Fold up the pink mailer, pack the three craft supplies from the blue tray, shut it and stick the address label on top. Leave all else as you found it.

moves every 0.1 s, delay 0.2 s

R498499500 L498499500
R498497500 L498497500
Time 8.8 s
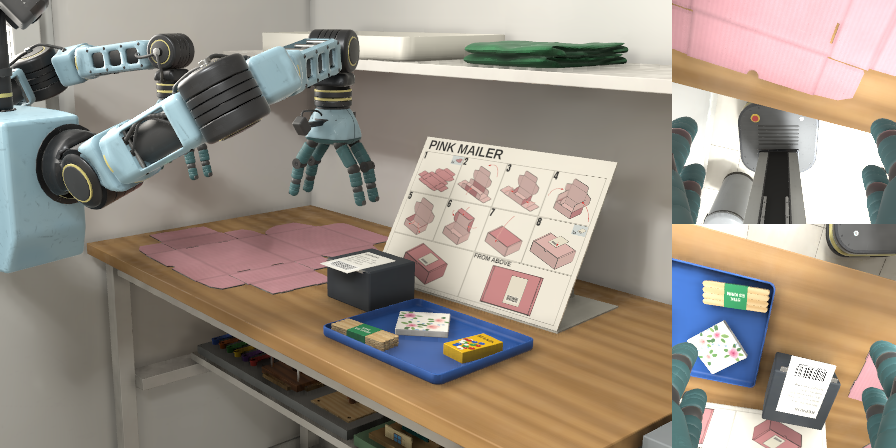C514 R495571588500600500419500559112t519434631i519566631m481566631r481434631e461528520 L419574657500600500581500441112t519566631i519434631m481434631r481566631e347531682

R498492500e501492501 L498492500e501493500
R499483499e501484500 L499484500e501484500
R499474499e501475500 L499475499e501475500
R498467499e500469501 L499467499e501470499
R498463500e499466502 L498463499e501468498
R498464500e499468502 L498465500e501469498
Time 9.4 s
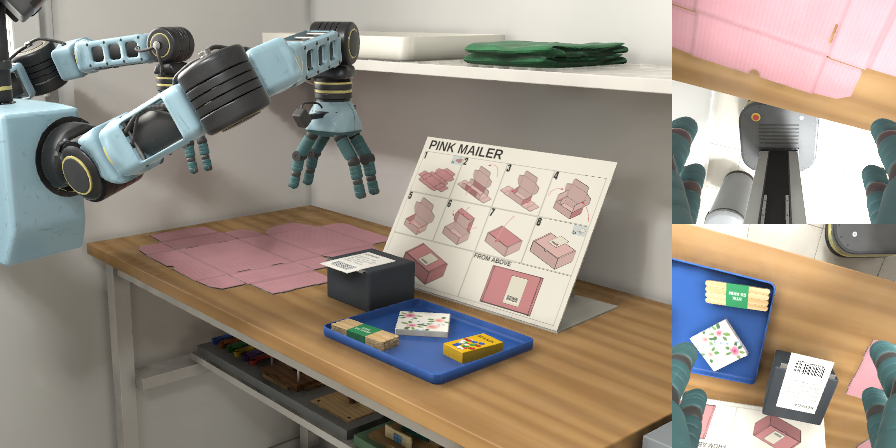C514 R495566588500600500419500559112t519434631i519566631m481566631r481434631e461521520 L419569657500600500581500441112t519566631i519434631m481434631r481566631e348524682

R499469500e500471501 L498470500e501472499
R499471500e501472501 L499471500e501472499
R499472499e501472501 L499471500e501472500
R499471499e501471501 L499470500e501471500
R498471499e501471500 L498471500e501471500
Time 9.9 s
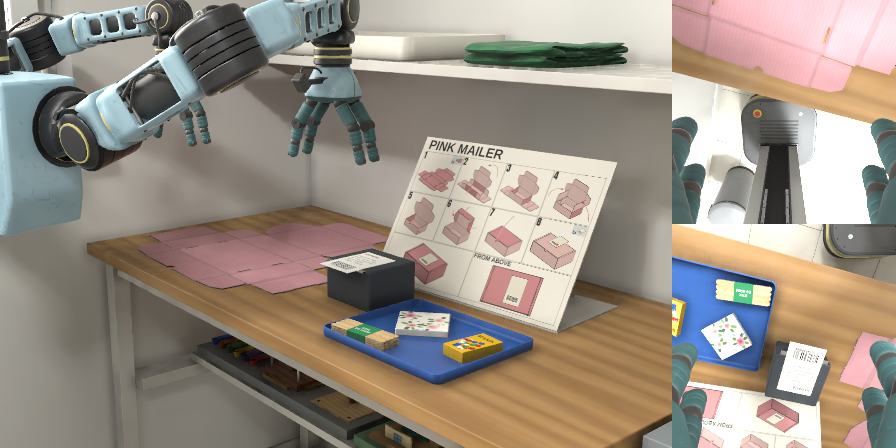C514 R495553588500600500419500559112t519434631i519566631m481566631r481434631e461509521 L419556657500600500581500441112t519566631i519434631m481434631r481566631e348512681

R498472500e501471500 L498473500e501472501
R498478500e501475500 L498479500e501475501
R498486500 L499487500
hold
hold
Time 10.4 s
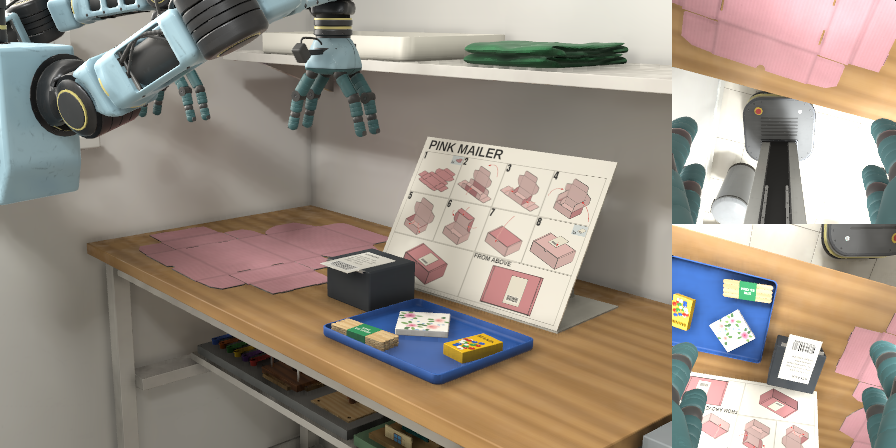C514 R495543588500600500419500559112t519434631i519566631m481566631r481434631e461499520 L419545657500600500581500441112t519566631i519434631m481434631r481566631e347502682

L498498499
hold
hold
hold
hold
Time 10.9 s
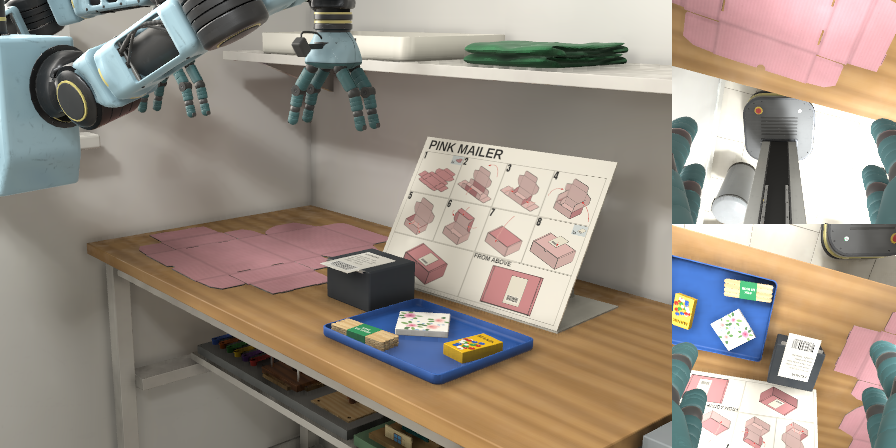C514 R495542588500600500419500559112t519434631i519566631m481566631r481434631e461498520 L419545657500600500581500441112t519566631i519434631m481434631r481566631e347501682

R497500502501499501500
R494505507505496503500e502502500
R487511517510492507500e503506499
R479518528518487512500e504509498
R470522540526482517500e506515497
R461521553535480521500e508520497
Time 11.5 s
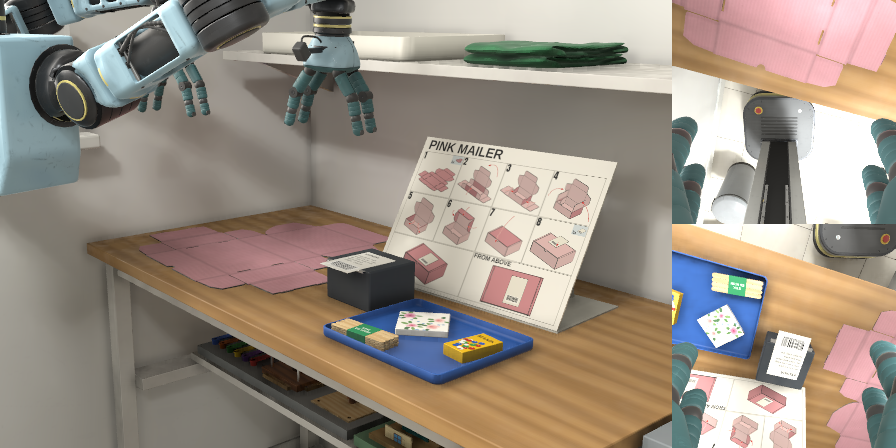C514 R492545592493599508416490553112t519434631i519566631m481566631r481434631e462500520 L419545657500600500581500441112t519566631i519434631m481434631r481566631e347501682

R455517564544480523500e509525497
R452508572552484524500e510530497
R456497578559491524500e511534498
R466488579562501523500e512537501
R483484577559514521500e512540503
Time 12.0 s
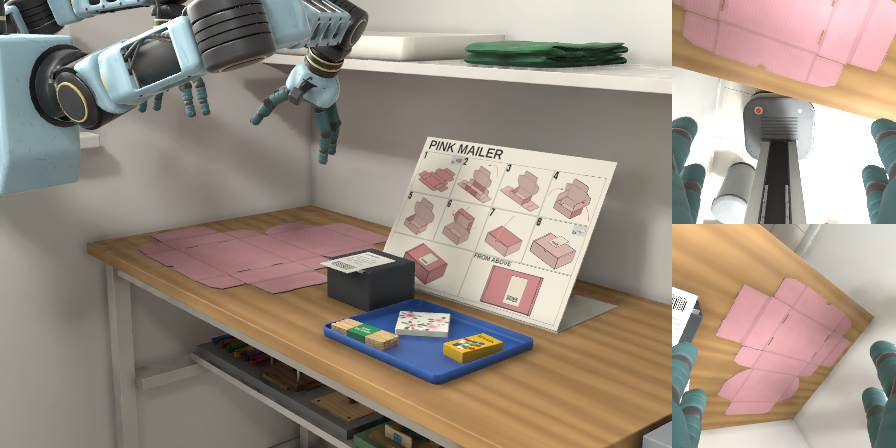C514 R475550617458574553417445511112t519434631i519566631m481566631r481434631e465509519 L419545657500600500581500441112t519566631i519434631m481434631r481566631e347501682

R504489571551528519500
R522503563538540518500
R534521553521547516500
R536540541503549516500
R530552530486546516500
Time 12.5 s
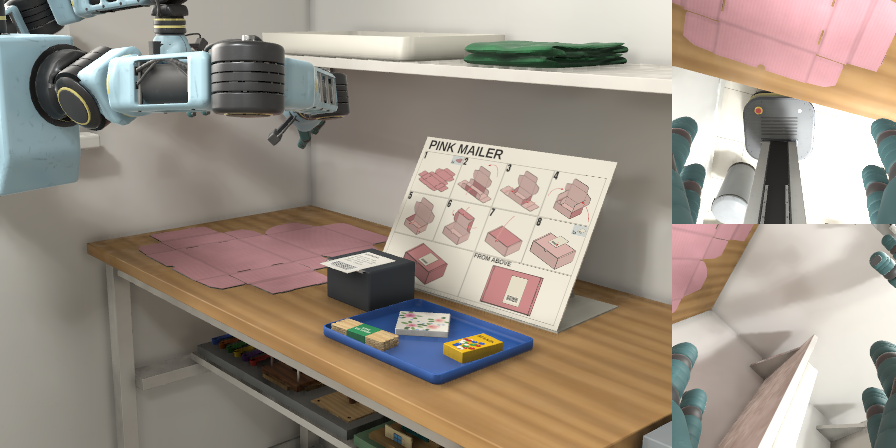C514 R476546646473513596434425492112t519434631i519566631m481566631r481434631e469525521 L419545657500600500581500441112t519566631i519434631m481434631r481566631e347501682

R517558519474539516500
R500557508465530516500
R481553498459519515500
R464546488456510515500
R451538479455501513500
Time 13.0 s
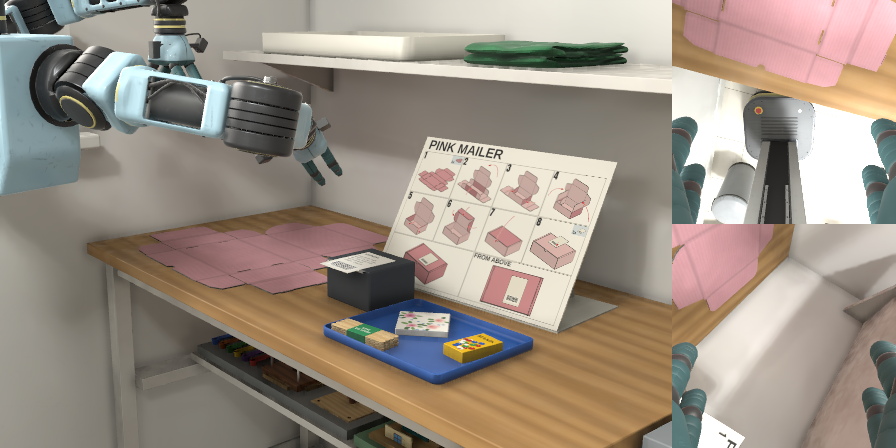C514 R484567654518541589459421545112t519434631i519566631m481566631r481434631e473536529 L419545657500600500581500441112t519566631i519434631m481434631r481566631e347501682

R443531470455494511500e510507529
R440522463456488509500
R442514457458483507500
R447506454461481505500
R454500454465480504500
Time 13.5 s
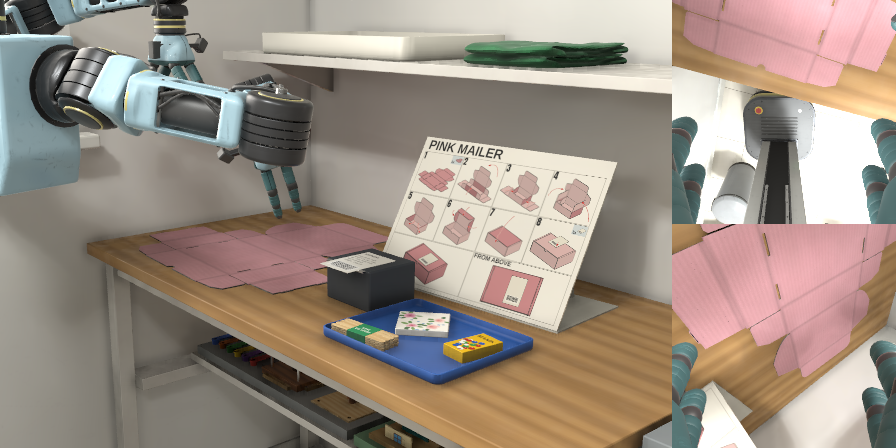C514 R464581642505585552464453581112t519434631i519566631m481566631r481434631e476539539 L419545657500600500581500441112t519566631i519434631m481434631r481566631e348501682

R463496458470481503500
R472494464475483502500e504498519
R481494472481487501500
R488495481488491500500
R493497490493495500500
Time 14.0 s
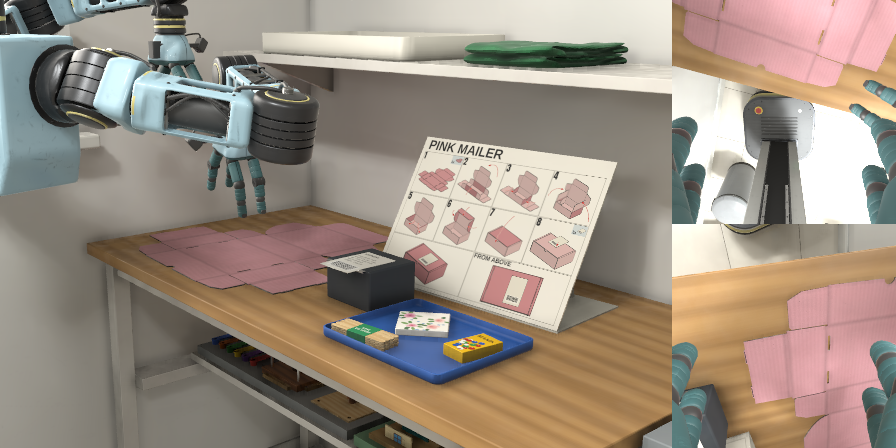C514 R450581625494599515444485582112t519434631i519566631m481566631r481434631e478539546 L419544657500600500581500441112t519566631i519434631m481434631r481566631e348501682

hold
hold
hold
R499499500
hold
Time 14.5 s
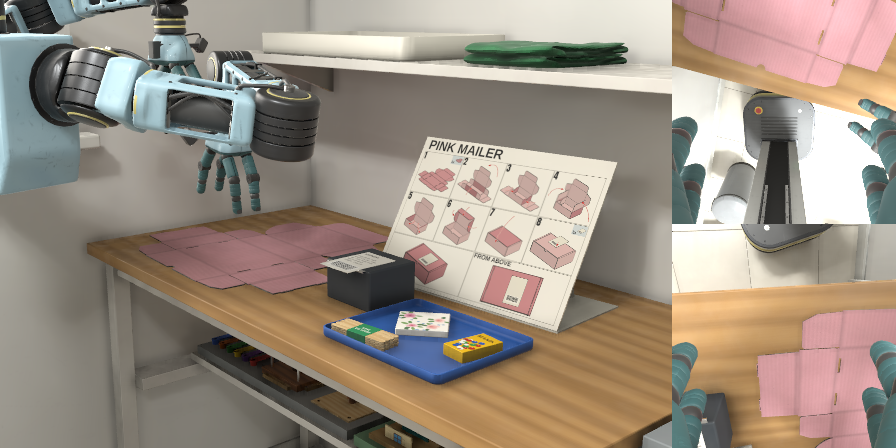C514 R448580623494599508441490580112t519434631i519566631m481566631r481434631e478539548 L419545657500600500581500441112t519566631i519434631m481434631r481566631e348501682

hold
hold
R498499500
hold
hold
R498499499
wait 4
B500494500
B501482500
B501467500
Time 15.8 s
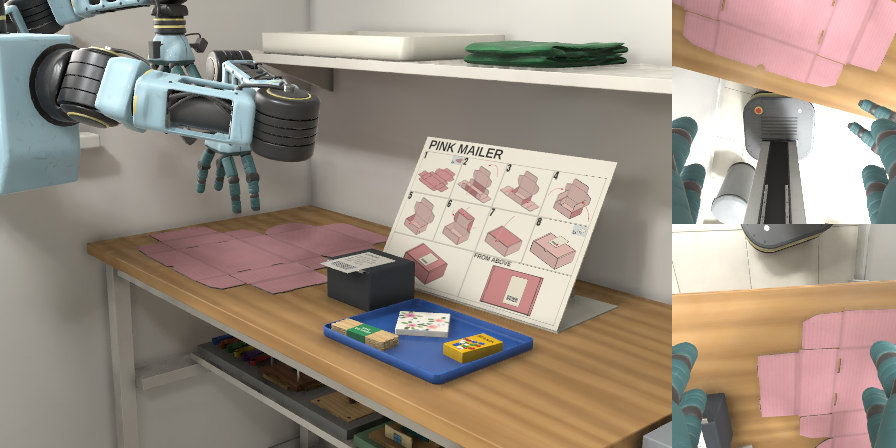C514 R448580622494599508441490580112t519434631i519566631m481566631r481434631e479539547 L419545657500600500581500441112t519566631i519434631m481434631r481566631e348501681

B502455500
B502448500
B502446500
B502448500
B502454500
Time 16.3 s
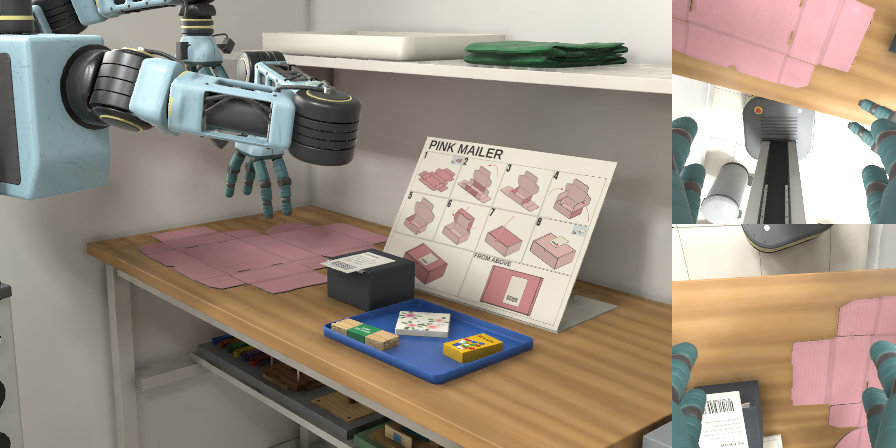C514 R468580609494599508441489580112t519434631i519566631m481566631r481434631e497539535 L439545644500600500581500441112t519566631i519434631m481434631r481566631e367501669

B502464500
B501478500
hold
hold
hold
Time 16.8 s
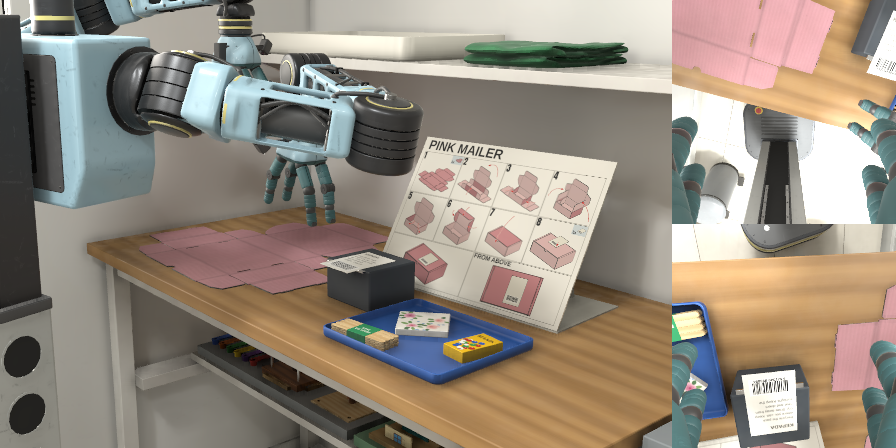C514 R481580600493599508441489580112t519434631i519566631m481566631r481434631e511539527 L452545635500600500581500441112t519566631i519434631m481434631r481566631e379501661

hold
R502500498
hold
hold
hold
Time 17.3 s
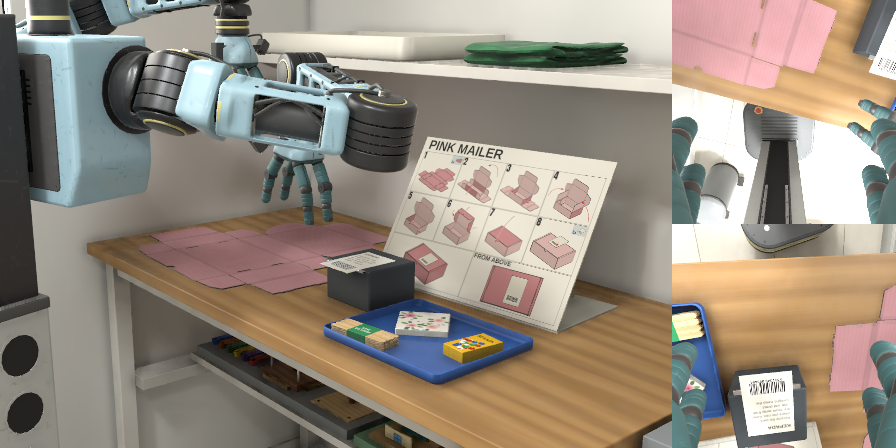C514 R480580601494599508441490580112t519434631i519566631m481566631r481434631e510539527 L451545635500600500581500441112t519566631i519434631m481434631r481566631e380501660

hold
hold
hold
hold
L499500498499500500500
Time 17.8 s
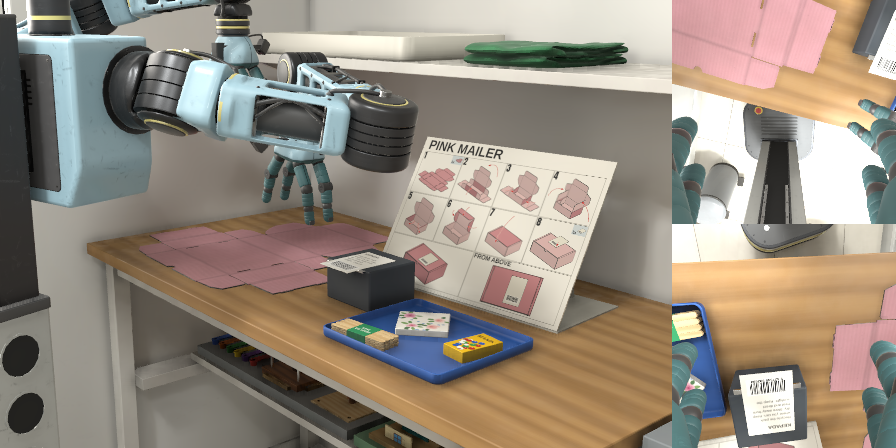C514 R480580601494599508441490580112t519434631i519566631m481566631r481434631e510539527 L451545635500600500581500441112t519566631i519434631m481434631r481566631e380501660

L498501494495501499500
L499503485489502497500e496506505
L499504474480503494500e492507508
L500502461471503491500e488512512
L501496450462503489500e484517515
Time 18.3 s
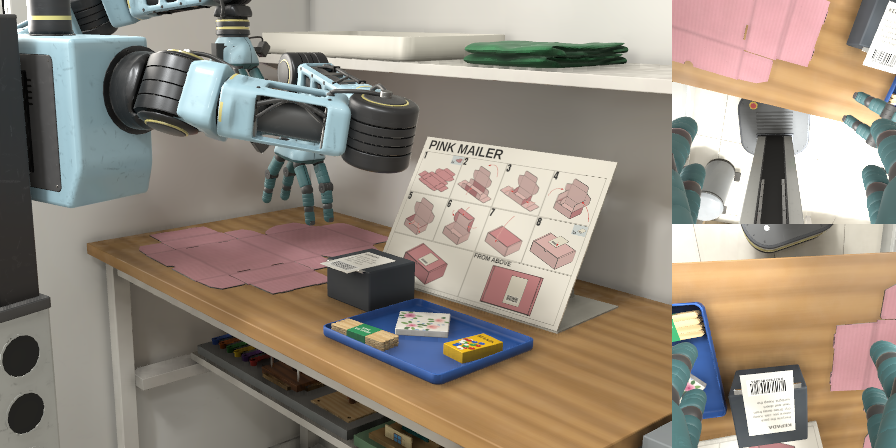C514 R480580601494599508441490580112t519434631i519566631m481566631r481434631e510539527 L451545631502600491580493440112t519566631i519434631m481434631r481566631e379502662

L503485443454500486500e481522517
L507471441447494484500e479526518
L514455445441486484500e476529518
L520438457436478485500e475532517
L526425477431470488500e473535516
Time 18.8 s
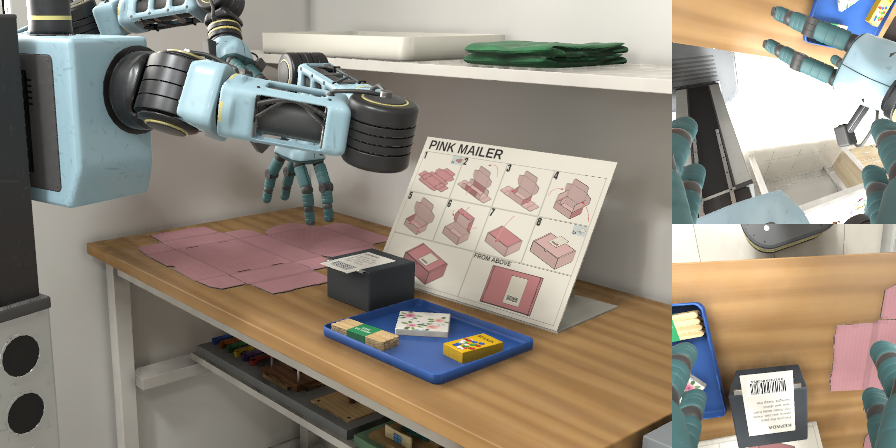C514 R480580601494599508441490580112t519434631i519566631m481566631r481434631e510539527 L455539609521575438575447461112t519566631i519434631m481434631r481566631e371510668

L531419504428462493500e470539515
L534422537426456499500e467539513
L535438570425450507500e464542511
L532464598426446515500e461540508
L525500617428443525500
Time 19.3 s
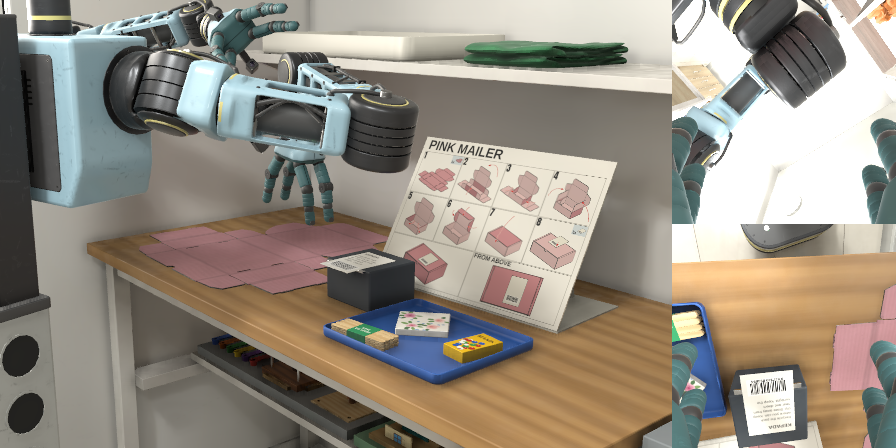C514 R480580601494599508441490580112t519434631i519566631m481566631r481434631e510539527 L468508610564499423564446554112t519566631i519434631m481434631r481566631e360523673

L513536625432443533500e461539501
L498565620437446540500e465537498
L480586604443450545500e468533496
L463602583450456550500e473531494
L445609566462463554500e475527493
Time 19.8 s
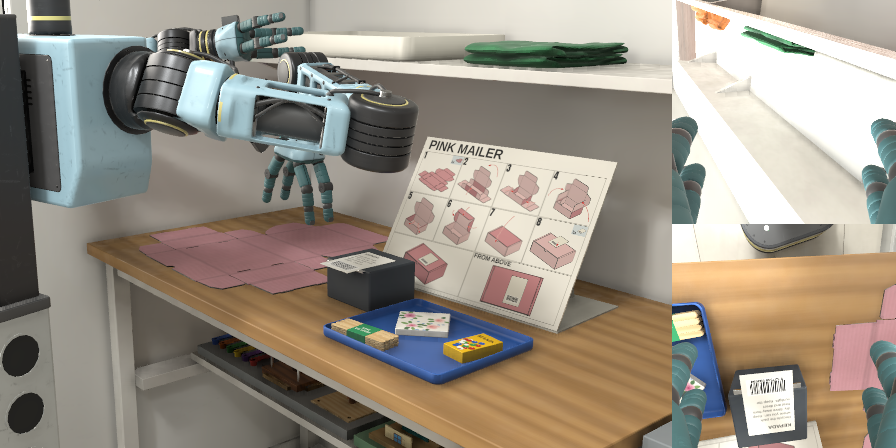C514 R480580601494599508441490580112t519434631i519566631m481566631r481434631e510539527 L473518658600496497504537593112t519566631i519434631m481434631r481566631e345536674

L430607555477472557500e477524492
L417599545488483559500e478520492
L408587532493494559500e480517492
L405573518493503556500e482515492
L406558505490510552500e484512493
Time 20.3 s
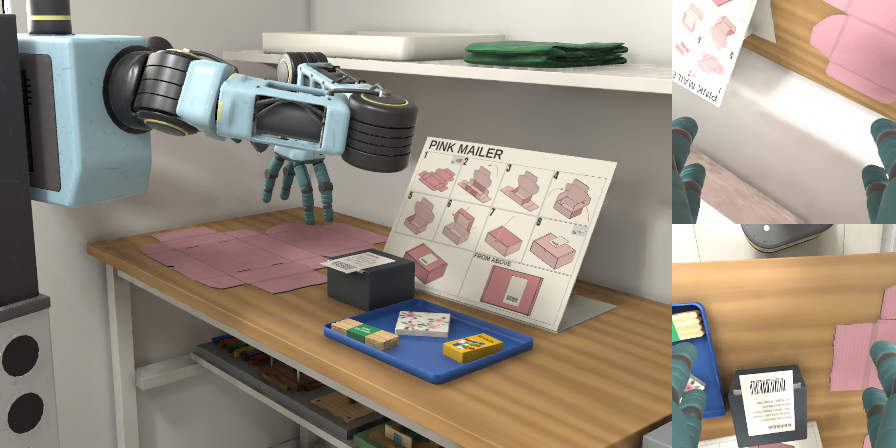C514 R480580601494599508441490580112t519434631i519566631m481566631r481434631e510539527 L447559681572566524439542567112t519566631i519434631m481434631r481566631e334546670

L411544496488514546500e486511493
L419531491487516539500e489508494
L430520488487516532500e491506495
L442512488488514526500e493505496
L456507490490512520500e496503498
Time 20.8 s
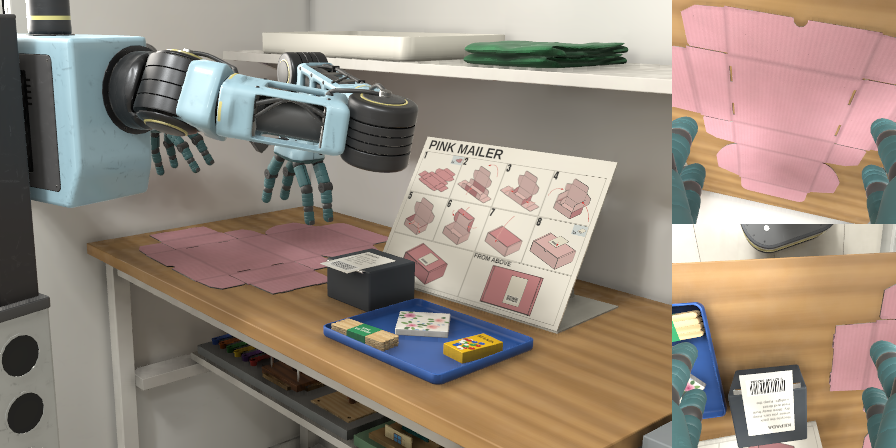C514 R480580601494599508441490580112t519434631i519566631m481566631r481434631e510539527 L413578680525597503434514574112t519566631i519434631m481434631r481566631e327550667

L469504493493508514500e499502499
L482502496495505508500e500503499
Le501502500
hold
hold
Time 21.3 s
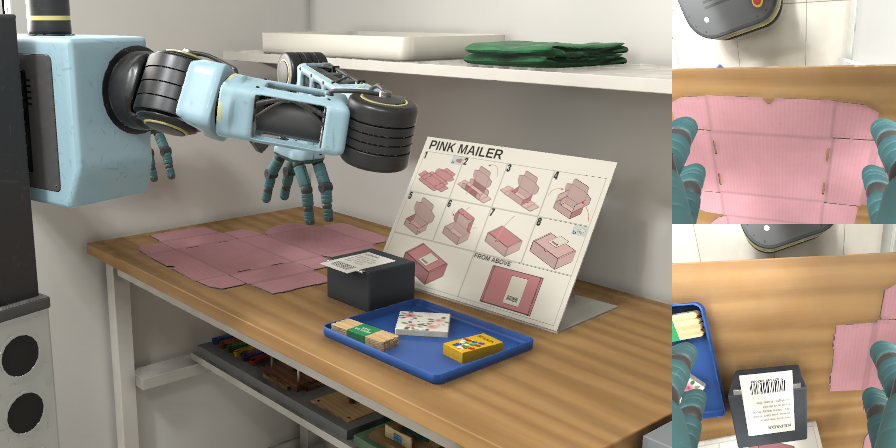C514 R480580601494599508441490580112t519434631i519566631m481566631r481434631e510539527 L400580677507599492441511580112t519566631i519434631m481434631r481566631e326551666

L499499499
hold
hold
hold
hold
L499499498
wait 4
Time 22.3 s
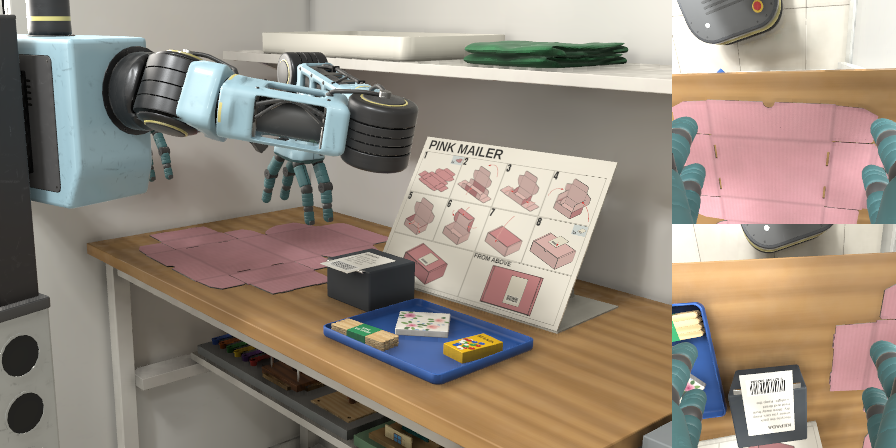C514 R480580601494599508441490580112t519434631i519566631m481566631r481434631e510539527 L400580677506599491441511580112t519566631i519434631m481434631r481566631e326551666

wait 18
Le497490502
Le493476505
Le489466506
Le490463506
Le490464504
Le492465503
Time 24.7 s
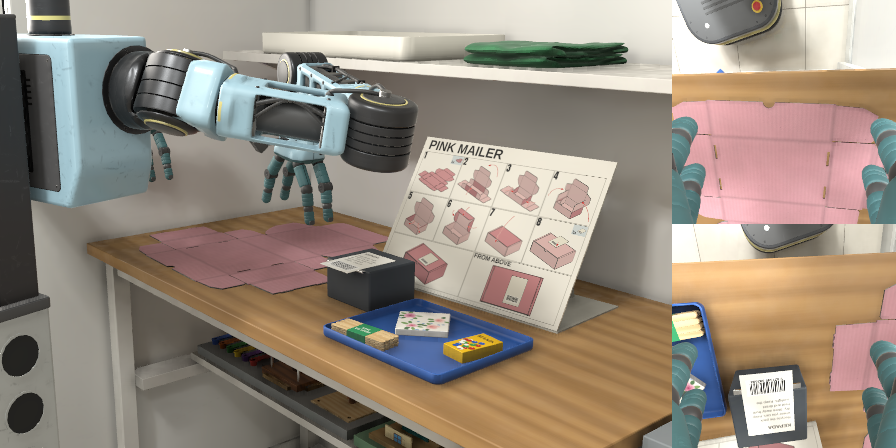C514 R480580601494599508441490580112t519434631i519566631m481566631r481434631e510539527 L400580676506599491441510580112t519566631i519434631m481434631r481566631e323542668

Le494466502
Le496466502
Re500502501 Le498466501
Re500503501 Le499467500
Le501467499
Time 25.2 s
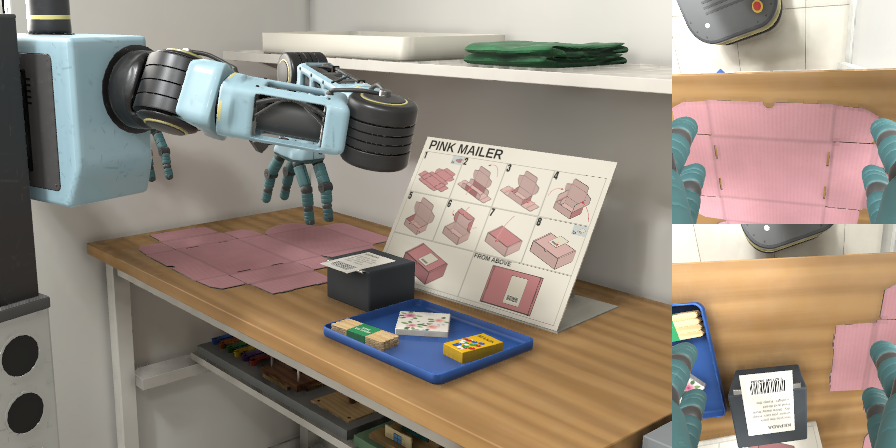C514 R480580601494599508441490580112t519434631i519566631m481566631r481434631e510539527 L400580676506599491441511580112t519566631i519434631m481434631r481566631e321529669

hold
Le501483499
hold
hold
hold
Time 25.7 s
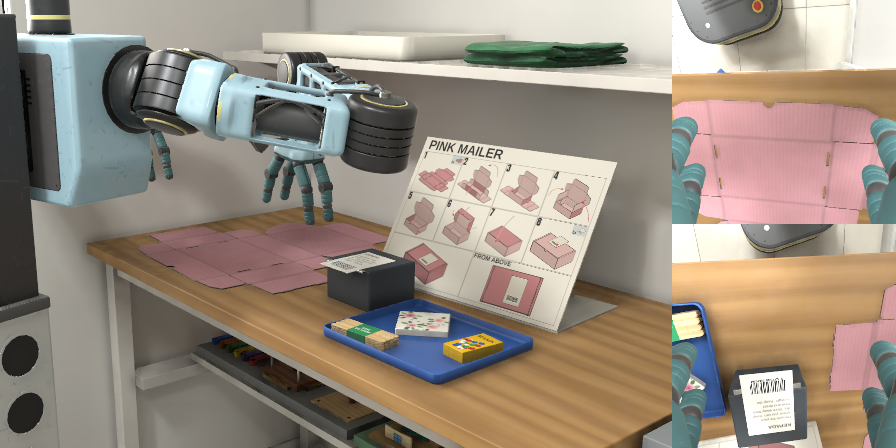C514 R480580601494599508441490580112t519434631i519566631m481566631r481434631e510539527 L400580676506599491441511580112t519566631i519434631m481434631r481566631e321520668

hold
hold
R490503510501500500500t500512500i500488500m500488500r500512500 L497503510t500488500i500512500m500512500r500488500
R480506521501500501500 L495507521
R472509531502500501500t500511500i500489500m500489500r500511500 L493510530t500489500i500511500m500511500r500489500
R469510535502500501500t500510499i500490499m500490499r500510499 L493513534t500489499i500510499m500510499r500490499
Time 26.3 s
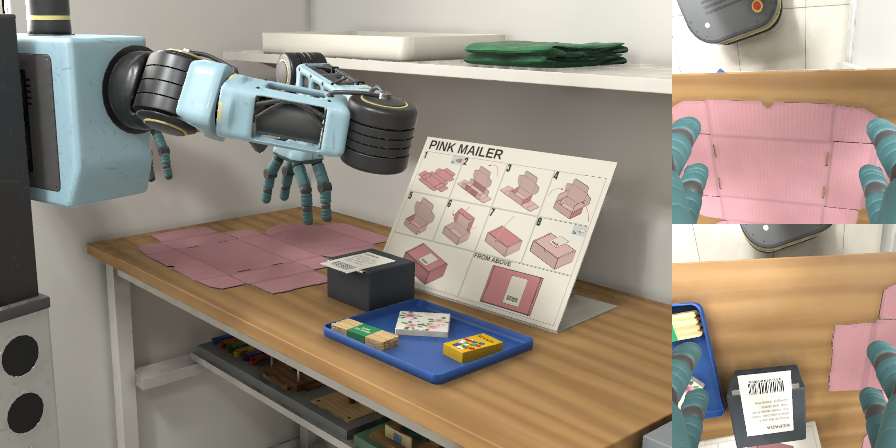C514 R478580604494599509441489580099t519443632i519558632m481558632r481442632e510540530 L399580679506599491441511580099t519557632i519442632m481442632r481558632e321520668

R468511535502500501500t500511498i500489499m500489499r500511499 L492514534500500499500t500489498i500511500m500511500r500489500
R468512534503500502500t500511494i500489496m500489496r500511496e493511543 L493514533t500489494i500511496m500511496r500489496
R468513534t500515485i500488488m500488488r500512488e491511542 L493514532t500485485i500512489m500512489r500488489
R469514534503500502500t500516483i500483482m500483482r500517482 L494515531t500484483i500515483m500515483r500485483
R469515534t500513486i500486484m500486484r500514484 L494517531500500500500t500487486i500515484m500514484r500485484
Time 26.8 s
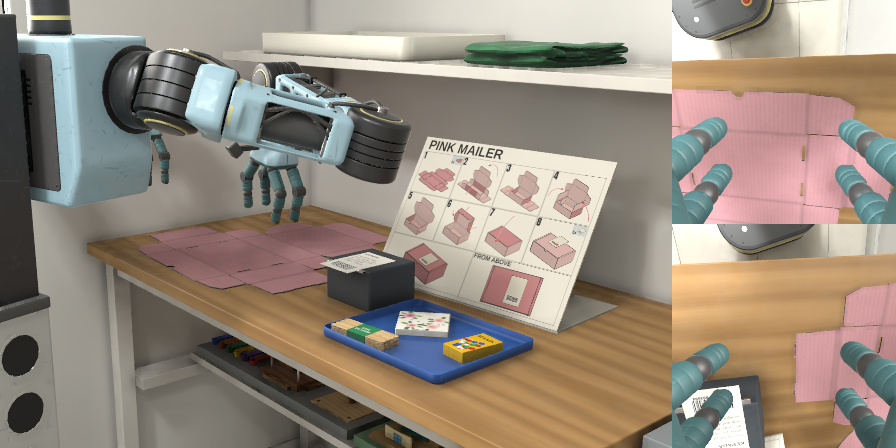C514 R466585618492599511441487580065t519461625i519542628m481542628r481458628e508546547 L397586692507599490441512580065t519539625i519458628m481458628r481542628e322522669

R470517533503500501500t500508491i500489488m500489488r500511488 L494519530t500492491i500511487m500511487r500488487
R471519532503500501500t500503497i500496495m500496495r500504495 L494521529500500499500t500498497i500508492m500508492r500492492
R471521531503500502500t500502498i500497497m500497497r500503497 L495523526t500498498i500503497m500503497r500497497
R473525530503500502500i500499500m500499500r500501500 L496526523t500500499r500501500
R476529528503500502500t500504498i500493498m500493498r500507498 L497528521t500496498i500505499m500505499r500496499e515508504
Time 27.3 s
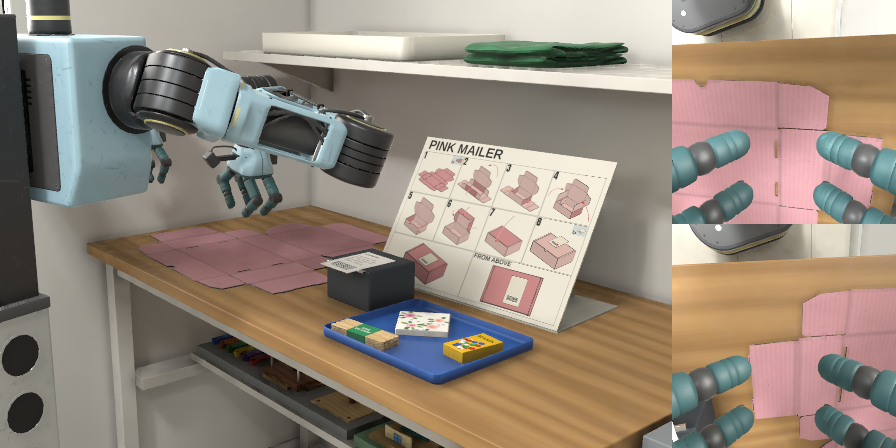C514 R454592631490599513441484579036t519474610i519527611m481527611r481473611e502551562 L394594704508599489441513580035t519526610i519474610m481474610r481526610e326525671

R481534523t500500499i500499499m500499499r500501499 L498531516t500499500i500501500m500501500r500500499e515508505
R486536517503500501500t500504498i500494497m500494497r500506497 L499531512500500500500t500497498i500505497m500505497r500494497
R492529510t500498500i500502499m500502499r500498499 L499523506t500502500i500499499m500499499r500501499
R496517504t500499501 Lr500501500
hold
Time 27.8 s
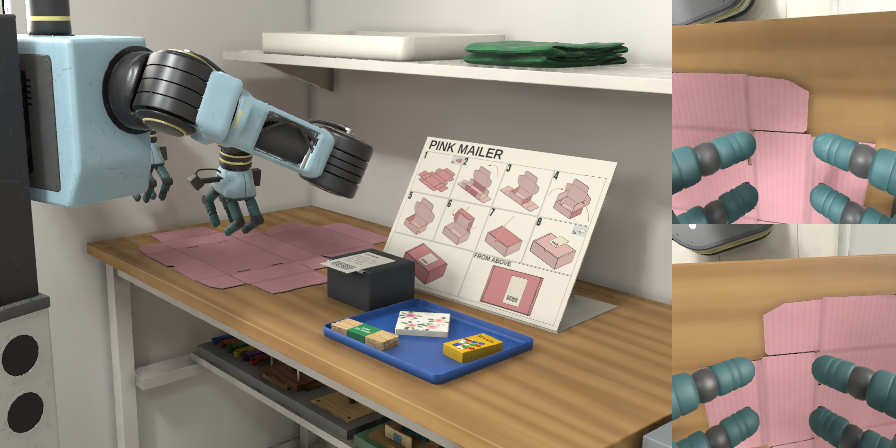C514 R446604640488598515442481579029t519477608i519522609m481522609r481478609e496557569 L393605711508599489441514580029t519523608i519478609m481477609r481523609e331528672

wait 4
Lt500500501
R501499498 L501499498
hold
hold
hold
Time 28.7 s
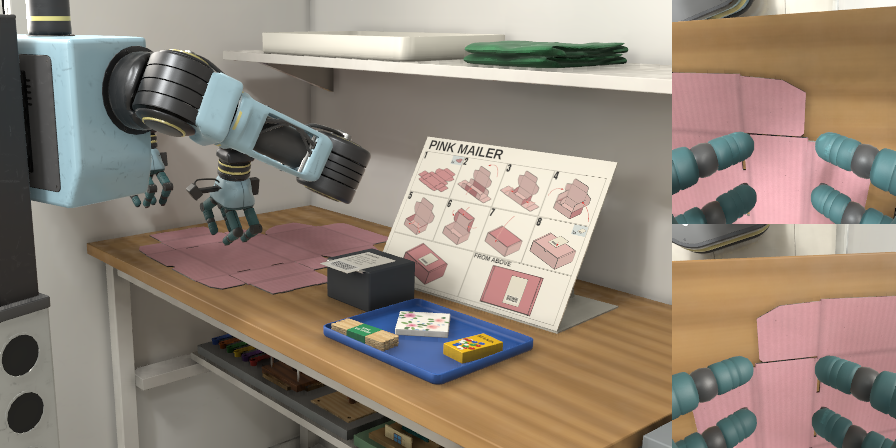C514 R446606641488598516442480579033t519475610i519525609m481525609r481475609e496558568 L393607711508599489441514580033t519525610i519476609m481475609r481525609e331529672

hold
R500512499 L499511498
R500525500 L499524498
R499536500 L498535497
R499541501 L498540498500499499500
R498541501501499500500 L499541497
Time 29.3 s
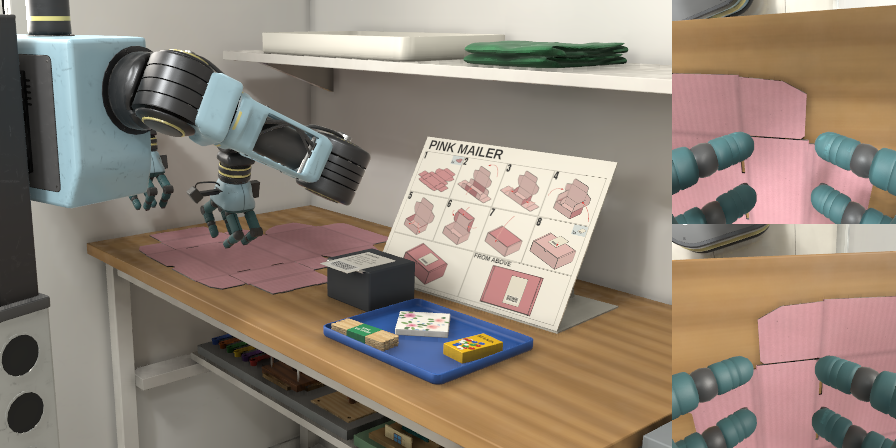C514 R446611641488598516442480579033t519475610i519525609m481525609r481475609e495560568 L393611711508599489441514580033t519525610i519476609m481475609r481525609e333531672

R498540500 L499540497
R499532499 L500532497
R500524499 L500523498
R500516499 L500515499
R500513499 L500512499501500500500
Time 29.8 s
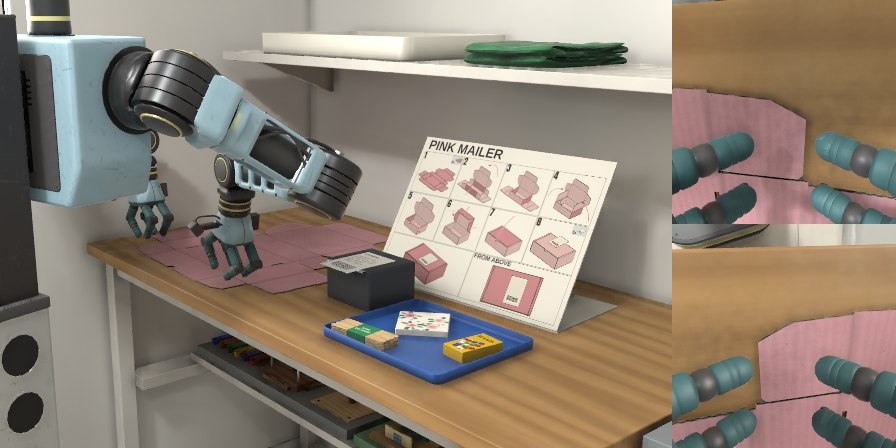C514 R445626641488598517441479578033t519475610i519525609m481525609r481475609e492565567 L393626711509599488441514579033t519525610i519476609m481475609r481525609e336538672

Le507501501
hold
Rt500499501
Rt500498501r500499501 Lt500501501
Rt500497502r500499502 Lr500501501
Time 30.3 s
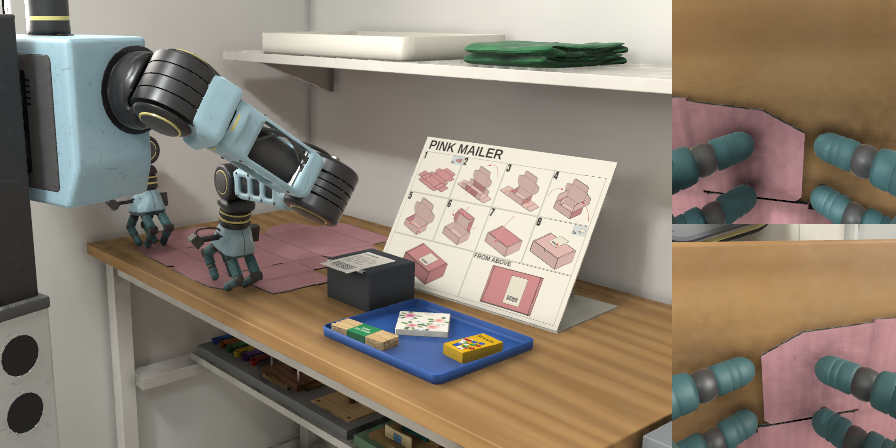C514 R445629641488598517441479578032t519477608i519525609m481525609r481476608e491566567 L393629711508599490441513579032t519524609i519476609m481475609r481524609e337538673

Rr500498502 Lt500502501
R499502500 L501503497
R496501504 L504501493498500498500t500502502r500502502
R493499508t500496502r500498502 L507498489496500497500
R493496509t500497502r500498502e496496510 L507494489t500502502
R495492507t500497502r500498502 L505491492497500498500
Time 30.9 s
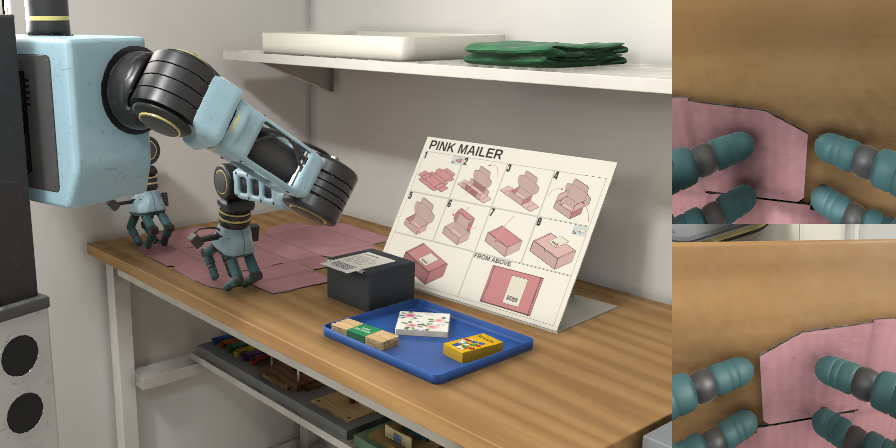C514 R444629642488598516441480578033t519475609i519525609m481525609r481475609e490566568 L394629710509599489441515579033t519525609i519476609m481475609r481525609e337538673

R497487504501500501500t500498502r500499502 L503487494497500498500
R497482502502500502500 L503482494497500498500
R496476503505500504500t500502499i500497499m500497499r500504499 L504476493495500496500t500498499i500503499m500503499r500497499
R494472506508500506500t500508496i500491496m500491496r500511494 L506472490493500495500t500494497i500507497m500508497r500491496
R490470511511500508500t500513492i500485491m500485491r500518489 L509470486490500493500t500490494i500512493m500512493r500486492
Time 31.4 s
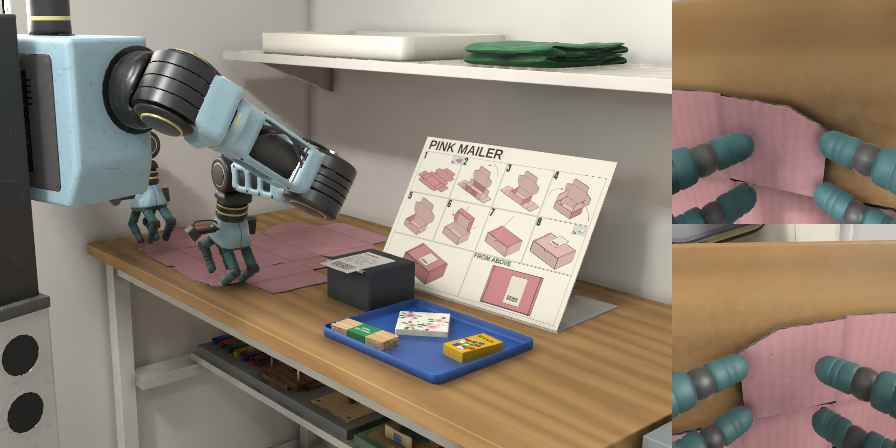C514 R443624644487598518441478578036t519472612i519525609m481525609r481472612e491564569 L395624708512598484441520578035t519527611i519476609m481476609r481527611e335536672

R487469517512500509500t500509494i500491495m500491495r500514492 L514470481488500491500t500493496i500507497m500507497r500490495
R481472524514500510500t500504498i500499500m500499500r500507497 L518473474486500490500t500498500i500499501m500499501r500496499
R478478529515500511500t500498502i500507505m500507505r500497503 L521479470484500489500m500495503r500501502
R475484533515500511500t500496503i500511506m500511506r500490505 L524486466483500488500t500503502i500491504m500491504r500506502
R474492535514500510500t500495503 L525493464483500488500t500504503r500505502
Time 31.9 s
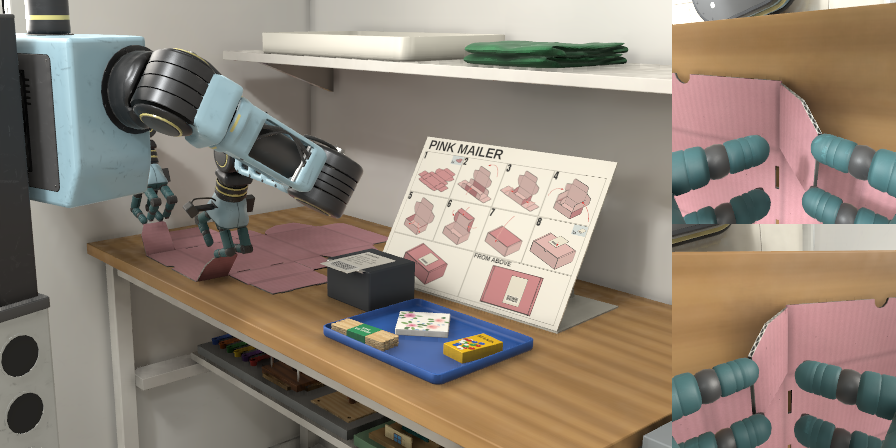C514 R438612650476592532445460573021t519479607i519516605m481516605r481483606e492563568 L400612701523593471444537574024t519522607i519482606m481482606r481520608e332535672

R475503533511500508500t500494503 L524503466487500490500m500495502r500506502e504509500
R477513530508500505500t500493504i500503501m500503501r500494502 L522513469491500493500t500505503i500497501r500506502e506509500
R481522524r500494503 L518522475t500506504r500506503
R486529518t500492504r500493503 L514529480497500497500t500508504r500507503
R490527513t500498500 L510528486498500498500r500503501
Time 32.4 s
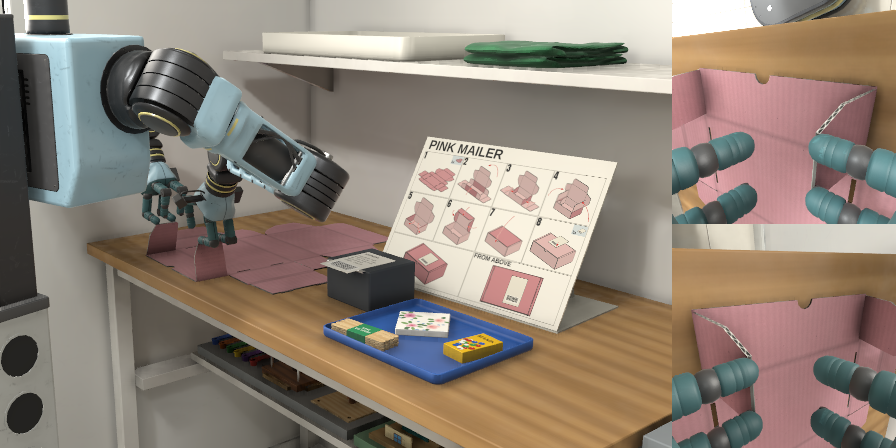C514 R429612663467584543449446567034t519475610i519525609m481525609r481477608e485567573 L409612689532584457449553567032t519524609i519475609m481476609r481524609e333537672

R493525506t500500499r500499500 L505525489r500500499
R496523502t500501499r500501500 L503523492r500499499
R499519500 L501519496501500500500t500502500
R503508496501501496500 L498507502505500498500t500501500
R507495491500501491500 L494494508509500497500
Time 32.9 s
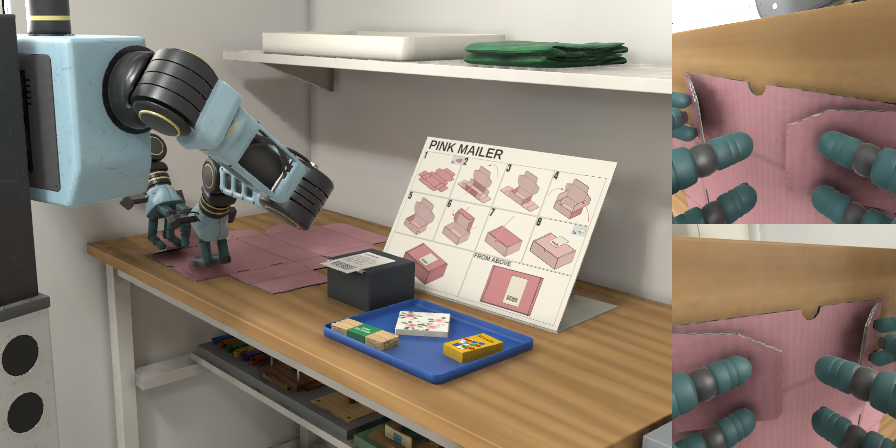C514 R426622667467583544449445566034t519475610i519525610m481525609r481475610e480570575 L412622685534583456450556567035t519527611i519475609m481475609r481525609e336542672

R510484487500501487500 L491483511513499496500
R510478485500501484500 L490478513515499495500t500500499
R512475483499502481500 L489475515519498496500e472480496
R515474483498503477500e508481510 L489474518522497496500e470479494
R517473482497504475500 L489473519525496496500t500500499e470480492
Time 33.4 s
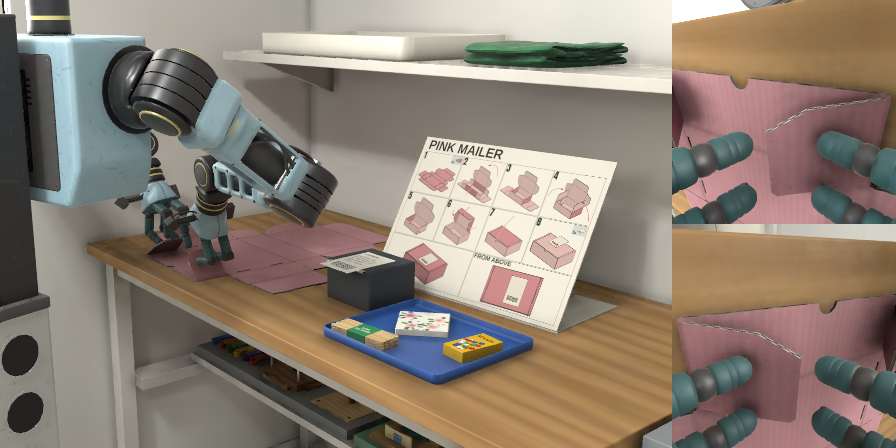C514 R430618663481587545442453567034t519475610i519525610m481525610r481475610e483567575 L409618690538588470452546574034t519526610i519475609m481475609r481525609e328538670

R518474482497505474500i500499500m500499500 L489474520526496495500i500501500m500501500r500499500e468483489
R516479484497506473500t500503498i500496498m500496498r500503498 L491479517526494494500t500498499i500504498m500504498r500496498
R513486487498507473500t500501500i500499500m500499500r500499500 L493486514526493493500t500499500i500501500m500501500r500499500
R512491490499508472500t500504499i500495498m500495498r500505498 L495491512525493492500m500499500
R510495491501509472500t500501500i500500501m500500501r500501500 L496495510526493491500t500499500i500500501m500500501
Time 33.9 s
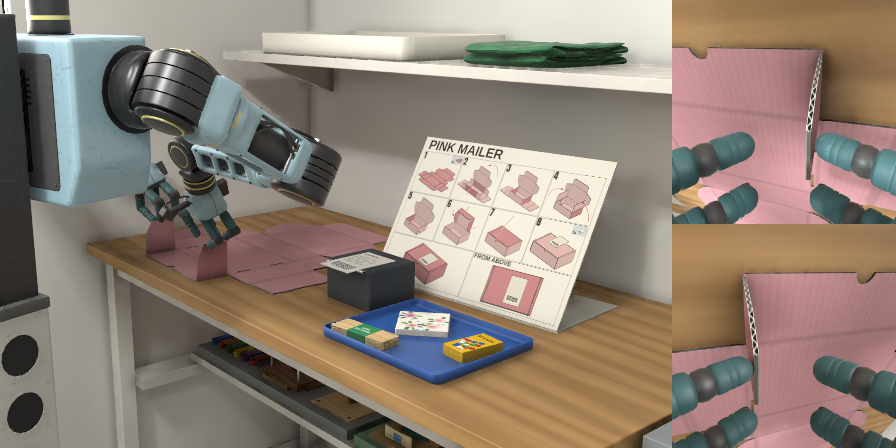C514 R437609656514590542434477572030t519476609i519523609m481523609r481476609e484560580 L405609698544590504448522583031t519524609i519477608m481478608r481523608e316532666

R506504492504509471500t500503498i500496498m500496498r500505497 L496502507526492488500t500497498i500504498m500505498r500496498
R501512493507509470500t500501500i500499500m500499500r500501500 L496511502527492484500t500497500i500502500m500502500r500498500
R497520493509507471500t500504498i500494497m500494497r500506497 L495519496524493482500t500496498i500506497m500506497r500494497
R493526492510505476500t500501500i500498500m500498500r500502500 L492526492519496482500t500499500i500502500m500502500r500498500
R492527493509502483500t500505497i500492496m500492496r500508496 L494527490513499485500t500495497i500509496m500509496r500491496
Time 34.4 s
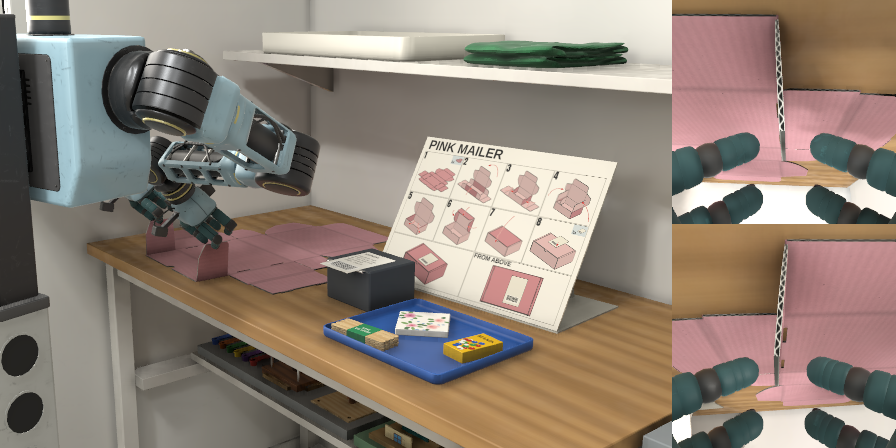C514 R440611654552574543438498579024t519479608i519520608m481520608r481480608e474560588 L403611703554574539440501580025t519521608i519479608m481480608r481521608e308535661

R496522497507501490500t500503502i500497502m500497502r500503502 L498523492t500496502i500503502m500503502r500497502
R500514501t500503502i500497502m500497502r500503502 L503515495t500497502i500503502m500503502r500497502
R501507503t500503502i500498503m500498503r500502503 L505507497t500497502i500502503m500502503r500498503
Rt500504501i500496502m500496502r500504502 Lt500495500i500504501m500504501r500496501
Rt500505500i500496501m500496501r500504501 Lt500495500i500505500m500505500r500495500
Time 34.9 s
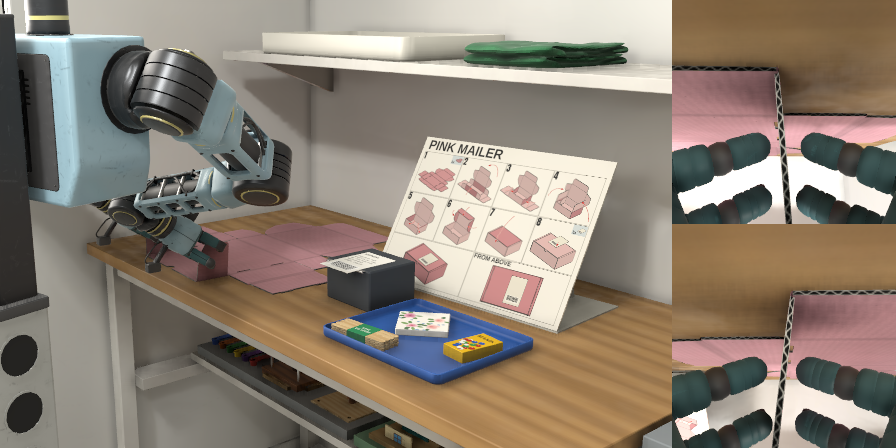C514 R438619653563561547440500580014t519484609i519514608m481514608r481485608e467564589 L403619701563562547440500580015t519516609i519485609m481485609r481515609e307541659

Rt500505500i500495500m500495500r500505500 Lt500495500i500505500m500505500r500495500
Rt500505500i500495500m500495500r500505500 Lt500495500i500505500m500505500r500495500
Rt500505500i500495500m500495500r500505500 Lt500495500i500505500m500505500r500495500
Rt500505500i500500499m500495500r500501500 Lt500495500i500505500m500505500r500495500
Rt500502499i500497498m500497498r500503498 Lt500499499i500503498m500503498r500497498
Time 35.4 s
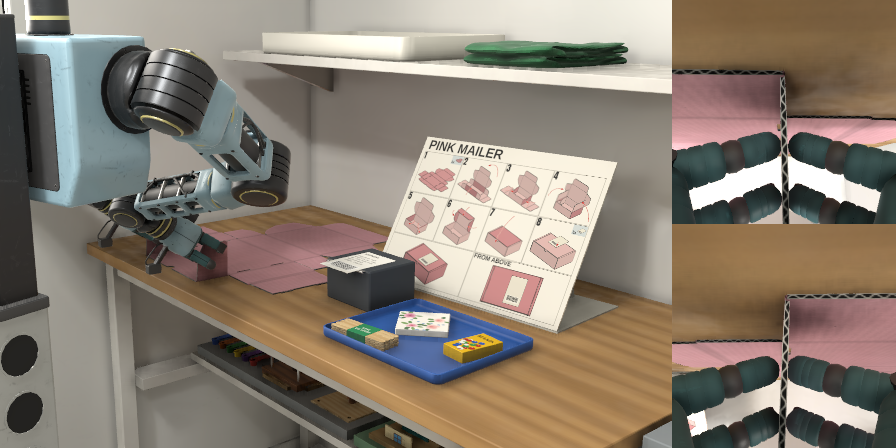C514 R438619654563561548440500580001t519491609i519508610m481508609r481491610e466564589 L403619700563562548440500580001t519509609i519491609m481492609r481509609e308541660

Rt500506494i500488490m500489490r500512490 Lt500494494i500511491m500510491r500489491
Rt500510489i500481482m500483482r500519482 Lt500489489i500517482m500517482r500483482
Rt500512488i500480479m500481480r500520479 Lt500487488i500519480m500519480r500481480
Rt500511490i500481482m500482482r500519481 Lt500489490m500518482
R500499497499499502500 L499499497500500501500i500518483m500517483r500482483
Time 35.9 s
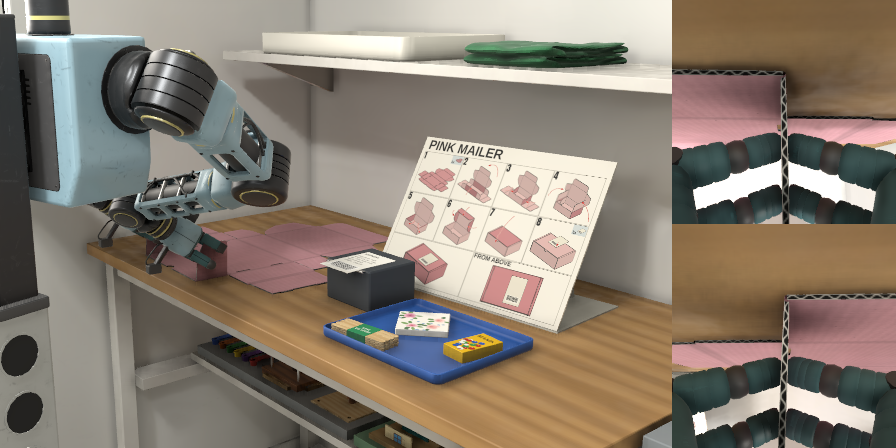C514 R438619654563561547440500580000t519494607i519506608m481505608r481493608e466564589 L403619700563562548440500580000t519506607i519494608m481494607r481507608e308541660

R500498493496499505500 L499498493497500505500
R501496488492499511500e517495495 L499496488493499510500r500482482
R502495483486499517500 L500494483487498517500
R504494480482498523500 L501494480483498524500
R505494479478498528500 L501494476478499529500
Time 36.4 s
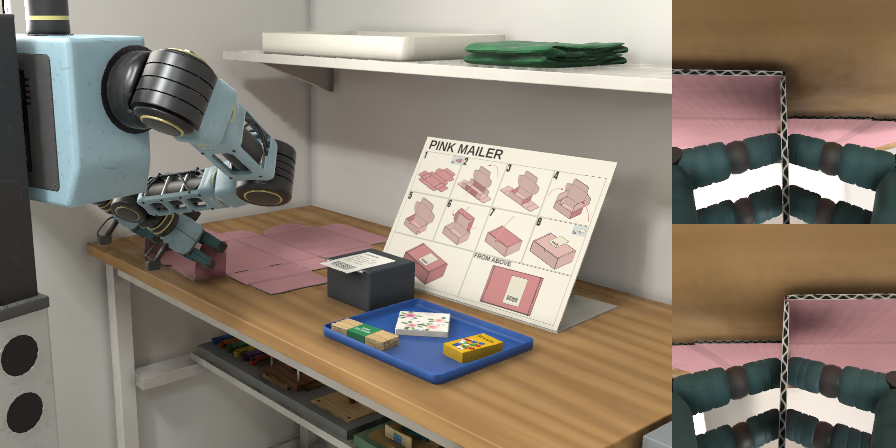C514 R438619651557570543440500580000t519494607i519507608m481505607r481493608e470563588 L403618698557569545438500579000t519506607i519494608m481495607r481507608e308539661

R506495478476497531500 L502496474475499532500
R506496477475497533500 L501497472474499534500
R505498477474497534500 L501499472473499534500
R506500477473497534500 L501500472473500534500
R506502478473497534500 L502502474472499534500
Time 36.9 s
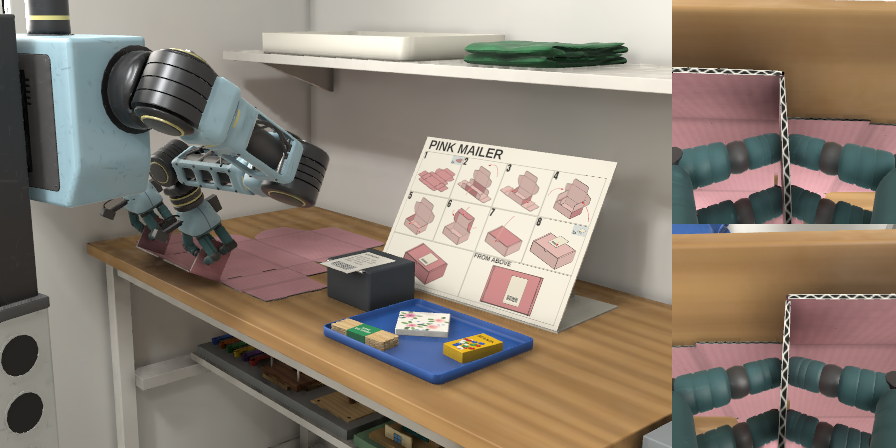C514 R440618643523596518437500578000t519494607i519507608m481505607r481493608e482563580 L403618689523595520436499577000t519506607i519494608m481495607r481507607e321534668

R506504479473497534500 L502504475472499534500
R506506481473498533500 L502507478472499533500
R505508484474498532500 L503509480473499532500
R505509488475498531500 L503510485474499530500e574519496
R505510493477498529500 L504510491476500528500
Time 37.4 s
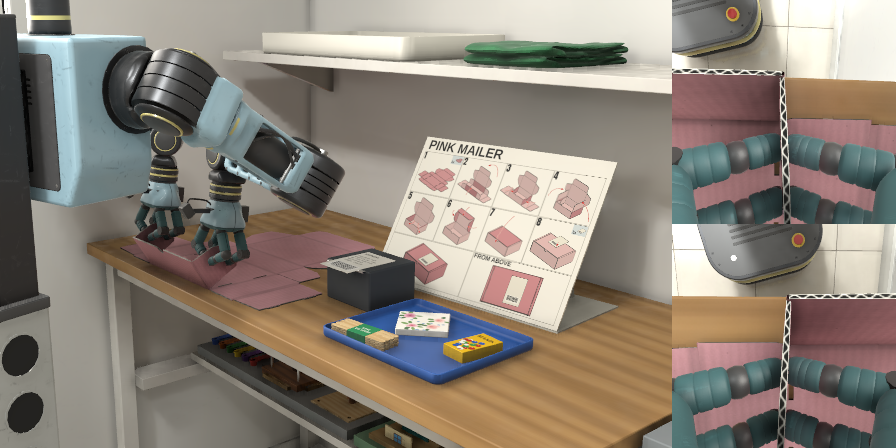C514 R441619635481597483435501576000t519494607i519507608m481505607r481493608e485565575 L403619680480597483434499575000t519506607i519494608m481495607r481507607e344537673

R505509498480499525500 L504510496480500524500t500490491i500518482m500517485r500482483
R504507500485499518500t500510491i500481481m500483484 L504508498485501518500
R503505500490499512500t500506495i500487489m500489491r500512490 L502505498490501512500t500493495i500512490m500511491r500488490
Rt500501499i500498498m500498498r500502498 L501503498t500499499i500502498m500502498r500498498
R500501498498500503500t500498500i500502500m500502500r500498500 L500502498497500503500t500502500i500498500m500498500r500502500
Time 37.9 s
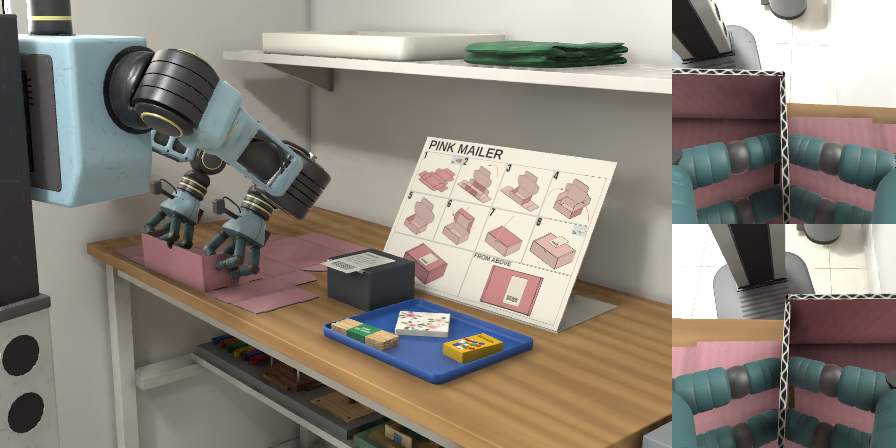C514 R442622634454579459434501575000t519494607i519507608m481505607r481493608e478566581 L404622678453579460434499575000t519506607i519494607m481495607r481507607e368545669

Rt500497500i500504500m500504500r500497500 L499501498499500501500t500504500i500496500m500496500r500504500
Rt500492500i500508500m500508500r500493500 Lt500508500i500492500m500492500r500507500
Rt500484501i500518500m500520501r500482501 Lt500516501i500482501m500481501r500518501
Rt500484502i500515501m500517502r500484501 Lt500515501i500485501m500484501r500515501
Rt500490501i500510501m500511501r500490501 Lt500510501i500490501m500489501r500510501
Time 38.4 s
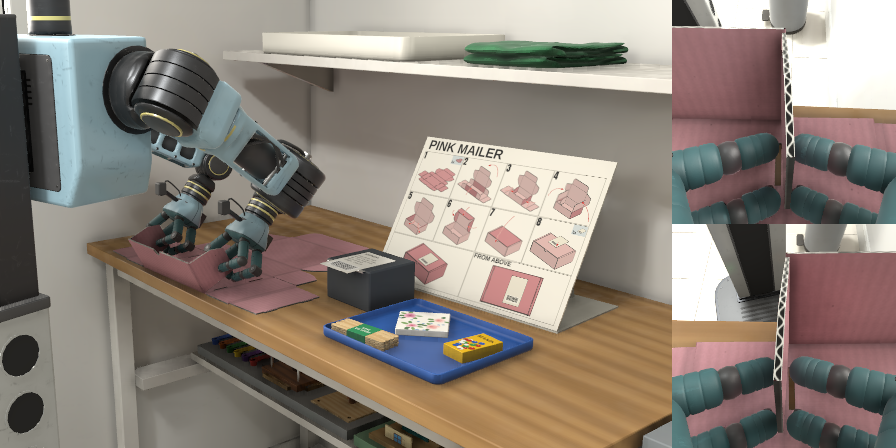C514 R442623633452577458434500575014t519485608i519515609m481514608r481485609e477566582 L404623678451577458434500575014t519515608i519485608m481486608r481515608e370546668

R500499499 Lt500503501m500496501
Ri500501500
L500499499
R500499500 L500498499
R502495501 L502495500
R504489503 L504488502
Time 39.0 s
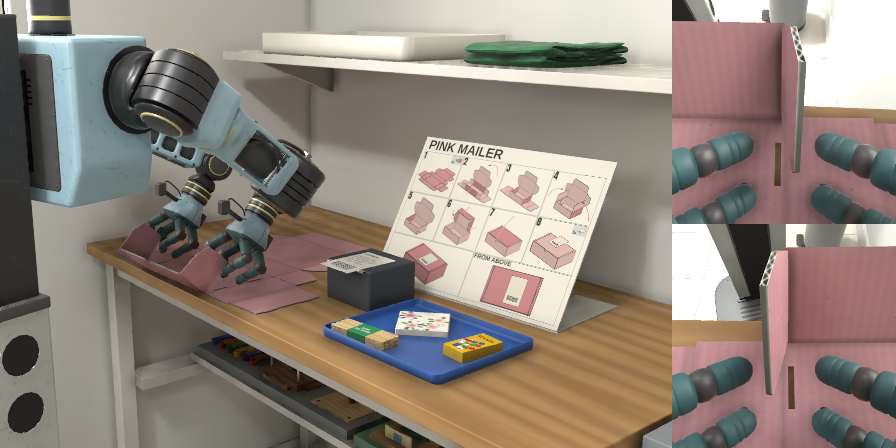C514 R442623634452577458434500575034t519475609i519525609m481525609r481475609e477566582 L404623678451577458434500575033t519525609i519475609m481475609r481525609e370546668

R511482504503500498500 L507482509501500496500
R523479504511501493500e524490488 L509478521505499488500
R535479504519502488500e536490474 L510479532509497479500
R543484503525503485500e542490465 L511484541512497473500
R547491503527503483500e538493461 L512490545513496471500
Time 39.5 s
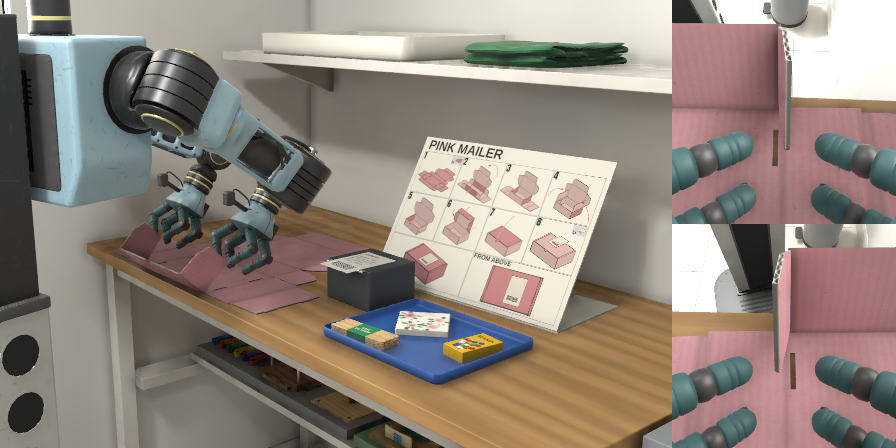C514 R448617636456583465435497576034t519475609i519525609m481525609r481475609e483563579 L407617683459583461434503575033t519525609i519475609m481475609r481525609e367542670

R548499504528503482500e533495460 L514498546514497470500
R548506508527503482500 L516505545514497470500
R546511512527504482500 L520511543515497469500
R544514516524503484500 L523514541513497473500
R541516520517502488500 L527516538510498481500
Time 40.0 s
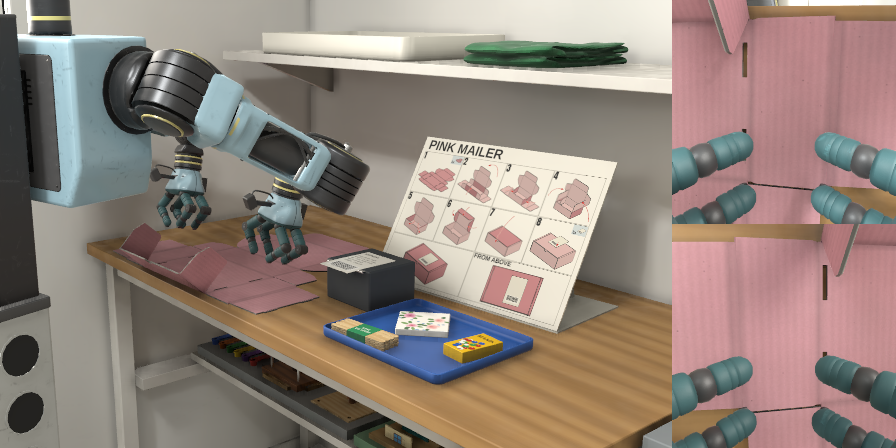C514 R468617640476597501436484575034t519475609i519525609m481525609r481475609e496561564 L414617701497597476434516574033t519525609i519475609m481475609r481525609e355539673

R535515519 L525515532
R524511514 L519512520
hold
hold
hold
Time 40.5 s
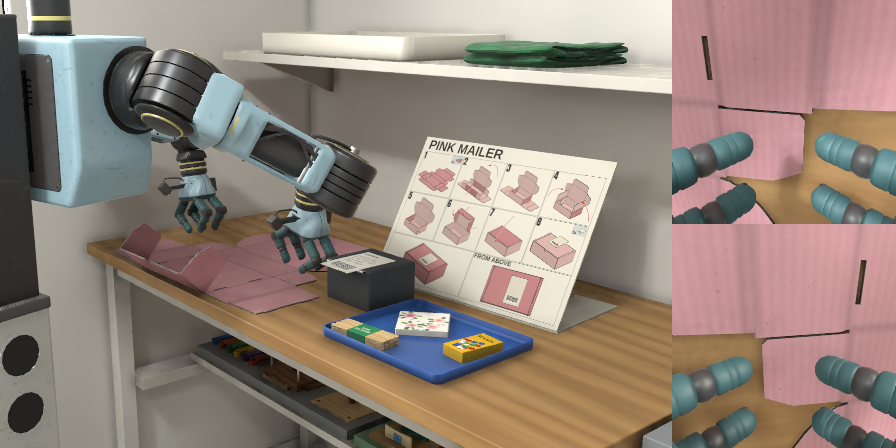C514 R480622647486598515436479574034t519475609i519525609m481525609r481475609e497562562 L422622713513598484436521574033t519525609i519475609m481475609r481525609e363544670

hold
L499499499
hold
hold
R499500499
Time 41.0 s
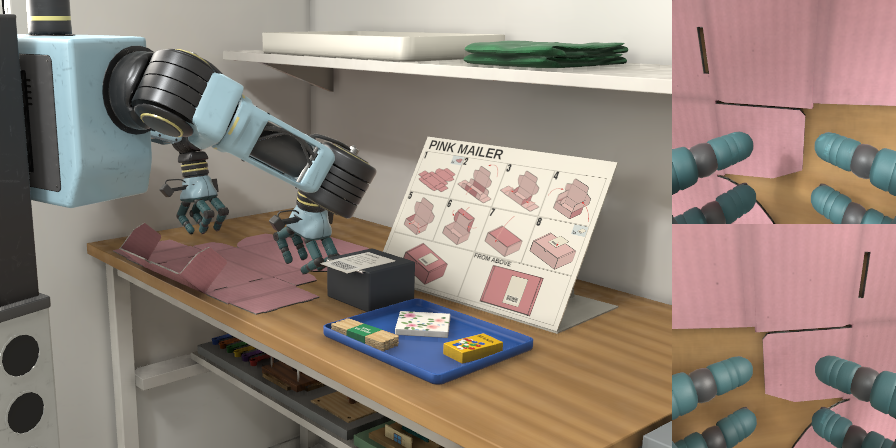C514 R480622647486598515436479574034t519475609i519525609m481525609r481475609e497562562 L423622713513598485436520574033t519525609i519475609m481475609r481525609e363544670

L498499499
hold
hold
L499499498
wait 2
R500507501 L501507498
R500515503 L503515498
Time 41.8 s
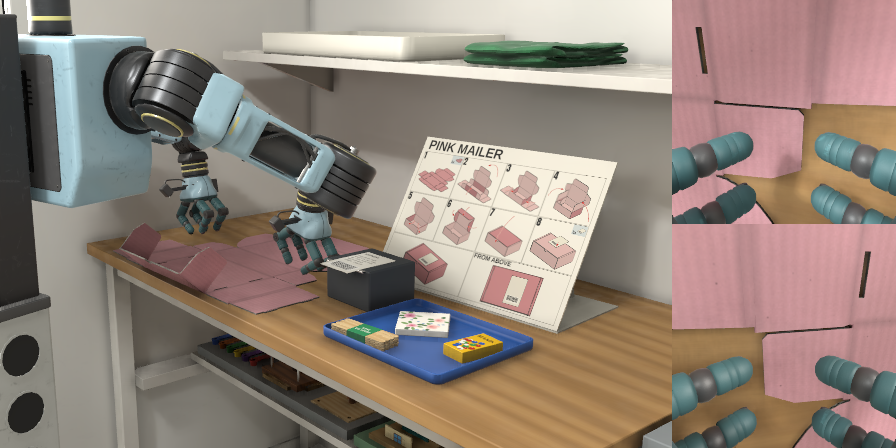C514 R480622647486598515436479574034t519475609i519525609m481525609r481475609e497562562 L422622713513598485436520574033t519525609i519475609m481475609r481525609e363544670

R499520503 L504520498
R497518503 L504518496
R494512505 L506512493
R492505508 L507505489
R492497507 L506497490
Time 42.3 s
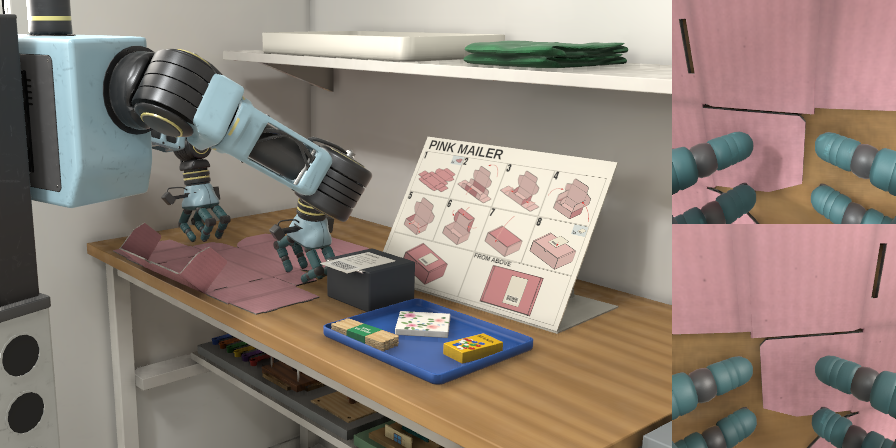C514 R480628648486598515436480574034t519475609i519525609m481525609r481475609e494564564 L424628713513598485436520574033t519525609i519475609m481475609r481525609e367548668

R495492505 L504492492e498493503
R496487503501501501500 L503487495499500499500
R496483503502500502500 L503483495498500498500
R495477505505500504500r500501499 L504477493495500496500
R492473507508500506500 L506473489493501494500
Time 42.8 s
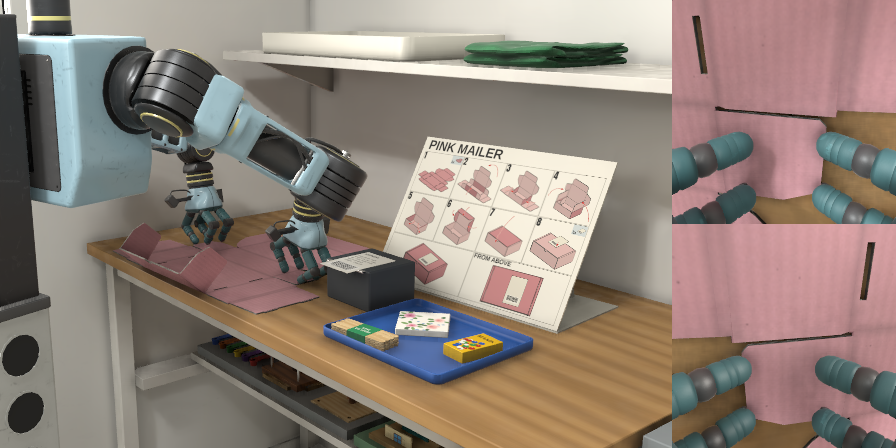C514 R478627650486598515436479574035t519474610i519525609m481525609r481474610e494563566 L426627711514598485436520574034t519526610i519475609m481475609r481526610e366546669

R489470511510500508500r500502499 L510470485490501492500r500499499
R484469516512500510500t500502499 L514469481489501490500
R480472522513500511500 L519472475487500489500r500498499
R476477527514500512500r500502499 L523478471485500488500
R472485531514500512500 L526486467485500488500
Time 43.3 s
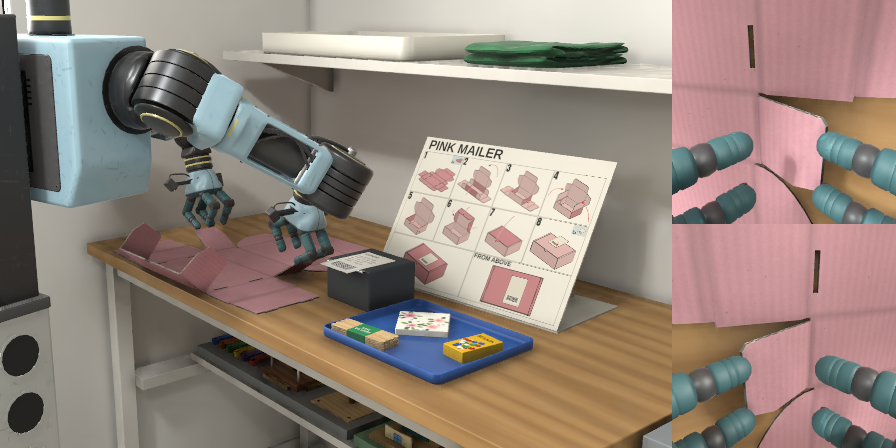C514 R475616654478594526438466571034t519475609i519525609m481525609r481475610e496562563 L428615708522594475439533572034t519525609i519475609m481475609r481525609e362542671

R471493533513500512500e488507511 L527494466486500489500
R472503532511500509500t500498502r500499502 L526504467489500491500
R475513528507500506500r500497502 L524513470492500494500t500503502r500503502
R480522522t500495503r500496503 L519522475495500496500t500504503r500504503
R484529517t500494503r500495503 L514528481t500506503r500505503
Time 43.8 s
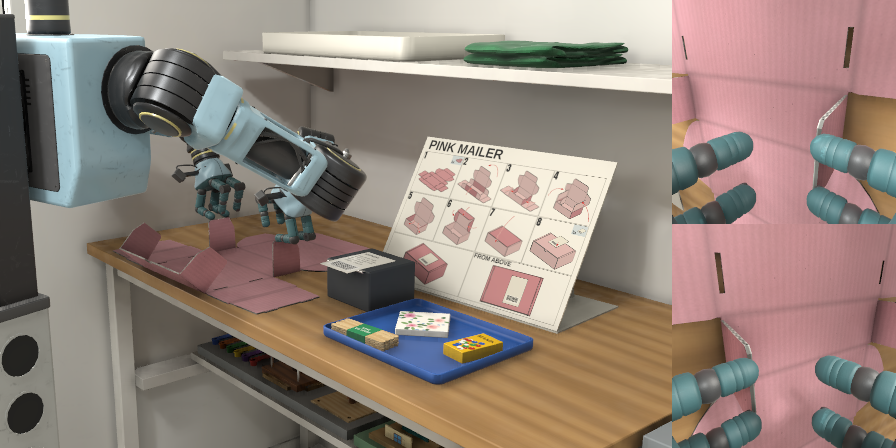C514 R465610666465585540444447564030t519479607i519525609m481525609r481479607e491564568 L439609696534585461444552565030t519521607i519475609m481475609r481521607e363545670

R489527512502501501500t500495502 L510528486r500504502
R492525506t500498501 L506525490t500501500
R495523502t500499500 L503523493r500502501
R497521501r500500499 L501520495
R498517501 L500516497
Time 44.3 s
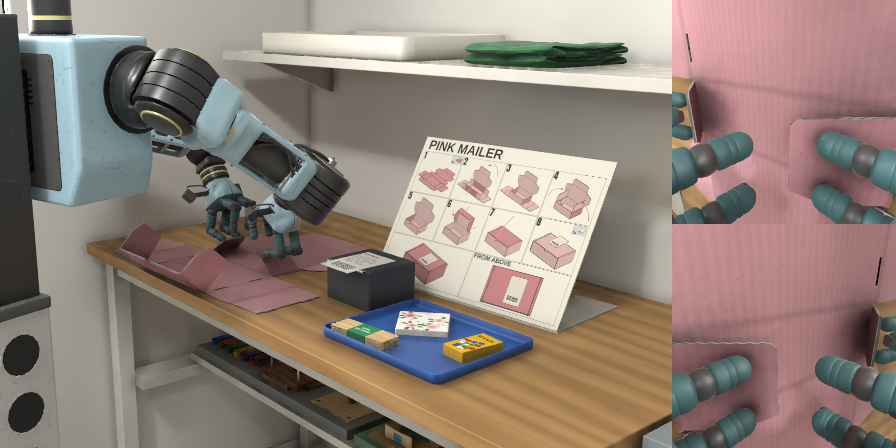C514 R460620672463583542446445563035t519474610i519525609m481525609r481475610e486567572 L444620690536583458446556563034t519526610i519475609m481475609r481526610e367551667

R500511499t500499500 L500511498t500499499
R503506495 L503506495e508500497
R506505491t500499501r500499501 L506505490r500502501
R511504485t500498502 L512504483t500501501
R515503479r500498502 L516504478500501500500t500502502r500503503
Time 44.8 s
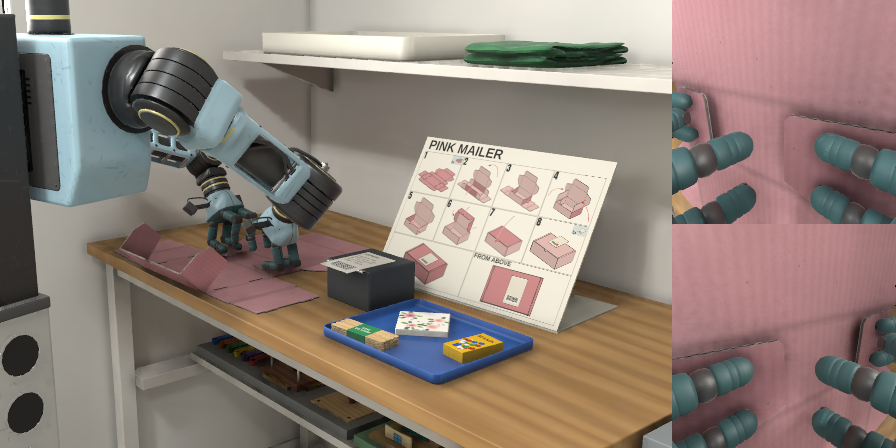C514 R459625672464583542446444563033t519476608i519525609m481525609r481476608e484569572 L444624689537583458446555563032t519524608i519475609m481475609r481524608e369552666

R517503477500501501500t500496502 L518503475r500504503
R516503477t500495503r500497503 L518503475t500503503r500504504
R513503482r500496503 L514503480
R509503487 L510503485t500503503r500505504
Rt500494503 L506503490t500503503
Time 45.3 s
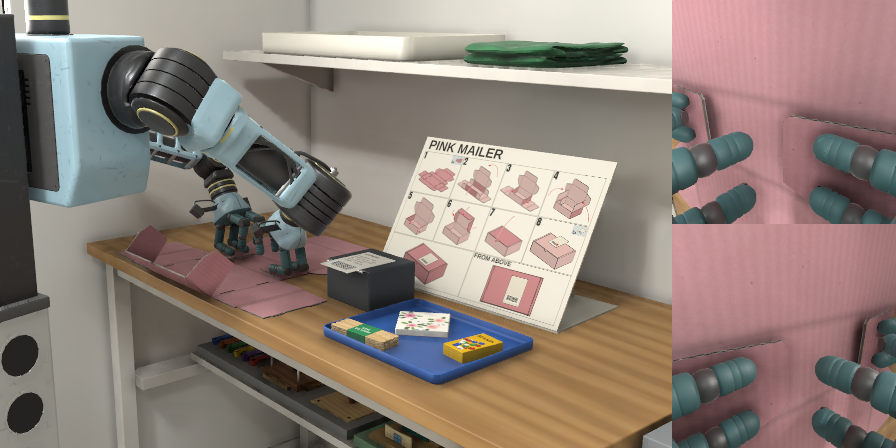C514 R465625664464583542446444563032t519477608i519525609m481525609r481477608e489570565 L450624682536584459446554564032t519524608i519475609m481475609r481524608e370552665

R503503496r500495503 Lt500503504r500505504
Rt500494503 Lt500504504
Rt500493503
Rr500494503
Rt500493503
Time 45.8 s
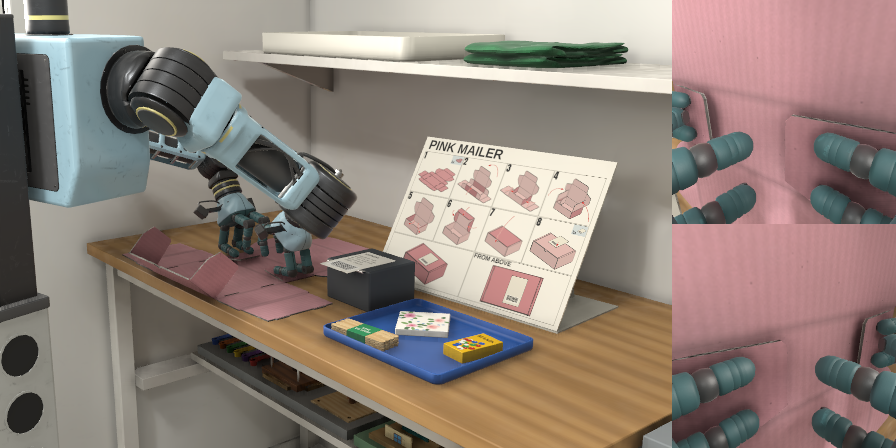C514 R466625662464583542446444564033t519476609i519525609m481525609r481476609e490570563 L451624680536584459446555564033t518524609i519475609m481475609r481525610e371552665

R501503498r500494503 Lt500504503
R501499499 L501500498r500505503
R502492498t500493503r500493503 L498493501
R509477488501500500500t500494503 L490479510
R516462476e523486475 L481465520
R519455461t500502499i500496499m500496499r500504499 L469457527t500498499i500504499m500504499r500496499
R516457449500500500500t500509495i500489495m500489495r500513493 L460457529t500491495i500512495m500512495r500486493e468478515
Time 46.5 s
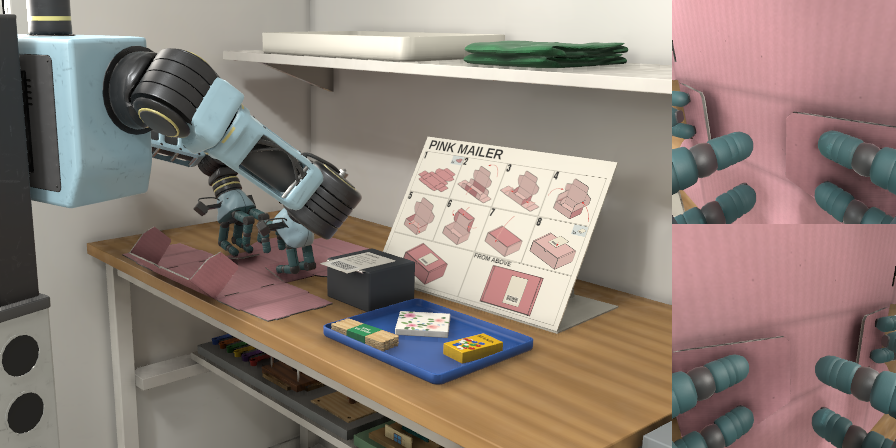C514 R469620660464583543447444564037t519472612i519525609m481525609r481472612e493568560 L450620683536583458446555564036t518528612i519475609m481475609r481528612e367550667

R505469440499500499500t500515491i500482489m500482489r500521487 L451468528500501500500t500485490i500519488m500519488r500478486e465481513
R493482434497500499500t500500499i500503501m500504501r500499499 L445479526502501502500t500500499i500496501m500496501r500501499
R481493432493500495500i500509504 L439491522506501505500
R474500430489499492500m500512506 L436498520510500509500
R473505429486499490500m500506503 L434503518513500511500
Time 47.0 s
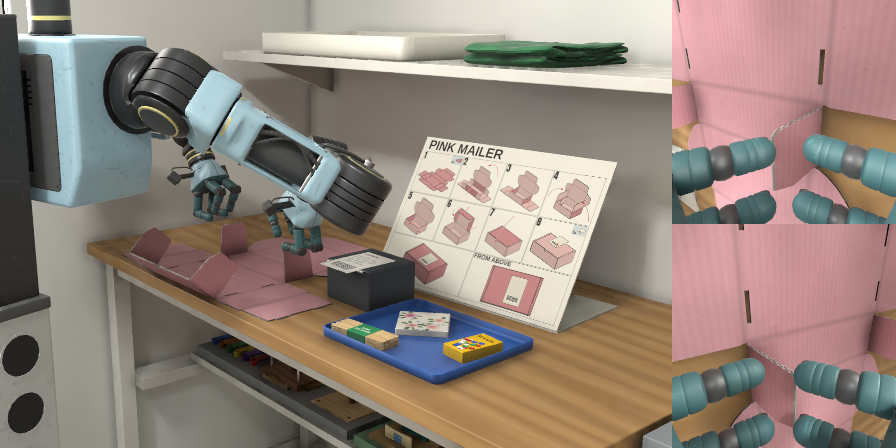C514 R471608638466584542446446565025t519478608i519519607m481519607r481481607e502562540 L431608694535585460446553565024t518522608i519481607m481481607r481519607e351543672

R477509429484499488500 L434506517515500513500
R490514429484500488500 L435510516515500513500e461486498
R503520432484500488500 L438515515515500513500
R515531439487500490500 L451529512512500511500
R520538450490500493500 L467542507508500508500
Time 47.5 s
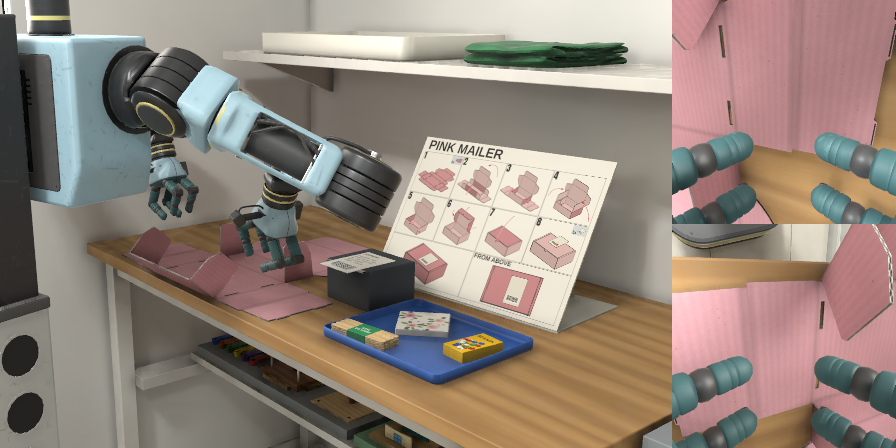C514 R465612611480595525439468573034t519475609i519525609m481525609r481475609e504557526 L405611701520595477439530573033t518524610i519475609m481475609r481525610e333537672

R517533467 L483537503505500505500
R510520482496500498500 L493524500
hold
hold
L499500499
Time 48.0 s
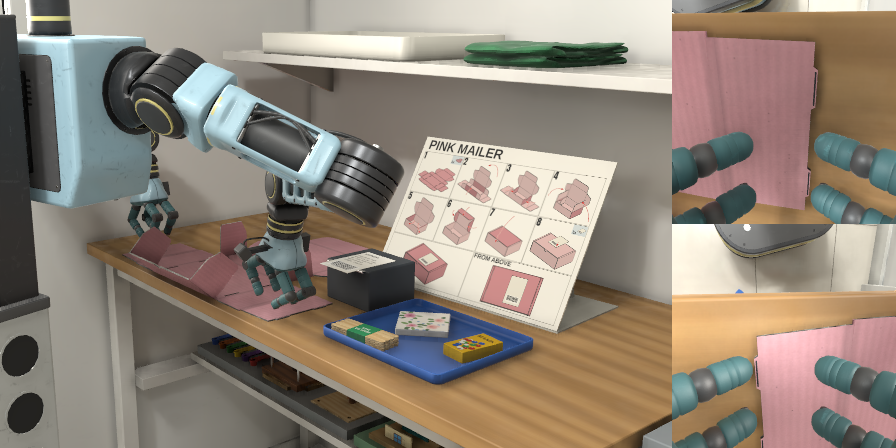C514 R471623598486598516437479575034t519475609i519525609m481525609r481475609e504554518 L397622703513598484437520575033t518524610i519475609m481475609r481525610e331540671

hold
R500501500 L499501499
R500507501 L499507498
R499514502500499500500 L499514497
R498518502 L499517497
R496517503 L501516496
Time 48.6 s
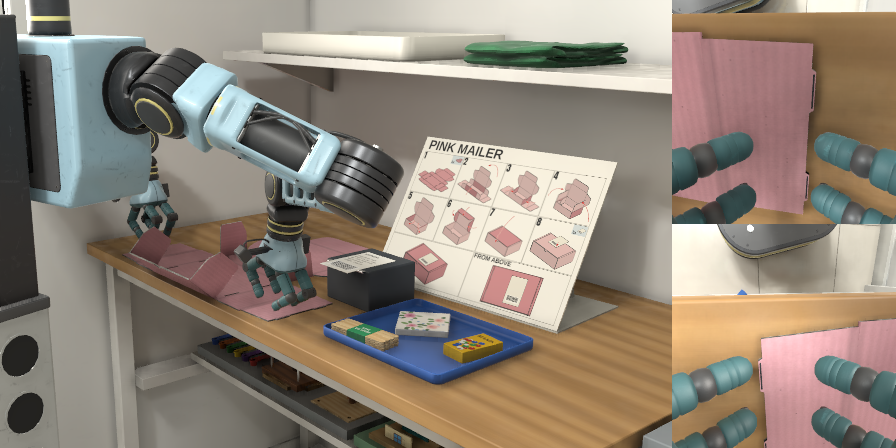C514 R471624598487598516437480575034t519475609i519525609m481525609r481475609e504555519 L397624703513598485437520575033t518524610i519475609m481475609r481525610e331541671

R494511505 L505511493
R491505508 L508505489
R492498508 L507498490
R494493505 L504492493
R495488505502500501500 L503488494499500499500
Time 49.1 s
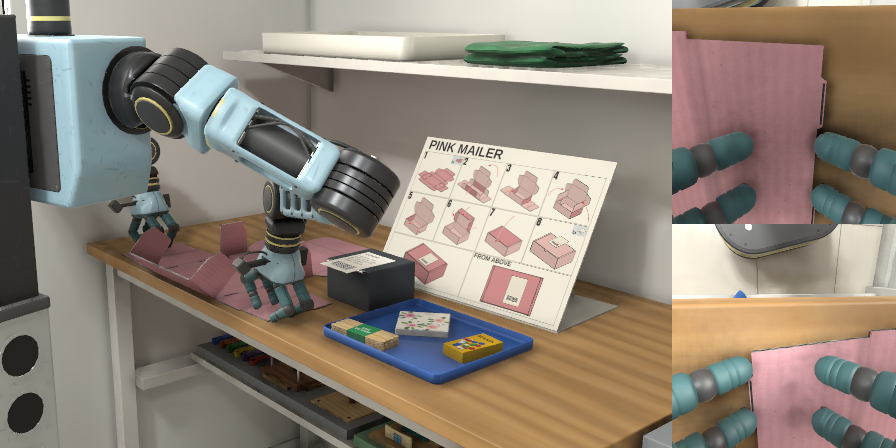C514 R469629600487598515437480575034t519475609i519525609m481525609r481475609e503559522 L398628701513598485437520575034t518525610i519475609m481475609r481525610e333542671

R495484504503500502500 L504483494498500498500
R495478505505499504500r500505496 L505478492495500496500r500498498
R492474507508499506500r500506494 L508474490493500494500t500497498r500497498
R489470512510499508500r500508493 L511472486490500492500t500497497r500497497e494493499
R485470517512499510500r500509492 L515471482488500490500e496494500
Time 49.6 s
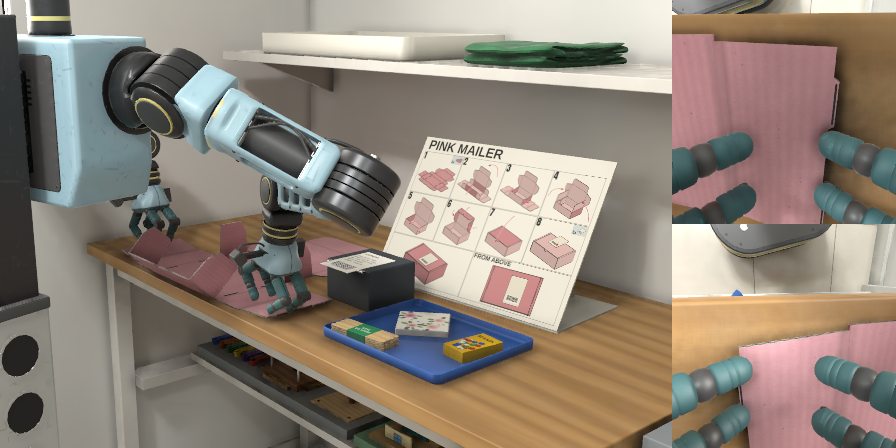C514 R468624601485597518438477575034t519475609i519525609m481525609r481470614e504557520 L399623700515597483437523574035t518527611i519475609m481475609r481527611e330540671

R480471523515499513500r500509491 L519474476486500489500t501496497r500497497e496496499
R475476529518498516500r500509491 L523479472485500488500r500498498e498501499
R472483533521499518500r500505495 L525487469485500488500e500505499
R472489533522499519500r500501500 L527493466486500488500t500500501e501507499
R474499530522499519500r500499502 L526504467489500490500r500500501
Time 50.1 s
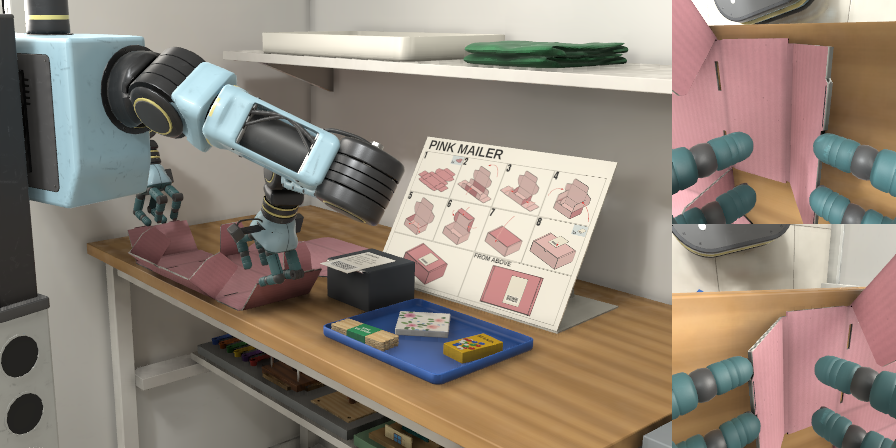C514 R462612608472590534442456569034t519475609i519525609m481525610r481479604e504554518 L405611693527591468441541569032t519523607i519475609m481475609r481523607e329539671

R478507526521499518500r500497503 L523512470t500502502r500501502
R483511519517500515500r500495504 L517517478496500496500t500504502r500502502
R490510511512501510500r500492505 L510516487t500506502r500504503
R503499496502501501500 L496503503t499507503
R512487483492500493500r500497502 L485486516
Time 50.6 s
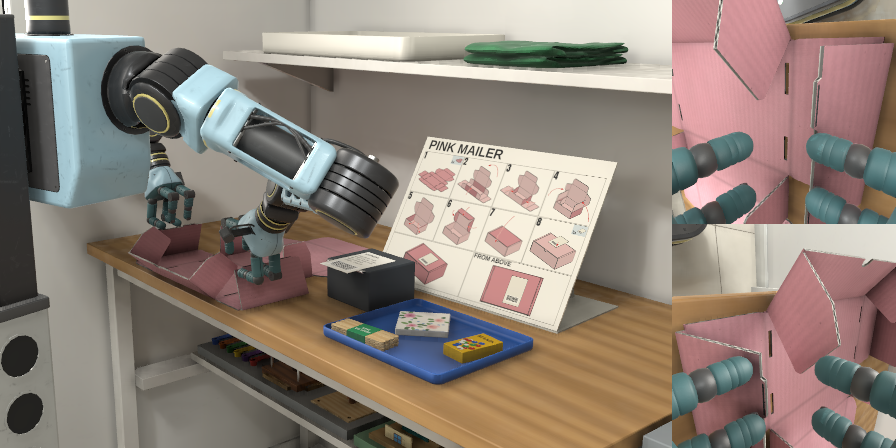C514 R453612619453569554455428553033t519475609i519525609m481525610r481479606e501559517 L414613682535584459446554564031t519522608i519475609m481475609r481523608e331542670

R514478480483500485500 L482473518503499501500t499501501
R508473489477500481500t500497504i500503503m500503503r500496504 L489469515506499504500t500496499i500504500m500504500
R500470510477500480500t500485514i500517517m500517517r500481519 L508472516512499505500t500496499
R493468531480501482500t500483519i500518519m500518519r500477522e503518580 L527479521517498504500t501500500i500501500m500501500e520486507
R485469545483501484500i500514515r500479518 L541485525521497503500t500497498i500506498m500506498r500492497e532489509
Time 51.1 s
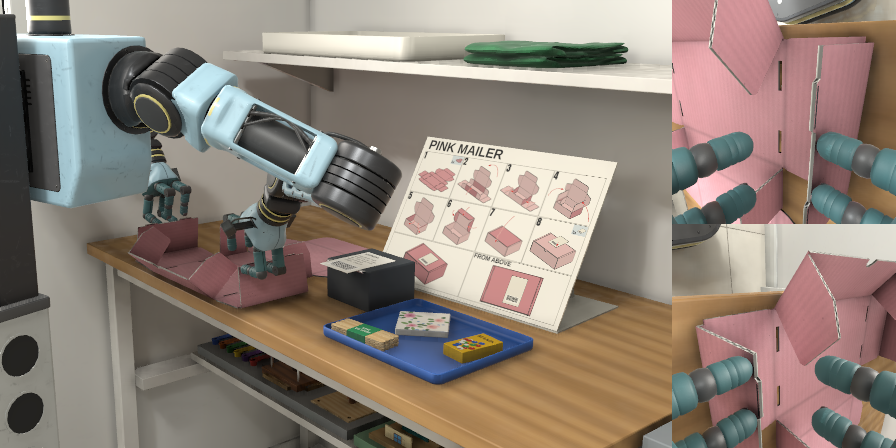C514 R456607615462582543447442562037t519473612i519526611m481526611r481473611e504556522 L410606687534586461445552565031t518524610i519477609m481477609r481525610e328539670

R478472552484500486500r500491509 L548489526522496502500i500507497m500507497r500491496e537489508
R470478552485500486500t500499502r500501501 L551491523523496501500t500498499i500502499m500502499r500498499
R463484551485500487500m500500501r500505498 L553493519524496501500t500493497i500507496m500508496r500494496
R458495547486500487500r500505497 L554497514524497501500t500500501i500496502m500496502r500502502
R456506543486500487500 L555502511524497501500m500496502
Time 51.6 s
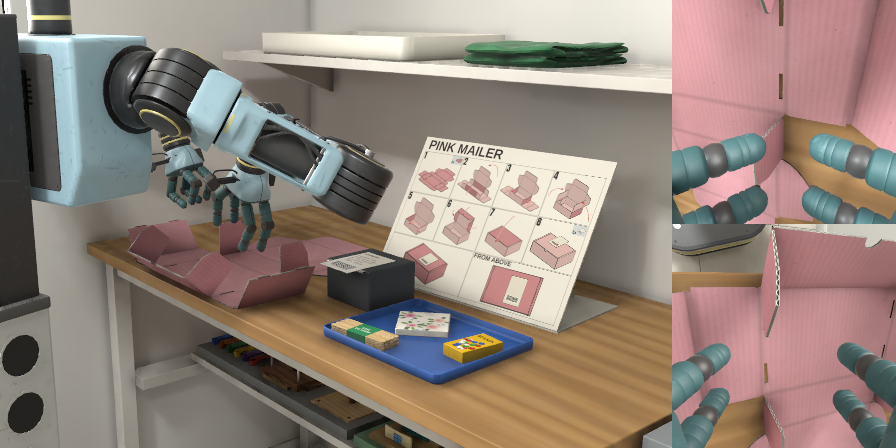C514 R449597632480595522438470573070t519457629i519543629m481543629r481453632e499560560 L426602697531594487440530574022t519521608i519482607m481482607r481519607e342535673

R461523535486500487500 L552513509524497502500i500495503
R469535526487500488500 L546521507523496502500
R481531515491500491500 L532519504517497501500
hold
R497508501 L507505499505499500500
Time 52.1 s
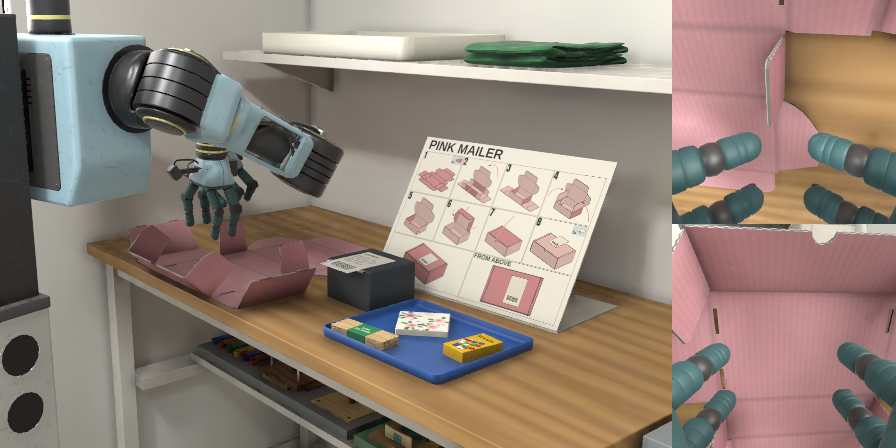C514 R435603647497600502435497576070t519457629i519543629m481543629r481457629e480558585 L446605703527595517436505577025t519521609i519480609m481479609r481520609e360535673

L502501498
hold
hold
hold
hold
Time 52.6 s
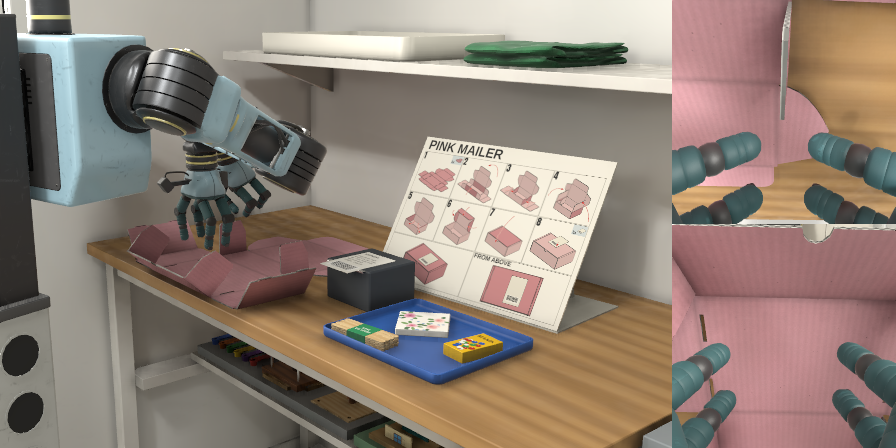C514 R433606648500600500435500576070t519457629i519543629m481543629r481457629e478558586 L449607704527593524435500576025t519521609i519480609m481479609r481520609e362536672

R497515504500502500500 L503509501500502500500t500499499i500502499m500502499r500498499
R494531509500503500500 L506518503500503500500t500495497i500508496m500508496r500492496
R494543509500503500500 L507526503500503500500t500495500i500505500m500505500r500495500e515512494
R496545506 L504526502i500504501m500504501r500496501
R499538502 L502522500t500497502i500503502m500503502r500497502
R499530499 L500516498t500496501i500504501m500504501r500496501
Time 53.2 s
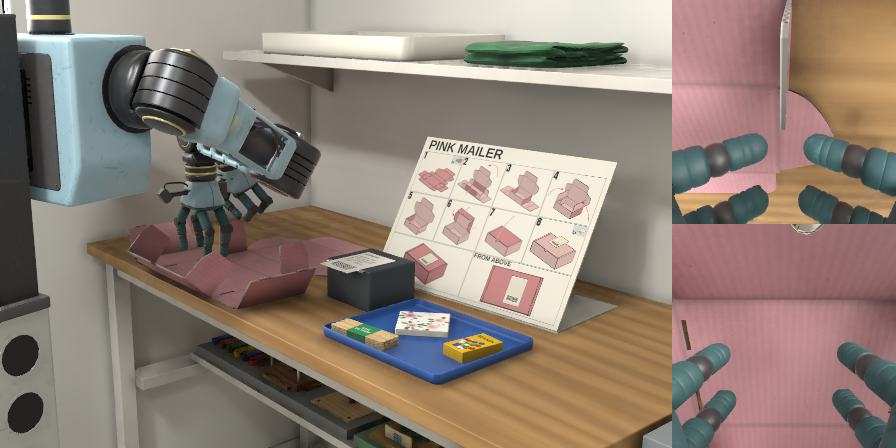C514 R432615650500600499437501578070t519457629i519543629m481543629r481457629e474562587 L451613705528593523437500578016t519517608i519485608m481484607r481515607e366539671

R500522498 L500510498t500495500i500505500m500504500r500495500
R500516498 Lt500495500i500505500m500505500r500495500
R500510499 Lt500495500i500505500m500505500r500495500
L499500499t500495500i500505500r500495500
R502508497t500501500 L497496499t500495500i500505500m500505500r500495500
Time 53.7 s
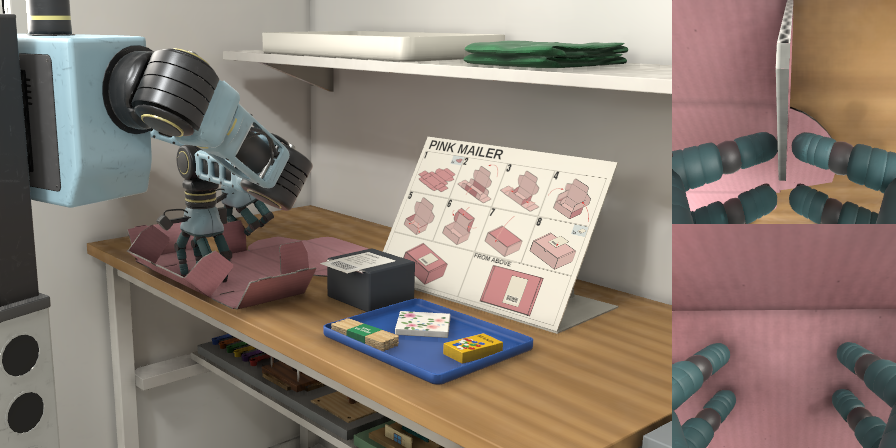C514 R431625650500600500437500578070t519457629i519543629m481543629r481457629e472564586 L451618704528593523437500578004t519510609i519490609m481490609r481510609e367541670

R504509495 L494492497501500499500t500499499i500501499m500502499r500499499
R506509492r500501500 L492488492502500498500t500494495i500510492m500508493r500492493
R508508490 L492485486t500489489i500517483m500515485r500485485
R510508488 L491484480502500497500t500487487i500520479m500518482r500482481
R511508487500499500500t500498501r500497501 L491484477i500518480r500483483
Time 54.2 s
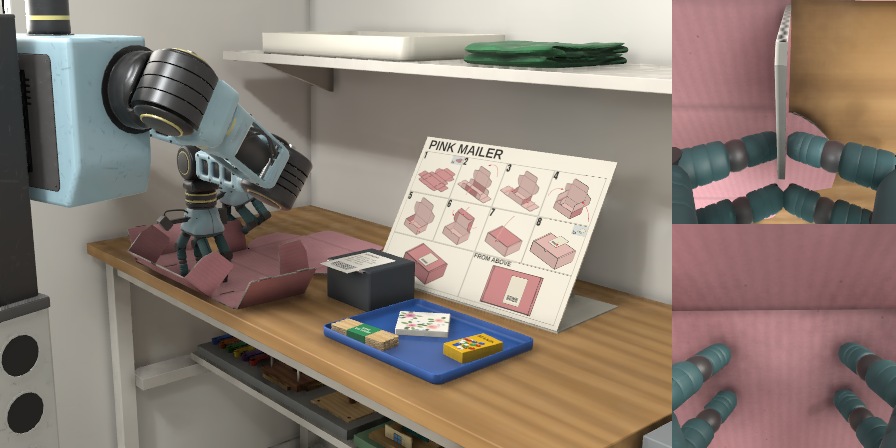C514 R432625650500600500437500578070t519459628i519545629m481545629r481459628e473564585 L449616703529593524437499578000t519507609i519493609m481494607r481505608e363539671

R510508489t500497501i500496500m500496500 L488485477502499497500t500487489i500519481
Rt500496501r500496501 L485487479502500498500
Ri500496500m500496500r500495501 L482490481502500498500
Rt500496501m500496501r500495501 L481492481501500498500e477492503
Ri500497501m500496501r500495501 L480496481501500498500
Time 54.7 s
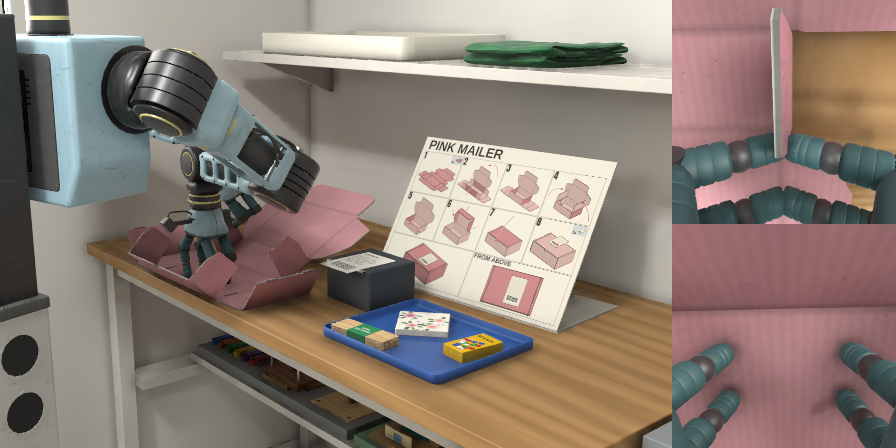C514 R434625647500600500437500577069t519459629i519544629m481544629r481459629e476565583 L445611696533591527437499578000t519507608i519494609m481495606r481504607e354536673

Rt500496501i500497501r500495501 L480499480501500498500
Rm500496501r500495501 L480503481501500498500
L481506482501500498500
Rr500494500 L483509483501500499500
R504507497t500500496i500495493m500494493r500501493 L485510485501500499500t500488490i500519479
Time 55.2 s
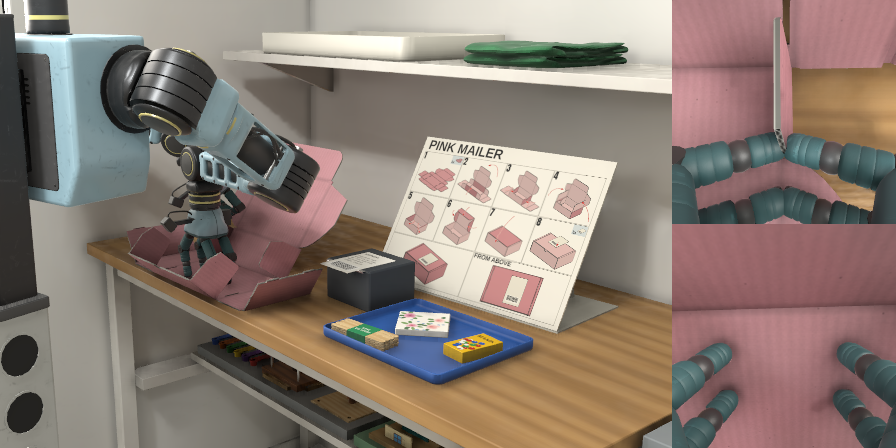C514 R434625647500600500436500577068t519458629i519543629m481543629r481458629e476565583 L437610689536588530437500578000t519506608i519494609m481495606r481504607e345535674

R505496495t500513483i500485483m500485483r500513483 L487511487501500499500
R507482494t500514484r500515484e511493498 L490511489
R508467494501500500500t500512487i500489487m500489487r500513487e515487498 L493509492
R511462494t500508493i500493492m500492492r500509492
R514463493501500499500t500508496i500493495m500492495r500508495
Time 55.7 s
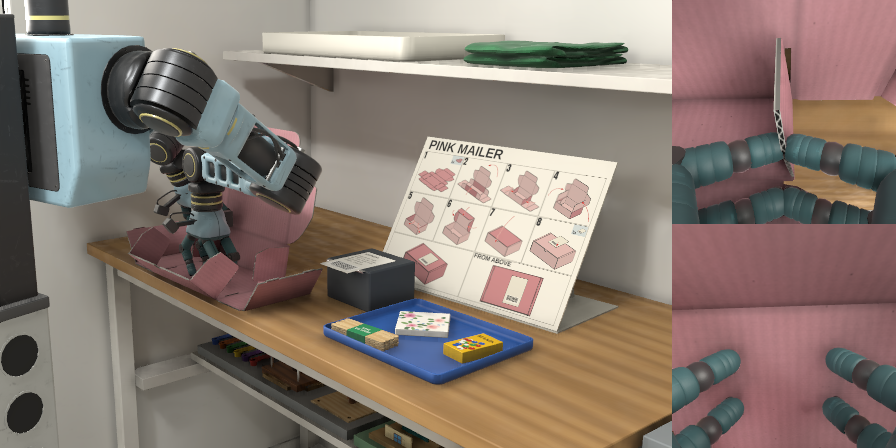C514 R436623646500600500437500577042t518471615i519529615m481530615r481469616e479564582 L432612685538587531437500577000t519507607i519494609m481495606r481504607e340537673

R516465490t500508497i500492497m500492497r500508497 L500505498
R517468486501500499500t500506495i500490494m500490494r500510494
R517471481t500503500i500496500m500496500r500504500
R517475476500500498500t500505497i500493496m500493496r500507496
R516478472t500499502i500501502m500501502r500499502
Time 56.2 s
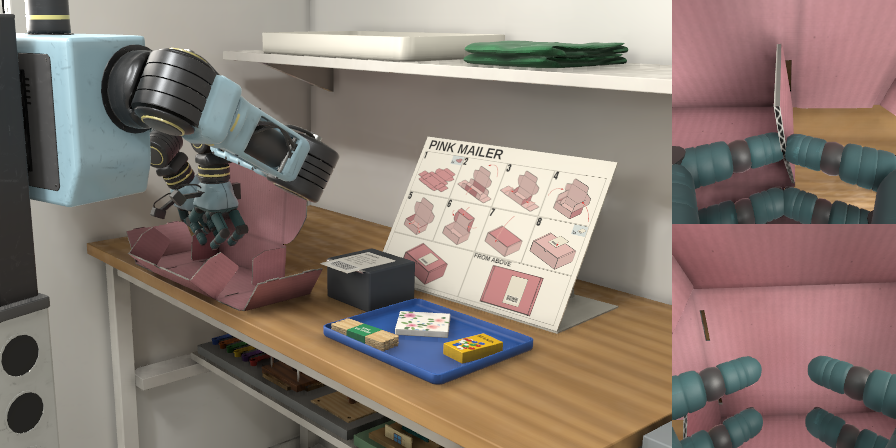C514 R441609643501600501437499577020t519482607i519518607m481518607r481482608e486559579 L431613684538587531437500577000t519507607i519494609m481495606r481504607e340537673

R514483468500500498500t500499501
R511487465 Lt500488492i500519478
R508493463501500499500
R504498462
R499507464500500499500
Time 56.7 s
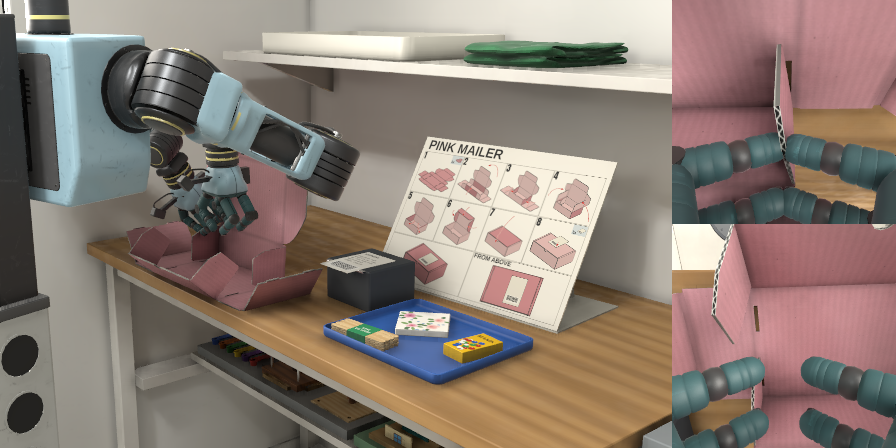C514 R447601632503600503437500577020t519482609i519518609m481518609r481482609e494558571 L431613684538587531437500577000t519507607i519494609m481495606r481504607e340537673

R494513468
R494512478
hold
R498503495500500500500
hold
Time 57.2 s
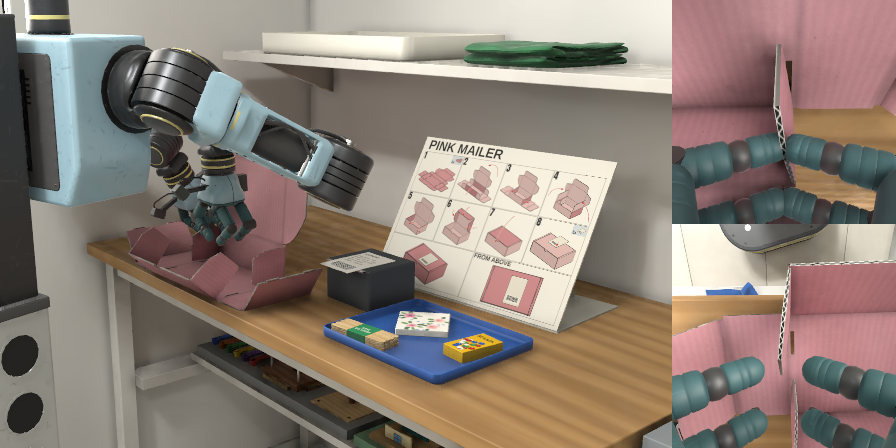C514 R446604620504600503437500577020t519482609i519518609m481518609r481482609e497560564 L431613684538587531437500577000t519507607i519494609m481495606r481504607e340537673

hold
hold
R500506500500499500500t500501500i500499500m500499500r500501500
R499511501500497500500t500503498i500495497m500495497r500505497
R499515501t500504500i500496500m500496500r500505500
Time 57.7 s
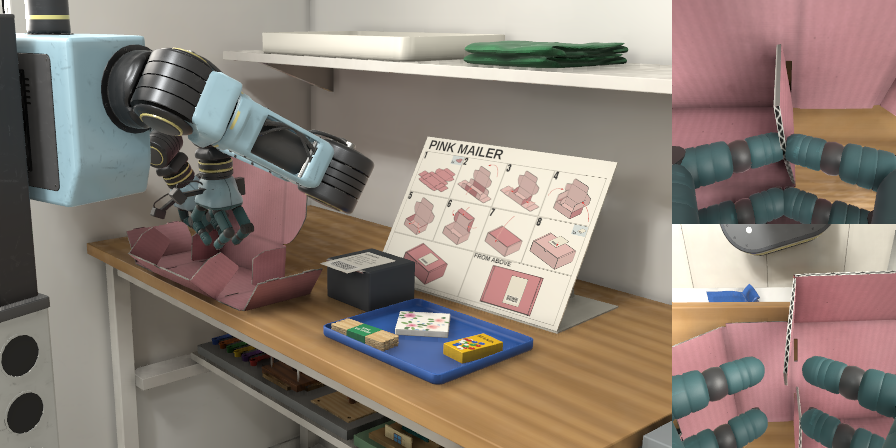C514 R446604619504600503437500577020t519482609i519518609m481518609r481482609e497561564 L431613684538587531437500577000t519507607i519494609m481495606r481504607e340537673

R499514501t500504501i500496501m500496501
R500512500t500504501i500497501m500496501r500504501 Lt500489493i500519477
R501509500t500504501i500496501m500496501r500504501
Rt500505500i500495500m500495500r500505500
Rt500505500i500495500m500495500r500505500
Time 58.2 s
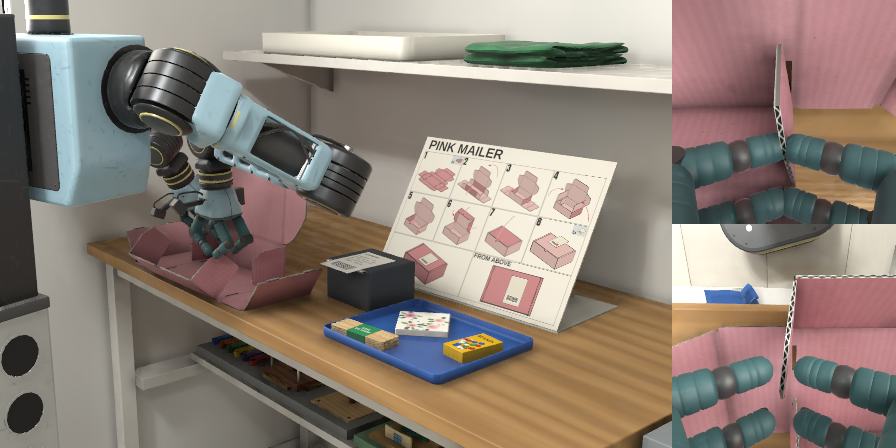C514 R445609620504600503435500576008t519488609i519512609m481512609r481488609e496562563 L431613684538587531437500577000t519507607i519494608m481495606r481504607e340537673

R503501503501500499500t500505500i500495500m500495500r500505500
R506501507t500505500i500495500m500495500r500505500
R510501511502500498500t500502498i500496497m500496497r500504497
R512501514502500498500t500507493i500489490m500489490r500511490
R512502514502500497500t500511488i500482482m500483482r500517482
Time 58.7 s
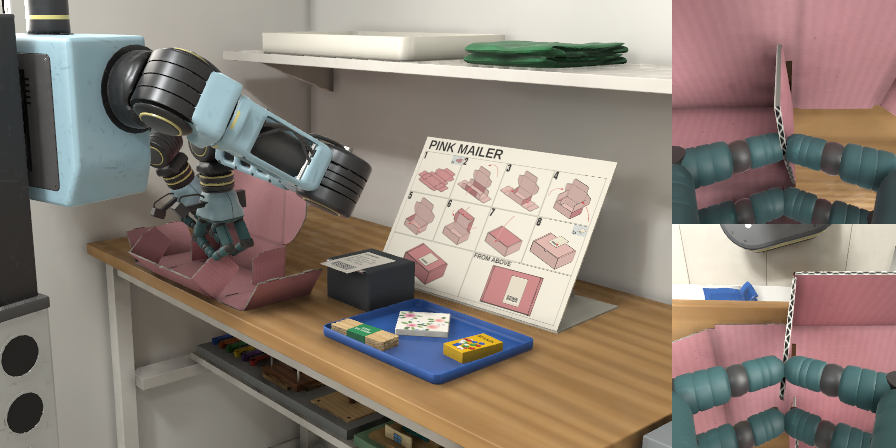C514 R447610621505600504435500576000t518493610i519508609m481506609r481494609e496562563 L431613684538587531437500577000t519507607i519494608m481495606r481504607e340537673

R512503515502500497500t500512488i500482481m500483481r500517481
R512504514503500497500t500511492i500484486m500484485r500516485
R512506513t500510493i500485487
R512507513503500497500
R512509512t500511492i500484486m500484485r500516485
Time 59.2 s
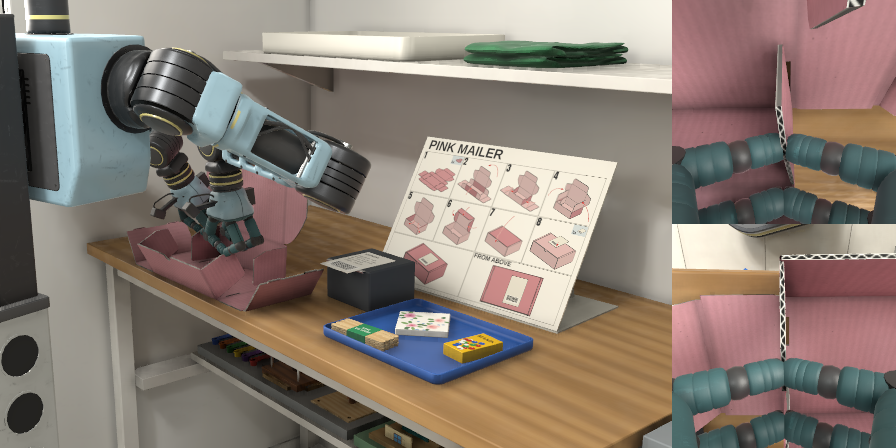C514 R451611627508599507434500575000t519495606i519505607m481505607r481495607e496561565 L432613684538587531437500577000t519507607i519495608m481495606r481504607e340537673

R511510512503500497500i500483484m500483484r500517484
R511511510502501498500 Lt500489494i500519476
R508510508497501504500
R505510505491501510500
R502508503491501511500
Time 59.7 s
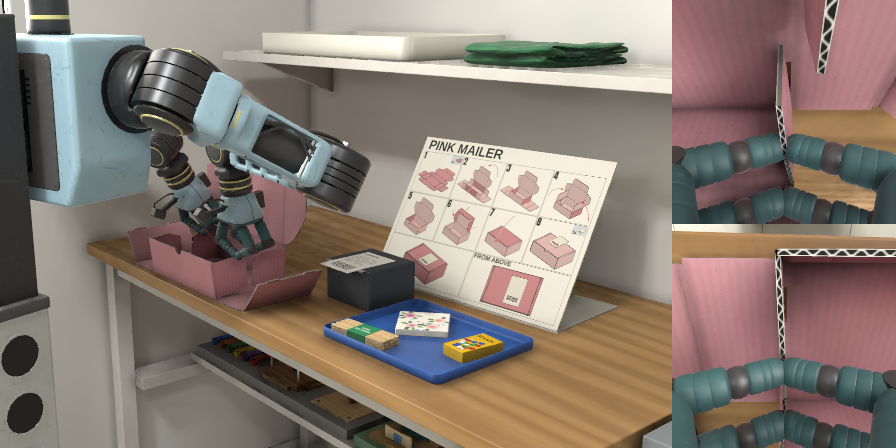C514 R456614632510599508434500576000t519495607i519505607m481505607r481495607e495561565 L432613684538587531437500577000t519507607i519495608m481495606r481504607e340537673

R501507501
R504507498
R506508496
R505508497t500512489
R503509499
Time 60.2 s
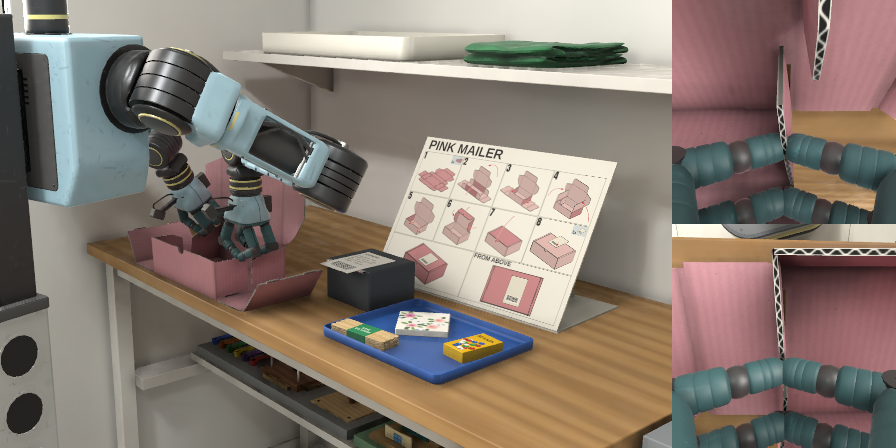C514 R456615632501600501434500576000t519494607i519505607m481505606r481496606e495561566 L431613684539587531437500578000t519507607i519495608m481495606r481504607e340537673

R502509501499500501500
hold
hold
hold
Lt500491495i500516482m500513488r500486488
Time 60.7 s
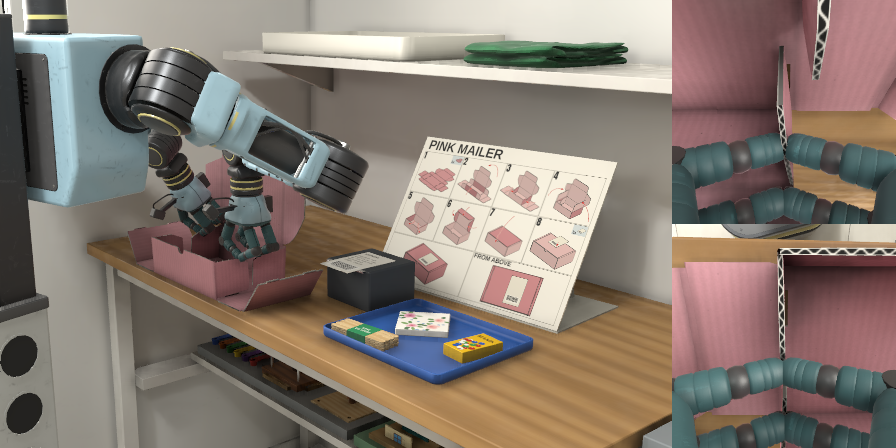C514 R456615632501600501434500575000t519494607i519505607m481505606r481496606e495561566 L431613684539587531437500578000t519507607i519495608m481495606r481504607e340537673

L501502500t500497499i500506495m500505497r500495497
L501501500t500501500i500499500m500499500r500501500
L501499501
L501495501t500503500i500498499m500498499r500502499
L501489501t500504500i500496499m500496499r500504499
R503508499 L501480501501500500500t500517501i500482499m500485501r500516501
L501472500t500527510i500471509m500473511r500527511
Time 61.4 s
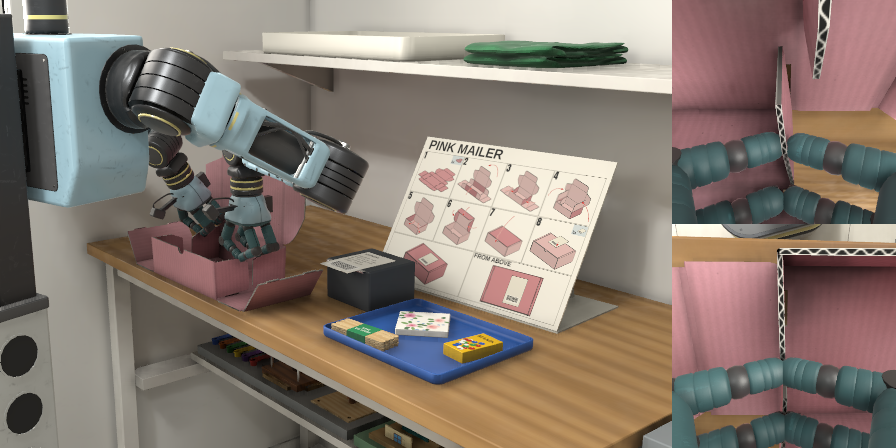C514 R456615632501600501434500575000t519494607i519505607m481505605r481496605e495561566 L431612684538587531437500578002t519510608i519492609m481492607r481507607e340536673

L501460500t500530519i500464522m500464524r500537523
L499452500499500501500t500524520r500529521
L490459502495501502500i500484513m500482513e484479499
Re501499501 L480473505491502503500t500506505m500492504r500510505
L472487507487502503500r500504502
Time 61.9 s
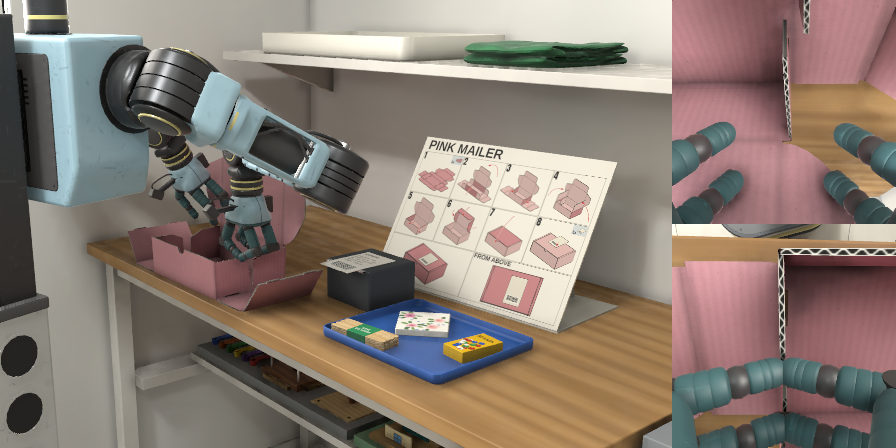C514 R456615632501600501434500575000t519494607i519505607m481505605r481496605e495561566 L431599684538587531437500577074t519545628i519455628m481456629r481544629e336530673

L468494508485502503500r500501500
L467497509484501504500
L467498510484501504500
L468499511485502505500
L468501512485502505500
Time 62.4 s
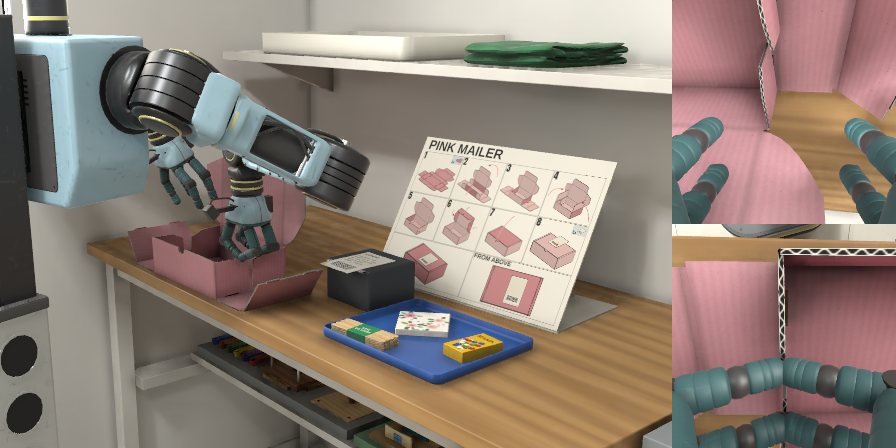C514 R456615632501600501434500576000t519494607i519505607m481505605r481496605e496560566 L421594686536592517438510578081t519548631i519451631m481451631r481549631e327528671

L470503514485502505500
L471506516485502505500
L475510518485502505500
L479514519485501505500
L484520519485501505500
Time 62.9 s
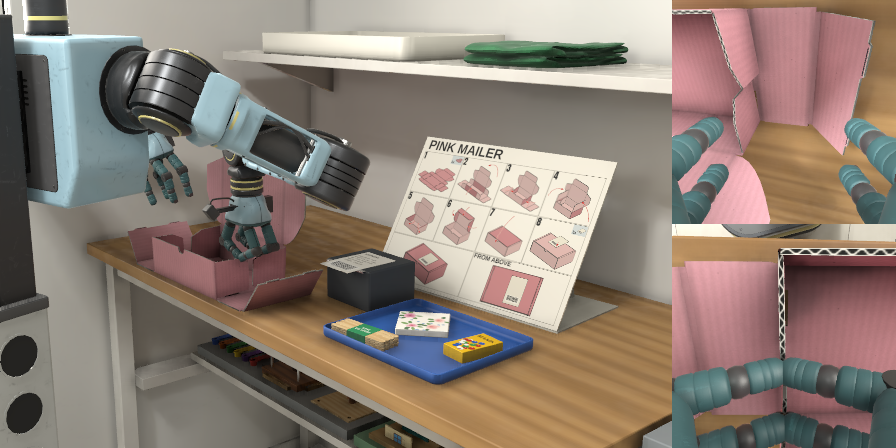C514 R456615632501600501434500575000t519494607i519505607m481505605r481496605e496560566 L407594691530595494440523576080t519548631i519452631m481451631r481549631e320529668

L489524517485501505500
L493529512489501504500
L496531508493501503500e517510505
L499533503e514509504
L501532500
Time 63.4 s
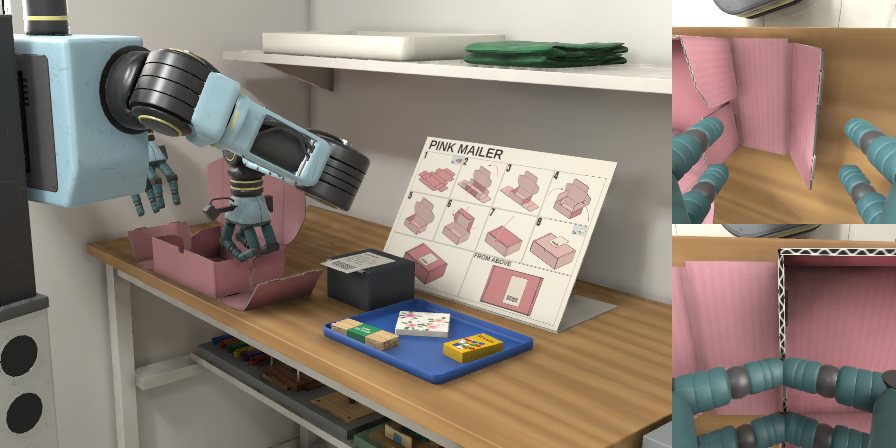C514 R456615632501600501434500575000t519494607i519505607m481505605r481496605e496560566 L400603697524594475439535571080t519548631i519452631m481451631r481549631e326533670

L502524498
L502514498500500500500
hold
hold
hold
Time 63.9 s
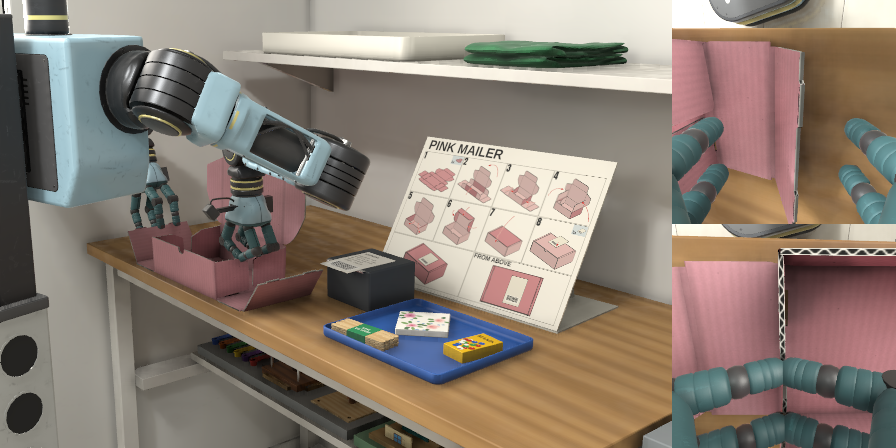C514 R456615632501600501434500575000t519494607i519505607m481505605r481496605e496560566 L400613697523594473439535571080t519548631i519452631m481451631r481549631e329535671

hold
hold
hold
L502501501
L503501501
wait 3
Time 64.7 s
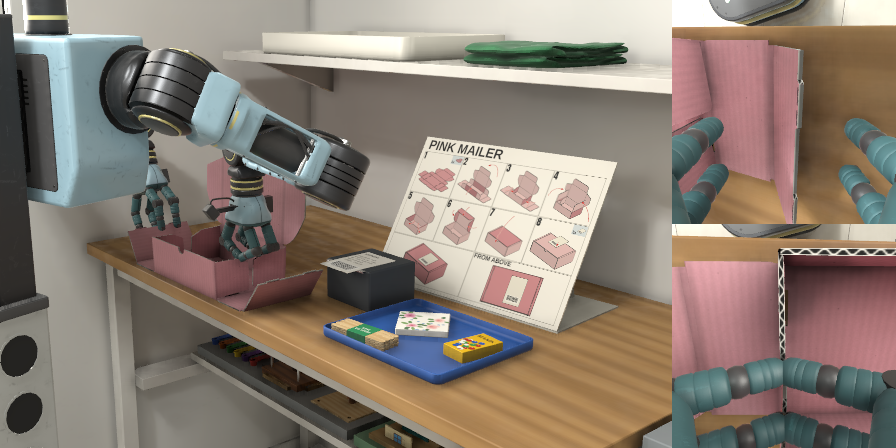C514 R456615632501600501434500575000t519494607i519505607m481505605r481496605e496560566 L401613697523593473439536571080t519548631i519452631m481451631r481549631e329535671

L507506495495500496500
L514512489491500492500
L519515482486500489500
L522512478485501487500
L521507477485501488500
L519502479487500489500
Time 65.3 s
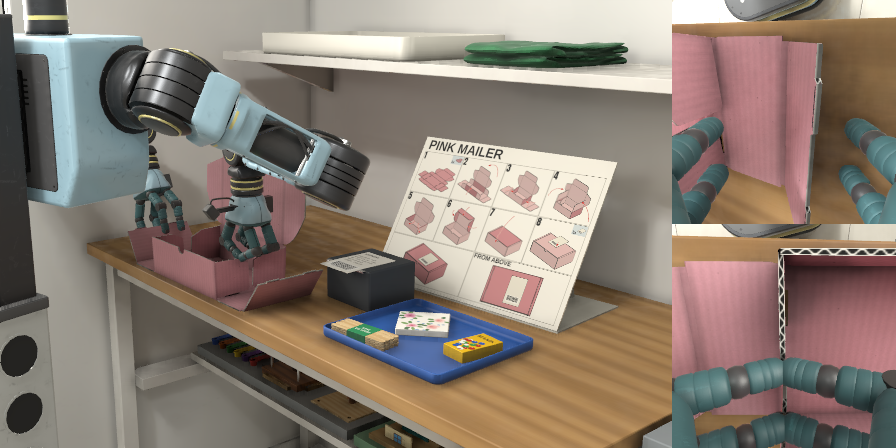C514 R456615632501600501434500576000t519494607i519505607m481505605r481496605e496560566 L405616693531588464443547567080t519548631i519452631m481451631r481549631e332540671

L514496485490500492500
L509491490494500494500
L506486494496500496500
L506483494497500497500
L506480493496500497500r500498501e496492501
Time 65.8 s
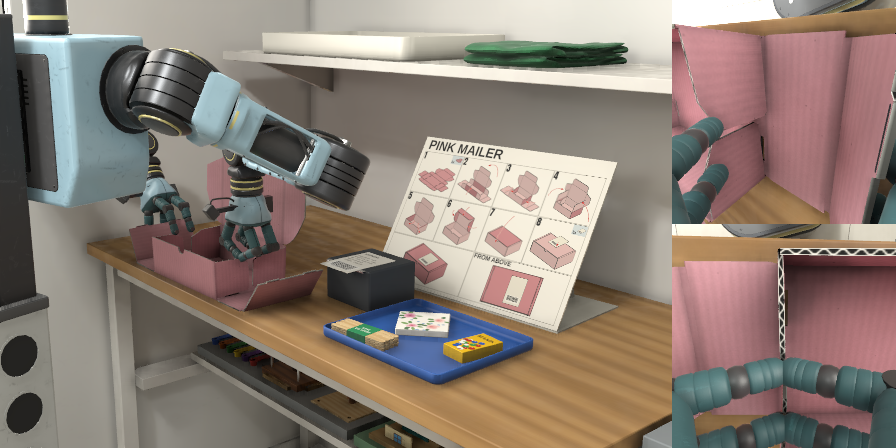C514 R456615632501600501434500575000t519494607i519505607m481505605r481496605e496560566 L410616687541578452450563559082t519550631i519452631m481451631r481550631e332543671

L507477492494500495500r500497501
L509474490492500494500t500497501
L511473487491500493500t500496501r500495501
L513473484491500493500t500495501
L515475481492501494500r500494501
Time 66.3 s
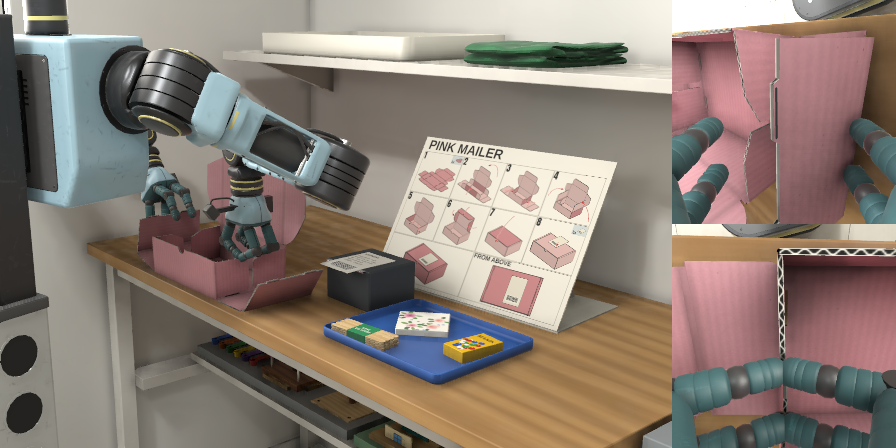C514 R456615632501600501434500575000t519494607i519505607m481505605r481496605e496560566 L412607685545572447454569555084t519551631i519452631m481451631r481552631e331541671

L518479478493501495500t500495501r500494501
L520484477494501495500
L521488475494500495500t500497501r500496500
L521493475494500495500
L520497477495500496500t500501500
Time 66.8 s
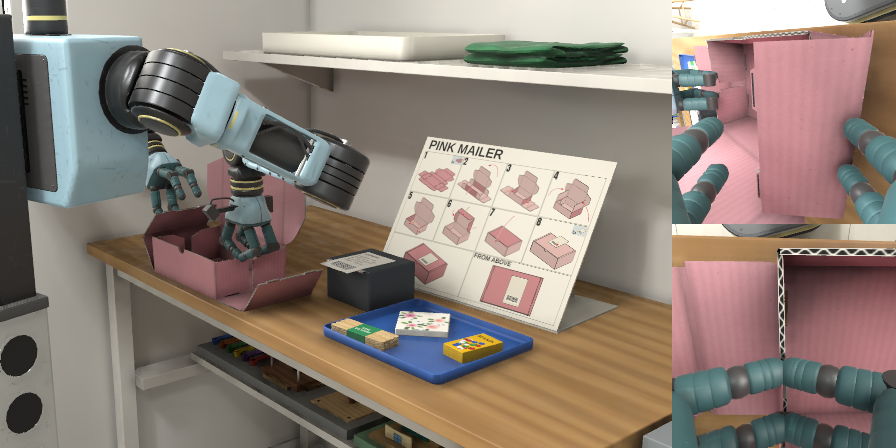C514 R456615632501600501434500575000t519494607i519505607m481505605r481496605e496560566 L418597678550564442459577549078t519546632i519452631m481451631r481546632e330540671

L515498482498500498500t500498497i500506498m500506498r500496495
L500496500504500504500t500491487i500513487m500513487r500495493e498490501
L484493519511500510500t500494494i500510492m500511492r500497500
L471490535517500514500t500496502i500509502m500509502r500491501
L465490544520500516500t500496499i500507502m500507502r500488492
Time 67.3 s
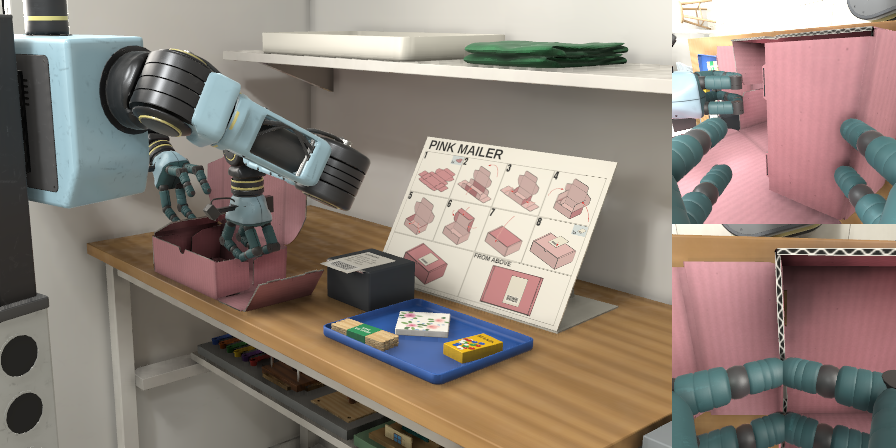C514 R456615632501600501434500575000t519494607i519505607m481505605r481496605e496560566 L423596673550563440460578548063t519539625i519460626m481460626r481542627e330539671

L462493547521500517500t500494497i500507502m500507502r500486491
L463497546521500518500t500493495i500507498m500507498r500490491
L464505545521499518500i500506499m500506499e498485501
L467513541521500518500t500502495i500496492m500496492r500507497
L475526532517500514500
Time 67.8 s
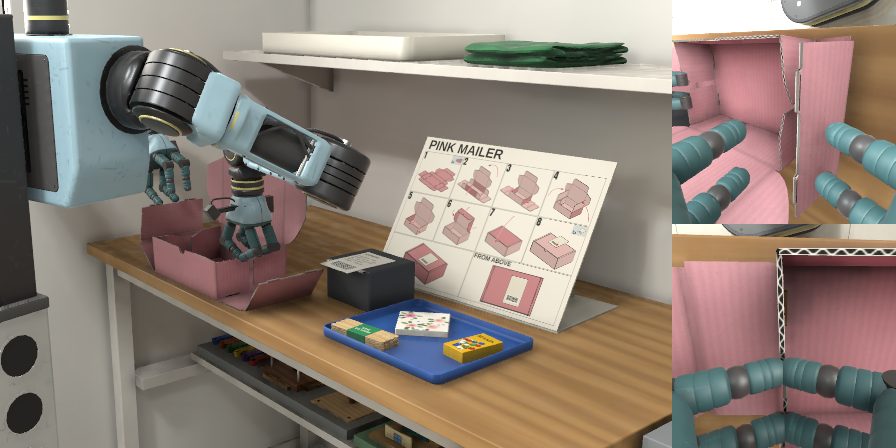C514 R456615632501600501434500575000t519494607i519505607m481505605r481496605e496560566 L408593689535585460446553565046t519532623i519470626m481470626r481527620e327532671

L483535521512500511500t500503499i500496499m500496499r500502498
L491531511507500506500t500490496i500515496m500514496r500484493
Lt500498499i500502499m500502499r500497499
Lt500493497i500510495m500510495r500491497
Lt500507501i500491498m500491498r500511503
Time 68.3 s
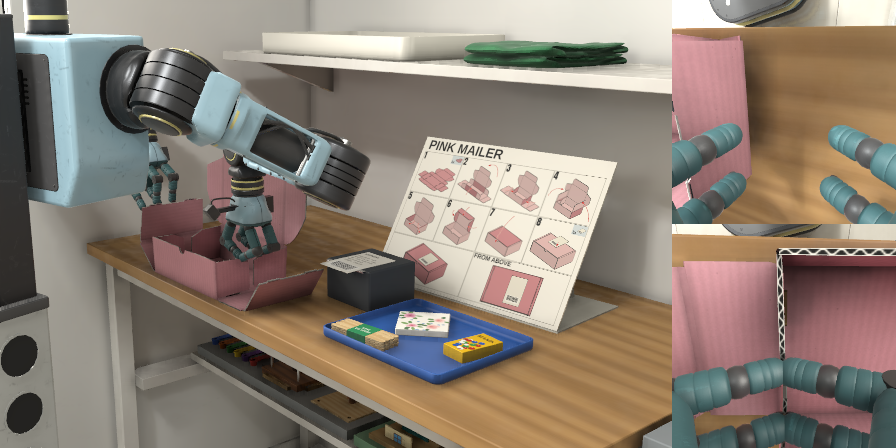C514 R456615632501600501434500575000t519494607i519505607m481505605r481496605e496560566 L400604700521595476439532573040t519529618i519473621m481472620r481525616e328532671

Lr500510502
Lt500506501
L502501498499500500500
L508507491495500496500
L515513483490500492500
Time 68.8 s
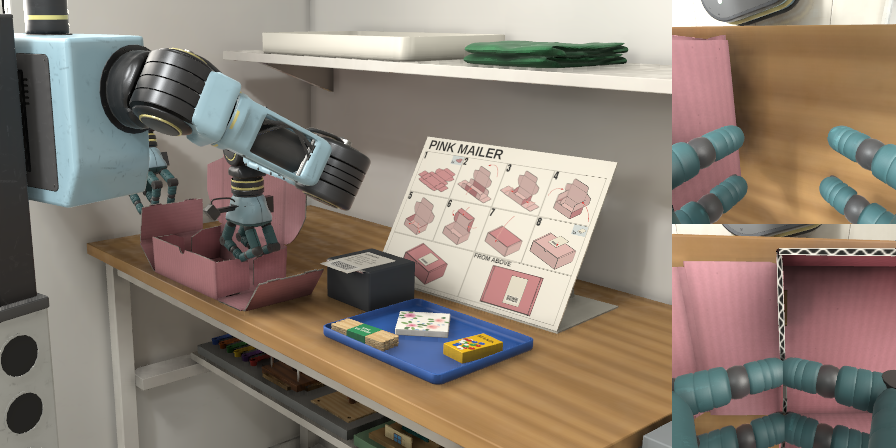C514 R456615632501600501434500575000t519494607i519505607m481505605r481496605e496560566 L399605700520595477439531573052t519535618i519467618m481466618r481534617e328532671

L519514478487500489500
L520511477485500488500
L521506476484500487500
L521504475484500486500
L521506475484500486500e506515499
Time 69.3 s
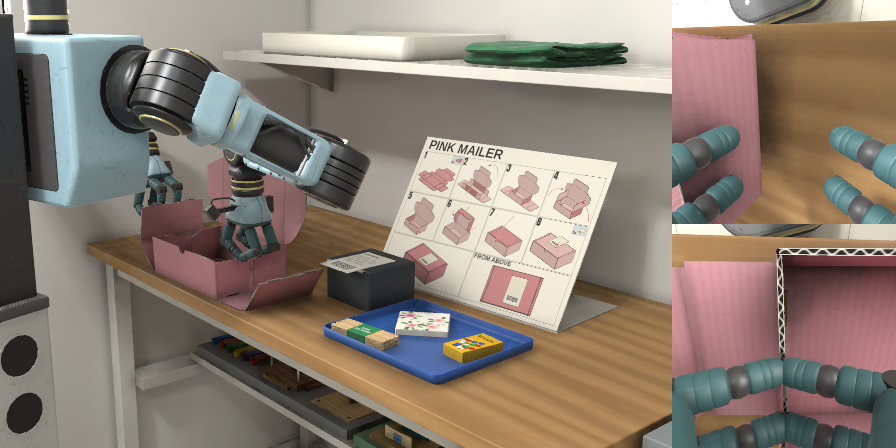C514 R456615632501600501434500575000t519494607i519505607m481505605r481496605e496560566 L405608693531588464443547567053t519535618i519466618m481465618r481535617e330537671

L520509476484500487500t500495496i500505496m500505496r500495496e508515499
L520511476484500487500t500495499i500508498m500509498r500491498
L521512476485499488500t499487495i500519492m500520492r500480492
L519508477496500497500t499482491i500526486m500526486r500474486
L517503480509500507500t500487492i500518489m500518489r500482489
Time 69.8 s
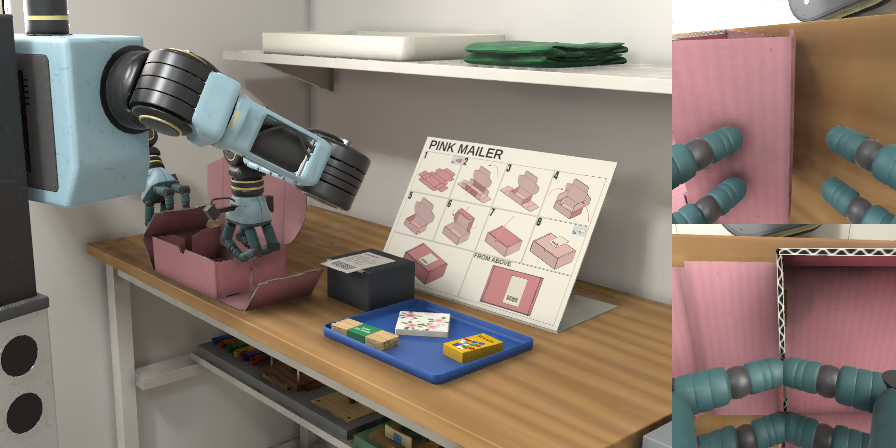C514 R456615632501600501434500575000t519494607i519505607m481505605r481496605e496560566 L413611684545571446454570555043t519530616i519471615m481471615r481529615e333544671

L516499481520500516500t500508501i500487503m500487503r500513503
L516497481526500521500i500477508m500477508r500521507
L516499481528500523500i500474508m500474508r500524507e520471508
L516501483530500524500t500499497i500489500m500488500r500507499e531471508
L513505485532500526500t500500499i500498499m500490500r500500499e545471507
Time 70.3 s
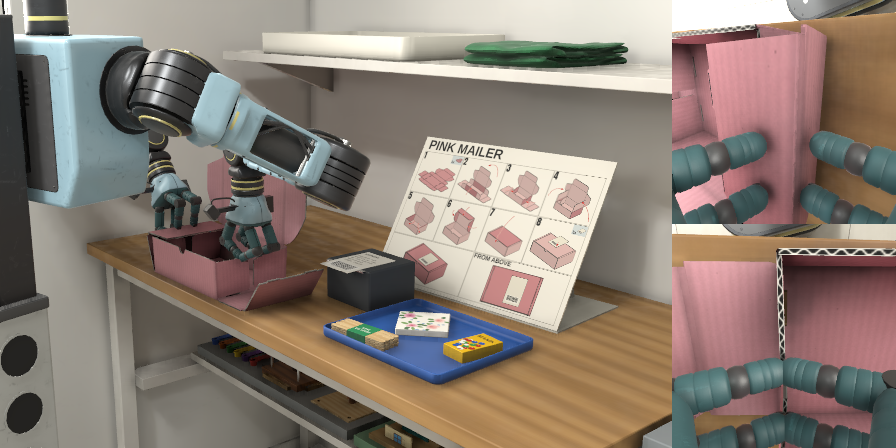C514 R456615632501600501434500575000t519494607i519505607m481505605r481496605e496560566 L419612676535584458446555564038t518527613i519473613m481473613r481527613e335538672

L511508489532500526500i500500499m500495501r500499500
L507512494525499519500t500498500i500505499m500504499r500496499
L503516499516499512500m500506498r500495499
L500519502t500496499i500506498m500507497r500494498
L498521503502500502500m500506497
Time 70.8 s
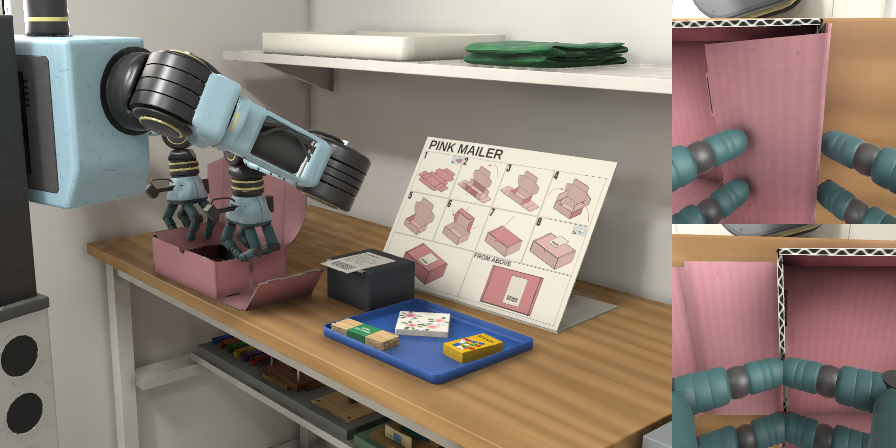C514 R456615632500600501434500575000t519494607i519505607m481505605r481496605e496560566 L423615672505600494436508576039t518528612i519472613m481471614r481528613e351530674

R501508499 L498520503t500496498i500504498m500505497r500494497
L498517503499500499500t500496497i500503498m500504497r500494497
L497514503t500495496i500504497m500504497r500494496
L497512503t500492496i500507496m500507496r500491495
L497511503498500499500i500507496
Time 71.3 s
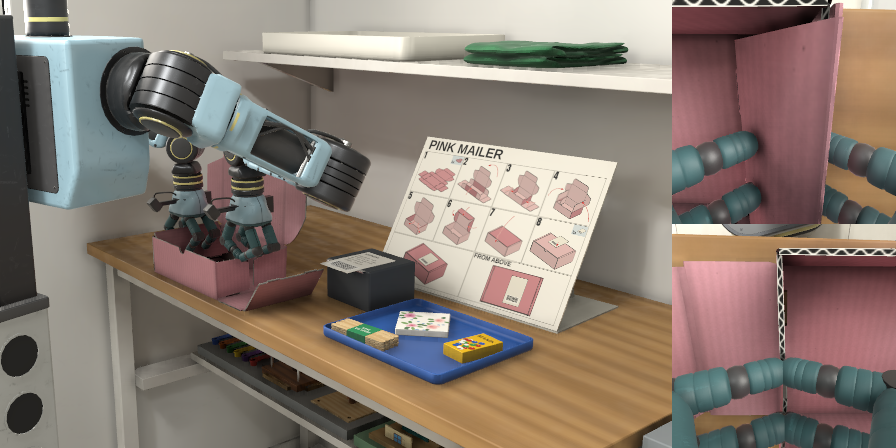C514 R456615632501600501434500575000t519494607i519505607m481505605r481496605e496560566 L422622674503600498436503576028t518523609i519479610m481479609r481522610e352533674

L496510504t500495498i500507497m500507497r500493497
L496512504501500502500
L496514505503500504500t500497498i500507497m500507497
L496517504504500504500t500497498
L497518503t500497498r500497500
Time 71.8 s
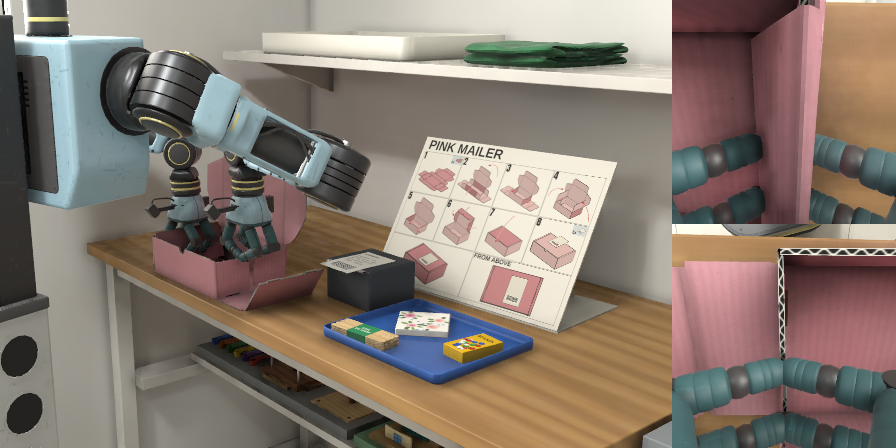C514 R457615632500600501434499575000t519494607i519505607m481505605r481496605e496560566 L421625675503600498436504577017t518516607i519483606m481484606r481516605e353535674

L497518502t500499499i500499502m500500502r500500502
L498516502i500500502m500500502r500499501
L498510502t500497497i500503500m500503500r500495498
L497506502t500495497i500508495m500508496r500491494
Lt500493496i500510494m500510495r500489493
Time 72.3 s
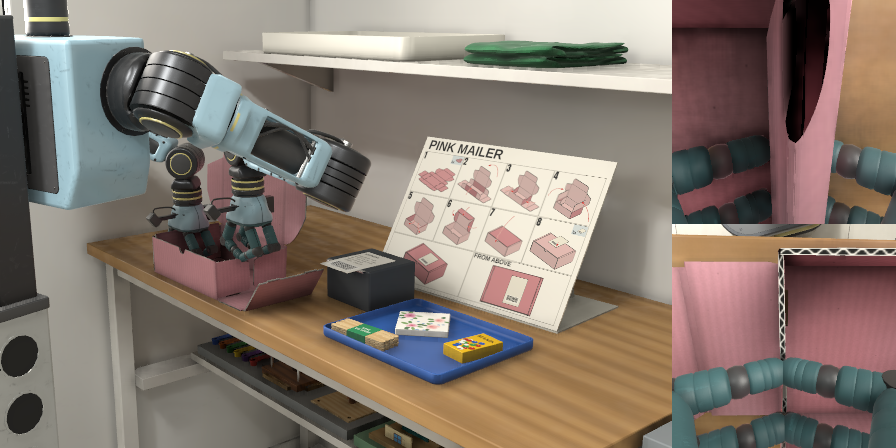C514 R457615632501600501435499576000t519494607i519505607m481505605r481496605e496560566 L421629675501600502436499577013t518515606i519486606m481486605r481515606e355536673

L498505501t500493496i500510494m500509495r500489493
L498505501t500493496i500509495m500509495
Lr500489493
Li500508494m500508494
Lt500494496r500489492
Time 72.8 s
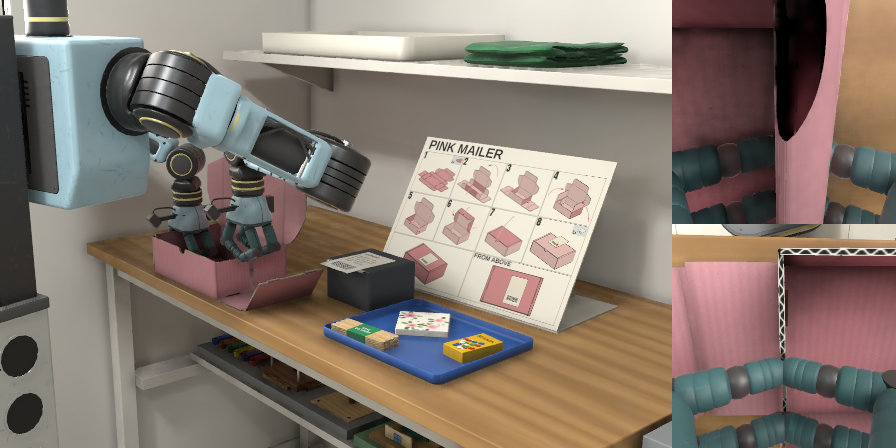C514 R457615632500600501434499576000t519494607i519505607m481505605r481496605e496561566 L421629676499600503436497577004t518511606i519491605m481491605r481511606e355536673

Lt500493496i500509493m500509493r500488492
Lt500493495m500509492r500488490
Rt500511491i500484485m500484488r500515488
Rt500509493i500487489m500488491r500512491 L499507500t500494496i500508493m500508493r500489492
R501507500t500507495i500490492m500490494r500510494 L499509500t500496497i500505495m500506495r500492494
R501503500t500506496i500491493m500492495r500508495 L499511500t500497498i500504497m500504497r500494496
R501496500t500504497i500494495m500494497r500506497 L499513500t500498499i500502498m500503498r500495497
R501482500t500501499i500498498m500498499r500502499 L498515500m500501499r500496498
R500468499500500501500t500499500i500501500m500500499r500499500 L498517500t500498499i500501499
R502464491503500504500t500497500i500503500m500502499r500497499 L498518500t500499500m500501500r500497499e504508498
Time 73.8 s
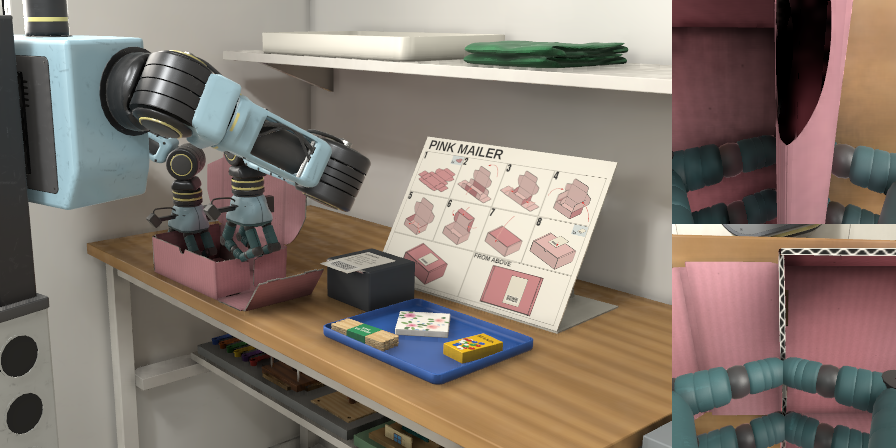C514 R457614631500600501435500576000t519494607i519505608m481506607r481495606e496560566 L421629676499600503436497577004t518512606i519491605m481491605r481512606e355536673

R503468482507500507500t500488501i500515501m500513501r500487501 L498518500i500501499e505508498
R506474474511501510500t500480505i500523506m500523507r500478507 Li500501500m500501500e504508498
R507478470512500511500t500471517i500533521m500533523r500467523 Lr500498500
R508480469513500512500t500469521i500529521m500531522r500471522
R508482469513500512500t500478516 Li500501500m500501500
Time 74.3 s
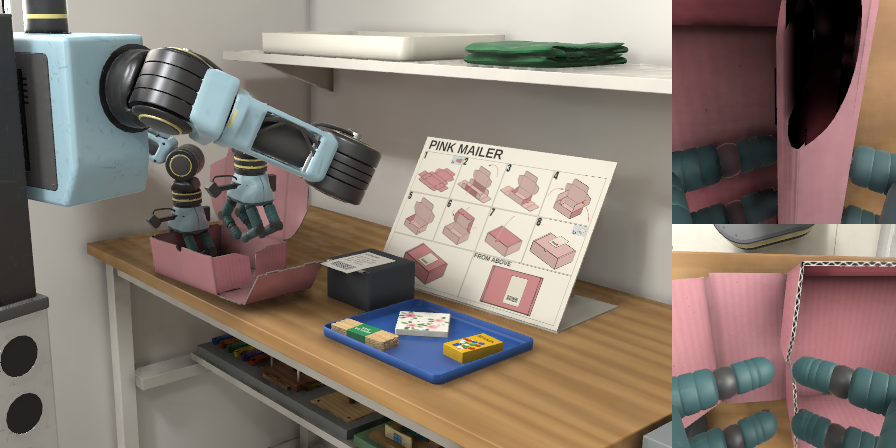C514 R457602626493599509435489575025t519479611i519521612m481520611r481480611e502556555 L421629676500600502436498576005t518512606i519490605m481490605r481512605e355536673

R509484468513500512500i500513506m500512506r500487506 L498512500t500499500m500500501
R510486467513500511500t500496502 L498508500m500499500
R512490467512500511500 L499507500i500501500m500500499
R514495467512500511500m500501500
R515502469513500512500
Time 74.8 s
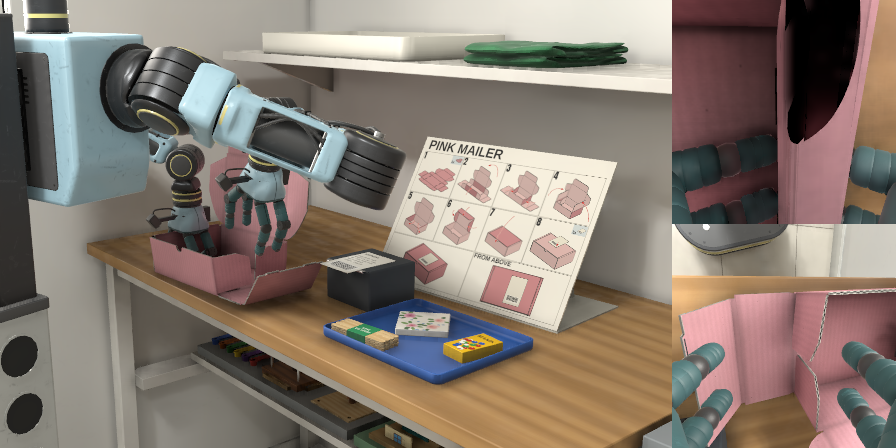C514 R461595613478594527439465571080t519452631i519548631m481548631r481452631e507550528 L421629676500600502436498577006t518512606i519490606m481490606r481512606e354536673

R516509473513500512500 Li500500499m500501500
R516516478513500512500
R515521483513500511500
R512526488510501508500
R508530493507501505500 Li500501500
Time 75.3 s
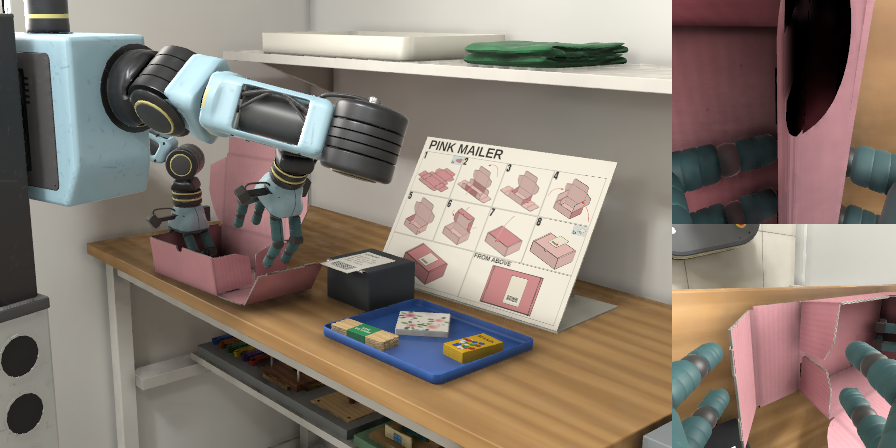C514 R466597602463583542446444563081t519451631i519549631m481549631r481451631e504536505 L421629676500600502436499577006t519512606i519489606m481490606r481512606e354536673

R503532498
R499531501
R498523501
R499513501500500500500
hold
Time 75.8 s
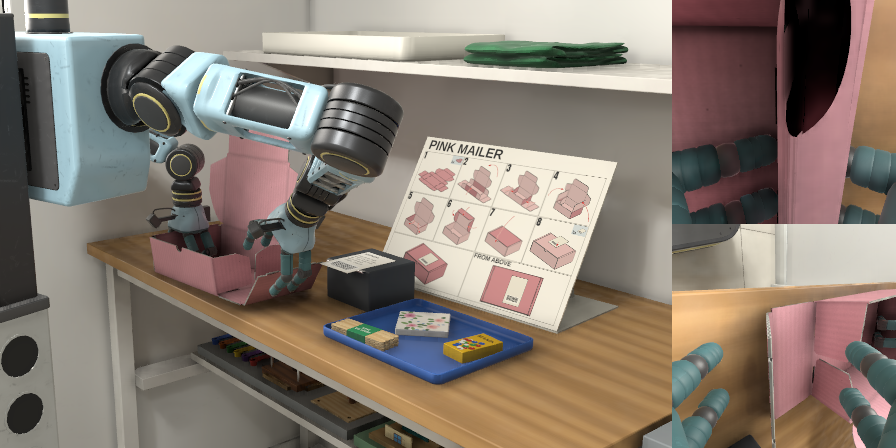C514 R468608600458577549451436559081t519451631i519549631m481549631r481451631e503537504 L421629676500600502436499577006t519512606i519490606m481490606r481512606e354536673

hold
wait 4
R500500502
hold
hold
hold
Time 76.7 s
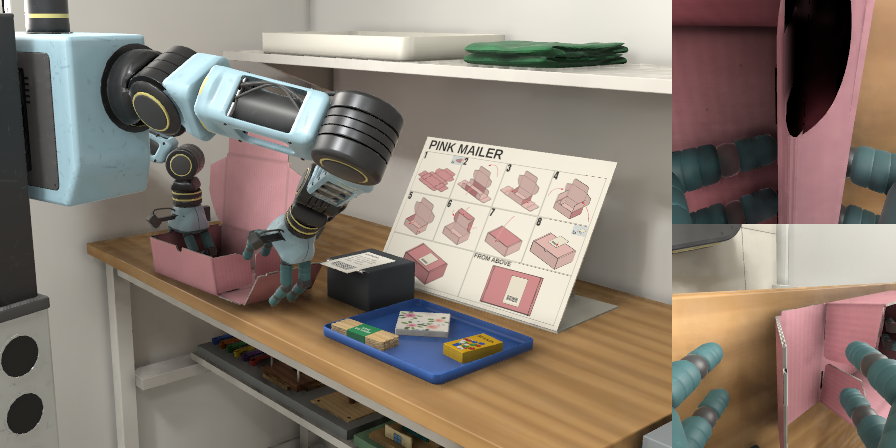C514 R468610601458577549451436559081t519451631i519549631m481549631r481451631e503538505 L421629676500600502436499577006t519512606i519490606m481490606r481512606e354536673

hold
L498508500501500502500
L498509500503500504500
hold
hold
R499501501
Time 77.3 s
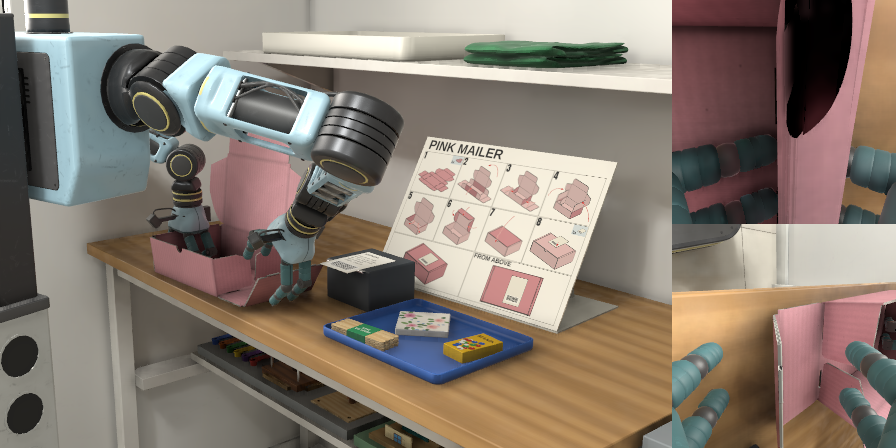C514 R469610601458577549451436559081t519451631i519549631m481549631r481451631e503538505 L421629676498600505436495577006t519512606i519490606m481490606r481512606e356536673

hold
hold
hold
R494508508
R487516515
R481520523
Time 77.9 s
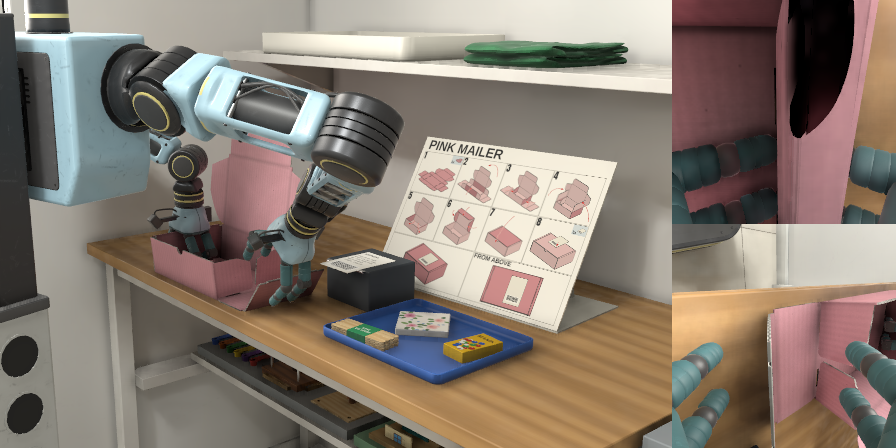C514 R468610601458577549451436559081t519451631i519549631m481549631r481451631e503539505 L421629676497600506436494576006t519512606i519490606m481490606r481512606e356536673

R478518527
R478512528501500500500
R479506525502500501500
R485498519
R490492512503500502500
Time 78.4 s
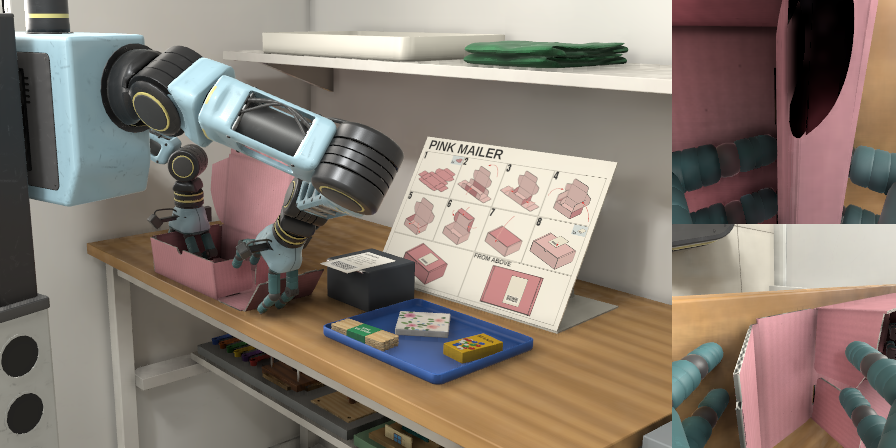C514 R461617609458576549451435558081t519451631i519549631m481549631r481451631e503552514 L421629676497600506436494576006t519512606i519490606m481490606r481512606e356536673

R494486507503500503500
R495483506504500504500
R494479506505500504500t500502501
R493477508505500504500r500503500
R491475511506500504500t500503501r500504501
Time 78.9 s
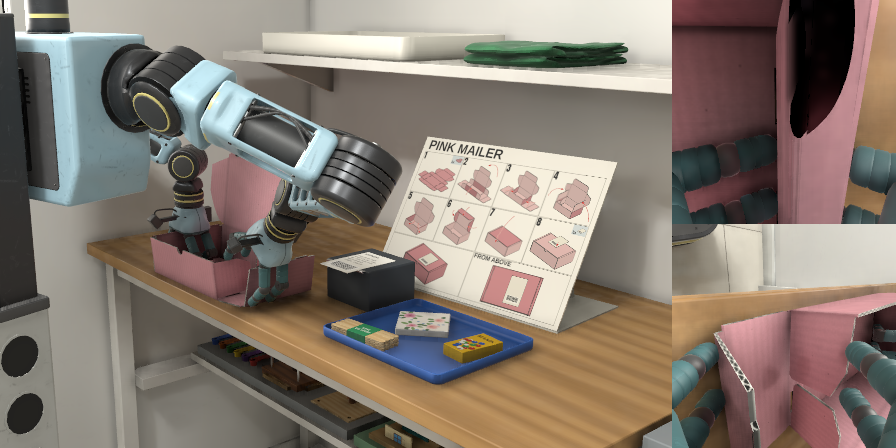C514 R458613613456573552453432556084t519449630i519549631m481549631r481449631e503552515 L421629676497600506436494576006t519512606i519490606m481490606r481512606e356536673

R489473514506500505500t500504501r500505501
R486474517506500505500t500505501i500494501m500495501r500507502
R484476519506500505500t500508501i500488501m500489501r500513501
R482480521506500505500t500509501i500487501m500488501r500514501
R481483523506500505500t500509500i500489500m500489500r500515500
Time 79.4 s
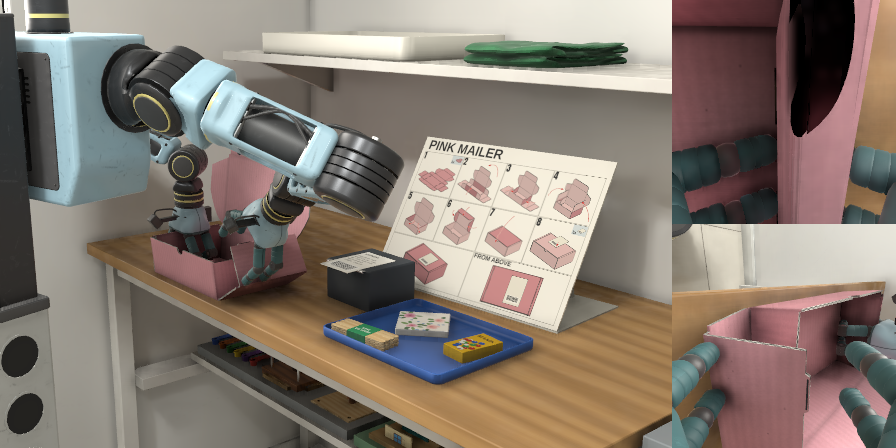C514 R455603617452568556456426551080t519450631i519547631m481547631r481450631e504552516 L421629676497600506436494576006t519512606i519490606m481490606r481512606e356536673

R479487525506500505500t500504500i500496500m500496500r500508500
R480490524506500505500t500503499i500499497m500498497r500505499
R481493522t500500499i500500496m500500496r500502499
R486496516t500501500i500497497m500497497r500505500
R503495496497500498500t500501500m500498498
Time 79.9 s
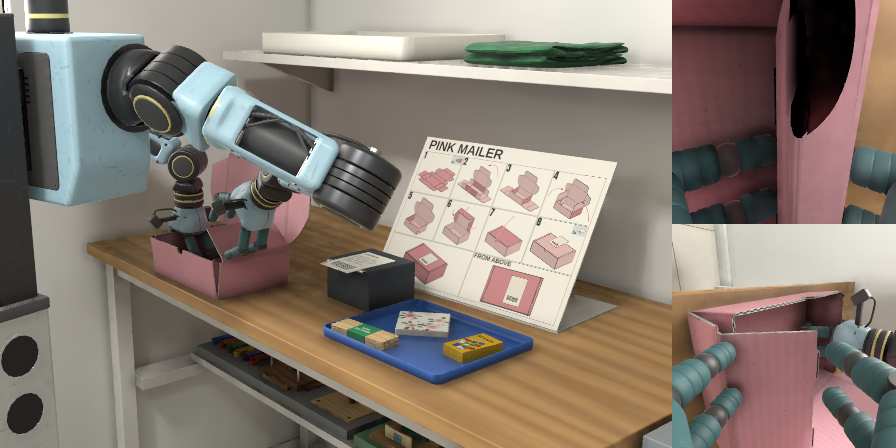C514 R447597626448561561461420546059t519460631i519536631m481536631r481461631e503558522 L420629676497600506436494576006t519512606i519490606m481490606r481512606e356536673

R521494475493500494500i500498499
R536494457489500491500t500503500i500499498m500498498r500507499
R543496447487500489500t500502500i500498498m500498498r500505499
R545503445486500489500t500503500i500497498m500497498r500505499 L498509500499499501500
R543512448486500489500t500503500i500496498m500496498r500505499
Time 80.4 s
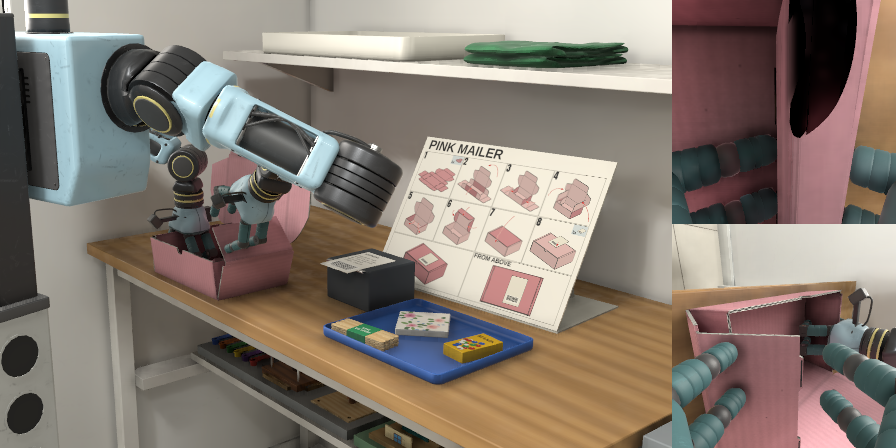C514 R452595620452567557457426551055t519462631i519533627m481533627r481465631e505549515 L420629676497600506436494576006t519512606i519490606m481490606r481512606e356536673

R535528458488500490500t500504499i500496498m500496498r500505498
R525541469490499492500t500497491i500505492m500505492r500493490
R515537481t500497490i500506492m500506492
Rt500497491r500493492
Rt500503496i500501499m500501499r500501498
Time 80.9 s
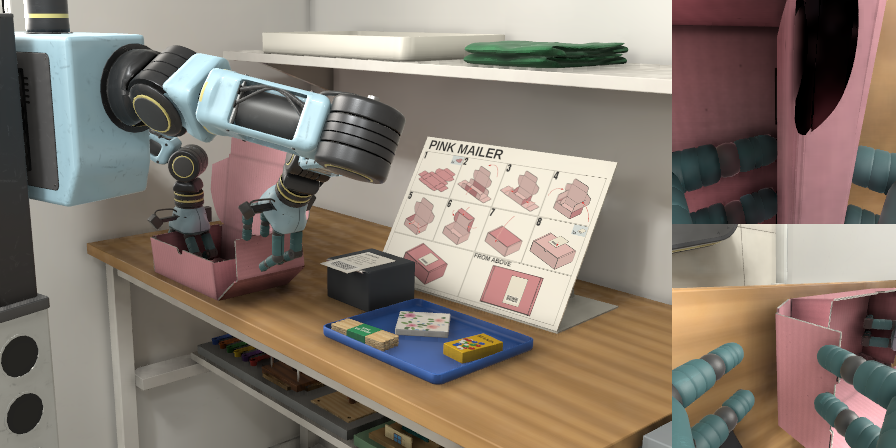C514 R467603603462580546448441561051t519464626i519531622m481531622r481468626e504539506 L420629676497600506435493576006t519512606i519490606m481490606r481512606e356536673

Rt500512497i500484495m500484495r500518495
Rt500501499i500497499m500497499r500502499
Rt500506498i500489496m500489496r500510496
Rt500496499i500505500m500505500r500494499 L500500501500500500500
Rt500504498i500496498m500495498r500505497
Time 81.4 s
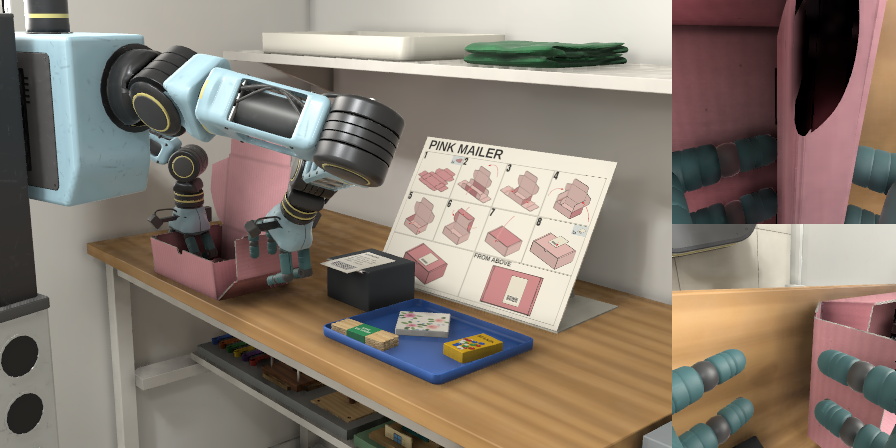C514 R468607601463582544447443562042t519468619i519527617m481527617r481472619e504539506 L420629676497600506435493576006t519512606i519490606m481490606r481512606e356536673

Rt500509495i500489495m500489495r500513493
Rt500513494i500485493m500485493r500517492
Ri500488495m500489495r500513493
Rt500493499i500509499m500510499r500491498 L498502499
Rt500485505i500521507m500521507r500479506 L496505498498500500500t500495496i500507494m500508494r500491494
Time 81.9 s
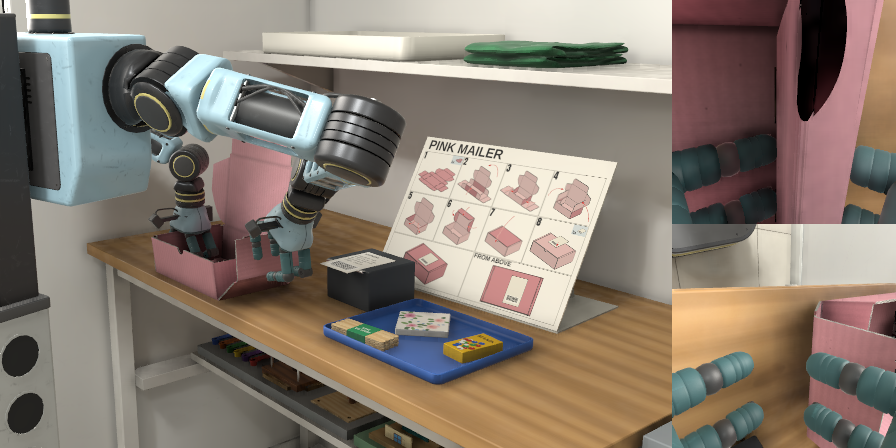C514 R469607601463582544447443562021t519479614i519516611m481516611r481484612e504539506 L421629676497600506436493576006t519512607i519489606m481489606r481512606e356535673

R498500499i500520507r500480507 L494510497497500500500t500490492i500514488m500514488r500485487
Rm500512505 L494512496t500490492i500515487m500515487r500484486
L494511496498499501500i500513489
hold
hold
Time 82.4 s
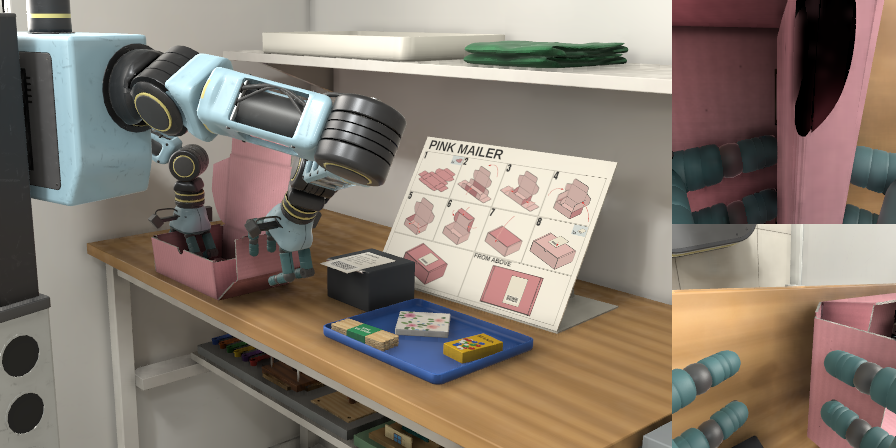C514 R468607601463582544447443562052t519465618i519534617m481534617r481466617e504538506 L421629676497600505436494576003t518511606i519492605m481491605r481510606e356536673

hold
L494511497498500500500
hold
R498499500
R497499500
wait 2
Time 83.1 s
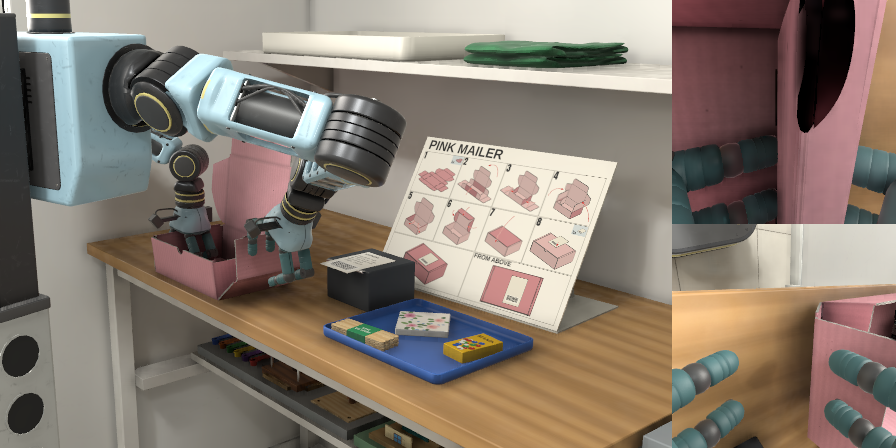C514 R468607601463582544447443562053t519465618i519535617m481535617r481465618e504539506 L421629676497600505436494576003t518511606i519492605m481492605r481510605e356536673

hold
R491504509501501501500
R484508518502501502500
R479508524505500504500
R479506525508500506500
R482504526511500508500
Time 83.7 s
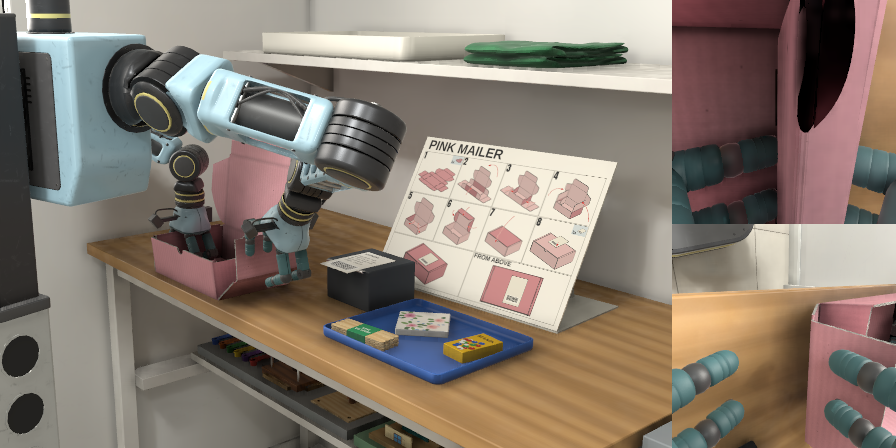C514 R465608604462581545448441562053t519465618i519535617m481535617r481465618e504544509 L421629676497600505436494576003t518511606i519492605m481492605r481510605e356536673

R485503528512500509500
R489504530510500508500
R492506531508500507500t500505496i500495496m500495496r500505496
R493508532507500506500t500505499i500491498m500491498r500508498
R492508533506500504500t500513495i500480492m500480492r500520492
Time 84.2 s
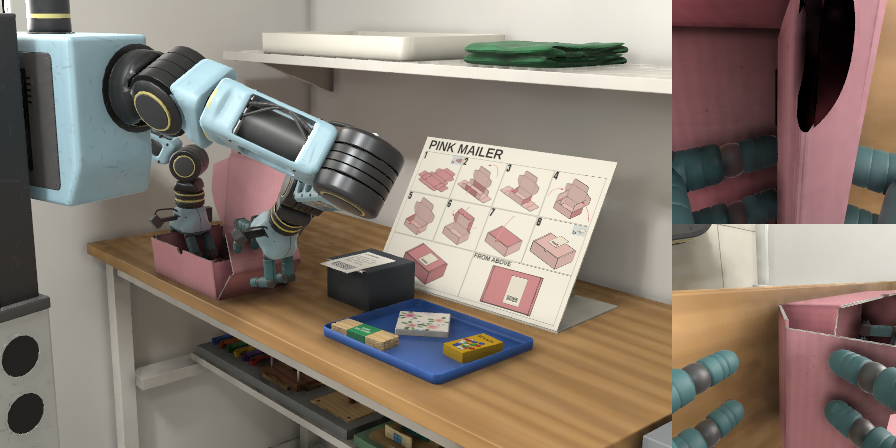C514 R459610614454570555455428553053t519465618i519535617m481534617r481465618e503552514 L421629676497600505436494576003t518511606i519492605m481492605r481510605e356536673

R492505531497500497500t500518491i500474486m500474486r500526486
R492501528487500489500t500513492i500482489m500482489r500518489
R494498526478501482500t500492501i500513503m500513503r500488502
R495497526474501478500i500523508m500523508r500479507
R494499525472501476500i500526508m500526508r500477507
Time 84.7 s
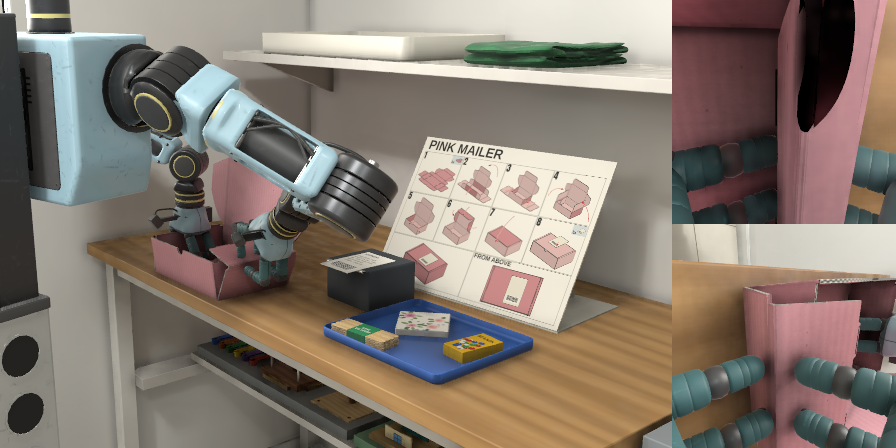C514 R456612626454571553454430554011t519484608i519511606m481511605r481488607e502561527 L421629676496600505436494576003t518511606i519492605m481492605r481510605e356536673

R492501523470501474500t500501497i500506499m500513501r500494499
R491504518468501472500t500500499i500500499m500511501r500500499
R491507514468500472500i500499500m500505501r500501500
R494511508476500478500t500502500i500496499m500495498r500504499
R497515503485500486500m500493497
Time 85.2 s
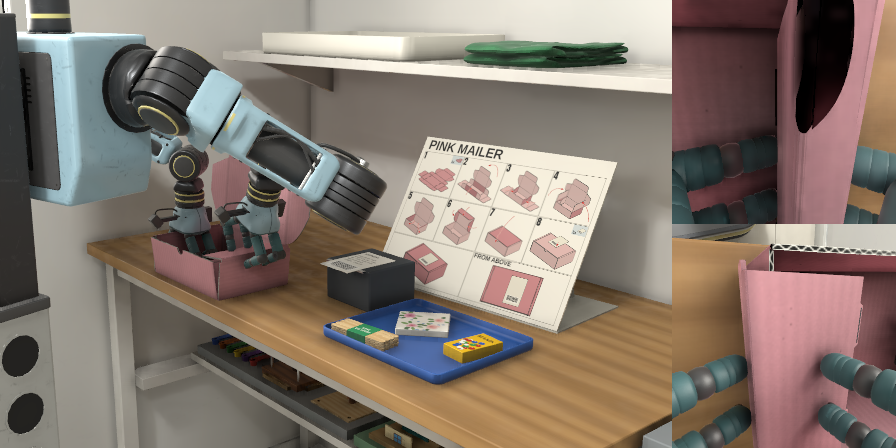C514 R454614634482596520438473574039t519473612i519528612m481530614r481472612e497563558 L421629676497600505435494576003t518511606i519492605m481492605r481510605e356536673

R500518499t500504499i500494498m500492497r500506498
R501521497m500494497r500506498
R501520497500500500500t500504498r500506498
R501518496t500504498i500498499m500498499r500506498
R501515497t500506495i500495496m500496497r500508495
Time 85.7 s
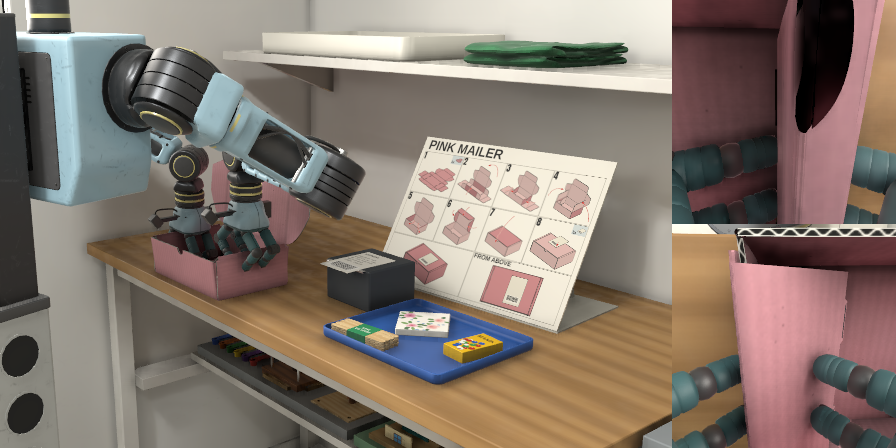C514 R455619634498600503436496576032t519475611i519523611m481523610r481475611e493564566 L421629676497600505435494576003t518511606i519492605m481492605r481510605e356536673

R502513496501500501500t500508495i500492495m500493496r500510494
R502511496i500492495m500492496r500509495
R502511496t500505498
R502512495498499499500i500493497m500493497
R503514495496499497500t500504498i500493497r500505500e498500504
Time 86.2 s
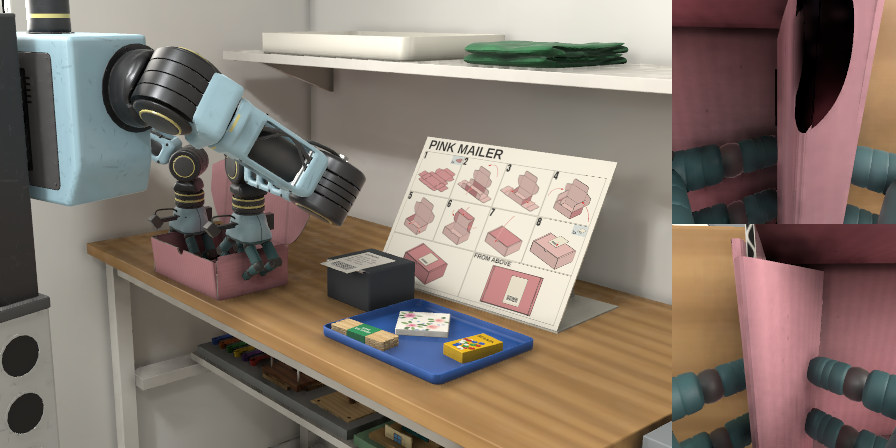C514 R456623633497600504436495577022t519481607i519519608m481519608r481482606e493565563 L421629676497600505435494576003t518511606i519492605m481492605r481510605e356536673

R502516495495499497500t500504498i500494497m500494497e497500505
R502517496
R501518497i500498500m500498500r500504499
R500517498t500502498i500498501m500498501
R500510498t500503497i500497500m500497500r500505498
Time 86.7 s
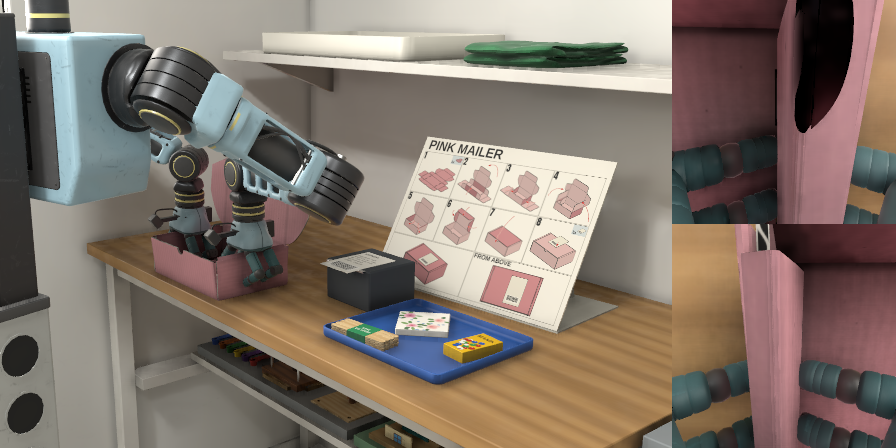C514 R456628632500600501435500576012t519485606i519514604m481513604r481486605e492565565 L421629676497600505435494576003t518511606i519492605m481492605r481510605e356536673

R500505498t500507497i500491497m500491497r500509496
R500504498500500501500t500507496i500491496m500491496r500510496
Rt500507496i500491496m500491495r500510495
R499504499m500493496r500510495
Rr500510494
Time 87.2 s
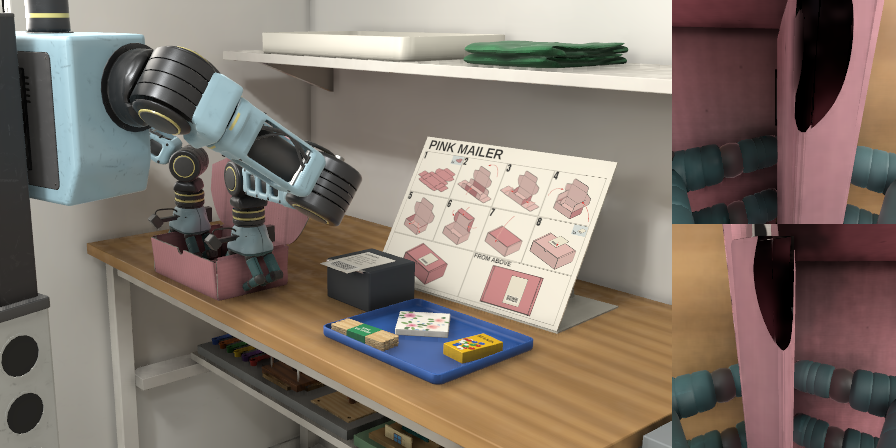C514 R457629631501600500436501577005t519488606i519509604m481509604r481488605e492565565 L421629676496600505435494576003t518511606i519492605m481492605r481510605e356536673

Ri500493495m500493495r500511494
Rt500506496i500492494m500492494r500511493
hold
Rt500507495i500491493m500491493r500512492
L495510498t500492494i500511490m500512490r500486489
R499506499t500506496i500493494m500493494r500510493 L495507498496500498500t500494496i500508494m500508494r500490493
R499508499t500504498i500495497m500495497r500508496 L495505498494500497500t500496498i500505496m500506496r500492495
R499510499t500503499i500497498m500497498r500506497 L495504498494500496500t500497498i500504497m500504497r500494496
R499512499t500502500i500498499m500498499r500505498 L495506498t500498499i500503498m500503498r500495497
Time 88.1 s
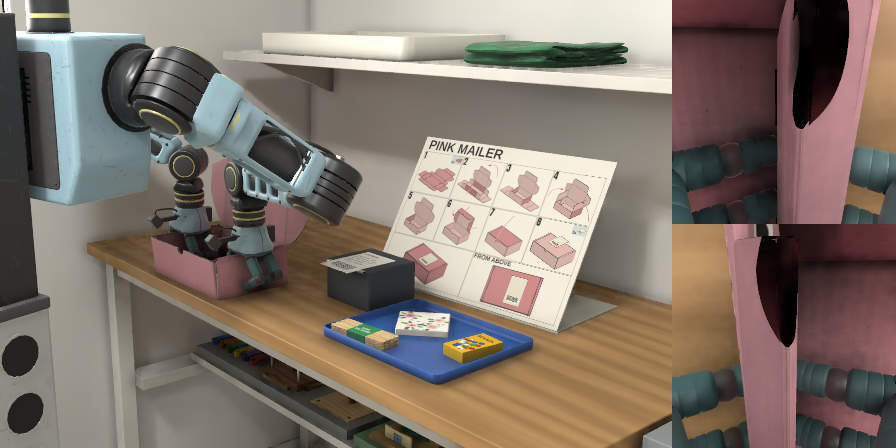C514 R457629631501600500436501577004t519489606i519508604m481509605r481489605e492565565 L421629676498600503435496576003t518511606i519491605m481491605r481511606e355536673

R499514499i500499499m500499499r500504499 L496510499i500502498m500502498r500496498
R499516499t500501500i500499500m500499500r500503500 L497514499t500499499i500502498r500497498
R499517499i500500501r500502500 L497517499t500499500m500501499r500497499
Rm500499500 L497518499498500500500i500501499
R499514499t500501500i500500501m500500501 L497515499r500498500
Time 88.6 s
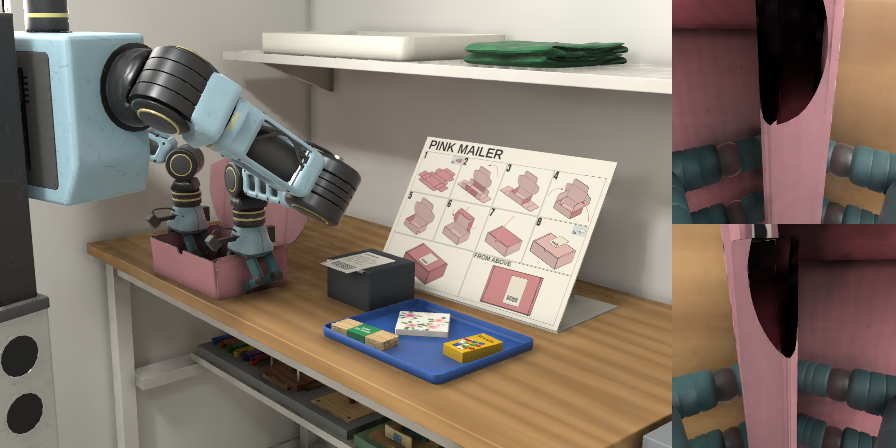C514 R457629632501600500436500577005t519488606i519509605m481510605r481489605e492565565 L420629675500600501435499576005t518511606i519490605m481490605r481511605e354537673

R499510499 L497512499t500499500m500501500
R500506500t500501500 L497509499i500501500
R503503501500498501500r500502501 L498506499499499500500
R508503504501496501500i500501500 L500505500499496500500
R514503508501494501500 L503505500499494500500i500501500m500501500
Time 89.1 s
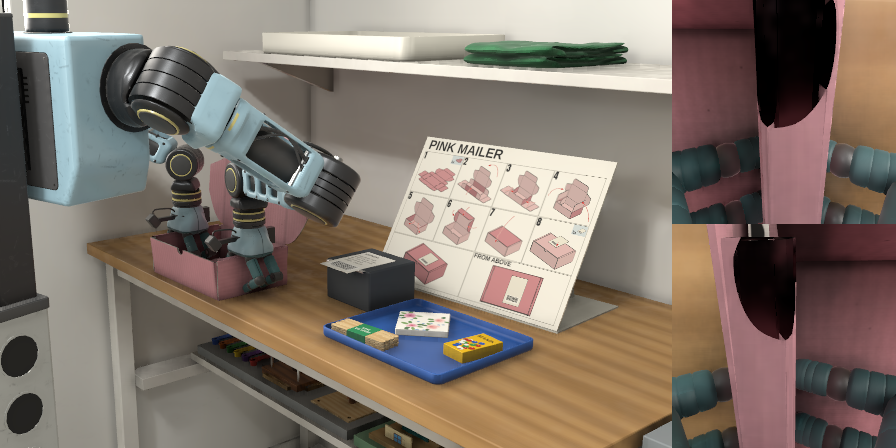C514 R457629632501600500435501576006t519488607i519510606m481510606r481488605e492566565 L420629675500600501435500576006t518512606i519490606m481490606r481512606e354537673

R519503511501493501500 L506506500498492500500
R522503513500491501500i500499499r500502499 L508506500498491500500t500499500
R523503513500491501500m500499499 L509506500498491500500
R523503514500491501500 L509506500499491500500
R519504511500493500500i500499500 L507507500499493500500
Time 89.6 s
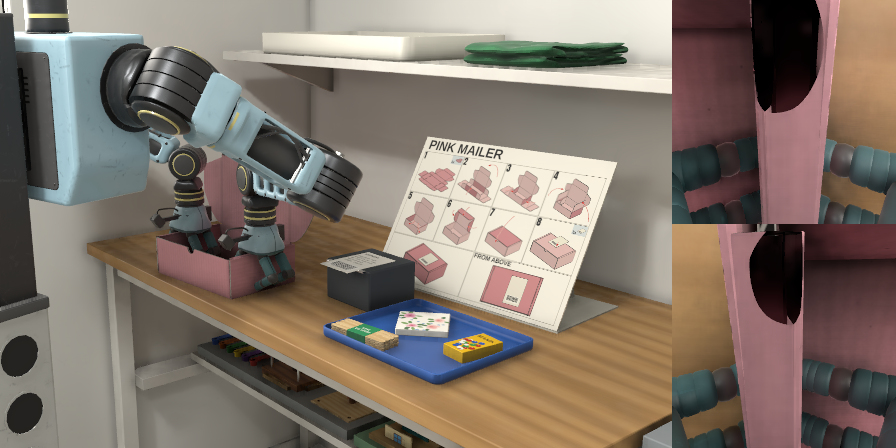C514 R463629636500600500428500570007t519488607i519511606m481511606r481488606e492564566 L422629676500600500428500569006t518512607i519489606m481490606r481512606e356537673

R514505508500494500500 L506508500499494500500i500501499
R509508505 L503511500
R505511502t500501500 L502514499r500498500
R503514501t500499500m500499500r500501500 L501517499t500499500i500500501m500500499r500499500e507506498
R503515501500500501500i500501500m500501500r500499500 L501518499t500501500i500499500m500499500r500501500
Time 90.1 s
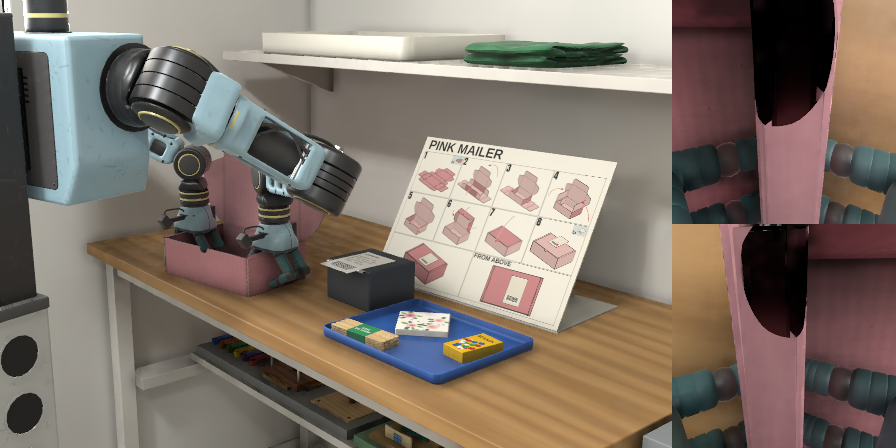C514 R468629639501600500423501564007t519488607i519511606m481511606r481489606e492563568 L424629676501600501423500564006t518512607i519490606m481490606r481512606e357538672

Rt500496500i500503500m500504500r500497500 Lt500503500i500496500m500497500r500503500
R503514500t500499500i500501500m500501500r500499500 L500517500t500501500i500499500m500499500r500501500
R503508500t500498500i500503500m500503500r500498500 L500510500t500502500i500497500m500497500r500502500
R503501500t500492502i500510502m500509502r500491502 L500503501t500509501i500490502m500490502r500509502
R503494500t500491502i500511503m500511503r500490503 L500496501t500512502i500489503m500488503r500512503
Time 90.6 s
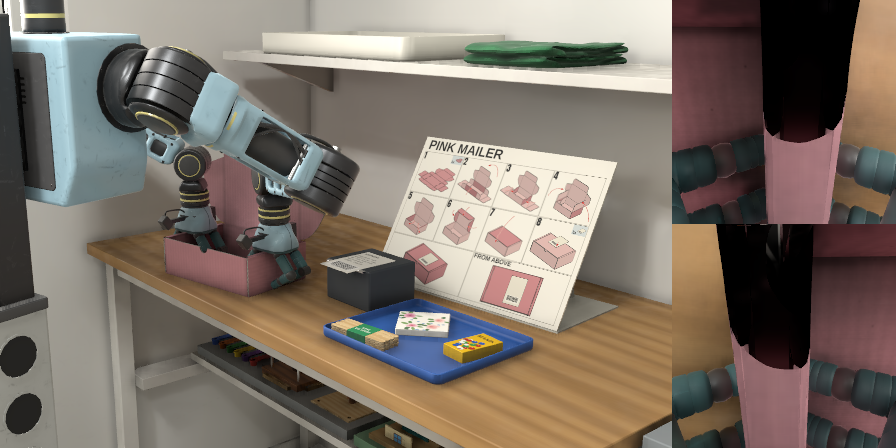C514 R468630639501600501423500564011t519485607i519513606m481513606r481487606e492563568 L425630676501600500423501564011t518514607i519487606m481488606r481514606e358538672

R503488500t500492502i500509503r500491503 L500491501t500510502i500490503
R502488500i500506502m500506502 L500490500t500504502m500494502r500505502
Rt500498501r500497501 Lr500501501
hold
hold
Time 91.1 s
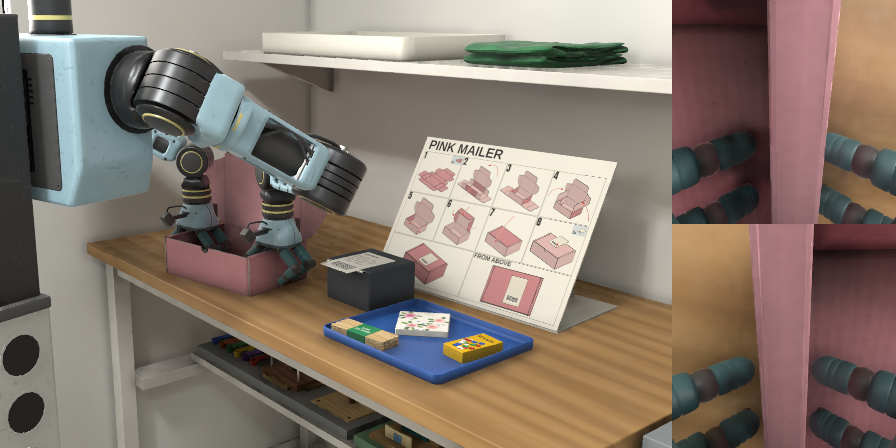C514 R469627640500600500423500564032t519476609i519524609m481524609r481476609e494562567 L425627676500600499423501564033t518525610i519476609m481476609r481525609e357536673

hold
hold
hold
R499500498 L499500499
L498500499
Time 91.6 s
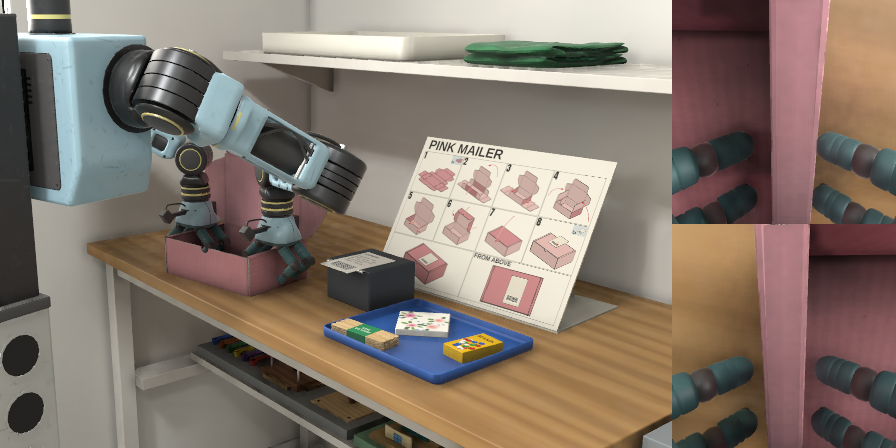C514 R469626639500600500423500564033t519475610i519525609m481525609r481476609e494562567 L425627676500600499423501564033t518525610i519476609m481476609r481525609e357536673

L497500498
hold
hold
hold
hold
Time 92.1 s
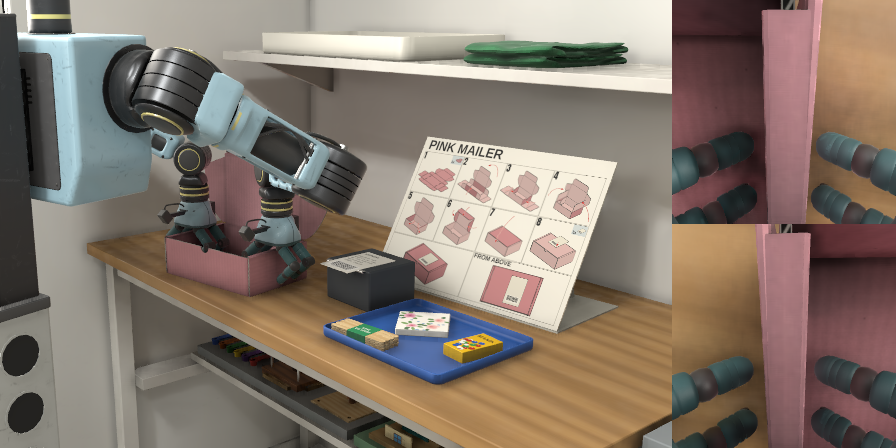C514 R469626639500600500423500564033t519475610i519525609m481525609r481476609e494562567 L424627676500600499423501564033t518525610i519476609m481476609r481525609e356536673

R500481499 L499481500
R500462499e508485501 L499462500
R500446499503500503500e514479497 L499446500497500497500
R501441497506500507500e517480490 L497441501494500494500
R507442492508500510500 L492442505491500490500
R512446488509500511500 L487446510490500489500
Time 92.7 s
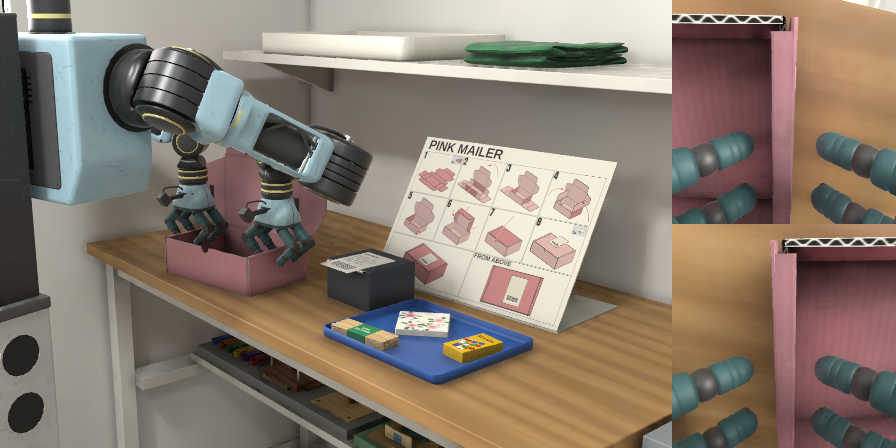C514 R469613639498600503423496564033t519475610i519525609m481525609r481476609e497557566 L424614676503600497423504564033t518525610i519476609m481476609r481525609e351530674

R512461489507500509500 L488461509492500491500
L492478506
hold
hold
hold
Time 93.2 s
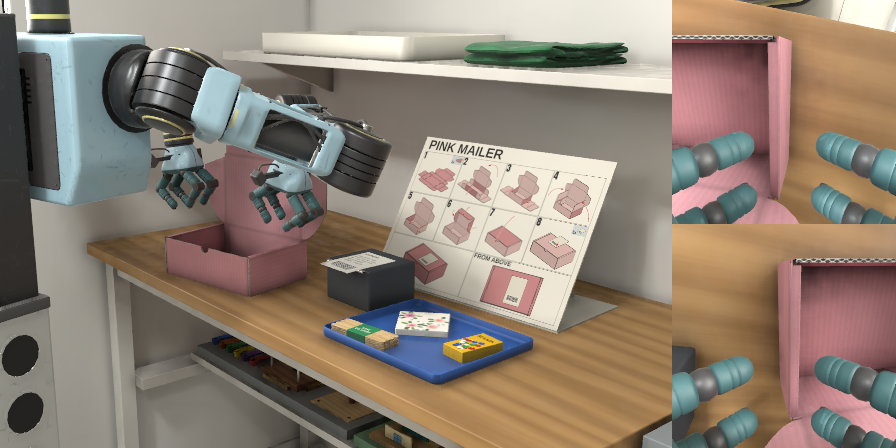C514 R472599636487599511425483563033t519475610i519525609m481525609r481476609e503553558 L421599679514598488424518563033t518525610i519476609m481476609r481525609e340527674

R500499499
hold
hold
R500500498
R501500498
hold
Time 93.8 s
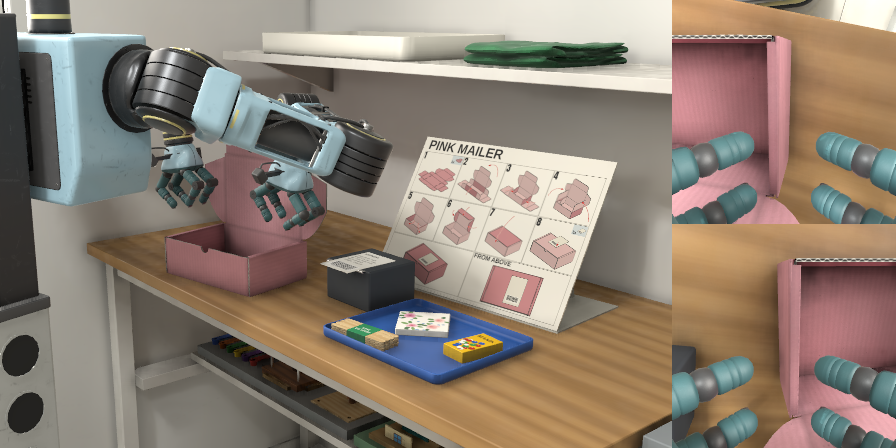C514 R472598636487599511425483563033t519475610i519525609m481525609r481476609e503553558 L421599679514598488424518563033t518525610i519476609m481476609r481525609e340527674

hold
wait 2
Lt500501502i500498503m500498503r500502503
Lt500510512i500489513m500489513r500511513
Lt500523519i500474520m500474520r500525520
Lt500532518i500465518m500465518r500534518
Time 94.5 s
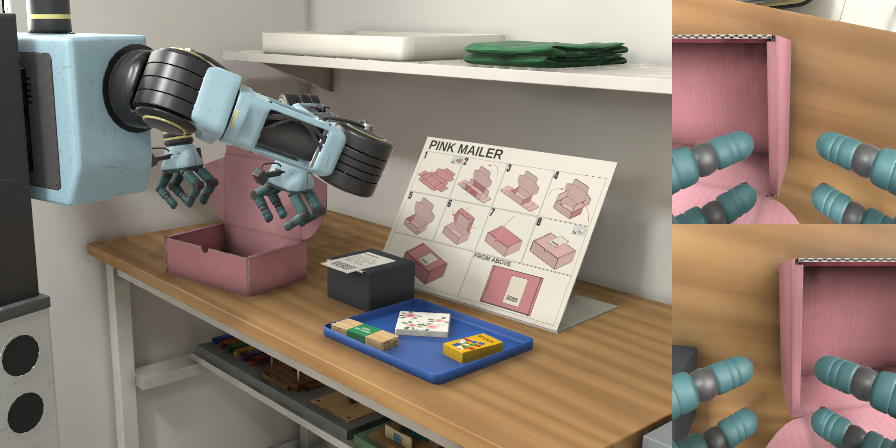C514 R472599636487599511425483563033t519475610i519525609m481525609r481476609e503553558 L421599679514598488424518563039t519528614i519473613m481473613r481528613e340527674

Lt500530510i500470511m500470511r500530511
Li500483504m500483504r500517504
Lt500508500i500491500m500491500r500510500
hold
hold
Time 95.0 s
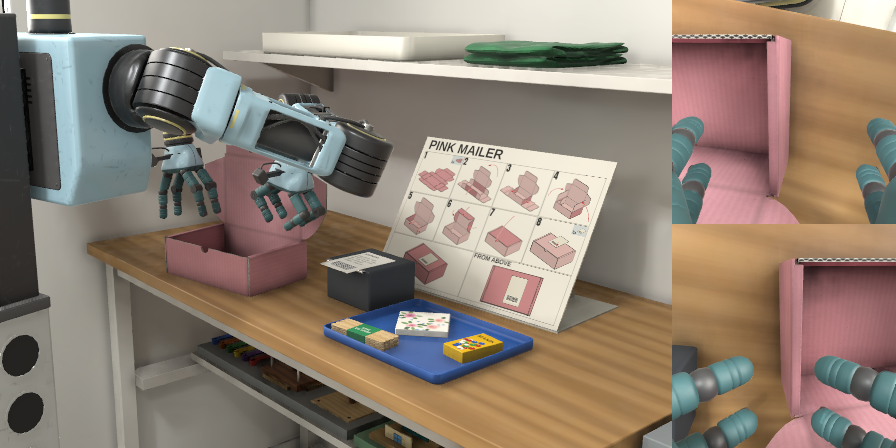C514 R472599636487599511425483563033t519475610i519525609m481525609r481476609e503553558 L421599679514598488424518563112t519565631i519437632m481437631r481563631e340527674

Rt500498503i500502503m500502503r500498503 Lr500501500
Rt500489512i500511512m500511512r500489512 Lm500499500
Rt500476519i500525520m500526520r500474520
Rt500468518i500535519m500535519r500465519
Rt500470509i500530511m500530511r500470511
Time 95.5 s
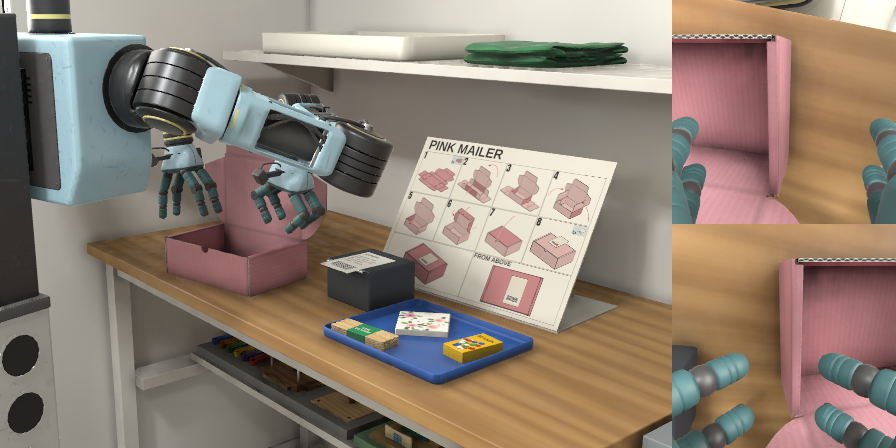C514 R472599636487599511425483563054t519464622i519535620m481535620r481466620e503553558 L421599679514598488424518563112t519566631i519435631m481434631r481566631e340527674

Rt500482503i500517504m500517504r500483504
Rt500492500i500509500m500509500r500491500
hold
hold
R513497484t500505500i500496500m500495500r500505500e499500501 L482490506e486493498
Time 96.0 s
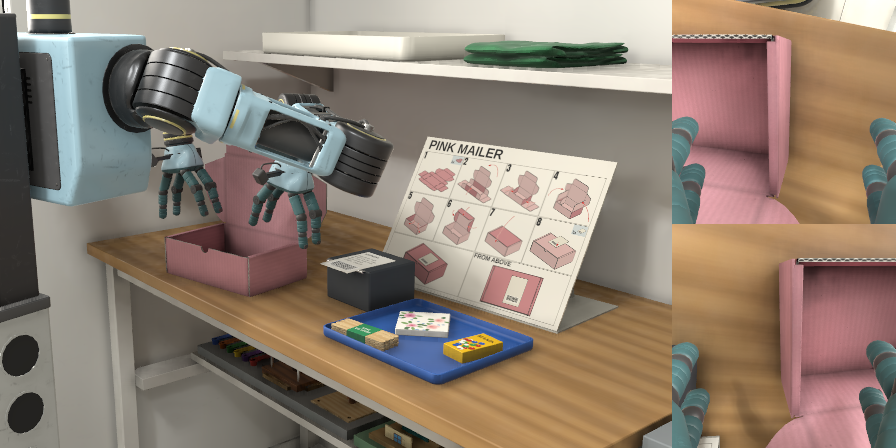C514 R472599636487599511425483563112t518434631i519565631m481565631r481435631e503553558 L421599679514598488424518563112t519566631i519435631m481434631r481566631e340527674

R526494469m500495500e512493466 L465482514501501500500
R537493456r500505500 L450474520
R542493450501499500500t500504500i500496500m500496500r500505500 L447474519501502501500
R543495450500495499500t500504500i500496500m500496500r500504500 L460480514
R545496451499490497500t500504500m500496500 L476489508
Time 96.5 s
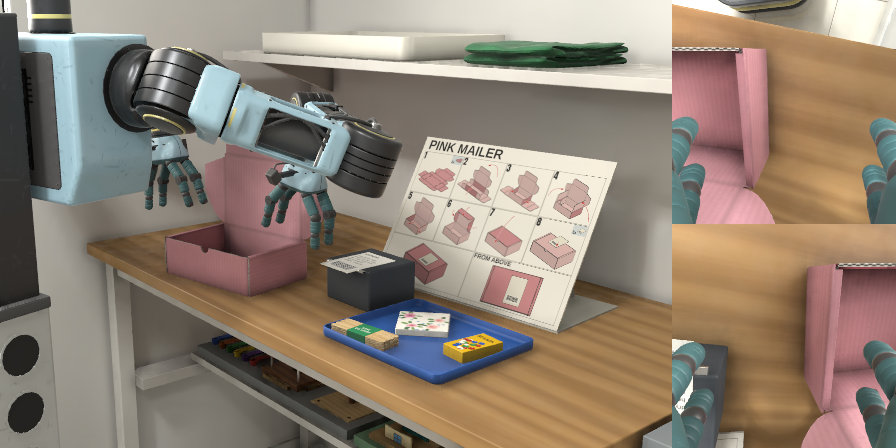C514 R482597626487598512425483563105t519440631i519561632m481560631r481441631e507550545 L409593684514598489425518564112t519566631i519435631m481434631r481566631e328524671

R546498452498486495500t500501500i500499500m500499500
R547498452498484494500t500507501i500489502m500488502r500512502
R546498452497483494500t500501500i500498500m500499500r500501500 L499499500
R545499452497483494500t500507501i500491501m500490501r500510501
R545499453497483495500t500497499i500503498m500504498r500495498
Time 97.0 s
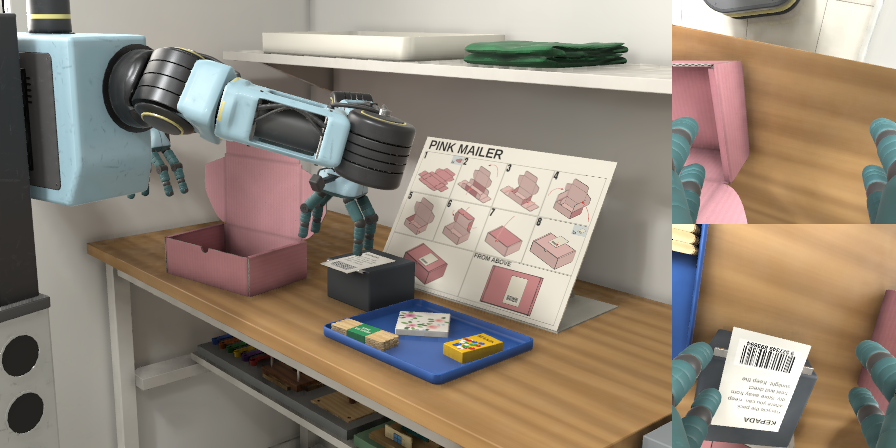C514 R500596607491599509414488550090t519447632i519553633m481552633r481449632e509543526 L403591686513599489425517564112t519566631i519435631m481434631r481566631e323524670

R546500453497484495500m500504499r500495499
R547500454497484495500
R547501454497484495500
R547501454497483495500i500501500r500499500
R544501456497484495500
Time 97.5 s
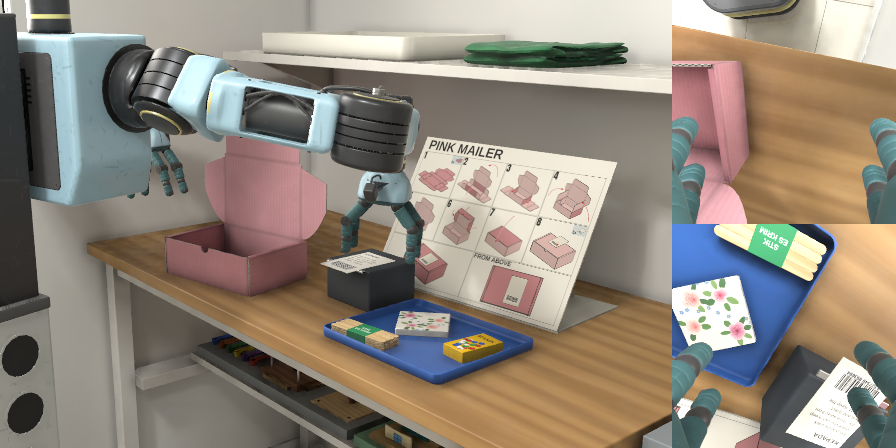C514 R519596589496600504405495529095t519444631i519555631m481555631r481444631e507536512 L403590686513599489425517564112t519566631i519435631m481434631r481566631e323524670

R532500467497488496500
hold
hold
hold
hold
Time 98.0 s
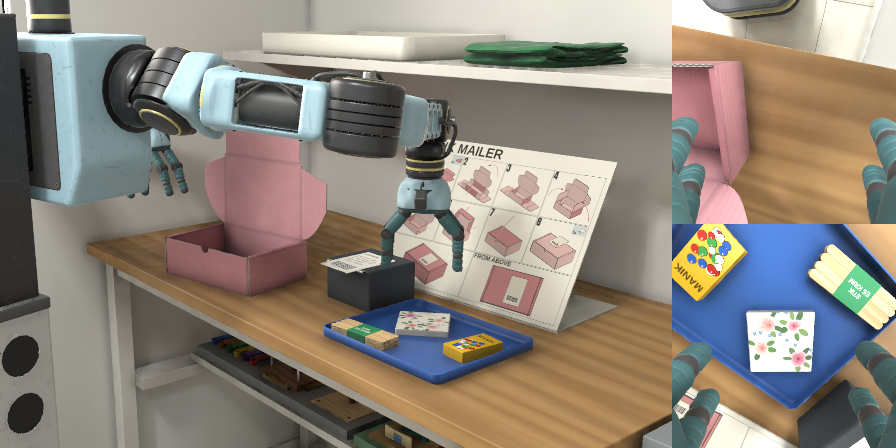C514 R531596577500600500401500515096t519444631i519556631m481556631r481444631e505532506 L403590686513599489425517564112t519566631i519435631m481434631r481566631e323524670

hold
hold
hold
R499500500
hold
R498500500
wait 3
R501514504
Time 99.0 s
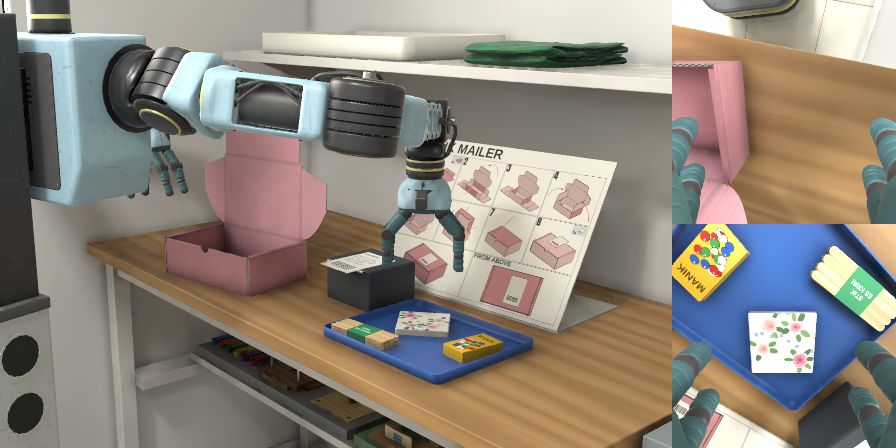C514 R531597578500600500401500515096t519444631i519556631m481556631r481444631e505532506 L403590686513599489425517564112t519566631i519435631m481434631r481566631e323524670

R502528509500501500500
R503541512
R503546512
R502548510
R501547507e503517516
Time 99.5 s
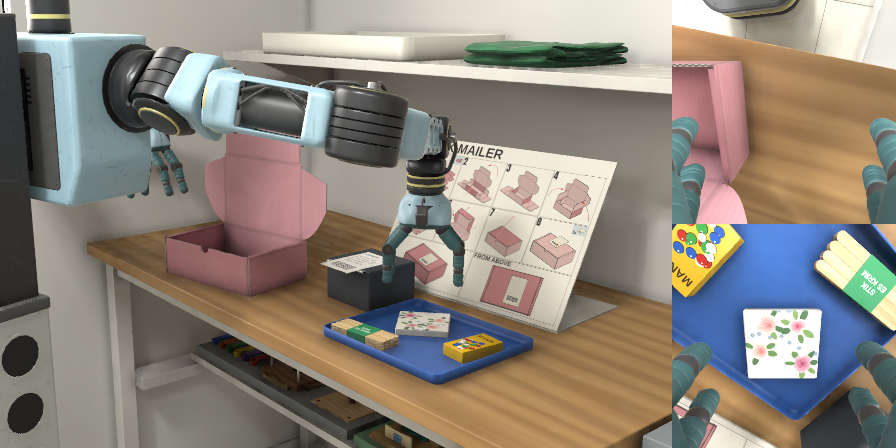C514 R532607581499600500401499515096t519444631i519556631m481556631r481444631e506537510 L403590686513599489425517564112t519566631i519435631m481434631r481566631e323524670

R500539503
R500529501
R499519500
R499512500
R499507500
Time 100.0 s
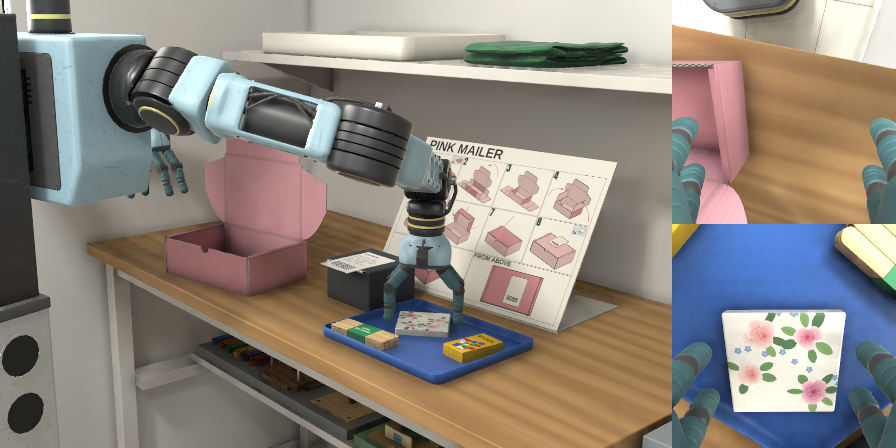C514 R532622583500600500401500515096t519444631i519556631m481556631r481444631e507542515 L403590686513599489425517564112t519566631i519435631m481434631r481566631e323524670

hold
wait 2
Rt500505500i500495500m500496500r500504500
hold
Rt500505500i500495500r500504500
Rt500505500i500495500m500496500r500504500
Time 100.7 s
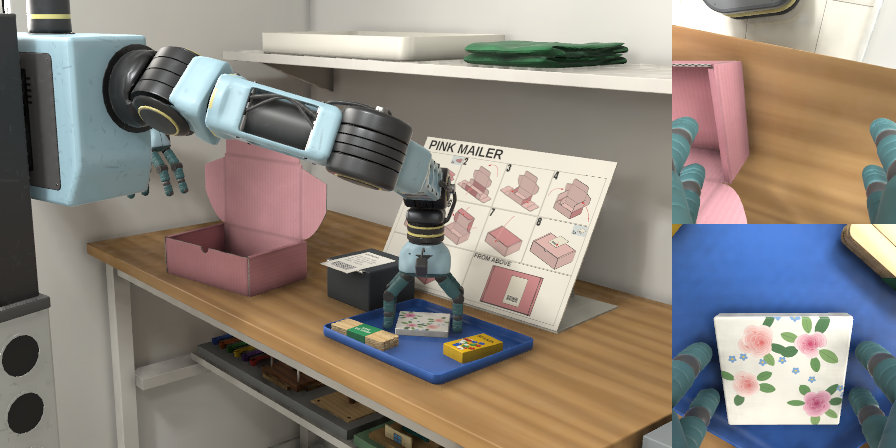C514 R532624583500600500401500515092t519446631i519554631m481554631r481446631e507543515 L403590686513599489425517564112t519566631i519435631m481434631r481566631e323524670

Rt500505500i500495500m500496500r500505500
Rt500505500i500495500m500496500
Rt500500501i500499500m500496500r500505500
Rt500502500i500498500m500499500r500501500
Rt500506501i500492501m500494501r500506501
Rt500510500i500486501m500488501r500512501
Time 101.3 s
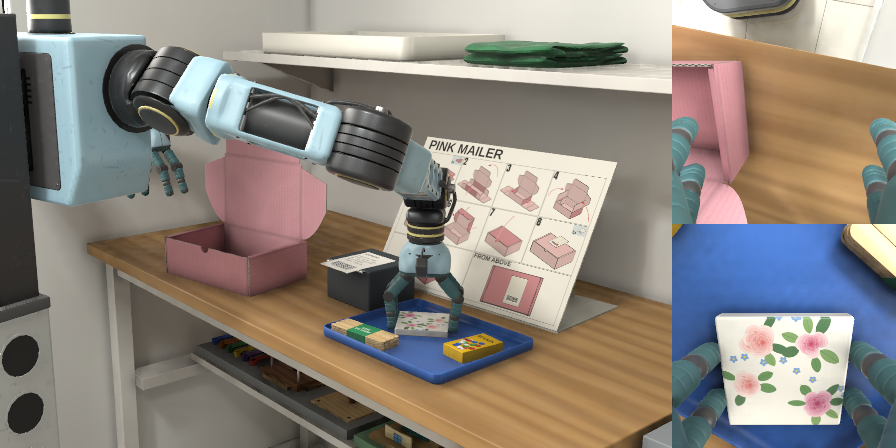C514 R532624583500600500401500515081t519452631i519549631m481549631r481452631e507543515 L403590686513599489425517564112t519566631i519435631m481434631r481566631e323524670

Rt500511500i500483500m500485500r500515500
Rm500486500r500514500
Ri500484500
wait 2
R499492499
R499483500
R495465503
R489450507500501500500
R478444515500504500500
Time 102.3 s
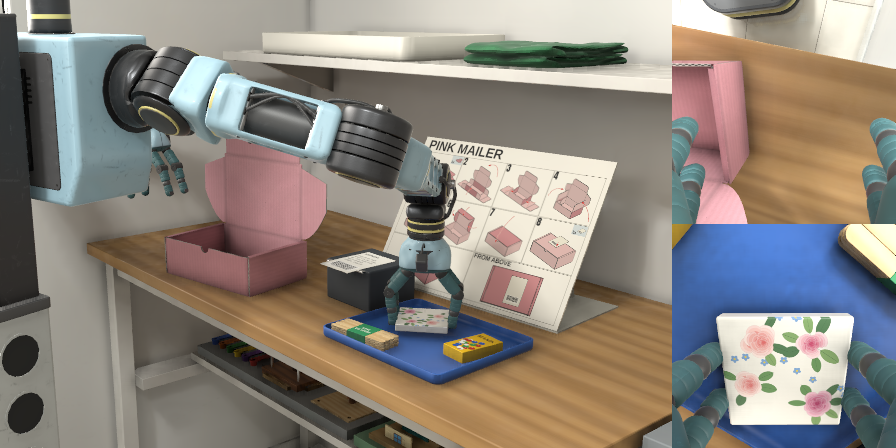C514 R532620583500600500401500515079t519453631i519548631m481548631r481453631e507541514 L403590686512599489425517564112t519566631i519435631m481434631r481566631e323524670

R467446524500507500500
R457456533500510500500
R450466538500511501500
R446476542500512501500
R443483544500512501500
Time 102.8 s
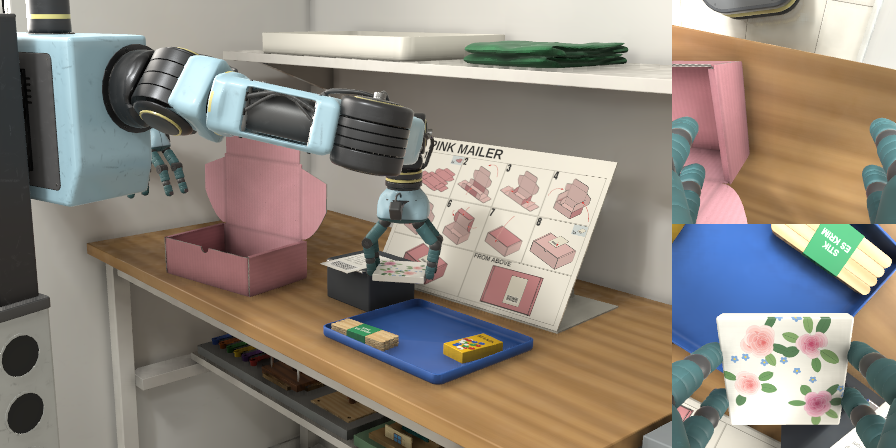C514 R520601592500600500403500525079t519453631i519548631m481548631r481453631e508539517 L403590686512599489425517564112t519566631i519435631m481434631r481566631e323524670

R442489545500512501500e504517547
R442493546500512500500
R443496546500512500500
R443498547501512500500
R444499547501512500500
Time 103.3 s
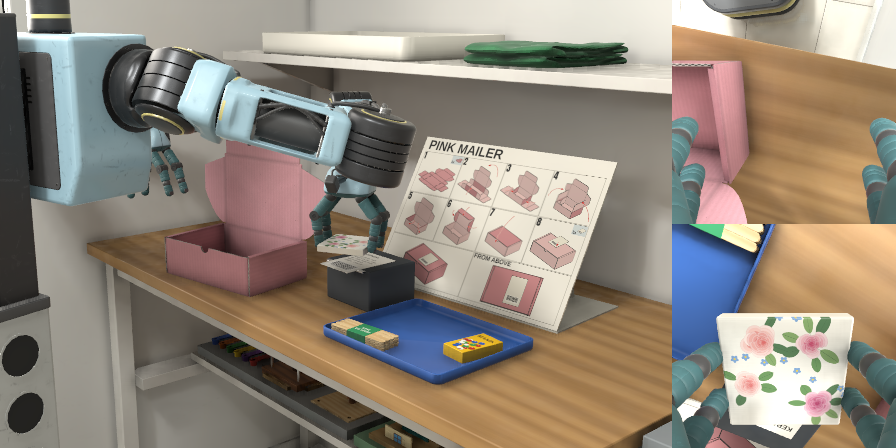C514 R498596610500600500408500540079t519453631i519548631m481548631r481453631e509546535 L403590686512599489425517564112t519566631i519435631m481434631r481566631e323524670

R444500547501512501500
R444501548501512501500
R444502548501512500500
R445503548501512500500
R445504548501511500500
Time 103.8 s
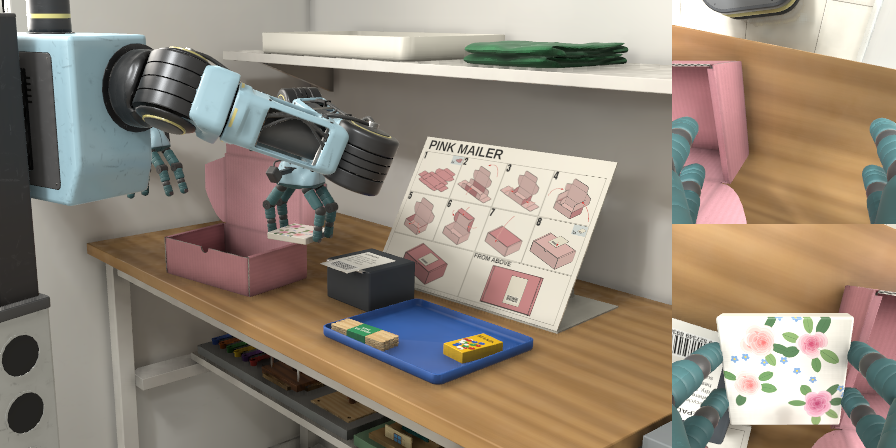C514 R476596629500600500416500555079t519453631i519548631m481548631r481453631e503553558 L403590686512599489425517564112t519566631i519435631m481434631r481566631e323524670

R446505549501509500500e464502556
R446506549501507500500e460498554
R447506549
R449506546
R463504533
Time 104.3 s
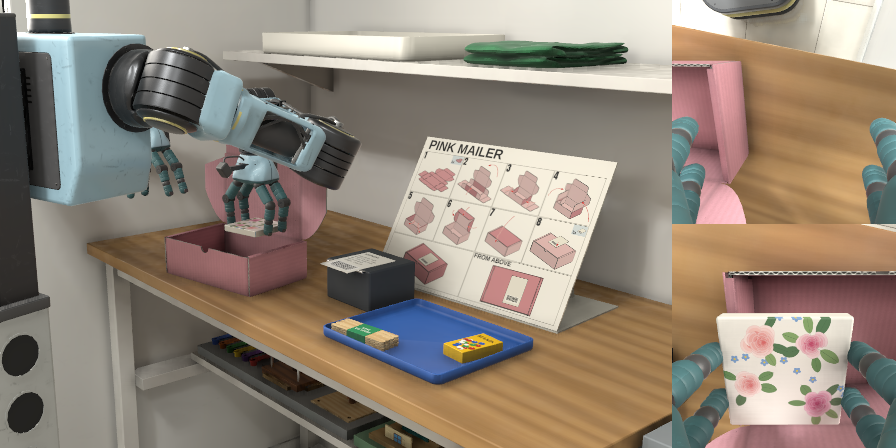C514 R454599648500600499424501565079t519453631i519548631m481548631r481453631e488554581 L403590686513599489425517564112t519566631i519435631m481434631r481566631e323523670

R479503518
hold
hold
hold
R500499499
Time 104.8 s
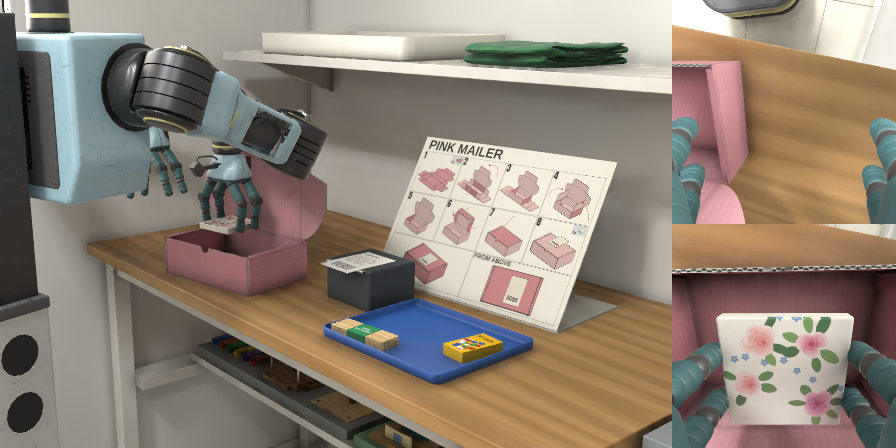C514 R445600657500600500424500565079t519453631i519548631m481548631r481453631e479552589 L403591686513599489425517564112t519566631i519435631m481434631r481566631e323523670

R500501499
R501512500
R502526500500499500500
R502537500
R502542500500498500500
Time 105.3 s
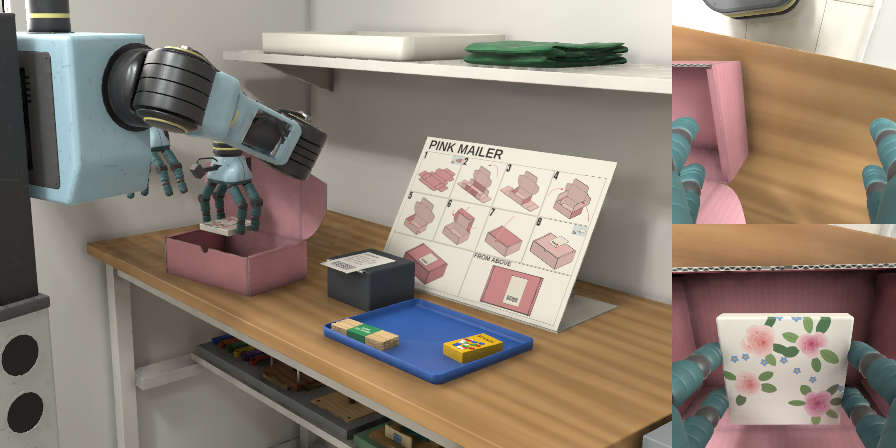C514 R445603657500600500424500565079t519453631i519548631m481548631r481453631e478554588 L402591686513599489425517564112t519566631i519435631m481434631r481566631e323523670

R501543500
R500541499501498500500
R500534499
R500526498
R501515499
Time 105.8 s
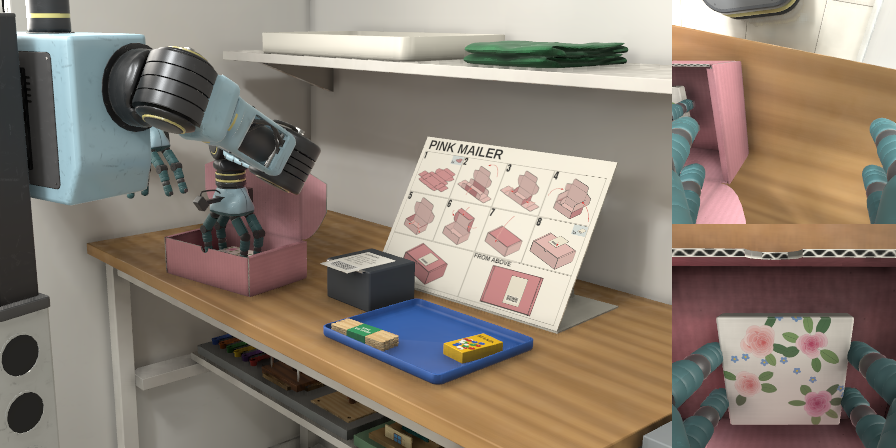C514 R445619658500600500422500563079t519453631i519548631m481548631r481453631e475559587 L402591686513599489425517564112t519566631i519435631m481434631r481566631e323523670

Rt500507500i500488500m500490500r500510500
Rt500502500i500496500m500497500r500503500
Rt500499500i500501500m500501500r500499500
Rt500497500i500503500m500503500r500497500
R500499498t500495500i500505500m500505500r500495500
Rt500493500i500506500m500507500r500493500
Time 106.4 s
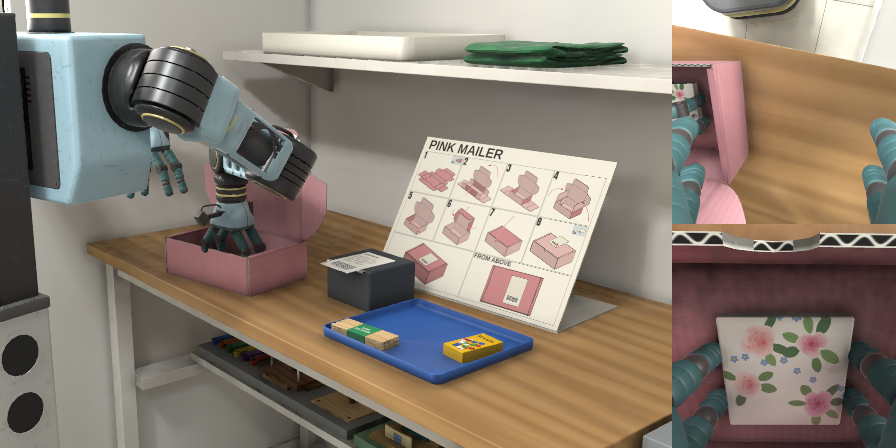C514 R445623658500600500422500563082t519452631i519550631m481550631r481451631e474561587 L402591686513599489425517564112t519566631i519435631m481434631r481566631e323523670

Rt500495500i500504500m500504500r500495500
Ri500501500m500501500r500498500
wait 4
R501499498
hold
hold
hold
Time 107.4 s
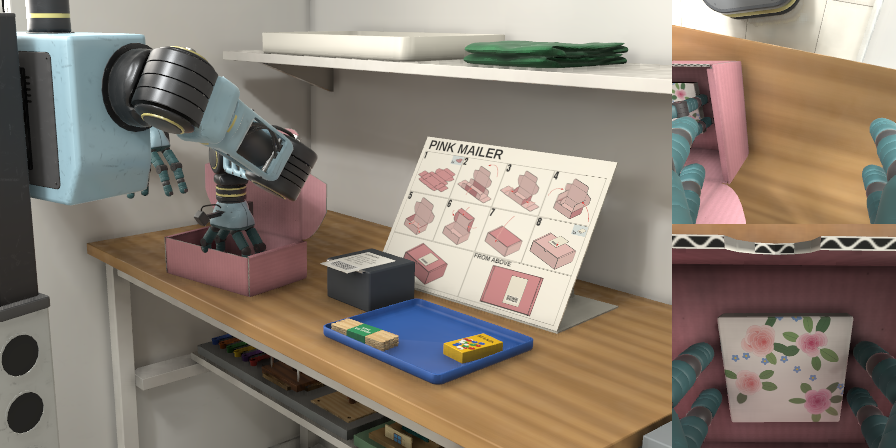C514 R445623658500600500422500563093t519445631i519554631m481554631r481446631e475561587 L402591686513599489425517564112t519566631i519435631m481434631r481566631e323523670

R501477499
R501455498t500506500i500493500m500495500r500505500
R505441495t500512500i500487500m500489500r500511500
R510442489t500512500i500487500m500489500r500511500e520480498
R518452482t500512500i500488500m500489500r500511500e526483490
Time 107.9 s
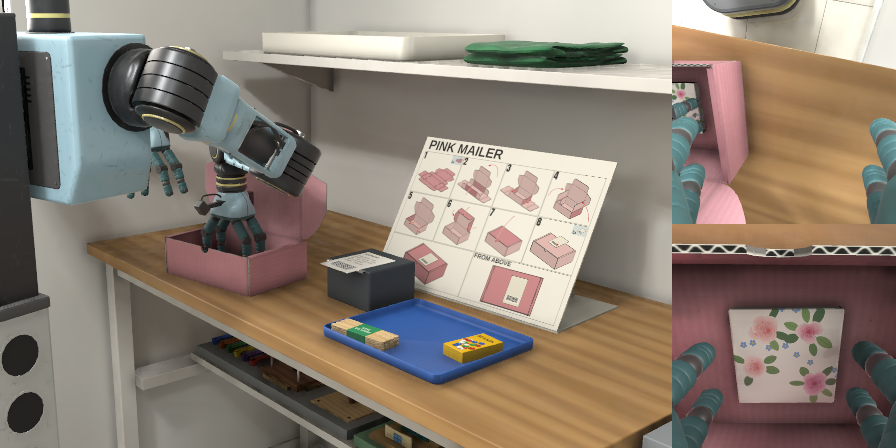C514 R446613657500600501422500563083t519451631i519549631m481551631r481450631e477558587 L402591686513599489425517564112t519566631i519435631m481434631r481566631e323523670

R527461475t500512500i500488500m500489500r500511500
R533471469t500506500i500495500m500489500r500511500
R538478465499499501500t500505500i500495500m500496500r500504500
R540485462499496500500t500503500i500496500m500495500r500505500
R541490462499492500500
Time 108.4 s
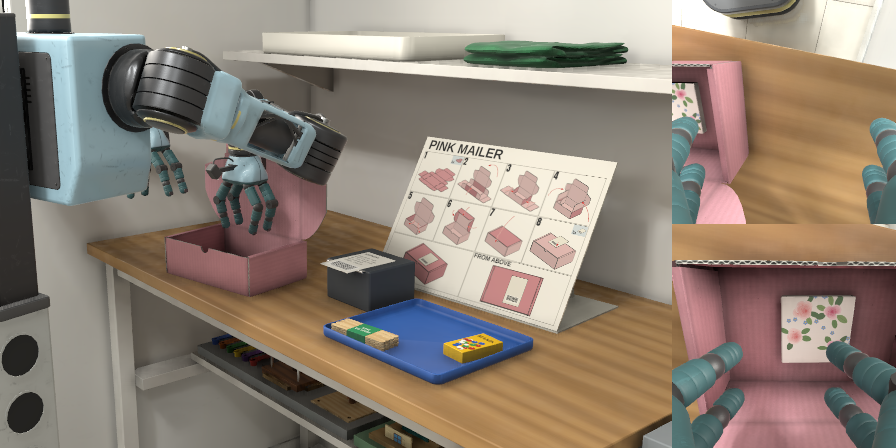C514 R456598649500600501422499563055t519465631i519536631m481536631r481465631e489553580 L403591686513599489425517564112t519566631i519435631m481434631r481566631e323524670

R541494461499486500500t500506499i500491499m500491499r500509499
R541496460499480500500t500502500i500497500m500497500r500503500
R540498459499476500500t500499500i500501500m500499500r500500499
R539499458499475500500t500498500i500503500m500502500r500498500
R537499456499474500500i500502500
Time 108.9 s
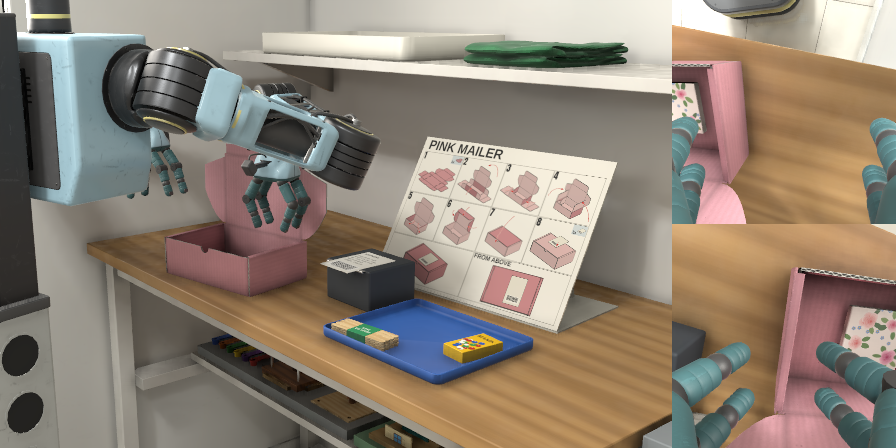C514 R472595634500600501412499547045t519469631i519530631m481530631r481470631e501552564 L403591686513599489425517564112t519566631i519435631m481434631r481566631e323524670

R535499455499474500500
R533499454500474499500
R531500454500475499500
R530500453499475499500
R529500452499475500500
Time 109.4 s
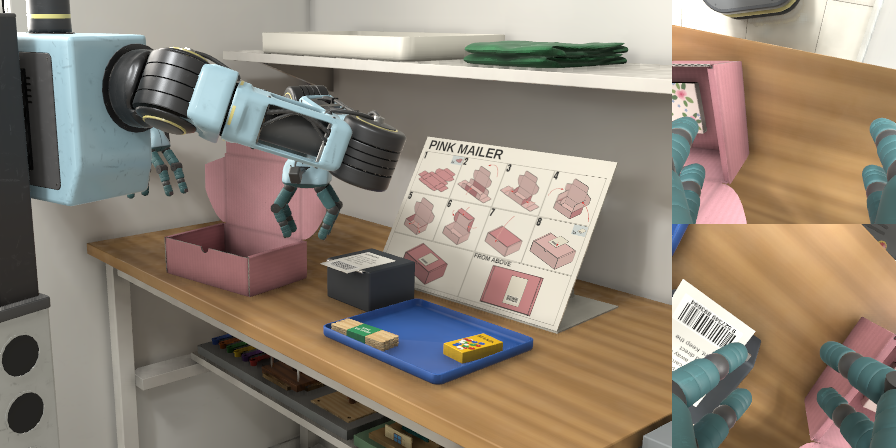C514 R486595617500600501401500513048t519468631i519532631m481532631r481468631e508548544 L403590686513599489425517564112t519566631i519435631m481434631r481566631e323524670

R528500451499474500500
R527501451499474500500
R526501450499474500500
R525501450499475500500
R524501450500475500500
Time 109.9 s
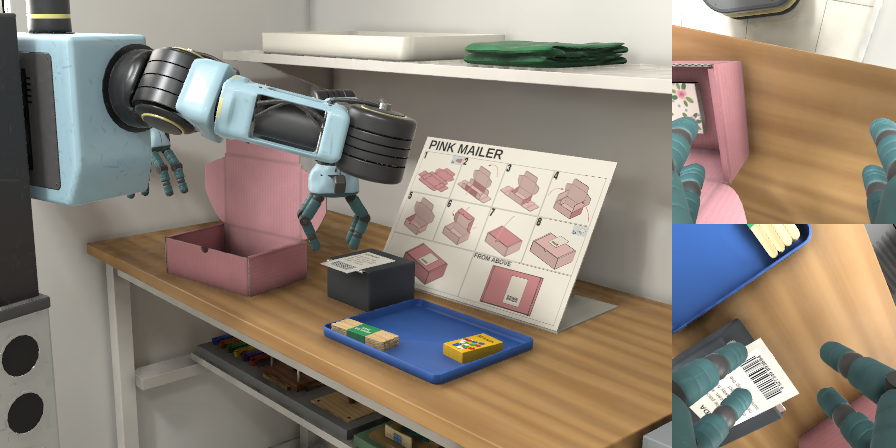C514 R497595599500600501402500479048t519468631i519532631m481532631r481468631e509541523 L403590686513599489425517564112t519566631i519435631m481434631r481566631e323524670

R524501450500475500500
R523501449500474500500
R522501449500474499500
R522501448500474499500
R520501451499476499500
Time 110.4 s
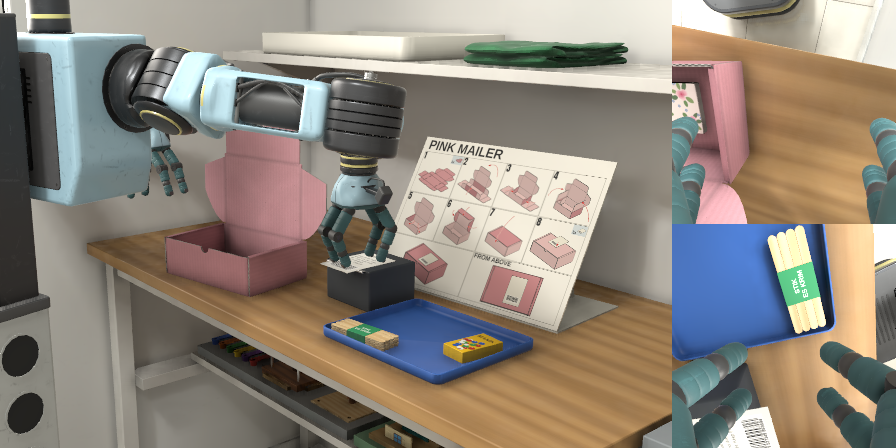C514 R507596579499600501415500447048t519468631i519532631m481532631r481468631e504530503 L403590686513599489425517564112t519566631i519435631m481434631r481566631e323524670

R515500464499482500500
R508500479
hold
hold
hold
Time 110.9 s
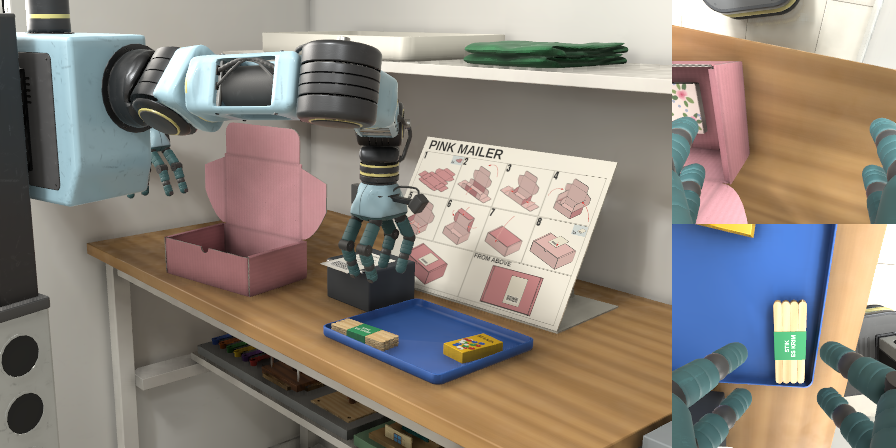C514 R513597566499600500430500429048t519468631i519532631m481532631r481468631e497521494 L403590686513599489425517564112t519566631i519435631m481434631r481566631e324524670

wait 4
R498500500
hold
hold
hold
R495513504
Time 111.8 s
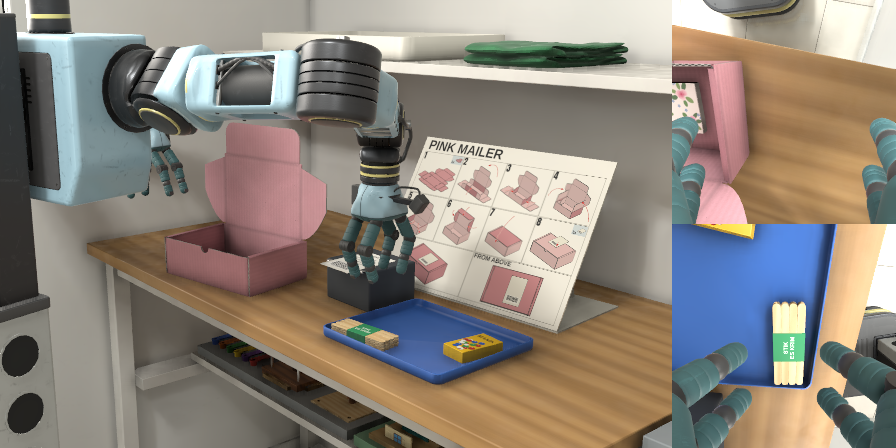C514 R513597566500600500430500429048t519468631i519532631m481532631r481468631e497521494 L403590686513599489425517564112t519566631i519435631m481434631r481566631e324524670

R492528507
R490540510500501500500
R490545509
R491547508
R493546505
R495537503
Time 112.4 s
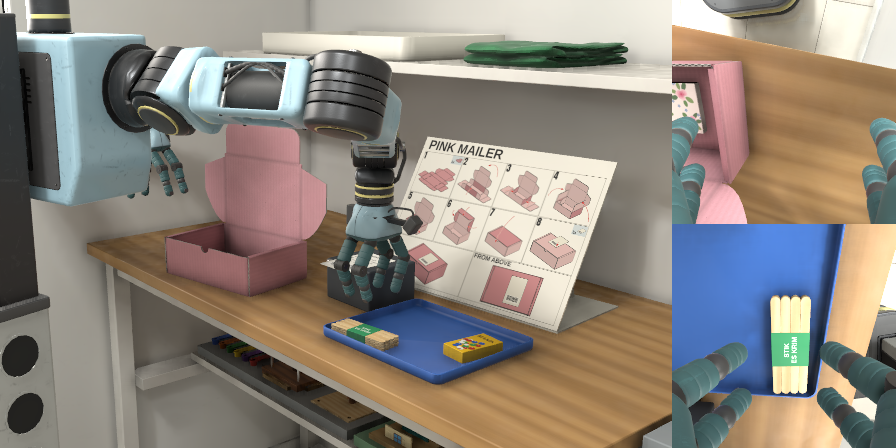C514 R510609569499600499429499429048t519468631i519532631m481532631r481468631e501527499 L403590686513599489425517564112t519566631i519435631m481434631r481566631e324524670

R497525501501500499500
R498513500
R499506499
R501502501
R502500503
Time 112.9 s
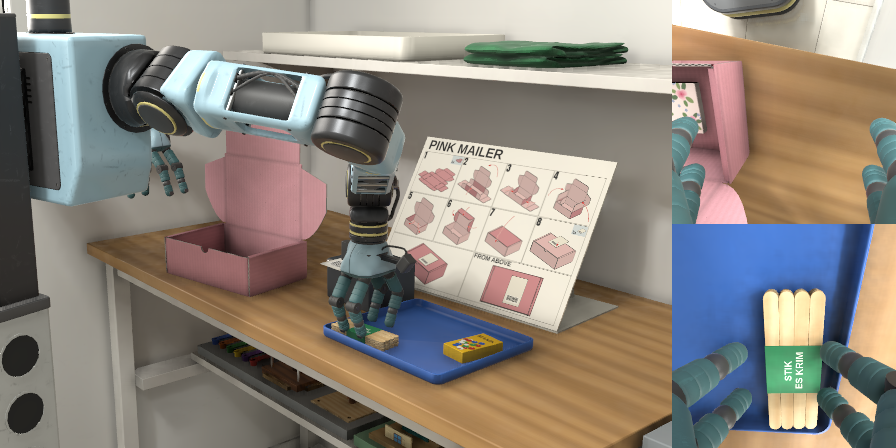C514 R509621570500600500429500429048t519468631i519532631m481532631r481468631e503532502 L403590686513599489425517564112t519566631i519435631m481434631r481566631e323524670

R503499504
R503499504
R502498501
R499499499
R498504498
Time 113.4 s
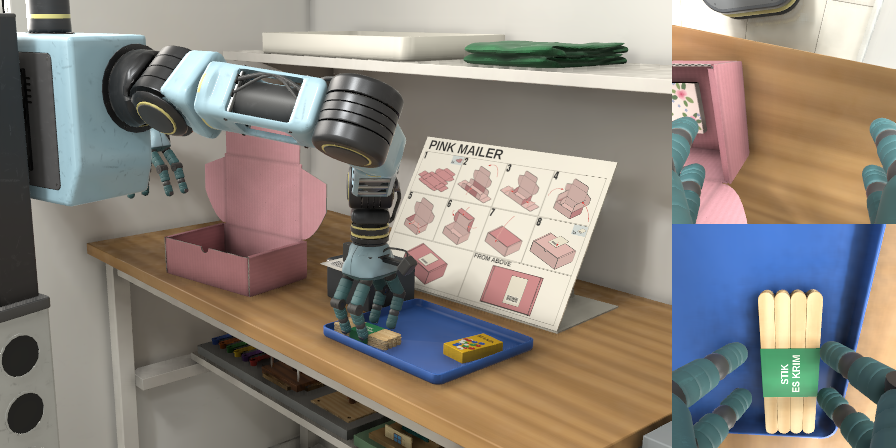C514 R510621572500600500429500429048t519468631i519532631m481532631r481468631e503533503 L403590686513599489425517564112t519566631i519435631m481434631r481566631e324524670

R498509498
R499509499
R499506499
hold
hold
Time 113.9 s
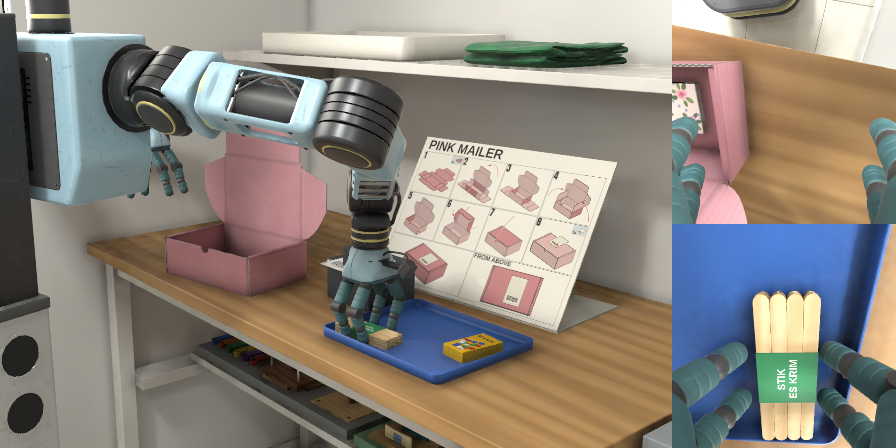C514 R510623571500600500429500430048t519468631i519532631m481532631r481468631e503534503 L403590686513599489425517564112t519566631i519435631m481434631r481566631e323524670

hold
Rt500505500i500495500m500495500r500505500
hold
Rm500495500r500505500
Rt500504500i500495500m500495500r500505500
Rt500504500i500495500m500495500r500505500
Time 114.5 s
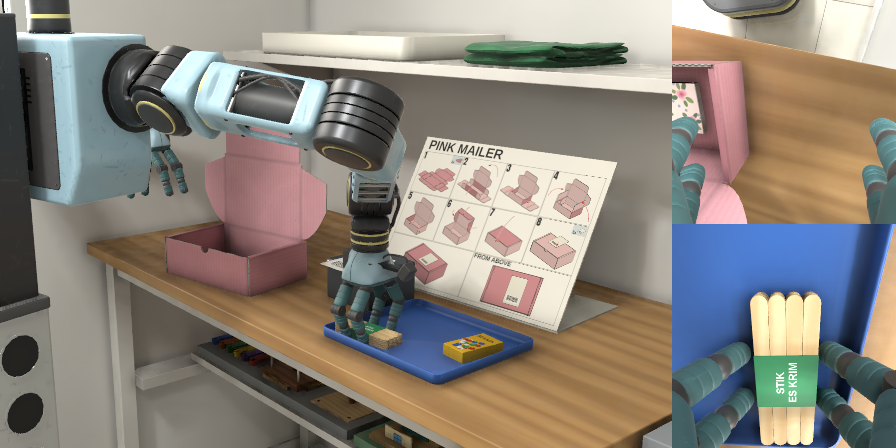C514 R510624571500600500429500429040t519472631i519529631m481529631r481472631e503534503 L403590686513599489425517564112t519566631i519435631m481434631r481566631e324524670

Rt500499500i500499500m500499500r500501500
Rt500502500i500495499m500494499r500505499
Rt500506498i500490497m500489497r500510497
Rt500509498i500486497m500486496r500514496
Ri500487497
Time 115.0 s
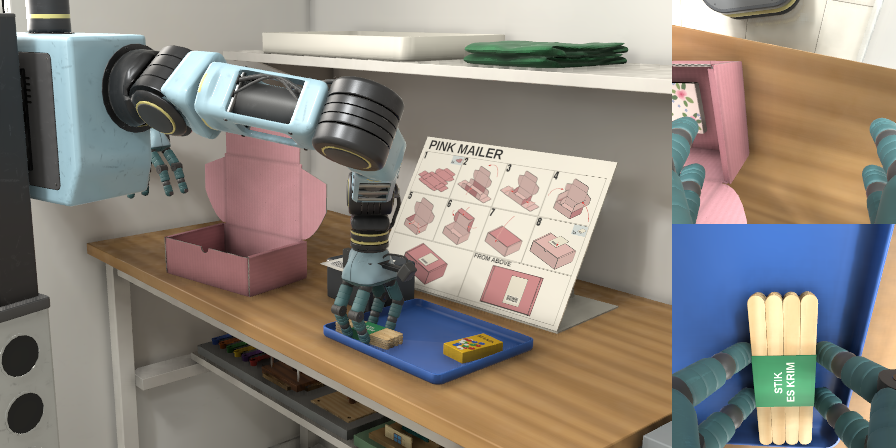C514 R510624571500600500429500429036t519474631i519526631m481526631r481474631e503534503 L403590686513599489425517564112t519566631i519435631m481434631r481566631e324524670

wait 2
R500493500
R500484500
R498470503
R496458507500501500500
R491452515500505500500
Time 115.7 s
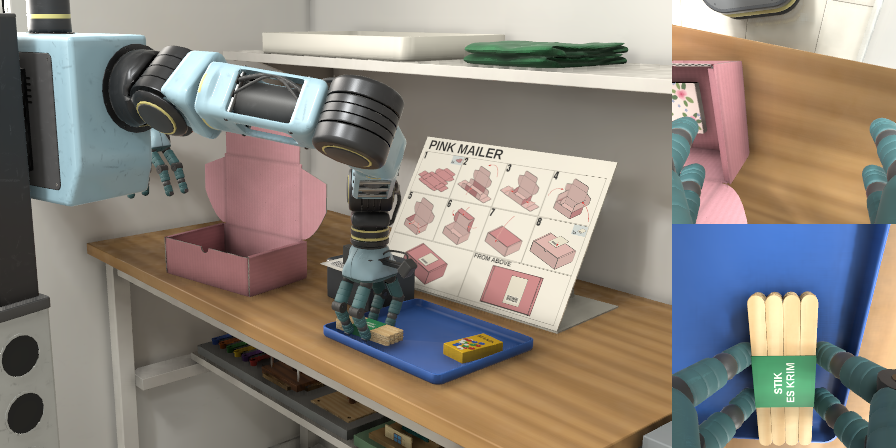C514 R510620572500600500429500430035t519474631i519526631m481526631r481475631e503532502 L403590686512599489425517564112t519566631i519435631m481434631r481566631e324524670

R487452524500510500500
R482459533500516500500
R479466540500520500500e513518529
R476474545500523501500e515522538
R474479547500525501500e515523546
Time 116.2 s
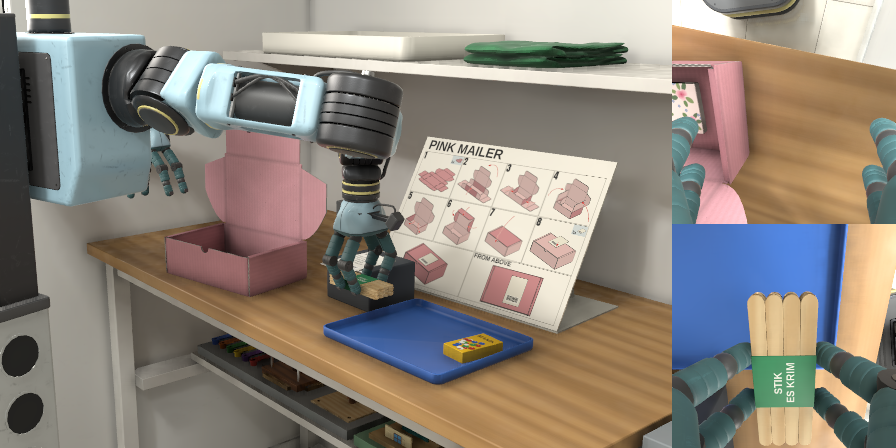C514 R505603581500600500420501440035t519474631i519526631m481526631r481475631e505533506 L403590686513599489425517564112t519566631i519435631m481434631r481566631e324524670

R473485549500525501500e513524552
R473489550500526500500e510525556
R471492550500525500500e507522557
R470494550500526500500
R468495549500525500500
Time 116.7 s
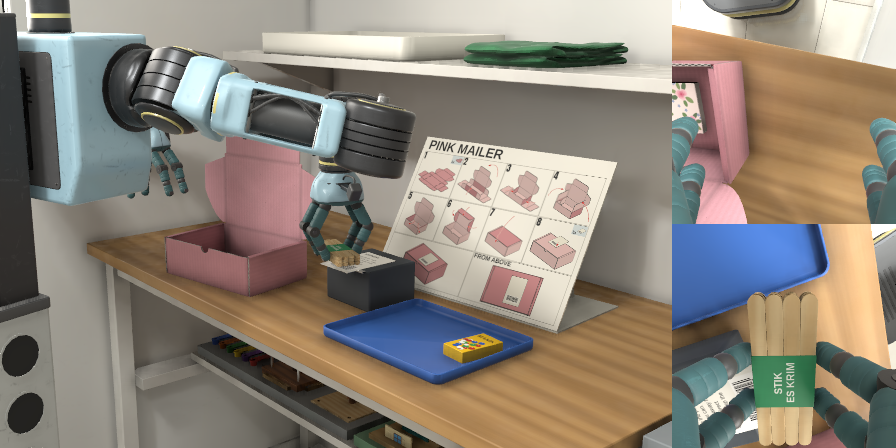C514 R495597600500600500404500471035t519474631i519526631m481526631r481475631e509542525 L403590686512599489425517564112t519566631i519435631m481434631r481566631e323524670

R467496548501525500500
R465498546501525500500
R464499546501526500500
R463500545501526500500
R462501544501526500500
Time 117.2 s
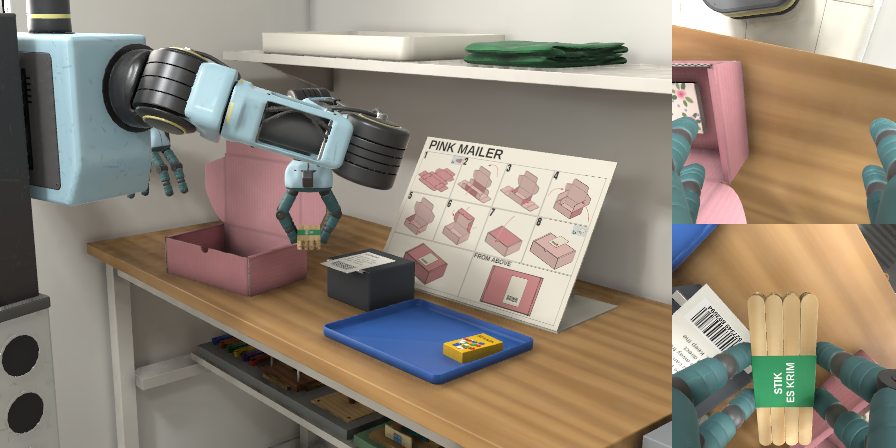C514 R482596619500600500400500505035t519474631i519526631m481526631r481475631e507549548 L403590686512599489425517564112t519566631i519435631m481434631r481566631e323524670

R461501543501525500500
R461502542501525500500
R460502541501525500500
R460503541501525500500
R459504541501525500500
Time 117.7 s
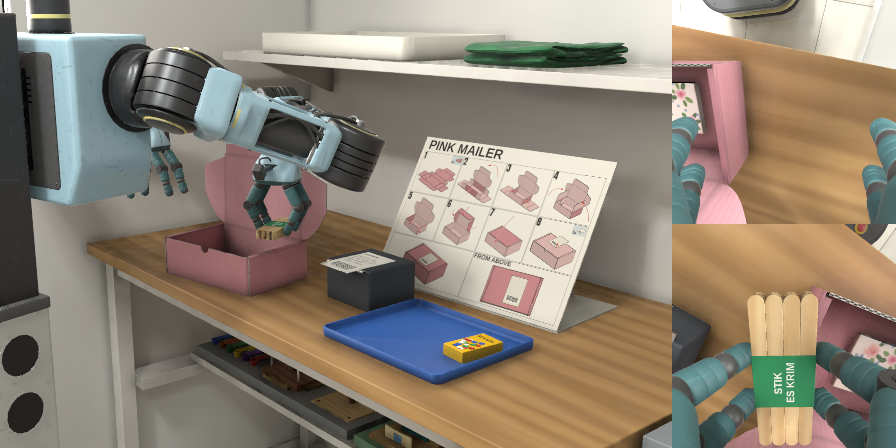C514 R466597637500600500408500538035t519474631i519526631m481526631r481475631e498553568 L403591686513599489425517564112t519566631i519435631m481434631r481566631e323524670

R459504540501523500500
R458504540501517500500
R458504539
R458505539
R460505536
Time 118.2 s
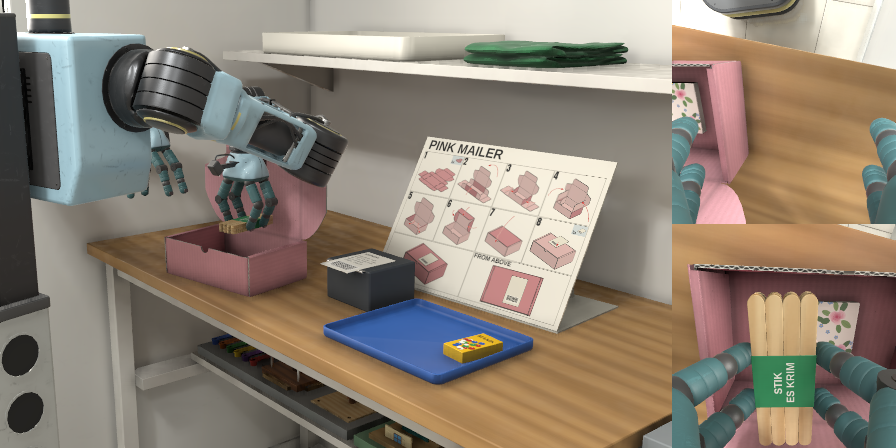C514 R450598653500600499422500562035t519474631i519526631m481526631r481475631e483554585 L402591686513599489425517564112t519566631i519435631m481434631r481566631e323524670

R471504525
R484502514
hold
hold
hold
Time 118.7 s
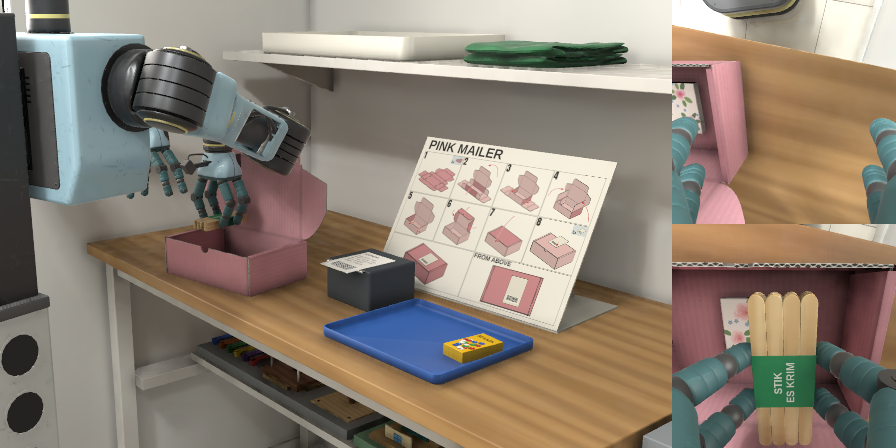C514 R439600663500600500422500563035t519474631i519526631m481526631r481475631e472552593 L402591686513599489425517564112t519566631i519435631m481434631r481566631e323524670

hold
hold
hold
hold
R501499498
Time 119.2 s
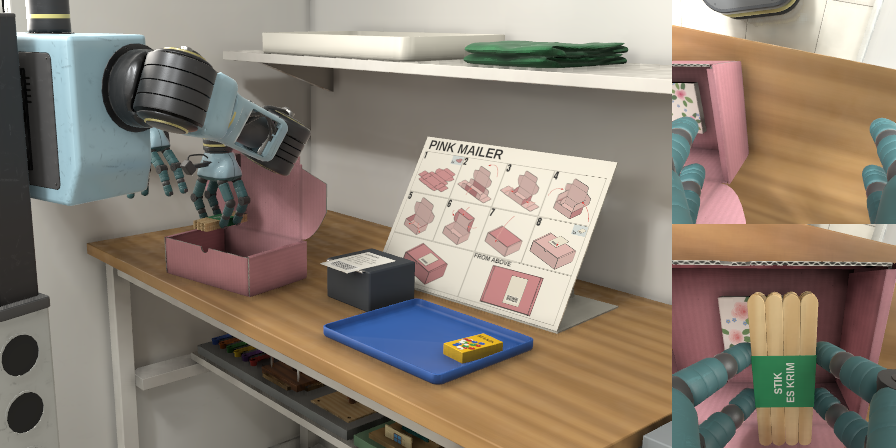C514 R439600663500600500422500563035t519474631i519526631m481526631r481475631e472552593 L402591686513599489425517564112t519566631i519435631m481434631r481566631e323524670

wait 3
R501516499
R502534499500499500500
R502549499
R502552499500498500500
R501543498e492511498
R500530498
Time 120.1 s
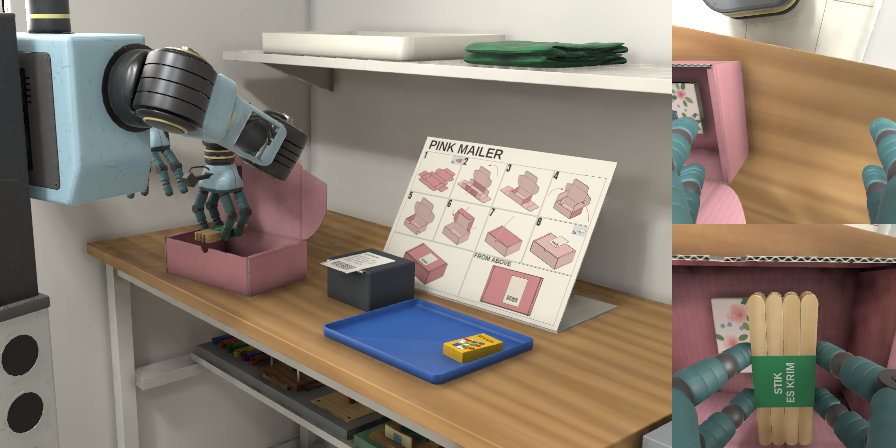C514 R440610663500600500422500562035t519474631i519526631m481526631r481475631e470556592 L402591686513599489425517564112t519566631i519435631m481434631r481566631e323524670

R500516498
Rt500506499i500491498m500491498r500510498
Rt500502499i500497499m500497499r500503499
Rt500499500i500501500m500501500r500499500
Rt500497500i500503500m500503500r500497500
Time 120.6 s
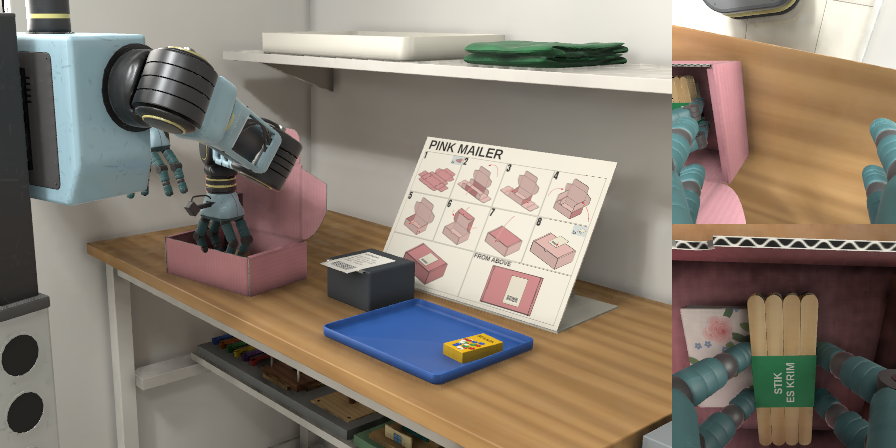C514 R440620663500600500421500561036t519474631i519526631m481526631r481474631e468558592 L402591686513599489425517564112t519566631i519435631m481434631r481566631e323524670

Rt500495500i500505500m500505500r500495500
Rt500494500i500506500m500505500r500494500
Rt500496500i500504500
hold
Rr500499500
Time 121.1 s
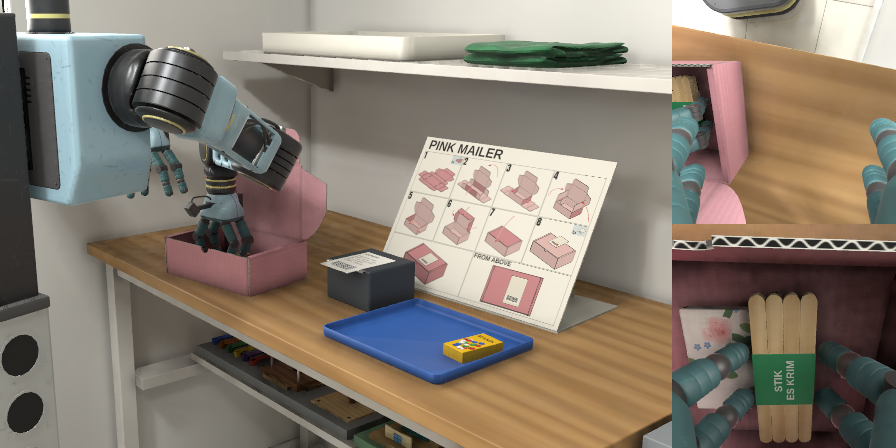C514 R440620663500600500421500561048t519468631i519532631m481532631r481468631e468558592 L402591686513599489425517564112t519566631i519435631m481434631r481566631e323524670

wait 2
R500482499
R502465498t500498500i500502500m500502500r500498500
R508449492
R517444484
R530450473
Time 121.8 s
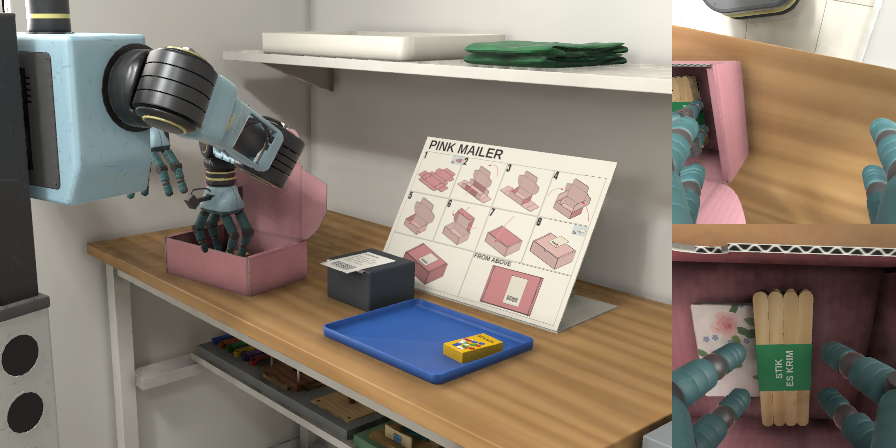C514 R440612663500600500421500561051t519466631i519533631m481533631r481467631e471555592 L402591686513599489425517564112t519566631i519435631m481434631r481566631e323524670

R541460464
R549472457
R553481453
R554488451499501500500e544498452
R555493450499502500500
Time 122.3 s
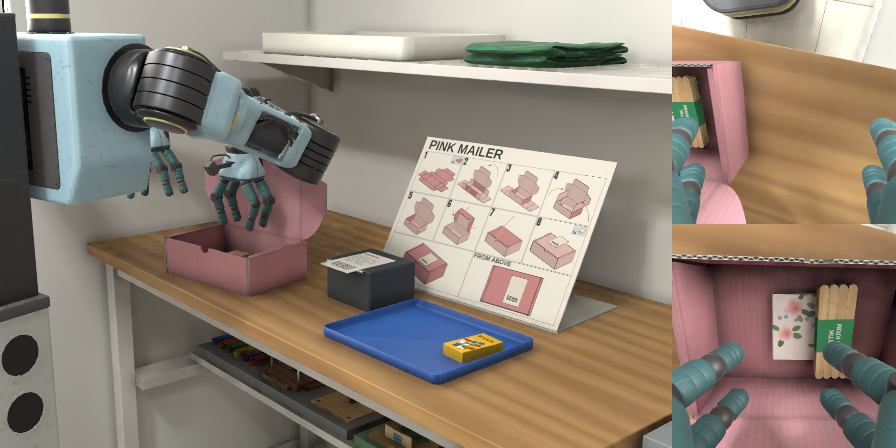C514 R455597650500600501421499561052t519466631i519534631m481534631r481466631e488554581 L403591686513599489425517564112t519566631i519435631m481434631r481566631e323524670

R554496449499503500500
R554498448499504500500
R553499447499505500500
R552499446499505500500
R550500445499505500500
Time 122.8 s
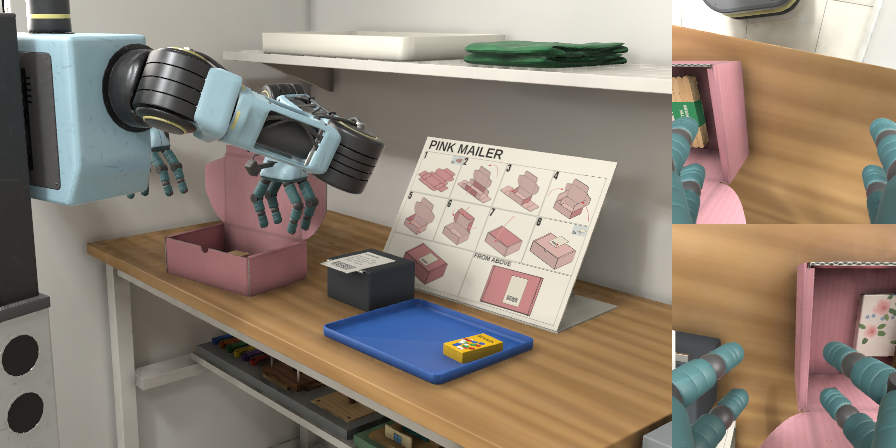C514 R477595631500600501424499564052t519466631i519534631m481534631r481466631e502553559 L403591686513599489425517564112t519566631i519435631m481434631r481566631e323524670

R549500444499505500500
R548500443499505500500
R548500443499505500500
R547500443499505500500
R546500443499506500500
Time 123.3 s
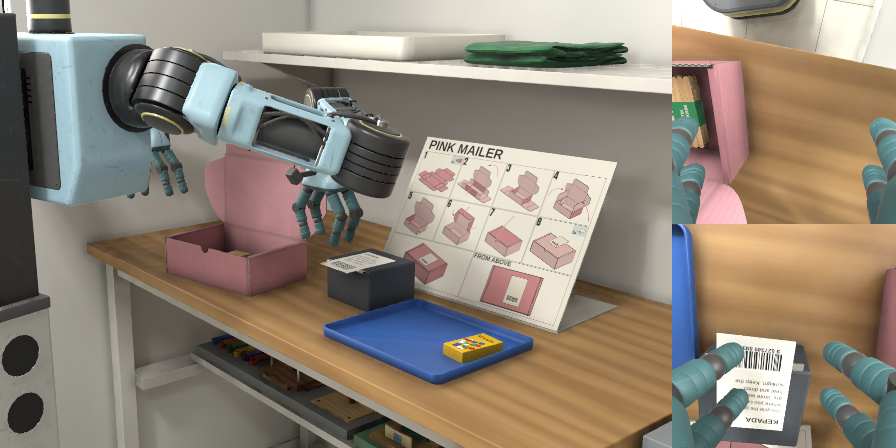C514 R496595610499600501428499569052t519466631i519534631m481534631r481466631e509548534 L403590686513599489425517564112t519566631i519435631m481434631r481566631e323524670

R546500442499506499500
R545500442500505499500
R545501442500505499500
R544501442500505500500
R544501442499505500500
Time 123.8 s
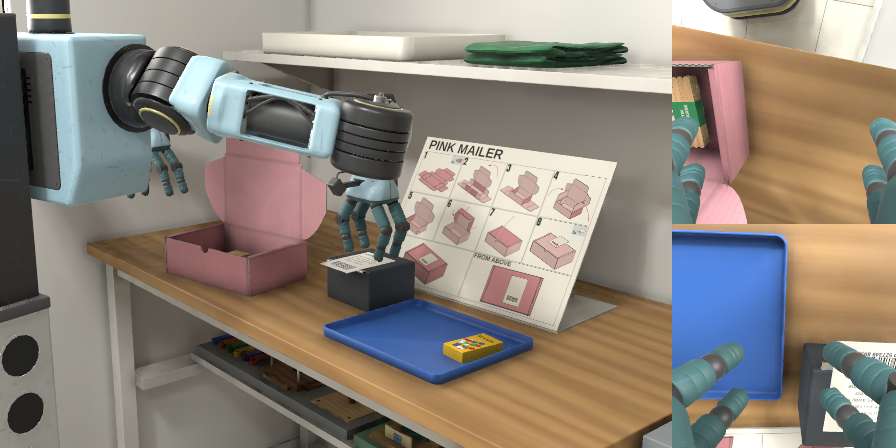C514 R515596588500600501433499574052t519466631i519534631m481534631r481466631e507537511 L403590686513599489425517564112t519566631i519435631m481434631r481566631e323524670

R543500441499505500500
R544500441499505499500
R543500441500506499500
R543501441500506499500
R540501444500505500500
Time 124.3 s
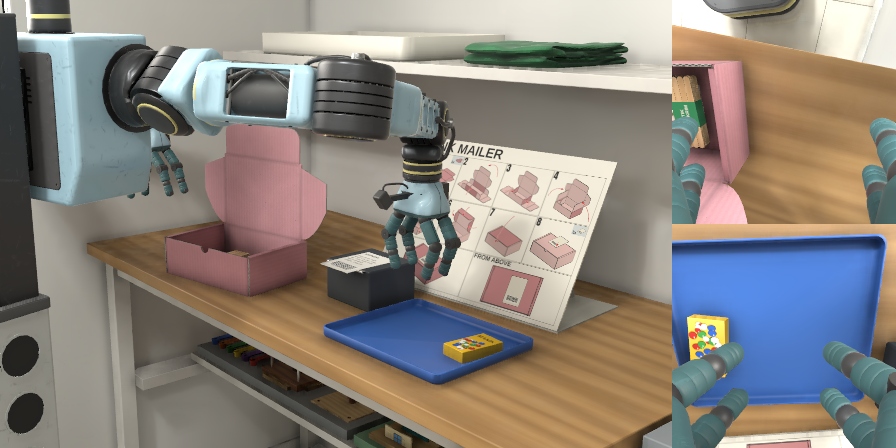C514 R533596566499600501439499579052t519466631i519534631m481534631r481466631e500524498 L403590686513599489425517564112t519566631i519435631m481434631r481566631e323524670

R529500458
R516499476499502499500
R506499490499501499500
hold
hold
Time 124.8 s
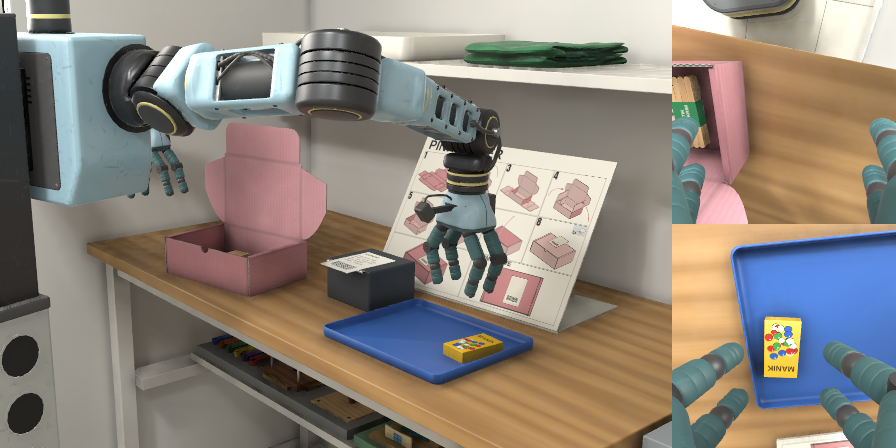C514 R544597551500600501442499582052t519466631i519534631m481534631r481466631e497519494 L403590686512599489425517564112t519566631i519435631m481434631r481566631e324524670

hold
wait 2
R498499501
hold
hold
R498500500
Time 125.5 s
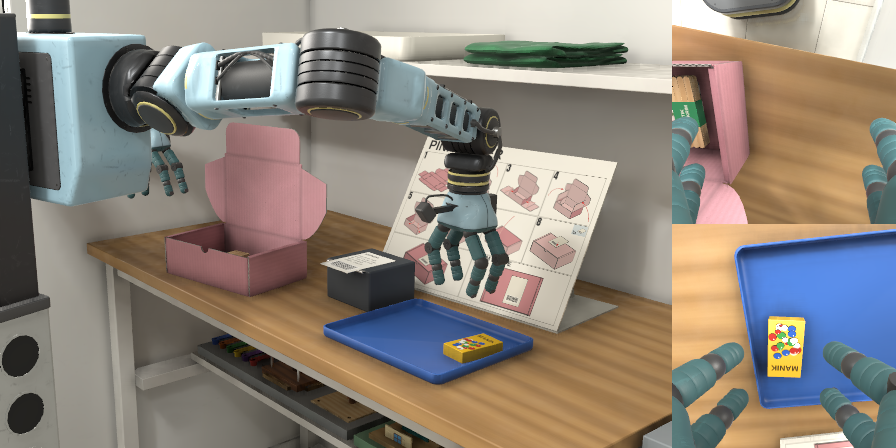C514 R544597551500600500443500582052t519466631i519534631m481534631r481466631e497519494 L403590686512599489425517564112t519566631i519435631m481434631r481566631e324524670

hold
hold
hold
R503512504500501500500
R507526508500503500500
R510538511500504500500
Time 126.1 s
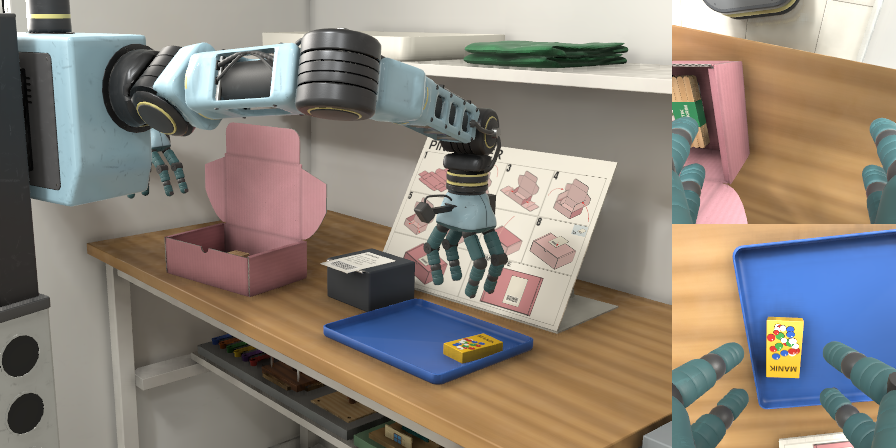C514 R544597551500600500443500582052t519466631i519534631m481534631r481466631e497519494 L403590686513599489425517564112t519566631i519435631m481434631r481566631e324524670

R510543511500504500500
R508545509
R505545507500502499500
R503536504
R500525502500501499500
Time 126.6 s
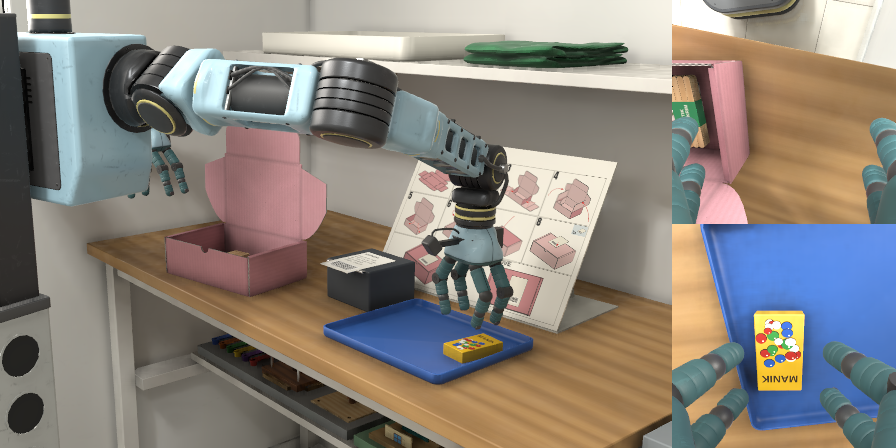C514 R548614555499600500446499584052t519466631i519534631m481534631r481466631e502529501 L403590686512599489425517564112t519566631i519435631m481434631r481566631e323524670

R500513500
hold
R499502500
R498500501
R498499502
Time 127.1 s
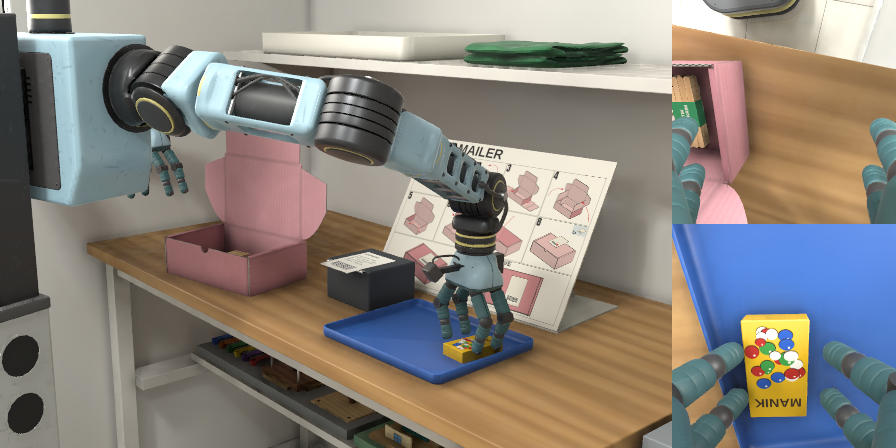C514 R548620556500600500447500585052t519466631i519534631m481534631r481466631e503533503 L403590686513599489425517564112t519566631i519435631m481434631r481566631e323524670

R497499502
R499498501
R500499499
R500505498
R500511498
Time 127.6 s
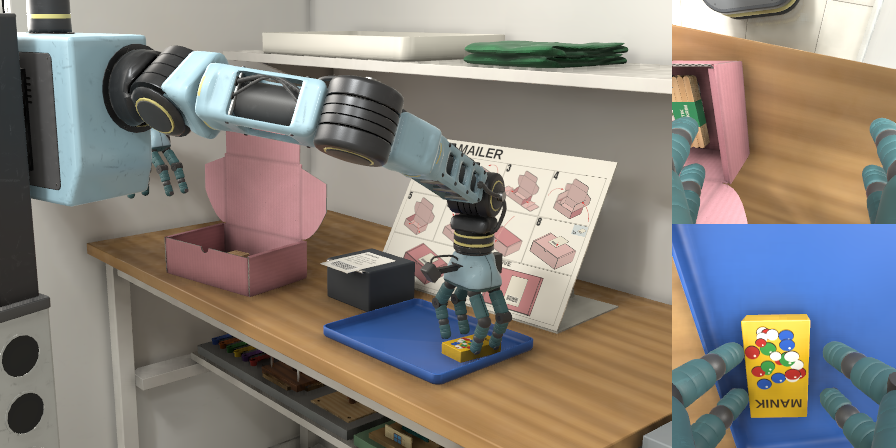C514 R548620556500600500447500585052t519466631i519534631m481534631r481466631e503533503 L403590686512599489425517564112t519566631i519435631m481434631r481566631e323524670

R499512499
hold
hold
hold
hold
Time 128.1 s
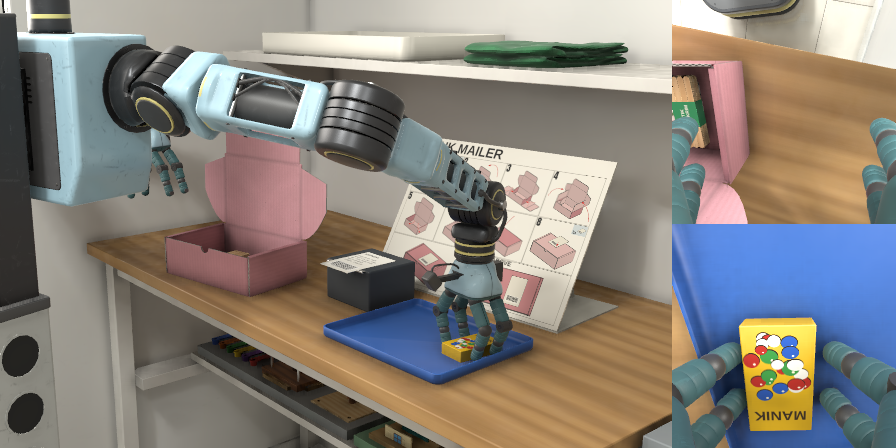C514 R548624556500600500447500585052t519466631i519534631m481534631r481466631e503534504 L403590686513599489425517564112t519566631i519435631m481434631r481566631e323524670

Rt500505500i500495500m500495500r500505500
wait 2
Rt500504500i500495500m500495500r500505500
Rt500504500i500495500m500495500r500505500
Rt500499500i500501500
Rt500501500i500497500m500497500r500503500
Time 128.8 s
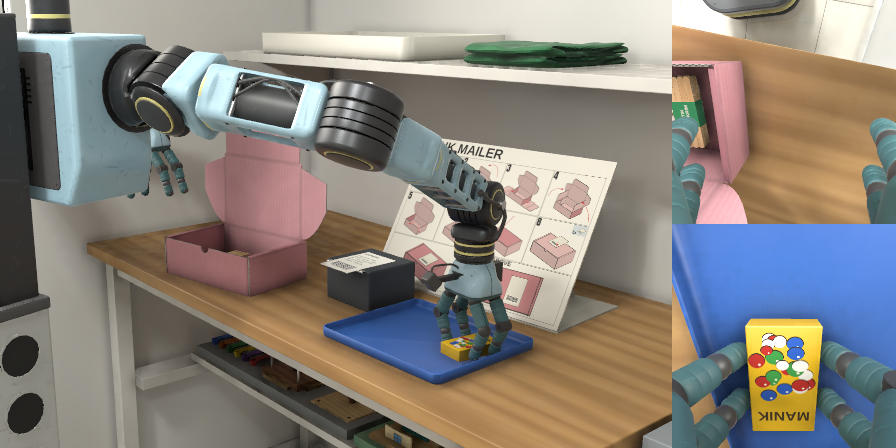C514 R548624556500600500447500585042t519471631i519529631m481529631r481470631e503534504 L403590686513599489425517564112t519566631i519435631m481434631r481566631e324524670

Rt500505499i500492498m500492498r500508498
Rt500509498i500486497m500488497r500513497
Rt500509498i500486497m500487497r500514497
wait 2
R499493499
R498484500
R495466505
R489452512
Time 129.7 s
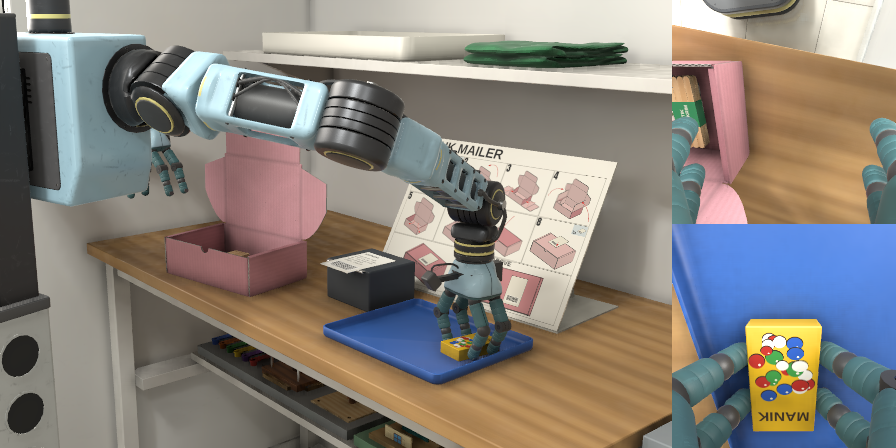C514 R548622556500600500447500585040t519472630i519528631m481527631r481472631e503533503 L403590686512599489425517564112t519566631i519435631m481434631r481566631e323524670

R480446522500499500500
R471450532500497500500
R463459542500495500500
R459468547500494500500
R456476551500494501500
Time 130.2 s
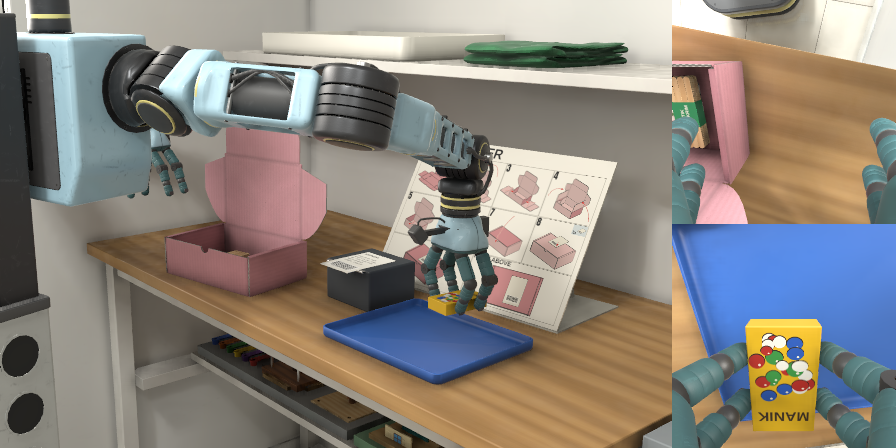C514 R540604565500600500445500584040t519472630i519528631m481527631r481472631e502528501 L403590686512599489425517564112t519566631i519435631m481434631r481566631e324524670

R454482553500494501500e512519525
R453487554501494501500
R453490554501493500500
R452493553500493500500
R451494553500493500500
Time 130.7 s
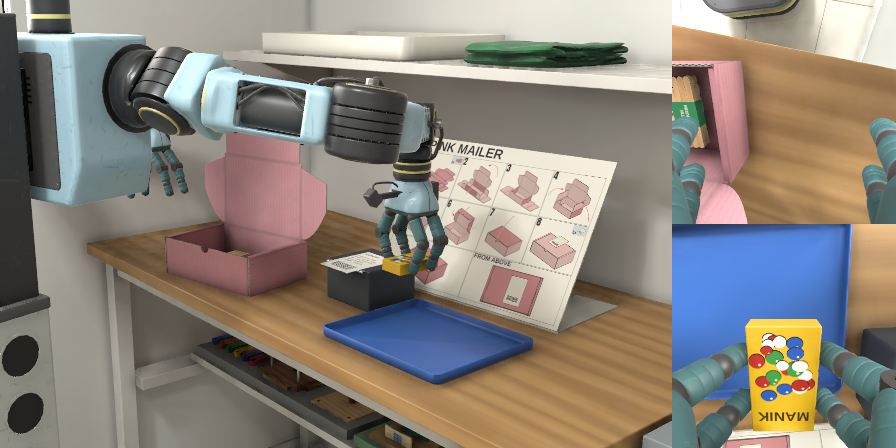C514 R523597585500600500438500579040t519472630i519528631m481527631r481472631e506536511 L403590686512599489425517564112t519566631i519435631m481434631r481566631e324524670

R451496553500493500500
R450497552501493500500
R450498552501493500500
R449499551501494500500
R449500550500494500500
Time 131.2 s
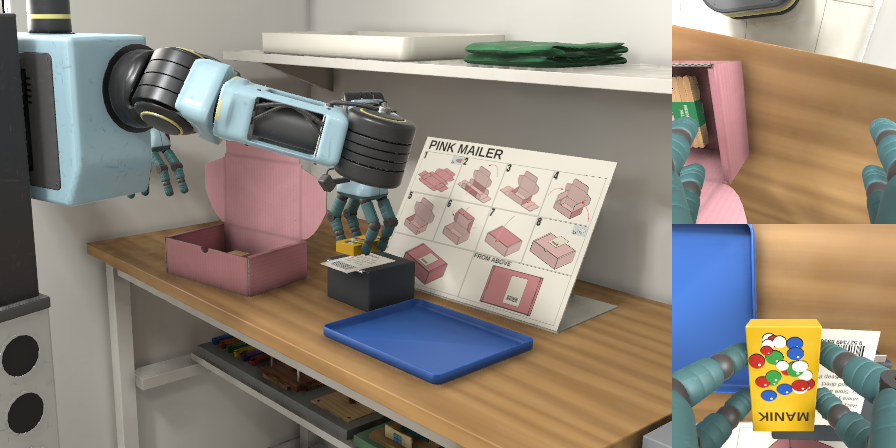C514 R503596606500600500431500573040t519472630i519528631m481527631r481472631e509546530 L403590686512599489425517564112t519566631i519435631m481434631r481566631e323524670

R448501549500494501500
R448502549501493500500
R447503549501493500500
R447503548501493500500e479506558
R447504548501494500500
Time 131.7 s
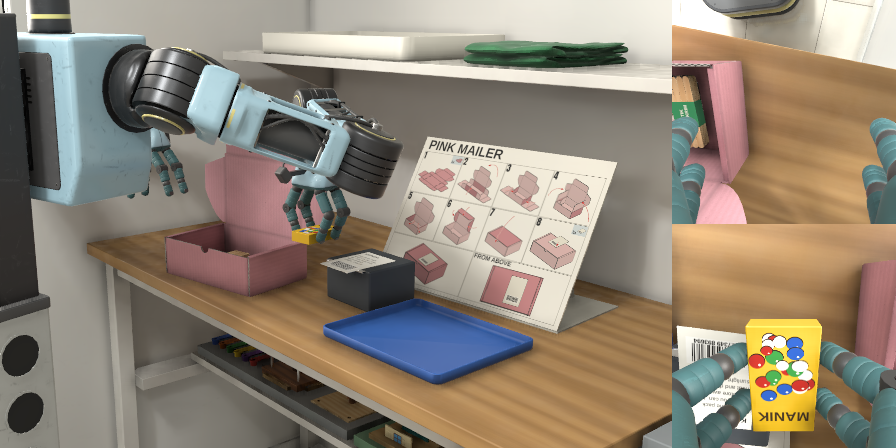C514 R483597626500600500425500566040t519472630i519528631m481527631r481472631e505553553 L403590686512599489425517564112t519566631i519435631m481434631r481566631e323524670

R447504547501495500500
R446505547
R446505547
R449506544
R463504531
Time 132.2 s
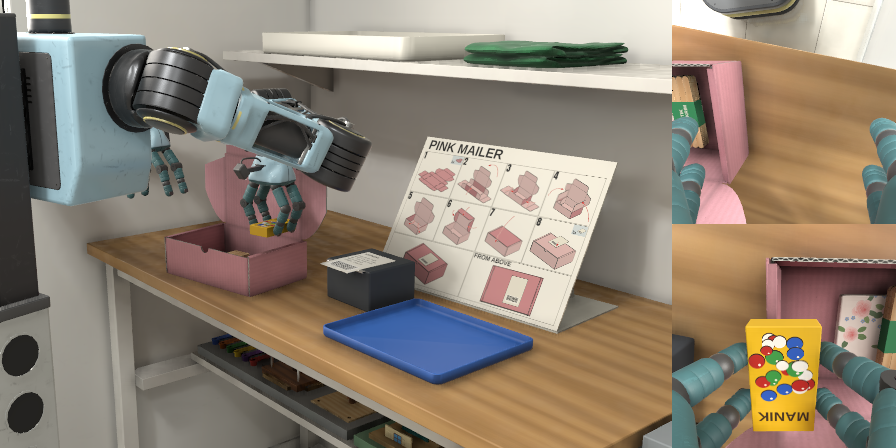C514 R462599645500600499421501562040t519472630i519528631m481527631r481472631e492554576 L403591686513599489425517564112t519566631i519435631m481434631r481566631e323524670

R479503517
hold
R498500500
hold
hold
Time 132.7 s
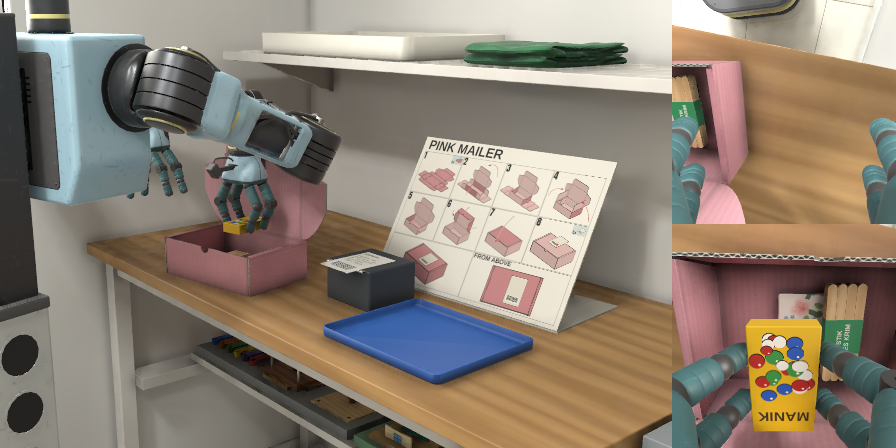C514 R453600653500600500421500561040t519472630i519528631m481527631r481472631e485554584 L403591686513599489425517564112t519566631i519435631m481434631r481566631e323524670

hold
hold
R502499498
hold
hold
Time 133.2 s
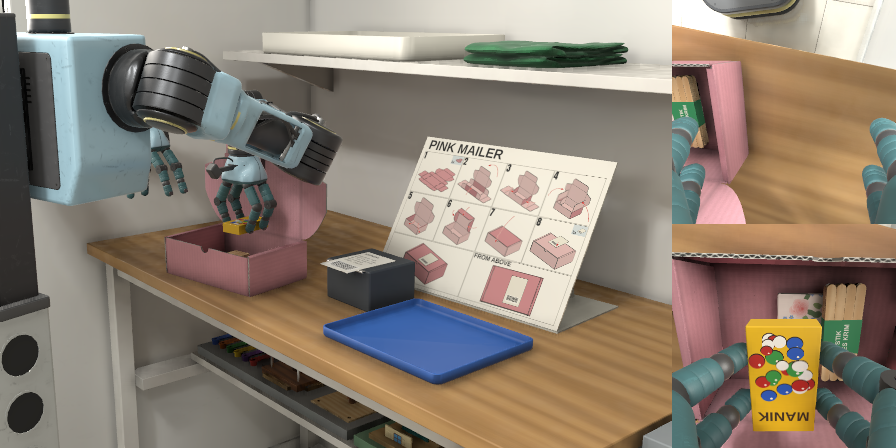C514 R452600653500600500421500561040t519472630i519528631m481527631r481472631e485554584 L402591686513599489425517564112t519566631i519435631m481434631r481566631e323524670

hold
hold
R499517498
R499534498500501500500
R499549498
R499552498500502500500
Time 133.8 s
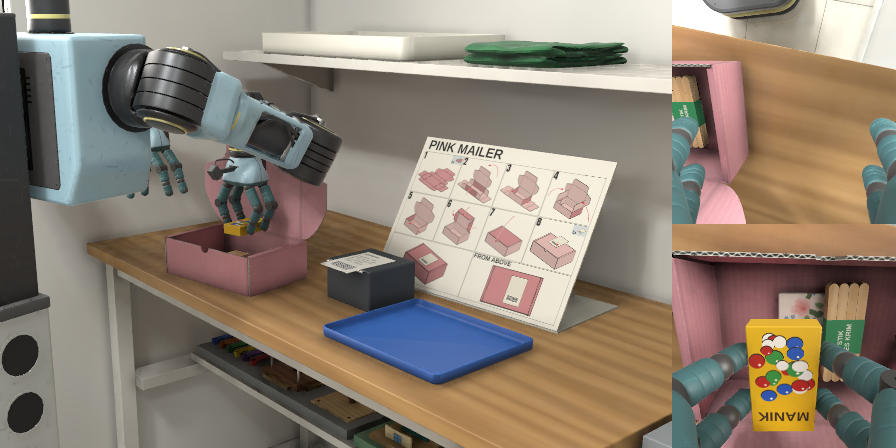C514 R453604653500600500421500562040t519472630i519528631m481527631r481472631e484555583 L402591686513599489425517564112t519566631i519435631m481434631r481566631e323524670

R499543498
R500531498
R500517498
Rt500506499i500490498m500491498r500509498
Rt500502500i500497500m500497500r500503500
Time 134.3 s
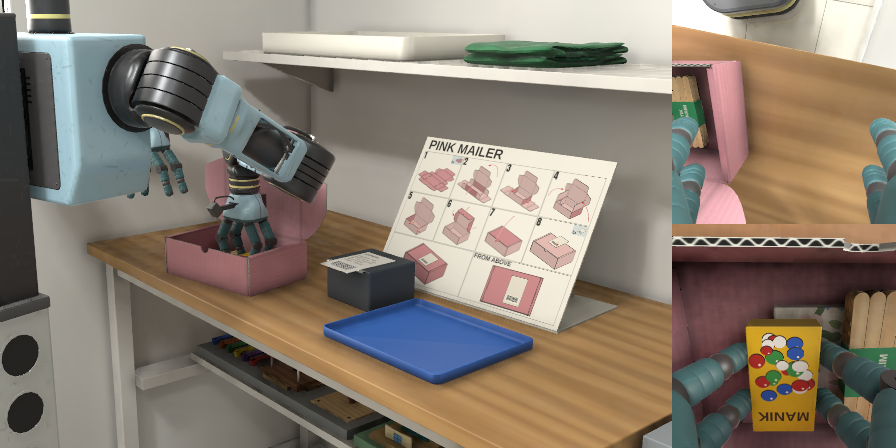C514 R452620653500600499422500563040t519472630i519528631m481527631r481472631e481561582 L402591686513599489425517564112t519566631i519435631m481434631r481566631e323524670

Rt500499500i500501500m500501500r500499500
Rt500497500i500503500m500503500r500497500
Rt500495500i500505500m500505500r500495500
Rt500494500i500506500m500506500r500494500
Rt500496500r500496500
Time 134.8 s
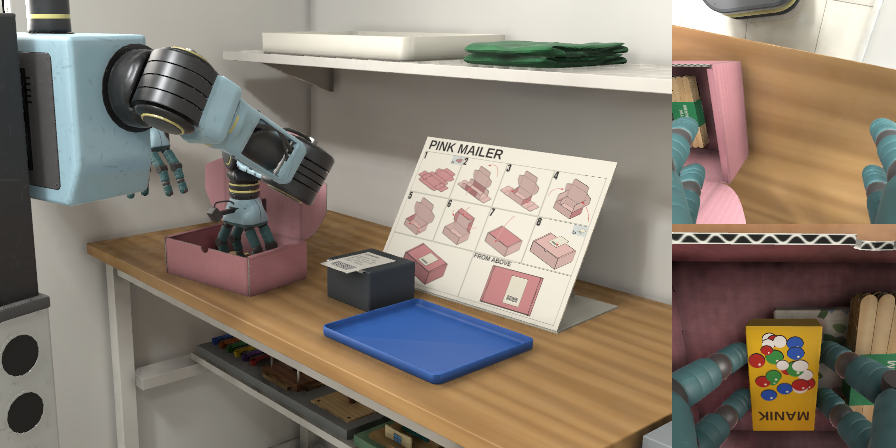C514 R452621653500600500422500563046t519469631i519531631m481530631r481469631e481561582 L402591686513599489425517564112t519566631i519435631m481434631r481566631e323524670

Ri500502500m500503500r500498500
Ri500501500
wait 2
R500497499e501495501 L500497498
R500490499e501488501 L500490498e501490500
R500481499e501480501 L500481499e501481500
R500474499e500475500 L500474499e501475500
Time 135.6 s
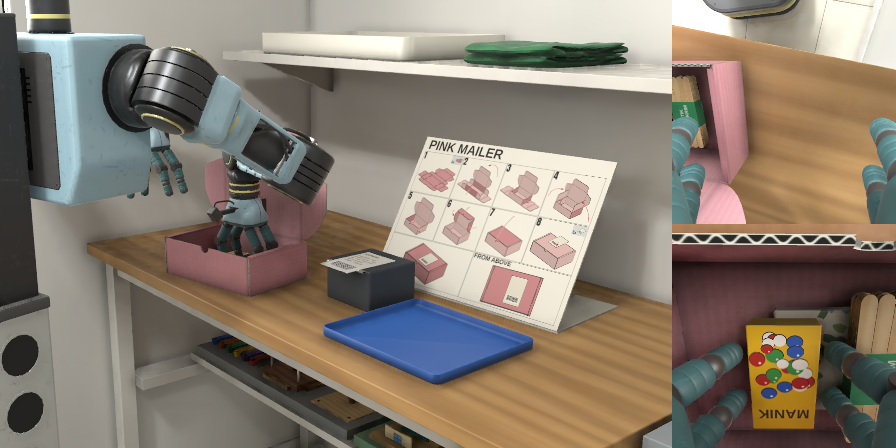C514 R452620653500600500422500563054t519465631i519535631m481535631r481465631e482560582 L402590686513599489425517564112t519566631i519435631m481434631r481566631e323523670

R500473498e499473500 L500473499e501473501
R500478498e499478500 L500478498e502477501
Re499486500
hold
hold
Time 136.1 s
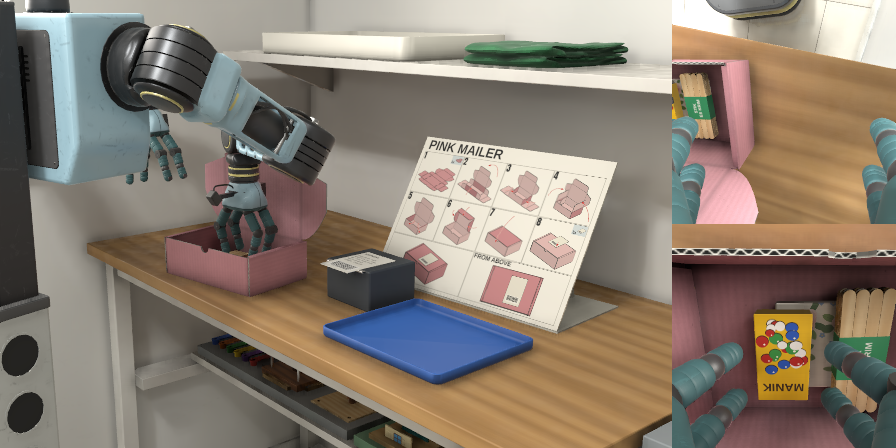C514 R452611653500600500422500563054t519465631i519535631m481535631r481465631e482551582 L402582686513599489425517564112t519566631i519435631m481434631r481566631e323514670

L501498499
hold
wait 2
R502485497t500505500i500495500m500495500r500505500 L500499504501508498500t500492500i500509500m500509500r500491500
R504471495501499500500 L499499509502517497500t500488500i500512500m500512500r500488500
R508460491501495501500i500495500m500495500r500505500 L500499514503524495500i500512500m500512500r500489500
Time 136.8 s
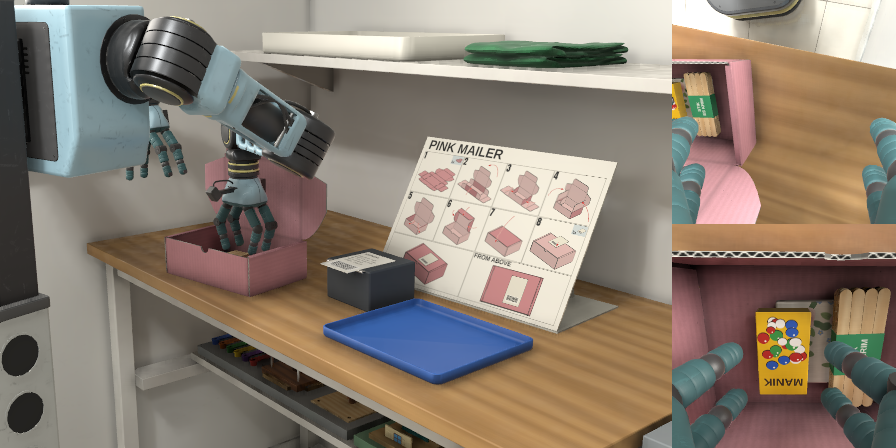C514 R452611653500600500422500563054t519465631i519535631m481535631r481465631e482551582 L403581686513599489425517564112t519565631i519435631m481434631r481566631e324513670

R512459485502488502500t500505500i500495500m500495500r500505500 L501499515503527495500t500490500i500511500m500511500r500489500
R517462479503479503500i500495500m500495500r500505500 L503498515503527495500t500490500i500511500m500511500r500489500
R522468474503472503500t500504500 L504498515504527495500t500489500i500511500m500511500r500489500
R527474470504467503500t500507498i500488497m500488497r500512497 L506498514504527495500t500490500i500511500m500511500r500489500
R529479467505465503500t500502500i500498500m500498500r500502500 L507498514504528495500t500490500i500511500m500511500r500489500
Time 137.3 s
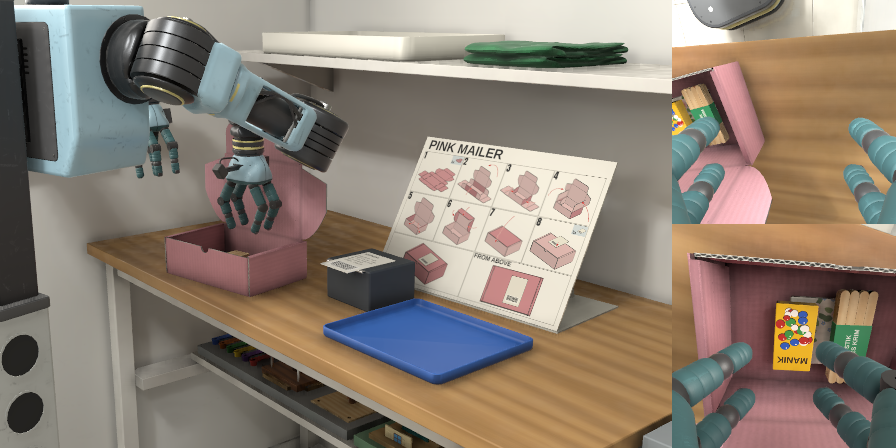C514 R456597648498600503414497552039t519473631i519528631m481528631r481472631e491546576 L403581692515598487451519585079t519548632i519452631m481452631r481549632e325514670

R531483466506464503500t500507499i500487497m500487497r500512497 L509498513504528495500t500489500i500511500m500511500r500489500
R533485467506464503500t500498501i500504501m500504501r500496501 L510498513504528494500t500489500i500511500m500512500r500489500
R536487469506464502500r500496501 L511498512504527494500t500489500i500512500m500512500r500488500e515501504
R538487472507464502500t500496501 L512498511504527494500t500496499i500507499m500506499r500493499e516499504
R540488475508464501500 L513498510505527494500t500485496i500522494m500522494r500477494
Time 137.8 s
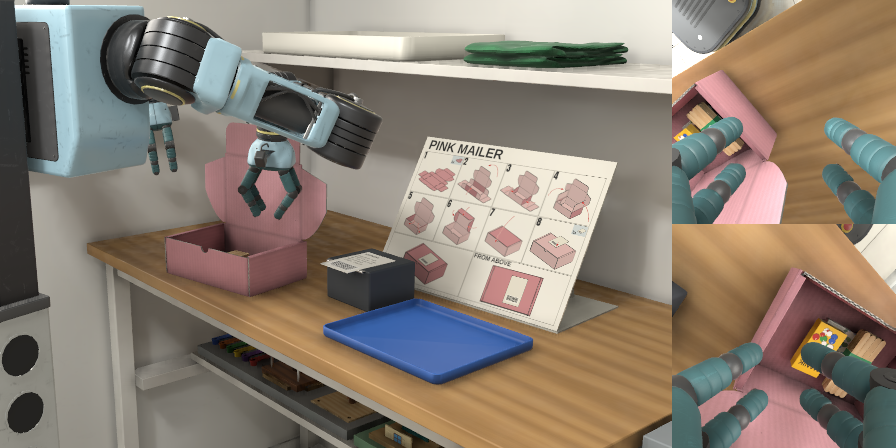C514 R468589637492599508401491507026t519477630i519520630m481520630r481480630e502543560 L406580698517598486487517598048t519532632i519468631m481467631r481533632e329516672

R541488480508464501500 L514498509505527494500t500494498i500507498m500507498r500493498
R543488487509464500500 L514498508505527494500t500486496i500519494m500519494r500481494
R544488495509465500500 L514499508505527494500t500505502i500492502m500493502r500507502
R542488507510465499500 L514499508505527494500i500491503
R538488517510466499500 L515499507505527494500
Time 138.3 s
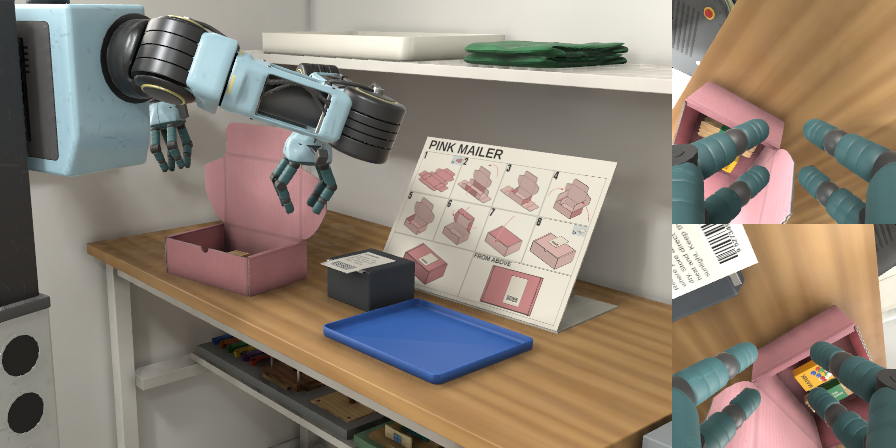C514 R484584629485598513410491458034t519475631i519525631m481525631r481475631e508538546 L411580702519597484525511596014t519517628i519486628m481486628r481515628e335516673

R532489527509470499500 L515498507505527494500m500494502
R526490532508476499500 L515498506505526494500
R516493526505485499500 L510499504503519495500
L505499501
L501498499501504498500
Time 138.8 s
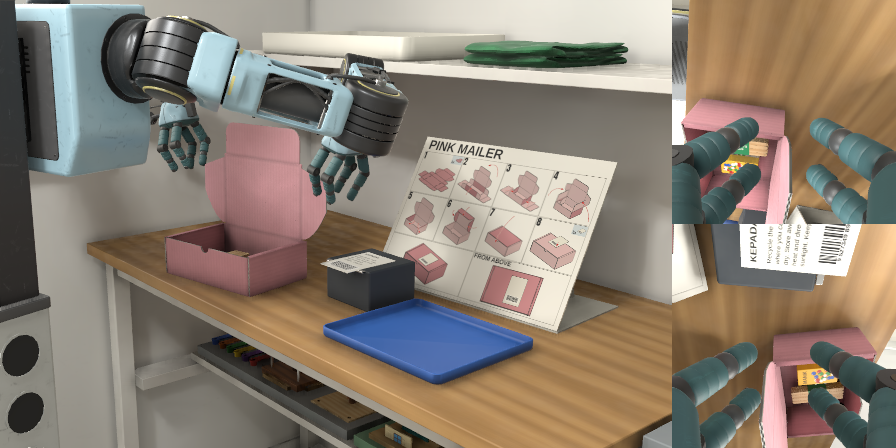C514 R498580638478596517434498425035t519475631i519525631m481525631r481475631e507536553 L417579705521596483558502581034t519525631i519475631m481475631r481525631e342518674

L500498498
R500499499
hold
hold
hold
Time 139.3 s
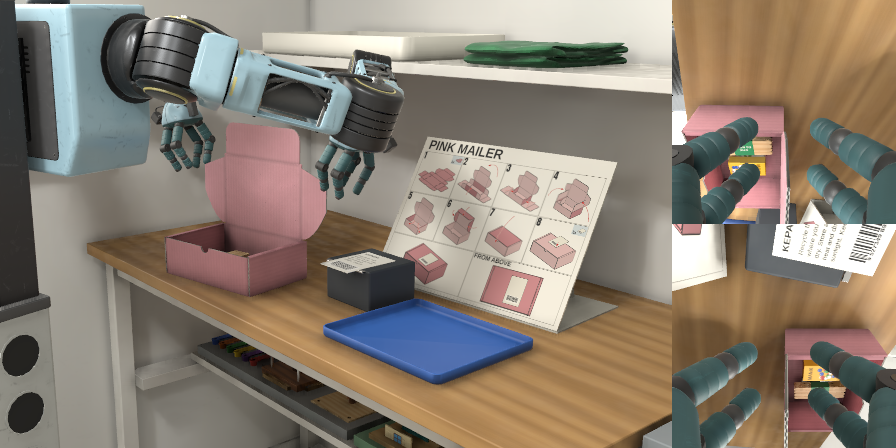C514 R499579640478596517437500422035t519475631i519525631m481525631r481475631e507536554 L418579706522596483563499578034t519525631i519475631m481475631r481525631e342518674

hold
R499499500
hold
hold
R499500499
hold
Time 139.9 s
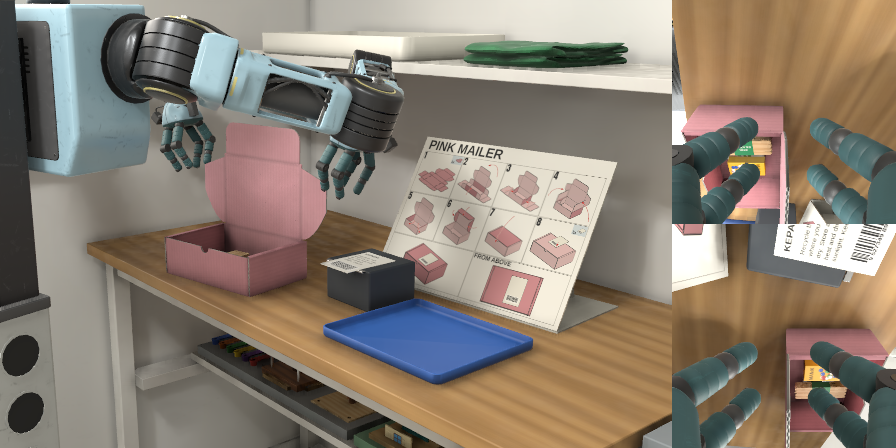C514 R499579641478596517437500423035t519475631i519525631m481525631r481475631e506536555 L418579706522596483563500578034t519525631i519475631m481475631r481525631e342518674

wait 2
R487499506500501500500t500502499i500496499m500496499r500504499 L513499489500501501500t500497499i500505499m500505499r500496499e512496501
R475499514500502501500t500511497i500483495m500484495r500516495 L526499480499502501500t500488496i500518494m500518494r500484495
R467499521t500510500i500490500m500490500r500510500 L535499473t500495500i500505500m500505500r500491500
R468499523t500506499i500490498m500490498r500510498e491499526 L533500472t500497501i500503501m500503501r500498501
R476499517t500500502i500501503m500502503r500498503 L523500479500501500500t500500502i500500502m500500502r500501502
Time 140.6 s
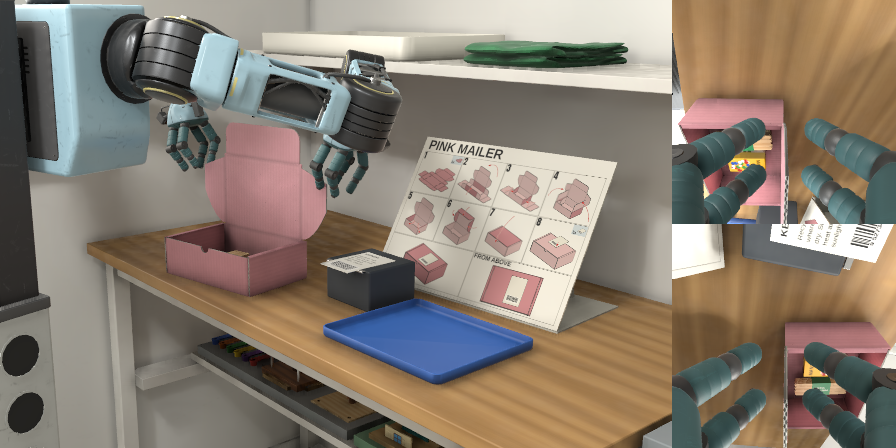C514 R493579644478596518436499423016t519483629i519515629m481515629r481485629e505537558 L424579701521596482564501577016t519517629i519485629m481485629r481515628e346517674

R486499510t500502501i500499502m500499502r500501502 Lt500497501i500502501m500502501r500498502
Ri500499502r500501502 L504499494t500496500i500504500m500504500r500497501
Rt500504501i500496501m500496501r500504501 Lt500495500i500504500m500504500r500496500
R499500499500500500500t500504500i500495500m500495500r500505500 Lt500495500i500504500m500504500r500495500
Rt500505500i500494500m500495500r500505500 Lt500495500i500504500m500504500r500495500
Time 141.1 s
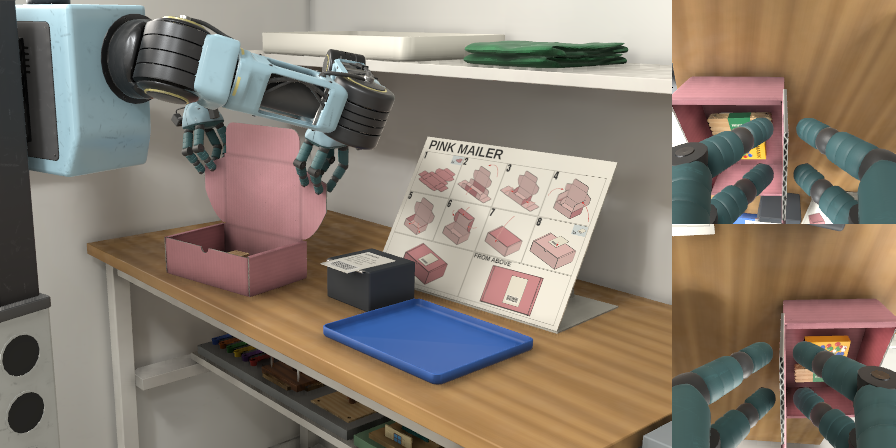C514 R487579649478596518435499424011t519486631i519513631m481514631r481487631e504536563 L430579696520596482565501576012t519515631i519486631m481486631r481514631e350517674

Rt500505500i500494500m500494500r500506500 Lt500495500i500504500m500504500r500495500
Rt500505500i500494500m500495500r500506500 Lt500495500i500504500m500504500r500495500
Rt500505500i500499500m500495500r500501500 Lt500495500i500504500m500504500r500495500
Rt500508496i500487493m500487494r500513493 Lt500497500i500504500m500504500r500495500
Rt500518489i500471480m500472481r500529481 Lt500492496i500512494m500513494r500488494
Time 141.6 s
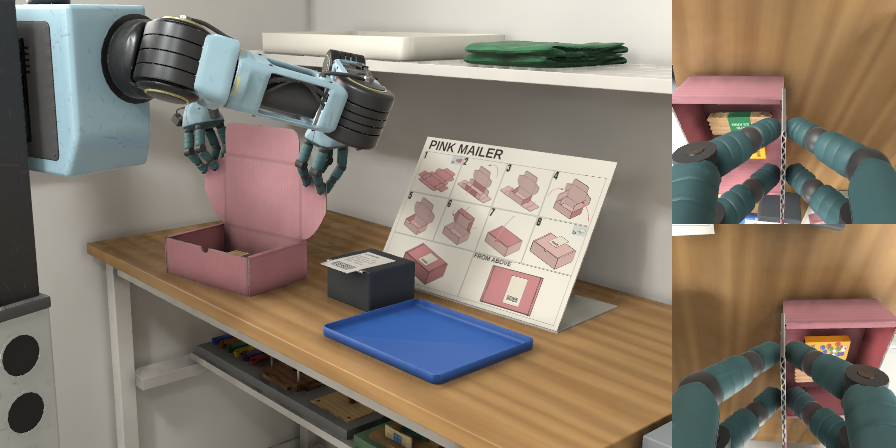C514 R487579649478596518435499424000t519492632i519508632m481508632r481492632e503536563 L431579696521596482565501576001t519508631i519491631m481491631r481508631e350517674

Rt500527481i500459466m500461467r500540467 Lt500481488i500528482m500528482r500472481
Rt500527481i500460465m500461466r500540466 Lt500473480i500539467m500539467r500461466
R499499498500500499500t500526482i500460466 Li500539467
R497499495503500497500 L496499496503500498500i500538468m500538468
R493500491507501493500 L492500492507499494500t500475483r500463468
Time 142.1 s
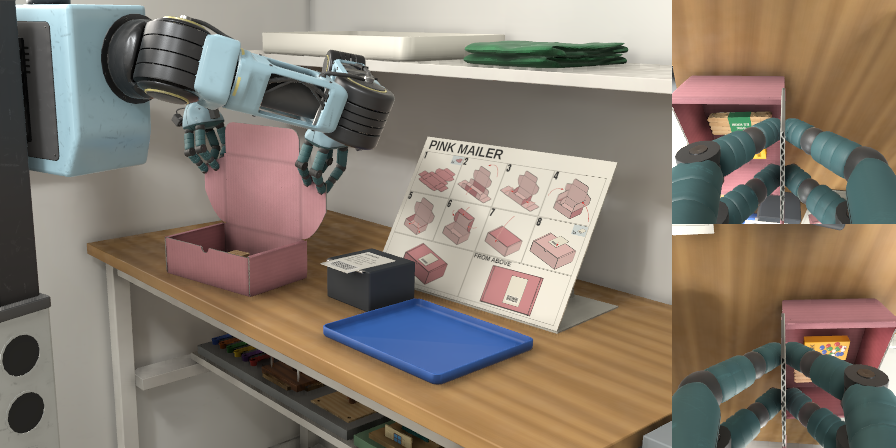C514 R487580649478596518435499424000t519494630i519506631m481506631r481494631e503536563 L431579696521596482565501576000t519505630i519493630m481493630r481505630e350517674

R485502481515502487500 L483503482516498487500
R477506471523504480500 L474506473524496479500
R470512463530504474500 L468513465530496473500
R468519461534504472500 L466519463532496470500
R470524464534502472500 L469524465532498470500
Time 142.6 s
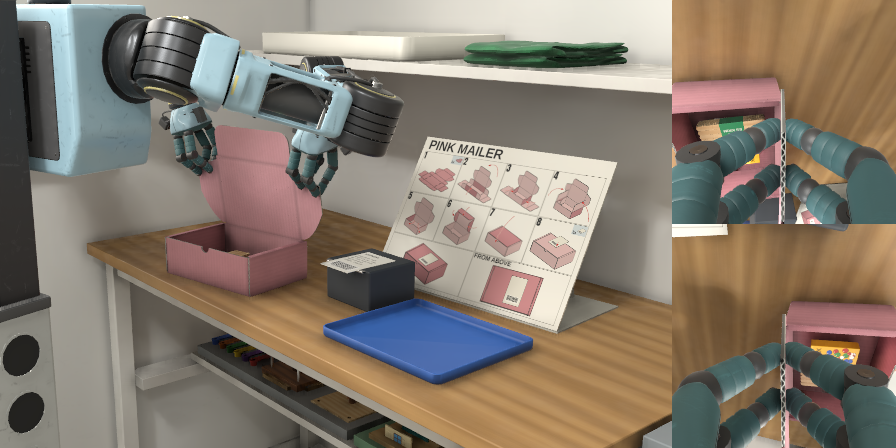C514 R482581642497592538435527429000t518494630i519506631m481506631r481494631e507539549 L425581690538592504560472575000t518505630i519493630m481493630r481505630e330517672

R474527469532501474500 L473527470530500472500
R478528474530500475500 L477529474529501474500
R482529477528500476500 L480530478528502476500
R484531480527499475500 L482532480528502477500
R486534482527499474500 L484535482530502477500
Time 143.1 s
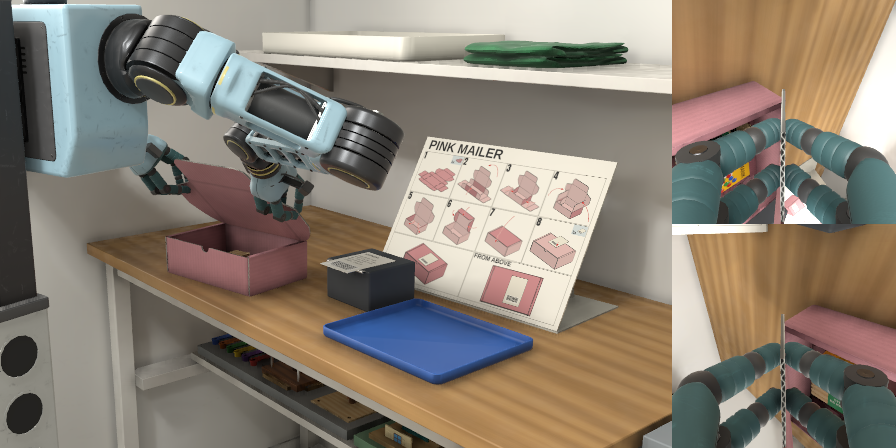C514 R473590631526563573453574452000t518493630i519505631m481506631r481494631e504548531 L416590680567563538539426554000t518505630i519493630m481493630r481505630e308526661

R488537483528499472500 L485539484531502476500e509539495
R489539486527499473500i500463468r500538468 L488540486530502477500t500473482i500536471m500537469
R491538488524499476500i500465470 L491539488527501479500
R494530491517500483500t501531480i500466469r500538468 L493530491518501484500
R497519494 Lt502466479m500539468
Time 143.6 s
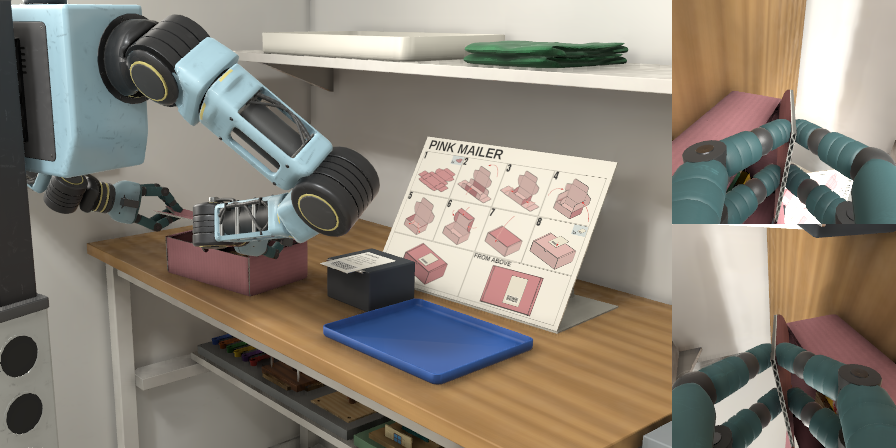C514 R468602627540521590486598484000t517487631i519499629m481508631r481496630e495561526 L412601675581521554515402516000t517512631i519500628m481492630r481504630e311540659

R500502497499501507500t502535479i500470472r500537468 L498502499493499500500
R503486499490502521500 L500487502478498507500
R506474503484505534500i500472474e520475493 L503474505464495511500
R508468506482507541500e523470498 L505468508456493512500
R508466509483511546500i500471472 L509466509451490511500
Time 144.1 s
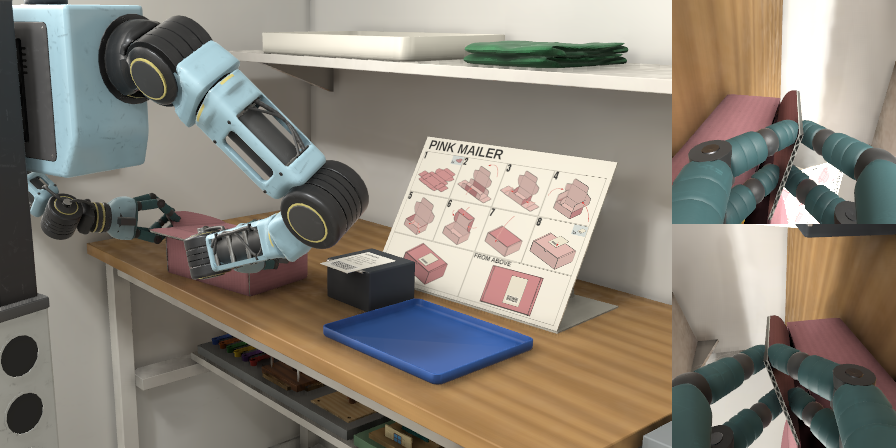C514 R468602627540524589480597483000t516485631i519497628m481508631r481496630e495561526 L412601675580523555513403521000t517514632i519502627m481491630r481504630e311540659

R509467512484514548500 L511467509450486508500
R507470513486519548500t502533480i500468470r500537467 L513470508450481506500t501467480i500531470r500464468
R505473514488524546500 L515473506452476504500
R502477514491529543500 L515478502455471502500
R498482514493534540500 L516482498458466500500
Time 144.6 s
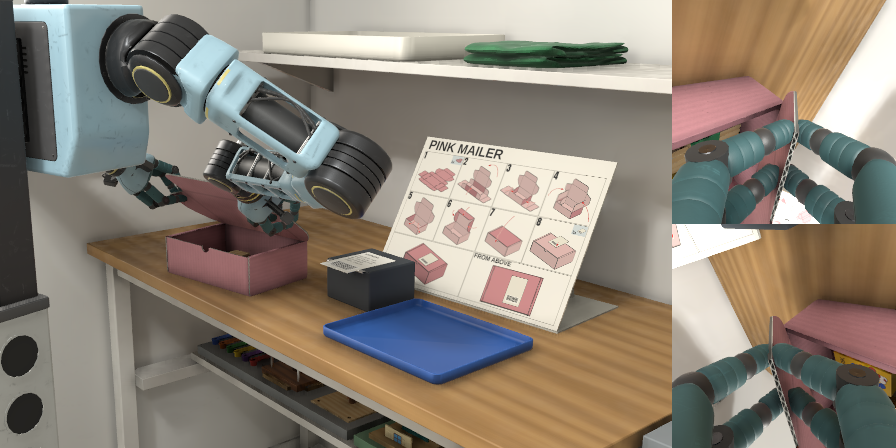C514 R472590631530563572426563476000t517487631i519499628m481508631r481496630e502553530 L416590679566562542512436576000t517512631i519501627m481491630r481503630e309528661

R495487514496538536500 L516487495463462498500
R492490515498540532500 L517491493468460497500e535501518
R489493515501542527500 L517494489473459495500
R486495513504542522500 L516496487479459493500i500530472m500538470
R484498510508541517500t501532481m500462468r500539466 L514498485484460490500
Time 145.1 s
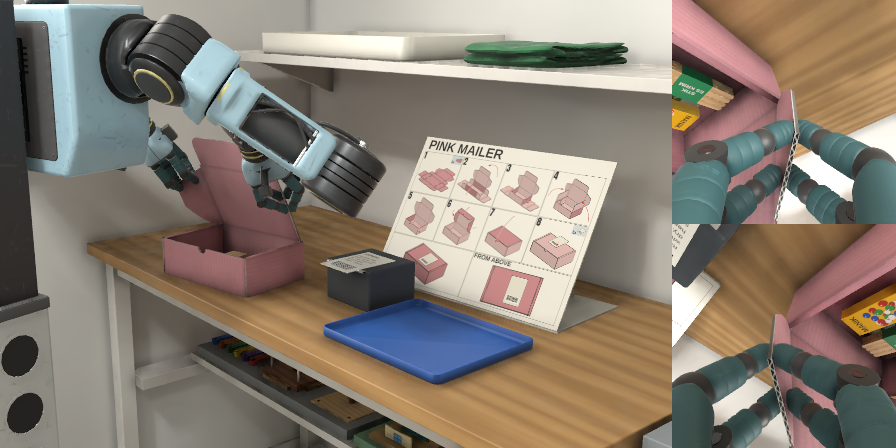C514 R472585636527580554404521517000t518488631i519499628m481506630r481494631e498558544 L421585679548580536467478592000t517511631i519499628m481493630r481505630e319527667

R482501507511538512500 L511501483490462487500t501470481
R481506502516533506500 L506506481496467484500
R480512497519527500500 L501511479503473480500
R480517492522518493500 L496517478510482479500
R481521488523510488500 L492521479515491478500t500471482i500533470m500536471
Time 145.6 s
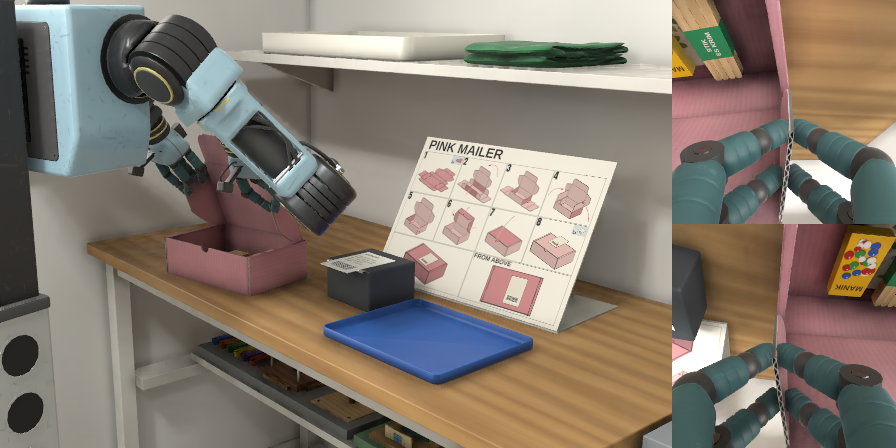C514 R466586638540578549422501563000t518489631i519501629m481506630r481494631e487567553 L424586674541578548425498566000t518510631i519498628m481494630r481506630e329533670

R484524486522502484500i500466468m500463469 L490524481519498480500
R486525485520498482500 L489525483521503482500
R490522487515494482500 L490522486520506488500e492518490
R493517489509492484500 L491517490517508493500r501461466
R496511492504493488500t500529482m501463470r500540465 L494511494512507497500
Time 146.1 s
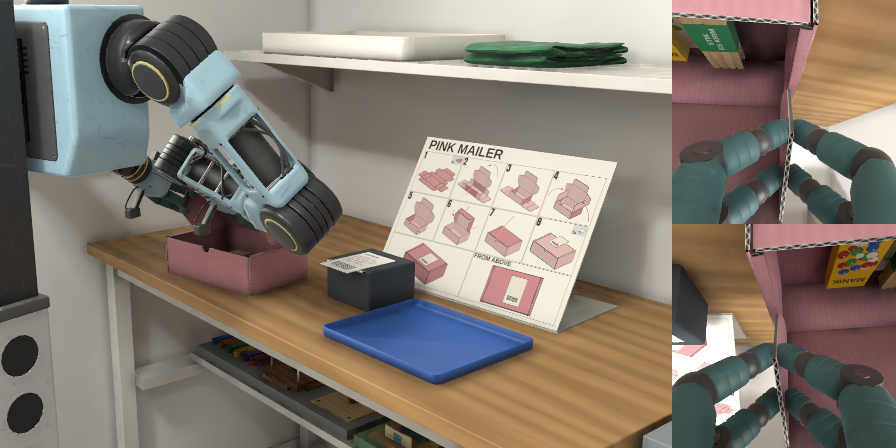C514 R461595634557552564427497568000t518490631i519502629m481506630r481494631e484571545 L420594668554552567421502561000t518509630i519497628m481494630r481506630e326544665

Lt500473484i501535469m501536472r501461466
R499503498500497496500t500526484i501462467m501463470
hold
hold
Lt500475485i501537468m501536472r501461466
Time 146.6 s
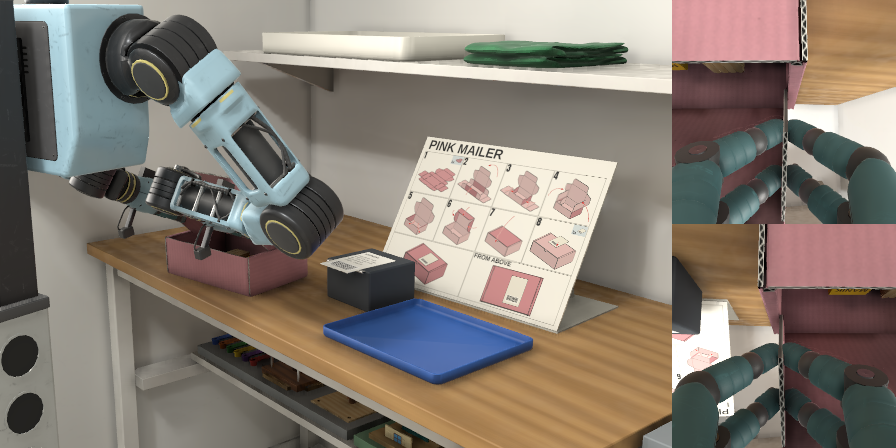C514 R460597632557544569423501563000t518492630i519504629m481505630r481493631e485571543 L419597667559544568425499566000t518507630i519495629m481494630r481506630e325545664

R500500499t500522487i501466472m501468476r501537471 Lt500479488i501533474m501532477r501465472
Rt500510496i500484491m500485492r500518491 Lt500491496i500516491m500515492r500483491
Rt500499500i500501500m500501500r500499500 Lt500501500i500499500m500499500r500501500
Rt500497500i500503500m500503500r500497500 Lt500503500i500497500m500497500r500503500
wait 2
Rt500497500i500502500m500502500r500498500 Lt500503500i500498500m500498500r500502500
Rt500496500i500508500m500507500r500495499 Lt500505500i500493501m500495500r500506500
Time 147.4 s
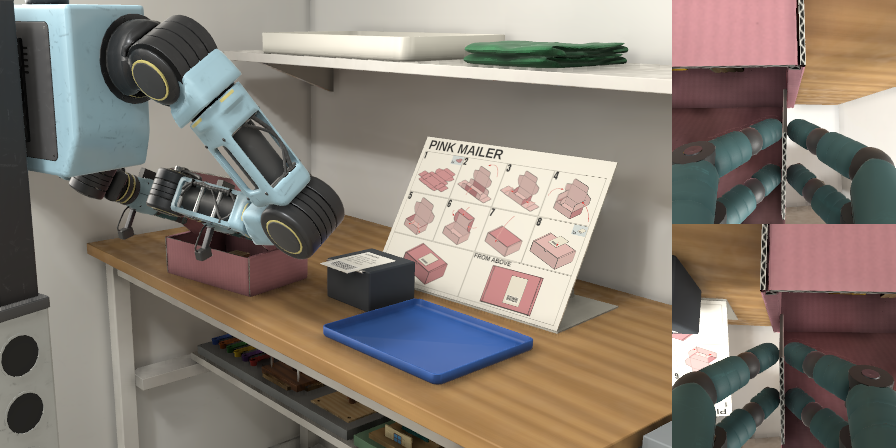C514 R460597632557544569422502563003t518489630i519508630m481508631r481489631e485571542 L419597667559544568425498566003t518510631i519491629m481491630r481510631e325545664

R499499498i500506501r500496500 L499499498r500505500
R498498496t500494500i500509501m500509500r500493500 L497498496t501507500i500492501m500492500r500508500
R496496494t501496500m500506500r500495500e501499501 L496496494t501504500i500495501r500505500
R492494490t501494500i500508500m500507500r500493500e501500500 L492494491t501506500i500494501m500492500r500507500
R489492487i500505500 L489492487i500495501m500495501
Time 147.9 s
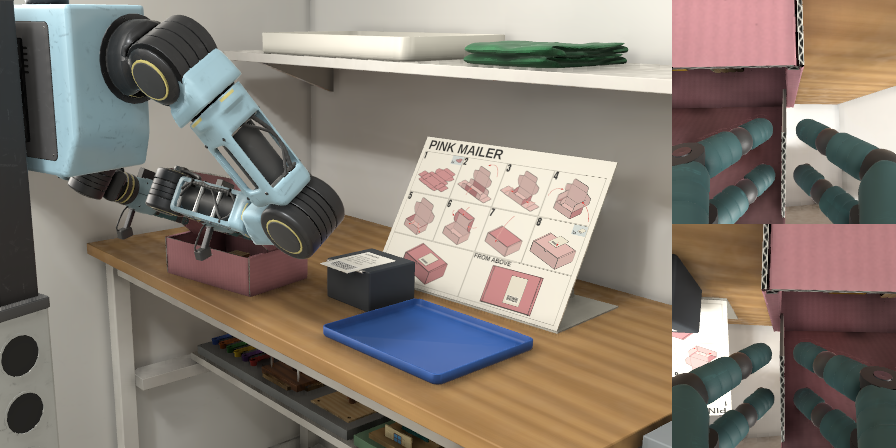C514 R460597632557544569422503563018t518482631i519517631m481517631r481483631e485571542 L418597666559544568425498566018t519518631i519483630m481483630r481517631e324545664

R487490484t500496500i500505500m500505500r500495500 L486490484t500504500i500495500m500495500r500505500
R487490482t500496500i500504500m500505500r500496500 L485489483501500500500t500497500i500503500m500502500r500497500
R499495477491500503500t500485500i500515500m500515500r500485500 L482493491506499505500m500504500
R515501472480499506500t500474500i500526500m500526500r500474500 L477500502511497511500
R524504474476498508500 L479503510507497519500t500496500i500504500m500504500r500496500
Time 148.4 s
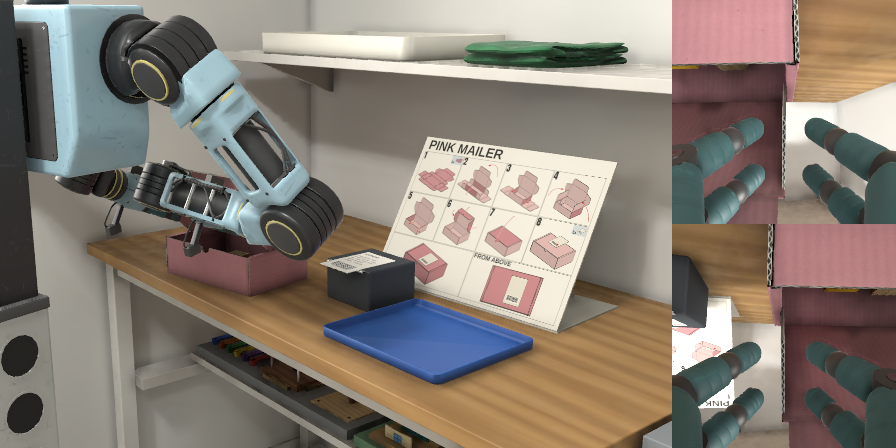C514 R456594626557545569422503562035t519474631i519525631m481526631r481475631e485571541 L413593661558543569425496566022t519519631i519481631m481480631r481519631e321544663

R524504480479498507500t500486500 L484502512497497525500t500496500i500504500m500504500r500496500
R520502486483498506500 L489499511488497528500i500504500m500504500r500496500
R518501490486498505500i500503500 L491497509482497530500t500496500i500504500m500504500r500496500
R517501491487498504500m500501500 L492497508480498530500t500496500i500504500m500504500r500496500e515479513
R518501492487498504500 L492496508479499530500t500496500i500504500m500504500r500496500
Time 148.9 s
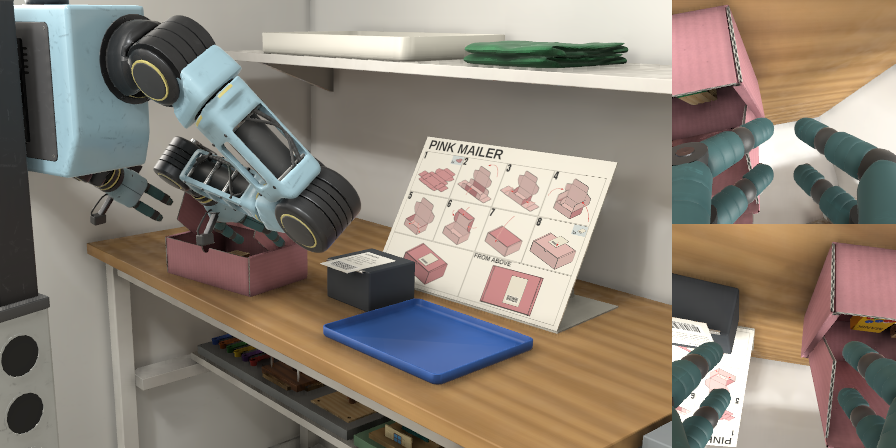C514 R464596618550567555420513558080t519451631i519548631m481548631r481452631e491566535 L406594666540561568428475564011t519514631i519486631m481486631r481514631e320540664

R528499494482498506500 L489494513478510523500t500496500i500504500m500504500r500496500
R539497497476496510500 L486490520477524513500t500496500i500504500m500504500r500496500
R536495499478496509500 L486483526482529506500t500496500i500504500m500504500r500496500
R522495500485497507500 L489478527492526504500t500496500i500502500m500504500r500496500
L494480521499518503500t500499499i500502499m500502499r500498499
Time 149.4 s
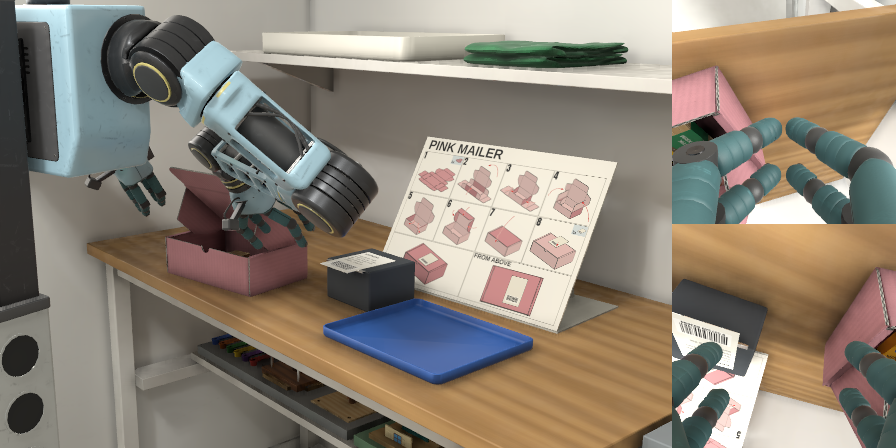C514 R476596616542583537416519551081t519451631i519549631m481548631r481452631e497559534 L402593671527587541448477582000t519507631i519492631m481491631r481508631e314528664

L497487512t500490495i500516492m500515492r500485492
Lt500481489i500530481m500529481r500471481
L500498501t500475484i500537472m500536473r500464472
Lt500482489i500528480m500527481r500472481
Lt500489494i500519488m500519489r500481489
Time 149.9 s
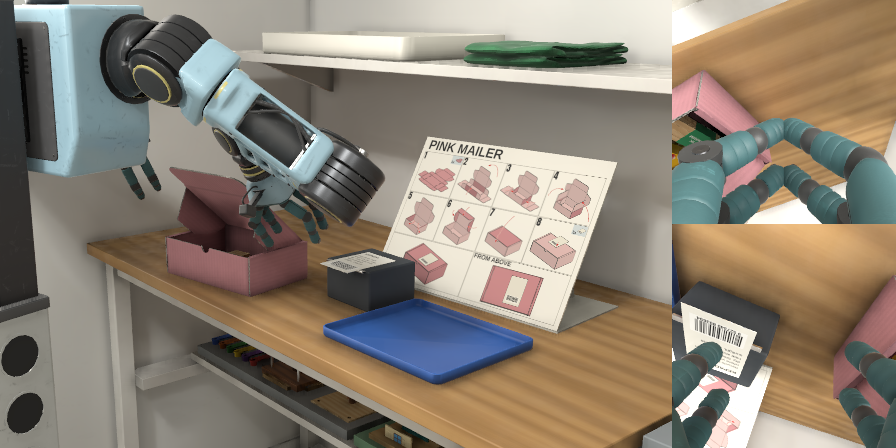C514 R478595616539586533415520548081t519451631i519549631m481548631r481452631e499558535 L400588677531588536462477590000t519505629i519495630m481495629r481505630e309524661

R501499500500499500500 L500499498t500495497i500510494m500509495r500490495
R516497510498491501500 L501490494501505503500t500502500i500500499m500499499r500500499
R536495524495481502500 L502477488501512507500r500500499
R552493538493471503500 L504465483501517511500m500500499r500500499
R560493546493466503500 L507459479501520513500
R560494553494464504500 L511457474502521513500t500504502i500496502m500495502r500504502
R557496557496463503500 L515457470503521513500t500501502i500499502m500498502r500501502
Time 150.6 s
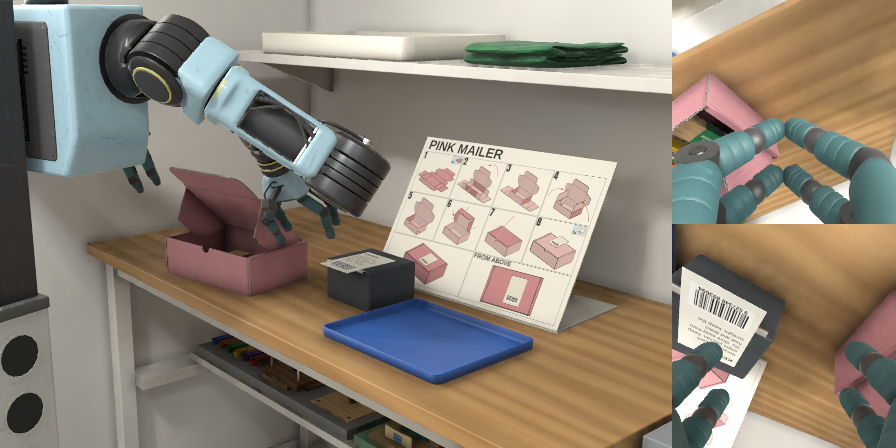C514 R488595624530589534407520529081t519451631i519549631m481548631r481452631e503552536 L401581673528590533475474593000t519507630i519493630m481492629r481507630e311522663

R546500563497462503500 L520462465505521512500t500500501i500500501
R532506567499462502500 L526469460507521512500t500497500i500503501m500502501r500498501
R511513569501462502500 L532480457509521510500t500497500i500503500m500503500r500497500e568491521
R490519569502462502500 L537489455511520508500t500497500m500504500
R471522564504462501500 L537497454512521505500t499489494i500516491m500516492r500484491
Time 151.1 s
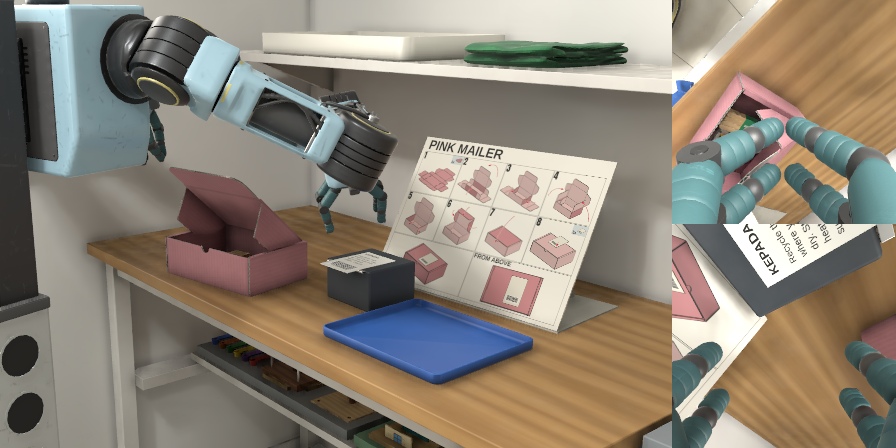C514 R506595648507593537404516479081t519451631i519549631m481548631r481451631e502548553 L408566661522593531507467594000t519508631i519493632m481491631r481508632e328519671

R458522560505463501500 L536501454513521503500t499478487i500532478m500531479r500469478
R449522553506465501500 L533504455512522501500t500481488i500530480m500528481r500471480
R444522548507468501500 L532506457512523501500t500488493i500520488m500518489r500481488
R442521542506476500500 L531507460511524500500t500495497i500510494m500508495r500490495
R443521536 L530507462510524500500t500501500i500503498m500501499r500498499
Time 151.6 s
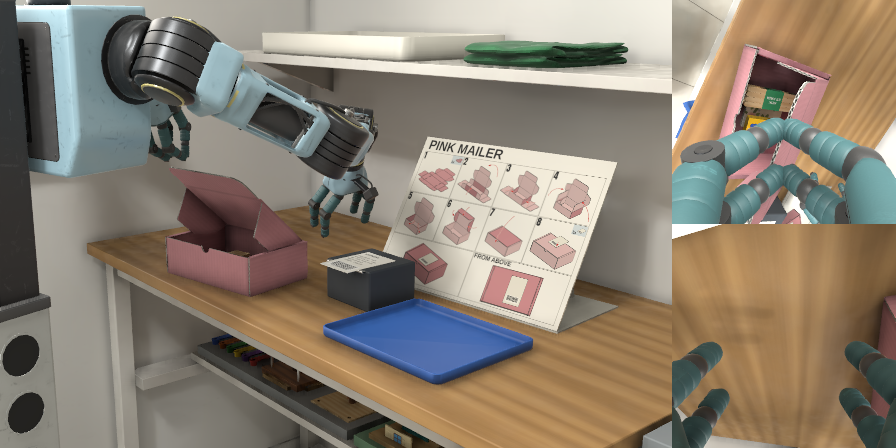C514 R494604672484591539425515436081t519451631i519549631m481548631r481451631e489548577 L423566644525588540535453581000t519504630i519495631m481495630r481504630e356518674

R456516525 L523506471508518500500i500502499m500501499
R473510514 L513503482i500502499r500499499
L505501492t500499499
Li500503498
R498499499 L500500498
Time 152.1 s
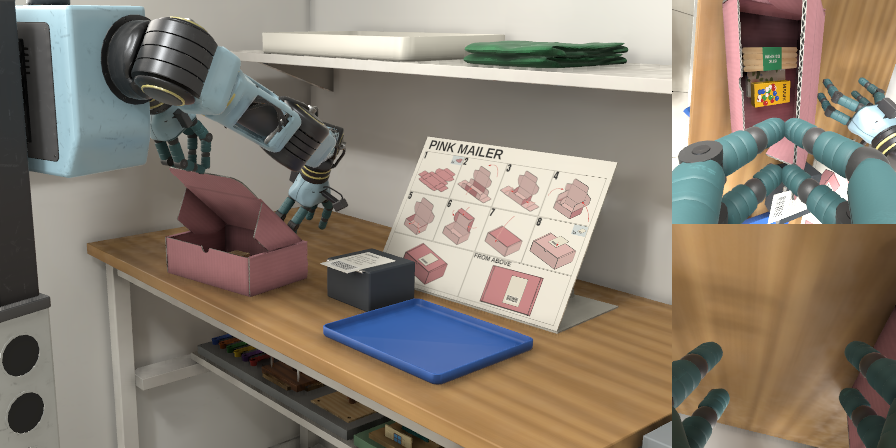C514 R476611684478589540436517425081t519451631i519549631m481548631r481451631e477548587 L433568633535584543553445564000t519507630i519494631m481492630r481506630e369518671

Lr500497499
hold
Li500503499
Lt500503501i500497501m500498501r500502501
Lt500501501i500499501m500500501r500501501
R499499498 L500499499
Lt500499500m500502500
Li500499500m500501500r500501500
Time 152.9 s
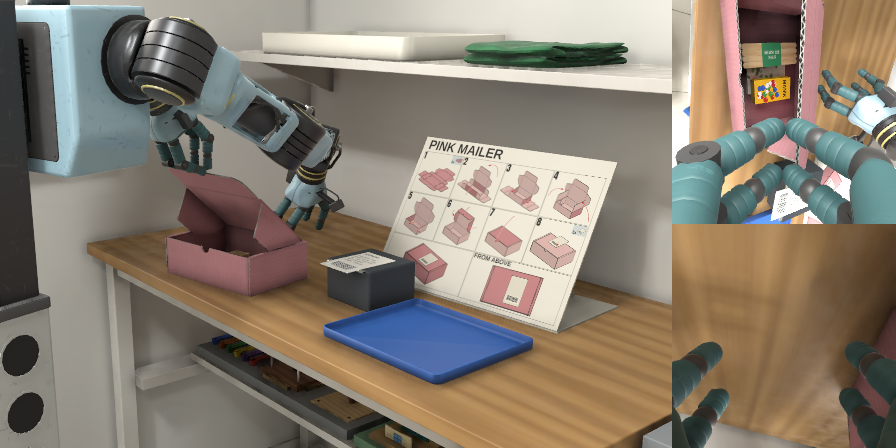C514 R476611684478589540436518425081t519451631i519549631m481548631r481451631e477548587 L433568633535584542554445564000t519509631i519493631m481492631r481507631e369518671

R499499498 Lt500492496i500513493m500513493r500486493
Lt500482489i500528481m500529481r500471480
Lt500477484i500535472m500535471r500464470
Lt500484490i500526482m500527481r500472480
R498499498 L501501501t500491494i500517489m500518488r500482488
R496499496 L504504507t500497498i500508495m500509494r500491494
R493499494 L507507511t500503501i500498500m500499499r500501499
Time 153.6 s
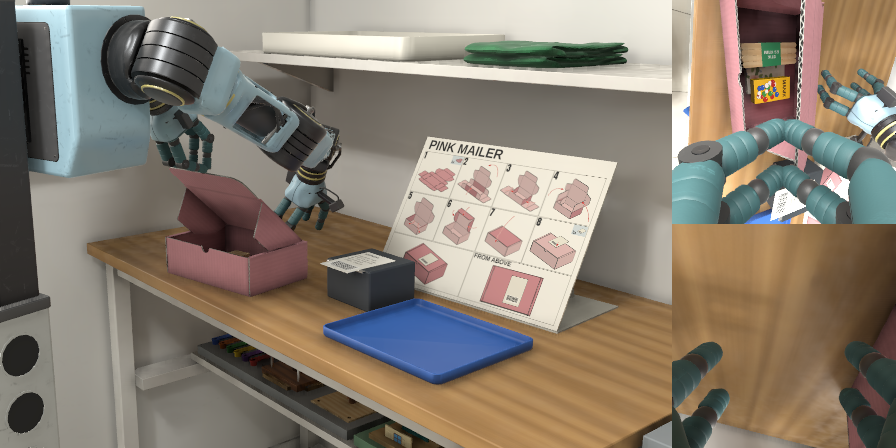C514 R476611684478589540436518425081t519451631i519549631m481548631r481451631e477548587 L433568633535584542554445564000t519506629i519496629m481494630r481504630e369518671

R492499493 L508509512t500503501
R492499493 L506511509
L502513502t500499499i500503498m500504498r500496498
L497516496t500486493i500520488m500520488r500479488
L492521490t500476485i500533474m500533474r500468474
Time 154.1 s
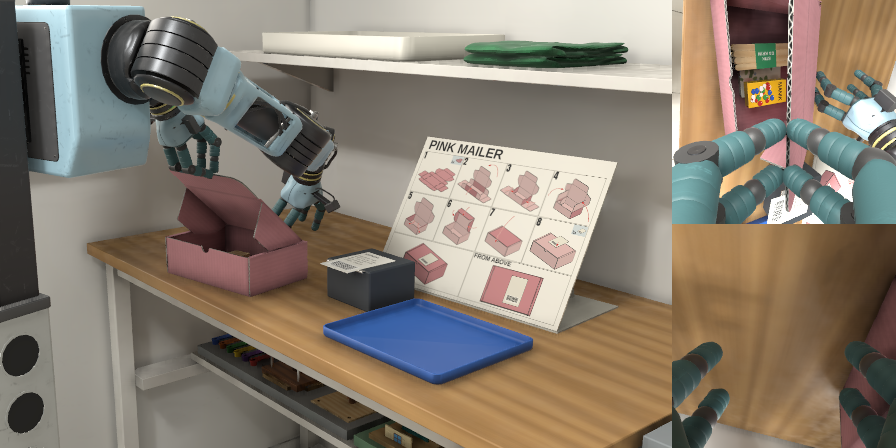C514 R473611682478589540437518425081t519451631i519549631m481548631r481451631e479550584 L436572637535584542554445564000t519509629i519494629m481493629r481506629e368519671

L490526488501500499500t500477485i500532473m500533472r500468472
R499500499 L491527489503500497500t500483490i500525482m500526481r500475481
L493525492505500495500t500490494i500517489m500518488r500484489
L497521496506500495500t500496498i500508495m500509494r500493495
L500518500506500495500t500503501i500498501m500499500r500502501
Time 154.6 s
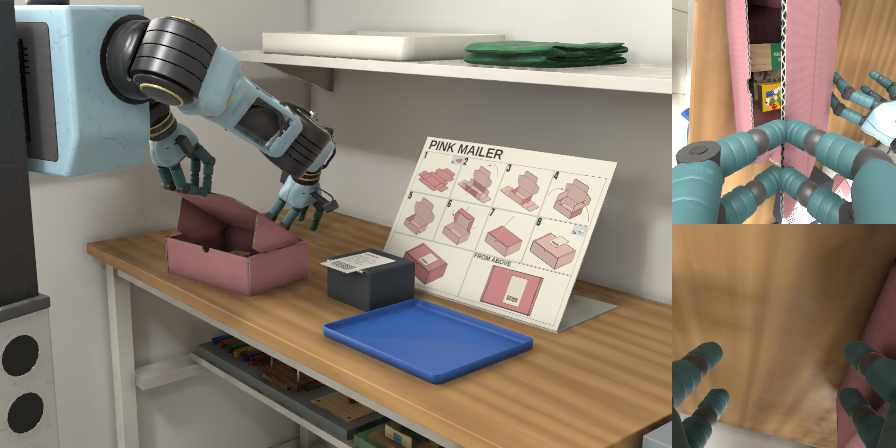C514 R473610682478589540437518425080t519451631i519547631m481548631r481451631e479550584 L433580633537582544552442563000t519506628i519497627m481493628r481503627e370524670

L504515504t500504502i500495502m500496502r500505502
Ri500505499 L507512507504500497500m500496502r500505502
R499501499500500500500i500508499 L509512510503500497500t500500499i500500501m500501500r500501500
R498501498i500511498m500502500 L511514513504500496500t500498499i500502500m500504499r500497499
Ri500515498 L512516515505500495500t500497499i500504500m500505499r500495499
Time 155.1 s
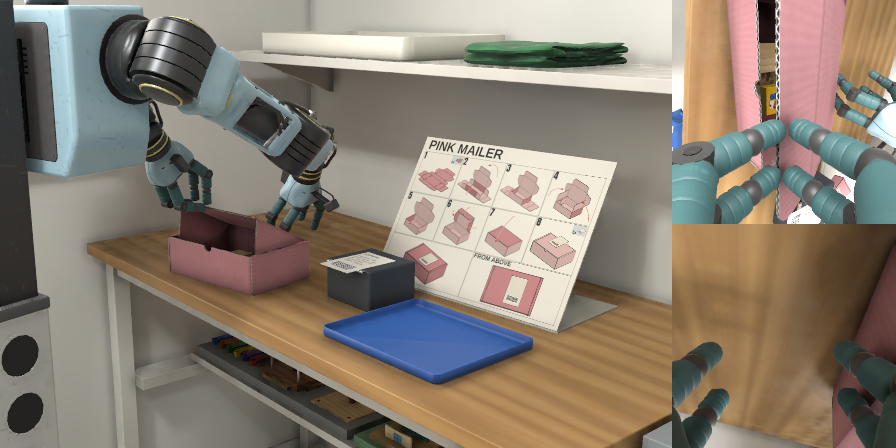C514 R473610682478589540437518425072t519451631i519539632m481546631r481451631e479550585 L433585633541577549549436559001t519510629i519493627m481490629r481508628e371527669

Ri500519498m500506500 L513520515508500494500t500497500m500505499
Ri500521497m500507500 L511522513511500491500t500497500i500505500
Ri500519497m500503500 L509522510512500490500m500506498r500496499e512511492
Ri500516497m500501500 L507522508510500492500t500499500i500502499m500503499r500500499
Rm500499500 L504518504503500497500t500498500i500506499m500506499r500496500
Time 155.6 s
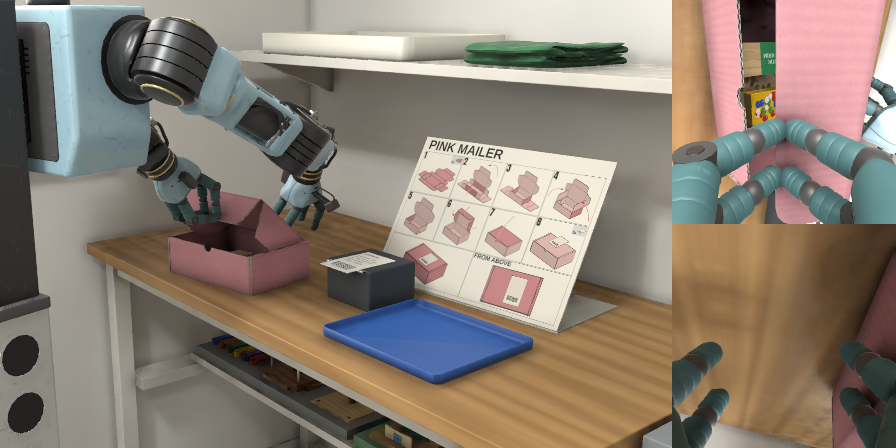C514 R473610682478589539437517424081t519451631i519548631m481550631r481451631e479550584 L437593638547568557543426552000t519507629i519494629m481492629r481505628e373531668

Ri500510497 L496508495494500505500t500501501i500501500m500502500r500500501
Ri500507498 L489496487485500512500t500508502i500492502m500493502r500509503
Ri500505498 L485484483479500518500t500510502i500489502m500490502r500512502
R499499499i500502499 L485474483475500521500t500513502i500487502m500488502r500515502
Ri500500499 L488465486473500523500t500511501i500491501m500492501r500514502
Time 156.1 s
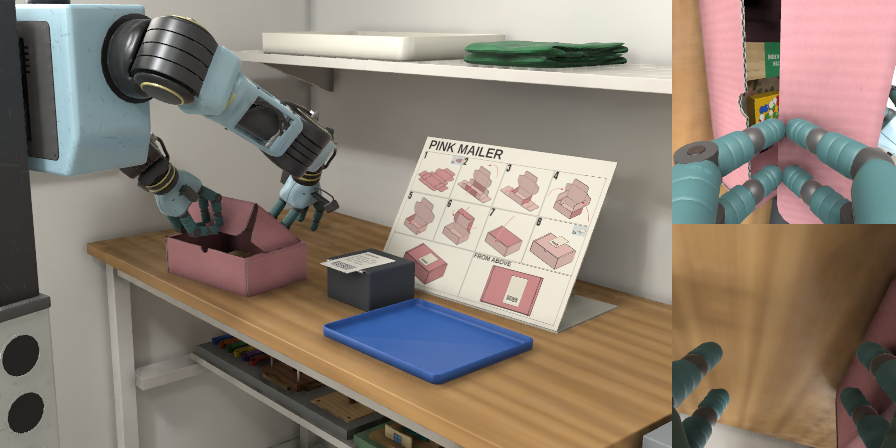C514 R473611682478589540437518424089t519451631i519557630m481549631r481451631e479550584 L436596636542574552548433557007t519512630i519489630m481488630r481510630e373531668

Ri500498500 L492459490471500524500t500511500i500492500m500492500r500514501
Ri500497501 L498454496471500524500t500505500m500496500r500511501
Ri500496501 L505454504473501523500t500503500i500494500m500494500r500508500
Ri500494502 L515458514476501519500i500496500m500496500r500501500
Ri500495501 L524466525482501514500t500508500i500489500m500489500r500506500
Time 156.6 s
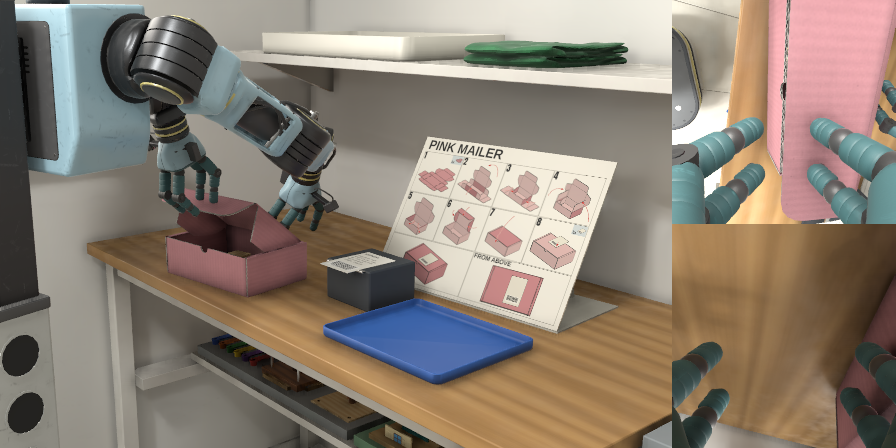C514 R473611682478589540437518425087t519451631i519554630m481549631r481451631e479550584 L432582633515597520562475575032t519525631i519477631m481477631r481527632e367522671

L532477535t500512500i500487500m500487500r500509500
L532487536
L523494526499500500500
hold
hold
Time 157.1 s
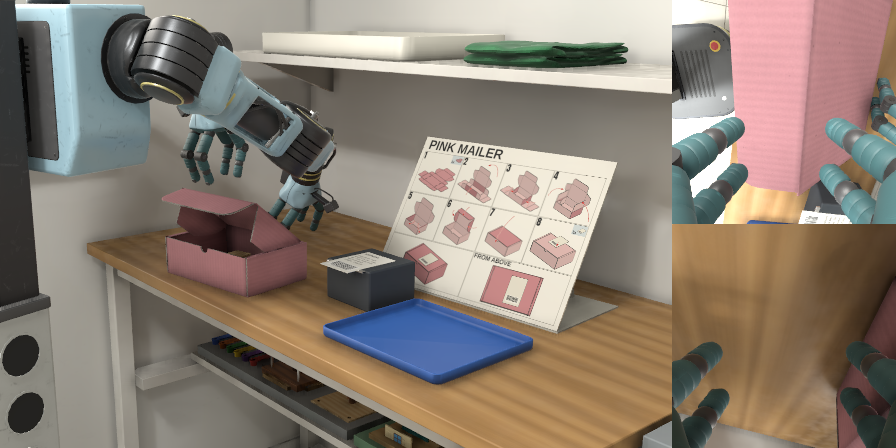C514 R473611682478589540437518425082t519451631i519549631m481549631r481451631e479550584 L443573644502600503564496577056t519537631i519464631m481464631r481536631e370519670

hold
hold
hold
R500499498500501500500 L493516492508501493500
R500499496 L487532485514502488500
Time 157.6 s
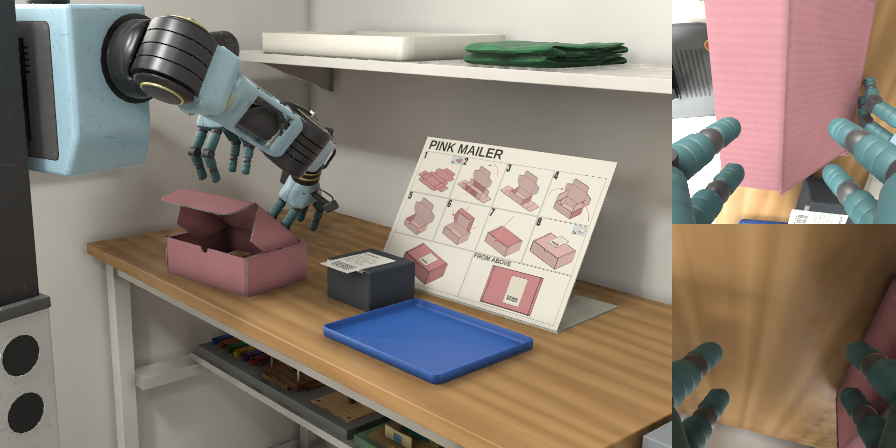C514 R473611682478589540437518425082t519451631i519549631m481549631r481451631e479550584 L444573646503600504564495577058t519537631i519463631m481463631r481537631e370519670

R500499495500502500500 L485545483515503486500
R500499494500502500500 L488547486512502489500
L493540491513501488500e496515500
L497531495516500485500
L501520500516500485500
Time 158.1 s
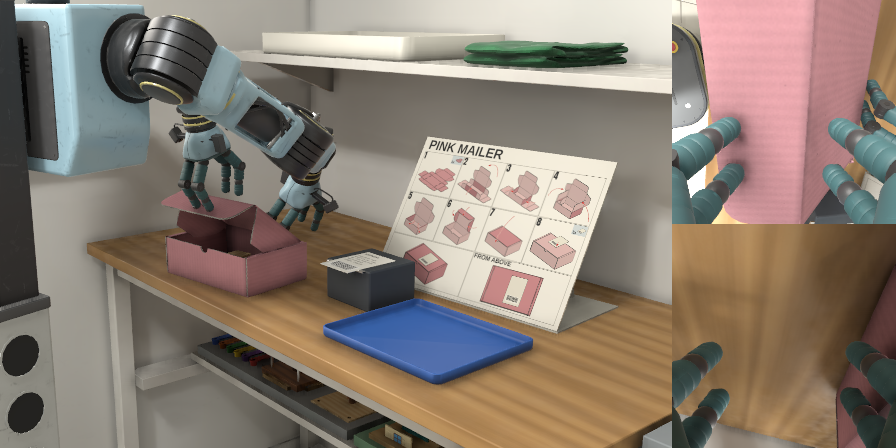C514 R473610681479589540435518426082t519451631i519549631m481549631r481451631e481551583 L440587642518596521563472572058t519537631i519463631m481463631r481537631e367525671

L505512504513501488500
L510506510506501494500
L513504514499500501500m500501500
Ri500501500 L515505517493500507500
L515506517489500510500i500503500m500503500
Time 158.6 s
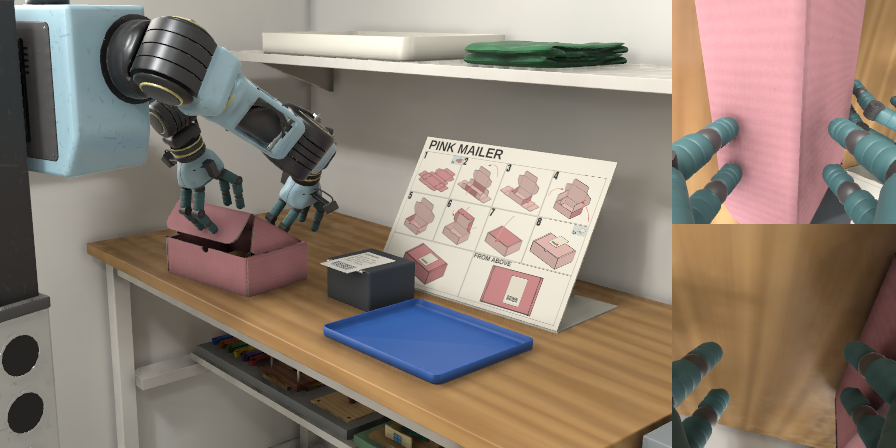C514 R474610681479589540435518426080t519451631i519547631m481549631r481451631e481551583 L442593644530589534559454567060t519537631i519461631m481461631r481537631e367527671

Ri500503500 L512508512m500504500
Ri500504500 L506509506495500503500i500504500m500505500
Ri500505500 L501511500500500499500i500505500m500506500
L497512497503500497500
Ri500505499 L496514495504500496500i500505500m500506500
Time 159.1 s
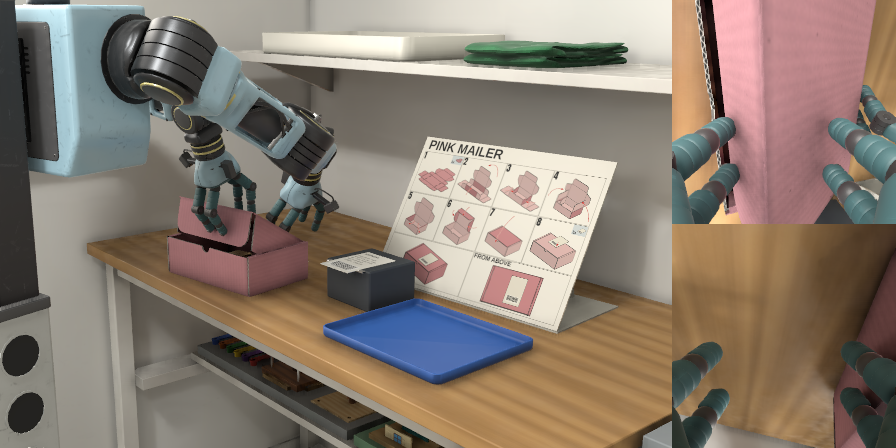C514 R474610681479589540435517426079t519451631i519546632m481549631r481451631e481551583 L446596648522594526562466571060t519537631i519461631m481461631r481537631e368528670

Ri500505499 L495514494502500498500m500505499
Ri500506499 L494511493496500503500i500504500m500505499
L493508492490500509500
Ri500506499 L493506493485500514500
Ri500505498 L495507494481499517500t500498500
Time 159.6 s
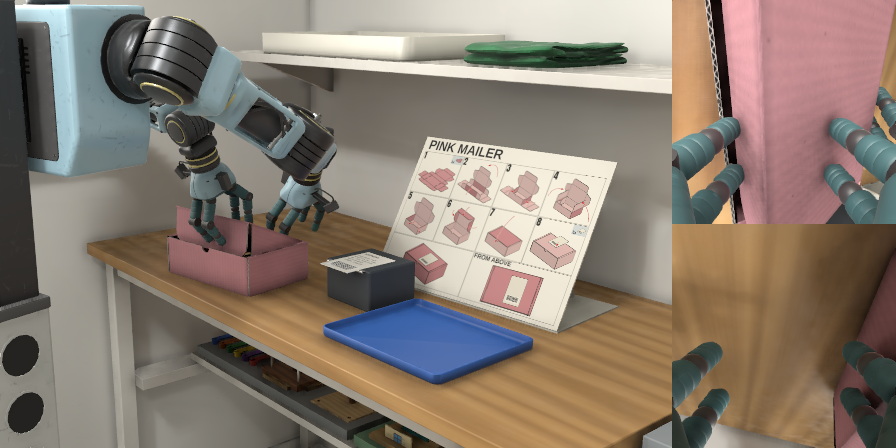C514 R474610681478589540435517426081t519451631i519548632m481549631r481451631e481551583 L444601646522594525563467571059t519539631i519463631m481464631r481539631e368530670

L496508495480499518500t500496499i500506499m500505500r500494499
L497508497481500517500t500493499i500508499m500507500r500490499
L498509498484500514500t500492499i500509499m500510499r500488499
Ri500499500 L499509498487500511500t500493500i500508499
L499508498491500507500i500506499m500507499
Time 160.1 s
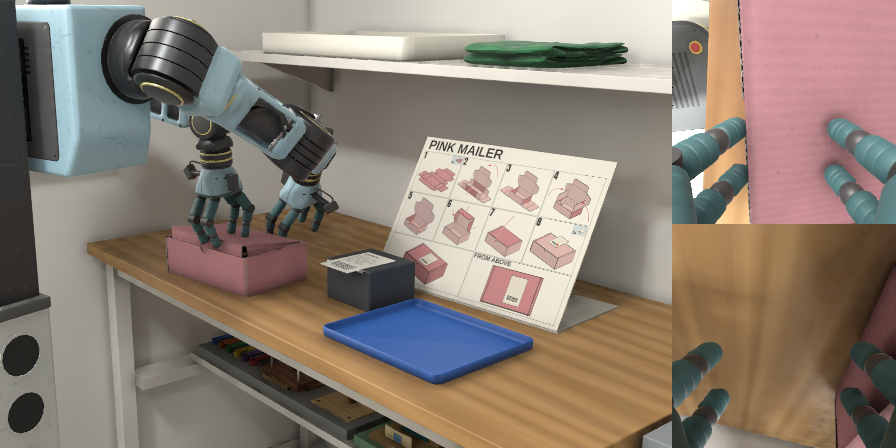C514 R474611681479589540435518426085t519451631i519552630m481549631r481451631e481551582 L442604644501600502566498575049t519534630i519469631m481469631r481536631e371532668

Ri500499501 Lt500506501i500490501m500490501r500505501
Ri500498501 Lr500508501
Ri500498501 L500500499499500501500t500508501r500510501
Lt500507500r500509500
hold
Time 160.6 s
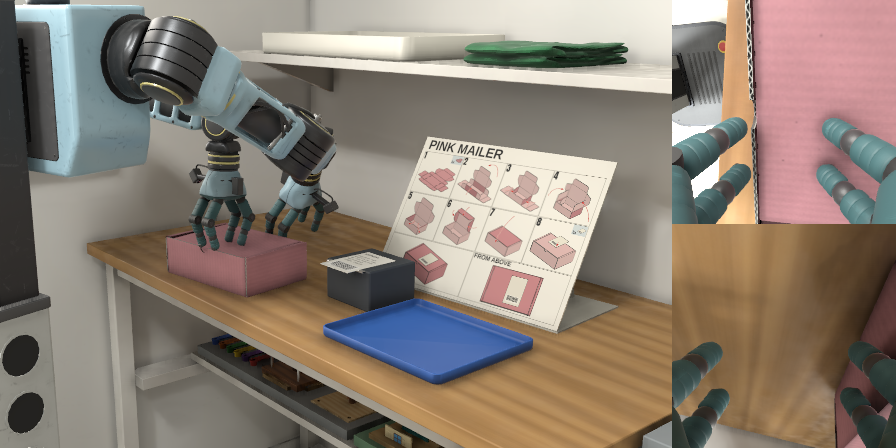C514 R473610680479589540435518426083t519451631i519550631m481549631r481451631e481551582 L442606644495600495566507575052t519534631i519466631m481466631r481533631e373533667

Ri500499500 Lt500505500r500507500
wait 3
Lt500502500
R500500500
hold
Lt499501501r500503501
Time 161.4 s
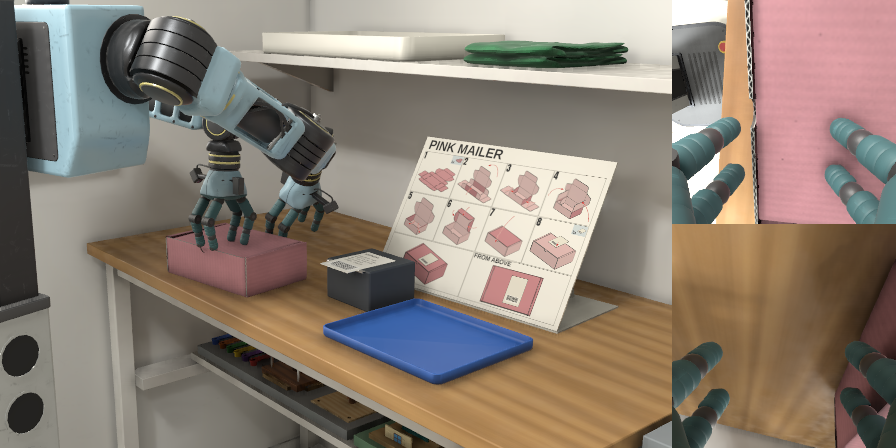C514 R473611680479589540435518426082t519451631i519549631m481549631r481451631e481551583 L442606644495600495566507575059t519538631i519463631m481463631r481538631e373533667

hold
hold
R515491496t500512500i500488500m500489500r500512500 L499491499t500496500i500505500m500505500r500496500
R530482491501501498500e518491491 L499481503499500500500
R539474477501504493500t500512500i500488500m500489500r500512500 L499471520498500496500m500505500e486485509
R536472462502508488500t500512500i500488500m500489500r500512500 L498468539497500492500t500495500i500505500m500505500r500495500e474483513
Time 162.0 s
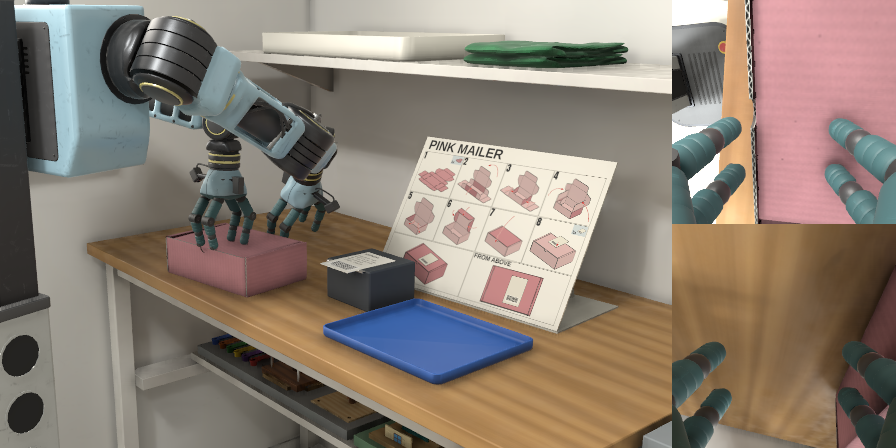C514 R477609680479589540435518426066t519460631i519541631m481543631r481459631e482550582 L442604644495600494566508575054t518536631i519466631m481466631r481536631e373533667

R528471450502510484500t500512500i500488500m500489500r500512500 L497469556496500489500t500495500i500505500m500505500r500495500
R521472444503511483500t500510500i500489500m500488500r500511500 L496471565495500488500t500495500i500505500m500505500r500495500
R515472441503512482500i500495500m500495500r500505500 L497475569495499487500t500494500i500506500m500505500r500495500
R512473440503512482500i500496500m500494500r500504500 L498479568496499488500t500494500i500506500m500505500r500495500
R507476438503512482500t500503499i500495499m500495499r500505499 L499486550498499491500t500494500i500506500m500505500r500494500
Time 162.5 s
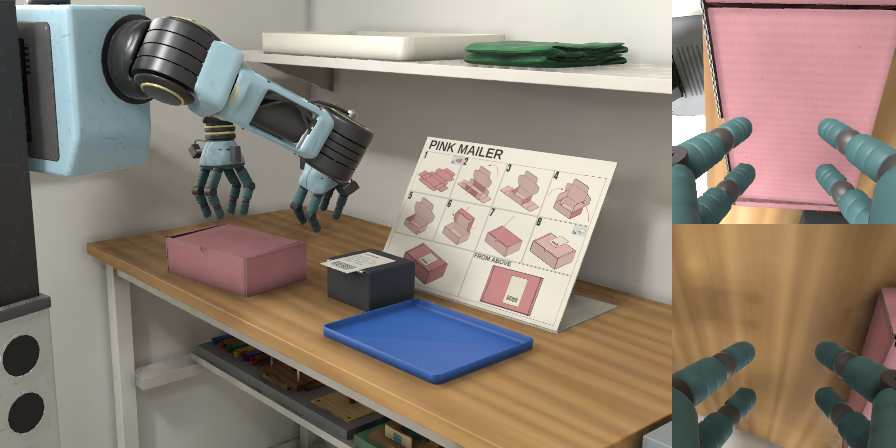C514 R490598663502589545431534436036t519475631i519527631m481528632r481473631e498548562 L442592664508599489566503575040t518529631i519472631m481473631r481530631e361528672

R503479436503512482500t500508498i500488497m500487497r500512497 Lt500494500i500506500m500505500r500494500
R498484434503512482500t499500500i500499500m500498500r500501500 L499497510t500494500i500506500m500505500r500494500
R494487433503512482500t500498501 L499499502500500499500t500494500i500506500m500505500r500494500
R490491433503512482500m500504501 Lt500494500i500506500m500505500r500494500
R488494434503512482500 Lt500494500i500506500m500505500r500494500
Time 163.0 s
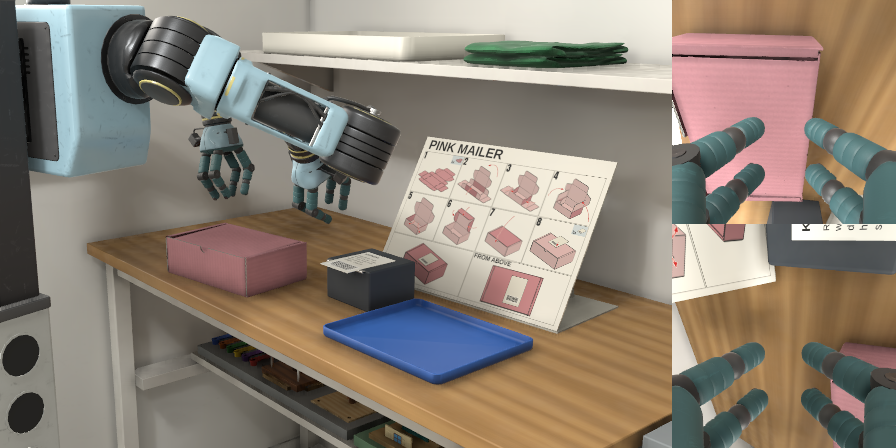C514 R492590638531583547433554449028t518477631i519522630m481522631r481478631e505546542 L442589677516598487566500575022t518519631i519481631m481480631r481522631e357527673

R487499434504512482500 Lt500494500i500506500m500505500r500494500
R487505435504512482500 Lt500494500i500506500m500505500r500494500
R488516437504512482500 Lt500494500i500506500m500505500r500494500
R489523443504511483500 Lt500494500i500506500m500505500r500494500
R492520460503508487500 Lt500494500i500506500m500505500r500494500
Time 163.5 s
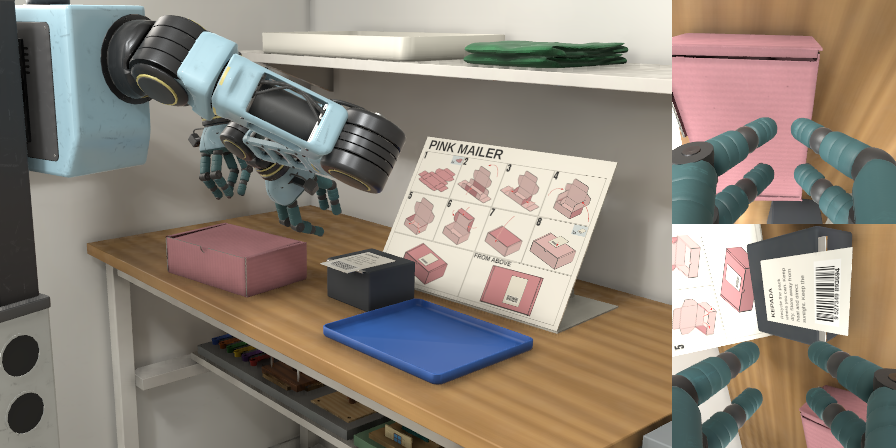C514 R489590613557570544441572463032t519476631i519524631m481524631r481476631e505547529 L441589677516598486566500575005t518510632i519489631m481487631r481514631e357527673

R495512477 Li500505500m500505500r500494500
Lm500505500r500494500
Lt500498499m500505500
R499501499 Lt500495498i500508497m500504498r500495498
Li500507497m500503498r500496498
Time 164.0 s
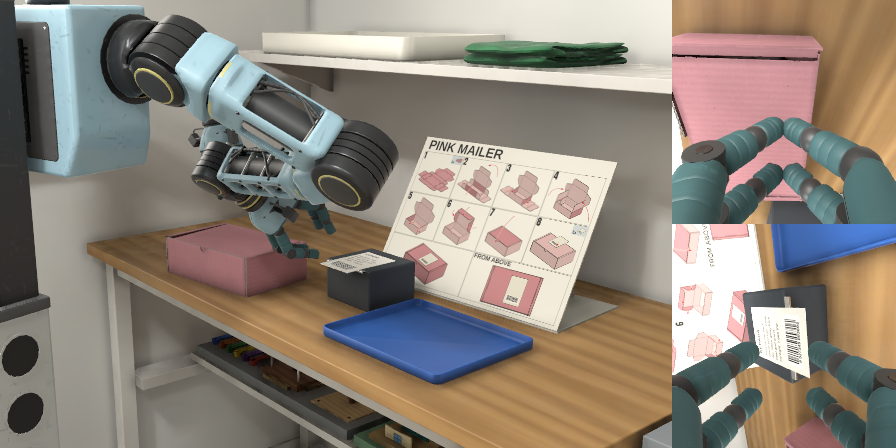C514 R487595603567561542447579469032t519476631i519524631m481524631r481476631e503550525 L442589677516598486566500575000t518506632i519493632m481493632r481507632e357527673

Lt500496498i500506497m500503498
Lt500496498i500506497
Li500507497m500504498r500496498
Lt500495498i500508497m500505498r500495498
Rt500501500i500499500m500499500r500501500 Lt500496498i500507497
R500506499502500496500
R501517500505500491500
R502528501508500486500
R504533502510500483500 Li500506497
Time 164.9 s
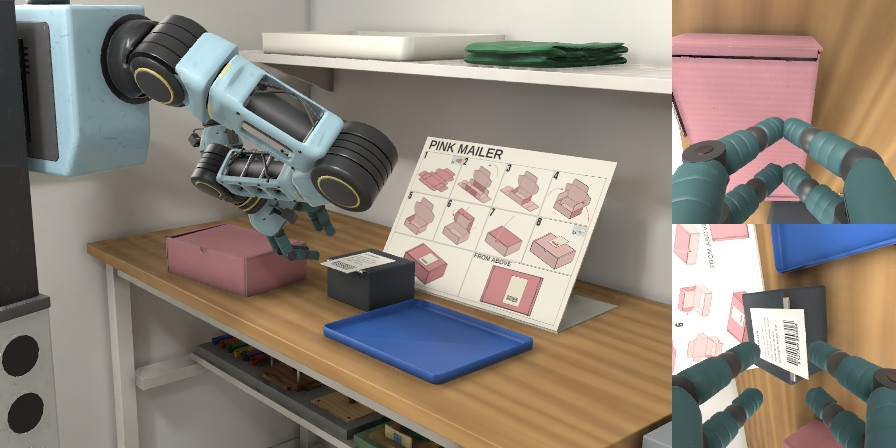C514 R488597603569559542450581470030t519477631i519523631m481523631r481477631e502551525 L442589677516598486566500575000t518506631i519494632m481493631r481506631e357527673

R507532505511499482500 Lt500497498r500496498
R512528508511499482500t500502500i500499500m500499500r500501500
R515520512509498485500t500504499i500494499m500494499r500506499
R516512513t500513495i500481493m500480493r500520493 Li500505497m500504498
R514505511t500505500i500495500m500495500r500505500
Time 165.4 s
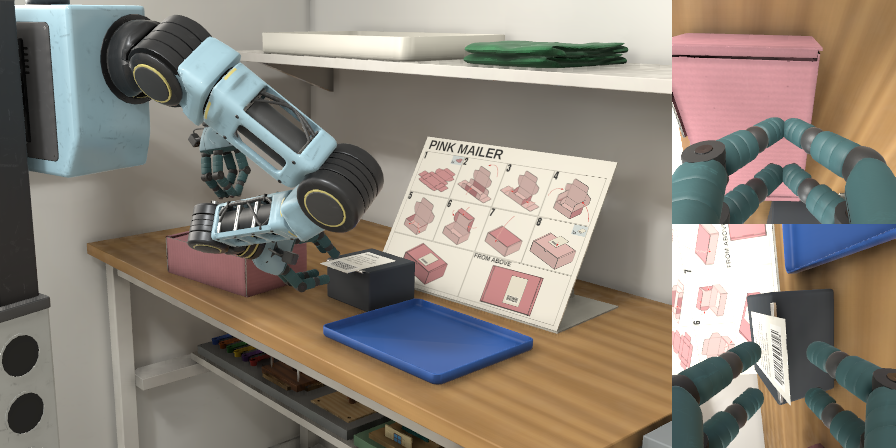C514 R492608606580535549470594482027t519479631i519522631m481522631r481478631e497559529 L441589677516598487566500575000t518506631i519494631m481493631r481506631e357527673

R511501508501500499500t500500501m500500501
R507500505t500506499i500490497m500490497r500510497
Rt500500501i500501501m500501501r500499501 Lt500497499i500505498
Rt500508497i500489496m500488496r500512496
R500499500t500497502i500505503m500505503r500495503 Lt500498499
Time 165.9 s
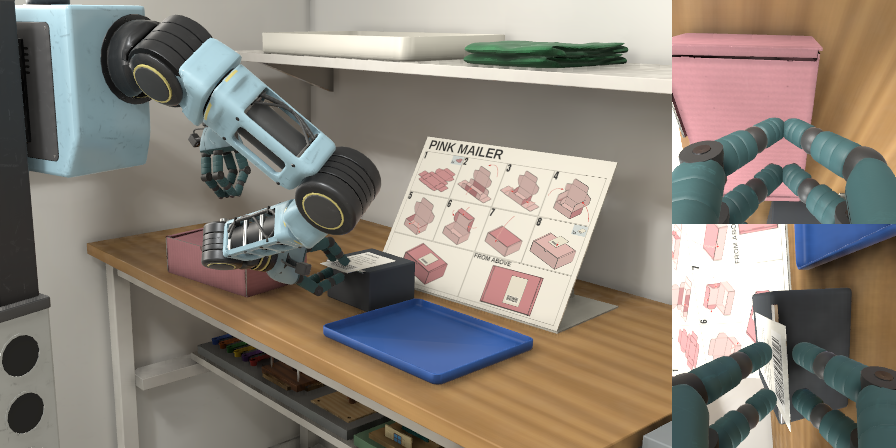C514 R496609609581531551474595484005t519488629i519509628m481509628r481491628e497559530 L442589677516598486566500575000t518506631i519494631m481493631r481506631e357527673

Rt500499500i500501501m500501501r500499501
Rt500497502i500505503m500505503r500494503 Li500504498
Rt500503501i500499502m500499502
Rt500503501i500498501 Lr500497498
Rt500504500i500496500m500496500r500499500
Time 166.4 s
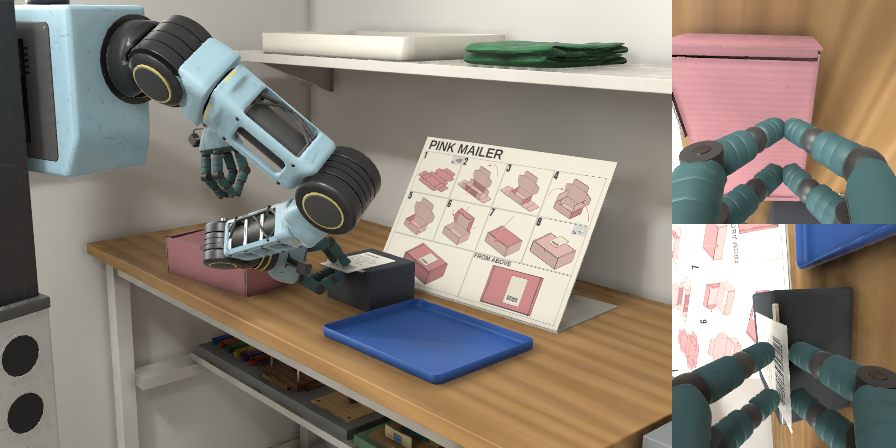C514 R496609609581531551474595484009t519487631i519512631m481511631r481488631e497559530 L441589677516598486566500575000t518506631i519494631m481493631r481506631e357527673

Rt500505500i500495500m500495500
Rt500505500i500495500m500495500
Rt500505500i500496500
Rt500506497i500490495m500490495r500511496
Rt500517489i500474483m500475483r500527485
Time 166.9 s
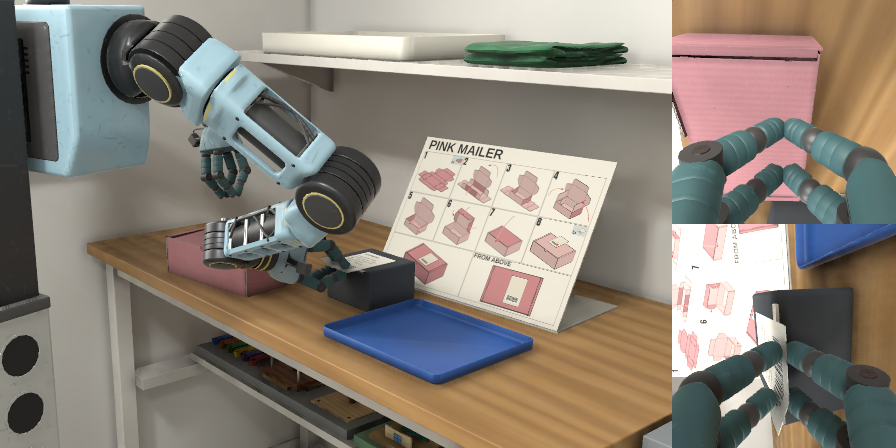C514 R496609609581531550474595484000t519492632i519507632m481505631r481487631e497559530 L441589677516598486566500575000t518506631i519493631m481493630r481506631e357527673

Rt500526481i500462468m500464469r500538472
Rt500528480i500463468m500464468r500536473
Ri500464469r500534474
Rt500526482r500533475 Lm500503498
hold
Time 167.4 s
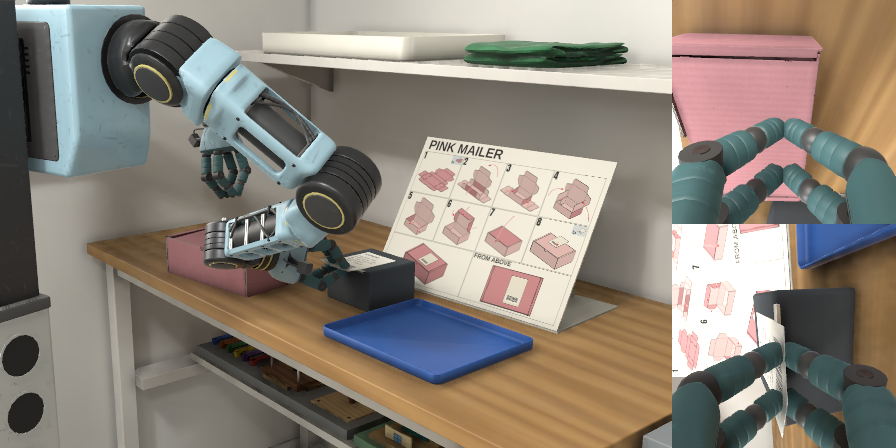C514 R496609609581531551474595484000t519494629i519504630m481503630r481493629e497559530 L442589677516598486566500575000t518506631i519493631m481493630r481506631e357527673

R497498498 Lt500498499m500503499
R496494497 Lm500503499
R493487494
R490478492
R485468494 Li500503498
R478459499
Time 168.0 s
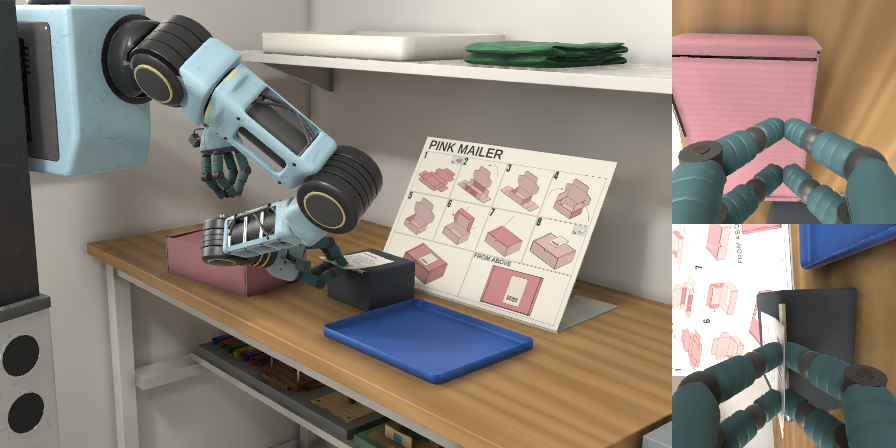C514 R495606608580531551473595484000t519494629i519504630m481503630r481493629e498558529 L441589677516598486566500575000t518506631i519494631m481493630r481506631e357527673

R469456507500499499500
R460460517500498499500 Lt500499499
R455469526500497499500e481525532
R452480534499495499500e470534531
R453489539499494499500e459539526 Lt500498499
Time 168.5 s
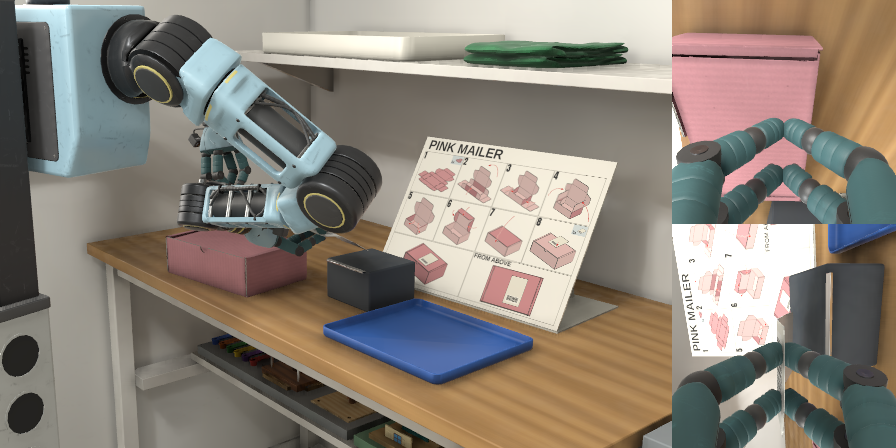C514 R483591611580531552474595483000t519494629i519504630m481503630r481493629e496561534 L442589677516598486566500575000t518507630i519493630m481493630r481506631e357527673

R454494542499494499500e452540522
R455497544500494499500e448537522
R456499545500494499500e452528528
R456500546500493499500
R457500547499493499500
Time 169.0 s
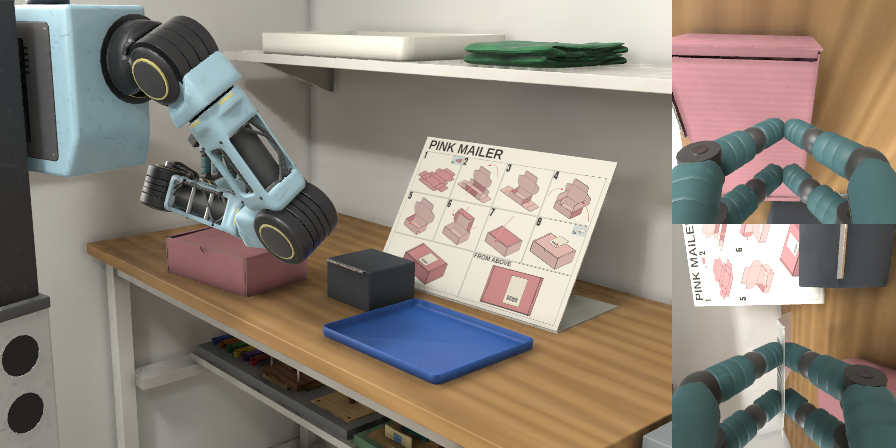C514 R465588628576531557476595480000t519494629i519504630m481503630r481493629e478575544 L441589677516598487566500575000t518507630i519493630m481493630r481506631e357527673

R457500547499493499500
R457501548
R465501539 Li500504499
R477500524500497500500
hold
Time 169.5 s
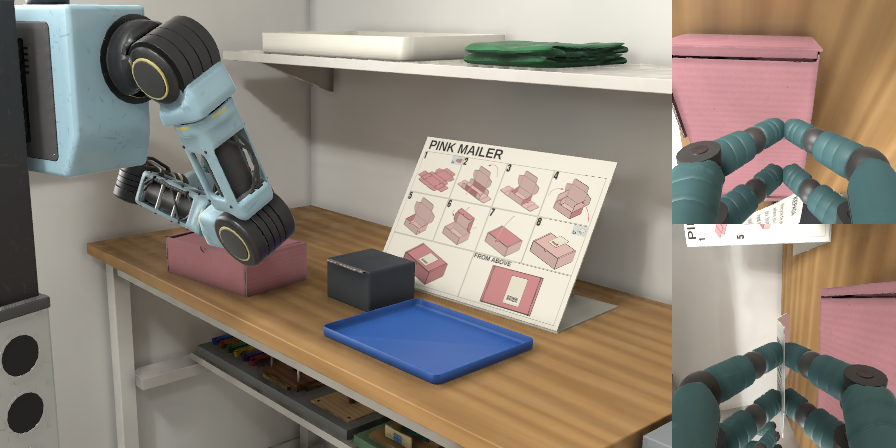C514 R448589646573531561479595478000t519494629i519504630m481503630r481493629e463578560 L441589677516598486566500575000t518507630i519493630m481493630r481506631e357527673

hold
R500500500
hold
hold
R500504499
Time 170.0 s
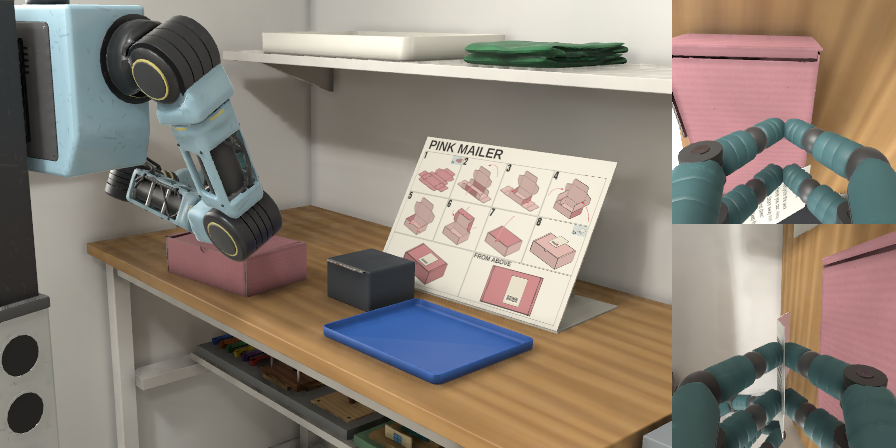C514 R446589649572531563479595477000t519494629i519504630m481503630r481493629e461578562 L441589677516598486566500575000t518507630i519494631m481493630r481506631e357527673

R500511499
R499516498499500502500 L504501495502500504500
R498516497496500504500 L511503491504501509500
R497515495493500507500 L518505486505501515500
R496514494491500508500 L522506484506501518500i500503498r500496498
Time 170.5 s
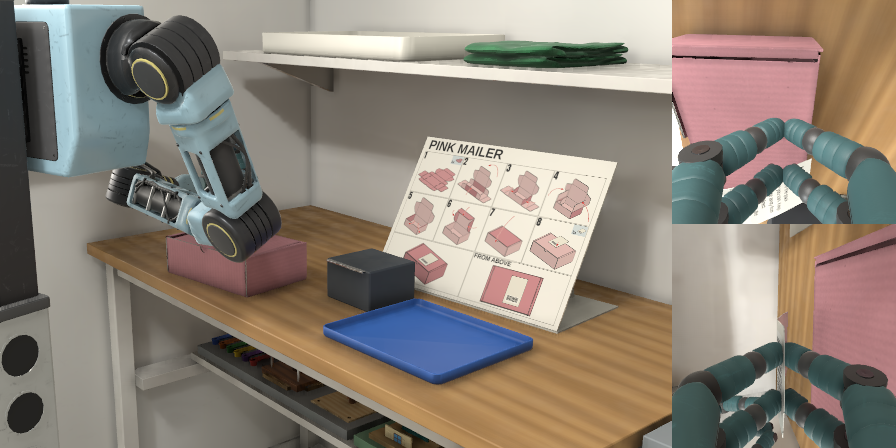C514 R445593649571532562478595476000t519494629i519504630m481503630r481493629e461578561 L442589676513598488566501575000t518507630i519494631m481493630r481506631e360527672

R496514493490500509500 L526510478503501518500
R496513494489500510500 L529517472498501516500
R496512495489500510500 L530524467494501513500m500504499
R497512496490500510500 L527530467493500509500
R497509497492500507500 L520530474495500505500
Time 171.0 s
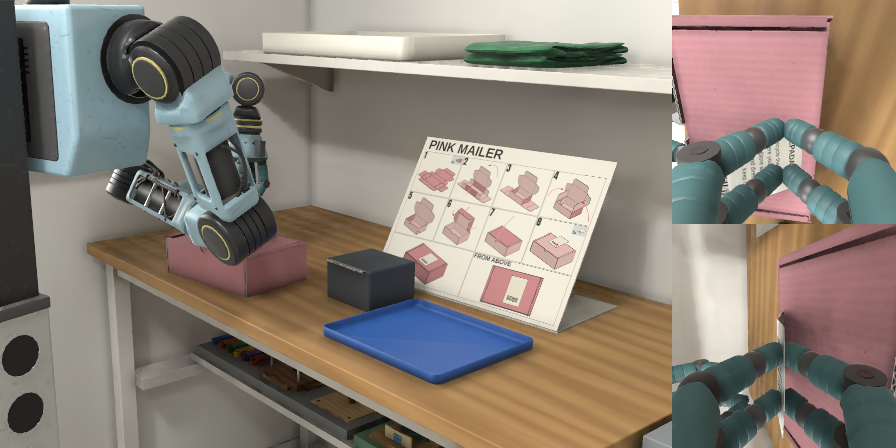C514 R444599647567549557467587464000t519494629i519504630m481503630r481493629e459579560 L452595668490599488566516574000t518507630i519493630m481493630r481506630e382529664

L511528484
R498502499498500502500 L505523492
L501518497
Rt499525483i500464468r500533476 L500513499
Lt500492497i500513494m500512494r500488494
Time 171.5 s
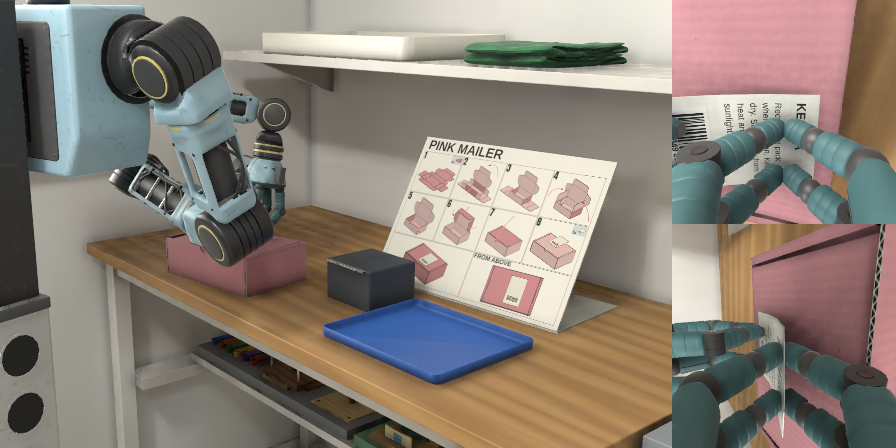C514 R443601647563557553462582458000t519494629i519504630m481503630r481493629e458580560 L457605661485597483565522573000t518506630i519493630m481493631r481506630e392534655

Lt500482490i500529481m500528481r500474483
Lt500474482i500541466m500540466r500463469
hold
Li500541466
hold
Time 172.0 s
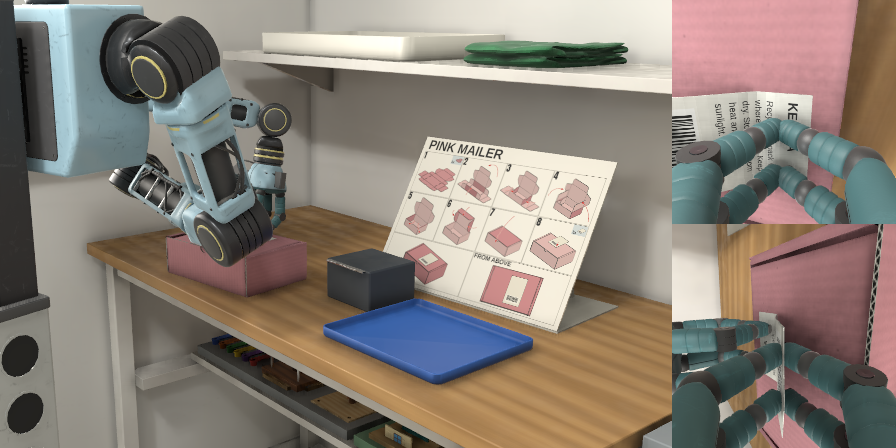C514 R443601646563557553462582458000t518494629i519504629m481503630r481493629e458579560 L458606661486598484565522573000t518502628i519493630m481493630r481502628e393535654

Lt500475484
Rt500525484i500465470m500466470r500532477 Li500542466
R500499500t500513493i500481488m500481488r500517491
R500497500t500499500i500501500m500501500r500499500 Lt500475483m500540467
Rt500498500i500502500m500502500r500498500
R500497499 Li500542465
R499497498t500499500i500501500r500499500
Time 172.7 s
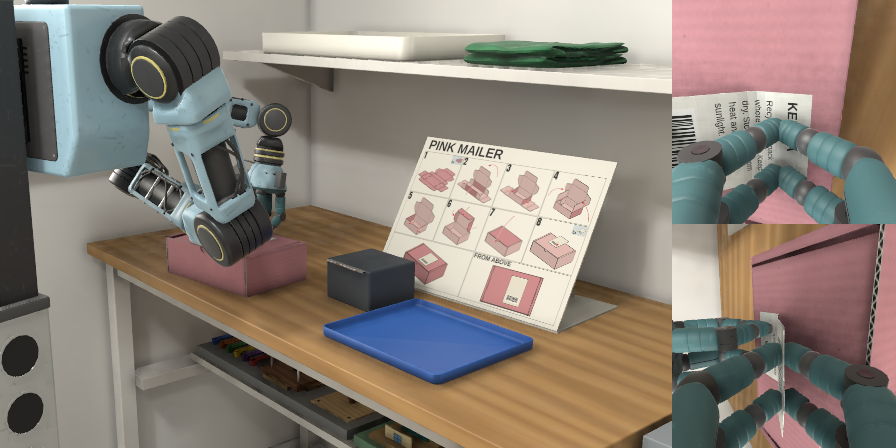C514 R443601647563557553462582458000t519492630i519505630m481505630r481491629e458579560 L458606661485598484565522573000t518502628i519493631m481493631r481502628e393535654

R498497497t500496500i500505500m500505500r500496500
R496498495t500489501i500515500m500516500r500488501
R495498493500499500500t500492501i500514500m500514500r500491501
R493498491500498500500t500491501i500515499m500512500r500489501
R491498488499497500500t500494501i500511499r500496501
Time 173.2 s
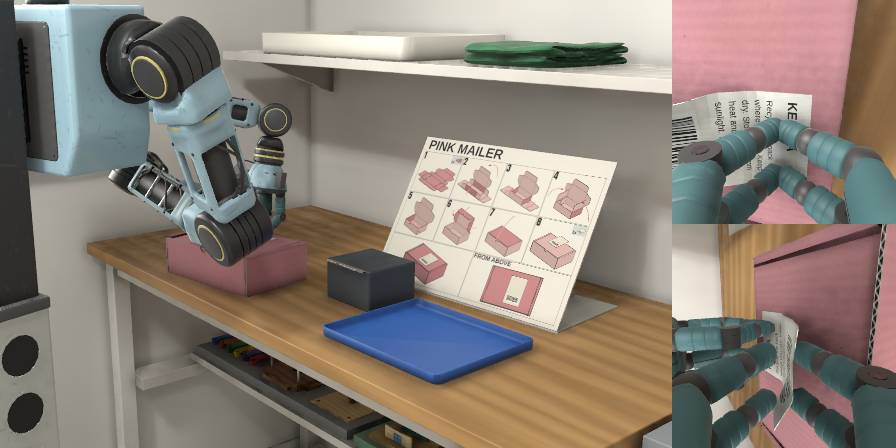C514 R443600646563557553462582458019t519483630i519519631m481517630r481482630e458580560 L458606661485597484565522573000t518502628i519493631m481493631r481502628e393535654

R489498486499496500500m500503501r500497501
R487499484498495501500t500497500i500505499m500502501r500498501
R486498482497494502500t500497500i500504499m500502501 Li500543464
R485497478496494503500t500498500i500503499m500501500r500498500
R489494476493494504500i500501499
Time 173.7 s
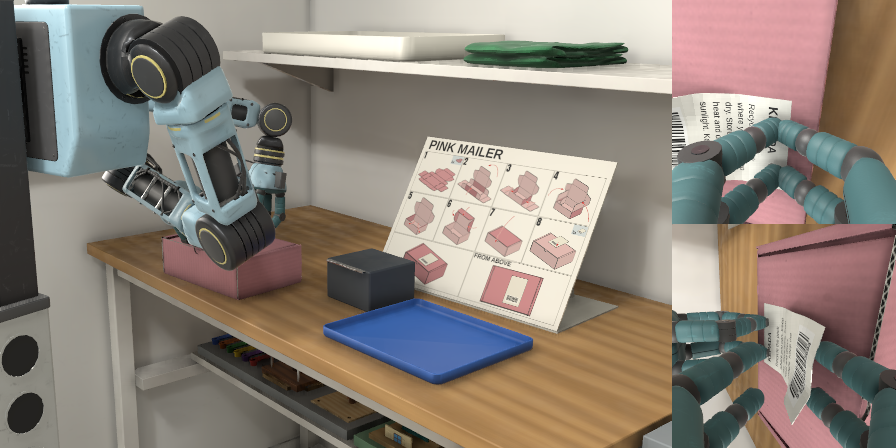C514 R439600642559557557464582455035t519477631i519528631m481523631r481477631e459580557 L457606661485597483564522573000t518502628i519493631m481493631r481502628e393535654

R494491474491495506500
R499492480491497506500i500498500
R500495487i500497500
Ri500496501
R500499498i500496501
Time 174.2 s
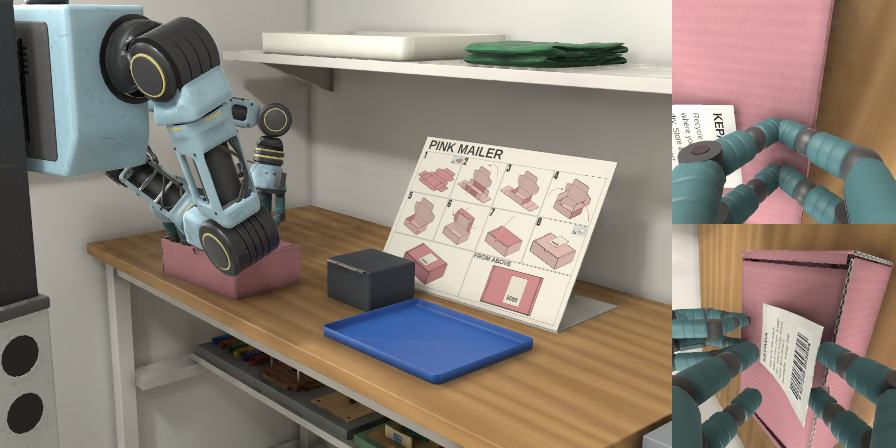C514 R437597633551567554462574445036t519476631i519528630m481524631r481476631e461581553 L457606661485598484565522573000t518502628i519493631m481493631r481502628e393535654

hold
Ri500497500
Ri500498500
hold
hold
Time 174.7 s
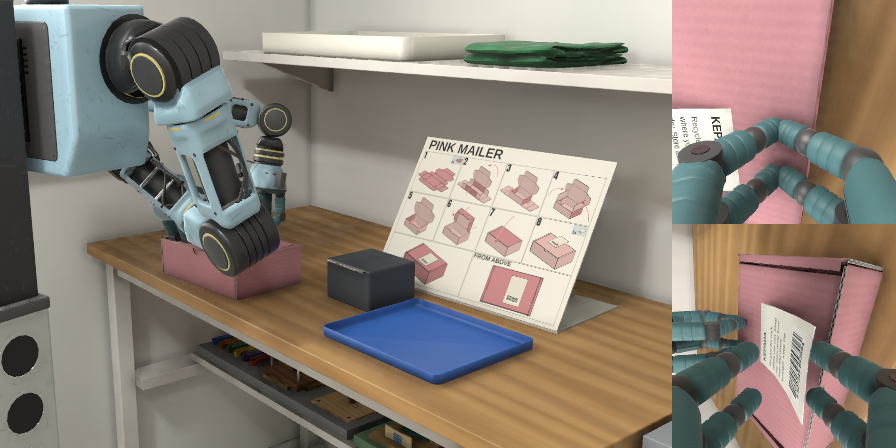C514 R437597633551567553461574445032t519476631i519524631m481524631r481476631e461581553 L457606661485598484565522573000t518502628i519493631m481493631r481502628e393535654

R500500500
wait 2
R500501501500500501500t500505500i500495500m500495500r500505500 L498496500t501477485i500541468m500538470r500467474e499496504
R500501501501501502500 L498487500t501479487i500537473m500534475r500471478e497492507
R501501501502501502500t500505500m500495500r500505500 L499477500t500487493i500528483m500525484r500480487e496486509
R500501500503501502500t500505500i500495500m500495500r500505500 L500469499501501499500t500500499i500510494m500509495r500496497
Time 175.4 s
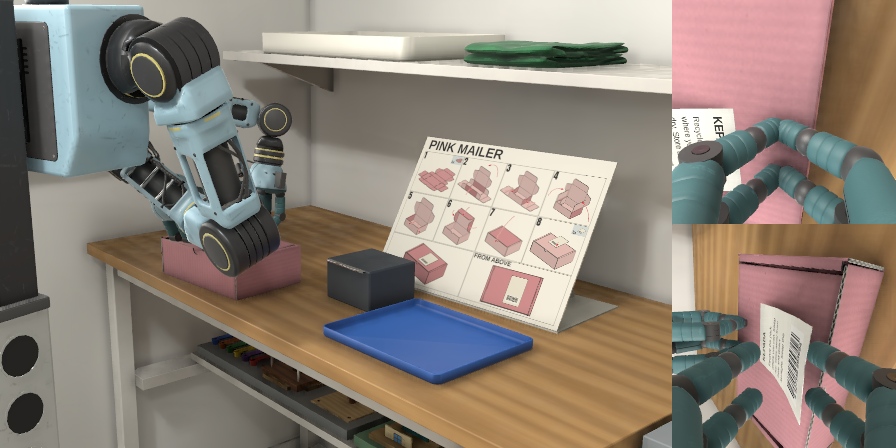C514 R437597633551568553461573445025t519479631i519520631m481521631r481479631e461581552 L457606661485598484565522573000t519502629i519493631m481493631r481502628e393534655

R500501499503500502500t500505500i500496500m500495500r500505500 L504465500505504495500t500521502i500484499m500484500r500521502
R500501499503500502500t500506500i500496500m500495500r500505500 L508466501510506490500t500528502i500470499m500470500r500534502
R500501500503501503500t500506500i500496500m500495500r500505500 L508474501509506490500t500530502i500471501m500471501
R500501500503501503500t500506500i500496500m500495500r500505500 Li500480500
Rt500506500i500496500m500495500r500505500 Li500491500
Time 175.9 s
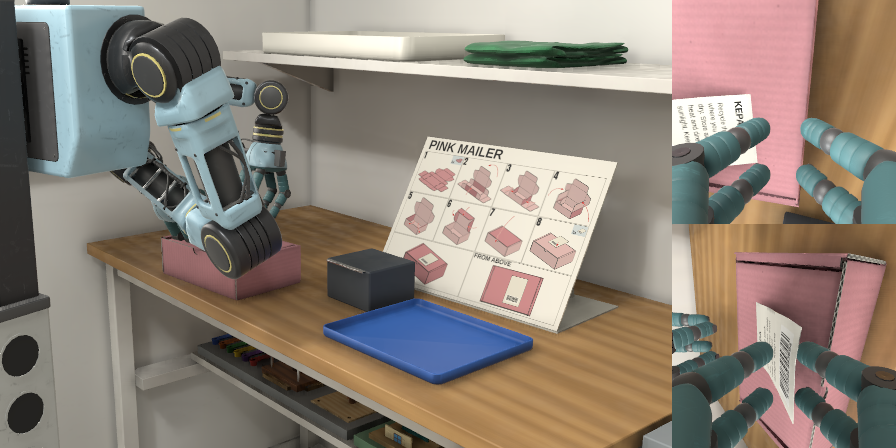C514 R437598633549567555458574448012t519487631i519515631m481514631r481485631e462581551 L460594662492599492569511571040t519528631i519472631m481471631r481528631e388527660

Rt500506500i500496500m500495500r500505500 Lm500497500
R500500499501500500500t500505500i500496500m500495500r500505500
Ri500496500m500495500r500505500
Ri500501500m500495500r500505500
Rt500504498i500496498m500496498r500504498
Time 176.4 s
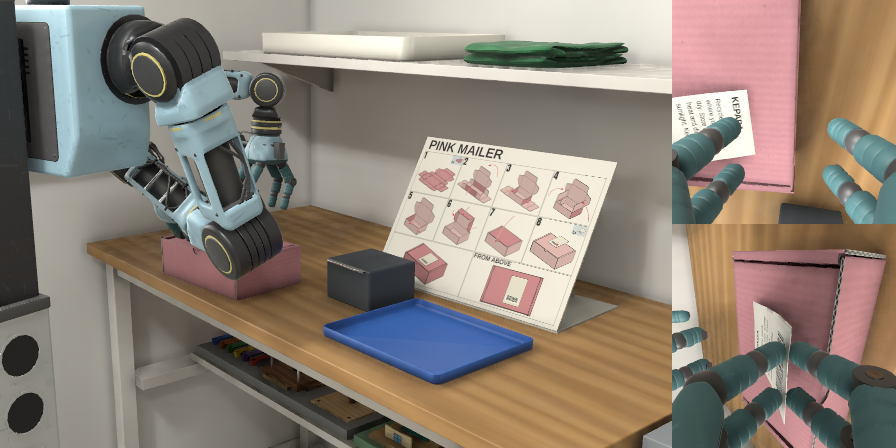C514 R437598634548567557456574450000t519495632i519510631m481507631r481492631e462582550 L460592662494600494571508570057t519537631i519463631m481463631r481537631e387526661

Rt500507496i500491496m500492495r500508495
Rt500508495i500487494m500488493r500512493
Rt500507496
hold
Ri500489495r500510495
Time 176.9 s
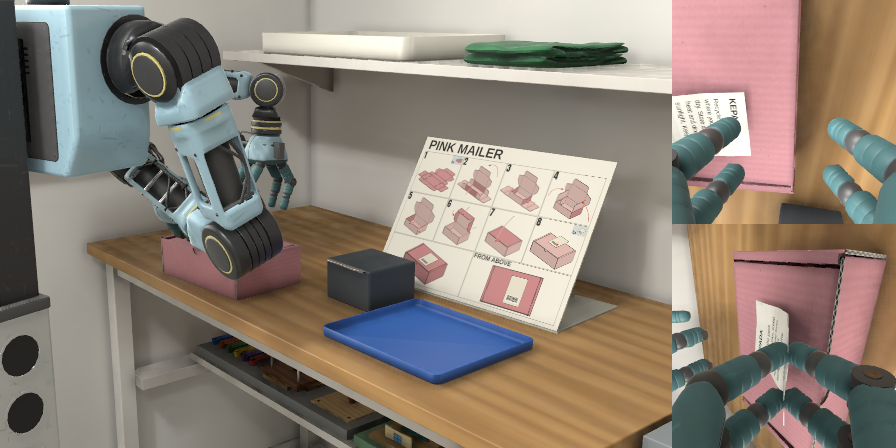C514 R437598634548567557456575450000t519497630i519509630m481506630r481494630e462582550 L460592662494600494571509570058t519537631i519463631m481463631r481537631e387526661

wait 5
R499500499
hold
hold
R499494500507501497500
R499489501514502493500
R500486504519503488500
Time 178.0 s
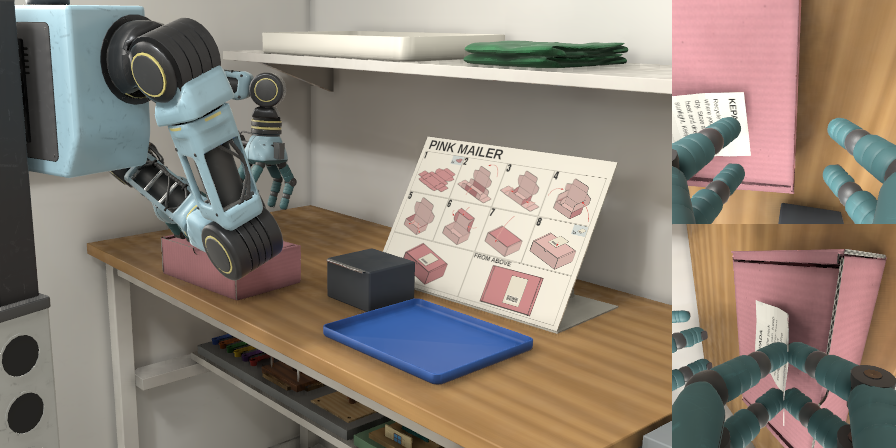C514 R437598634549566557456575451000t519497630i519509630m481506630r481494630e462582550 L460592662494600494571509570058t519537631i519463631m481463631r481537631e387526661

R500486508519502485500
R502491514516503484500
R504496518511503487500 L500501499
R504505517505503493500 L499505499
R503511513499502499500 L499511499501500500500
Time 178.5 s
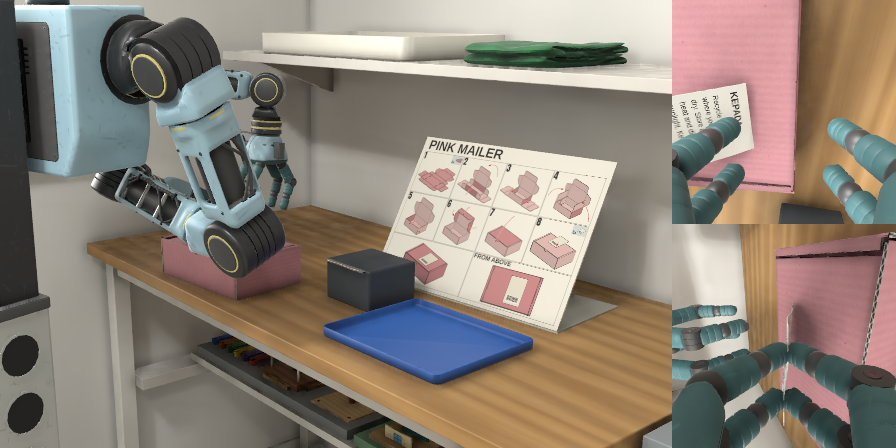C514 R438593638561542567470591471000t519497630i519509630m481506630r481494630e463581552 L460592662494600494571509570058t519537631i519463631m481463631r481537631e388526661

R501515507495501505500 L499517499
R500516502492500509500 L499521499
R499515499490500511500 L499522499
R498512498490499511500 L499520499
R498507498492499508500 L499514499
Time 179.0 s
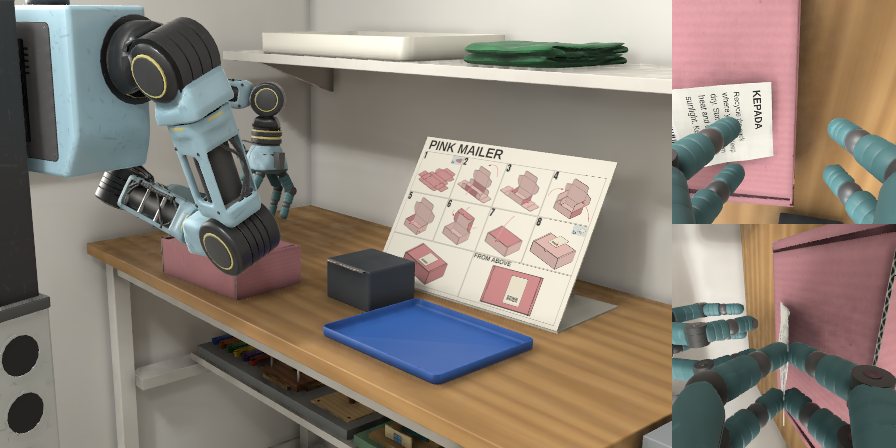C514 R439599641560548564465587466000t519497630i519509630m481506630r481494630e461581554 L460599662494600494571508570058t519537631i519463631m481463631r481537631e388530660

hold
R499501499498500502500t500506497i500488494m500490495
hold
hold
hold
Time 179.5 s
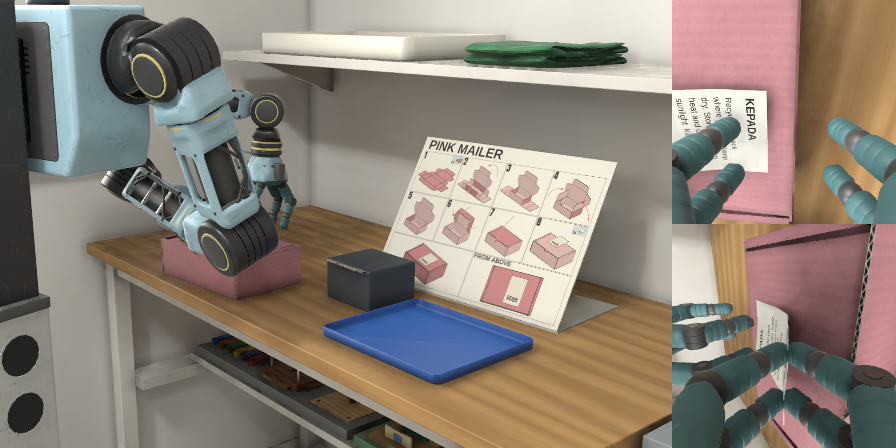C514 R438601641556557560459582460000t519496630i519508630m481506630r481494630e460581553 L460602662494600494571508570058t519537631i519463631m481463631r481537631e388531659

R500499499t500514493i500478488m500480488r500520488 L500505500
Rt500522486i500467476m500468476r500533476 L501510500
Rt500526482i500462469m500463470r500537470 L501513500
Rm500463470 L500513500
L500511499
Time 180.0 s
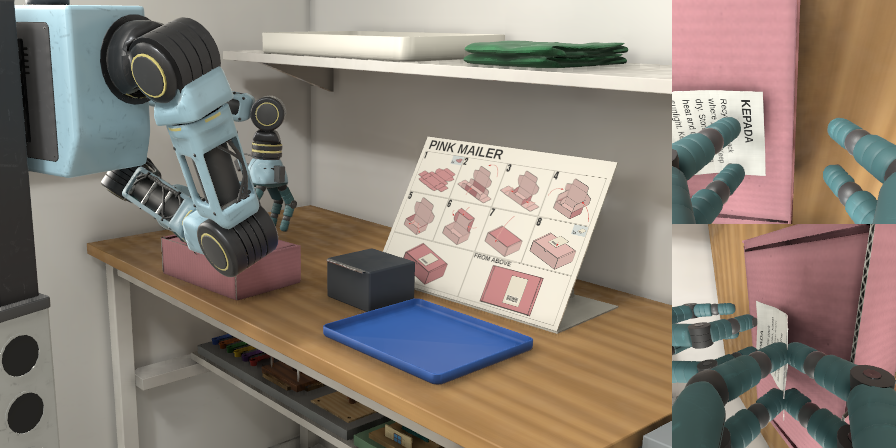C514 R439601641556557560459582460000t519497630i519507630m481505630r481495630e460581553 L460605663494600494571508570058t519537631i519463631m481463631r481537631e389533658

L500509499
Rm500463469 L499507499
hold
L499506500i500501501
Rt500520487i500470479m500470478r500528480
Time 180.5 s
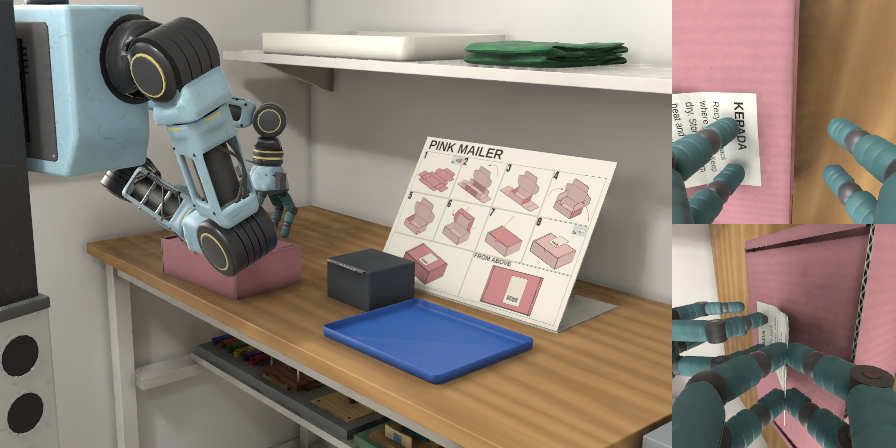C514 R439601640556557560459582460000t519497630i519507629m481505630r481496629e460581553 L460607662493600494571509570058t519537631i519462630m481463631r481537631e390534657

R500499500t500507496i500489494m500489494r500511494
R500498500t500499500i500501500m500501500r500499500 Lm500499500
R500496500t500497500i500503500m500503500r500497500
R500496500t500499500i500501500m500500499r500499500 Li500502501
R500496500t500498500i500502500m500502500r500498500
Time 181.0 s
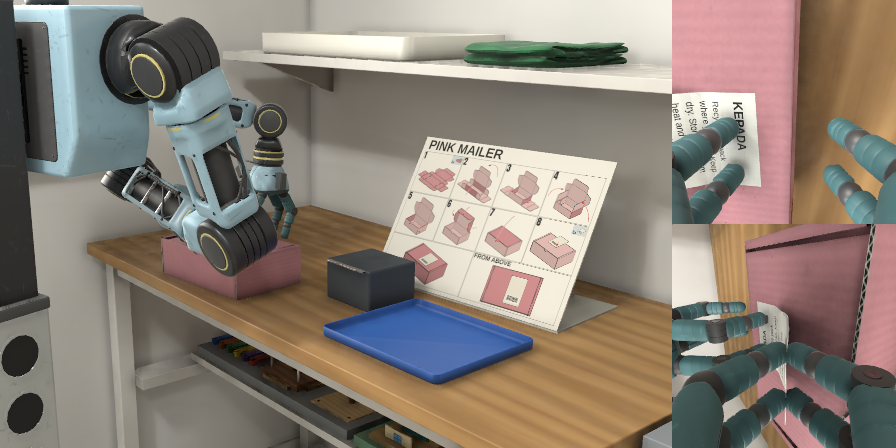C514 R439600641556557560459582460000t519495630i519509630m481508631r481494630e460581554 L460607663493600493570510570059t519537631i519462631m481463631r481537631e391534656

Rt500489500i500510500m500509500r500490500 Li500503501
R499498499t500485501i500514501m500513500r500489501
Rt500489501i500509501m500513500r500490501
Ri500503501m500510500r500494501
Rm500506499 Li500504501m500500501
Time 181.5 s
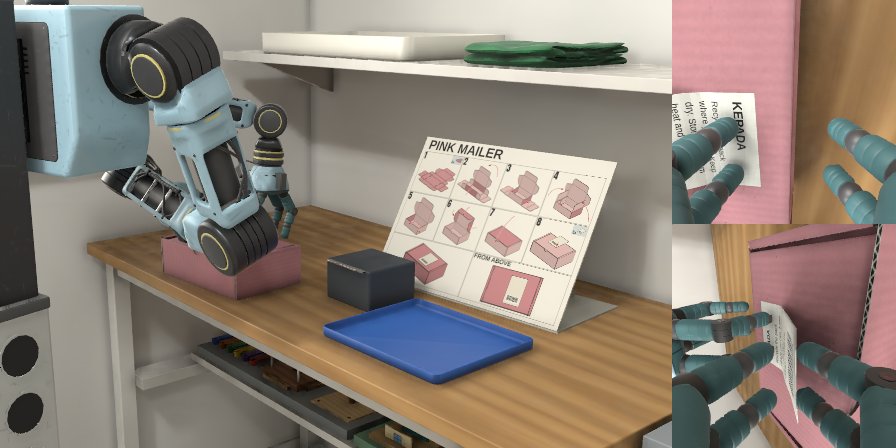C514 R439600641556557560459582460022t519482631i519520630m481520631r481484630e460581554 L460607663493600493570510570059t519537631i519462631m481463631r481537631e391534656

hold
R498499498m500501499
R497499498m500499499r500499500 Li500505501
R495498497m500498500
R494498496m500497500
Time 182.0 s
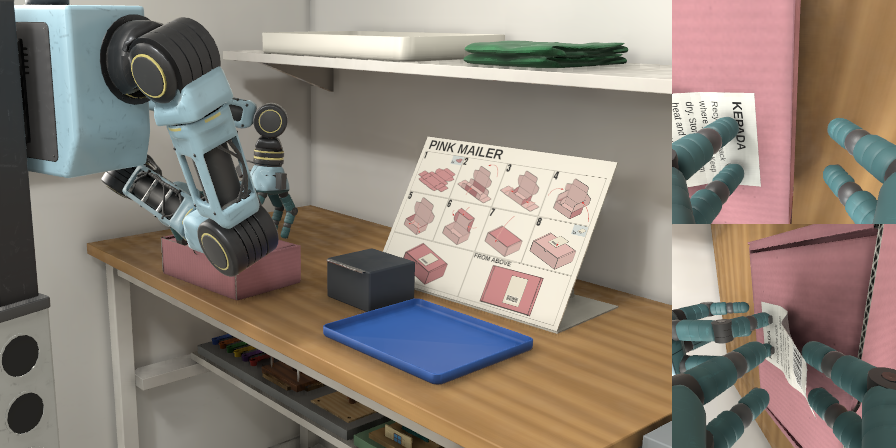C514 R439599641556557560459582460023t519481631i519520631m481525631r481481631e460581554 L460607663493600493570510570059t519537631i519462631m481463631r481537631e390534656

R494498495m500497500
R494498495m500497499 Li500506500
Rm500497500
hold
hold
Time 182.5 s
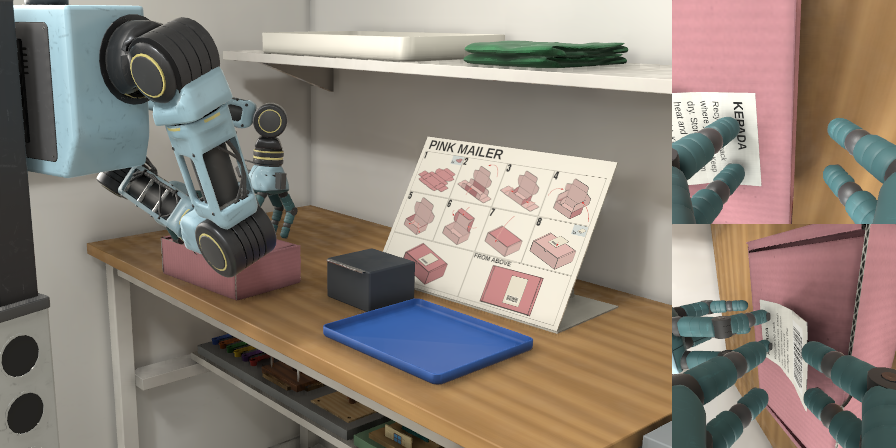C514 R437599639556557561459582460023t519481631i519520631m481521631r481481631e460581553 L460607662493600493570510570058t519537631i519463631m481464631r481537631e391534656

hold
Lm500499501
Li500506500
R501500501
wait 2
Li500506499m500498500
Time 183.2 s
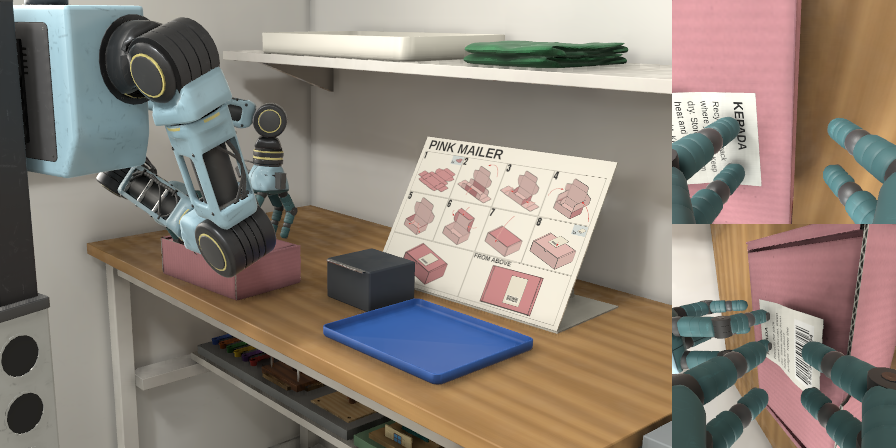C514 R437599639556557560459582460023t519481631i519520631m481520631r481481631e460581553 L460607662493600493570510570058t519537631i519462631m481463631r481537631e390534656

hold
hold
R495498495499500501500t500497500i500503500m500503500r500497500 Li500507500
R491496490498500502500 L500504500
R487494482496500504500 L500497499
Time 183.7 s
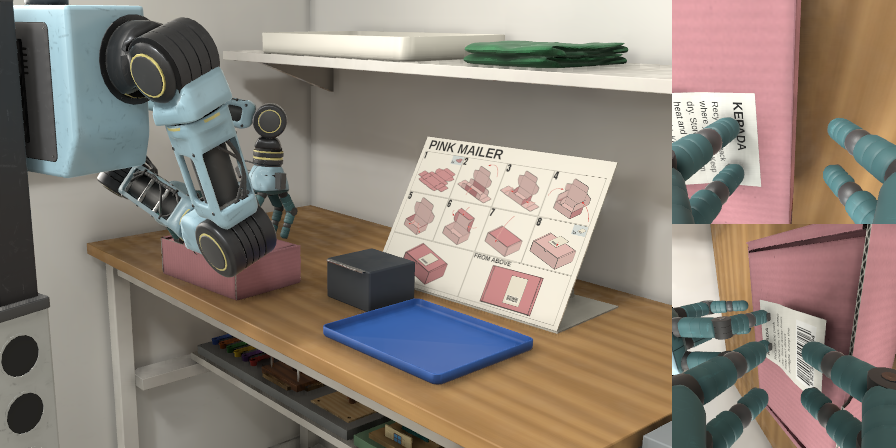C514 R437599639556557560459582460024t519480631i519520631m481520631r481480631e460581553 L460607662493600493570510570058t519537631i519462631m481463631r481537631e390534657

R489492476494500507500t500494500i500506500m500505500r500494500 L499490498503501497500
R503492468491502511500t500483500i500517500m500516500r500483500 L494484494505500495500m500499501e483487517
R519492462490505515500t500474500i500526500m500525500r500474500 L487482488507500493500i500501500m500501500
R533492459489507518500m500522500 L480487481508500491500i500496500
R542492459488508518500 L477495477508500491500i500495500
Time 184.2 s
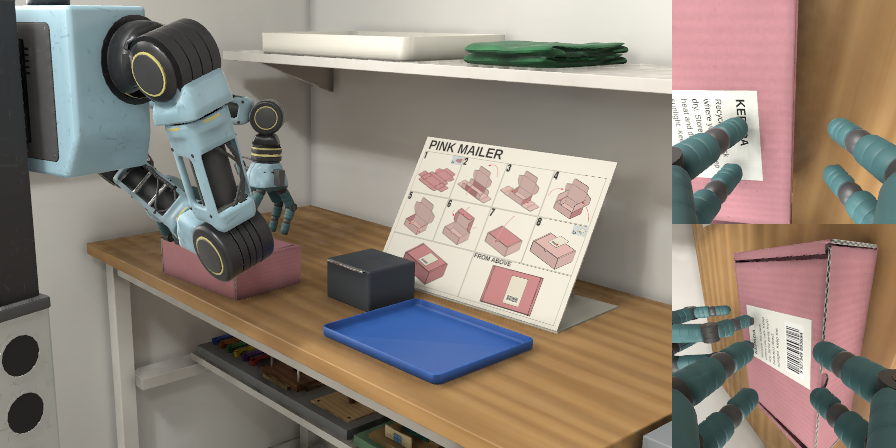C514 R436596630550568554450573454056t519463632i519535632m481535631r481465631e460582548 L459604662497600498571504571052t519537631i519468631m481462631r481537631e386531661

R548492463488508518500 L481504481
R552492467487509517500 L487510488503500497500
R556491472488510517500 L494513494
R558490475488510516500 L497513497i500499500
R559489476489510516500 L499509498
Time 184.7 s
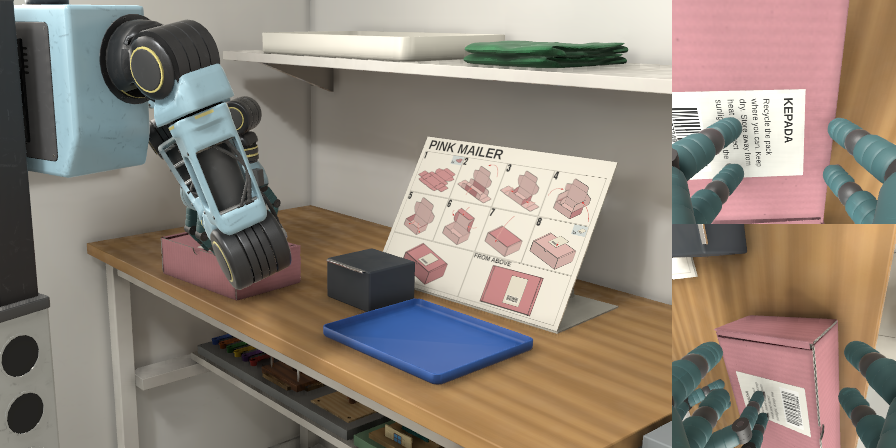C514 R454594616535586537429550450081t519451631i519549631m481548631r481452631e468581536 L453604656505600505571493570057t519537631i519464631m481463631r481537631e378530666

R556488477490509515500e525487488 L499504499
R542490483493507510500e523488492 L500497499
Re517491496 L499490499i500498501
R510497496 L493486493i500497501
L485484487i500499500
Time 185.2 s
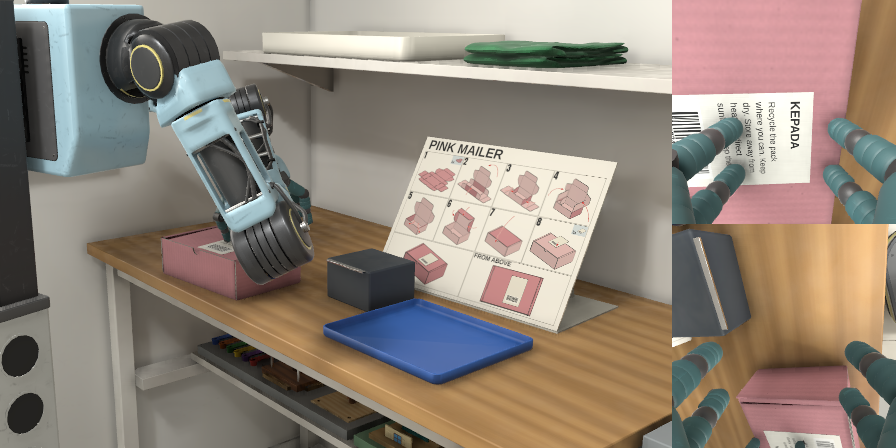C514 R473591608522595523417530454082t519451631i519549631m481548631r481451631e476577531 L453605655504600505571493570057t519537631i519464631m481463631r481537631e378531666

R498499498500500500500 L479491482500500500500
R498499499 L479499481499500501500
L484508485
L490514490
L495515495
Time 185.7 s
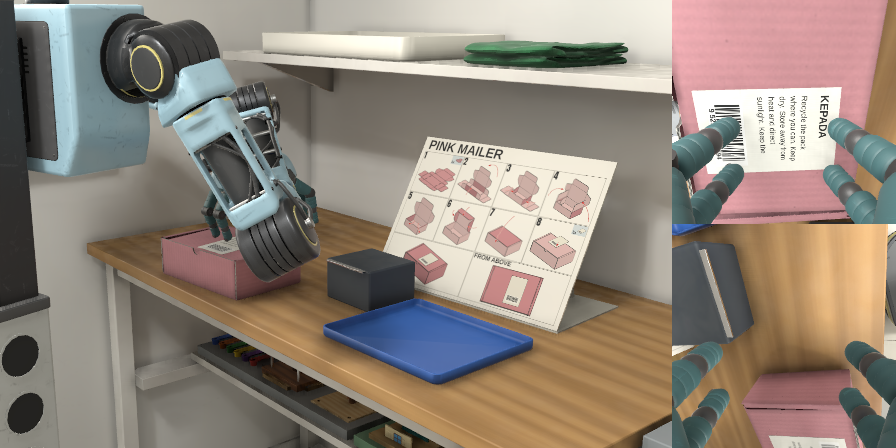C514 R474590607522595522416530454082t519451631i519549631m481548631r481451631e477576531 L447602649505600505571493570058t519537631i519463631m481463631r481537631e373529668

L498513498
L499509499
L499503499
L499492500500500500500
L498480501t500506500i500493501m500493501r500506501
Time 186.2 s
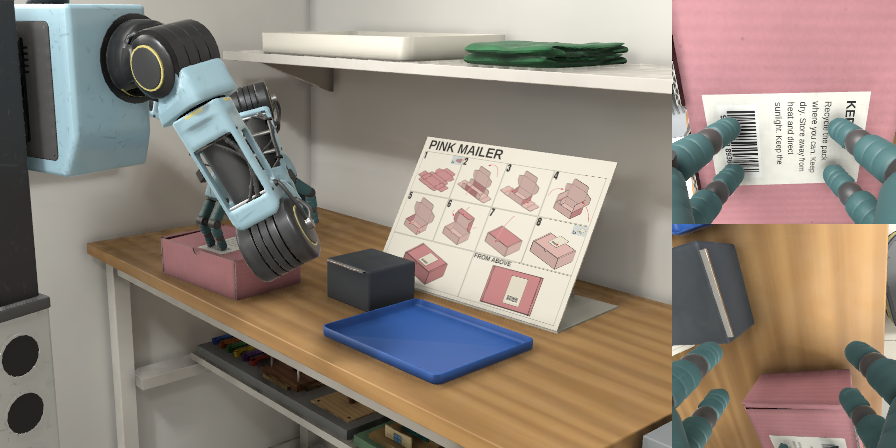C514 R474590607522595522416530454082t519451631i519549631m481548631r481451631e477576531 L446606648504600504571495570057t519537631i519464631m481464631r481537631e373531667

L491467509500498499500t500512499i500487500m500486500r500512500e487481509
L482460516500496499500i500489500m500489500r500511500
L472462526500495499500t500506500
L465468532500494499500
L461475538500494500500
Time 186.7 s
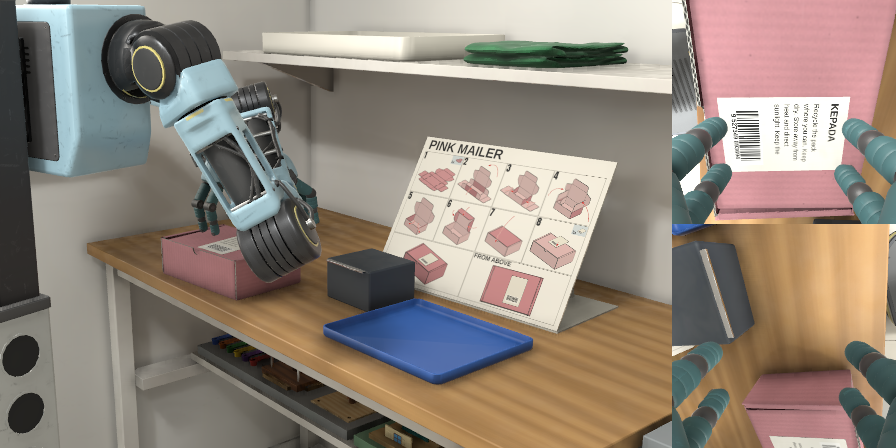C514 R474590608522595522416530454082t519451631i519549631m481548631r481451631e477577531 L442595652505600504569494572079t519548631i519452631m481452631r481547631e367525671

L459480540500494500500
L459484541500493500500
L458487541500493500500
L458489541501493500500e455493500
Re500500501 L460492539501494500500e459492498
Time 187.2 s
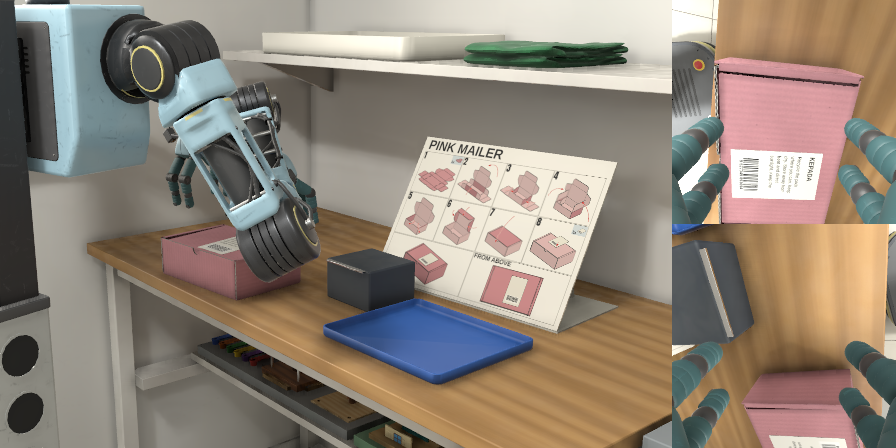C514 R474590608522595522416530454082t519451631i519549631m481548631r481451631e477577531 L427587668505600505562493578080t519548631i519452631m481452631r481548631e348521674

L470495528
L483497516
L494498506500499500500
hold
hold
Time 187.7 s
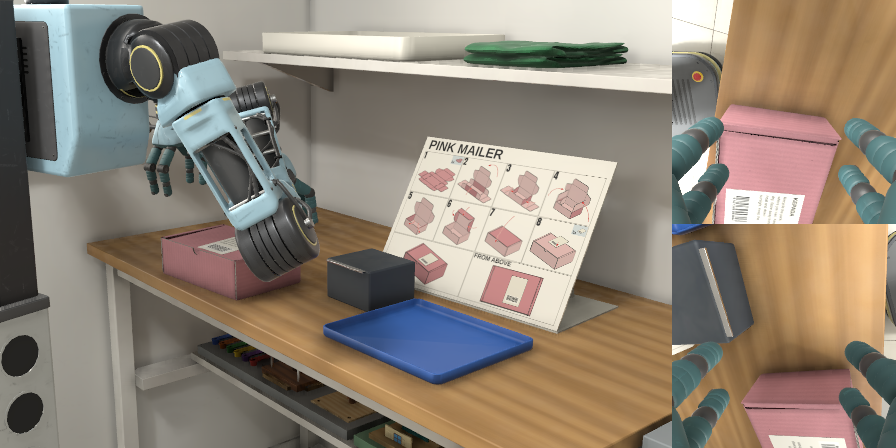C514 R474590608522595522416530454082t519451631i519549631m481548631r481451631e477577531 L416585678505600505558493581080t519548631i519452631m481452631r481548631e337519673

hold
hold
hold
hold
R499500498
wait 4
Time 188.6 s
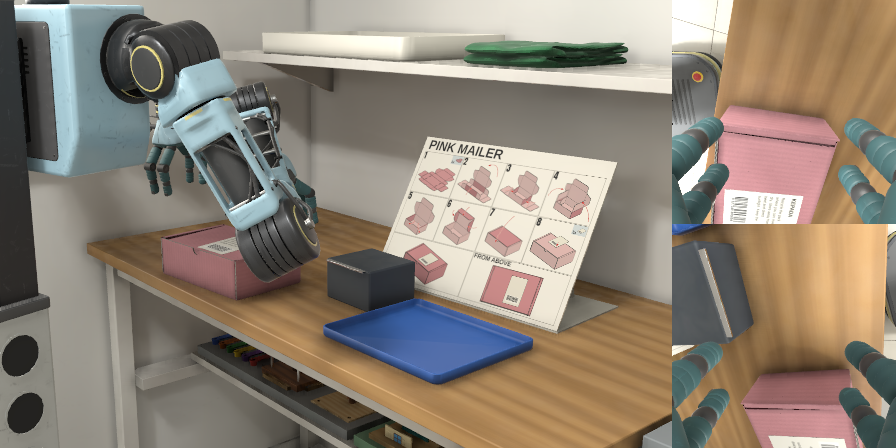C514 R474590607522595522416530454082t519451631i519549631m481548631r481451631e477577531 L416585678505600505557493582080t519548631i519452631m481452631r481548631e337519673

hold
hold
hold
hold
hold
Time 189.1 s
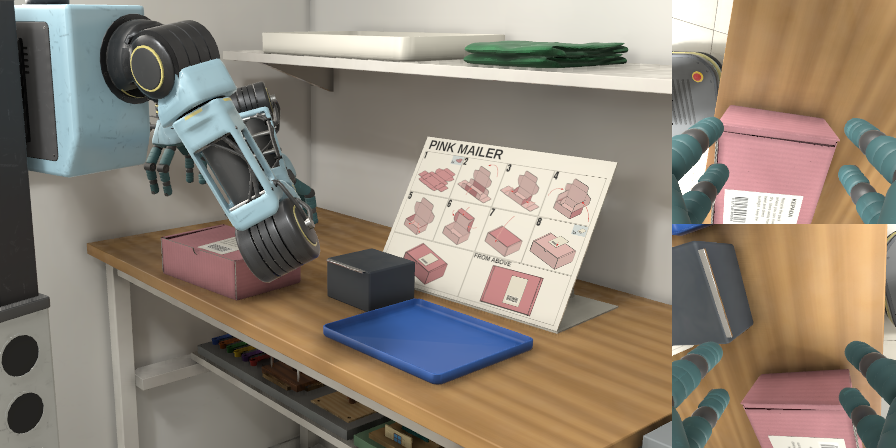C514 R474590607522595522416530454082t519451631i519549631m481548631r481451631e477577531 L416585678505600505557493582080t519548631i519452631m481452631r481548631e337519673

hold
hold
hold
hold
hold
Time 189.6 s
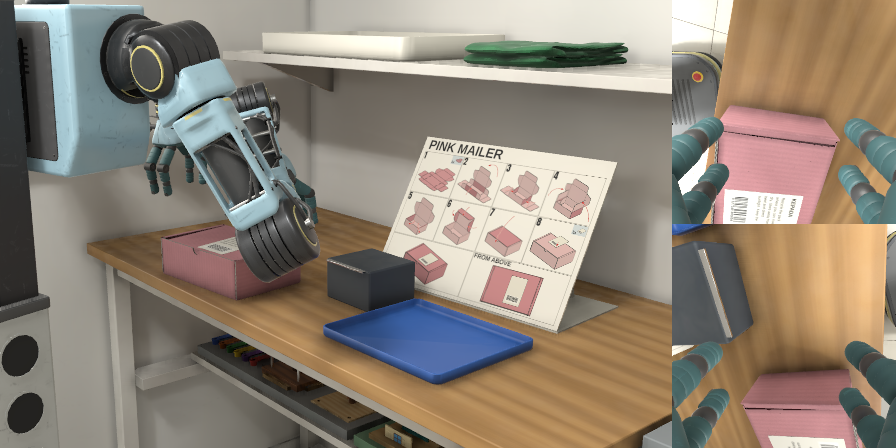C514 R474590607522595522416530454082t519451631i519549631m481548631r481451631e477577531 L416585678505600505557493582080t519548631i519452631m481452631r481548631e337519673

done
